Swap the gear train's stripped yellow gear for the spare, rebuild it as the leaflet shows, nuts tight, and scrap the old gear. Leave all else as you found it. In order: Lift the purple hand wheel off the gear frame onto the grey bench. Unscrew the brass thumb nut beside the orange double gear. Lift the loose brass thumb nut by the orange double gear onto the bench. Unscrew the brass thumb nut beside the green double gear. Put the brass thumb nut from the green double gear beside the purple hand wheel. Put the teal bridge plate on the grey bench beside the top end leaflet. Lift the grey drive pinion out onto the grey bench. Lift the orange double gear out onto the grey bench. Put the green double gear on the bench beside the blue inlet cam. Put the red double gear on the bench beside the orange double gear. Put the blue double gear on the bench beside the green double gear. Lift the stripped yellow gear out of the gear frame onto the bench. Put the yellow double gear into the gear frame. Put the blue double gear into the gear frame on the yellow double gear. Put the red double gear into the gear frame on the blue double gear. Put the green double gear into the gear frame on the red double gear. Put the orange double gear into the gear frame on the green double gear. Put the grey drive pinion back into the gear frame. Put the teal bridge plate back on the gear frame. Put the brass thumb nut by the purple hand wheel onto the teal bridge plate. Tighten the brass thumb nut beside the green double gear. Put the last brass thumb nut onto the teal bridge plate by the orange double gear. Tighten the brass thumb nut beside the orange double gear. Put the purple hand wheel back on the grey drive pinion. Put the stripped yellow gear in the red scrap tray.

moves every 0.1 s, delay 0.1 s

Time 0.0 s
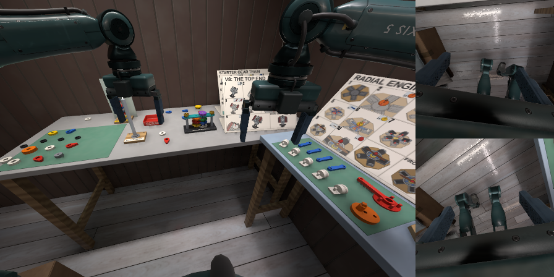C534 R536550316499600500600501491110e601508279 L451550341500600499600500491110e401507288 E505534

hold
R500498500 L500498500
R500494500e500494500 L500494500e500494500
R500487500e500487500 L500487500e500487500
R500481500e500481500 L500481500e500481500
R500477500e500479500 L500477500e501479500
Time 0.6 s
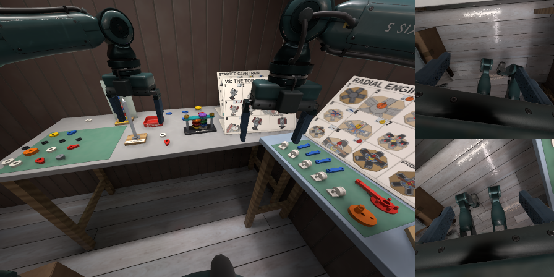C534 R536550316499600500600501491110e601507279 L451549341500600499600500491110e401507288 E505534

R500475500e499478500 L500476500e501478500
R500476500e499478500 L500476500e501478500
R500478500e500479500 L500478500e500479500
R500480500e500479500 L500479500e500479500
R500480500e500479500 L500480500e500479500
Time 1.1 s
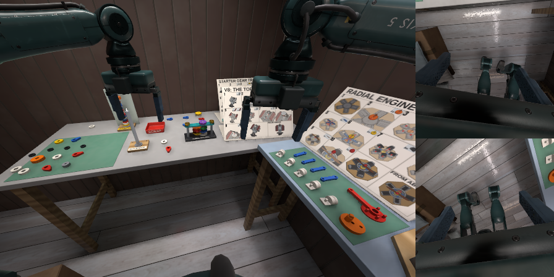C534 R536548316499600500600501491110e601507279 L451548341500600499600500491110e401506288 E505534

R500479500e500479500 L500479500e500479500
R500479500e500479500 L500479500e500479500
R500480500e500479500 L500480500e500480500
R500481500e500480500 L500481500e500480500
R500481500e500481500 L500481500e499480500
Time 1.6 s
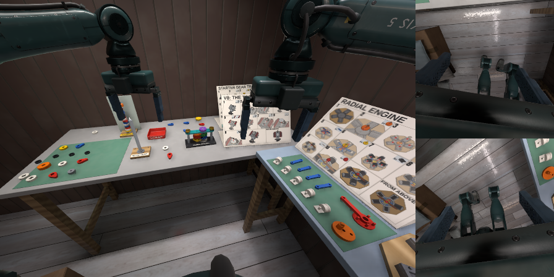C534 R536548316499600500600501491110e601507278 L451548341500600499600500491110e401506288 E505534

R500480500e500480500 L500480500e500480500
R500480500e500480500 L500480500e500480500
R500481500e500480500 L500481500e500480500
R500483500e501481500 L500483500e499481500
R500488500e501484501 L500488500e498484500
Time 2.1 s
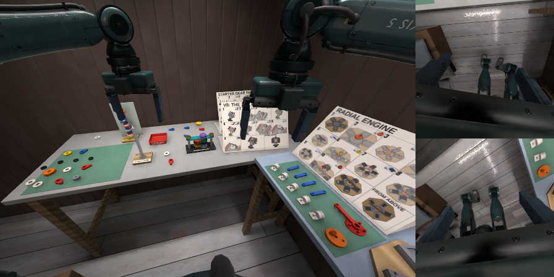C534 R536549316499600500600501491110e601507279 L451549341500600499600500491110e401507288 E505534

R500494500e501491501 L500494500
hold
hold
hold
hold
E501500
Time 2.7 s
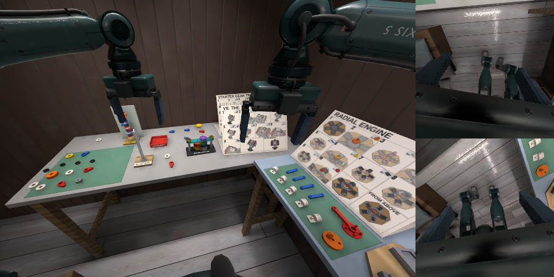C534 R536550316499600500600501491110e601508279 L451550341500600499600500491110e401507288 E505534

E514508
R500500500 E540524
E567540
E580548
E570542
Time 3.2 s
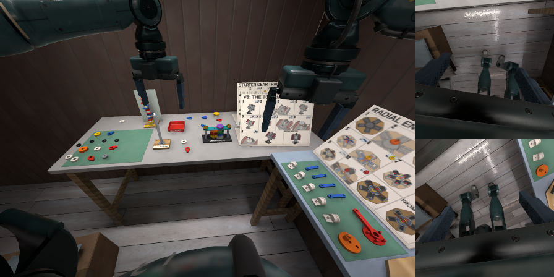C541 R555547307499600500595501470110e611505256 L478547350499600500595500470110e417504309 E517541

hold
hold
hold
hold
hold
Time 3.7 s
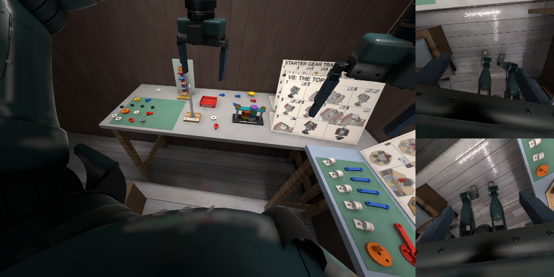C547 R567545299499600500590501455110e614502240 L497545353499600500590500455110e431502322 E526547

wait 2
B501501500
B507503498
B516506496
B526510493
B534514491
B542517489
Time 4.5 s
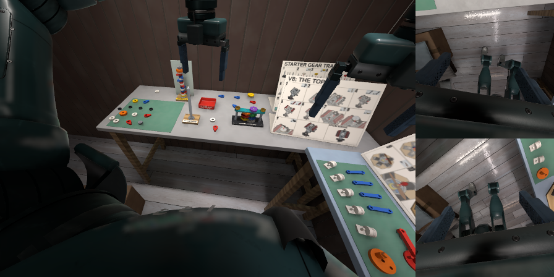C547 R567545299499600500590501455110e614502242 L497545353499600500590500455110e431502325 E526547

B549520487
B555522485
B559523484
B562524483
B564525483
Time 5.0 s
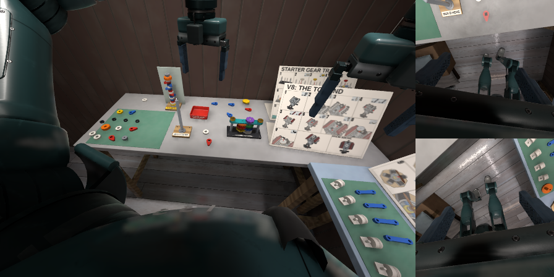C547 R567545299499600500590501455110e614502240 L497545353499600500590500455110e431502322 E526547

B564526483
B562525483
B560524484
B556522485
B550520487
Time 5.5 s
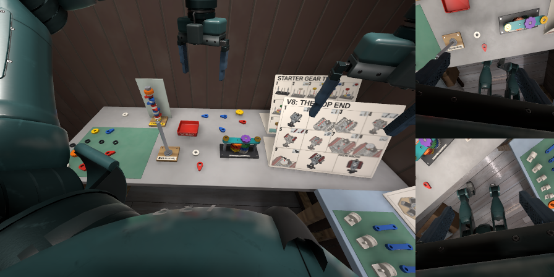C547 R567545299499600500590501455110e614502242 L497545353499600500590500455110e431502325 E526547

B544518488
B536515490
B528511492
B519507495
B510504498
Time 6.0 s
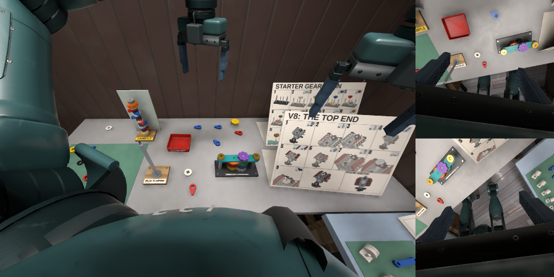C547 R567545299499600500590500455110e614502240 L497545353499600499590500455110e431502322 E526547

hold
hold
hold
hold
hold
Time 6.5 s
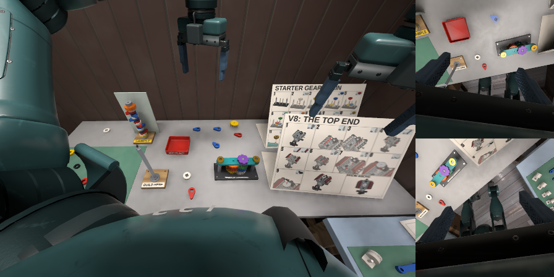C547 R567545299499600500590501456110e614502240 L497545353499600500590500455110e431502322 E526547

hold
hold
R506500493 L505507495500505500460
R514500485 L512514490500511500460
R523500476 L519522483500518500460
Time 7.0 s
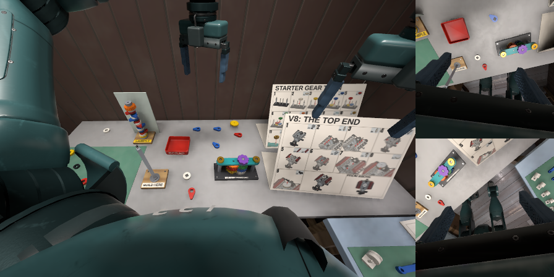C547 R570545296499600500590501455110e616503237 L499548351499600500586500449099e432503322 E526547

R529500470 L524529478500523500460
R532500465e519511459 L527534475500527500500
R534500462e518513455 L529536474500528500500e519508508
R536500461e516517455 L530536473500529499500e522508509
R536500461e513520456 L530537473500529499500e524511509
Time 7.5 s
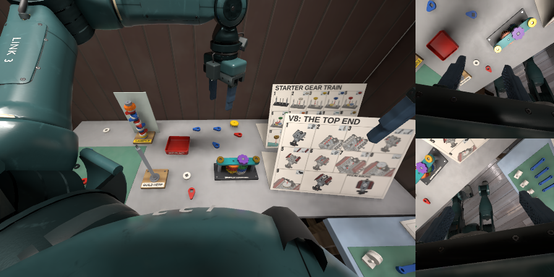C547 R587545277499600500590501456110e626511215 L513565338499600500552500414059e440507327 E526547

R536500462e509521456 L529538474500529500500e526515510
R536500462 L527539475500529500500e528516509
R536500462 L523541478500528499500e527516507
R534499463 L518542483500525499500
R528499470e497514468 L510535491500516500500
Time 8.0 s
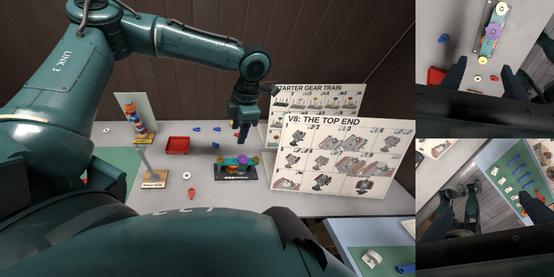C547 R604545259499600501590501455110e629520196 L526585327500600500506500400059e452514331 E526547

R521500478e494503472 L503527497500506500500
R517500482e493499476 L500521500
R514500485e494500481 L500513500
R512500488500500500500e495500485 L500505500
R507500493e497500491
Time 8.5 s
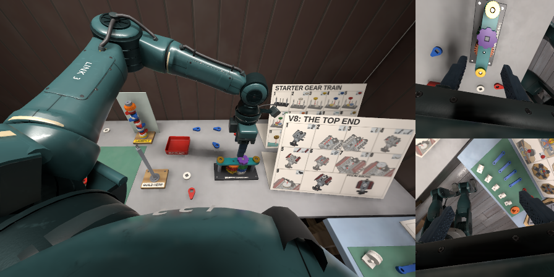C547 R615545247500600500589500455110e626524181 L528596325500600500497500400059e457520332 E526547

R503500497e498498497
R501500500499500500500e500499500
Re500498502
R500500500
hold
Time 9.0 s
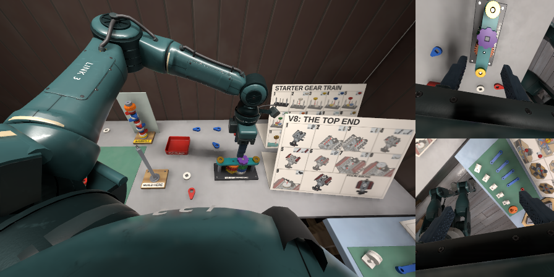C547 R616545246499600500589500455110e625524179 L528596325500600500497500400059e456521332 E526547

hold
hold
L507508501500499500500
L514518501500498500500
L517530500500498500500
L515536499500497500500
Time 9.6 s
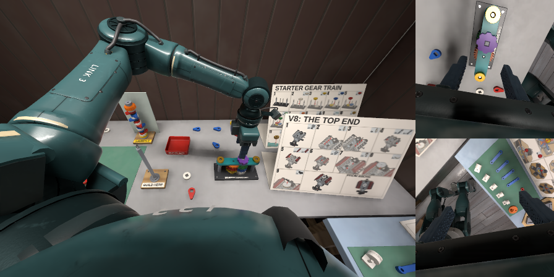C547 R616545246499600500589500455110e625524179 L531601325500600500499500400059e462525333 E526547

L509534499e513518501
L503527500e509511500
L500515500e504506500
hold
hold
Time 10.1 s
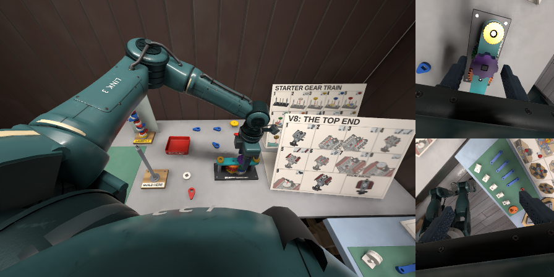C547 R616545246499600500589500455110e625524179 L534615325499600500501500400059e467531333 E526547

hold
hold
L500500500500500500478
hold
hold
hold
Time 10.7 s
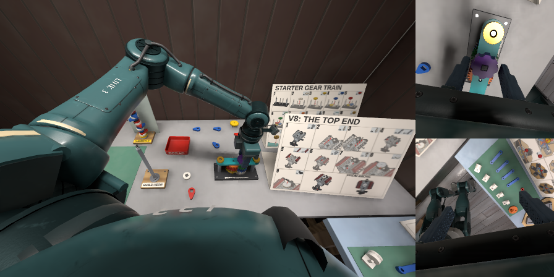C547 R616545246499600500589500455110e625524179 L535615325500600500501500400044e467531333 E526547

hold
hold
L500497500
L500483501500500500490
L501469498
L505469485
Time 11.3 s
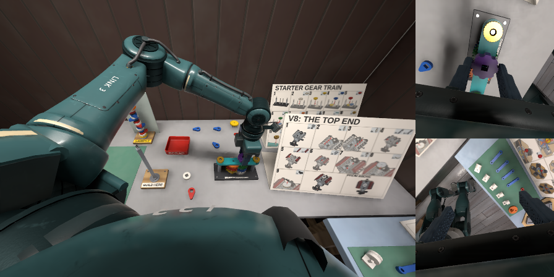C547 R616545246499600500589500455110e625524179 L535610325500600500501500400042e466529333 E526547

L510478471
L513491462e519490494
L514503459e525496493
L511520465e524507495
L508534473e523517496
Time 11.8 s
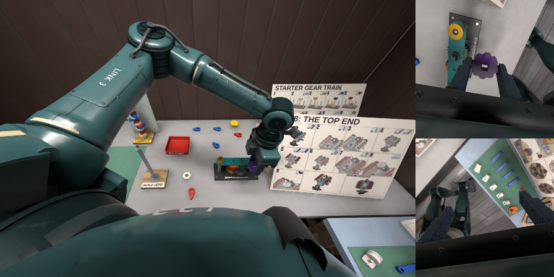C547 R616545246499600500589500455110e625524179 L541606307499600501501501400042e475525330 E526547

L506542482499500499500e517523498
L504544490e514525498
L502544495e511524498
L500541497
L500535499
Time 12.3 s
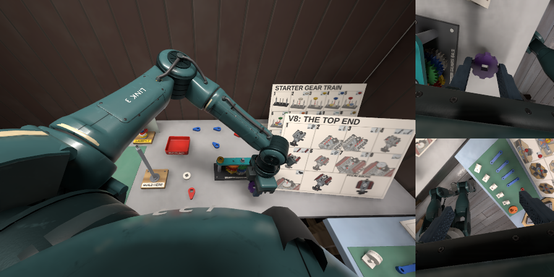C547 R616545246499600500589500455110e625524179 L542629301500600500501500400042e483537328 E526547

L500528500
L500516500
hold
L500500500
hold
L500500500500500500510
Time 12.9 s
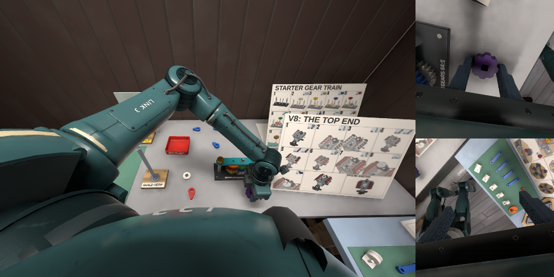C547 R616545246499600500589500455110e625524179 L542637301500600500501500400042e484543328 E526547

hold
hold
hold
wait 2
L500498500
L500491500
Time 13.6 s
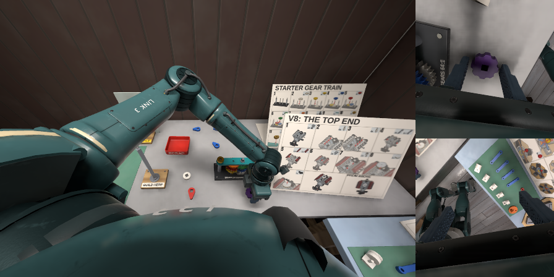C547 R616545246499600500589500455110e625524179 L542636301500600500501500400052e484543328 E526547

L500482501500503500500
L500475501500519500500
L499471501500536500500e494478502
L497468502501547500500
L495467504501551500500
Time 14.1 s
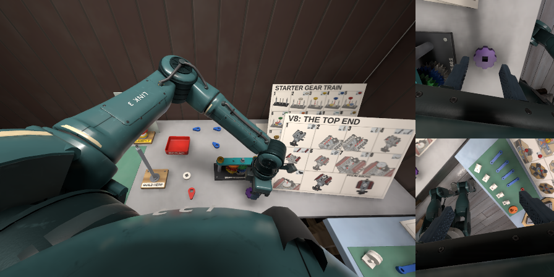C547 R616545246499600500589500455110e625524179 L542626302500600500474500403052e482536329 E526547

L492468506500553500500
L489469509500553500500e481482504
L485473513501553500500e478483504
L481477515501553500500e473488505
L477484518500553501500e469494506
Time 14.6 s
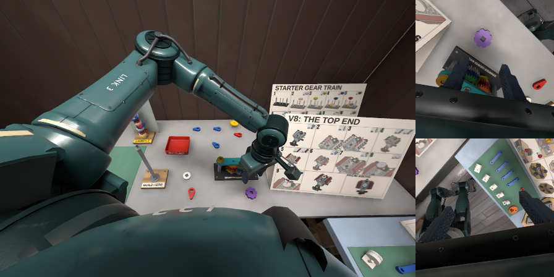C547 R616545246499600500589501455110e625524179 L536608307501600500403501476052e469525332 E526547

L474490521500553501500e469497505
L473496522501553500500e466502505
L473500522501553500500e465503504
L473503521500553500500e468504502
L473505522500553500500e470504500
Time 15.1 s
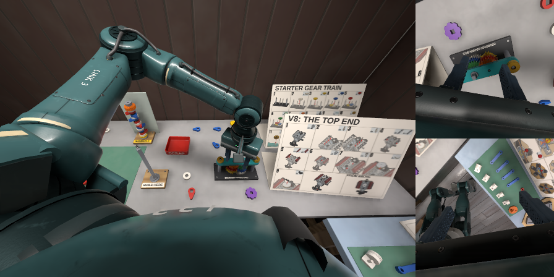C547 R616545246499600500589501455110e626524179 L522605318500600500426500567052e452526334 E526547

L476510519501551500500
L481514515501545500500
L489519508500528501500
L496522503
L500515500
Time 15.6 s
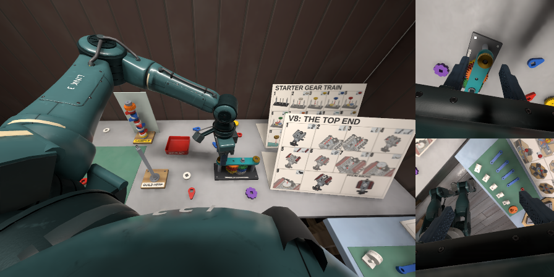C547 R616544246499600500589500455110e626524179 L513612325500600500489500599052e444531334 E526547

L500505500
hold
L500500500
L501500500500496499467
L501500500500476500500e501497500
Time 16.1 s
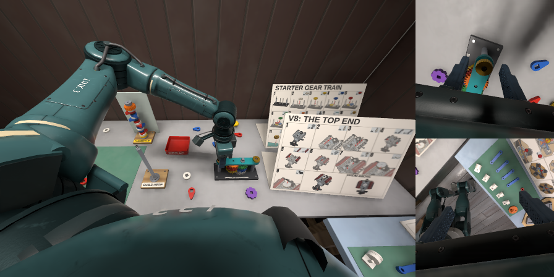C547 R616544246499600500589500455110e625524179 L513615325500600500488500599052e444532334 E526547

L500500500500454500500
L500500500500443500500
L500500500500440500500e500500500
L500500501500440500500
L500500501499440500500e500499500
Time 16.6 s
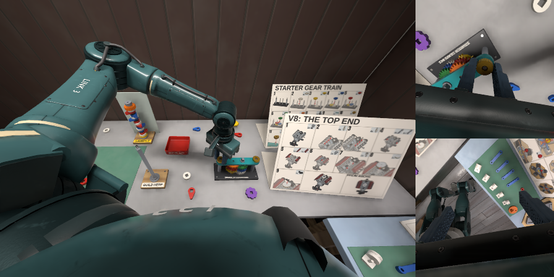C547 R616545246499600500589500455110e625524179 L513615325500600500422500562027e444532334 E526547

L499500501499440500500
L499500501500440500490
L499500501500440500500e499501500
L499500501500440500500
L499500501499440500500e499499500
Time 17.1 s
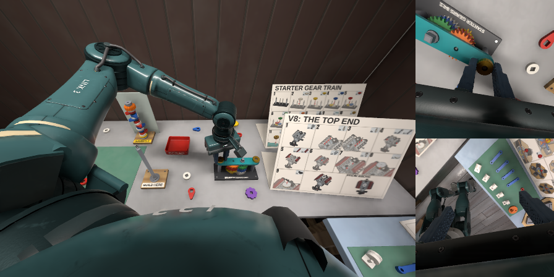C547 R616545246499600500589500455110e625524179 L513615325500600500414500448027e444533334 E526547

L499500501499440500500
L499500501499441500500
L499500501499441501500e500501500
L499500501499440501500
L499500501499440500500e500499500
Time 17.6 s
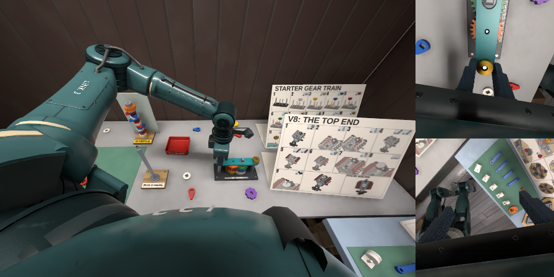C547 R616545246499600500589500455110e625524179 L513615325500600500507500400027e444533334 E526547

L499500501499440500500
L499500501499440500500
L499500501499440500500e499500499
L499500501499440500500
L499500501499440500500
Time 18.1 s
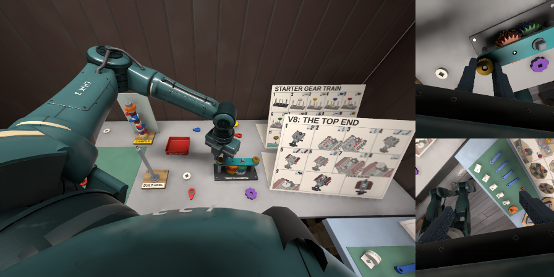C547 R616544246499600500589500455110e625524180 L513614325500600500592500461027e444532334 E526547

L499500501499440500500e500499500
L499500501500440500500
L500500501500440500500
L499500501500441500500
L499500501500445500500e500500500
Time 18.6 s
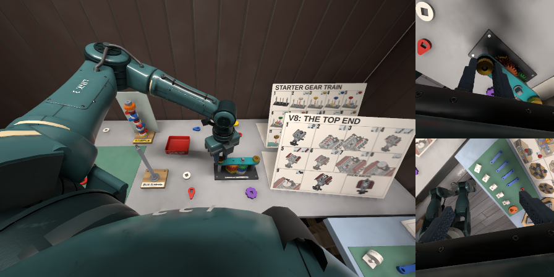C547 R616544246499600500589500455110e625524179 L513614325500600500576500565027e443533334 E526547

L499500501500465500500
L500500501500486500500
hold
hold
L499500501500525500510
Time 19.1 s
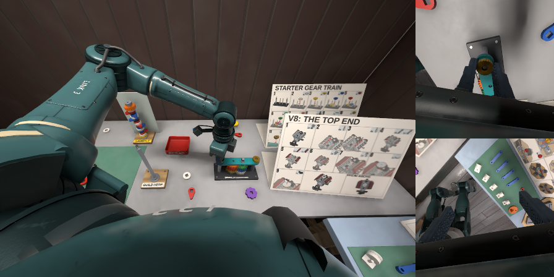C547 R616545246499600500589500455110e625524179 L513614325500600500542500591027e444533334 E526547

L499500501500550500507
L500500500500560500500e501499500
L500500499501560500500
L501500499501560500500e502497500
L500500500500560500500
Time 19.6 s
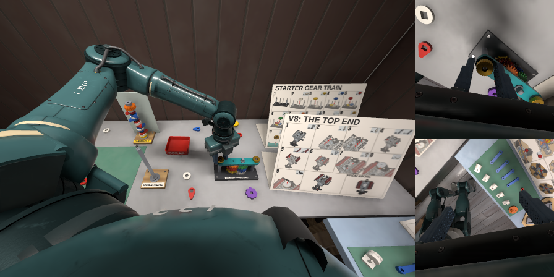C547 R616545246499600500589500455110e625524179 L513615325500600501597500523034e443533334 E526547

L500500501500560500500e500498500
L500500500500560500500
L500500499501560500500
L500500500501560500500e501498500
L500500500500560500500
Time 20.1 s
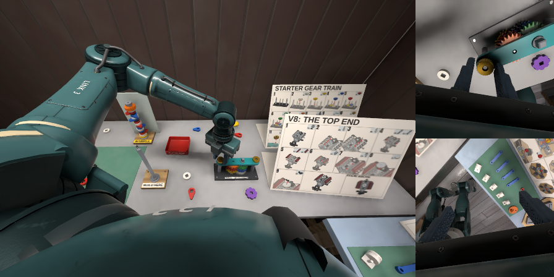C547 R616545246499600500589500455110e625524179 L513615325500600500564500423034e443533334 E526547

L500500500500559500500
L500501500501559500500e500499500
L500500500501560500500
L500499500501560501500
L500500500500560500500e500498500
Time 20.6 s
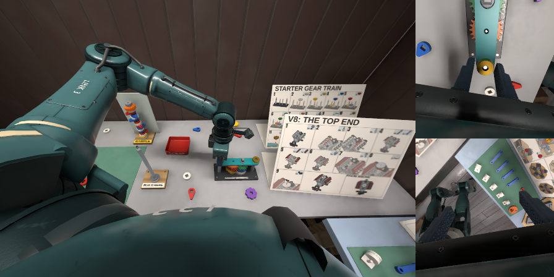C547 R616545246499600500589500455110e625525179 L513615325501600500470500404034e444533334 E526547

L500500500500560500500
L500500500501560500500
L500500500501560500500e500500500
L500500500500559500500
L500500500500559500500e500498500
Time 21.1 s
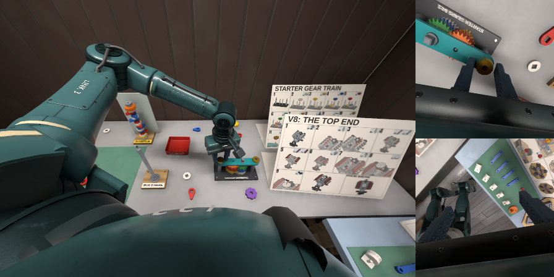C547 R616545246499600500589500455110e625524179 L513615325500600500400500495034e444533334 E526547

L500500500501560500500
L500500500501560500500e500498500
L500500500500560500500
L500500500500560500500e499499500
L500500500500556500500
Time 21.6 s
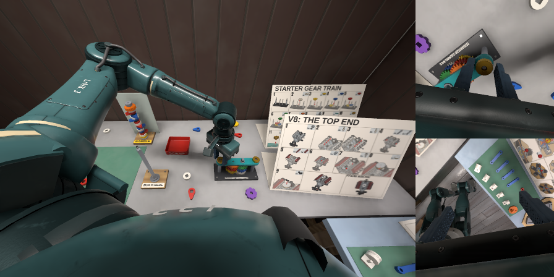C547 R616545246499600500589500455110e625524179 L513615325500600500451500587034e444532334 E526547

L500500500500535500500
L500500500500513500500
hold
hold
L500500500500475500485e499498500
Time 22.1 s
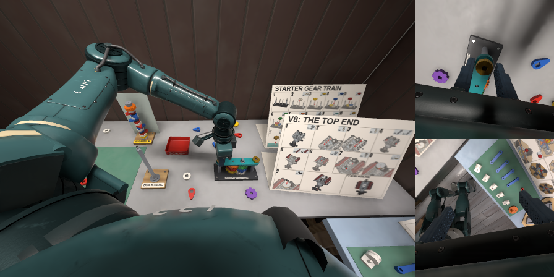C547 R616545246499600500589500455110e625525179 L513615325500600500491500600034e444533334 E526547

L500500500500450500500
L500500500500441500500e499500500
L500499501500440500500
L500499501500440500500e499499500
L500499501500440500500
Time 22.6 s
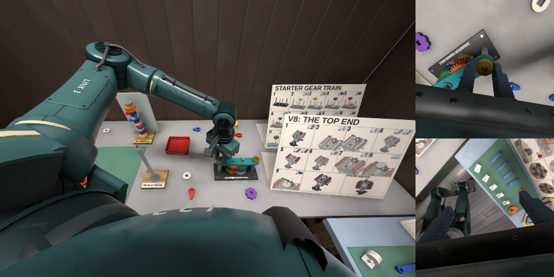C547 R616545246499600500589500455110e625524179 L513615325500600500416500554027e444532334 E526547

L500499501500440500490e499499500
L500500502500440500500e499499500
L500500502500440500500
L499500502500440500500e498499500
L499500501499440500500
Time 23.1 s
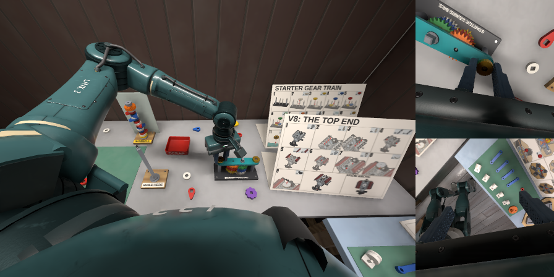C547 R616545246499600500589500455110e625524179 L513615325500600500414500450027e444533334 E526547

L499500501500440500500e498499500
L499500501500440500500
L499500501499440500500e499498500
L499500501499440500500
L499500501499440501500
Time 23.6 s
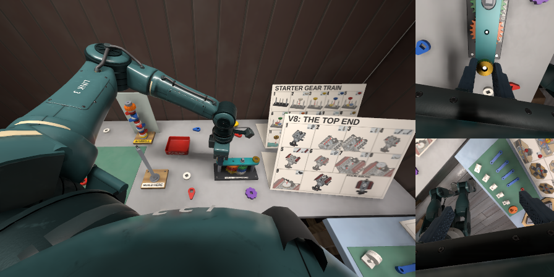C547 R616545246499600500589500455110e625524179 L513615325501600500507500400027e444533334 E526547

L499500501499440501500e500500500
L499500500499440500500
L499500500500440500500
L499500500499440500500e498499500
L499500500499441500500
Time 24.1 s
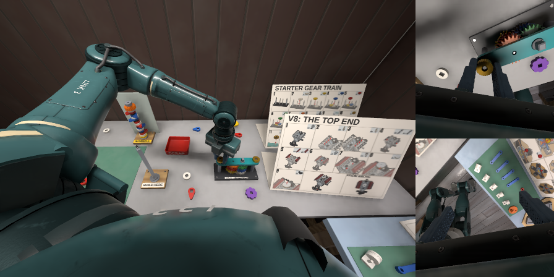C547 R616545246499600500589500455110e625524179 L513615325500600500592500461026e444533334 E526547

L499500500500441500500
L499500500500440500500e498500500
L500500500500440500500
L500500500500440500500e500499500
L500500500500444500500
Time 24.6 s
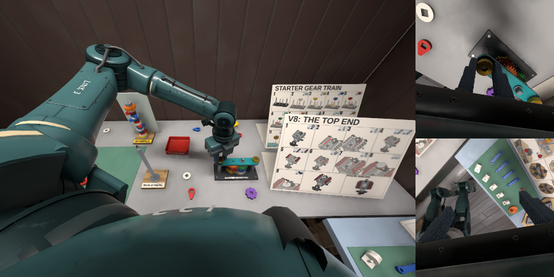C547 R616545246499600500589500455110e625524179 L513615325500600500576500565026e444533334 E526547

R500500500 L500500500500465500500
L500500500500487500500
hold
hold
L500500500500524500510
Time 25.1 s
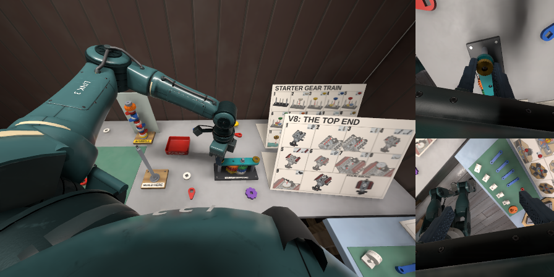C547 R616545246499600500589500455110e625524179 L513615325500600500543500591026e444534334 E526547

L500500500500549500508e499498500
L500500500500559500500
L500500500500559500500e500497500
L500500500500559500500
L501500500500559500500
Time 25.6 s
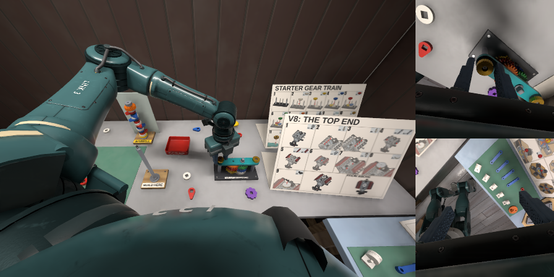C547 R616545246499600500589500455110e625524179 L513615325500600500594500534034e444533334 E526547

L500500500500559500500e500499500
L500500500500559500500
L500500500501559500500
L500500500501559500500e500498500
L500500500500559500500
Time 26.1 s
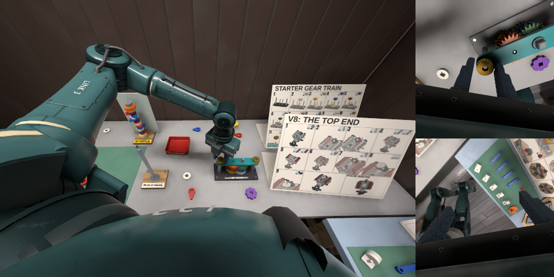C547 R616545246499600500589500455110e625524179 L513615325500600500566500425034e444533334 E526547

L500500500500559500500
L500500500500559500500e500498500
L500500500501559500500
L500500500501559500500
L500500500500559500500e500499500
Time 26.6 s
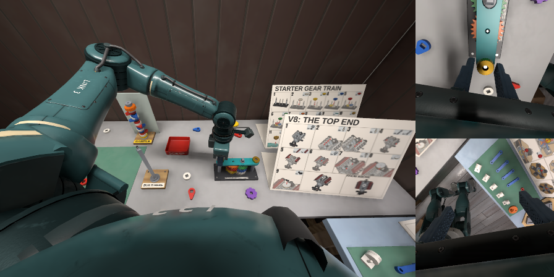C547 R616545246499600500589500455110e625525179 L513615325500600500463500407034e444533334 E526547

L500500500500559500500
L500500500501559500500
L500500500501559500500e500499500
L500500500500559500500
L500500500500559500500e500498500
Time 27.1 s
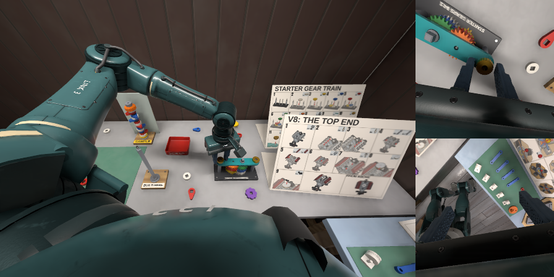C547 R616546246499600500589500455110e626525179 L513615325500600500401500490034e444533334 E526547

L500500500501559500500
L500500500501559500500
L500500500500559500500e500499500
L500500500500559500500
L500500500501555500500
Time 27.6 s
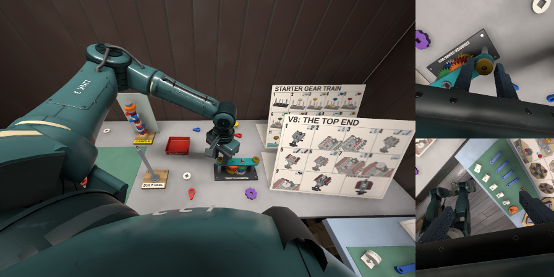C547 R616546246499600500589500455110e626525179 L513615325500600500436500577034e444533334 E526547

L500500500500535500500e499498500
L500500500500513500500
hold
hold
L500499500500476500485
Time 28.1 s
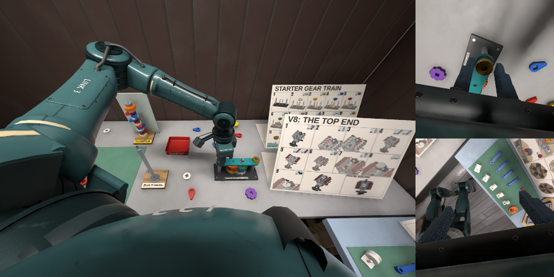C547 R616545246499600500589500455110e625525179 L513615325500600500484500599034e444532334 E526547

L500500500500451500500e498501500
L500500500499441500500
L500500501499441500500e499500500
L500500501500441500500
L500500501500441500500e499499500
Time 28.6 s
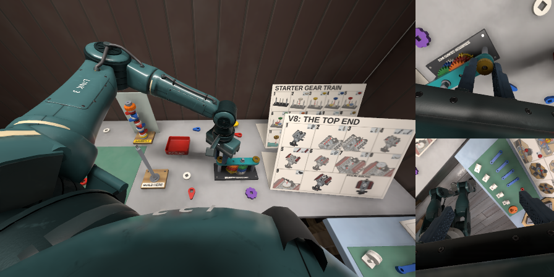C547 R616545246499600500589500455110e625524179 L513614325500600500413500550027e444532334 E526547

L500500501500441500490
L499500501500441500500e499500500
L499500501500441500500
L499500501500441500500e500498500
L499500501500441500500
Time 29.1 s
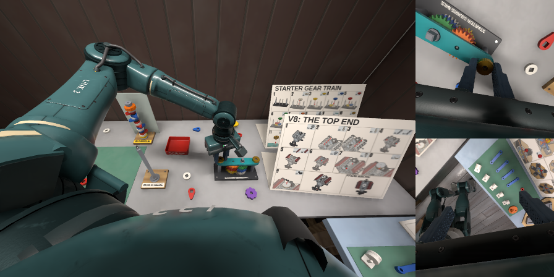C547 R616545246499600500589500455110e625524179 L513615325500600500416500446026e444532334 E526547

L499500501499441500500e499500500
L499500501499440500500
L499500501499440500500e502499499
L499500501499441501500
L499500501499441501500
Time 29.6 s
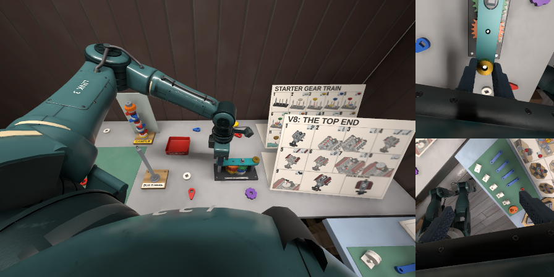C547 R616545246499600500589500455110e625524179 L513614325501600500498500400026e444532334 E526547

L499500501499441500500
L499500501500441500500e501499500
L499500501499441500500
L499500500499441500500
L499500501499441500500e499500500
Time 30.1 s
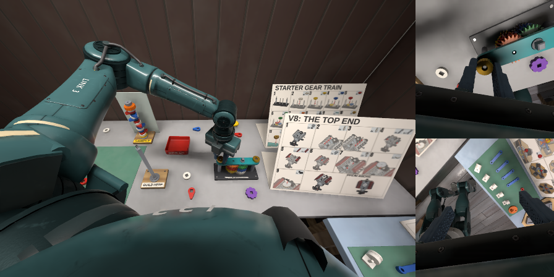C547 R616545246499600500589500455110e625524179 L513614325500600500593500462026e443533334 E526547

L499500500499441500500
L499500500500441500500
L499500500500441500500e499501500
L500500500499441500500
L500500501499445500500e499500500
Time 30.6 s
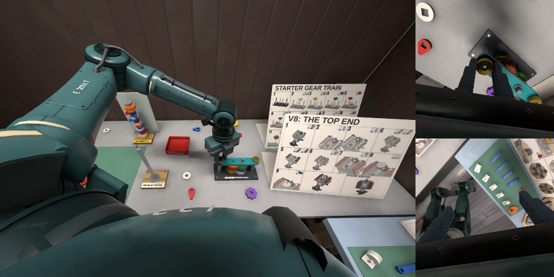C547 R616545246499600500589500455110e625524179 L513614325500600500576500565026e443533334 E526547

L500500501500465500500
L500500501500487500500
hold
hold
L500500500
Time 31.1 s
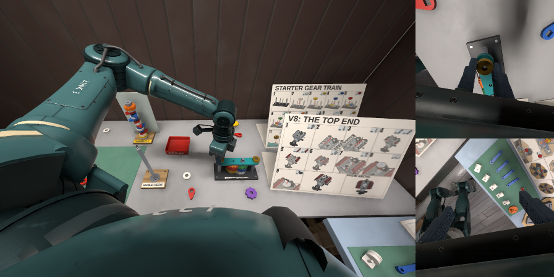C547 R616545246499600500589500455110e625524179 L513614325501600500543500590026e443533334 E526547

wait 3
L500500500500524500510
L500500500501548500508
L500500500501557500500e501499500
L499501500501558501500
L500500500500558501500e503497500
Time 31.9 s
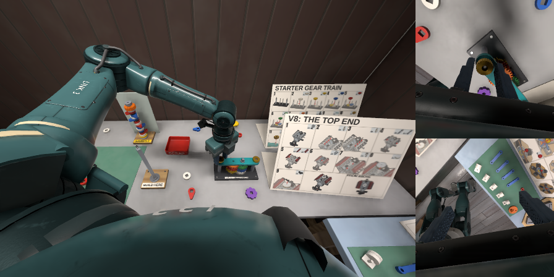C547 R616545246499600500589500455110e625524179 L513614325501600500584499554034e443533334 E526547

L500500500500558500500
L500500500500558500500
L500500500500558500500e500498500
L500500500500558500500
L500500500501558500500
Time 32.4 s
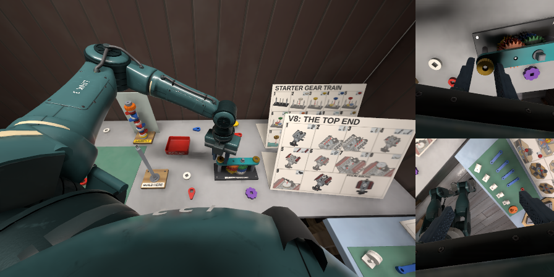C547 R616545246499600500589500455110e625524179 L513614325500600500582500443034e444532334 E526547

L500500500501558500500e500498500
L500500500500559500500
L500500500500559500500
L500500500500558500500e500499500
L500500500501558500500
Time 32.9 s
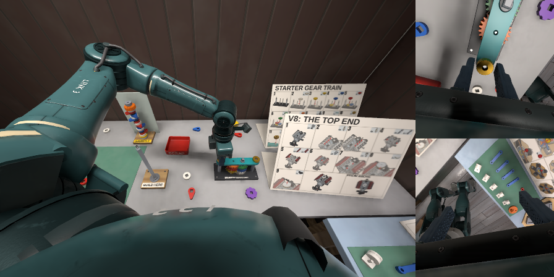C547 R616545246499600500589500455110e625524179 L513614325500600500488500401034e444532334 E526547

L500500500501558500500e501497500
L500500500500558500500
L500500500500558500500
L500500500501558500500e499500500
L500500500501558500500
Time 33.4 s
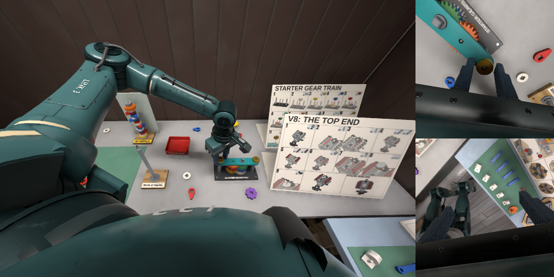C547 R616545246499600500589500455110e625524179 L513614325500600500407500463034e444532334 E526547

L500500500500558500500e500498500
L500500500500558500500
L500500500501558500500e500498500
L500500500501558500500
L500500500500558500500e500499500
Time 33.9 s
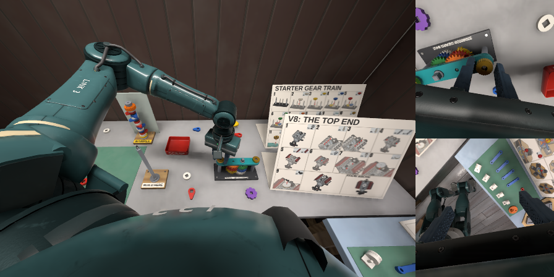C547 R616545246499600500589500455110e625524179 L513614325500600500423500564034e444532334 E526547

L500500500500554500500
L500500500500535500500
hold
hold
hold
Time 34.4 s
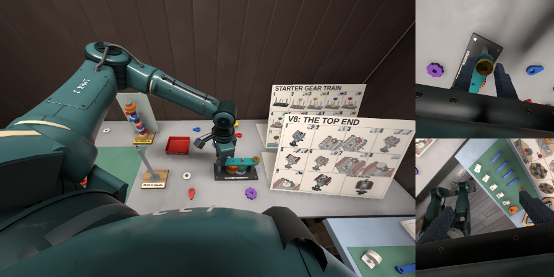C547 R616545246499600500589500455110e625524179 L513614325500600500476500597034e444532334 E526547

L500500500500476500485e500499500
L500500500500452500500
L500500500500443500500e499499500
L500500501500442500500
L500500501500441500500e499499500
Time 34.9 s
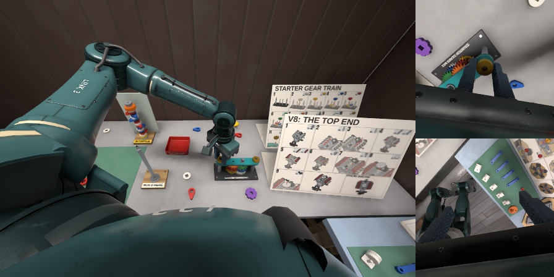C547 R616545246499600500589500455110e625524179 L513614325500600500422500562027e444532334 E526547

L500500501499441500500
L500500501499442500490e499499500
L500500501500442500500
L499500501500442500500e499499500
L499500501500442500500
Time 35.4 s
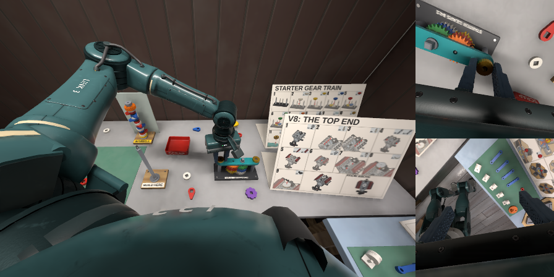C547 R616545246499600500589500455110e625524179 L513614325500600500408500460027e444532334 E526547

L499500501500441500500e499500500
L499500501500441500500
L499500501499442501500e500499500
L499500501499442500500
L499500500500442500500
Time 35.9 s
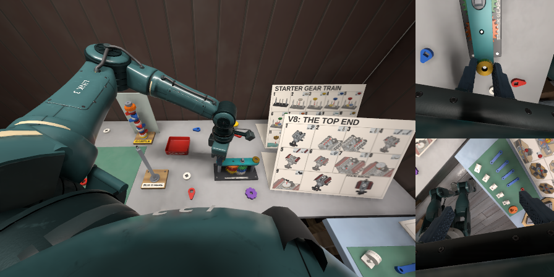C547 R616545246499600500589500455110e625524179 L513614325500600500491500400027e444533334 E526547

L499500500499442501500e500499500
L499500500499442500500
L499500500499441500500
L499500500499441500500e500499500
L499500500499442500500
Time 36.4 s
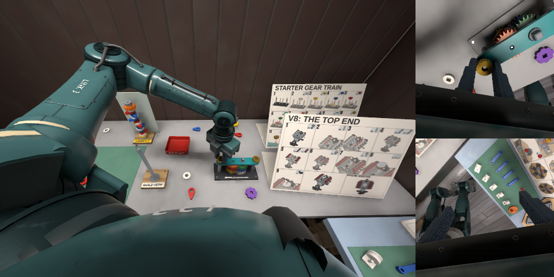C547 R616545246499600500589500455110e625524179 L513614325500600501584500446027e444532334 E526547

L499500500499442500500
L499500500499442500500e498501500
L499500500499442500500
L500500500500442500500e499499500
L500500500500441500500
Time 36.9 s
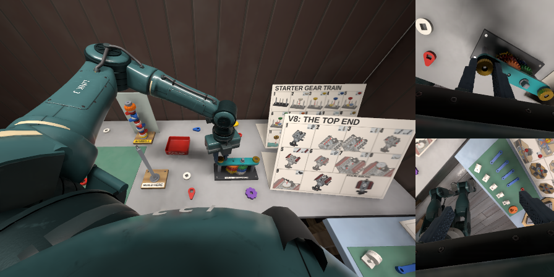C547 R616545246499600500589501455110e625524179 L513614325500600500588500548027e444533334 E526547

L500500500500445500500
L500500500500466500500e500500500
L500500500500488500500
L500500500500498500500
hold
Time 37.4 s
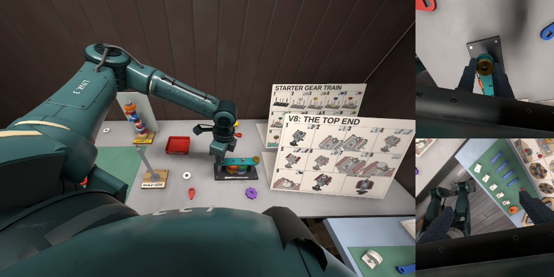C547 R616545246499600500589500455110e625524179 L513614325500600500543500590027e444533334 E526547

L500500500500504500510
L500500500500523500507
L500500500500544500500e500498500
L500500500500554500500
L500500500500556500500
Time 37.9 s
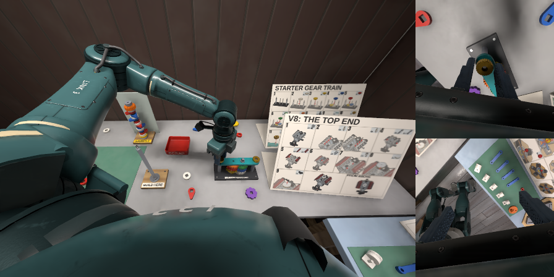C547 R616545246499600500589500455110e625524179 L513614325500600500577500564034e444533334 E526547

L500500500500556500500e500499500
L500500500500556500500
L500500500500556500500
L500500500500556500500e499499500
L500500500500556500500
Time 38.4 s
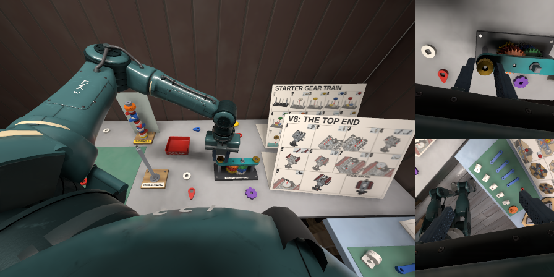C547 R616545246499600500589500455110e625524179 L513614325500600500594500467034e443533334 E526547

L501500500501556500500e501497500
L500500500501556500500
L500500500500556500500
L500500500500556500500e500498500
L500500500500556500500
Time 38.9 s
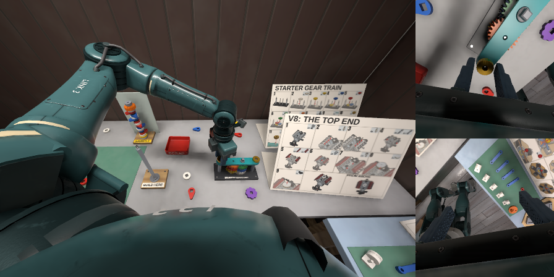C547 R616545246499600500589500455110e625524179 L513614325500600500519500402034e444532334 E526547

L500499500500556500500
L500500500500556500500e499500500
L500500500501556500500
L500500500501556500500e500498500
L500500500500556500500
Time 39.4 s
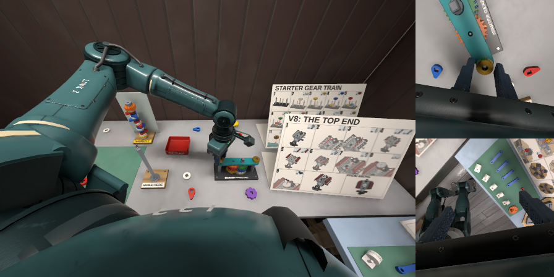C547 R616545246499600500589500455110e625524179 L513614325500600500425500434034e444532334 E526547

L500500500500556500500e500499500
L500500500500556500500
L500500500501556500500e500499500
L500500500501556500500
L500500500500556500500e499498500
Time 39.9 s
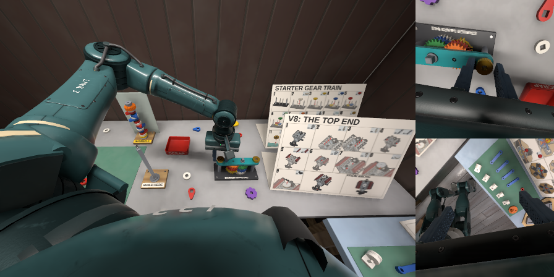C547 R616545246499600500589500455110e625524179 L513614325500600500405500531034e444532334 E526547

L500500500500556500500
L500500500500552500500e500498500
L500500500500533500500
L500500500500513500500
L500500500
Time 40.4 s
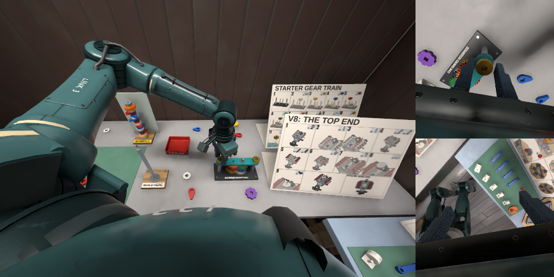C547 R616545246499600500589500455110e625524179 L513614325500600500457500590034e444532334 E526547

hold
L500500500500495500485
L500500500500476500500
L500500500500456500500e499499500
L500500501500446500500
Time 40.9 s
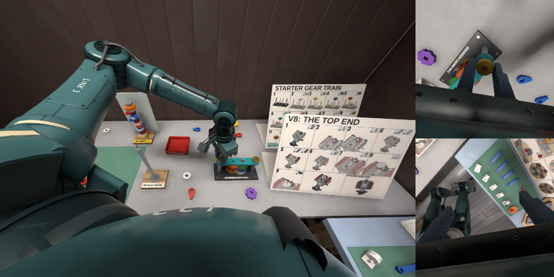C547 R616545246499600500589500455110e625524179 L513614325500600500438500578027e444532334 E526547

L500500501500444500500
L500499501500444500500e499499500
L500499501500444500500
L500499501500444500500e499498500
L500499501500444500500
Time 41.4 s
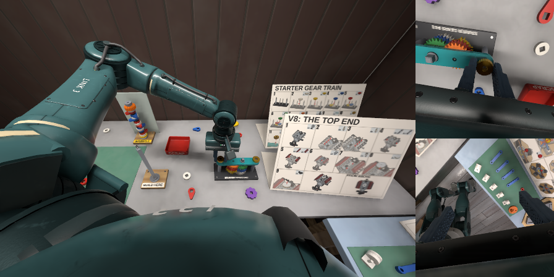C547 R616545246499600500589500455110e625524179 L513614325500600500401500487027e444532334 E526547

L499499501500443500500e498500500
L499499501500443499500
L499499501500444500500e498499500
L499499501500444500500
L499498501500444500500e499498500
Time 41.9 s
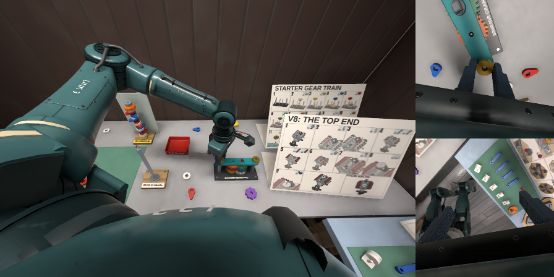C547 R616545246499600500589500455110e625524179 L513614325500600500461500408027e444533334 E526547

L499498501499444500500
L499498500499444500500e501496499
L499498500499443500500
L499498500499443500500
L499498500499444500500
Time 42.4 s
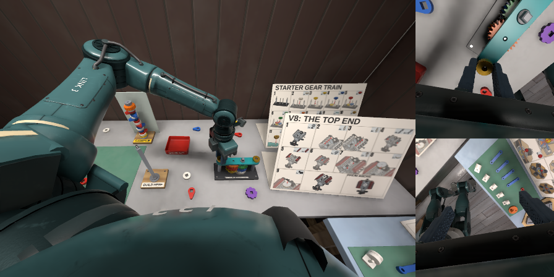C547 R616544246499600500589500455110e625524179 L513613325500600500560500420027e443531334 E526547

L499498500499444500500e500498500
L499498500499444500500
L499498500499444500500
L500499499499444500500e499501500
L500499500500444500500
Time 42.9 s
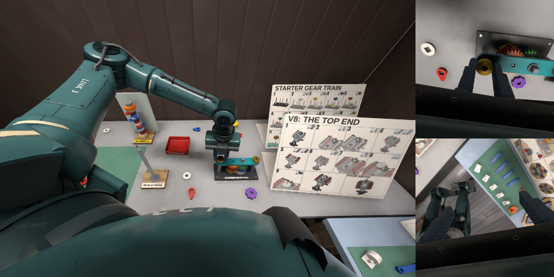C547 R616545246499600500589500455110e625524179 L513613325500600500599500511027e443532334 E526547

L500499500500444500500e500499500
L500500500500444500500
L500500500500448500500e500500500
L500500499500467500500
hold
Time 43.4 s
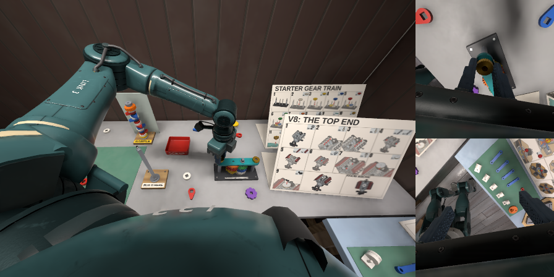C547 R616545246499600500589500455110e625524179 L513613325500600500547500589027e443532334 E526547

L500500500500498500500
hold
L500498500
L500486500
L501474498500503500500
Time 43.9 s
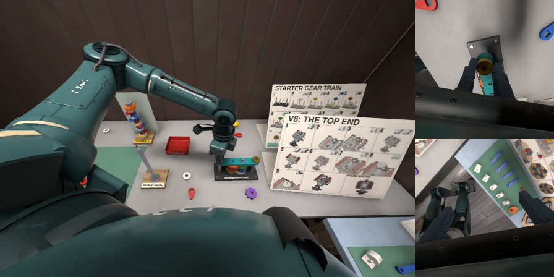C547 R616545246499600500589500455110e625524179 L513611325500600500542500591027e443531334 E526547

L503474488500520500500e500485498
L504480477500539500500e504488499
L505488468500550500500e510493500
L506494463500553500500e517496500
L507500462500553500500e519499501
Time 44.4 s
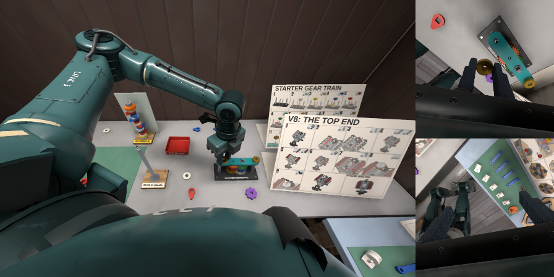C547 R616545246499600500589500455110e626524179 L515602312500600501590499543027e446526334 E526547

L507504462500552500500e522500501
L506512465500552500500
L505520469500553500500
L504528476500553500500
L503533482500553500500e522515500
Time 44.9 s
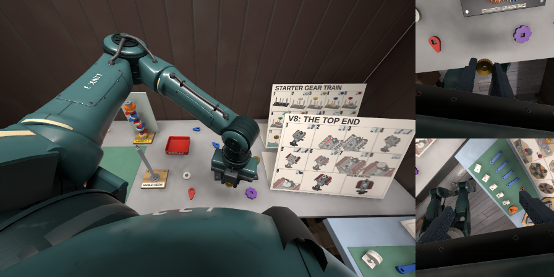C547 R616545246499600500589500455110e625524179 L518609295500600501586500449027e459531334 E526547

L502536487500553500500
L501537492500553500500
L501536496500550500500
L500534498500545499500e513514498
L500531499500528499500e511513497
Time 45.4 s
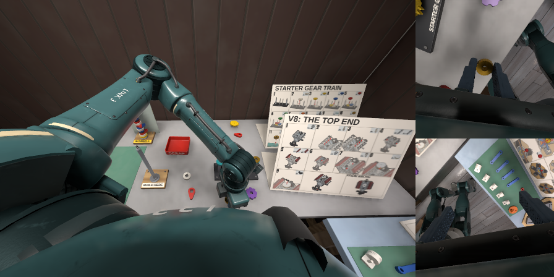C547 R616545246499600500589500455110e625524179 L519629291500600500510500401027e468540333 E526547

L500526499
L500515500500502500500
hold
L500501501
hold
L500500500
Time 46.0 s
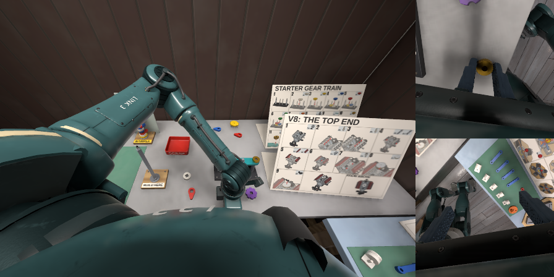C547 R616545246499600500589500455110e625524179 L519636291500600500501500400027e470544333 E526547

hold
hold
hold
L500500500500500500515
hold
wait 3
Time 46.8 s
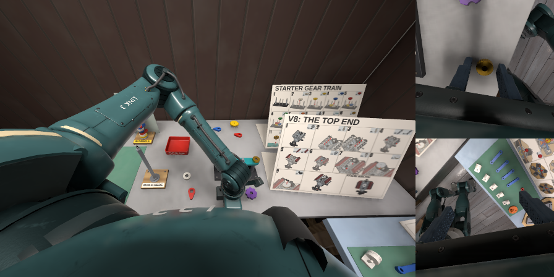C547 R616545246499600500589500455110e625524179 L519636291500600500501500400042e470544333 E526547

L500492500
L500482501
L501470502500515500500
L503461503500533500500
L507455508501545500500
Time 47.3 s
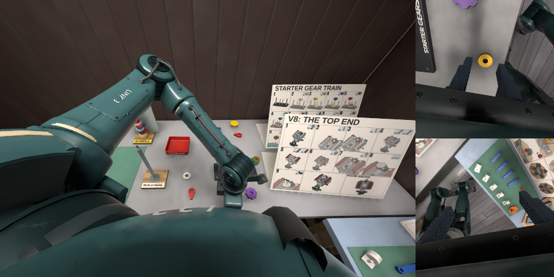C547 R616545246499600500589500455110e626524179 L519624292500600500477500403042e468535333 E526547

L512455514501550500500
L518461521500551500500e494473497
L523470528500550500500e498483497
L528481533500550500500e502495499
L531490536501550500500e509503499
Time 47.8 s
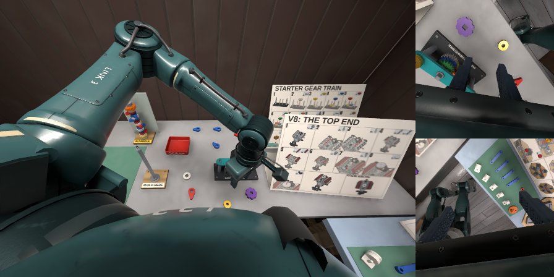C547 R616545246499600500589500455110e626524179 L529606304500600500409500459042e466523332 E526547

L532497537501551499500e513509499
L532501538501552499500e516514499
L531507537501551500500e519517498
L527514533501548500500e521520497
L519520522501535499500
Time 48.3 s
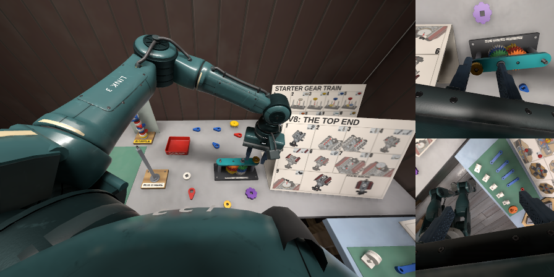C547 R616545246499600500589500455110e625524179 L546608323499600499412500548042e475531331 E526547

L508523510501516499500
L501519502
hold
L501502500
hold
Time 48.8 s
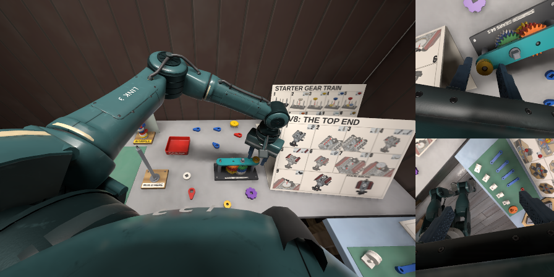C547 R616545246499600500589500455110e625524179 L548615325500600500420500560042e477536331 E526547

L500501500500500500477
L500500500500486500500
L500500500500464500500e502495499
L500500500500449500500
L500500500499445500500
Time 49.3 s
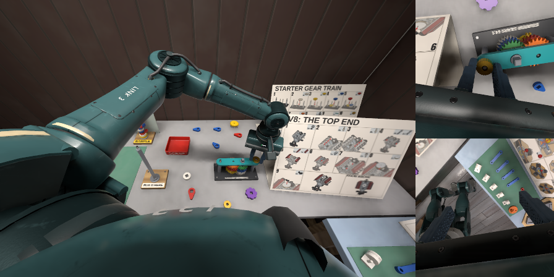C547 R616545246499600500589500455110e626525179 L548615325500600500402500519027e478535330 E526547

L500500500499444500500e501495499
L500500500499444500500
L500500500500444500500
L500500500500444500500e501495499
L500500500500444500500
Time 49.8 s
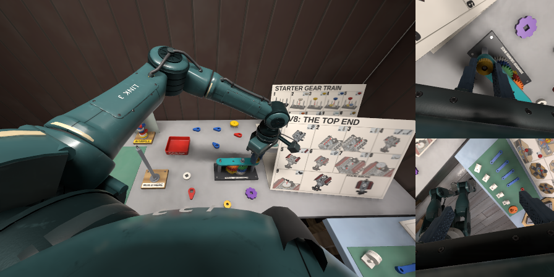C547 R616545246499600500589500455110e626524179 L548615325500600500433500426027e479533330 E526547

L500500500499444500500e500494499
L500500500499444499500
L500500500499444500500
L500500500499444500500e503494498
L500500500499444500500
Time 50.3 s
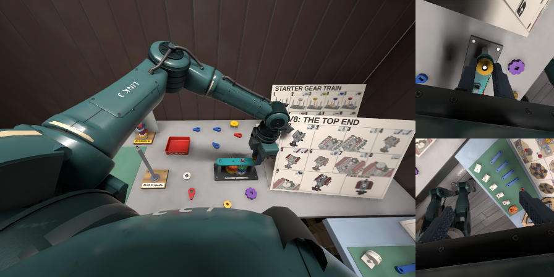C547 R616545246499600500589500455110e626524179 L548615325500600500530500405027e480530329 E526547

L500500500499444500500
L500500500499444499500e502492498
L500499500499444499500
L500499500499444499500
L500499500499444499500e503491497
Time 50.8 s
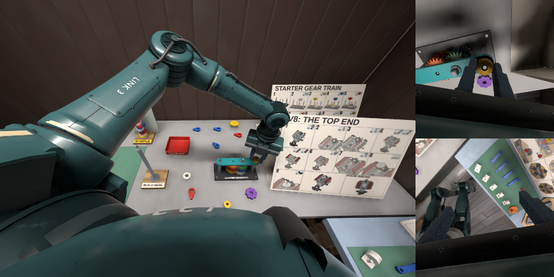C547 R616545246499600500589500455110e625524179 L548615325500600500597500477027e481527328 E526547

L500499500499445499500
L500499500500445499500
L500499500500444500500e504491496
L500499500499444499500
L500499500499444499500e505490495
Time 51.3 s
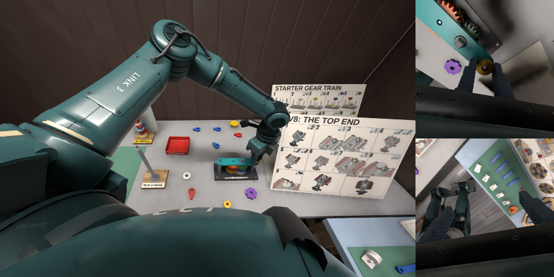C547 R616545246499600500589500455110e625524179 L548615325500600500570500572027e483522326 E526547

L500499500500458500500
L500499500500481500500
hold
L500499500500500500500
L500499500500500500510
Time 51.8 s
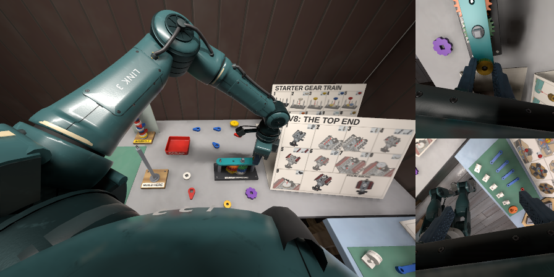C547 R616545246499600500589500455110e625524179 L548615325500600500538500592027e485520325 E526547

L500499500500515500507
L500500500501539500500
L500501500501554500500e496510505
L500501500501558501500
L500500500501559501500e496509504
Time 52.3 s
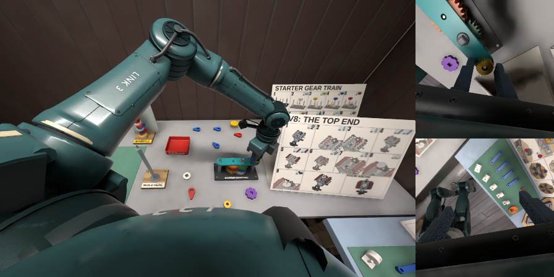C547 R616545246499600500589500455110e625524179 L548615325500600500588499547034e482524327 E526547

L500500499500559501500
L500500500500559500500e496507503
L499501501500558500500
L500500500501558500500e497505502
L500500499501559500500
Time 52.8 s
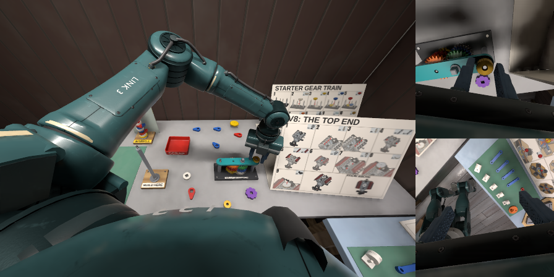C547 R616545246499600500589500455110e625524179 L548615326500600500588500453034e480527328 E526547

L500500499500559500500
L500500500500559501500e497507502
L500500500501559501500
L501500500501559500500e498504501
L500501500501559500500
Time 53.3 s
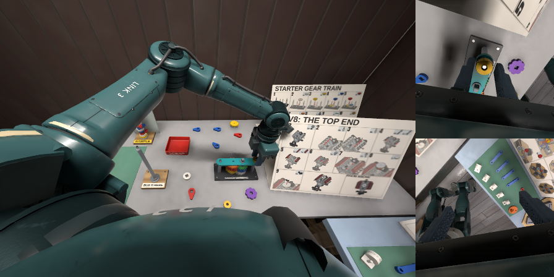C547 R616545246499600500589500455110e625525179 L548615325500600500488500401034e479532330 E526547

L500500500501559500500e498504501
L500500500500559500500
L500499500500559500500e499504501
L500500500501558500500
L500501500501558500500e500502500
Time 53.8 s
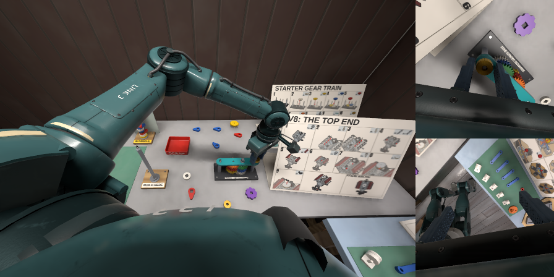C547 R616545246499600500589500455110e625524179 L548615325500600500411500455034e478534330 E526547

L500501500501559500500
L500500500500559500500
L500500500500544500500e498503501
L500500500500520500500
hold
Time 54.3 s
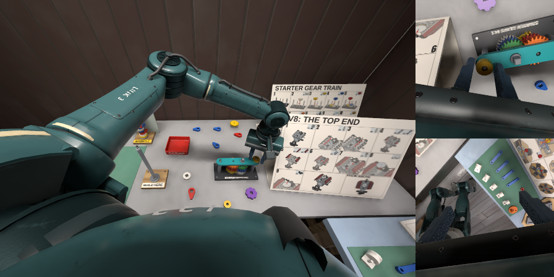C547 R616545246499600500589500455110e626525179 L548615325500600500411500545034e477536331 E526547

L500501500500500500500
L500500500500500500485
L500500500500485500500
L500499500500461500500e502495499
L500499500500446500500
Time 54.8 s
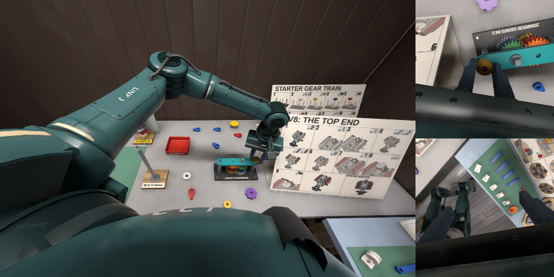C547 R616545246499600500589500455110e626525179 L548615325500600500402500521027e478535330 E526547

L500499500500442500500
L500499500499441500500e502495499
L500499500499441500490
L500499500500441500500
L500499500500441500500e500494499
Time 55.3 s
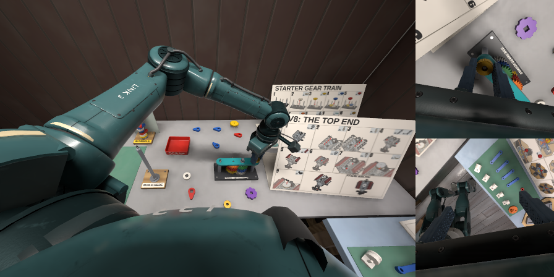C547 R616545246499600500589500455110e625524179 L548615325500600500436500424027e478533330 E526547

L500499500499441500500
L500499500499441500500e503492498
L500499500499441499500
L500499500499441499500
L500499500499441500500e502494498
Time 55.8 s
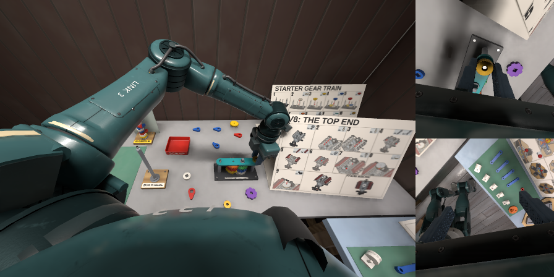C547 R616545246499600500589500455110e625525179 L548615326500600501528501404027e479530329 E526547

L500499500499441500500
L500499500499440499500e502492498
L500499500499441499500
L500499499499441499500e502490497
L500499500499441499500
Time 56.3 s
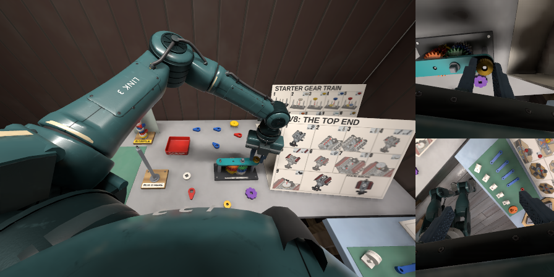C547 R616545246499600500589500455110e626524179 L548615325499600500600501491027e482526328 E526547

L500499500499441499500
L500499500500441499500e503489496
L500499500500441499500
L501499500500441499500
L501499500500456499500e503491496
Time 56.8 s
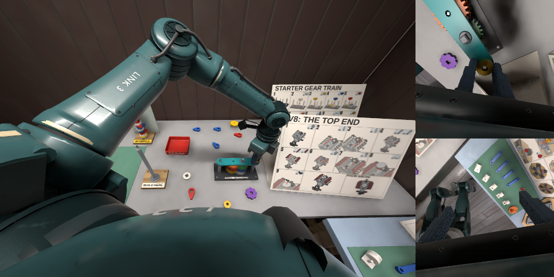C547 R616545246499600500589500455110e625524179 L548615325500600500554500584027e484522326 E526547

L501499500500480499500
hold
hold
L501499500500524500510
L501499500501548500507e495507504
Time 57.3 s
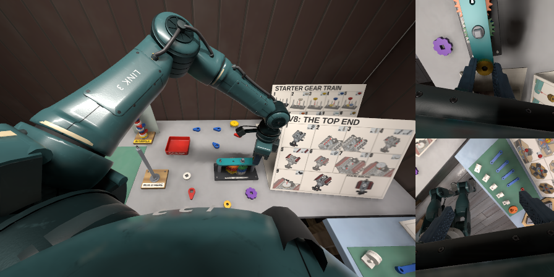C547 R616545246499600500589500455110e625524179 L548615325500600500549500587031e484521326 E526547

L499500500501558500500
L499501500500558500500e493509505
L499501500500558500500
L500500500501558500500e496507503
L500500499501558500500
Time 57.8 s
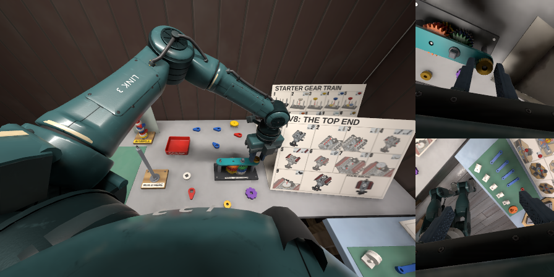C547 R616545246499600500589500455110e625524179 L548614325501600500600499509034e481525328 E526547

L500500500501558501500e498506502
L500501500500558501500
L500501500500558500500
L500500500500558500500e497506502
L500500500501558500500
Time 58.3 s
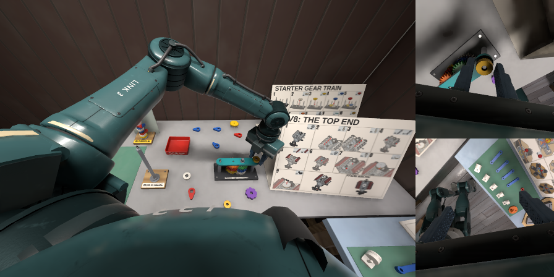C547 R616545246499600500589500455110e626524179 L548615325500600500546499411034e479530329 E526547

L500500500501559500500e499504501
L499500500501559500500
L500500500501558500500
L500501499501558500500e498504501
L500500500500558500500
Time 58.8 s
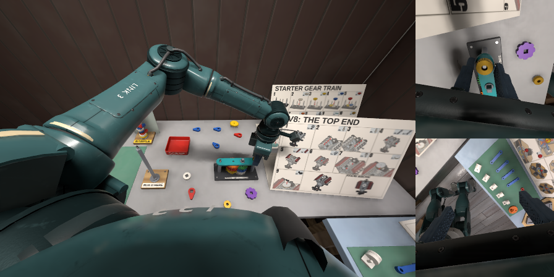C547 R616545246499600500589500455110e626524179 L548615325501600500443500418034e478533330 E526547

L500499500501558501500e501502500
L500500500501558500500
L500500500501558500500
L500501500500558500500e498505501
L500500500500554500500
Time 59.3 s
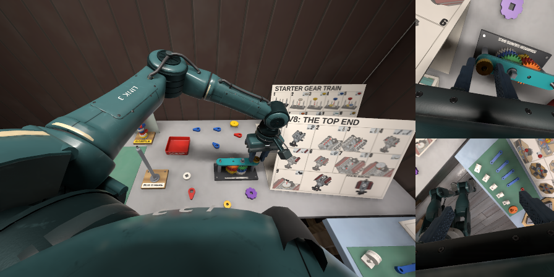C547 R616545246499600500589500455110e626525179 L548615325500600500401500511034e477536331 E526547

L500500500501534500500
L500500500501513500500
hold
hold
L500500500499476500485e502495499
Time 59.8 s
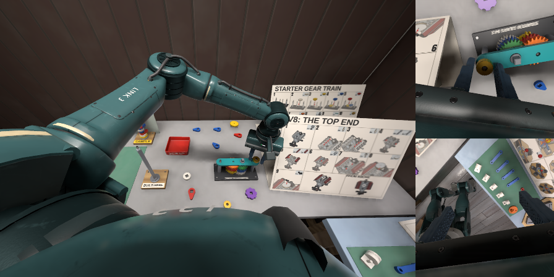C547 R616546246499600500589500455110e626525179 L548615325500600500409500541034e477536331 E526547

L500500500499452500500
L500500500500442500500
L500499500500442500500e502495499
L500500500499442500500
L500500500499442500500e501495499
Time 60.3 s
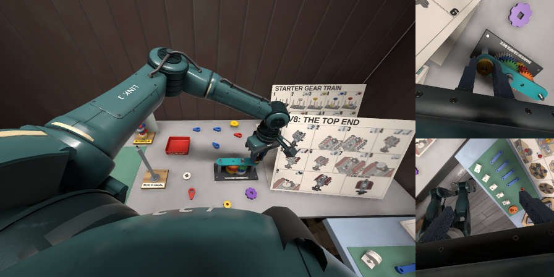C547 R616545246499600500589500455110e625524179 L548615325500600500416500446027e478534330 E526547

L500500500499442500490
L500500500500442500500e501495499
L500499500499441500500
L499499500499441500500e503492498
L499499500499442500500
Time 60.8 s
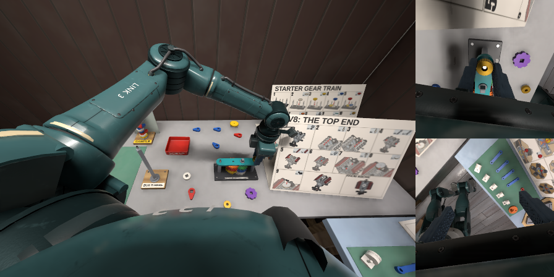C547 R616545246499600500589500455110e625525179 L548615325500600500497500400026e479532330 E526547

L499499500499442500500
L500499500499442500500e502493498
L500499499499442500500
L500499499499442500500
L500499499499442499500e502492498
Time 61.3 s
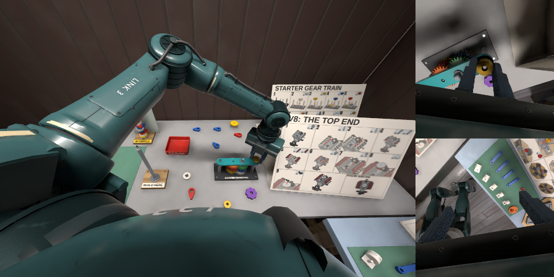C547 R616545246499600500589500455110e625524179 L548614326500600500591500459026e480528328 E526547

L500499499499441499500
L500499500499441499500e504492497
L500499500499442499500
L500499500500442499500e504490496
L500499500500442499500
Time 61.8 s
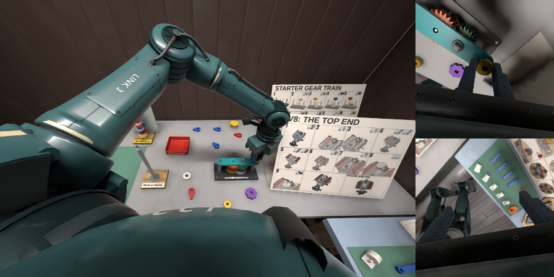C547 R616545246499600500589500455110e625524179 L548615325500600500585500552026e482524327 E526547

L501499500500446499500e505489495
L501499500500466499500
L501499500500487499500
hold
hold
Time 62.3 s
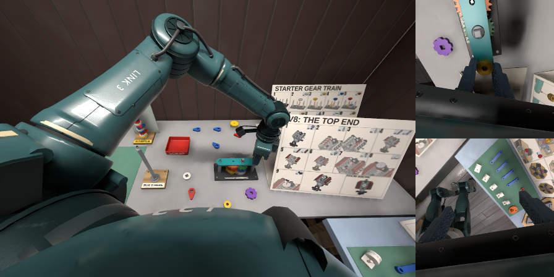C547 R616545246499600500589500455110e626525179 L548615325500600500538500593026e484521325 E526547

L501499500500524500510
L501499500501547500508e495507504
L501499500501557500500
L501499500500558500500e494508504
L500499500500558500500
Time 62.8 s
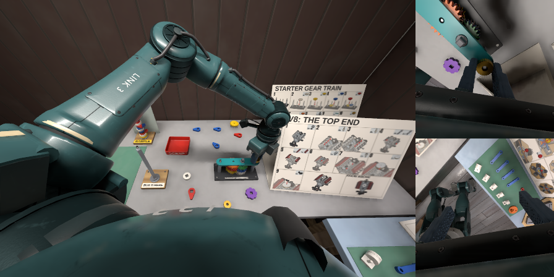C547 R616545246499600500589500455110e626524179 L548615325500600500591500542026e482524327 E526547

L500499499500558500500e495506503
L499500499500558500500
L500501500501558500500
L500501500501558500500e498506502
L500501500500557500500
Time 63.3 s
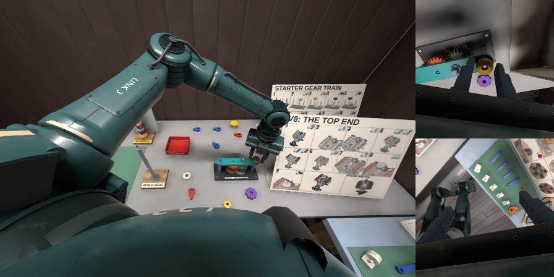C547 R616545246499600500589500455110e625524179 L548614325500600500580500440034e480528329 E526547

L500500500500557500500
L499500500501557501500e497507502
L500500500501558500500e498503501
L500500500501558500500
L500500500501557500500
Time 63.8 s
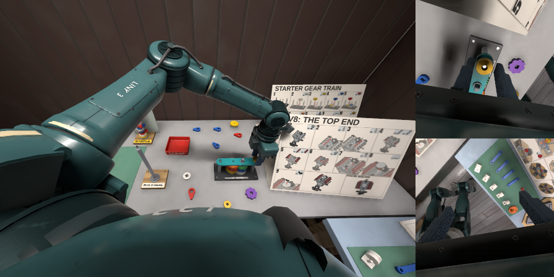C547 R616545246499600500589500455110e625525179 L548614326501600500486500401034e478532330 E526547

L500501500501557501500e498505501
L500500500500557501500
L500500500500558500500e500501500
L500500500500558500500
L500500500501557500500
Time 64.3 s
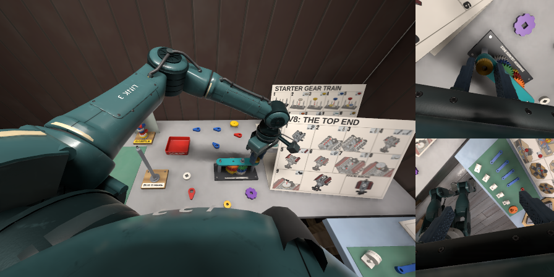C547 R616545246499600500589500455110e625524179 L548614325500600500407500464034e478534330 E526547

L500500500501557500500e498504501
L500500500500553500500
L500500500500534500500
hold
hold
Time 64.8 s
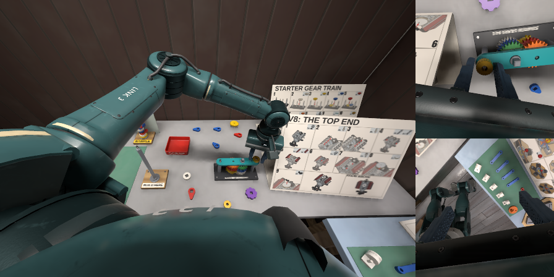C547 R616545246499600500589500455110e625524179 L548614325500600500406500535034e477536331 E526547

L500500500500500500500
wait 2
L500500500500476500485e502495499
L501500500500453500500
L501499500500443500500
L500499500499442499500e500496500
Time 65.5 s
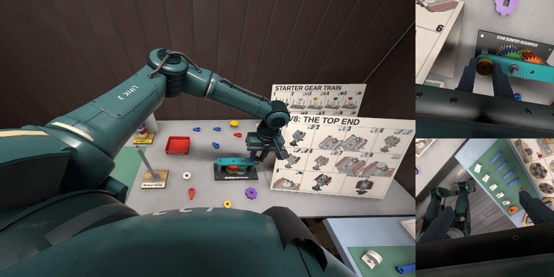C547 R616545246499600500589500455110e625524179 L548614325500600500402500481027e478535330 E526547

L500499500499442499500
L500499500500443500500e501495499
L500499500500443500490e504493498
L500499500499442500500
L499499500499442500500
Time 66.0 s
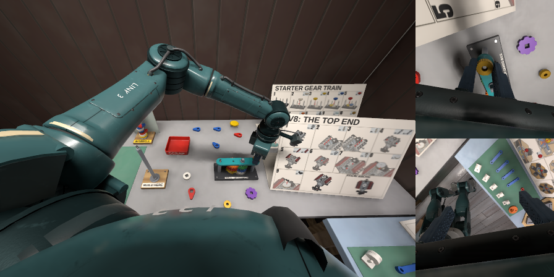C547 R616545246499600500589500455110e625524179 L548614325500600500469500405026e478532330 E526547

L499499500499443500500e501495499
L499499500499443500500
L500499500499442500500e503493498
L500499499499442500500
L500499499499442499500e502492498
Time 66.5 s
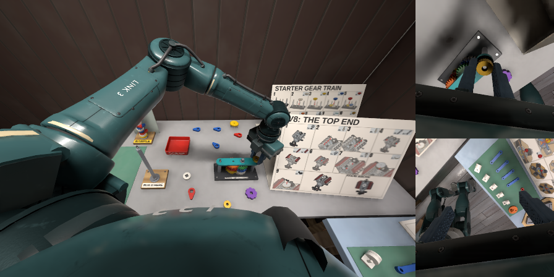C547 R616545246499600500589500455110e625524179 L548615326500600501568501427026e480529329 E526547

L500499499499442499500
L500499499499443499500e502493498
L500499499499443499500
L500499499499442499500e503491497
L500499500499442499500
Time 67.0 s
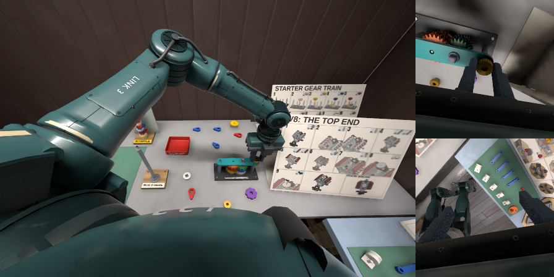C547 R616545246499600500589500455110e625524179 L548615325499600500597501524026e482525327 E526547

L500499500499443499500e503490496
L500499500500443499500
L501499500500446499500
L501499500500466499500
L501499500500488499500
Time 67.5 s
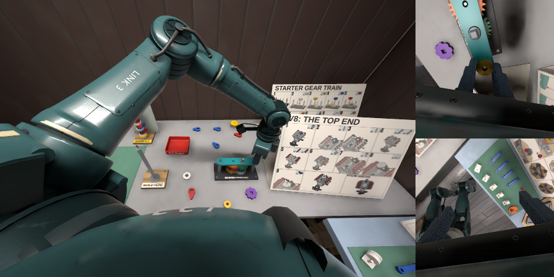C547 R616545246499600500589500455110e625524179 L548614325499600500539500592026e484521326 E526547

L501499500500498499500
hold
hold
L501499500500523499510e499500501
L501499500501546499508
L500500500501556500500
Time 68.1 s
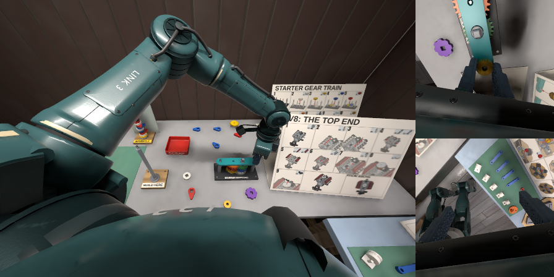C547 R616545246499600500589500455110e625524179 L548614325500600500549500587029e484521326 E526547

L499501500500556501500e495510504
L499501500500556500500
L500500500501556500500e496507503
L499500500501556500500
L500500499500556500500e498505502
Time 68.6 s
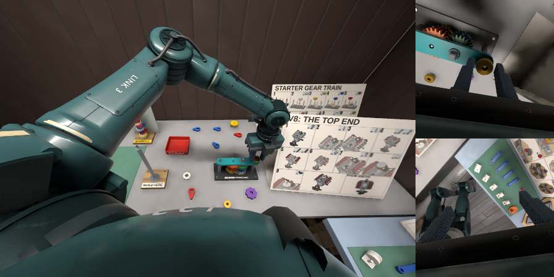C547 R616545246499600500589500455110e625524179 L548614326500600500600500503034e481526328 E526547

L500501500500556501500
L500500500501556500500
L500500500501556500500e497506502
L500500500501557500500
L500500499500557500500
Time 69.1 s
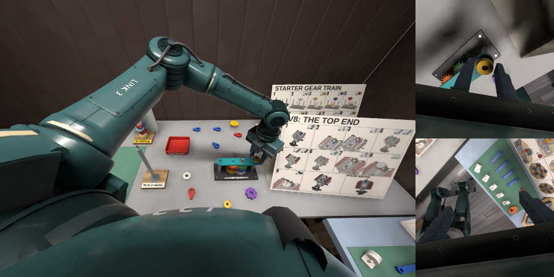C547 R616545246499600500589500455110e626524179 L548614325500600500544500410034e479530329 E526547

L500500500500556501500e498505501
L500500500501556500500
L500500500501556500500e498504501
L500501500501556500500
L500500500501556500500e501502500
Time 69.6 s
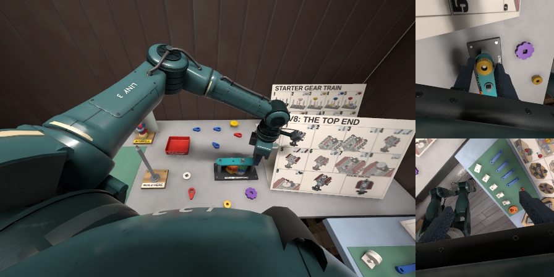C547 R616545246499600500589500455110e625524179 L548614325500600500444500417034e478533330 E526547

L500500500501556500500
L500500500501556500500
L500500500500556500500e498503501
L500500500500553501500
L500500500501533500500
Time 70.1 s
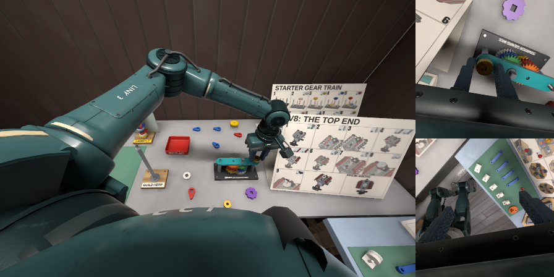C547 R616545246499600500589500455110e625524179 L548614325500600500400500495034e477535331 E526547

L500501500500512500500
hold
L500500500500500500500
L500500500500496500485
L500500500500477500500
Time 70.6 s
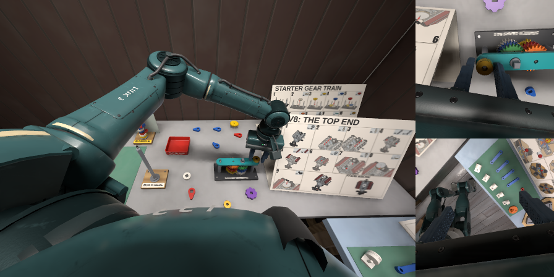C547 R616545246499600500589500455110e625525179 L548614325500600500403500525033e477536331 E526547

L500500500500456500500e501494499
L500500500500446500500
L500500500499444500500
L500500500499443500490e502496499
L500500500500443500500
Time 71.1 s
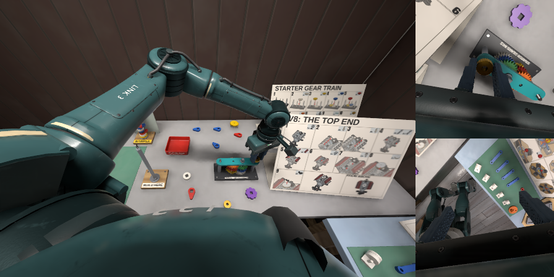C547 R616545246499600500589500455110e625524179 L548614325500600500417500444027e478533330 E526547

L500500500500444500500
L500500500499444500500e501495499
L500500500499444500500
L500500500499443500500e502492498
L500500500499443500500
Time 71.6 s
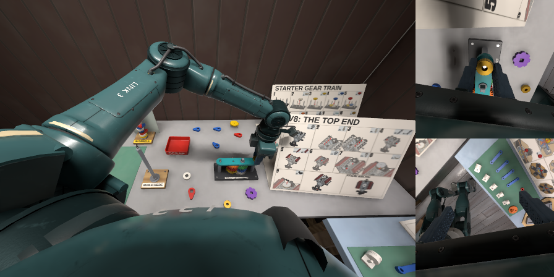C547 R616545246499600500589500455110e625524179 L548614326500600500507500400027e479530329 E526547

L500499500499444500500
L500499500499444499500
L500499499499444499500e501494499
L500499499499444499500
L500499499499444499500e503490497
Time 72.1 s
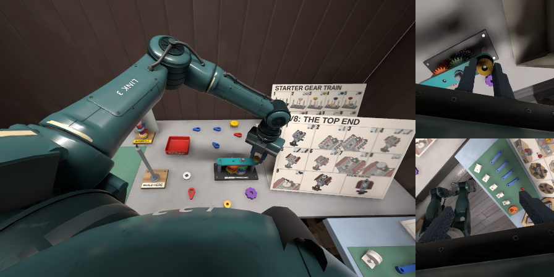C547 R616545246499600500589500455110e625524179 L548614326500600501584501446027e480528329 E526547

L500499500499443499500
L500499500499443499500
L500499500499444499500e503491497
L500499500500444499500
L500499500500444499500
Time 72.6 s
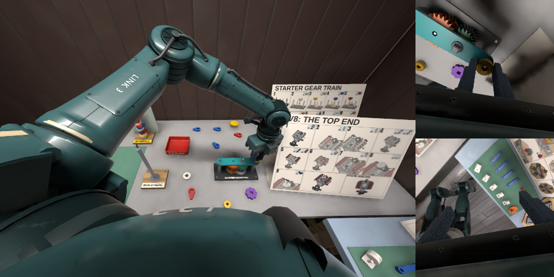C547 R616545246499600500589500455110e625524179 L548614325500600500589501546027e482524327 E526547

L500499500500448499500e504491496
L501499500500467499500
L501499500500487500500
hold
hold
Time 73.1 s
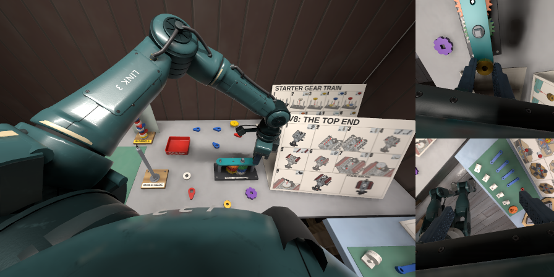C547 R616545246499600500589500455110e626524179 L548614325500600500537500593027e484521326 E526547

L500499500501525500510
L500499500501549500507e495507504
L500500500500559500500
L500501500500559500500e495508504
L500501500500559500500
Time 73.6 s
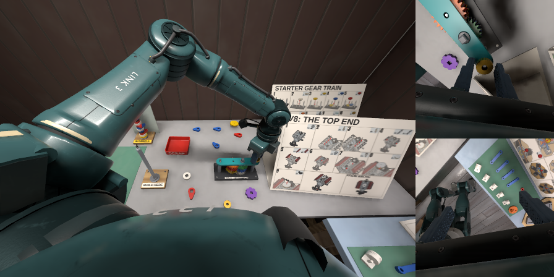C547 R616545246499600500589500455110e625524179 L548614325500600500581500558034e482524327 E526547

L500500500501559500500
L499501500501559500500e496508503
L499500500501559501500
L500500499500559501500e498507502
L500500500500559500500
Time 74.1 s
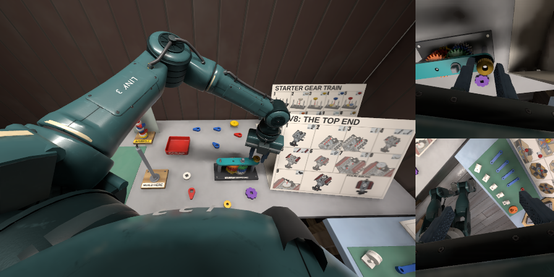C547 R616545246499600500589500455110e625524179 L548614325500600500584500445034e480529329 E526547

L500500500501559500500e497506502
L500501500501559500500
L501500500501560500500e498504501
L500500500500559500500
L500500500500559500500e498504501
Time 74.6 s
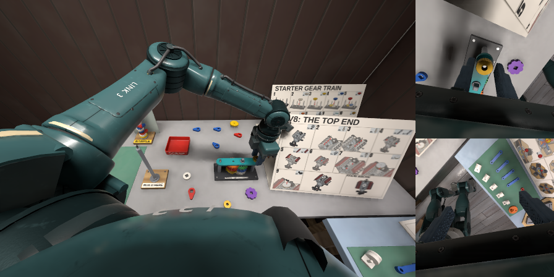C547 R616545246499600500589500455110e625524179 L548614325500600500489500401034e478532330 E526547

L500500500501559500500
L500500500501559500500e499504501
L500500500501559500500
L500500500501559500500e501502500
L499501500501555500500
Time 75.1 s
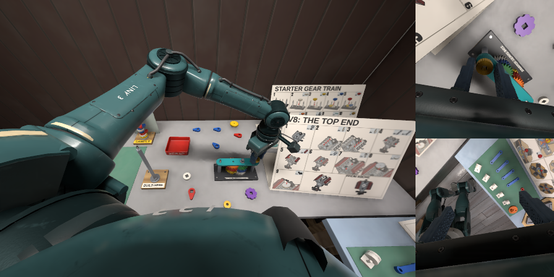C547 R616546246499600500589501455110e626525179 L548614326501600500407500463034e477535331 E526547

L500500500500535500500
L500500500500513500500
hold
hold
L500500500500476500485
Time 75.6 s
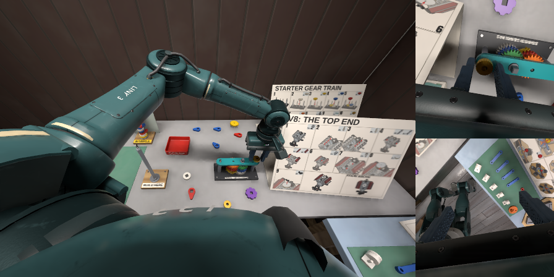C547 R616545246499600500589500455110e625524179 L548614325500600500400500505034e477535331 E526547

L500499500500452500500e502495499
L500499500499441500500
L500499500499441500500e501494499
L500499500499441500500
L500499500499441500500e501494499
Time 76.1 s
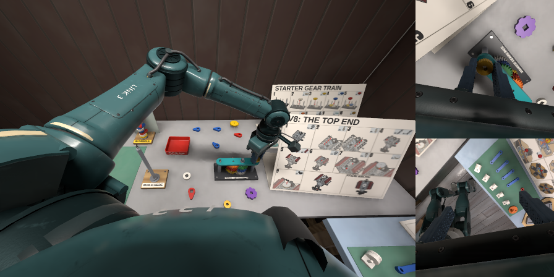C547 R616545246499600500589500455110e625524179 L548614325500600500433500426027e478533330 E526547

L500499500499440500500
L500498500499440500500e503492498
L500498500499441500500
L500498500499441500500
L500498500499441500500e503493498
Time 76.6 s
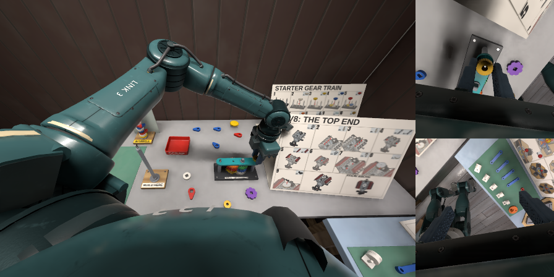C547 R616545246499600500589500455110e625524179 L548614326500600501536500407027e479530329 E526547

L500498499499441500500
L500498499499441499500
L500497499499441499500e502492498
L500497499499441499500
L500497500499441499500e503490497
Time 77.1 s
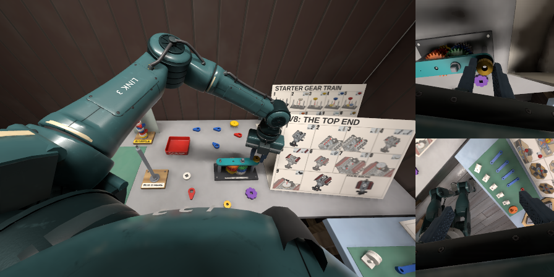C547 R616545246499600500589500455110e625524179 L548614325500600500599500489027e481526328 E526547

L500497500499441499500
L500497500500440499500e504489496
L500500500499441500500
L500500500499445500500e505490495
L500500500500465500500
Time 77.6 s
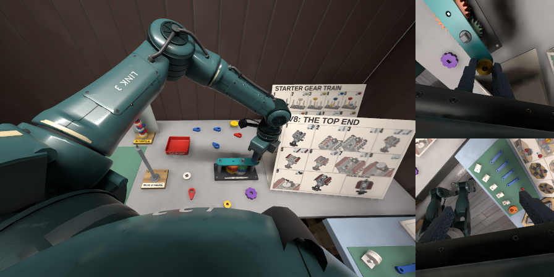C547 R616545246499600500589500455110e625524179 L548613326500600500564500577027e482522327 E526547

hold
L500500500500498500500
hold
hold
L500486500
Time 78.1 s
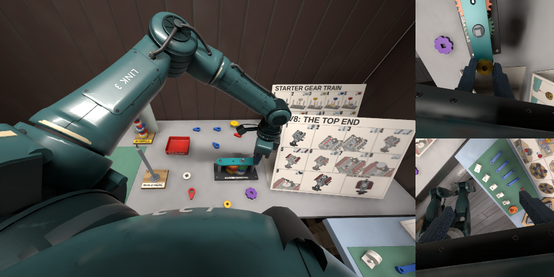C547 R616545246499600500589500455110e625524179 L548613325500600500537500593027e483520326 E526547

L501474499500504500500
L502473491500521500500
L505480482500540500500e499493498
L507488475501550500500e505497497
L509495470501553501500e509503497
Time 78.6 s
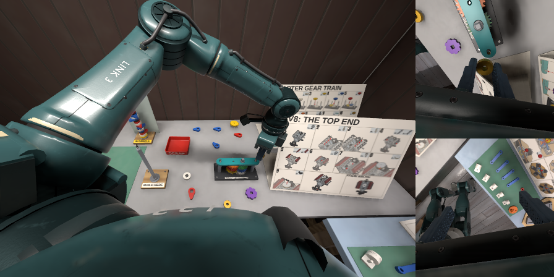C547 R616545246499600500589500455110e626524179 L549602320501600500571499571027e482516325 E526547

L509504469500554501500e511509498
L508511472500554500500e512512498
L507519476500554500500e512517499
L505525482500554500500e511521500
L504529488500554500500e510522500
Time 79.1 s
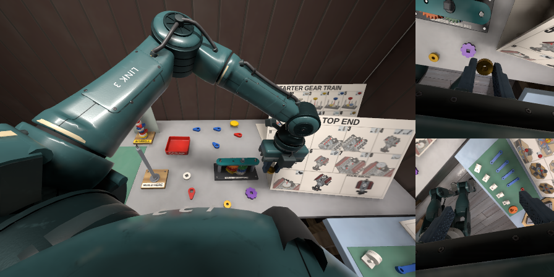C547 R616545246499600500589500455110e625524179 L553608306500600500598500479027e488523324 E526547

L502531492500554500500
L501532494500554500500
L501533496501553500500e506523499
L501531498501551499500e506519498
L500529499501546500500
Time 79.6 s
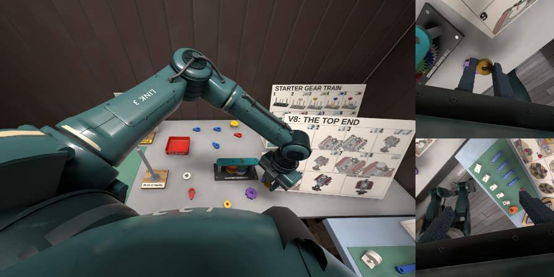C547 R616545246499600500589500455110e625524179 L554625303500600500536500407027e492536324 E526547

L500528500500529500500
L500526500500511500500
L500516500
hold
hold
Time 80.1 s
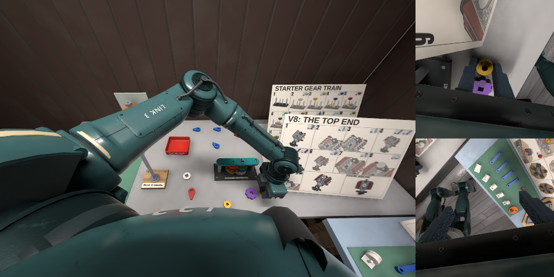C547 R616545246499600500589500455110e625524179 L554636302500600500501500400027e494544323 E526547

hold
L500500500500500500519
hold
hold
hold
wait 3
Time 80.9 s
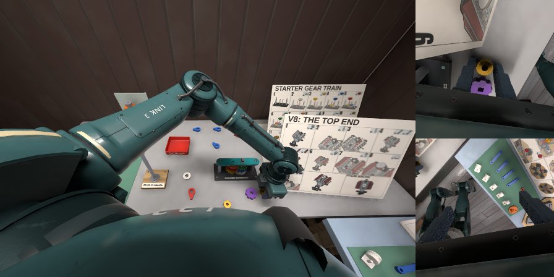C547 R616545246499600500589500455110e625524179 L554636302500600500501500400040e494544323 E526547

hold
L500499500
L500490500
L500479501
L499468502e493478504
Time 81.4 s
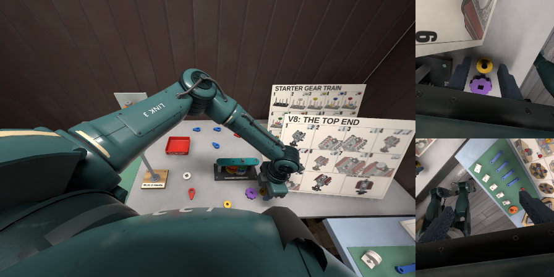C547 R616545246499600500589500455110e625524179 L554632302500600500501500400046e493541323 E526547

L497461503e492473504
L491457508e484472507
L485458514e477473509
L477468522e469477511
L470479528
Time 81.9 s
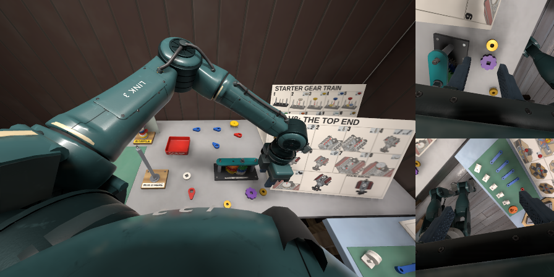C547 R616545246499600500589500455110e625524179 L548611309501600500501500400046e482527328 E526547

L466491532
L465499533
L468509530
L474516524
L486520513e491508503
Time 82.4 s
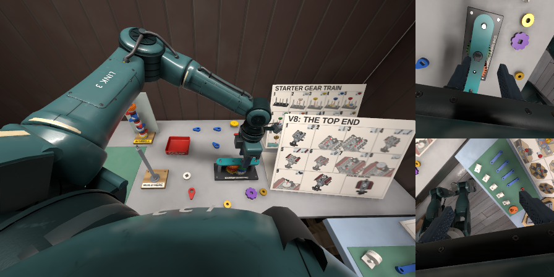C547 R616545246499600500589500455110e626524179 L531612324501600500501500400046e464527333 E526547

L495520504e501507501
L500513500
hold
hold
hold
L500499500500500500476
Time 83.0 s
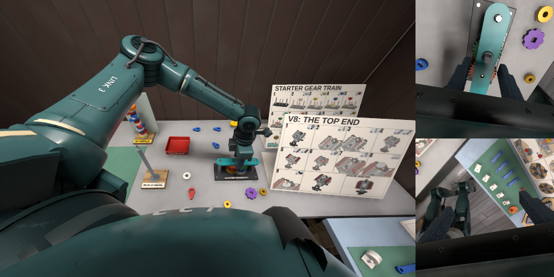C547 R616545246499600500589500455110e626524179 L530618325500600500501500400046e464529333 E526547

hold
L500500500
hold
hold
hold
L500496500
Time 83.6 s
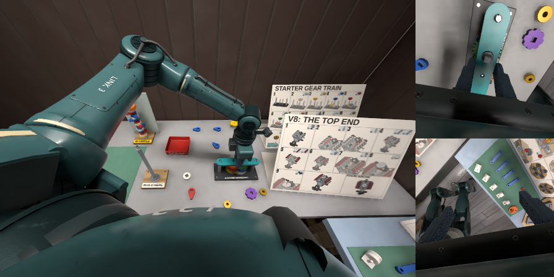C547 R616545246499600500589500455110e625524179 L530618325500600500501500400031e464529333 E526547

L500490500
L500480500
L500472500
L509471493
L524476480e523486493
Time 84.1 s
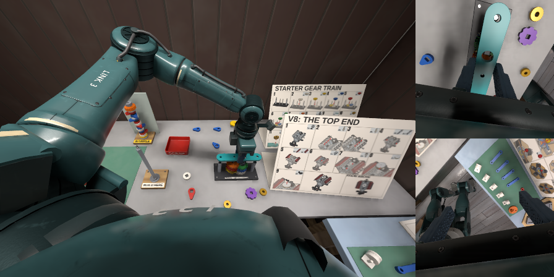C547 R616545246499600500589500455110e626524179 L531607324501600500501500400031e463524333 E526547

L536484469e537490490
L541491464e543496488
L542498462e544502486
L542503463e546504482
L541510464
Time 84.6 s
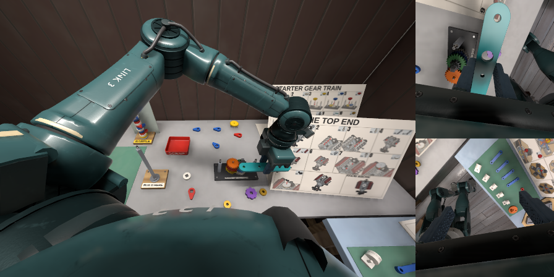C547 R616545246499600500589500455110e626524179 L552603306500600500501500400031e485522325 E526547

L538519467
L532531472
L524542479
L516549486e523532485
L509551493
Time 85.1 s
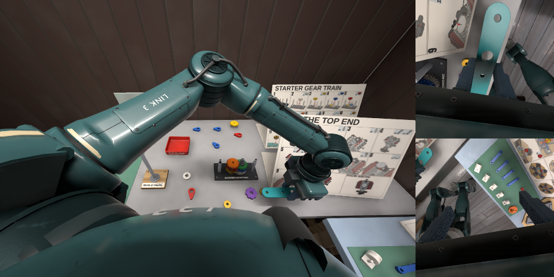C547 R616545246499600500589500455110e625524179 L567618293499600500501500400031e501533317 E526547

L504545497e506536494
L500536499e501532497
L499524500
hold
L500502500
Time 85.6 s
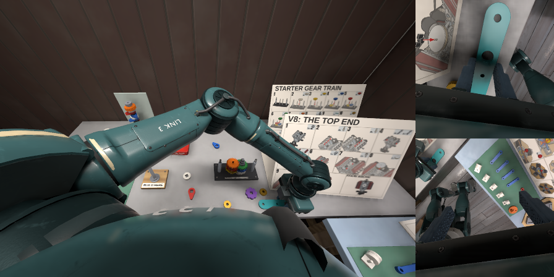C547 R616545246499600500589500455110e626524179 L569637291500600500501500400031e505549313 E526547

hold
hold
L500500500500500500510
hold
hold
hold
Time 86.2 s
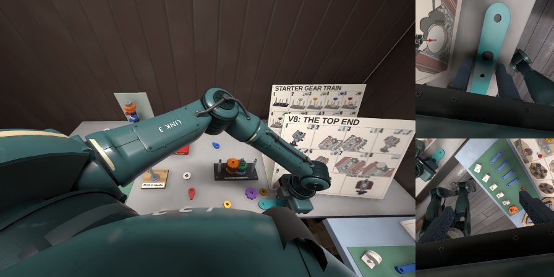C547 R616545246499600500589500455110e625524179 L569637292500600500501500400041e505549313 E526547

L500496500
L500488500
L499477501
L498465502
Re500500500 L495456506e490470510
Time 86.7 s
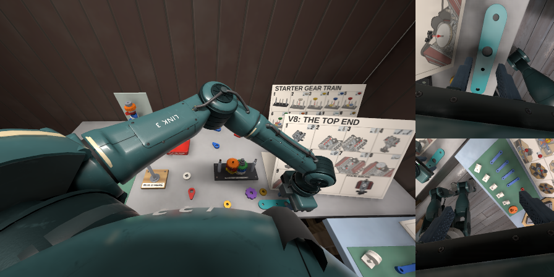C547 R616545246499600500589500455110e625524179 L568628292500600500501500400041e504543315 E526547

L489452511e484467513
L481456518e476471517
L474464526e468476520
L468475533e462481521
L464486536e460488520
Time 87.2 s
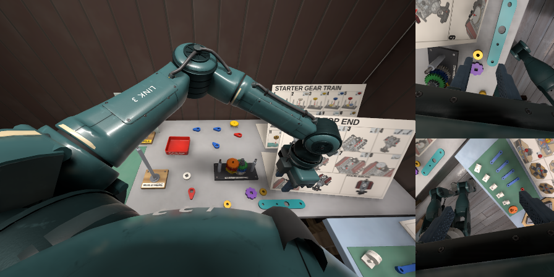C547 R616545246499600500589500455110e625524179 L559608301501600500501500400041e494530322 E526547

L462495538e459494518
L461500539e457497516
L463506537e460501513
L467513533e466506510
L476520524e479509506
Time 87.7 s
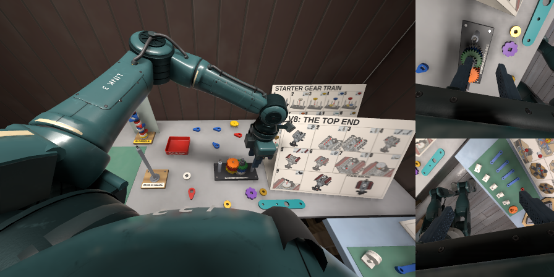C547 R616545246499600500589501455110e626525179 L538608322501600500501500400041e468528332 E526547

L489523512
L497519502
L500510499
hold
hold
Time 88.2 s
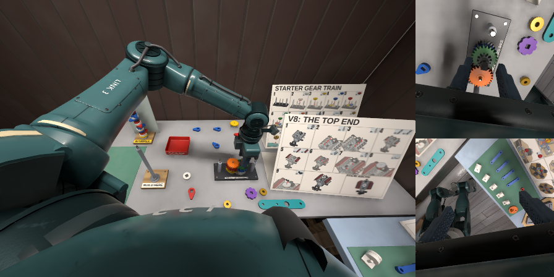C547 R616545246499600500589500455110e626524179 L535615325500600500501500400041e466532333 E526547

hold
L500500500500500500460
hold
hold
hold
hold
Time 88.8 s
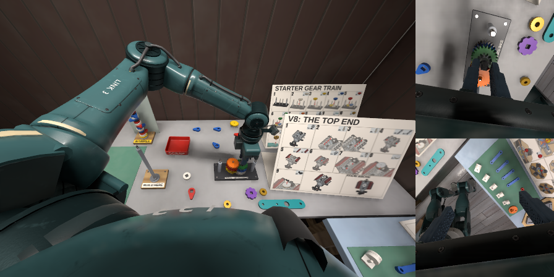C547 R616545246499600500589500455110e625524179 L535615325500600500501500400010e466532333 E526547

hold
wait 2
L500495500
L500487500
L500477500
L500468500
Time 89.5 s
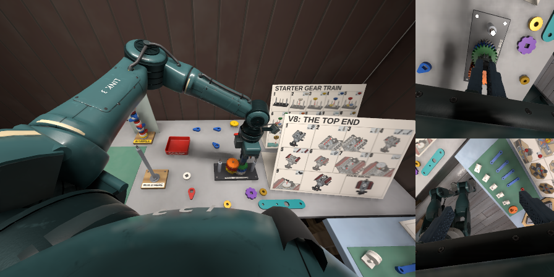C547 R616545246499600500589500455110e625524179 L535612325500600500501500400009e465529333 E526547

L491467497
L474473491e473479499
L459483487
L452492485
L451503485
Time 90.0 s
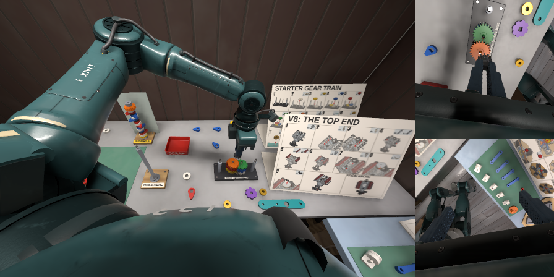C547 R616545246499600500589501455110e625524179 L525599322501600501501501400009e454521333 E526547

L453513485
L459525487
L469538490
L479546494e494521502
L489549496
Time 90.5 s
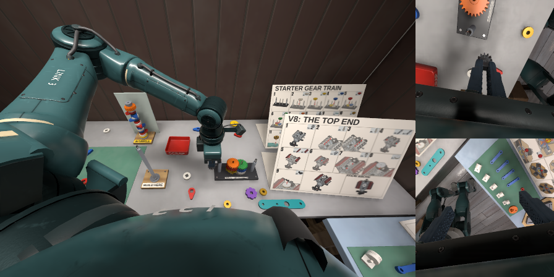C547 R616545246499600500589501455110e626524179 L501611315501600500501500400009e435528332 E526547

L495544498
L498536499
L499526500500500500500
L500517500
L500510500
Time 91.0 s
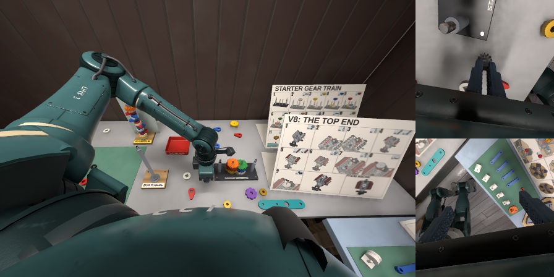C547 R616545246499600500589500455110e626525179 L499630314500600500501500400009e438539334 E526547

hold
hold
L500501500500500500540
L500501500500500500540
L500500500500500500540
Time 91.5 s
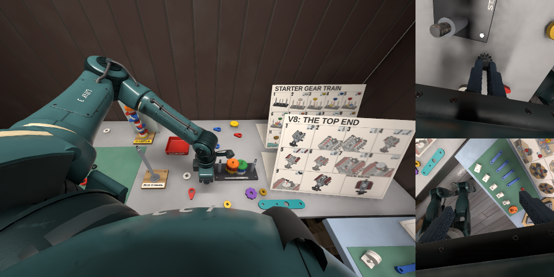C547 R616545246499600500589500455110e626525179 L499632314500600500501500400019e438539334 E526547

L500499500500500500540
L500500500500500500534
hold
hold
hold
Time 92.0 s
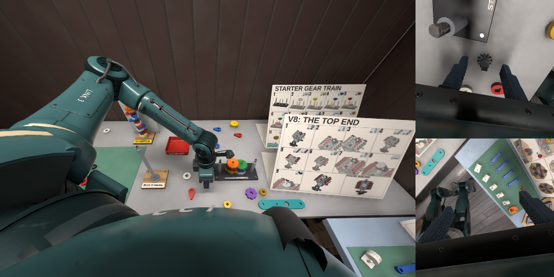C547 R616545246499600500589500455110e626525179 L499632314500600500501500400064e438539334 E526547

L500497500
L501484500
L501470501e495479498
L504461502
L509459504
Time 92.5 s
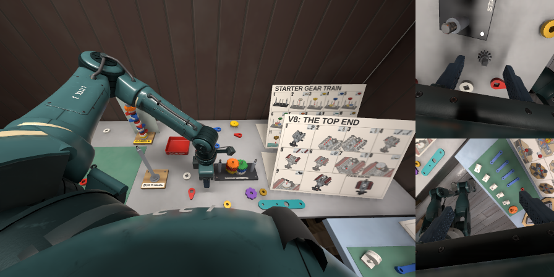C547 R616545246499600500589500455110e626525179 L500624314500600500501500400066e436532333 E526547

L519463508
L530472513
L539484516
L542496518
L540508517e538506503
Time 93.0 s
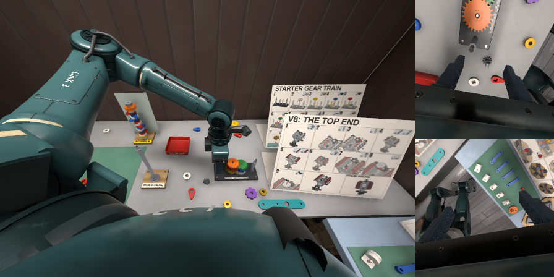C547 R616545246499600500589500455110e625524179 L514609320500600500501500400066e448527334 E526547

L535517515e536509501
L521523509e523514501
L507526503e511515501
L500522500
L499515500
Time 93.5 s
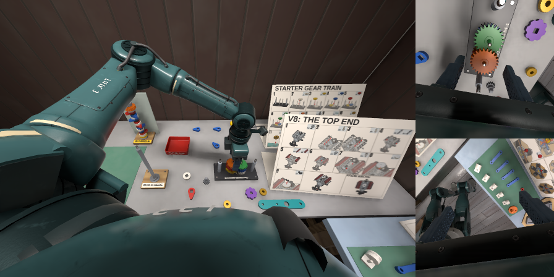C547 R616545246499600500589500455110e625524179 L526618325500600499501499400066e458532334 E526547

L500508500
hold
hold
hold
L499500500500500500478
hold
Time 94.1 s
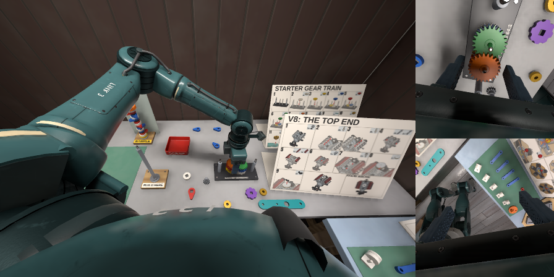C547 R616545246499600500589500455110e625524179 L526622325500600500501500400066e459535335 E526547

hold
hold
hold
hold
L500495500
L501487500500500500490
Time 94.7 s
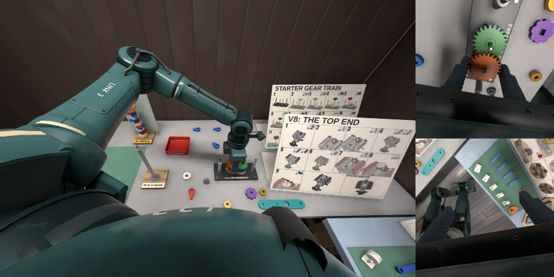C547 R616545246499600500589500455110e625524179 L526621325500600500501500400051e459534334 E526547

L501477500
L500467500
L501466490
L501472471e501481497
L502487457e510486497
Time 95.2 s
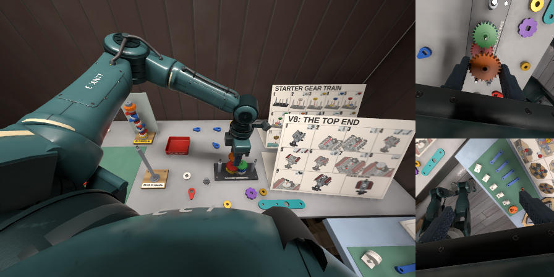C547 R616545246499600500589500455110e626524179 L526606320500600500501500400051e457526334 E526547

L501504452e519496497
L501523458
L501539470
L501548482
L500550491
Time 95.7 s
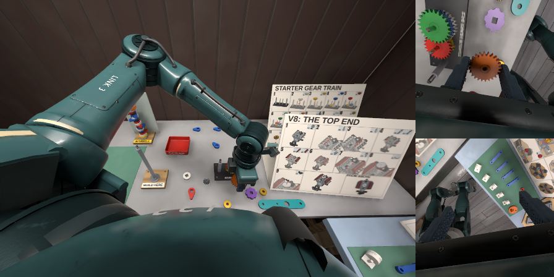C547 R616545246499600500589500455110e625524179 L527620301500600500501500400051e468532333 E526547

L499544496e512526499
L499535498e509520498
L500523500e506514498
hold
L500501500
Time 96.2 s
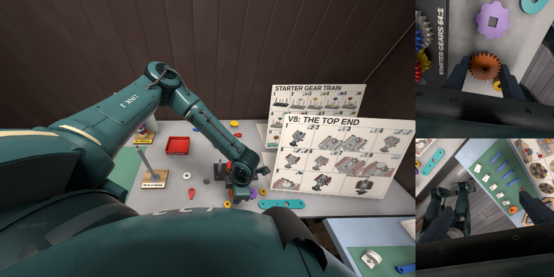C547 R616546246499600500589500455110e625525179 L526636300500600500501500400051e472543332 E526547

hold
hold
L500500500500500500516
hold
hold
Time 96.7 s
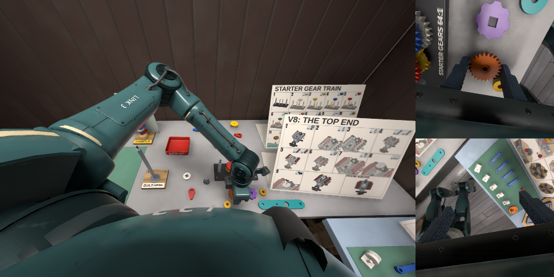C547 R616546246499600500589500455110e626525179 L526636300500600500501500400061e471543332 E526547

hold
hold
hold
L500492500
L500476501
L501463502
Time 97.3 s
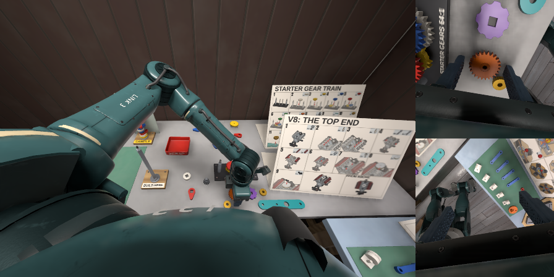C547 R616546246499600500589500455110e625525179 L526632300500600500501500400067e470540333 E526547

L502458504
L504459511e490475500
L507464522e490477499
L510474532
L513487540
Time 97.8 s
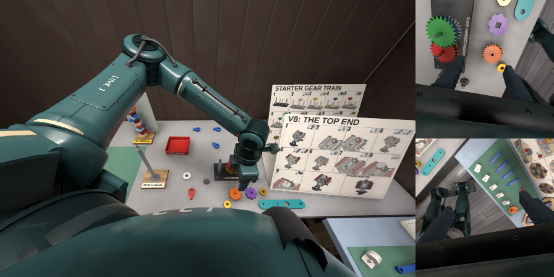C547 R616545246499600500589500455110e625524179 L529611309500600500501500400067e465528333 E526547

L513500542
L513512539
L509521528501500500500e509513500
L504527513
L501526503
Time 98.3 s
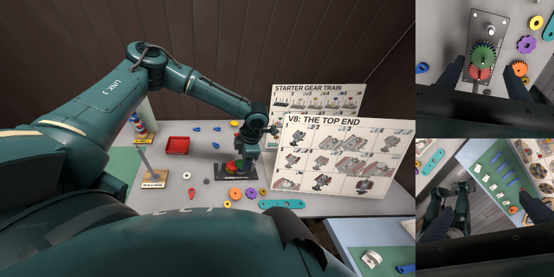C547 R616545246499600500589500455110e625524179 L535618325500600500501500400067e467534333 E526547

L500520500
L500511500
L500505500
hold
L500500499
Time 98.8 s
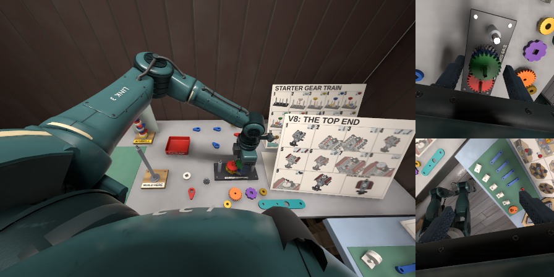C547 R616545246499600500589500455110e625524179 L535624325500600500501500400067e468537333 E526547

hold
L500499500500500500478
hold
L500500500
hold
hold
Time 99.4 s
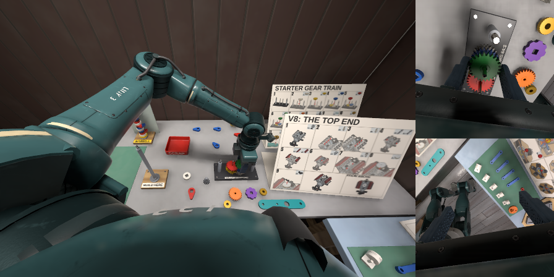C547 R616545246499600500589500455110e625524179 L535624325500600500501500400051e468537333 E526547

hold
L500494500
L500483500500500500490
L500468500
L500455500e492474499
L498455510e489475499
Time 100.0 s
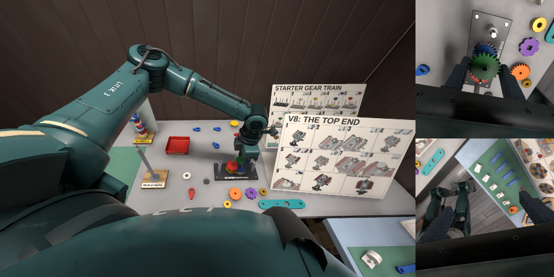C547 R616545246499600500589500455110e625524179 L535612325500600500501500400051e465530333 E526547

L494466528e486485500
L490485542e486496501
L488503548
L490521543
L493537531
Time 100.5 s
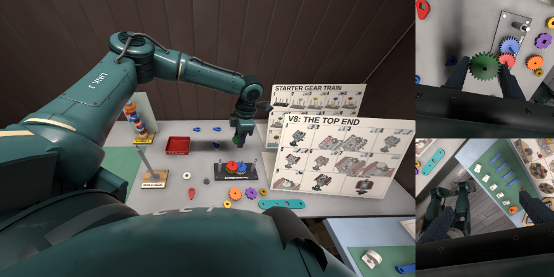C547 R616545246499600500589500455110e626524179 L530606345500600499501499400051e460530334 E526547

L496548518
L498552509e509527501
L499547504e510524499
L500537501e507518498
L500527500
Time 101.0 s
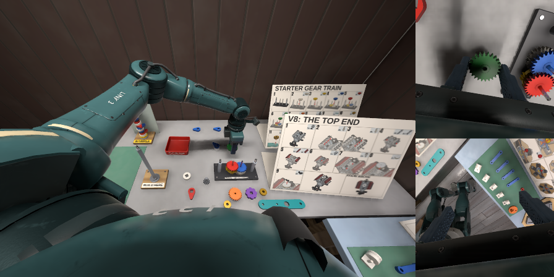C547 R616545246499600500589500455110e625524179 L529629350500600499501499400051e463542334 E526547

L500518499
L500510499
L500504500
hold
hold
hold
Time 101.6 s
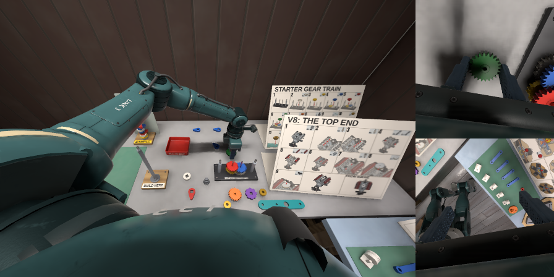C547 R616546246499600500589500455110e626525179 L529636350500600500501500400051e465547334 E526547

L500500500
hold
hold
hold
L500500500500500500516
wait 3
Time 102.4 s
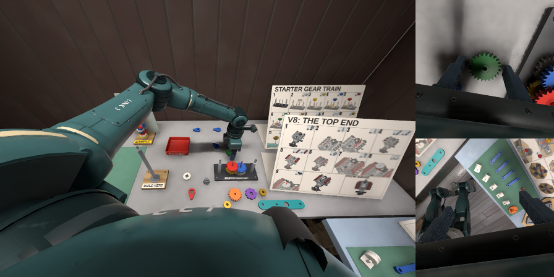C547 R616546246499600500589500455110e626525179 L529636350500600500501500400067e465547334 E526547

L500496500
L500485500
L500474500
L500465497
L499462491
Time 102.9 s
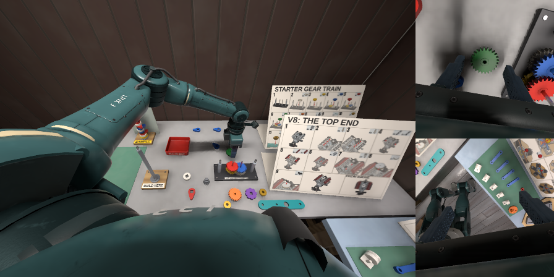C547 R616546246499600500589500455110e626525179 L529627350500600500501500400067e462542334 E526547

L498463481e491475501
L496471471e491476500
L495484462
L494497458
L495509460
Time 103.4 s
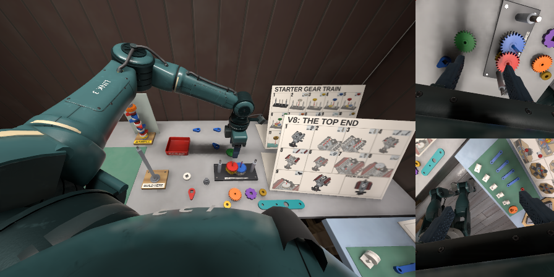C547 R616546246499600500589500455110e626525179 L527614334500600501501501400067e457532335 E526547

L496519468
L498527483
L500527495e508513500
L500521500e505510500
L500513500e502505500
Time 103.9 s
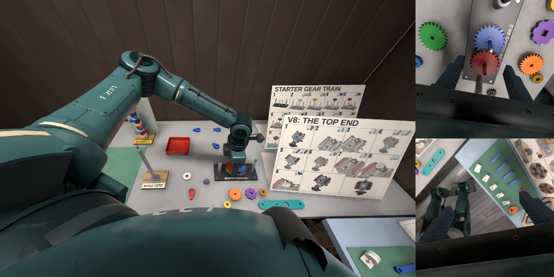C547 R616546246499600500589500455110e626525179 L526626325500600500501500400067e460538335 E526547

hold
L500501500
hold
hold
L500500500500500500478
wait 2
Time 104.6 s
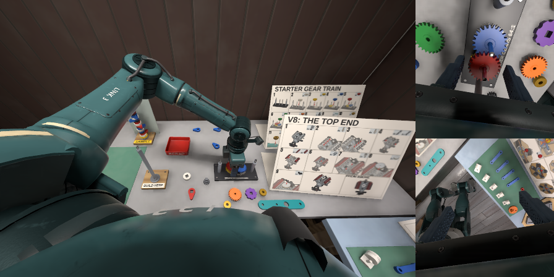C547 R616546246499600500589500455110e626525179 L526627325500600500501500400065e460538335 E526547

hold
hold
hold
L500497500
L500491500500500500490
L500482500
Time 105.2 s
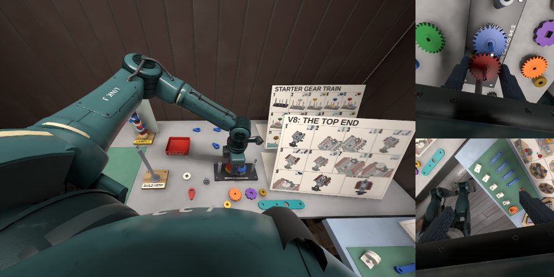C547 R616546246499600500589500455110e626525179 L526627325500600500501500400051e460538335 E526547

L500474500
L500467500
L500461500
L497461495e491478498
L489469483e489479497
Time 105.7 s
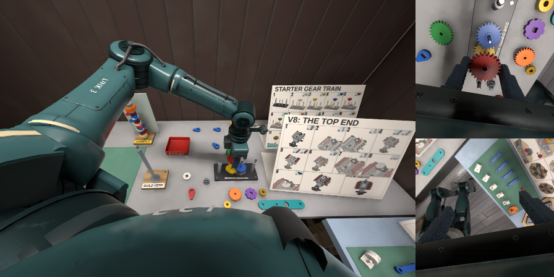C547 R616546246499600500589500455110e626525179 L525610325500600500501500400050e455528334 E526547

L481481471e487484497
L477492464e486491498
L476502463e490497499
L477516465499500501500e495504501
L481527471
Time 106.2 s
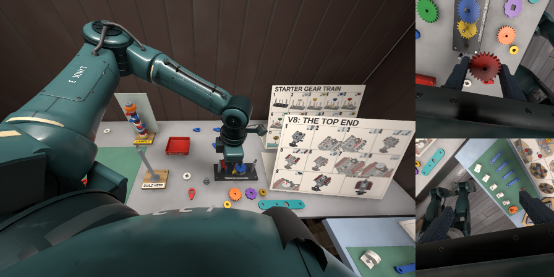C547 R616546246499600500589500455110e626525179 L515605309500600501501501400050e450524333 E526547

L487537479
L492542486
L495544492
L498542497
L499535499e509521501
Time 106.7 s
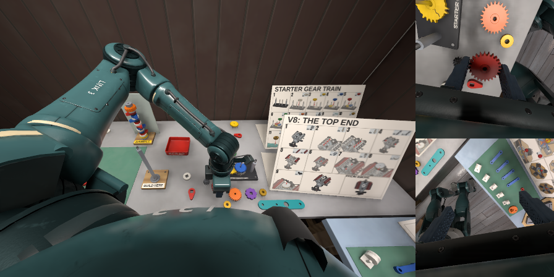C547 R616546246499600500589500455110e626525179 L509625300500600500501500400050e454538335 E526547

L499527500e506514500
L500518500
L500511500
L500505500
hold
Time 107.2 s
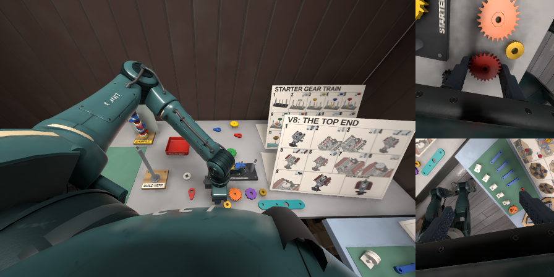C547 R616546246499600500589500455110e626525179 L509636300500600500501500400050e456543335 E526547

hold
L500501500500500500516
hold
hold
hold
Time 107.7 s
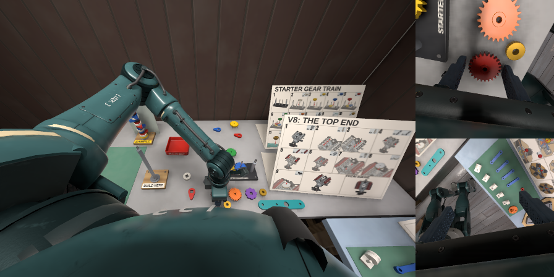C547 R616546246499600500589500455110e626525179 L509637300500600500501500400066e456543335 E526547

L500495500
L500485500
L502472502
L505460505
L512457511
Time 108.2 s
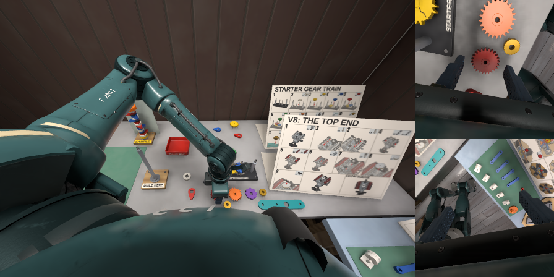C547 R616546246499600500589500455110e626525179 L510628301500600500501500400066e455539335 E526547

L522463522e502475498
L532474532e511484498
L538487538e517495499
L539499539e523505499
L537511538e527511498
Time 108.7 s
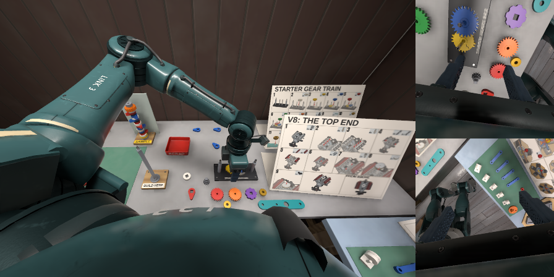C547 R616546246499600500589500455110e626525179 L525614315500600500501500400066e457530334 E526547

L530521530
L516531516
L504534505501500499500
L499528500
L500517500
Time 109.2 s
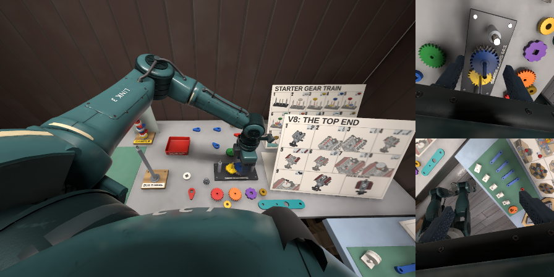C547 R616545246499600500589500455110e626525179 L535627325500600500501500400066e468540333 E526547

L500508500
hold
hold
hold
L500500500500500500478
hold
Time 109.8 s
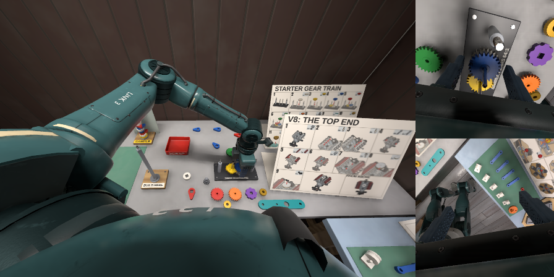C547 R616545246499600500589500455110e626525179 L535630325500600500501500400066e469541333 E526547

hold
hold
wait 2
L500497500
L500489500500500500490
L500480500
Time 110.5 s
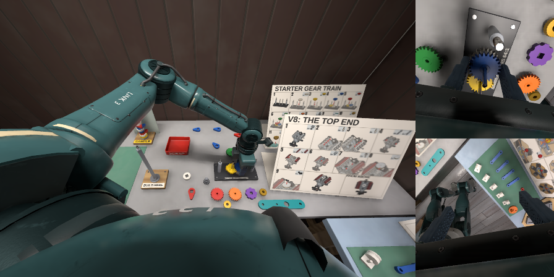C547 R616546246499600500589500455110e625525179 L535629325500600500501500400051e468540333 E526547

L500470500e494482501
L500462500e494476500
L500456500e494474499
L501459506e493480499
L505467522e497488499
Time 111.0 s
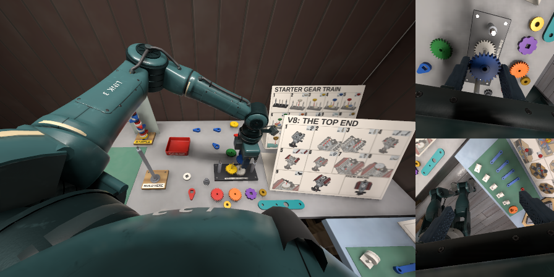C547 R616546246499600500589501455110e626525179 L535610326500600500501500400051e464529333 E526547

L508480537e503496499
L510491545e508503499
L511501546e513510499
L510514543e515515498
L508526538
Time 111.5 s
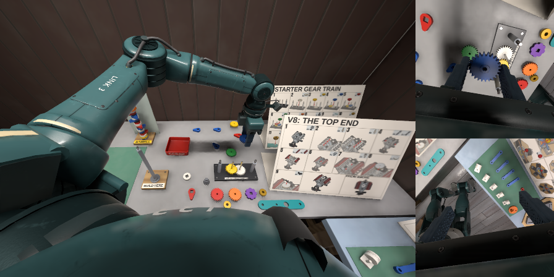C547 R616546246499600500589500455110e626525179 L539604346500600499501499400051e469532333 E526547

L506537528
L504544518
L502547510
L501545505
L500538502501500500500e510520495
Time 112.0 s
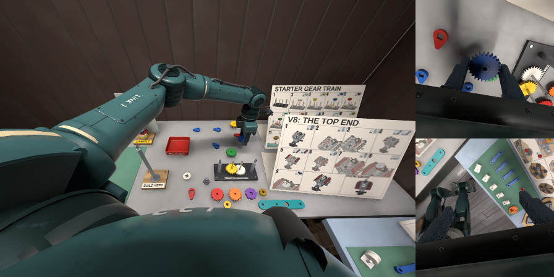C547 R616546246499600500589500455110e626525179 L542622357500600499501499400051e476544331 E526547

L500528500
L500519499501500500500
L500512499
L500505500
hold
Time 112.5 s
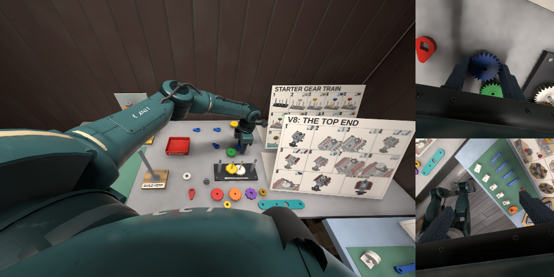C547 R616546246499600500589500455110e626525179 L542636357500600500501500400051e479552329 E526547

L500500500
hold
L500500500500500500516
hold
hold
hold
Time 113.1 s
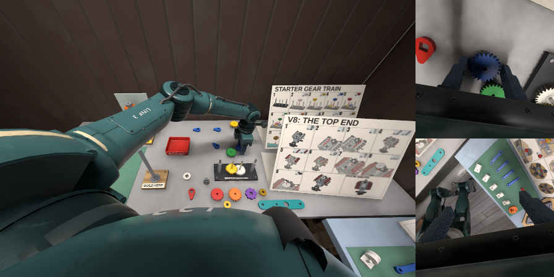C547 R616546246499600500589500455110e626525179 L542637357500600500501500400065e479552329 E526547

L500496500
L500486500
L499473498
L497461494
L493457486e480467508
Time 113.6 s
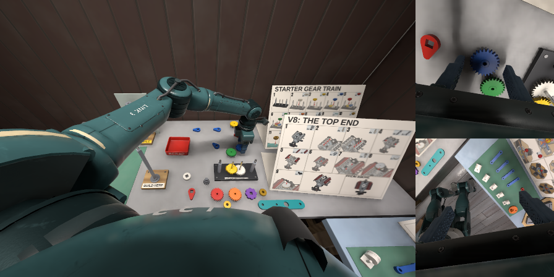C547 R616546246499600500589500455110e626525179 L541628357500600500501500400067e475546331 E526547

L486462472
L480474459
L476487452499500500500
L475500450e475489503
L476511452e482495502
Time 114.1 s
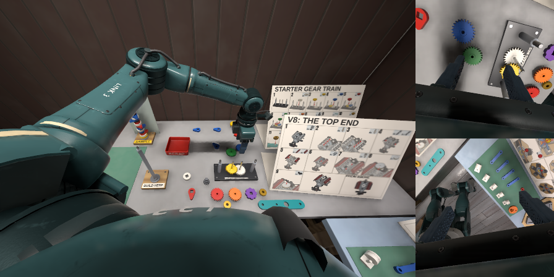C547 R616546246499600500589501455110e626525179 L532614338501600501501501400067e461533334 E526547

L480522461e492503501
L489536478e500516501
L497540493e507523501
L500532499e509517500
L500520500e506512499
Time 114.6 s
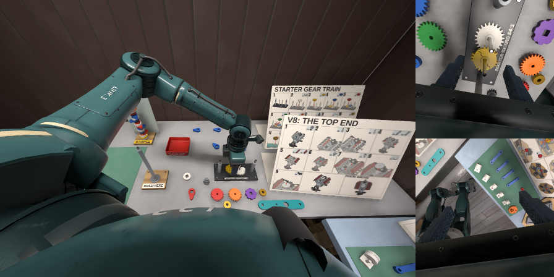C547 R616547246499600500589500455110e626526179 L526630325500600501501501400067e461540334 E526547

L500509500e500506500
hold
hold
hold
L500500500500500500472
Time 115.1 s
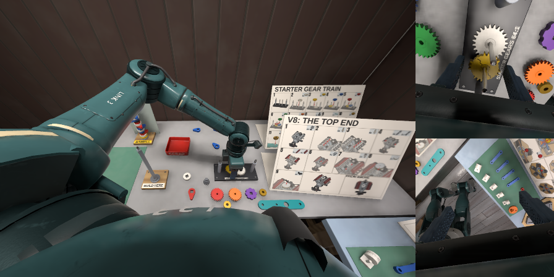C547 R616546246499600500589500455110e626525179 L526633325500600500501500400067e461541334 E526547

hold
hold
hold
hold
hold
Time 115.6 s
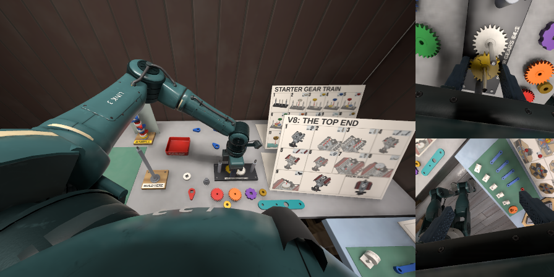C547 R616546246499600500589500455110e626525179 L526633325500600500501500400050e461541334 E526547

L500497500
L500488500
L500477500
L500466500
L500458500e493474499
L500452500
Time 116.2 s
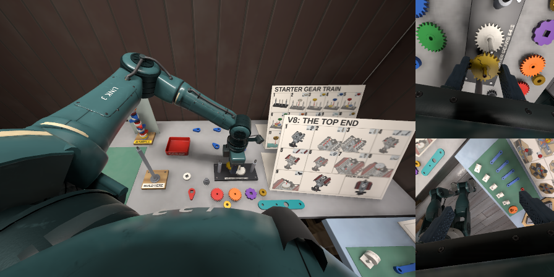C547 R616546246499600500589500455110e626525179 L526621325501600501501501400050e458533334 E526547

L494454502
L480466507
L466480512
L458491514
L456502514e458500494
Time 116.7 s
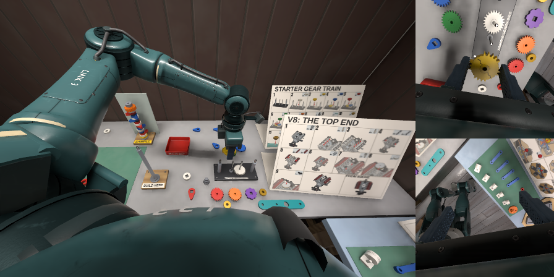C547 R616546246499600500589501455110e626525179 L515603329501600501501501400050e442525333 E526547

L459515513e465506494
L466526511e472511495
L475537508
L484543505
L491545503
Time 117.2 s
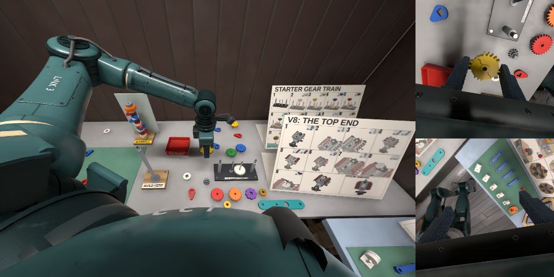C547 R616546246499600500589500455110e626525179 L498616334500600500501500400050e429532331 E526547

L495543502
L499536500500500500500e510516504
L500527500e510511503
L500518500
L500511500
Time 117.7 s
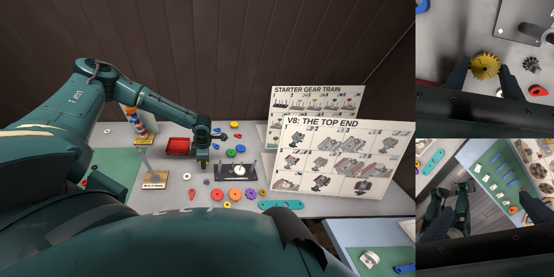C547 R616546246499600500589500455110e626525179 L496635335500600500501500400050e433541333 E526547

L500505500
hold
hold
L500501500500500500516
hold
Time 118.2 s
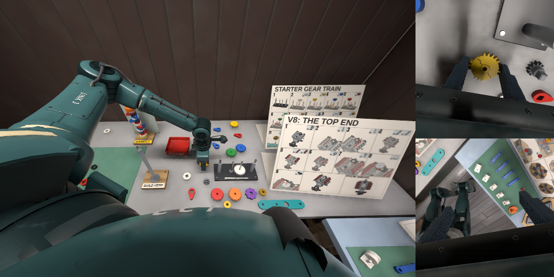C547 R616546246499600500589500455110e626525179 L496636335500600500501500400053e433541333 E526547

hold
hold
L500499499
L500490500
L500479501500499500500
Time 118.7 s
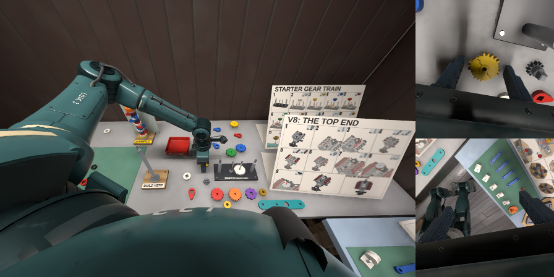C547 R616546246499600500589500455110e626525179 L496635335500600500501500400066e433541333 E526547

L497467507501485500500
L493461516502467501500e485481495
L488465530503456500500e484483494
L482474541504452499500e486489494
L478484548504451499500e488495495
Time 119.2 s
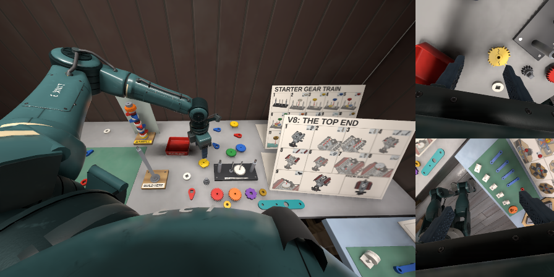C547 R616546246499600500589500455110e626525179 L491618347499600505557505418066e425533330 E526547

L478491551504452498500e493498497
L478496552505452497500
L477499551505452497500
L478500547505455497500
L481500543505460496500
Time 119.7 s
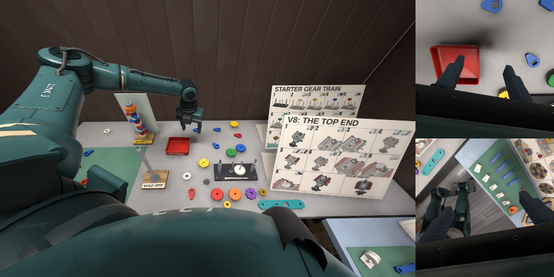C547 R616546246499600500589500455110e626525179 L479616373497599511600504492066e423534329 E526547

L486500533504469497500
L490500523503479498500e506498502
L495500512502489499500e503499501
hold
hold
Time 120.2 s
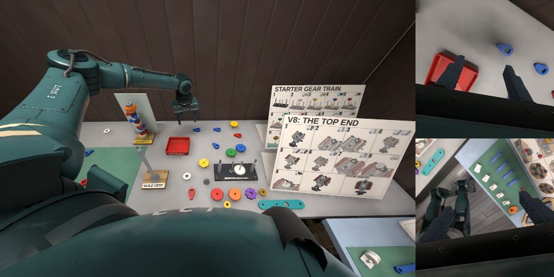C547 R616546246499600500589500455110e625525179 L475616384496599514596500527066e425535330 E526547

hold
hold
B503497492
B509491477
B516483459
B521477445
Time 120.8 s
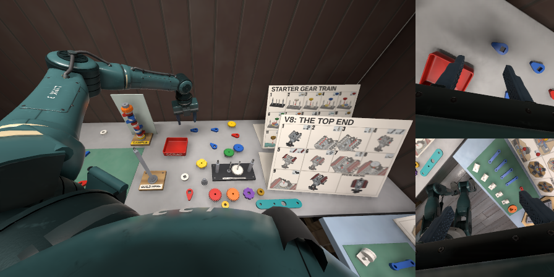C547 R617546246500600500589500455110e627525177 L475616384496599514596500527066e429535332 E526547

B524474439
B523475441
B519480451
B513486466
B506494484
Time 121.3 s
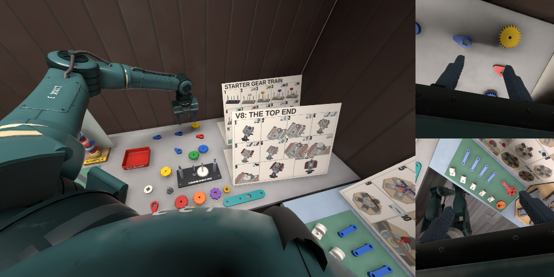C547 R616546246499600500589501455110e625525178 L474616384496599514596501527066e426535331 E526547

hold
hold
hold
hold
hold
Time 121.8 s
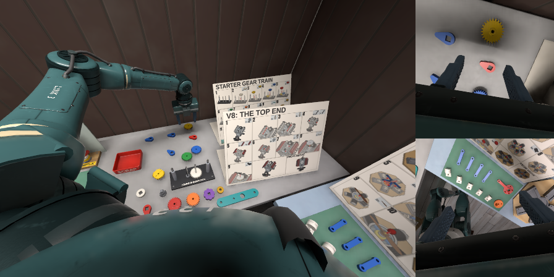C547 R616546246499600500589500455110e626525179 L475616384496599514596500527066e425535330 E526547

hold
hold
hold
L499505508
L497510517500501500500
L496518525500502500500
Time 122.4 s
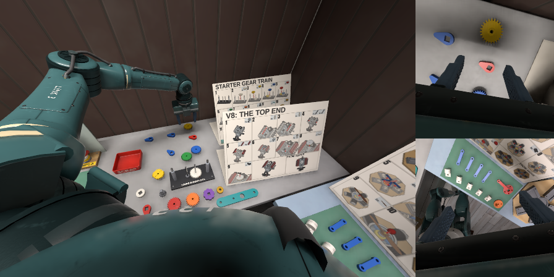C547 R616546246499600500589500455110e626525179 L474617385496599514596500527066e425536330 E526547

L496523529501502500500
L496525523501502500500
L498523514501502500500
L499516507
L500508503
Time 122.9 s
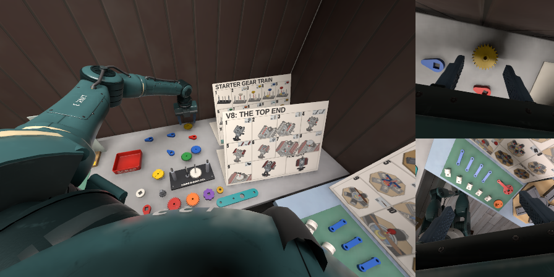C547 R616546246499600500589500455110e626525179 L473629397496599515597500523066e435546333 E526547

L500503500500500500500
hold
L500500500
hold
L500501500
L500507500
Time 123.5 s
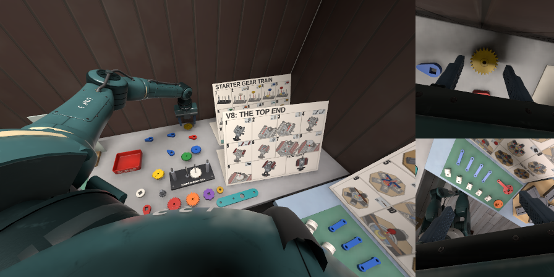C547 R616546246499600500589500455110e626525179 L473630397496599515597500523066e436546333 E526547

L500513500
L500515500
L500513501
L500508501
hold
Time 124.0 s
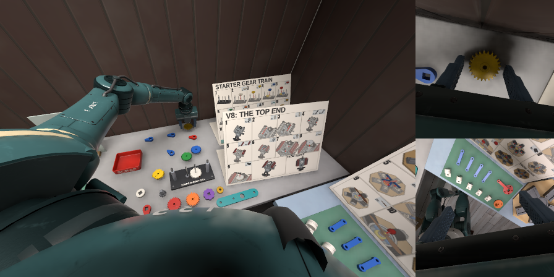C547 R616546246499600500589500455110e626525179 L472637398496599514597500523066e438550333 E526547

hold
hold
L500499500500500500478
hold
hold
hold
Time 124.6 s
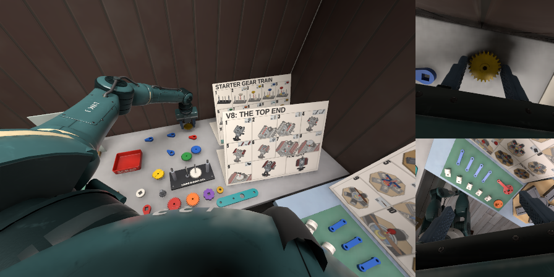C547 R616546246499600500589500455110e626525179 L472637398496599514597500523051e438550333 E526547

hold
hold
L500496500
L500489500500500500490e497490500
L500477498500505500500e492483501
L500464494499514500500
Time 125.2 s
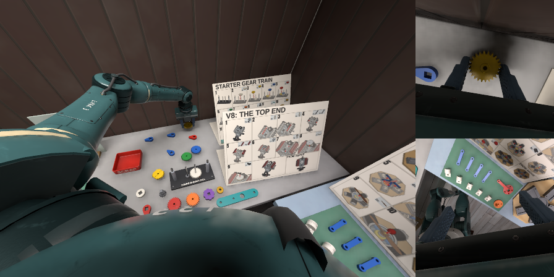C547 R616546246499600500589500455110e626525179 L473632397497599515598500521051e436546333 E526547

L500457485498522501500
L500458472498526501500
L501465460498528500500
L501475451498528500500e461484482
L501486445498528500500e464489481
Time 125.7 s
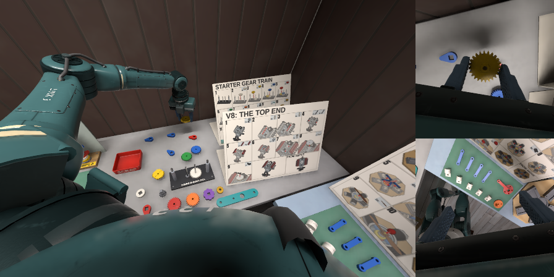C547 R616546246499600500589501455110e626525179 L473612381503599513597500474051e418535327 E526547

L501494442498528500500e467497481
L501498442499528500500e470501481
L500500442500529500500e473502481
L501501444500527499500e477503482
L501501448500525499500e481503484
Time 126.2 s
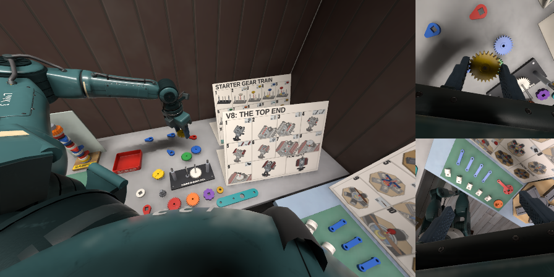C547 R616546246499600500589500455110e626525179 L473610351510599510571500429051e402535317 E526547

L501501458500521499500
L500501470500514500500
L500501482499508500500
hold
L500500499500501500500
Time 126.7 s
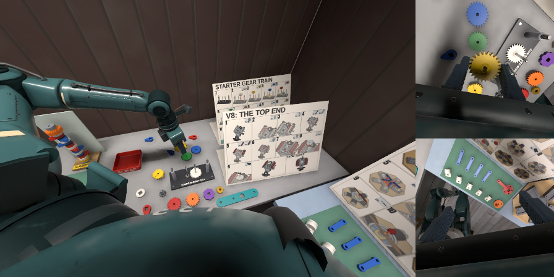C547 R616546246499600500589500455110e626525179 L473610337513599508552500415051e397536313 E526547

hold
hold
L502500500 B500500501
L505500501 B499501503
L508500503500501500500 B497502505
L511500504500502500500 B496503508
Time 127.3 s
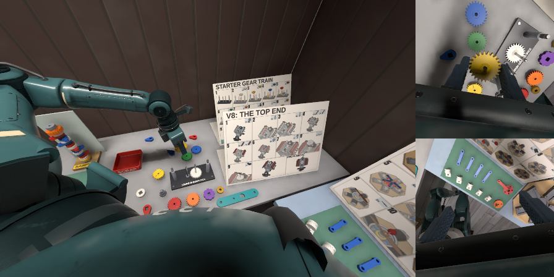C547 R616546246499600500589501455110e625525179 L475610337512599508552500415051e398536314 E526547

L515500504500503499500 B495504511
L518500504500503499500 B495505514
L521501505500503500500 B494506517
L525500506500504500500 B493506519
L527500506500504500500 B491507520
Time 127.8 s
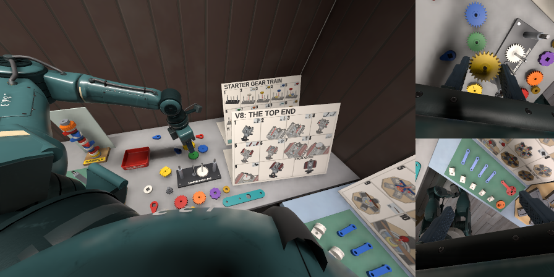C547 R616546246499600500589500455110e625525180 L484610339513599507547500412051e407534321 E526547

L528500505500504500500 B491507521
L530500505500504500500e530495516 B491507522
L531499505500505499500e531494514 B491508523
L532500505501505499500e529496512 B490508523
L531500504501505500500 B490508523
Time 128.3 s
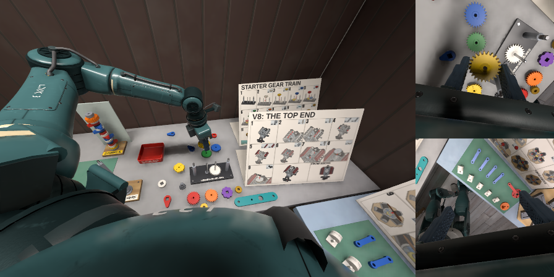C547 R616547246499600500589500455110e625525179 L498611342513599506541500409051e421532328 E526547

L530499503500504500500 B491507522
L529499503500504500500 B492507522
L527500502500504500500 B492507521
L525500501500504499500 B492507519
L522500501500503499500 B493506516
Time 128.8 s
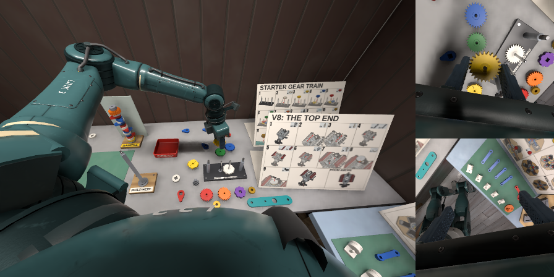C547 R616546246499600500589500455110e625525179 L514610344514599505533500406051e436532333 E526547

L520500501500503500500 B494505514
L517500501500503500500 B495504512
L512500500 B496503509
L508500500501501500500 B498502506
B499501503
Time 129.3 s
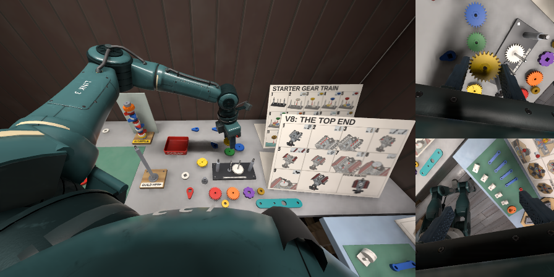C547 R616546246499600500589500455110e626525179 L524610344515599504528500404051e446534334 E526547

hold
hold
hold
L500499492
L501497482
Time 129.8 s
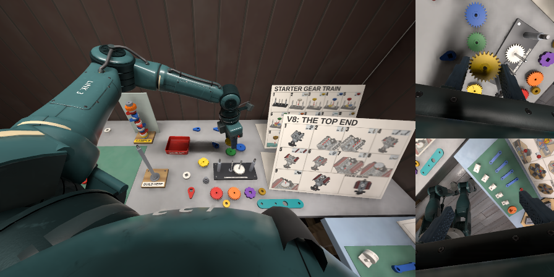C547 R616546246499600500589500455110e626525179 L525610343514599505528500404051e446533334 E526547

L501496472
L501498466499501500500
L501504467
L501509472
L501512483e505503501
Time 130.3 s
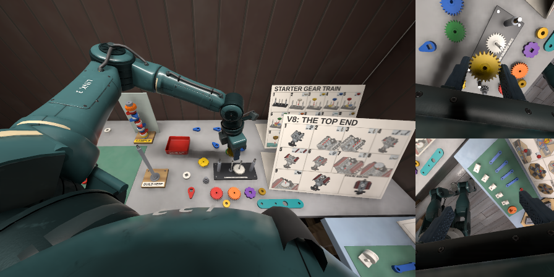C547 R616546246499600500589500455110e626525179 L525611328514599504527500404051e447533335 E526547

L500511494e506501500
L500507500e503503500
Le500502500
hold
L500500500
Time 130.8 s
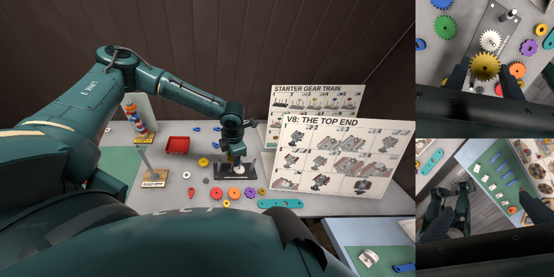C547 R616546246499600500589500455110e626525179 L526614326514599504527500404051e448534335 E526547

hold
L500501500
L500504501
L500510501
L500518500
L499528500
L500535500
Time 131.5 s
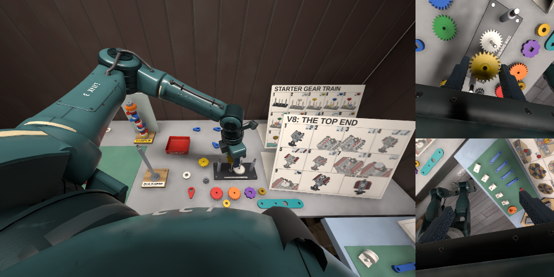C547 R616546246499600500589500455110e626525179 L526619326515599504527500404051e450538335 E526547

L500528500
L500519500
L500510500500506500500
L500504500500513500500e503498500
L500501500500516500500
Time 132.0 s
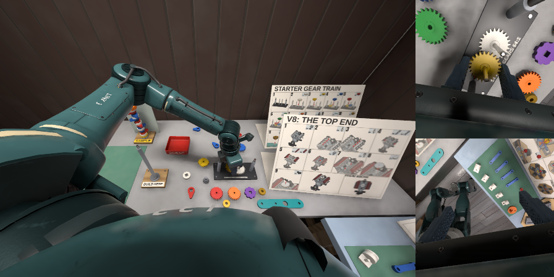C547 R616546246499600500589500455110e626525179 L526630326515599503521500402051e451543335 E526547

L500502500500516501500
L500502500500516501500
L500503500500515500500
L500503500500507500500
L500503500500498500500
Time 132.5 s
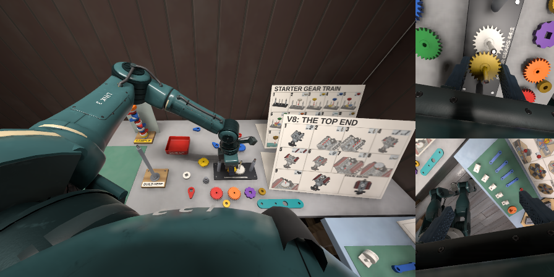C547 R616546246499600500589500455110e626525179 L525631326515599499494500400051e452543335 E526547

L500503500500495500500
L500504500500495500500
hold
hold
L500501500500499500516
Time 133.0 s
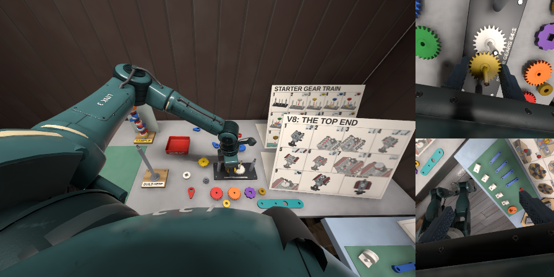C547 R616546246499600500589500455110e626525179 L526632326515599500500500400051e452544335 E526547

hold
hold
hold
L500497500
L500484500
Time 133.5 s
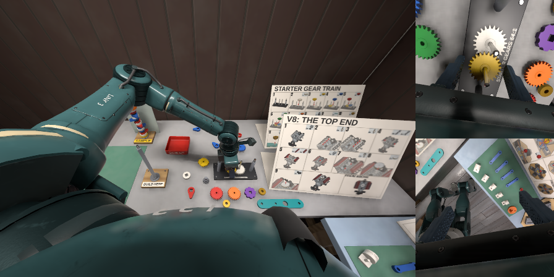C547 R616546246499600500589500455110e626525179 L525632326515599500501500400067e452544335 E526547

L501469501
L503459507500500502500e497474500
L507457515500500503500
L514466527500500504500
L519479538500500505500
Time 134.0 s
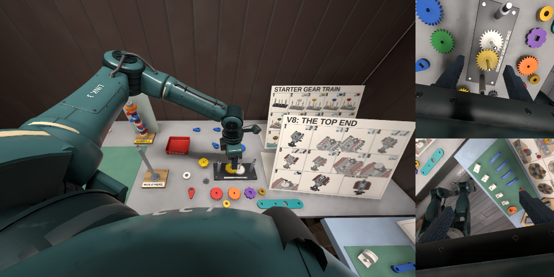C547 R616547246499600500589500455110e626525179 L527617329513599500501500400067e451535335 E526547

L522491544500499505500
L523502545500499504500
L521515542501500504500e537513495
L518526537501500504500
L512534525501500504500
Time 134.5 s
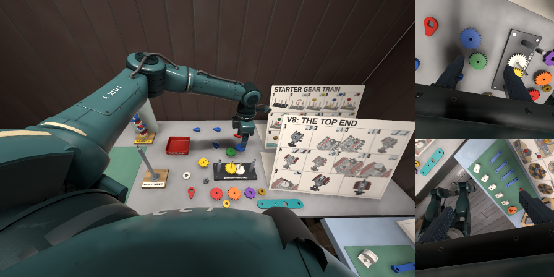C547 R616546246499600500589500455110e626525179 L539615353504600500501500400067e471540333 E526547

L506537513501499503500
L502532506
L500523502
L500512500
hold
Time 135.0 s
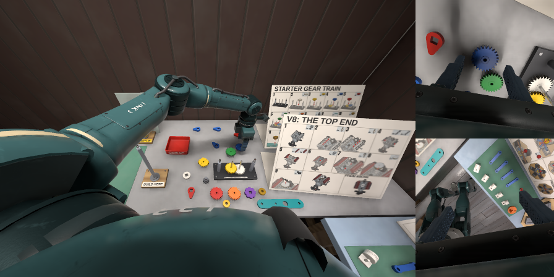C547 R616546246499600500589500455110e626525179 L541630358500600500502500400067e477549330 E526547

hold
hold
L499507500
L500514500
L500515500
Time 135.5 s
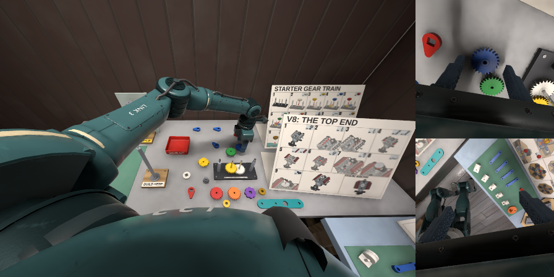C547 R616546246499600500589500455110e626525179 L541633358500600500502500400067e478551330 E526547

L500512500
L500507500
hold
hold
hold
L500500500500500500478
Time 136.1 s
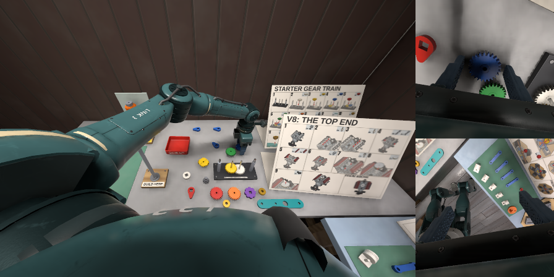C547 R616546246499600500589500455110e626525179 L541637358500600500503500400067e479553329 E526547

hold
hold
hold
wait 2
L500496500
L500488500500500500490e498488502
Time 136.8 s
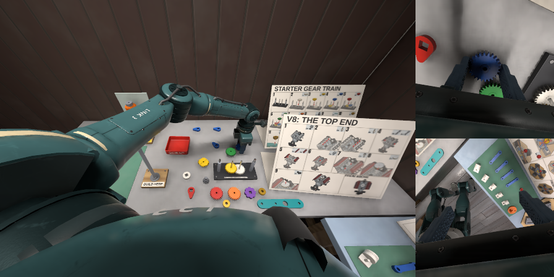C547 R616546246499600500589500455110e626525179 L541637358500600500503500400051e478553329 E526547

L500477499
L500465498
L498456494
L497452487
L495456476e483470505
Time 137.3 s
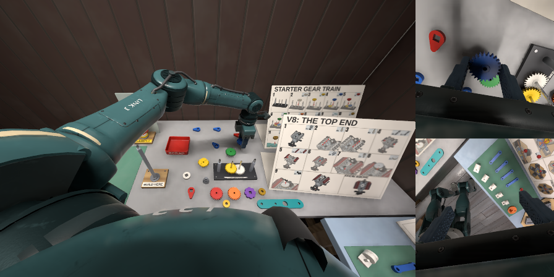C547 R616546246499600500589500455110e626525179 L541623357501600501503501400051e475544331 E526547

L492466464e481470503
L489480455499500501500
L488493450
L490505453
L492513461
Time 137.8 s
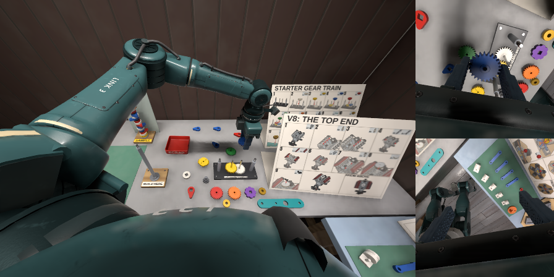C547 R616545246499600500589500455110e626524179 L536607335500600501502501400051e465530333 E526547

L494516474
L497515489499501500500e503503500
L500511497e503502500
Le502501500
L500501500
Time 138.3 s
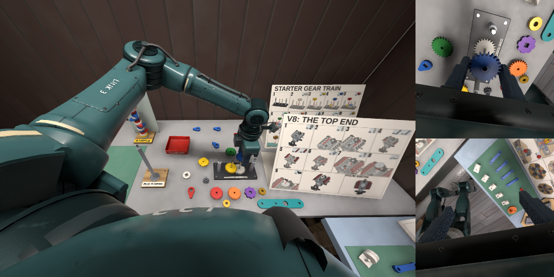C547 R616546246499600500589500455110e626525179 L534614326500600500502500400051e465532334 E526547

hold
hold
L500501500
L500503500500499500500
L499510500
L499518500
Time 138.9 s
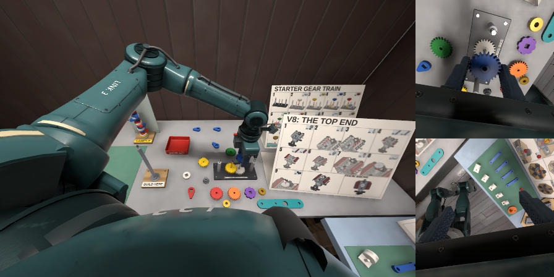C547 R616546246499600500589500455110e626525179 L534616326500600500502500400051e465533334 E526547

L500526500
L500531500
L499528500
L499520500
L500510500
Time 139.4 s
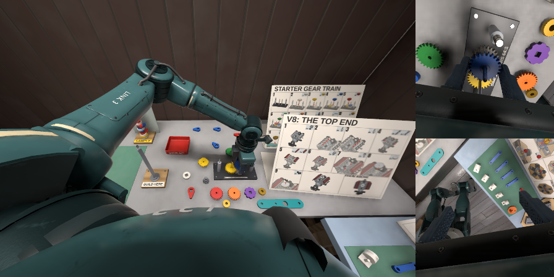C547 R616546246499600500589500455110e625525179 L534629326500600500503500400050e467542333 E526547

hold
hold
hold
L499500500500500500516
hold
L500500500
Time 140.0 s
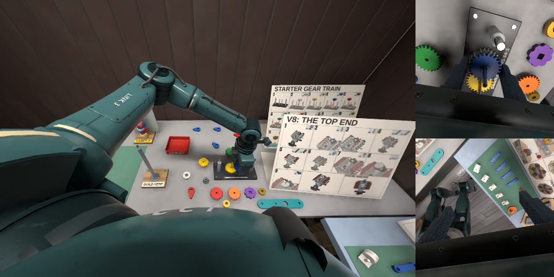C547 R616546246499600500589500455110e626525179 L534630326500600500502500400061e467542333 E526547

hold
L501496500
L501482500
L498468498e494480501
L491464491500501500500e489474501
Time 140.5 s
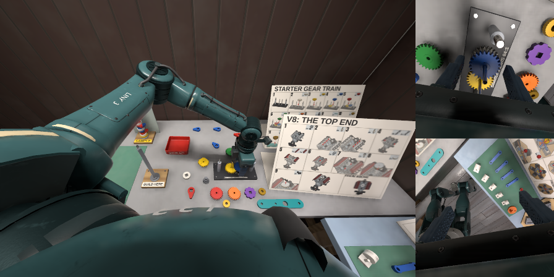C547 R616546246499600500589500455110e626525179 L534625326500600500502500400067e466538334 E526547

L483469484
L475479476
L470489470499501500500
L468498467
L468504467500501501500
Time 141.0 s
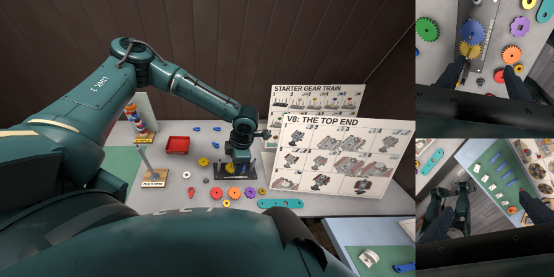C547 R616546246499600500589500455110e626525179 L522613315501600500501500400067e455530334 E526547

L470513469500501501500e488503501
L474522474e494509501
L482529482499501500500e500515501
L490531490
L496527496
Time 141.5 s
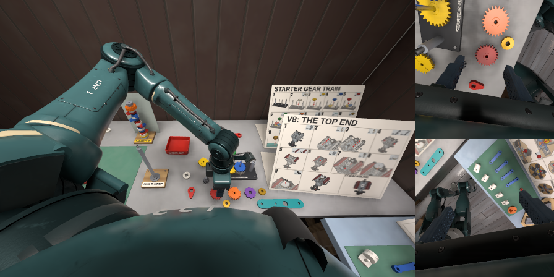C547 R616546246499600500589500455110e626525179 L509624302500600500499500400067e452536335 E526547

L499520499
L500510500
L500502500500501500500
L500500500
hold
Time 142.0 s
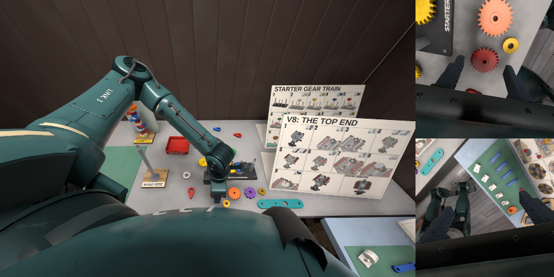C547 R616546246499600500589500455110e626525179 L509630301500600500498500400067e453540335 E526547

L500502500
L500508500
L500513500
L500514500
L500512500
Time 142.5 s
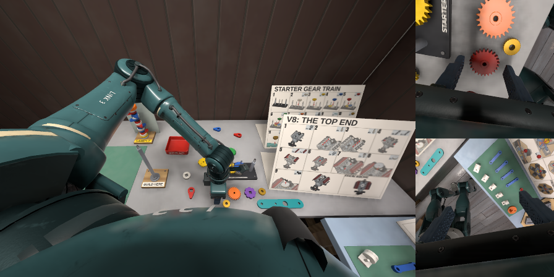C547 R616546246499600500589500455110e626525179 L509634301500600500498500400067e454543335 E526547

hold
hold
L500500500500500500478
hold
hold
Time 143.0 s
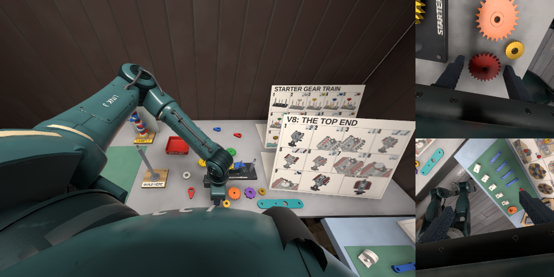C547 R616546246499600500589500455110e626525179 L509637301500600500498500400059e454544335 E526547

hold
hold
L500495500
L500487500
L500476501500500500490
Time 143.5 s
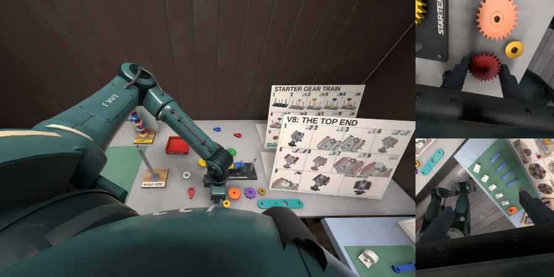C547 R616546246499600500589500455110e626525179 L509634301500600500498500400051e453542335 E526547

L501466502e494474500
L504458505e493469499
L507453510
L512457519500499501500
L519466529
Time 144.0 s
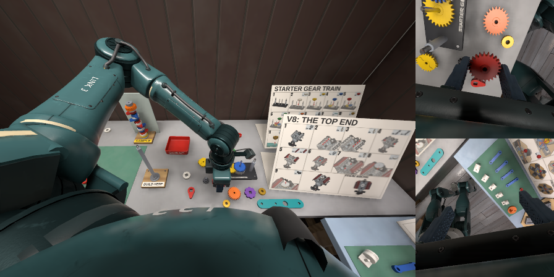C547 R616546246499600500589500455110e626525179 L512612306500600500499500400051e449528334 E526547

L524480537
L527493541
L524506537
L519513530501500499500e514508501
L511516518
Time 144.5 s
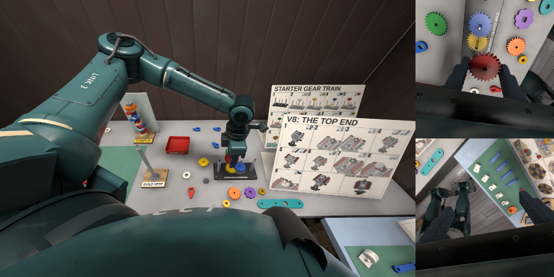C547 R616546246499600500589500455110e625525179 L524610324499600499499499400051e455529334 E526547

L504514508
L501510502
hold
hold
hold
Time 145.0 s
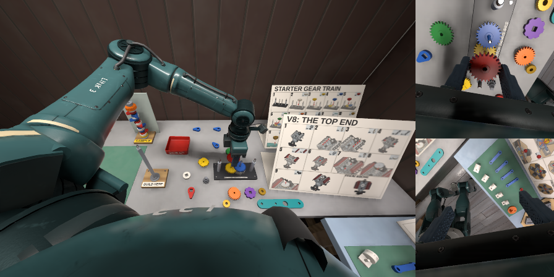C547 R616546246499600500589500455110e626525179 L525614326500600500499500400051e457531334 E526547

L499501500
L500503500
L500509500
L500515500
L500522499
L500527500
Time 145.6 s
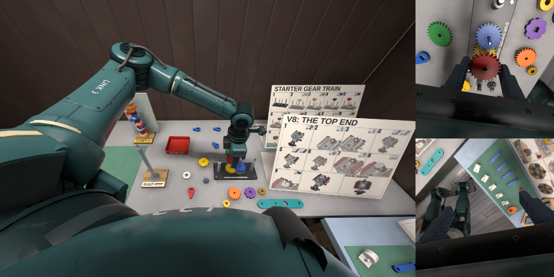C547 R616546246499600500589500455110e626525179 L525619326500600500499500400051e458535335 E526547

L500523500
L499516500e504507500
L499508500e502502500
Re500501500 Le502500500
hold
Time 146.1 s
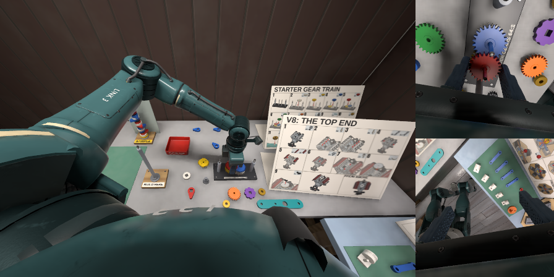C547 R616547246499600500589500455110e626526179 L525629326500600500499500400051e459539335 E526547

hold
L500500500500500500516
hold
hold
hold
hold
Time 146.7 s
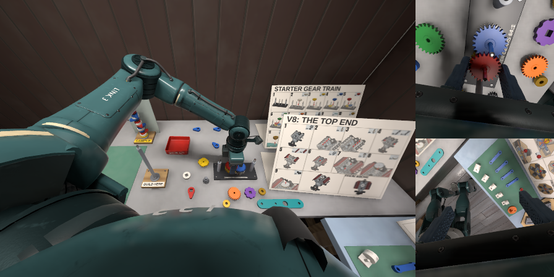C547 R616546246499600500589500455110e626525179 L525628326500600500499500400051e459538335 E526547

hold
hold
L500500500
L500498500
L500489500
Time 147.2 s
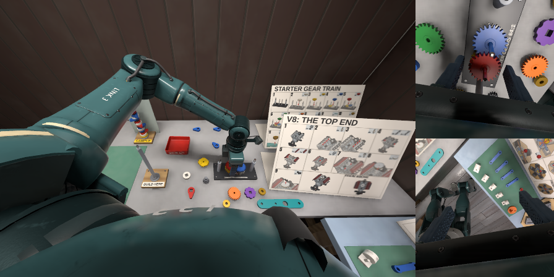C547 R616546246499600500589500455110e626525179 L525628326500600500499500400067e459538335 E526547

L500477502
L502469512
L503468524
L505479538500499500500
L506494547e507502500
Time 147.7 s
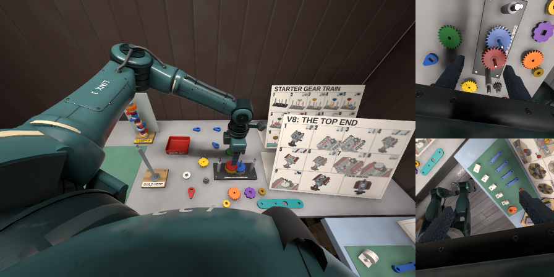C547 R616546246499600500589500455110e626525179 L526614336500600500500500400067e456533335 E526547

L506515544500499500500e512512500
L505530534501499500500e515521500
L502535520e512521500
L501532509
L500522502
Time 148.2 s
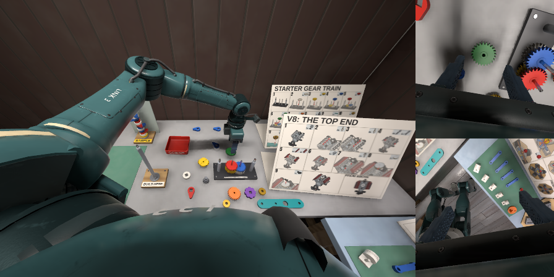C547 R616546246499600500589500455110e626525179 L528627351500600500501500400067e462541334 E526547

L500512500
hold
hold
hold
L500507500
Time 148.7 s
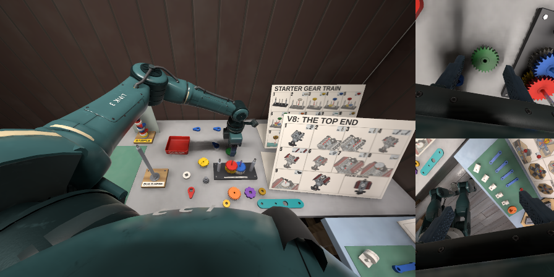C547 R616546246499600500589500455110e626525179 L528630351500600500501500400067e463543334 E526547

L500514500
L500516499
L500513500
L500507500
hold
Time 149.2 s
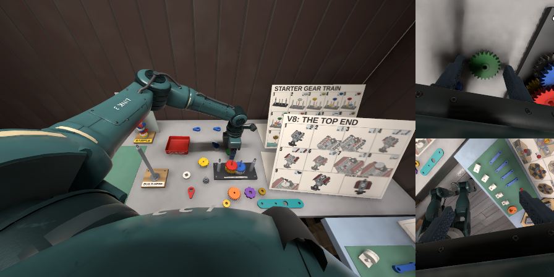C547 R616546246499600500589500455110e626525179 L528636351500600500501500400067e464547334 E526547

hold
L500500500500500500478
hold
hold
hold
hold
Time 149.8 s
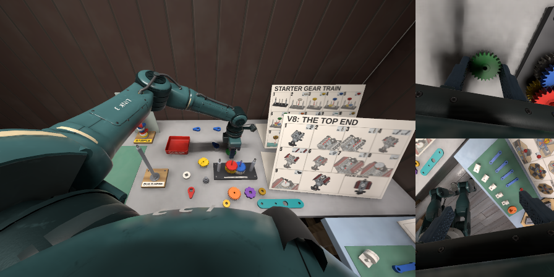C547 R616546246499600500589500455110e626525179 L528636351500600500501500400051e464547334 E526547

hold
L500499500
L500492500500500500490
L500483500
L500473499
L501465498e494478502
L502458495e494475501
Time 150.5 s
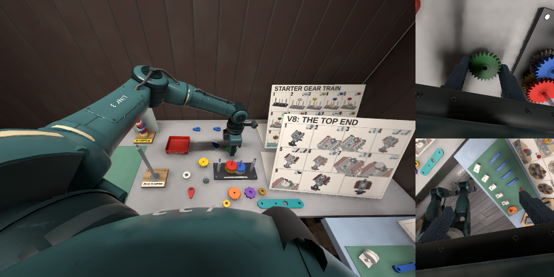C547 R616546246499600500589500455110e626525179 L528627351500600500501500400051e462541334 E526547

L503456489e495473500
L505461479
L507468469
L509483461
L510497458499500500500
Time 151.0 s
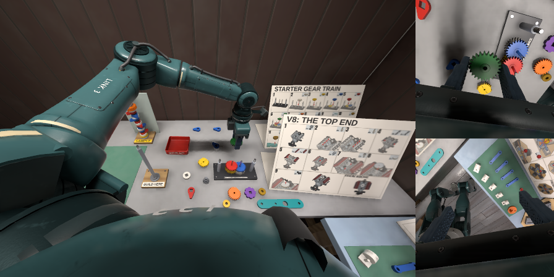C547 R616546246499600500589500455110e626525179 L531608340500600501501501400051e460530334 E526547

L509508464
L506514474e511504499
L503516486e509504499
L501513495
L500507500
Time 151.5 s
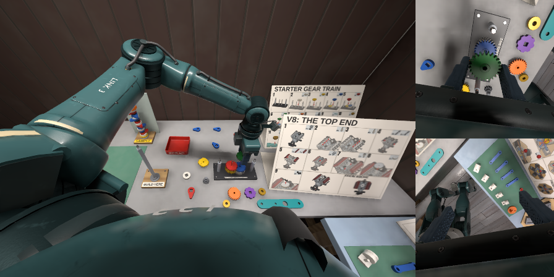C547 R616546246499600500589500455110e626525179 L534613326500600500501500400051e465531333 E526547

hold
L500500500
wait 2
L500501500
L499504500
L499513500500501500500
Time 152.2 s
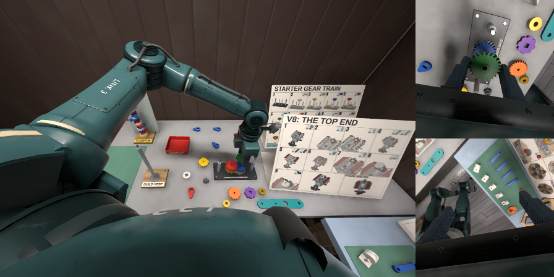C547 R616546246499600500589500455110e626525179 L534614326500600500501500400051e465532333 E526547

L500521500
L500525500
L500522500
L500513500
L500504500
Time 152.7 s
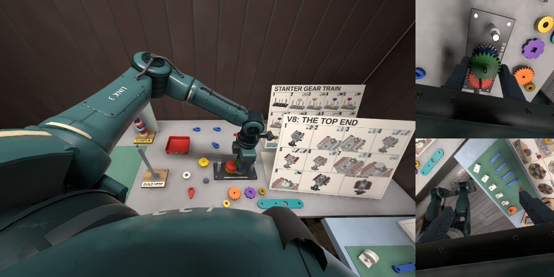C547 R616546246499600500589500455110e626525179 L534625326500600500500500400051e467538334 E526547

L500501500
hold
L500501500500500500516
hold
hold
hold
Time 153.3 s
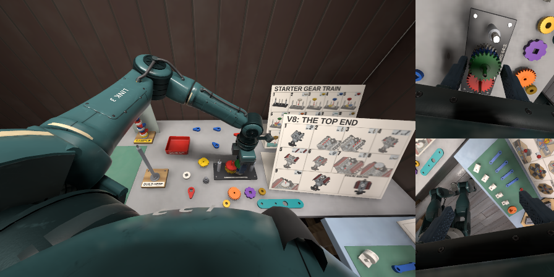C547 R616546246499600500589500455110e626525179 L534625326500600500500500400062e467538334 E526547

L500497500
L500484500
L499470498e495481500
L496469486e495477499
L491478472
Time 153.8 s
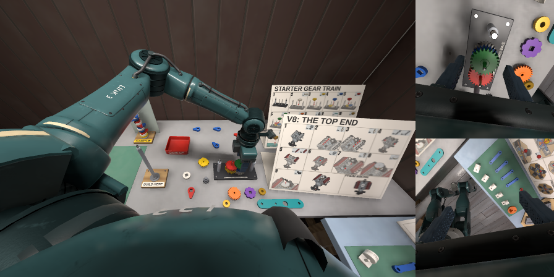C547 R616546246499600500589500455110e626525179 L534617325500600501500501400067e465532333 E526547

L488489461
L487499458499499501500
L488513461
L489524467
L493531478e510516500
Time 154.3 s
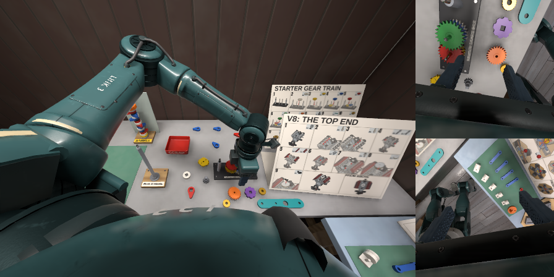C547 R616545246499600500589500455110e626525179 L528616306500600500501500400067e466531333 E526547

L497532489e509517500
L499528496e507514500
L499521499
L500511500
L500504500
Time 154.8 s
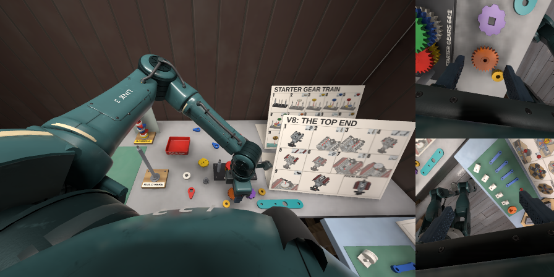C547 R616547246499600500589500455110e626526179 L526631301499600500501500400067e470540333 E526547

L500500500
hold
L500501500
L500507500
L500513500
L500514500
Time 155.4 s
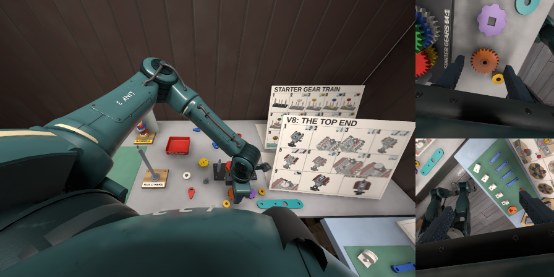C547 R616547246499600500589500455110e626526179 L526633301499600500501500400067e470542333 E526547

L500512500
L500507500
hold
hold
L500500500500500499478
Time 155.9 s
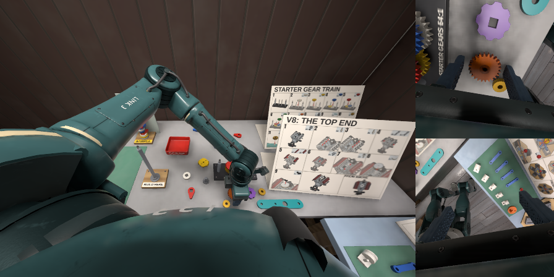C547 R616547246499600500589500455110e626526179 L526637301499600500501500400067e471544333 E526547

hold
hold
hold
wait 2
L500499500
L500493500500500501490
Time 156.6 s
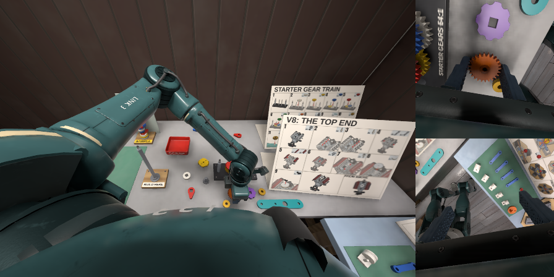C547 R616547246499600500589500455110e626526179 L526637301500600500501500400051e470544333 E526547

L500484500
L500473501500500500500
L500464502
L500458505e489471501
L500456511e486469500
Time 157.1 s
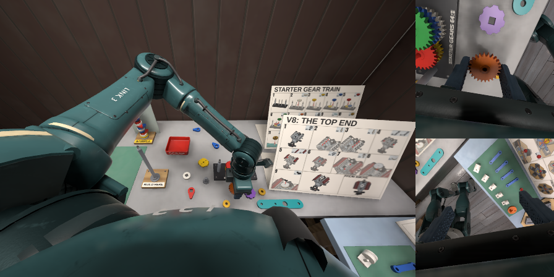C547 R616547246499600500589500455110e626525179 L526624302500600500501500400051e468537333 E526547

L500459520
L499467531
L498482540
L498496543
L499508537
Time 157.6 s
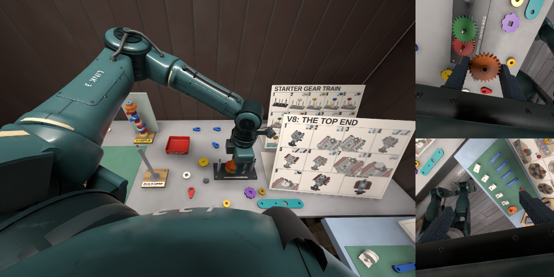C547 R616546246499600500589500455110e626525179 L525607319500600499501499400051e457527334 E526547

L499515527501500500500
L499516514
L500512505
L500507500
hold
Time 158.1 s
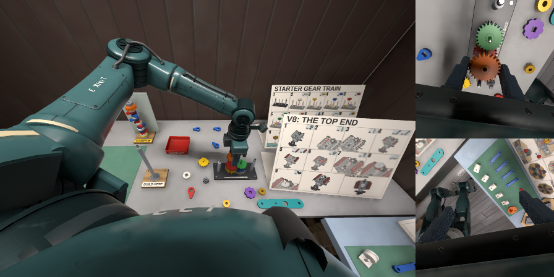C547 R616546246499600500589500455110e626525179 L525614326500600500501500400051e456531334 E526547

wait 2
L501501500
L501503500e501499500
L500510500e503502500
L500516500e505505500
L500519500e503511501
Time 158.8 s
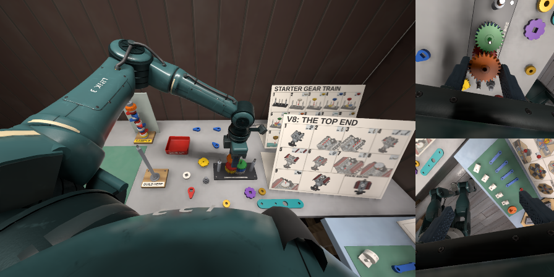C547 R616546246499600500589500455110e626525179 L525617326500600500501500400051e458532334 E526547

L500517500e502511501
L500510500e503504500
Le500502500
hold
hold
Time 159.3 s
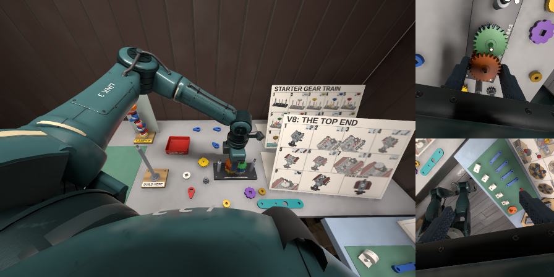C547 R616546246499600500589501455110e625525179 L525622326500600500501500400051e459535335 E526547

L499500500500500500510
hold
L500500500
hold
L500497500
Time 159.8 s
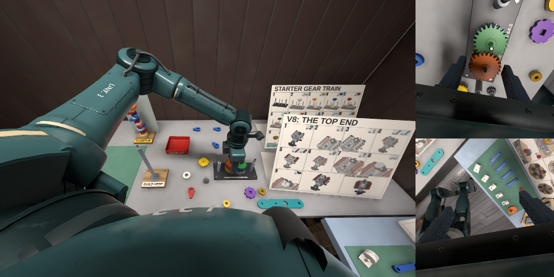C547 R616546246499600500589500455110e626525179 L525623326500600500501500400061e459535335 E526547

L500484500
L498471499
L486470494e481481499
L472477488e472482498
L461488484500499500500e464488497
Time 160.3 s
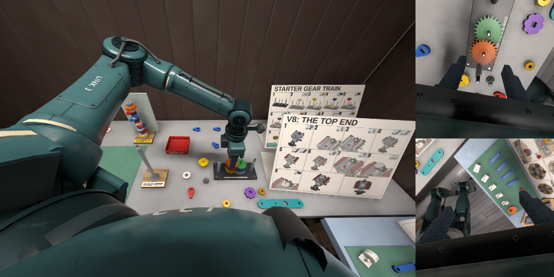C547 R616546246499600500589501455110e625525179 L519611324500600500501500400061e451528334 E526547

L457498482e462495496
L459511483e466503496
L464521485e474509496
L475530489
L487532494
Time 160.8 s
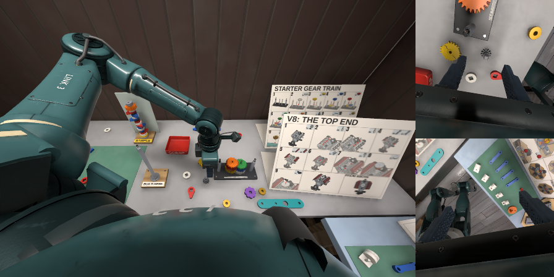C547 R616545246499600500589500455110e626525179 L500617316501600501502501400061e435530333 E526547

L495528497
L498521499
L500511500
hold
hold
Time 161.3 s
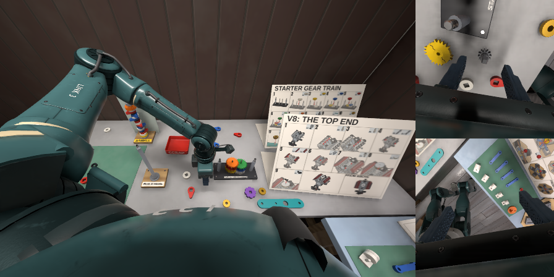C547 R616545246499600500589500455110e626525179 L499626315500600500502500400061e436535333 E526547

L500500500
L500502500
L500511500500501500500
L500519500
L500515499500501500500
L500506500e500507500
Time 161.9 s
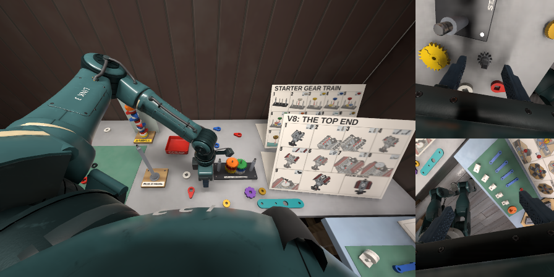C547 R616545246499600500589500455110e625525179 L499632315500600500501500400061e438538334 E526547

hold
hold
L500499500500500500460
L500499500500500500460
L500500500500500500460
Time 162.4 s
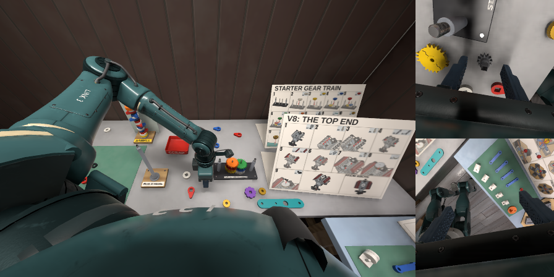C547 R616545246499600500589500455110e625525179 L499632315500600500500500400053e437539334 E526547

L500500500500500500460
L500500500500500500461
hold
hold
hold
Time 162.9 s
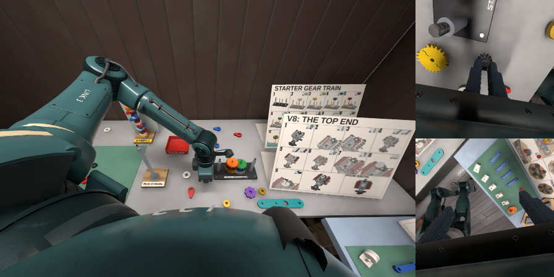C547 R616545246499600500589500455110e626525179 L499632315500600500500500400010e437539334 E526547

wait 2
L500499500
L500492500
L500483500
L502470501
L505458502
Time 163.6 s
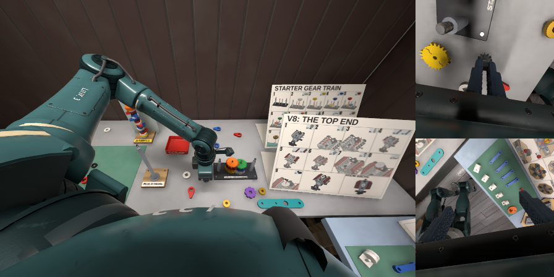C547 R616545246499600500589500455110e626525179 L499627315500600500500500400009e435536333 E526547

L513452504
L522452506e513473499
L536463511
L546476515
L552490516
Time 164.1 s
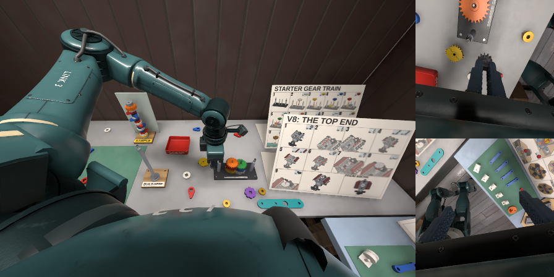C547 R616546246499600500589500455110e626525179 L511605319500600500500500400009e445525333 E526547

L553500517
L545509514
L534515511e532511499
L518516506e518508499
L506513503e506506500
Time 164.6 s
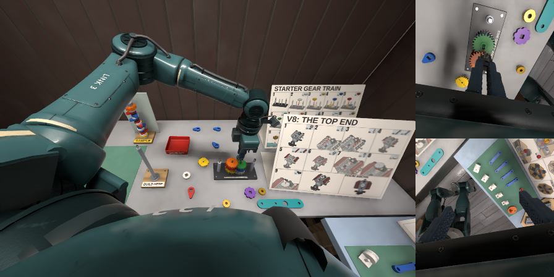C547 R616546246499600500589500455110e625525179 L534608326500600500500500400009e464530333 E526547

L500508501e502503500
hold
hold
hold
L500501500
L500503500
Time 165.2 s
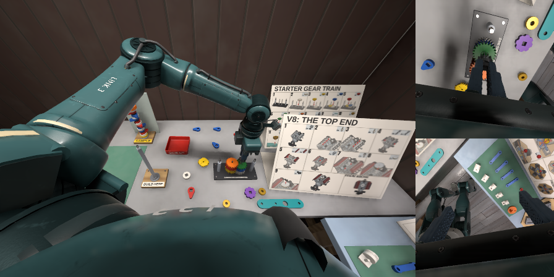C547 R616546246499600500589500455110e626525179 L534610326500600500500500400009e465530333 E526547

L500508500
L500512500
L500514500
L500512500
L500507500
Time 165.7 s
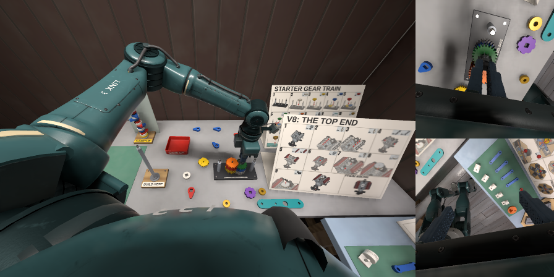C547 R616546246499600500589500455110e626525179 L534615326500600500500500400009e465534334 E526547

hold
hold
L500501500500500500537
hold
hold
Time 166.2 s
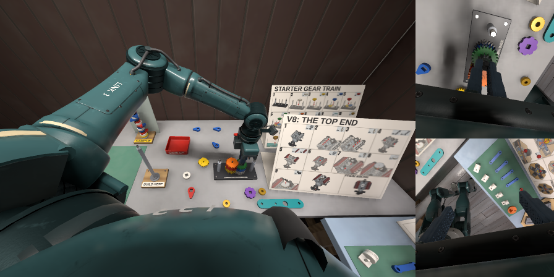C547 R616546246499600500589500455110e626525179 L534616326500600500500500400019e466534334 E526547

hold
hold
hold
hold
hold
L500494500
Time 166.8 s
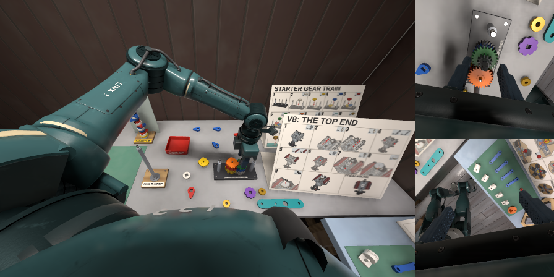C547 R616546246499600500589500455110e626525179 L534617326500600500500500400046e466534334 E526547

L500484500
L507478493
L519479480
L530485469e531492492
L537492464e540495488
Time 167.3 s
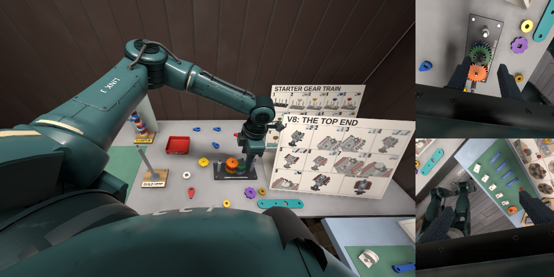C547 R616546246499600500589500455110e626525179 L539608321500600500500500400046e472530332 E526547

L539498461e543500485
L539502460e544504482
L538510462e542509480
L535521465e541516478
L528533471e533523480
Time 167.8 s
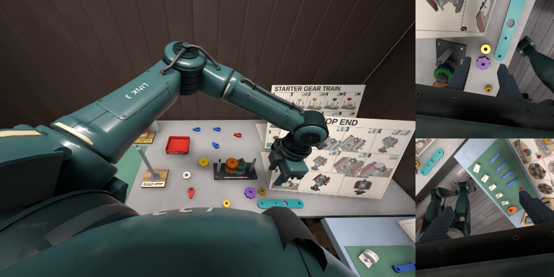C547 R616546246499600500589500455110e626525179 L560610301499600500500500400046e495533322 E526547

L521542479e526527483
L513544487
L506539494
L502528498
L500517500
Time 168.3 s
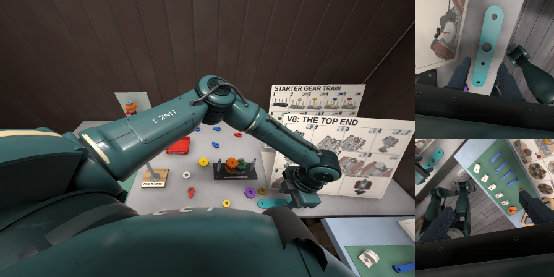C547 R616546246499600500589500455110e625525179 L568630292499600500500500400046e504546315 E526547

L500507500
L500502500
hold
hold
L500509500
L499517501
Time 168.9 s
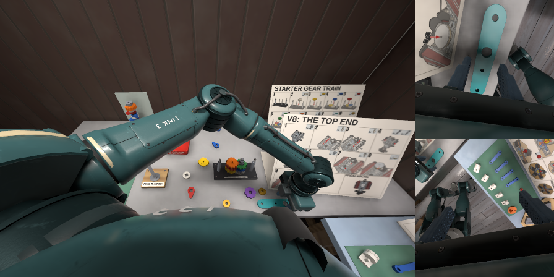C547 R616546246499600500589500455110e626525179 L568633292500600500500500400046e504548314 E526547

L499513500
hold
L500500500
hold
L500500500500499500476
hold
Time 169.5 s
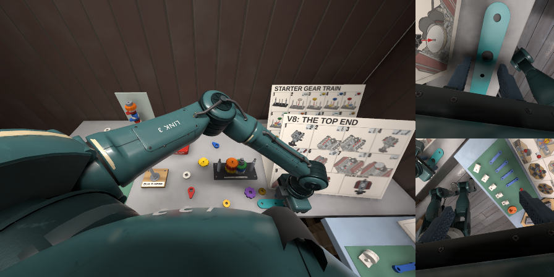C547 R616546246499600500589500455110e626525179 L568638292500600500500500400046e504551314 E526547

L500500500
hold
L500499500
L500492500
L500483501e499487503
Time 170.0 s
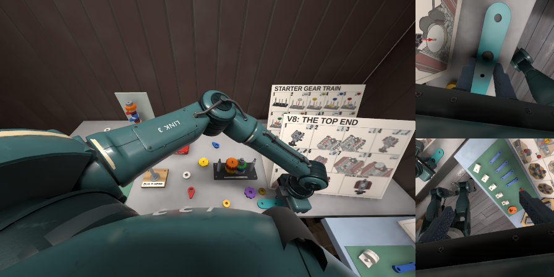C547 R616546246499600500589500455110e626525179 L568637292500600500501500400031e504550314 E526547

L499472501e496480506
L498463502e495475507
L493457506e489472511
L488454511e482470514
L481459517e475473517
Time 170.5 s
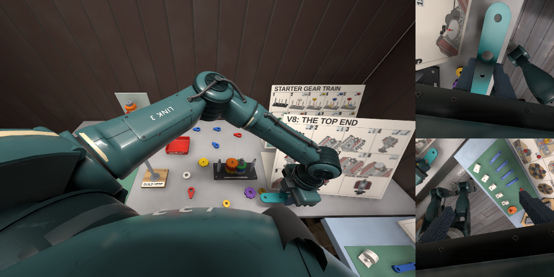C547 R616547246499600500589500455110e626526179 L566620294500600501501501400031e499537319 E526547

L474465523e470476518
L468475529e463483520
L465485532e460488519
L463493534e459492517
L462499534e458496515
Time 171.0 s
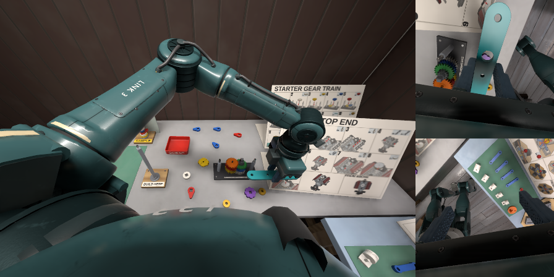C547 R616546246499600500589500455110e626525179 L550605308501600500501500400031e479528329 E526547

L461503534e460499512
L463505533
L469509527
L477513520
L487514511
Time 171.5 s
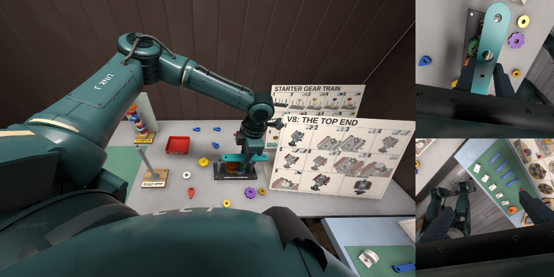C547 R616546246499600500589501455110e626525179 L532608324500600500501500400031e461529334 E526547

L496512504
L500507500500501500500
hold
L500499500500500500500
hold
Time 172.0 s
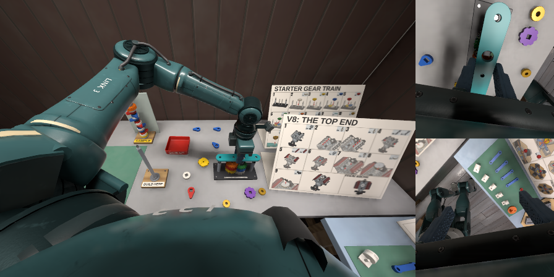C547 R616546246499600500589500455110e626525179 L530612326500600500500500400031e460531334 E526547

hold
hold
L500501500
L500504500
L500509500
L500513500500499500500
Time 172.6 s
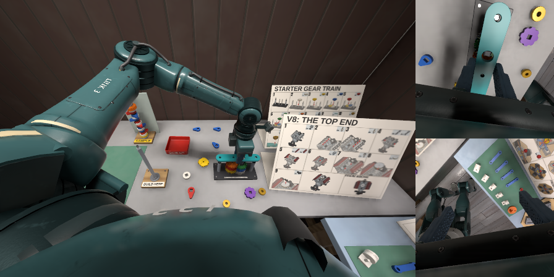C547 R616546246499600500589500455110e626525179 L530614326500600500501500400031e460532334 E526547

L499515500
L499513500e503504500
L500507500
L500502500
hold
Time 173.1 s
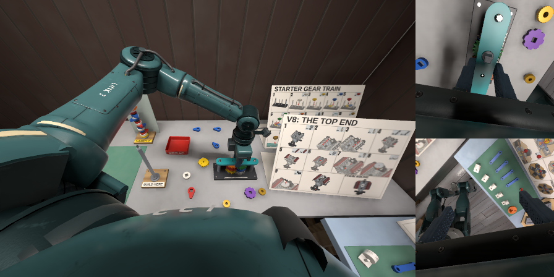C547 R616546246499600500589500455110e626525179 L530619326500600500501500400031e461534334 E526547

hold
L500501500500500500511
hold
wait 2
L500495500
L500487500
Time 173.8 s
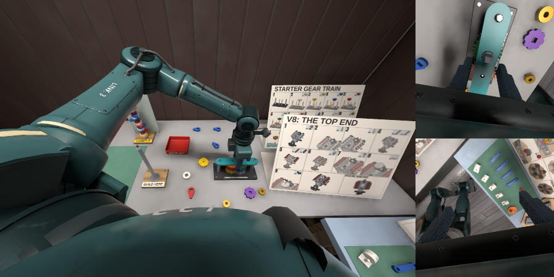C547 R616546246499600500589500455110e626525179 L529619326500600500501500400042e461534334 E526547

L506482495
L516481485
L526485475
L534492468e536496492
L536502465e542501489
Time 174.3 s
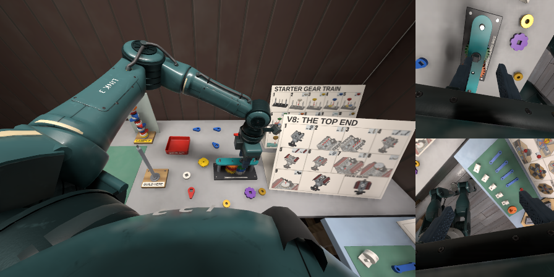C547 R616546246499600500589500455110e626525179 L537611319500600500501500400042e471531332 E526547

L535512466500501500500e542507487
L530523471
L522535479
L513539488
L506535494
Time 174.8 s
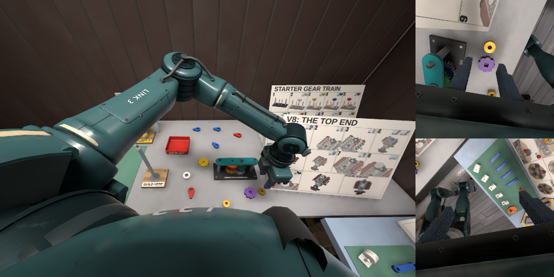C547 R616546246499600500589500455110e625525179 L553622304499600500500500400042e489540326 E526547

L502525498
L500515500
L500507500
hold
hold
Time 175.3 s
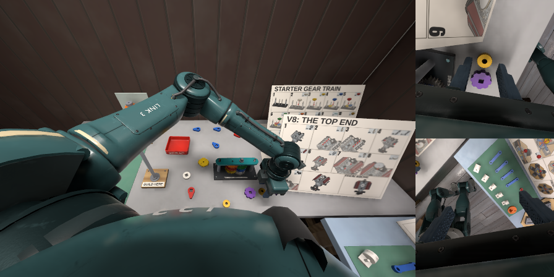C547 R616546246499600500589500455110e626525179 L554632303500600500501500400042e490545325 E526547

L500500500
hold
L500506500e501500499
L500516500e502507498
L500518500e504510497
hold
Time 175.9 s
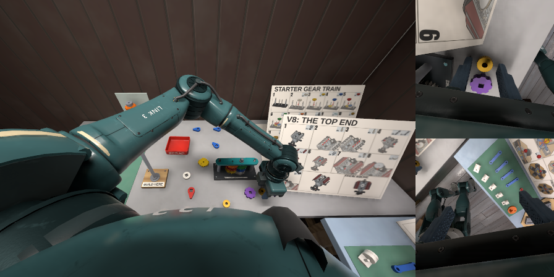C547 R616546246499600500589500455110e626525179 L554637303500600500501500400042e491547324 E526547

hold
hold
hold
L500500500500500500477
hold
hold
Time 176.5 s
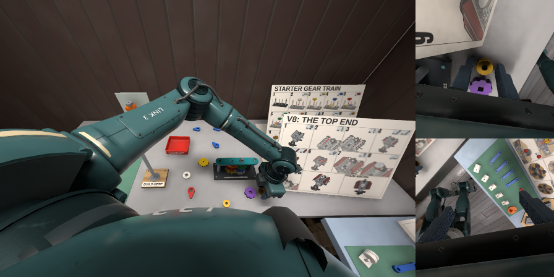C547 R616546246499600500589500455110e626525179 L554637303500600500501500400029e491547324 E526547

hold
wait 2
L500496500
L500489500
L500481501500490500500
L499475501499473500500
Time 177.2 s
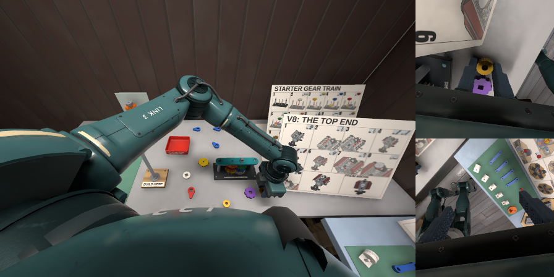C547 R616546246499600500589500455110e626525179 L554634303500600500502500400027e490545325 E526547

L500471501499458500500e494481504
Re500500500 L499469502499450500500e496478503
L499467504500447500500
L498466506500446501500
L498467510499445500500e493479502
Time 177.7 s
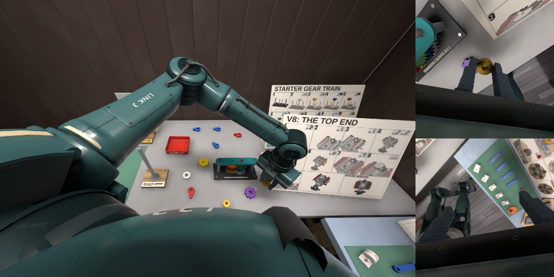C547 R616546246499600500589501455110e626525179 L553618305500600500575500434027e487534326 E526547

L496470515499445500500e489479503
L494476520500446500500e488482503
L493485527500446500500e487489504
L492493531499446500500e488493504
L491500532499446500500
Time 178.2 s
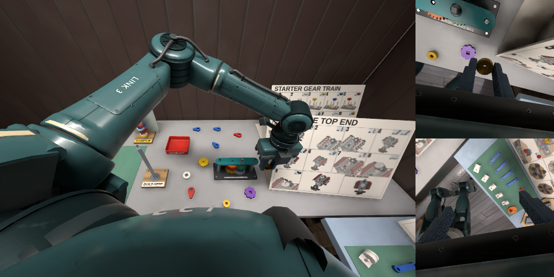C547 R616546246499600500589500455110e626525179 L550605315500600500596500529027e480526328 E526547

L492507528500450500500
L494512521500457500500
L496514513501470500500
L498513506501486500500
L500509501
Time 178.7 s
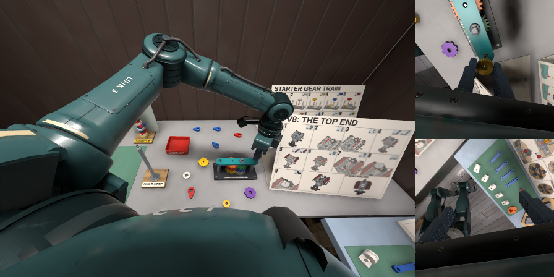C547 R616546246499600500589500455110e626525179 L547610326500600500550500586027e478529330 E526547

hold
hold
hold
L499501500
L499503500
L499505500
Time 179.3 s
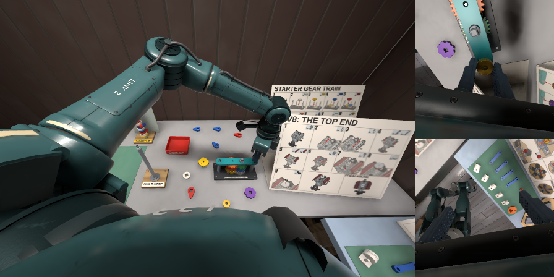C547 R616546246499600500589500455110e626525179 L547612326500600500550500587027e478530330 E526547

L500506500e502499499
L500506500
L500505500500504500500
L500503500500524500500
L499501500500546500500
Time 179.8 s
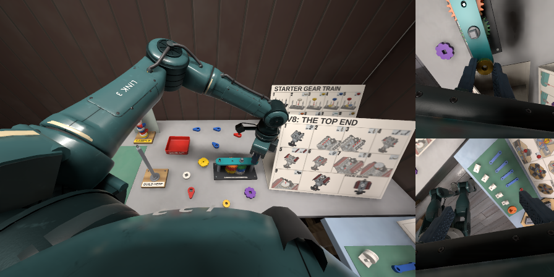C547 R616546246499600500589500455110e625525179 L547615326500600500555500583027e478531330 E526547

L499501500500558501500e498505501
L499501500501560501500
L499501500501560500500
L499501500500559500500e499504501
L499501500500559501500
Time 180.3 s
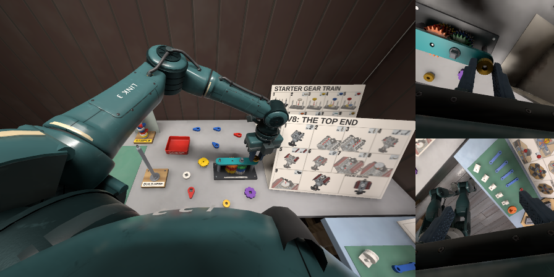C547 R616546246499600500589500455110e625525179 L547614326500600500600500493027e477534330 E526547

L499501500501560500500
L499501500500560500500e498505501
L499501500501559501500
L499501499501559501500e500502500
L499501499501560501500
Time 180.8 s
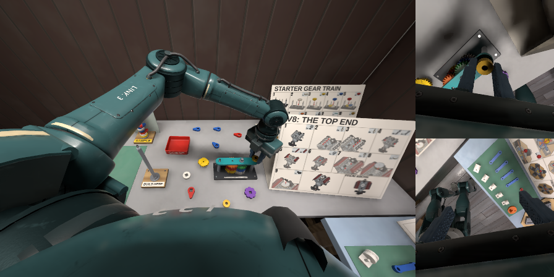C547 R616546246499600500589500455110e626525179 L547615326500600500539500408027e476536331 E526547

L499501499501560501500
L499501499501560500500e501501500
L499501499500560500500
L499501499501560501500
L499501499501559500500e501502500
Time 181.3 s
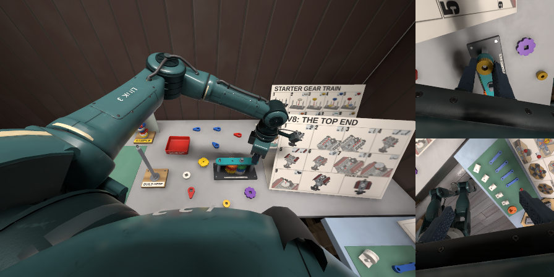C547 R616546246499600500589501455110e625525179 L547615326500600500435500424027e476538331 E526547

L499501499501559500500
L499501499500560500500
L499501499500560500500e499504501
L499501499500560500500
Re500501500 L499501499501555500500e500500500
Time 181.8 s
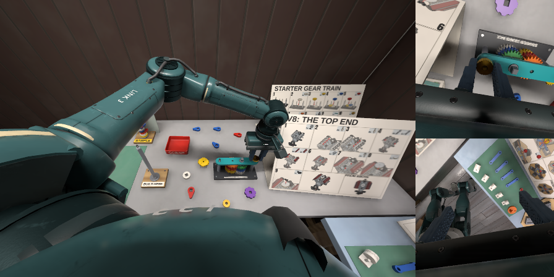C547 R616547246499600500589500455110e626525179 L547616326500600500403500523027e476540331 E526547

L499501499500535500500
hold
L499501499500502501500
hold
L500500500500500500500
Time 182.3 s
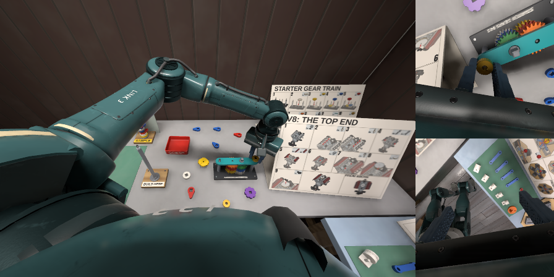C547 R616546246499600500589500455110e626525179 L547615326500600500421500561027e476539331 E526547

hold
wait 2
L499500500500475500510
L499501499499450500507
L499501499499441500500e500499500
L500500500500440500500
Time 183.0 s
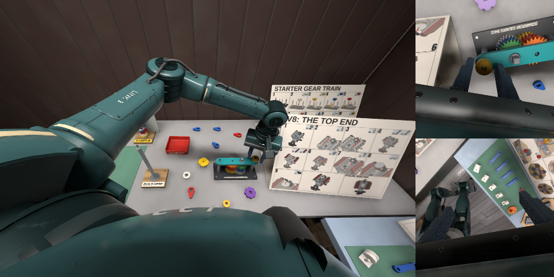C547 R616546246499600500589500455110e626525179 L547615326500600500405500530037e475539331 E526547

L501500500500440500500e502496499
L500501500499440500500
L500499501499440500500e500496500
L500499500499440500500
L500501500500440500500e502496499
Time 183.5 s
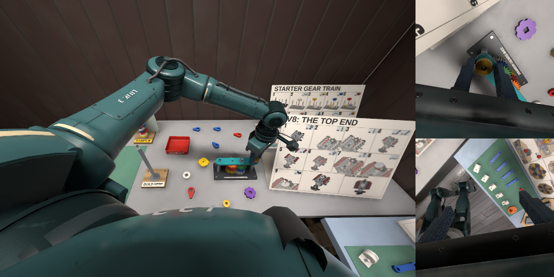C547 R616547246499600500589500455110e626526179 L547616326500600500439500421034e476539331 E526547

L500501500500440500500
L500499500499440500500e502495499
L500499500499440500500
L500500500499440500500
L500499500500440500500e500497500
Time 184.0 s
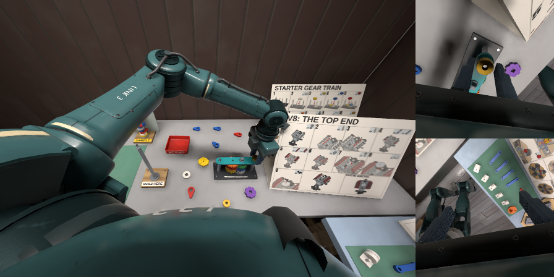C547 R616545246499600500589500455110e626524179 L547614326500600500544500410034e477535331 E526547

L500500500500440500500
L500500500500441500500e502495499
L500501500499441500500
L500500500499440500500e501494499
L500500500500440499500
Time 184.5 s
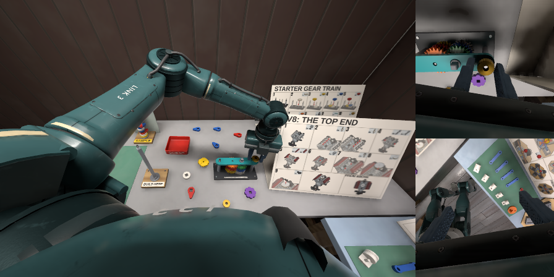C547 R616546246499600500589501455110e626525179 L547615326500600500600500498034e477534330 E526547

L500499500500440500500
L500500500499440500500e501495499
L500500500500444500500
L500500500500465500500
L500500500500487500500
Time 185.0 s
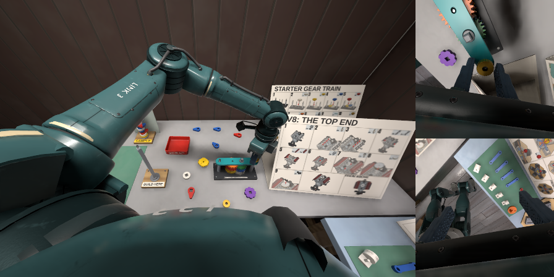C547 R616546246499600500589500455110e626525179 L547615326500600500551500586034e478532330 E526547

hold
hold
L500500500500525500487e499500500
L500500500500549500500
L500500500500559500500
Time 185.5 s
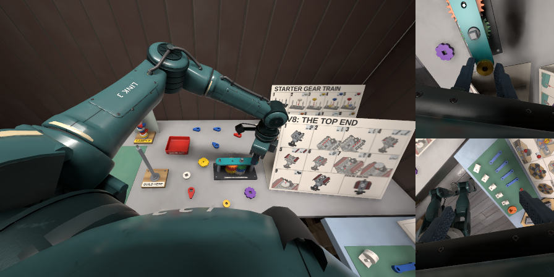C547 R616546246499600500589500455110e626525179 L547615327500600500567500574028e478532330 E526547

L500500499500560500500e498504501
L500500499500560500500
L499500498501560500500
L499500498500560500490e498504501
L499500498500560501500
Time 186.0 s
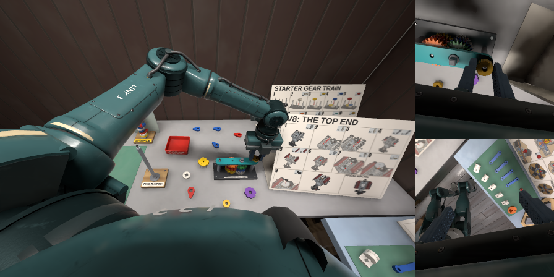C547 R616546246499600500589500455110e625525179 L547615327500600500599500485027e477534331 E526547

L498500498500560501500e500501500
L498500498500560501500
L498500499501560501500
L498500499501560501500e500502500
L498500499501560501500
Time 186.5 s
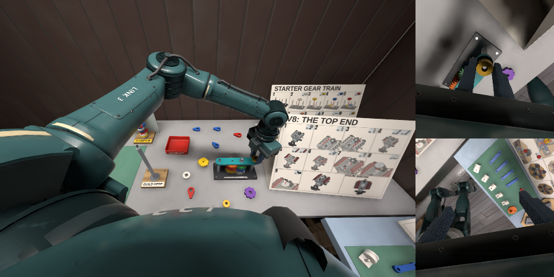C547 R616546246499600500589501455110e625525179 L547615326501600500520500402027e476537331 E526547

L498500499501560501500
L497500500501560501500e500500500
L498500500501560500500
L498500500501560500500
L498500500501560500500e498502501
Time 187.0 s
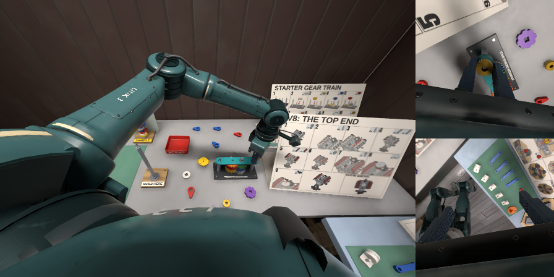C547 R616545246499600500589500455110e625524179 L547614326500600499421500439027e476538331 E526547

L498500501501560500500
Re500500499 L498500501502560500500e499500500
L499500501501560499500
L499500501501556500500e498500500
L499500501500535500500
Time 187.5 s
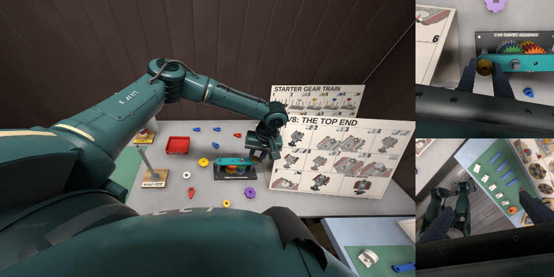C547 R616546246499600500589501455110e625525179 L547615326500600500410500543027e476539331 E526547

L499500500500513500500
hold
hold
L500500500500476500510
L500500500500451500507e499499500
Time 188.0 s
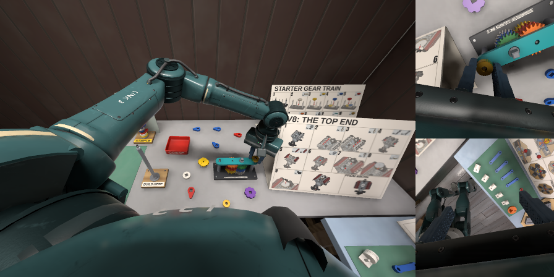C547 R616546246499600500589500455110e625525179 L547615326500600500419500558027e476539331 E526547

L500500500500441500500
L500500500500441500500e500497500
L500500500500441500500
L500500500500441500500e501496499
L500501500499441500500
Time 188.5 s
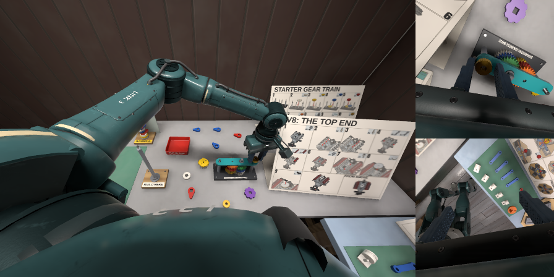C547 R616547246499600500589500455110e626526179 L547616326500600500410500456034e476539331 E526547

L501499500499441500500e502496499
L500500500500440500500
L500500500500441500500
L500499500499441500500e500497500
L499500500499441500500
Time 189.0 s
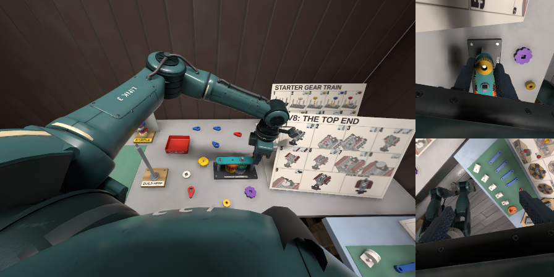C547 R616545246500600500589500455110e625524179 L547614326500600500498500400034e476536331 E526547

L500501500500441500500e502494499
L500501500500441500500
L501499500500441500500
L500499500500441500500e502496499
L500500500500441500500
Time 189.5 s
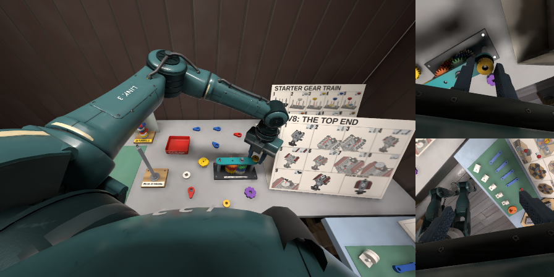C547 R616545246499600500589500455110e625525179 L547615326500600500588500452034e477535331 E526547

L500500500499441499500e500496500
L500500500499441499500
L500500500500440500500e501494499
L500501500500440500500
L500500500500445500500e501495499
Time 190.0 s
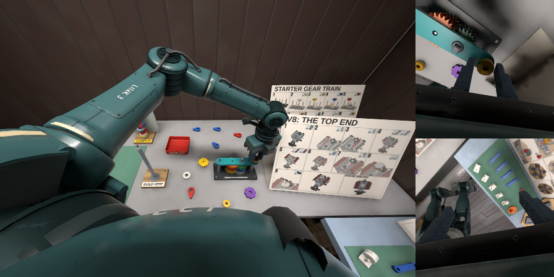C547 R616546246499600500589500455110e626525179 L547615326500600500582500557034e478533330 E526547

L499500500499466500500
L500499500500487500500
hold
hold
L500500500500525500487
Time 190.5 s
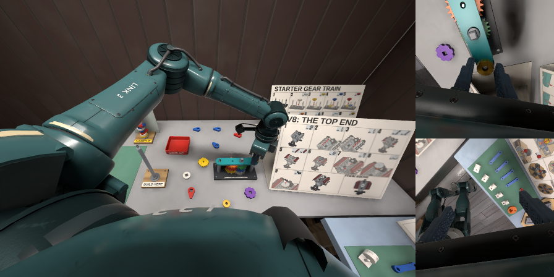C547 R616546246499600500589500455110e626525179 L547615326500600500552500585034e478532330 E526547

L500500500500549500500e497503501
L500501500500558500500
L500500499500559500500e498504501
L499500499500560500500
L499500499500560500500e498503501
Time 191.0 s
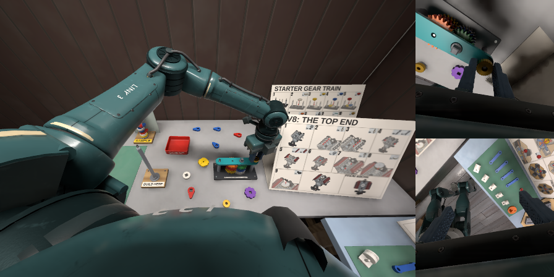C547 R616546246499600500589500455110e625525179 L547615327500600500599500513027e477535331 E526547

L499500498501559500490
L499500498501559500500
L499500498500559501500e499502500
L498500499500559501500
L498500499500560501500
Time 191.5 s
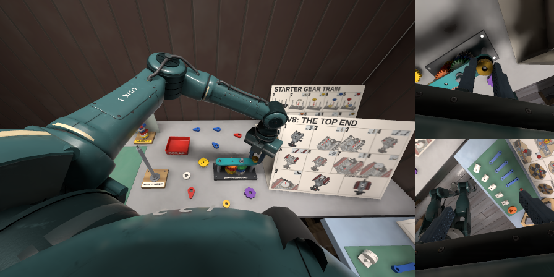C547 R616546246499600500589500455110e625525179 L547615326501600500566500425026e477536331 E526547

L498500499501560501500e501502500
L498501499501559501500
L498501499501559501500
L498500500501559501500e499500500
L498500500501559501500
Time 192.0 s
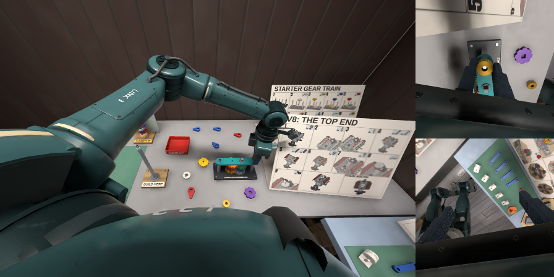C547 R616546246499600500589500455110e625525179 L547615326501600499453500412026e476538331 E526547

L498501500501559500500
L498501500501559500500e500501500
L498500500501559500500
L499501500501559500500
L499501500501559500500e500500500
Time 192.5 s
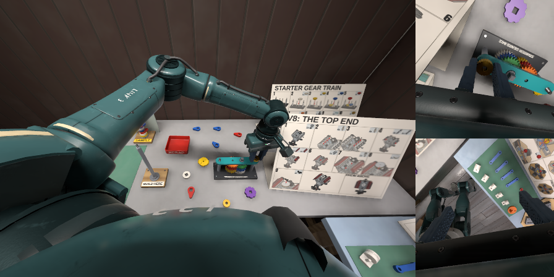C547 R616545246499600500589500455110e625524179 L547614326500600499400500491026e476538331 E526547

L499500500501556500500
L499500500500535500500
L499500500500513500500
hold
hold
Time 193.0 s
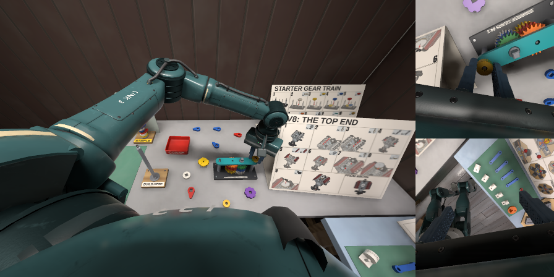C547 R616546246499600500589501455110e625525179 L547615326500600500421500561026e476539331 E526547

L499500500500476500510
L499500500500452500508e500499500
L500500500500442500500
L501500500500442500500e500498500
L501500500499442500500e501496499
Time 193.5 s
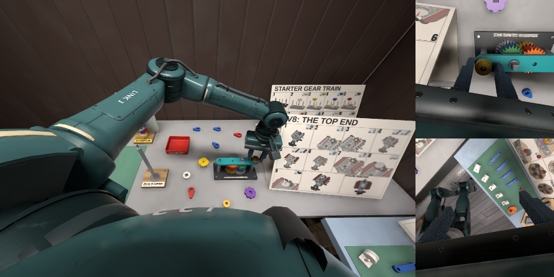C547 R616546246499600500589500455110e626525179 L547615326500600500400500500034e476539331 E526547

L500500501500442500500
L500500500500441500500
L500500500500441500500e499498500
L500500500499442500500
L500500500499442500500e502494499
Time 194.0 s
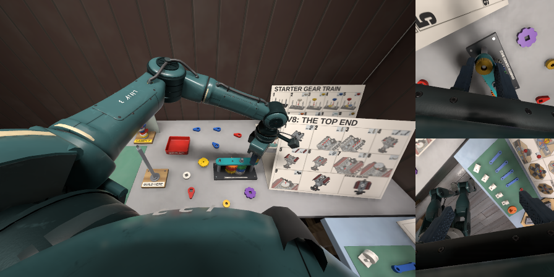C547 R616547246499600500589500455110e626525179 L547616326500600500453500412034e476539331 E526547

L500501500500442500500
L500499500500442500500
L500499499500442500500
L500500500499442500500e502496499
L500501500499442500500
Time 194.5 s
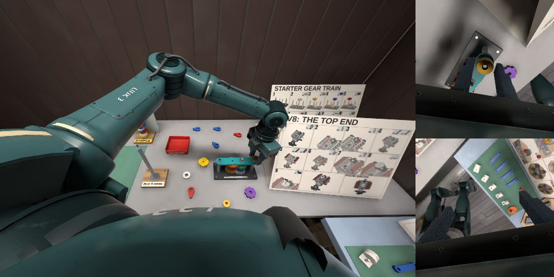C547 R616545246499600500589500455110e626525179 L547615326500600500555500417034e477536331 E526547

L500500500500442500500
L500499500500442500500e500496500
L500500500500442500500
L500501500500442500500e501494499
L500501500500442500500
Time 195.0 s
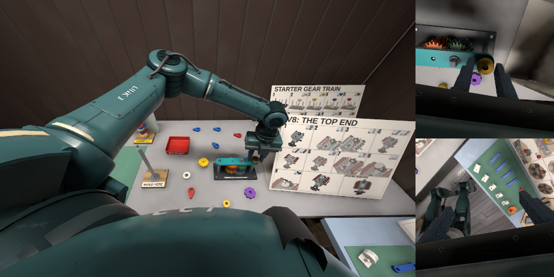C547 R616546246499600500589500455110e626525179 L547616326500600500600500498034e477535331 E526547

L501499501500442499500
L500499500500446499500e502494499
L499500500500466500500
L500500500500487500500
hold
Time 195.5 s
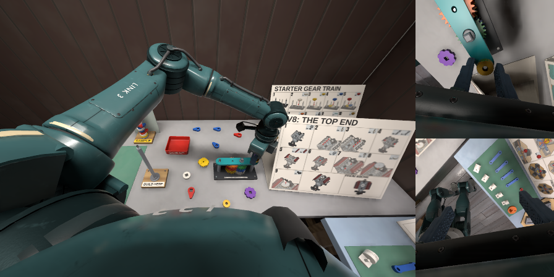C547 R616546246499600500589500455110e626525179 L547615326500600500560500580034e478532330 E526547

hold
L500500500500524500486
L500500500500548500500
L500500500500558500500e497503501
L499500499500558500500
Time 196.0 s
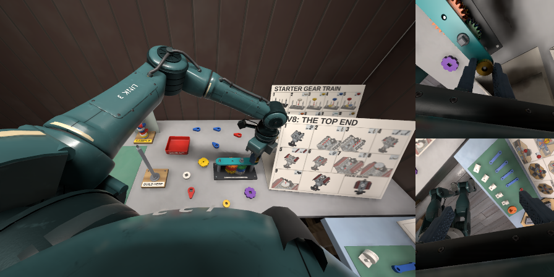C547 R616546246499600500589500455110e625525179 L547615326500600500588500547027e477534330 E526547

L499500499500558501500
L499500499500558501500e500503500
L499500499500558500490
L499500499501559500500
L498500499501559500500e498502501
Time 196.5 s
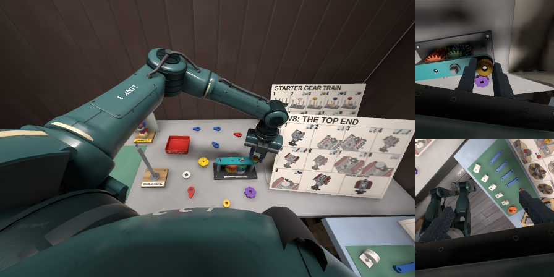C547 R616545246499600500589500455110e625524179 L547615327500600500583500445027e476536331 E526547

L498500499501558501500
L498500499501558501500
L498500499501558501500e501502500
L498500499501558501500
L498500499501558501500
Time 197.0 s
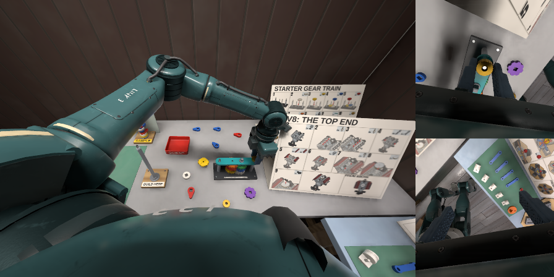C547 R616546246499600500589500455110e625525179 L547616326501600500491500400027e476538331 E526547

L498500500501558501500e499501500
L498500500501558500500
L498500500501558500500
L498500500501559500500e500500500
L498500500501559500500
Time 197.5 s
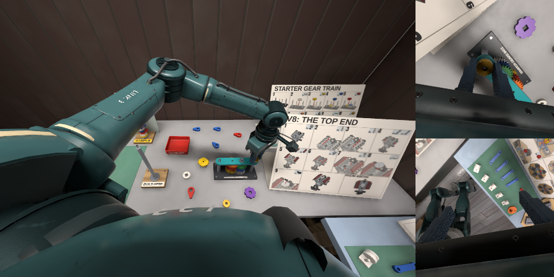C547 R616546246499600500589501455110e625525179 L547615326500600499408500461027e476539331 E526547

L499500500501558500500
L499500500501558500500e498500500
L499500500501554500500
L499500500501534500500
L499500500500513500500
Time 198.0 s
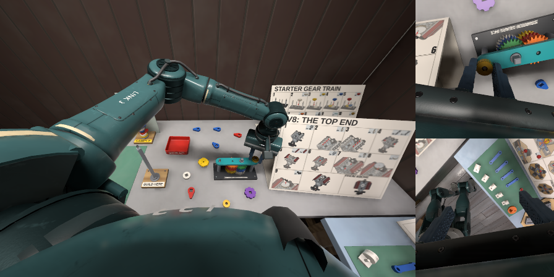C547 R616546246499600500589500455110e625525179 L547616326500600500418500557027e476540331 E526547

hold
hold
L499500500500476500510
L499500500500453500507e501497500
L500500500499444500500
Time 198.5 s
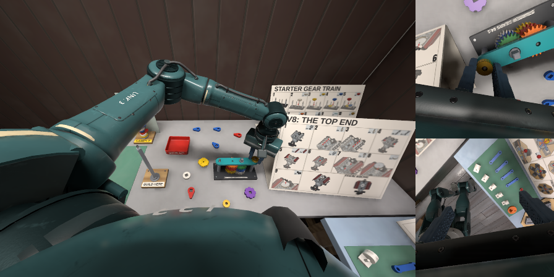C547 R616546246499600500589500455110e625525179 L547616326500600500409500542033e475540331 E526547

Re500501500 L501500500499443500500e502497499
L500500500500443500500
L500499500500443500500
L500499500500444500500e500498500
L500501500499444500500e502495499
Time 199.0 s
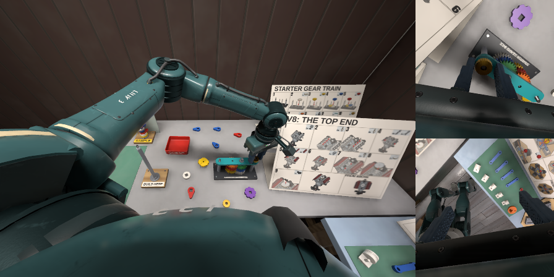C547 R616546246499600500589500455110e626525179 L547616326500600500419500442034e476539331 E526547

L501501500499443500500
L500500500500443500500
L500499500500444500500e500498500
L500500500500444500500
L500500500499443500500e502495499
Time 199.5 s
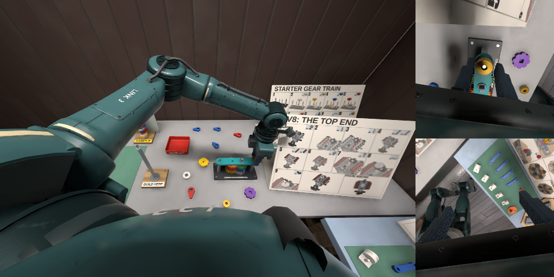C547 R616546246499600500589500455110e626525179 L547616326500600500509500400034e476538331 E526547

L500500500499443500500
L500499500500443500500
L500499500500444500500e500497500
L500500500500444500500
L500501500500443500500e501495499
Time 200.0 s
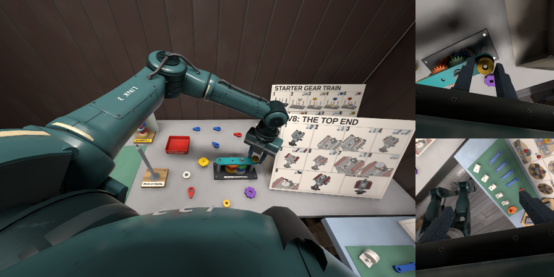C547 R616546246499600500589500455110e626525179 L547616326500600500591500458034e477536331 E526547

L500502500499443500500
L500499500499444499500e502494499
L500499500500444499500
L500500500500447500500
L500500500500466500500
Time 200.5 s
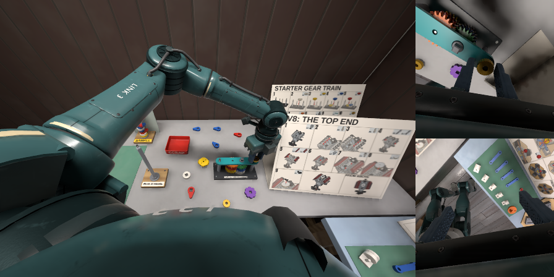C547 R616545246499600500589500455110e626525179 L547615326500600500582500557034e478533330 E526547

hold
hold
hold
L500500500500523500487
L500500500500546500500e499504501
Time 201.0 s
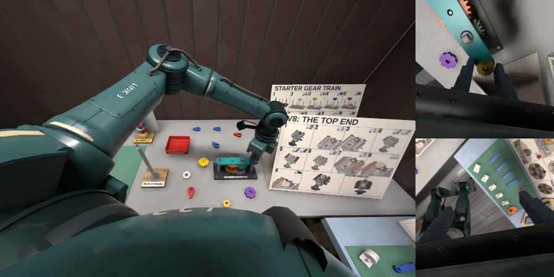C547 R616545246499600500589500455110e625525179 L547615326500600500572500570032e478533330 E526547

L500500499500556501500
L499500499500557501500e501502500
L499500499500557500500
L499500498500558500500
L499500498500558501490e500502500
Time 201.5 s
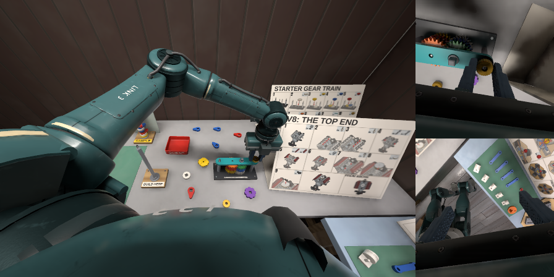C547 R616546246499600500589501455110e625525179 L547616327500600500597500476027e477536331 E526547

L499500498500557501500
L498500499500557501500
L498500499501557501500e500503500
L498500499501557501500
L498500499501557501500e500501500
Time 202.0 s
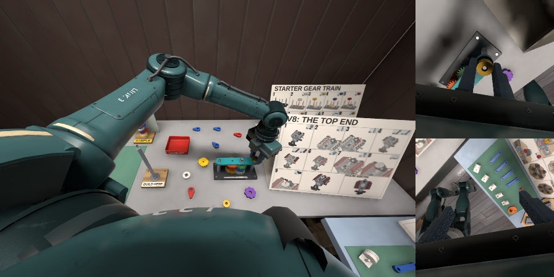C547 R616545246499600500589500455110e625524179 L547614326501600500527500404026e476536331 E526547

L498500499501557501500
L498500499501557501500
L498500500501558501500e500500500
L498500500501558500500
L498500500501557500500
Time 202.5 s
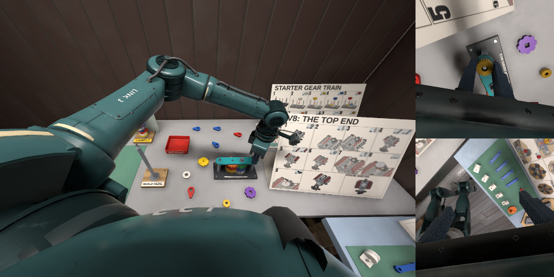C547 R616545246499600500589501455110e625525179 L547615326500600499430500429026e476538331 E526547

L498500500501557500500e499502501
L498500500501557500500
L499500500501557500500
L499500500501557500500e499501501
L499500500501553500500
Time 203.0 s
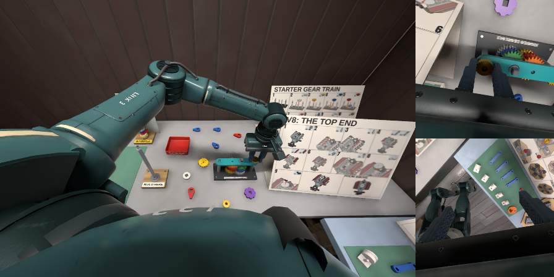C547 R616547246499600500589500455110e626526179 L547616326500600500403500525026e476541331 E526547

L499500500501534500500
hold
L499500500500502500500
hold
hold
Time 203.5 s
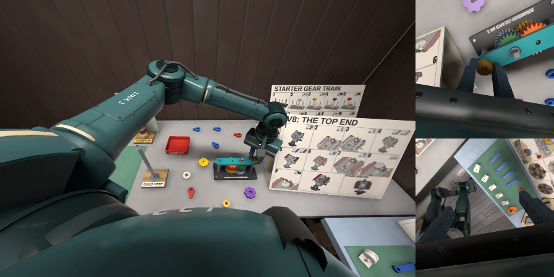C547 R616546246499600500589500455110e625525179 L547616326500600500421500561026e475540331 E526547

L499500500500475500510e501497501
L499500500500451500508
L500500500499441500500e501498501
L501500500499441500500
Re500501500 L501500500500441500500e501496500
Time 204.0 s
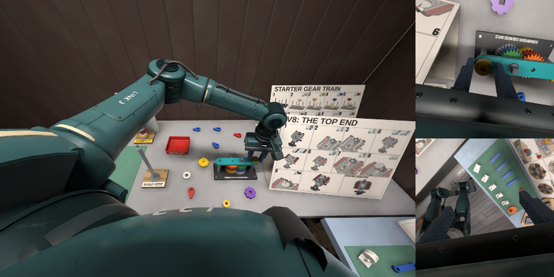C547 R616546246499600500589500455110e626525179 L547616326500600500401500488034e476540331 E526547

L500500500500441500500
L500499500500441500500
L500500500499441500500e500498500
L500501500499441500500
L500500500500441500500e502495499
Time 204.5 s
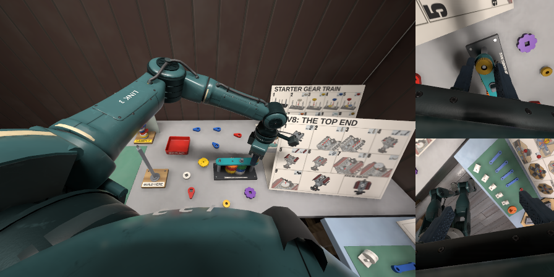C547 R616547246499600500589500455110e626526179 L547617326500600500465500406034e476539331 E526547

L500500500500442500500
L500499500500442500500
L500499500499441500500e500497500
L500500500499441500500
L500501500500441500500e502495499
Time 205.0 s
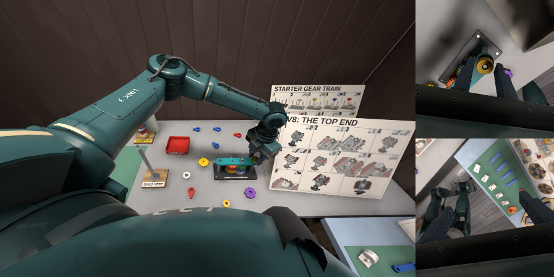C547 R616547246499600500589500455110e626526179 L547616326500600500558500419034e477538331 E526547

L500501500500441500500
L500499500500441500500e502495499
L500499500499441500500
L500500500500441499500
L500500500500445499500e502494499
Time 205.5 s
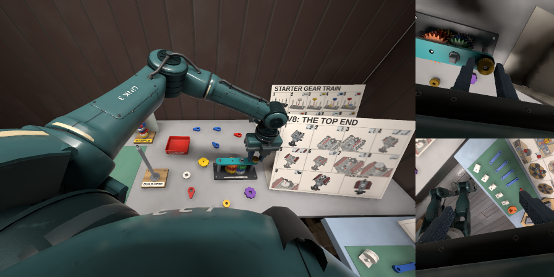C547 R616546246499600500589500455110e626525179 L547616326500600500597500525034e477535331 E526547

L500500500500466500500
L500500500500487500500
hold
hold
L500500500500523500486
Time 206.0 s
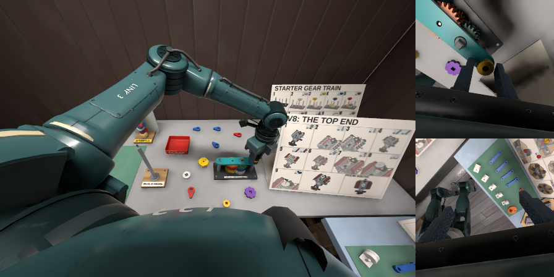C547 R616545246499600500589500455110e626525179 L547615326500600500584500554034e478533330 E526547

L500500500500545500500
L500500500500553500500e499505501
L499500499500553501500
L499500499501553501500e500501500
L499500499501554501500
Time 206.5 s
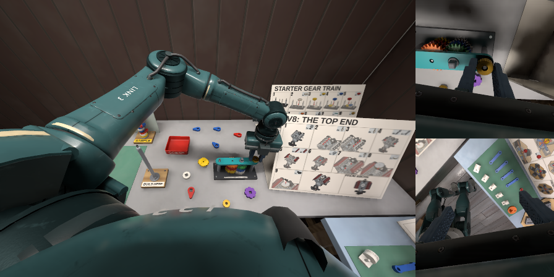C547 R616546246499600500589500455110e625525179 L547616326501600500594500467027e477536331 E526547

L499500499500554501490
L499500499500554501500e500503500
L499500499500554501500
L499500499501553500500e501500500
L499500499501553500500
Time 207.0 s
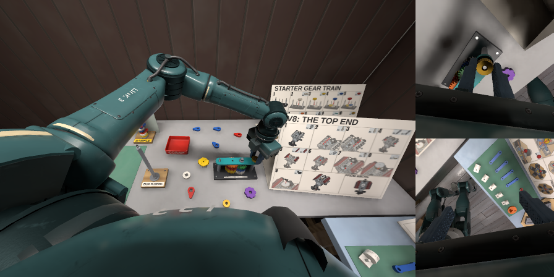C547 R616546246499600500589500455110e625525179 L547616326500600500523500403027e476537331 E526547

L499500499501554501500
L499500499501554501500e500502500
L499500499501554500500
L499500499501553500500
L499500499501551500500e499500500
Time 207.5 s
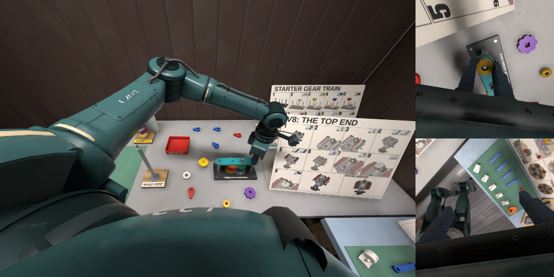C547 R616546246499600500589500455110e625525179 L547616326500600500432500427027e476539331 E526547

L500500500500491500500
hold
hold
hold
hold
L500500500500519500500
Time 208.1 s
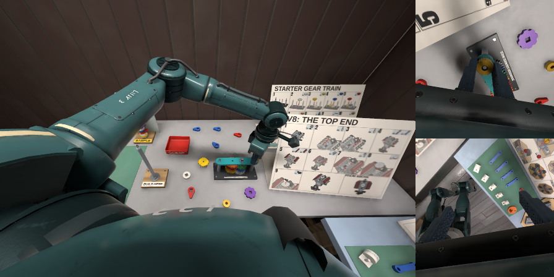C547 R616546246499600500589500455110e626525179 L547616326500600500437500422026e476539331 E526547

L500500500500536500500
L500500500500529500500
L500500500500513500500
hold
hold
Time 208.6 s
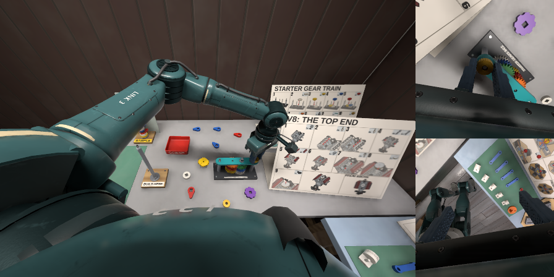C547 R616546246499600500589500455110e626525179 L547616326500600499414500448027e476540331 E526547

L500500500500501500515
hold
hold
hold
L500498500
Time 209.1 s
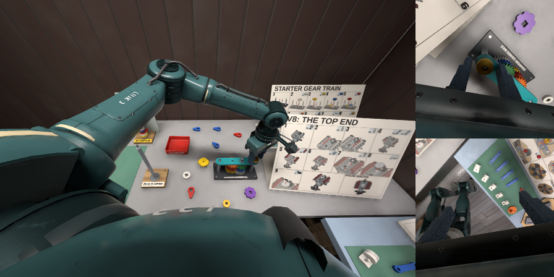C547 R616546246499600500589500455110e626525179 L547616326500600499414500449042e476540331 E526547

L500490500
L498482498500498500500e495487501
L489480487500490500500e488483503
L479483475500482500500e482482504
L472488466500477500500
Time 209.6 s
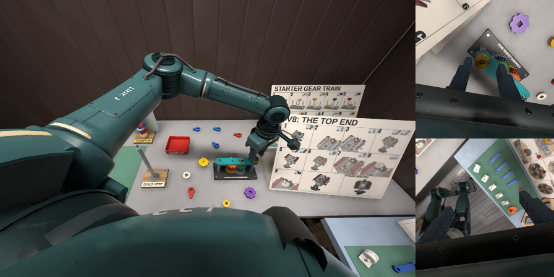C547 R616547246499600500589501455110e626525179 L544609323500600500419500441042e471534332 E526547

L467495461499475500500
L466500459499474500500
L466505459499474501500
L468515461499474501500e493502501
L471525466499474501500
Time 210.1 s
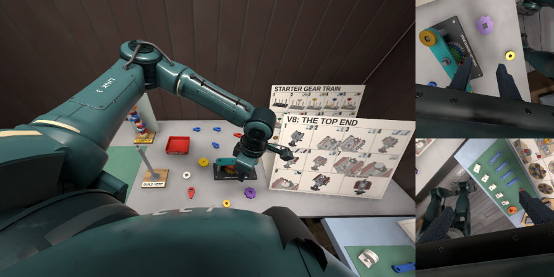C547 R616546246499600500589500455110e626525179 L527608302501600500454501411042e463532334 E526547

L477535474499474501500
L485542482499475500500
L492540489500479500500
L496532495500484500500
L499521498500491500500
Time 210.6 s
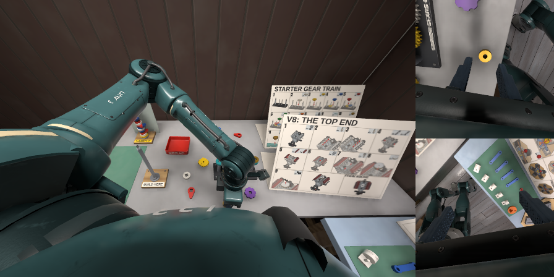C547 R616546246499600500589500455110e626525179 L518626292500600500493500400042e464542334 E526547

L499511500
L500504501
L500501500
hold
hold
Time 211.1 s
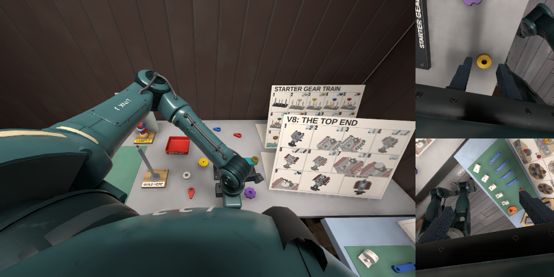C547 R616546246499600500589500455110e626525179 L518632292500600500501500400042e464547334 E526547

L500510501
L500519501e504510498
L499515500e503506499
L499505500
hold
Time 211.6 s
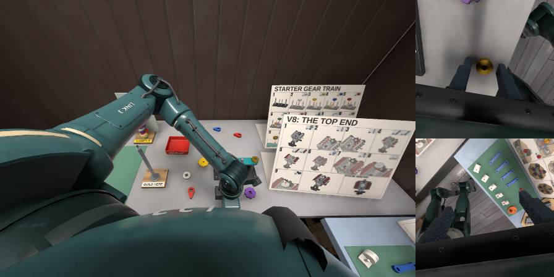C547 R616546246499600500589500455110e626525179 L518637292500600500501500400042e465550333 E526547

hold
L500500500500500500477
hold
hold
hold
hold
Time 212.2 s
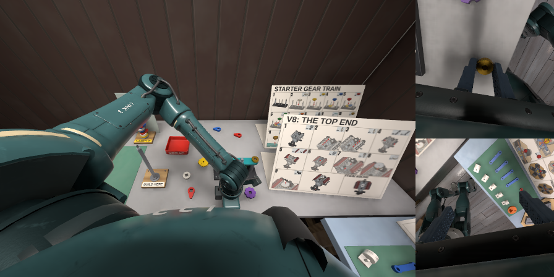C547 R616546246499600500589500455110e626525179 L518637292500600500501500400027e465550333 E526547

hold
L500496500
L501489500
L501480501500491500500
L500472501499474501500
L499466503499459501500
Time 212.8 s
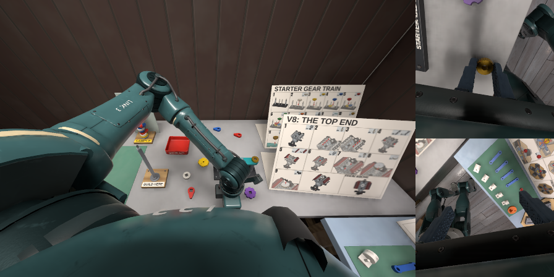C547 R616546246499600500589500455110e626525179 L518633292501600500506500400027e464547334 E526547

L499463505500451501500e487485503
L499462509500448501500e486481503
L499463514500447500500e484483502
L497467521500447500500e478485501
L495473528500448501500e475487501
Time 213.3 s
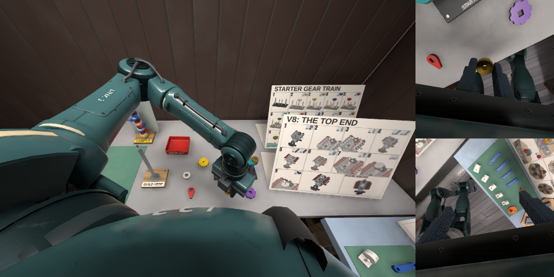C547 R616547246499600500589500455110e626525179 L517612297500600500586500449027e454538335 E526547

L494483534499448501500e476493499
L494491538500447500500e475495499
L494498540500447500500
L494503540500448500500
L494508535500452501500
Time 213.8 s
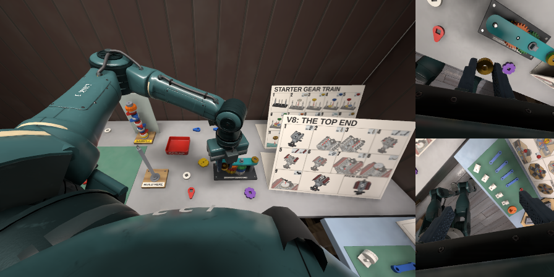C547 R616547246499600500589500455110e626526179 L514606316500600499590500543027e442537334 E526547

L495512528501459501500
L497514517501472500500e497505500
L499513507500487500500e499504501
L500509501e501503501
L500505499500500500500
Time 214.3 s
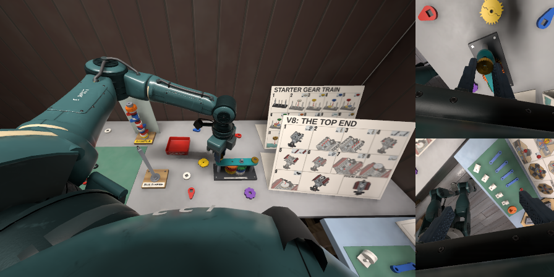C547 R616547246499600500589500455110e626526179 L512612326500600499556501583027e440540334 E526547

L500500500
hold
hold
L500501500
L501503500
L501505500
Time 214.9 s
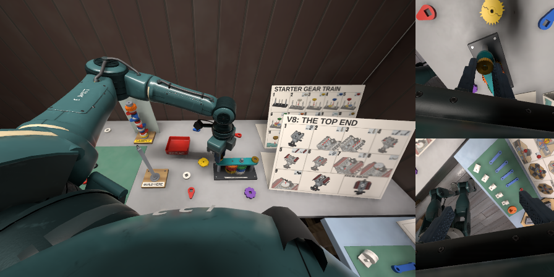C547 R616546246499600500589500455110e626525179 L512612326500600500556500583027e440540334 E526547

L500505500
L500506500
L500505500500504500500
L500503500501524500500
L499501500501545500500e500496501
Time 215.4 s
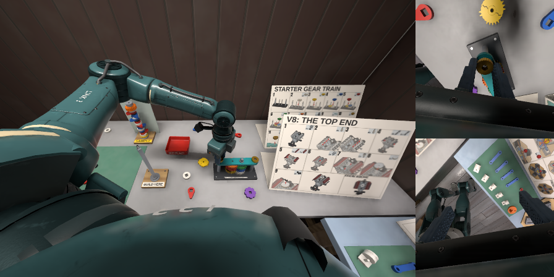C547 R616546246499600500589500455110e626525179 L512615326500600500561500579027e441541334 E526547

L499501500500556500500
L500501500500558500500
L500501500500558499500e500497500
L500501500500559499500
L500501500501559499500
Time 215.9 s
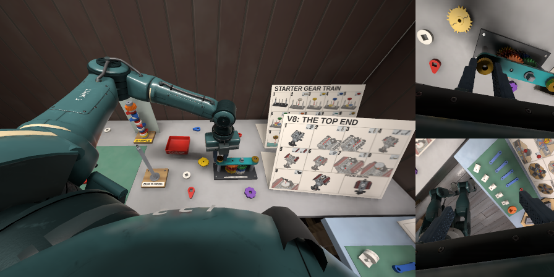C547 R616546246499600500589500455110e626525179 L512615326500600500599500488027e441540334 E526547

L500501500501558499500e500499499
L500501500500558500500
L500501500500559500500e502497500
L500501500500559500500
L500501500500558500500
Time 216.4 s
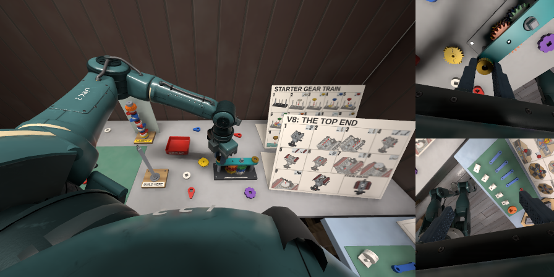C547 R616546246499600500589500455110e626525179 L512615326500600500546500411027e441539334 E526547

L500501500500558500500e502498500
L500501500501559500500
L500501500501559499500
L500501500500558499500e500497500
L500501500500558500500
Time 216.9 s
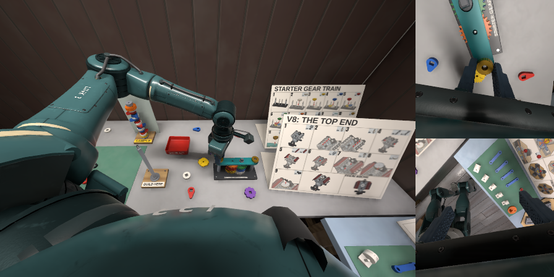C547 R616546246499600500589500455110e626525179 L512615326500600500435500424027e442537334 E526547

L500501500501559500500
L500501500501559499500
L500501500500558499500e501497499
L500501499500558500500
L500501499501559500500
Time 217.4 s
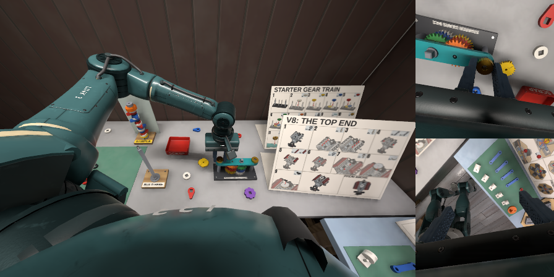C547 R616545246499600500589500455110e626525179 L512614326500600500402500522027e443535334 E526547

L499501500500559499500e500498500
L499501500500558500500
L499501500500558500500
L499501500500555500500e499499500
L499501500500535500500
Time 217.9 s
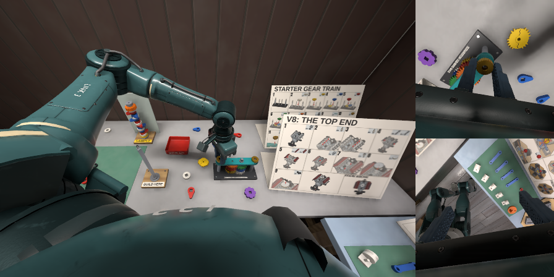C547 R616546246499600500589501455110e626525179 L512615326500600500473500596027e442535334 E526547

hold
hold
hold
L500500500500500500500
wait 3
L499500500500475500510
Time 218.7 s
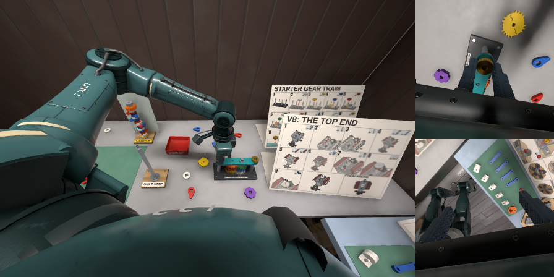C547 R616546246499600500589500455110e626525179 L512615326500600500494500600027e443535334 E526547

L499501500500450500507
L500501500500440500500e500501500
L500500500500440500500
L500499500500440500500
L500500500499440500500e499500500
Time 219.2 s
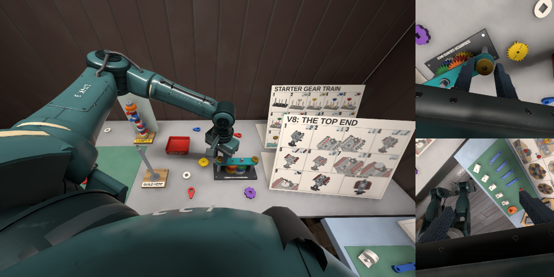C547 R616546246499600500589500455110e626525179 L512615326500600500412500547034e442537334 E526547

L500500500499440500500
L500500500500440500500
L500500500500440501500e501502500
L500500500499440500500
L500500500499440500500
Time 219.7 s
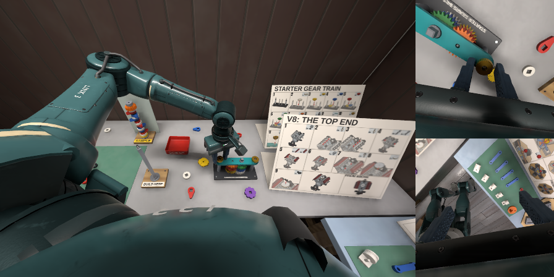C547 R616546246499600500589500455110e625525179 L512615326500600500419500442034e442537334 E526547

L500500500500440500500e501501500
L500500500500440501500
L500500500500440500500
L500501500499440500500e499501500
L500500500499440500500
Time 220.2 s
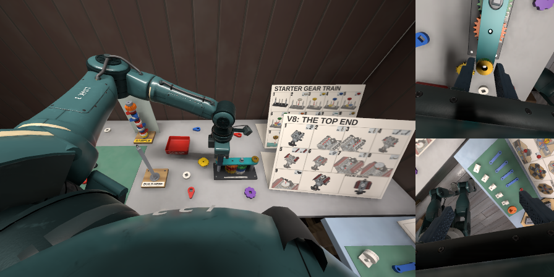C547 R616546246499600500589500455110e625525179 L512615326500600500505500400034e441538334 E526547

L501499500500440500500
L500500500500440500500e498503500
L500500500499440500500
L500500500499440500500e500502501
L500500500500440500500
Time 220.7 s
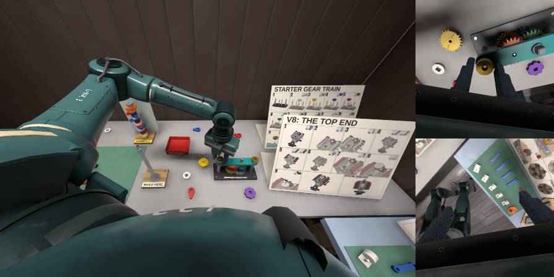C547 R616546246499600500589500455110e626525179 L512615326500600500596500471034e441540334 E526547

L500500500500440500500e500501500
L500500500499440500500
L500500500499440500500
L500500500500439500500e500501500
L500500500500444500500
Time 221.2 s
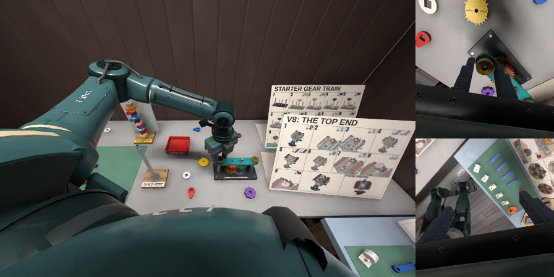C547 R616546246499600500589500455110e626525179 L512615326500600500576500565034e441541334 E526547

L500500500500465500500
L499501500500487500500
L500500500500498500500
hold
L500500500500504500487
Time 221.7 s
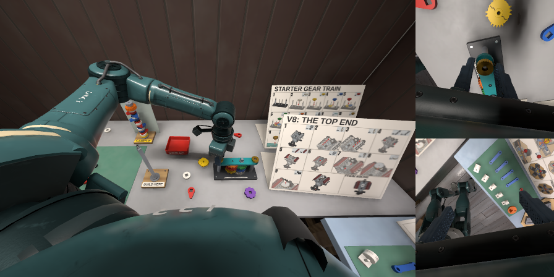C547 R616546246499600500589500455110e626525179 L512615326500600500542500591034e440542334 E526547

L500500500500525500500
L500500500500547500500
L500500499500558500500e502494501
L500500499500560500500
L500500499501560500500
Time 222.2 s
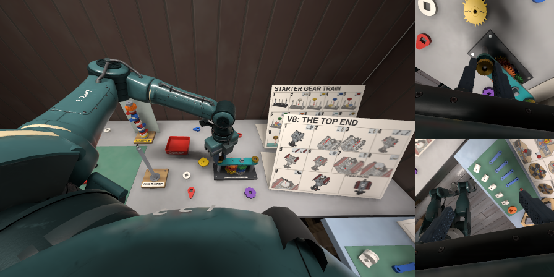C547 R616546246499600500589500455110e625525179 L512615326500600500594500534027e441540334 E526547

L500500499500560500490
L500500499500561500500e500495500
L500500499500561500500
L500500499500560500500
L499500499500560500500
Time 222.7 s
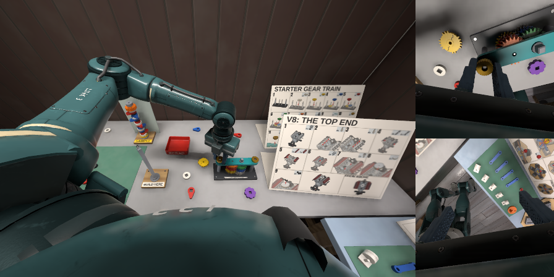C547 R616546246499600500589500455110e626525179 L512615326500600500572500430027e441539334 E526547

L499500500500560500500e499495500
L499500500500560500500
L499500500501560500500
L499500500501560500500
L499500500500560500500e500496500
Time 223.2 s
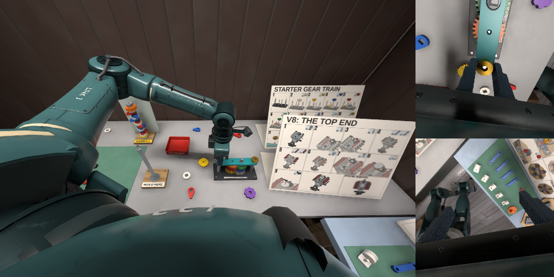C547 R616547246499600500589500455110e626525179 L512616326500600500469500405027e442539334 E526547

L499500500501560500500
L499500500501561500500
L499500500501561500500e499496500
L499500500501560499500
L499500501500560500500
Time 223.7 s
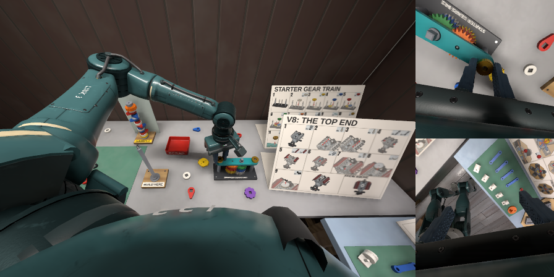C547 R616546246499600500589501455110e625525179 L512615326500600500401500486027e442537334 E526547

L500500501500560500500e501498500
L500500501501560499500
L500500501501560499500
L500500500500560499500e499496500
L500500500500560500500
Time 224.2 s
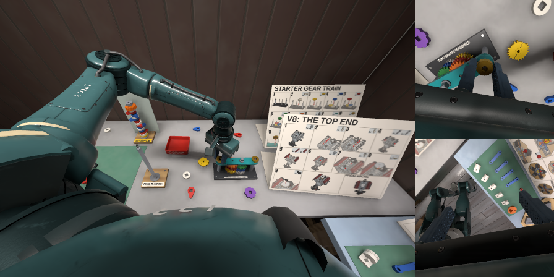C547 R616546246499600500589500455110e626525179 L512616326500600500443500582027e442536334 E526547

L500500500500556500500
L500500500500536499500
hold
L500500500500502500500
hold
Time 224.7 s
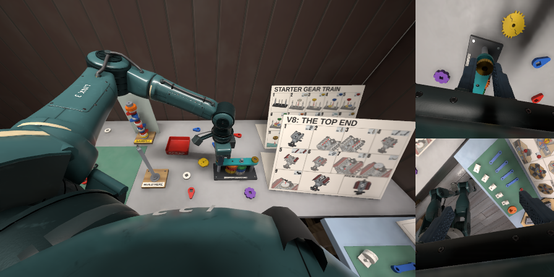C547 R616547246499600500589500455110e626525179 L512616326500600500494500600027e442536334 E526547

L500500500500496500510
L500500500500476500507
L500500500500454500500e499498500
L500500500500443500500
L500499500499441500500
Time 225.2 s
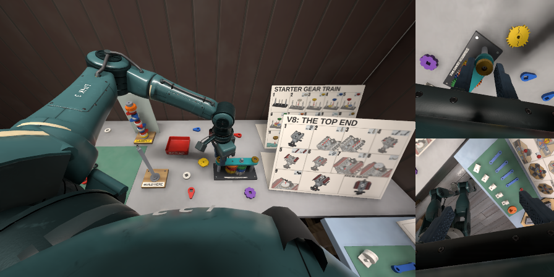C547 R616546246499600500589500455110e626525179 L512616326500600500442500581034e442536334 E526547

L500500500499441500500e499500500
L500500500500441500500
L500500500500441501500
L500500500499440500500
L500500500499440500500e499500500
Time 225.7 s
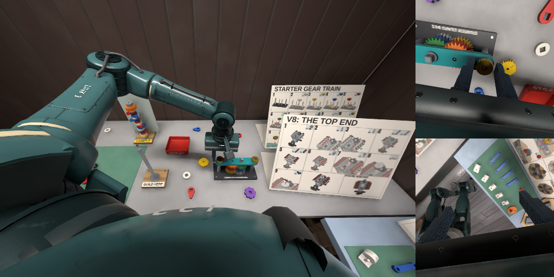C547 R616546246499600500589500455110e626525179 L512615326500600500401500485034e442537334 E526547

L500500500500441500500
L500500500500441501500
L500501500499441501500
L500500501500441500500e499500500
L500500500500441500500
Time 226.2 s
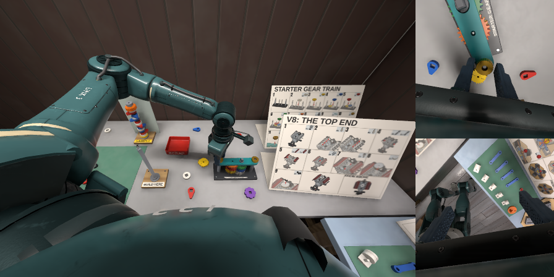C547 R616546246499600500589500455110e626525179 L512616326500600500468500405034e442538334 E526547

L500500499500441500500
L500500500499441500500e498503500
L500500500499441500500
L500500500500440500500e500501501
L500500500500440500500
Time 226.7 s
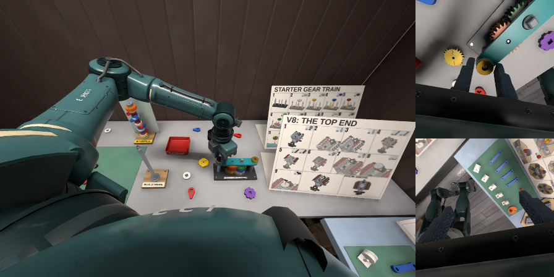C547 R616547246499600500589500455110e626526179 L512616326500600500570500428034e441540334 E526547

L500500500500441500500e500502501
L500500500499441500500
L500500499499441500500e500501500
L500500500499441500500
L500500500500441500500
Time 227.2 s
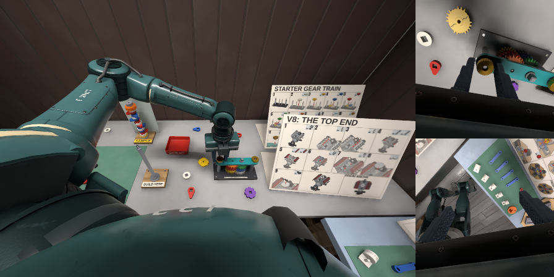C547 R616546246499600500589500455110e626525179 L512615326500600500596500529034e441541334 E526547

L500500500500441500500e499501500
L500500500500445500500
L501500500500465500500
L500500500500487500500
L500500500500498500500
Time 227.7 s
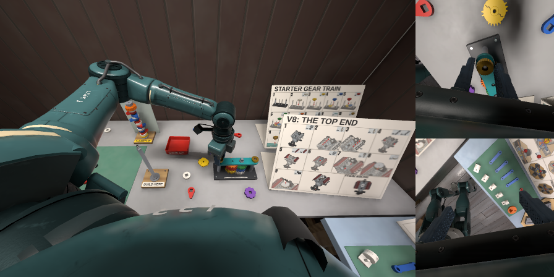C547 R616546246499600500589500455110e626525179 L512615326500600500550500587034e441542334 E526547

hold
L500500500500504500487
L500500500500525500500
L500500500500547500500
L500500500500557500500e501495501
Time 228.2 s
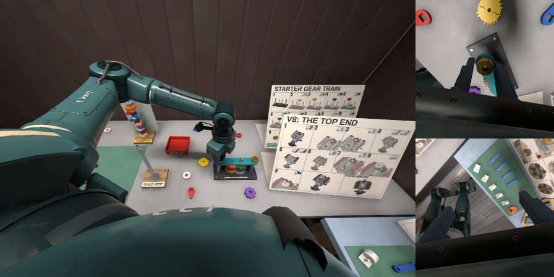C547 R616546246499600500589500455110e626525179 L512615326500600500577500564034e441542334 E526547

L500500500500559500500
L500500500500559500500
L500500500500559500500e501497500
L500500500501559500500
L500500500501559500490
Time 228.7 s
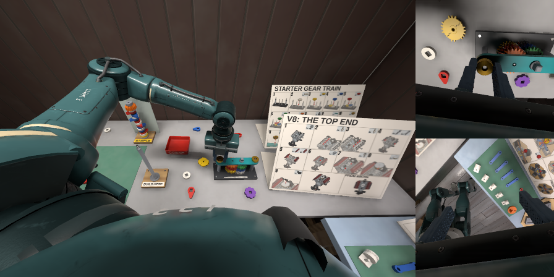C547 R616546246499600500589500455110e626525179 L512616326500600500592500461027e441540334 E526547

L500500500500559500500e499495500
L500500500500560500500
L500500500500560500500
L500500500500559500500
L500500500500559500500e500496500
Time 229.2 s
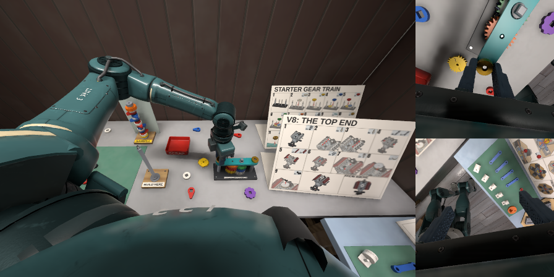C547 R616547246499600500589500455110e626525179 L512616326500600500519500402026e442539334 E526547

L500500500500559499500
L500500500501559499500
L500500500501559500500e502497500
L500500500501560500500
L500500500501560500500
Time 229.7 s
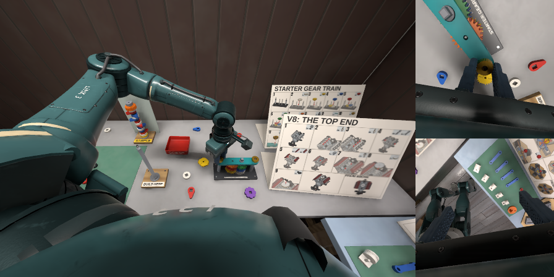C547 R616546246499600500589500455110e626525179 L512615326500600500415500448026e442537334 E526547

L500500500500559500500e501497500
L500500500500559499500
L500500500501559499500e500495500
L500500500501559499500
L500500500500559499500
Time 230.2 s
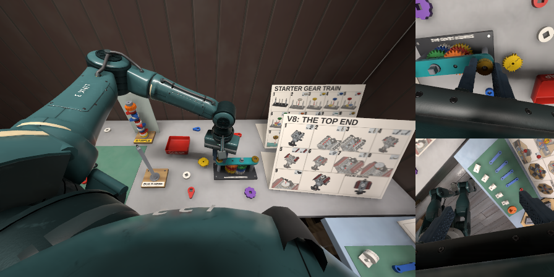C547 R616546246499600500589500455110e626525179 L512616326500600500414500552026e443536334 E526547

L500500500500560500500
L500500500500560500500e500497500
L500500500500555500500
L500500500500535500500
hold
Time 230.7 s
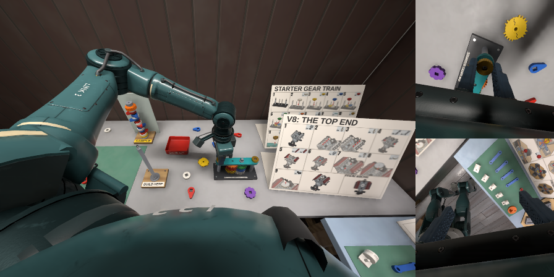C547 R616546246499600500589500455110e626525179 L512616326500600500492500600026e443535334 E526547

hold
hold
L500500500500476500510
L500500500500453500508e499500500
L500500500500443500500
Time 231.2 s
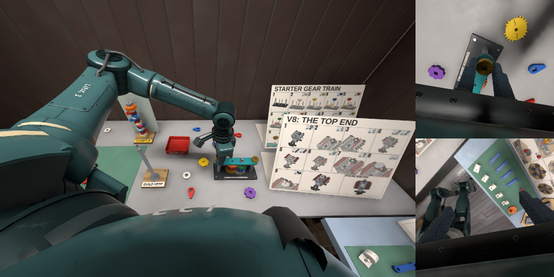C547 R616546246499600500589500455110e626525179 L512616326500600500462500592034e443536334 E526547

L500499500500442500500
L500500500500442500500e500500500
L500500500500442500500
L500500500499442500500
L500500500499442500500e498501500
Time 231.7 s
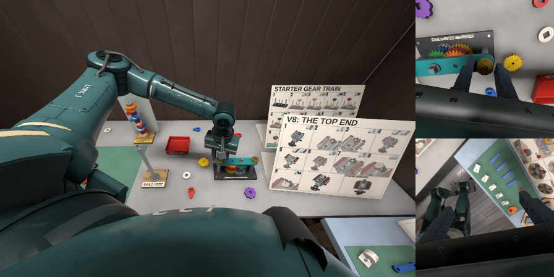C547 R616546246499600500589500455110e626525179 L512616326500600500401500510034e442537334 E526547

L499500500500442500500
L500500500500442500500
L500501500499442500500e499501500
L500500500499442500500
L500499500500443501500
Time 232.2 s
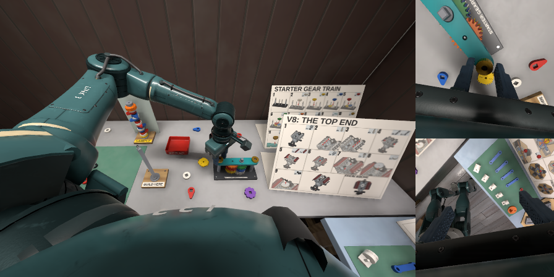C547 R616546246499600500589500455110e626525179 L512616326500600500435500424034e442538334 E526547

L500500500500443501500
L500500500500442500500e499500500
L500500500499442500500
L500500500499442500500
L500501500500442500500e498504500
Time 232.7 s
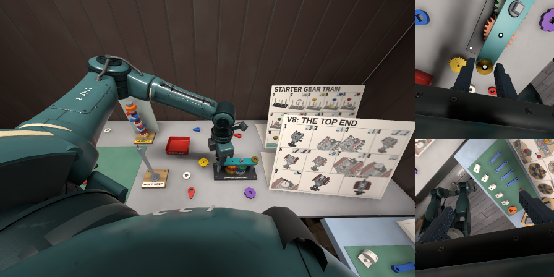C547 R616546246499600500589500455110e626525179 L512616326500600500545500411034e441539334 E526547

L500500500500442500500
L500500500499442500500e500501501
L500500500499442500500
L500500500500442500500
L500500500500442500500e500502500
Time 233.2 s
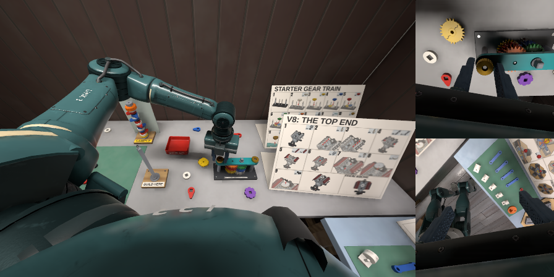C547 R616546246499600500589500455110e626525179 L512616326500600500600500497034e441541334 E526547

L500500500500442500500
L500500500499443500500
L500500499499447500500e499501500
L500500500500466500500
L501500500500487500500
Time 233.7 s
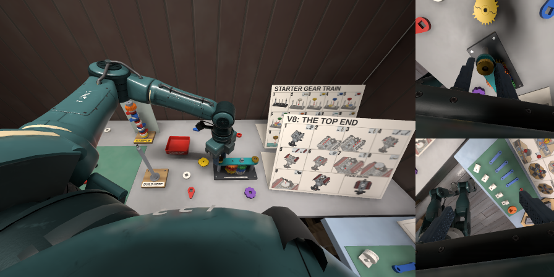C547 R616546246499600500589500455110e626525179 L512615326500600500563500578034e441541334 E526547

L500500500
hold
L500500500500504500486
L500500500501524500500
L500500500501546500500
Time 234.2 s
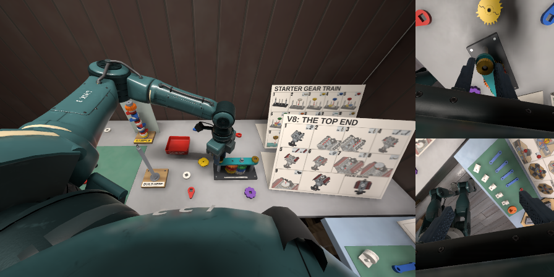C547 R616546246499600500589500455110e626525179 L512615326500600500572500570028e441541334 E526547

L500500500500556500500e501495501
L500500500500557500500
L500500500500558500500
L500500500500558500490
L500500500501558500500e501496500
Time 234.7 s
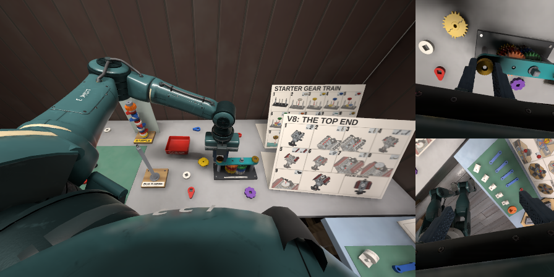C547 R616546246499600500589500455110e626525179 L512615326500600500596500472027e441540334 E526547

L500500500501558499500
L500500500500558500500
L500500500500558500500e501496500
L500500500500558500500
L500500500500558500500
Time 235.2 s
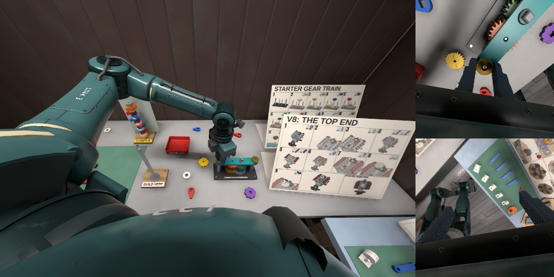C547 R616546246499600500589500455110e626525179 L512616326500600500522500402027e442538334 E526547

L500500500500557499500e499496500
L500500500501558499500
L500500500501558500500
L500500500501558500500
L500500500501558500500e501497500
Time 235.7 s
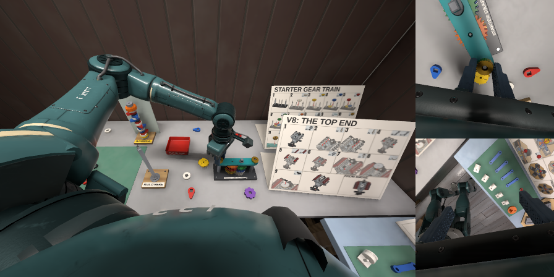C547 R616547246499600500589500455110e626526179 L512616326500600500425500434027e442538334 E526547

L500500500501558500500
L500500500501558499500
L500500500500558499500e499496500
L500500500500558499500
L500500500500558499500
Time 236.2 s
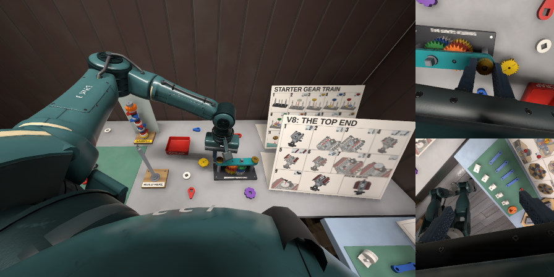C547 R616547246499600500589500455110e626526179 L512617326500600500406500534027e443537334 E526547

L500500500500557499500
L500500500500557499500e498496500
L500500500500558499500
L500500500500554499500
L500500500500534499500
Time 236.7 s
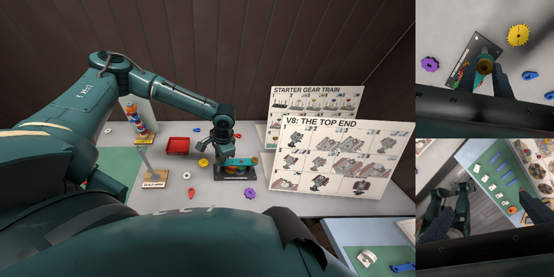C547 R616547246499600500589500455110e626526179 L512617326500600500482500598027e443537334 E526547

L500500500500513500500
hold
hold
L500500500500475500510
L500500500500451500507
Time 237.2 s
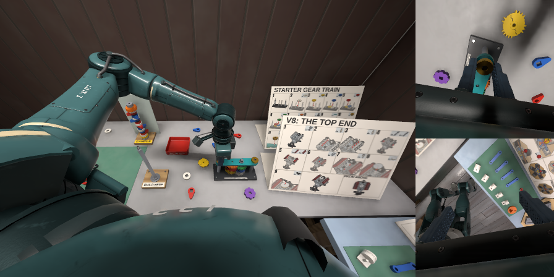C547 R616547246499600500589500455110e626526179 L512617326500600500480500598033e443537334 E526547

L499500500500441500500e499500500
L499500500500440500500
L500500500500440500500
L500500500499440500500
L500500500499440500500e500502499
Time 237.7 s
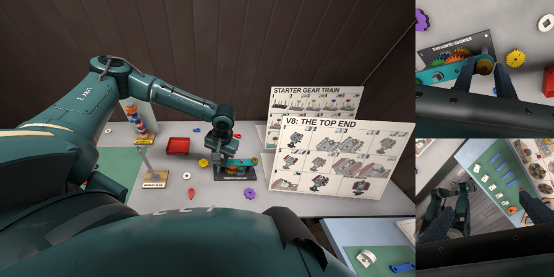C547 R616548246499600500589500455110e626526179 L512617326500600500404500527034e442540334 E526547

L500500500499440500500
L501500500500440500500
L500500500500440501500e500502501
L500500500499440500500
L500500500499440500500e500501500
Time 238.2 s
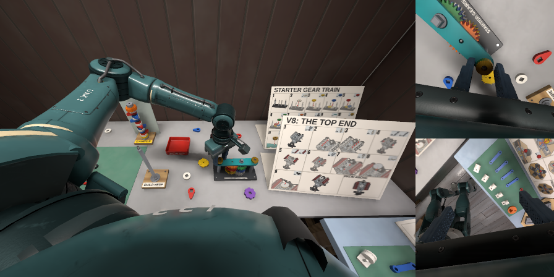C547 R616547246499600500589500455110e626526179 L512617326500600500433500426034e441540334 E526547

L500500500500440500500
L500500500500440501500
L500500500499440500500e498502500
L500500500499440500500
L500500500500440500500
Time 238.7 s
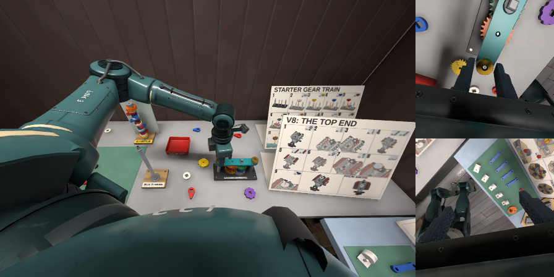C547 R616547246499600500589500455110e626526179 L512617326500600500526500404034e441541334 E526547

L500500500500440500500
L500500500499440500500e499501500
L500500500499440500500
L500500500500440500500
L500500500500440500500
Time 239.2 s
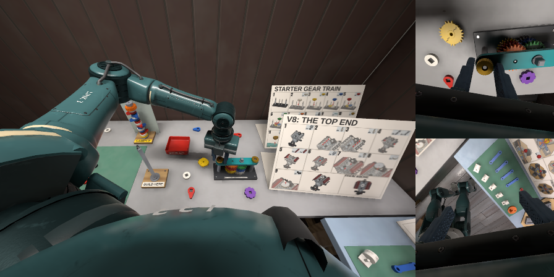C547 R616546246499600500589501455110e626525179 L512616326500600500600500492034e440542334 E526547

L500500500499440500500e500504499
L500500500499444500500
L500501500500465500500
L499502499500487500500
L500499500
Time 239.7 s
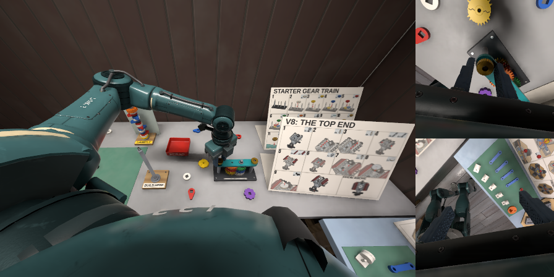C547 R616549246499600500589500455110e626527179 L512619326500600500578500563034e440547334 E526547

hold
hold
hold
L500500500500523500487
L500500500500546500500
L500500500500555500500e502494501
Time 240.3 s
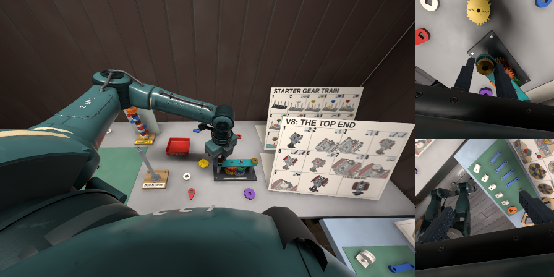C547 R616549246499600500589500455110e626527179 L512618326500600500590500544028e440547334 E526547

L500500499500555500500
L500500499501555500500
L500500499501555500500
L500500499500556500490e503496500
L500500500500556500500
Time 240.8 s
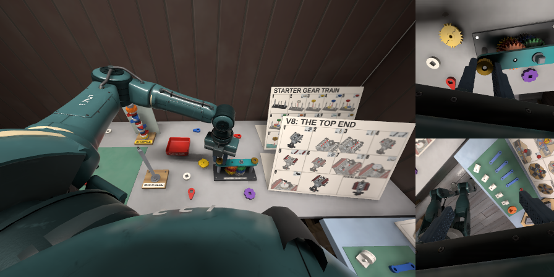C547 R616548246499600500589500455110e626526179 L512618326500600500584500446027e441544334 E526547

L499500500500555500500
L499500500500555500500e501495501
L499500500501555500500
L499500500501556500500
L499500500501556500500e502496500
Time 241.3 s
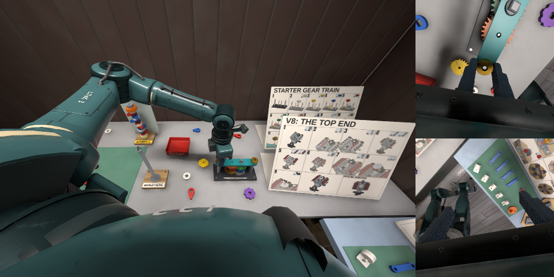C547 R616548246499600500589500455110e626526179 L512617326500600500508500400026e441542334 E526547

L499500500501555500500
L499500500501555500500
L499500500501555500500e501494501
L499500500501555500500
L499500500501556500500
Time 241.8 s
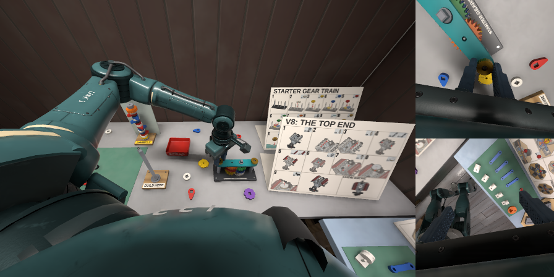C547 R616548246499600500589500455110e626527179 L512618326500600500414500450026e442540334 E526547

L499500500501556499500
L500500500501555499500e499497500
L500500500500555500500
L500500500500489500500
hold
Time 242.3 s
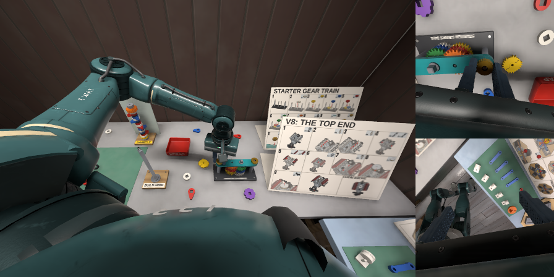C547 R616549246499600500589500455110e626527179 L512619326500600500408500538027e442540334 E526547

hold
hold
hold
L500500500500519500500
L500500500500536500500
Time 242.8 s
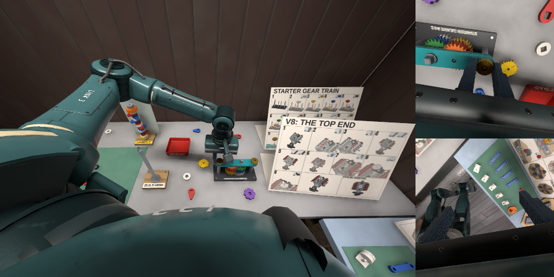C547 R616549246499600500589500455110e626527179 L512619326500600500401500512026e442541334 E526547

L500500500500529500500
hold
hold
hold
L500500500500502500531
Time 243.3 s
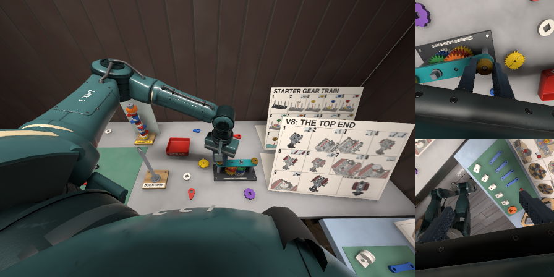C547 R616549246499600500589500455110e626527179 L512619326500600500409500542027e442541334 E526547

hold
hold
hold
hold
hold
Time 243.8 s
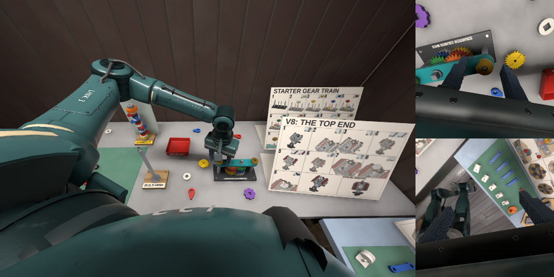C547 R616549246499600500589500455110e626527179 L512619326500600500410500543058e442541334 E526547

L500495500
Re500501500 L500486500e498490500
L506480495500490500500e505487500
L517480487500473500500e515490502
L528484478499459500500e528494502
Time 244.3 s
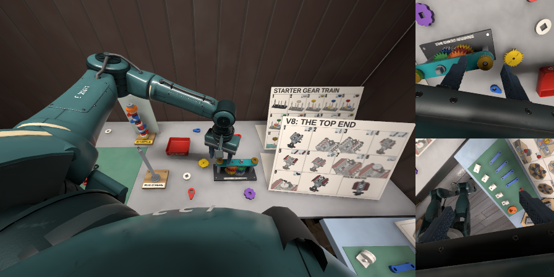C547 R616547246499600500589500455110e626526179 L514611325500600500406500533058e445535335 E526547

L535491473499452500500e539496501
L537500470499449500500
L538503471500449500500
L534513472500449500500
L530525475499448500500
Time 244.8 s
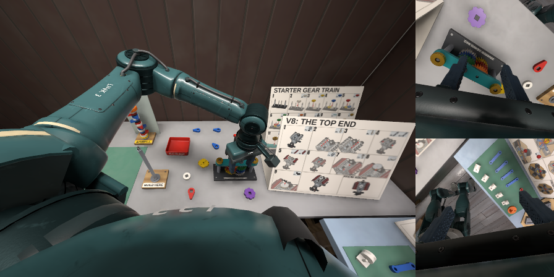C547 R616548246499600500589500455110e626526179 L533610310500600500415500447058e467538334 E526547

L523535481499449500500e531523492
L516540488500451500500e523525492
L509539493500456500500e513523494
L504533496499463500500
L501524499500475499500
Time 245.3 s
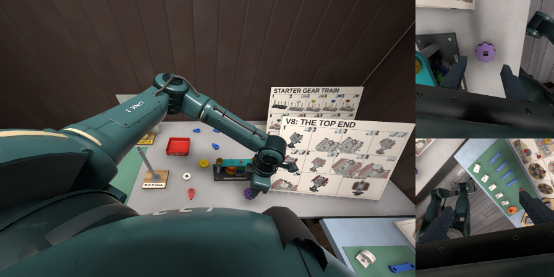C547 R616548246499600500589500455110e626527179 L542629303500600500487500401058e478551330 E526547

L500514500500489499500
L500507500
hold
hold
hold
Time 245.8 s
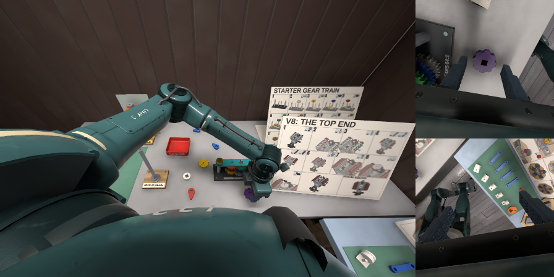C547 R616548246499600500589500455110e626527179 L542635302500600500502499400058e478553329 E526547

L499510501
L498519501501501500500
L499516500
hold
hold
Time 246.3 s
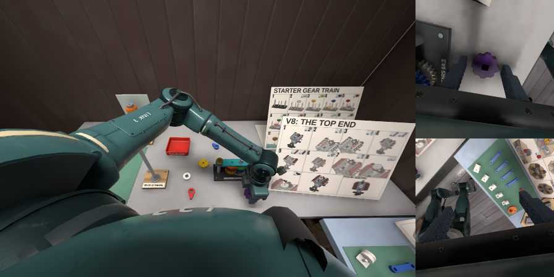C547 R616548246499600500589500455110e626527179 L542640303500600500501500400058e478557328 E526547

hold
L500500500500500500478
hold
hold
hold
hold
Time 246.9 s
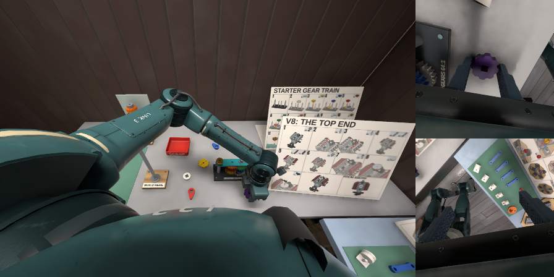C547 R616548246499600500589500455110e626527179 L542640303500600500501500400043e478557328 E526547

hold
L500496500
L500488500500500500490
L500477500
L500467501
L499459504e494474506
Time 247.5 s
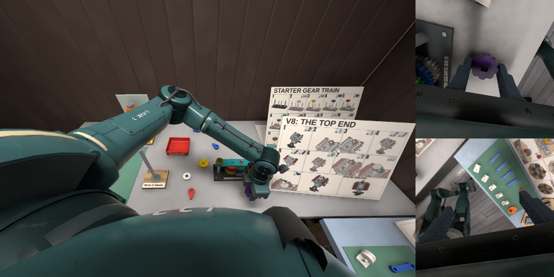C547 R616548246499600500589500455110e626527179 L542633303501600500501500400042e477552330 E526547

L498453506499500501500e492471506
L496453512e487473506
L493456521e483476506
Re500500501 L490468532e478481506
L487485541
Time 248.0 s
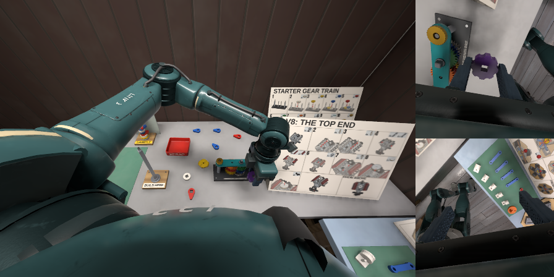C547 R616549246499600500589500455110e626527179 L540610310500600500501500400042e469539333 E526547

L486501541
L488512533
L493516521
L497514509
L499510502
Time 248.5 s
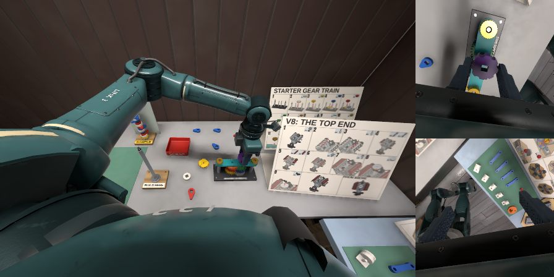C547 R616548246499600500589500455110e626527179 L534612326500600499501499400042e462541334 E526547

hold
hold
hold
L501501500
L500503500
L500509500
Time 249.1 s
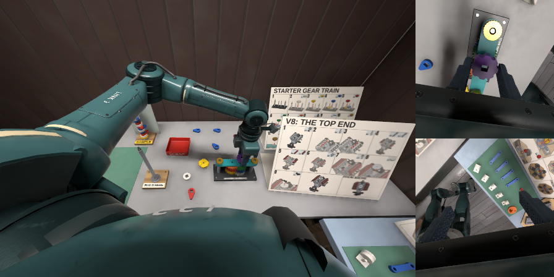C547 R616548246499600500589500455110e626527179 L534614326500600500501500400042e462542334 E526547

L500514500
L500511500
hold
hold
L500500500501500500524
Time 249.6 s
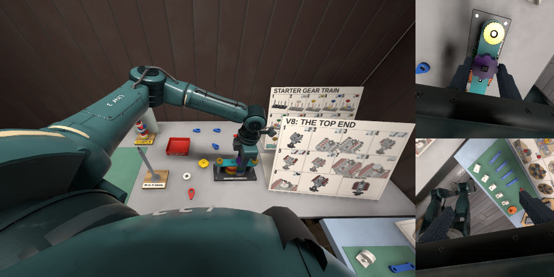C547 R616548246499600500589500455110e626527179 L534619326500600500501500400042e463544334 E526547

hold
hold
hold
hold
hold
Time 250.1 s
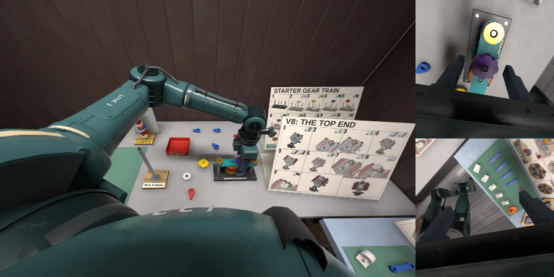C547 R616548246499600500589500455110e626527179 L534619326500600500501500400066e463544334 E526547

L500498500
L500490500
L497481501e496488501
L486479503e483485503
L473482507499501500500e471488502
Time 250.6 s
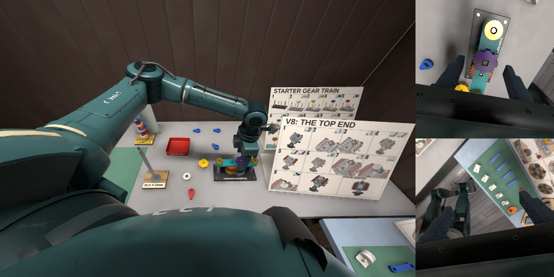C547 R616549246499600500589501455110e626527179 L532612327500600501501501400066e459540335 E526547

L461488510e460492501
L455494512e453495499
L453500512500500500500e453497496
L455506511
L458517510500501501500
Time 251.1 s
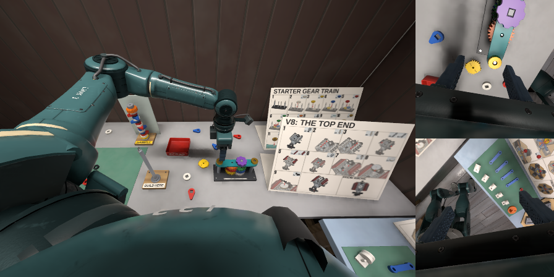C547 R616549246499600500589501455110e626527179 L509610333500600500500500400066e436538333 E526547

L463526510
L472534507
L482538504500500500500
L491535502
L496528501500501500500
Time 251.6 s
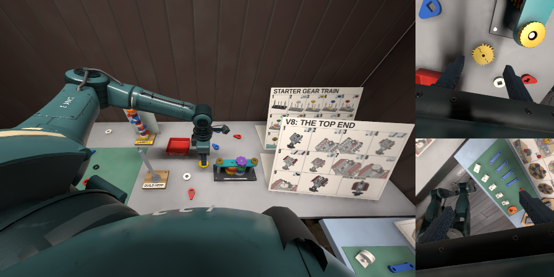C547 R616549246499600500589500455110e626527179 L496628336500600500499500400066e426546330 E526547

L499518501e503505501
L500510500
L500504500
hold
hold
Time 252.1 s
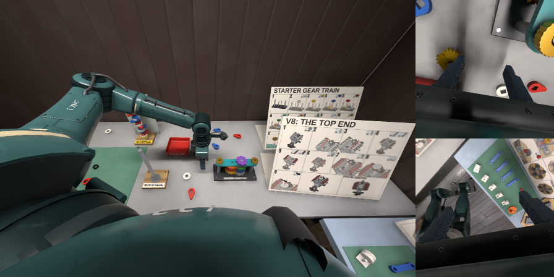C547 R616548246499600500589500455110e626527179 L496632336500600500499500400066e428547331 E526547

hold
hold
L498497509
L495495520
L492493532
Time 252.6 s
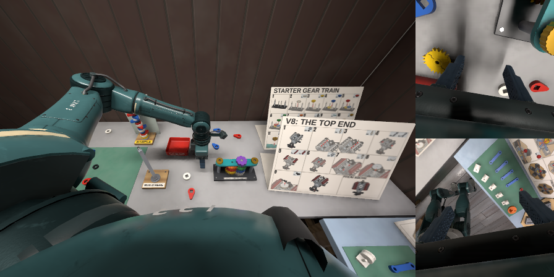C547 R616548246499600500589500455110e626527179 L495631340500600500499500400066e427547331 E526547

L491494538501500500500
L492499534
L493505525
L496507514
L499505505
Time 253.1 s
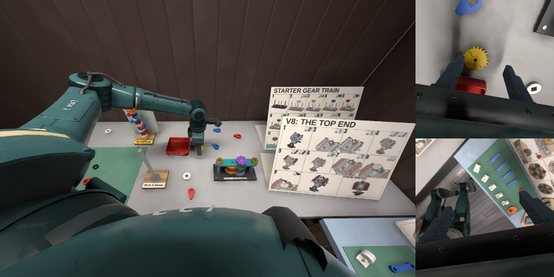C547 R616548246499600500589500455110e626527179 L491632355500600500499500400066e427547330 E526547

L501503500
hold
hold
hold
L498504506
L497508511500499500500
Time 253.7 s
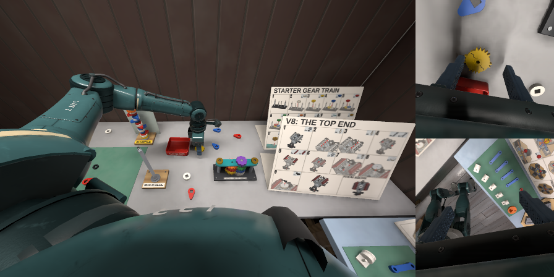C547 R616548246499600500589500455110e626527179 L491632355500600500499500400066e427548331 E526547

L498514508
L499516503e505504501
L500511500
hold
hold
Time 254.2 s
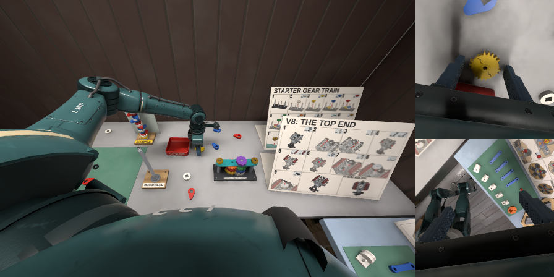C547 R616548246499600500589500455110e626527179 L490639358500600500499500400066e429550331 E526547

hold
L499500500500500500472
hold
L500500500
hold
hold
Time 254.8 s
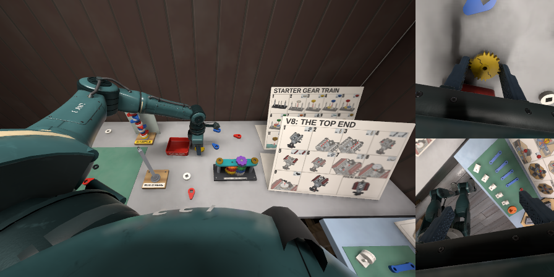C547 R616548246499600500589500455110e626527179 L490639358500600500499500400051e429550331 E526547

hold
L500496500
L500489500
L498479501
L495470501500501500500
L487466503500502500500
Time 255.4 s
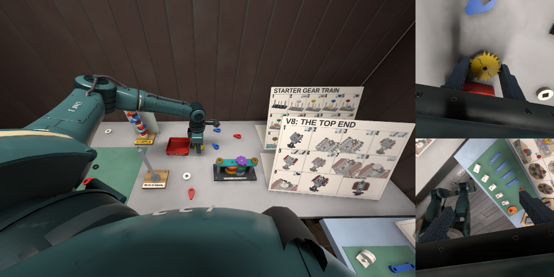C547 R616548246499600500589500455110e626527179 L489632358500600500499500400050e426546330 E526547

L476467505500502500500
L466472507499502500500
L460481508499502500500
L460488508500502501500e474493486
L464494507e478494487
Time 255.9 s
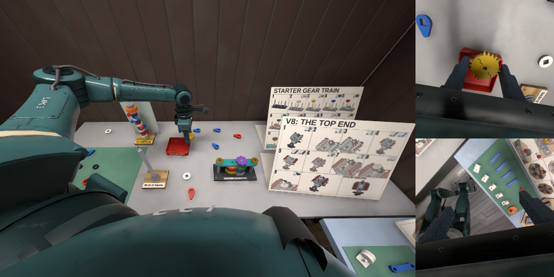C547 R616548246499600500589500455110e626527179 L474618361501600500495500400050e411541323 E526547

L472497506500501500500
L480499504
L488500503
hold
L499500500
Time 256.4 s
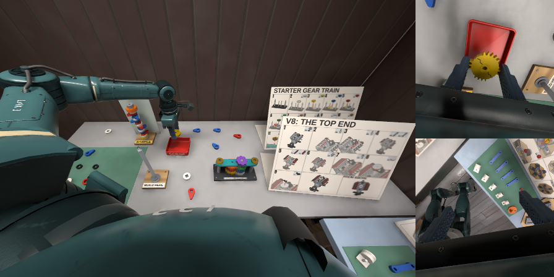C547 R616548246499600500589500455110e626527179 L462617363501600500494500400050e406540320 E526547

hold
hold
L501507499
L501516497500499500500
L501525496500498500500
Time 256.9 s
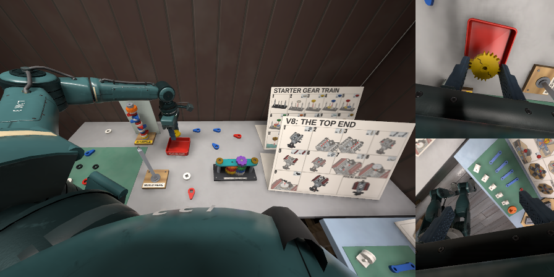C547 R616548246499600500589500455110e626527179 L462620363500600500495500400050e406541320 E526547

L500531497500498500500
L500533498
L500531499
L500524500
L500516500e505502503
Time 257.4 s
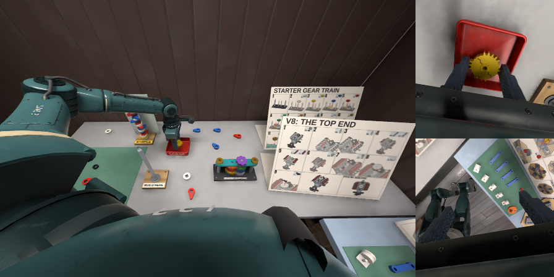C547 R616548246499600500589500455110e626527179 L462636362500600500496500400050e409547322 E526547

L500507500
hold
L500500500
hold
L500500500500500500512
hold
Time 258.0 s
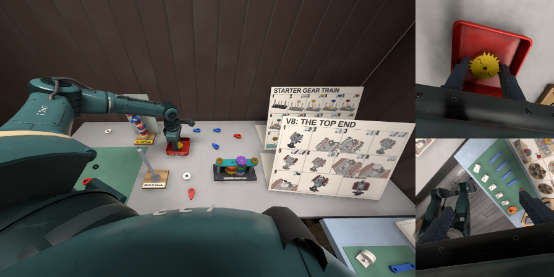C547 R616548246499600500589500455110e626527179 L463637362500600500496500400052e410547323 E526547

hold
hold
L500499500
L500493500
L500484500
L500475500
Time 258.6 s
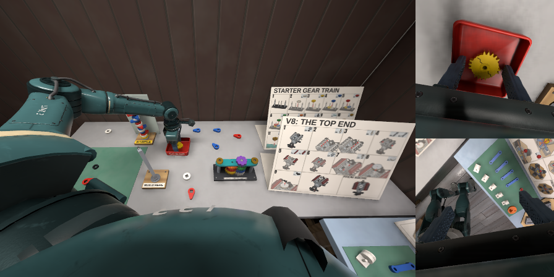C547 R616548246499600500589500455110e626527179 L463635362500600500496500400062e409546322 E526547

L500468500
L500459498
L500452496
L500451490
L499454483
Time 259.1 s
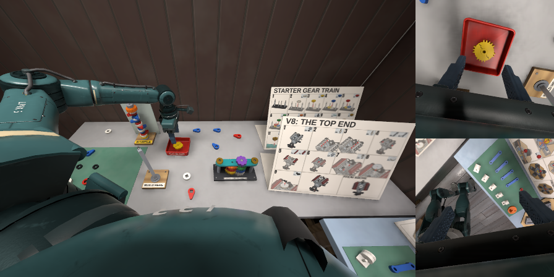C547 R616548246499600500589500455110e626527179 L462617361500600500496500400062e404541319 E526547

L498465476
L497476472
L497488476
L498495483
L499499491
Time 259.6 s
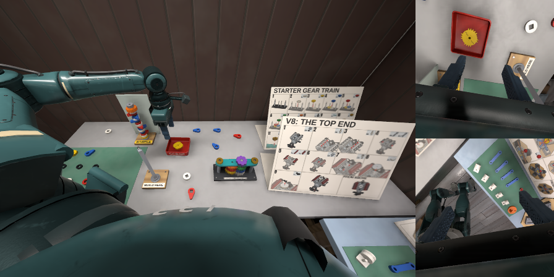C547 R616548246499600500589500455110e626527179 L461600348500600501496501400062e396538311 E526547

L500500497
hold
hold
hold
hold
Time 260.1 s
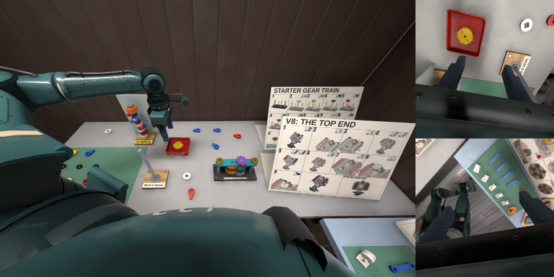C547 R616548246499600500589500455110e626527179 L461600347500600501496501400062e396538311 E526547

hold
hold
hold
hold
hold
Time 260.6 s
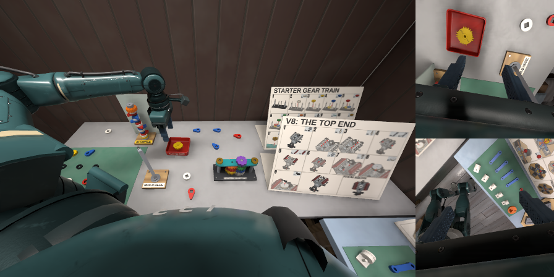C547 R616548246499600500589500455110e626527179 L461600347500600500496500400062e396538311 E526547

done
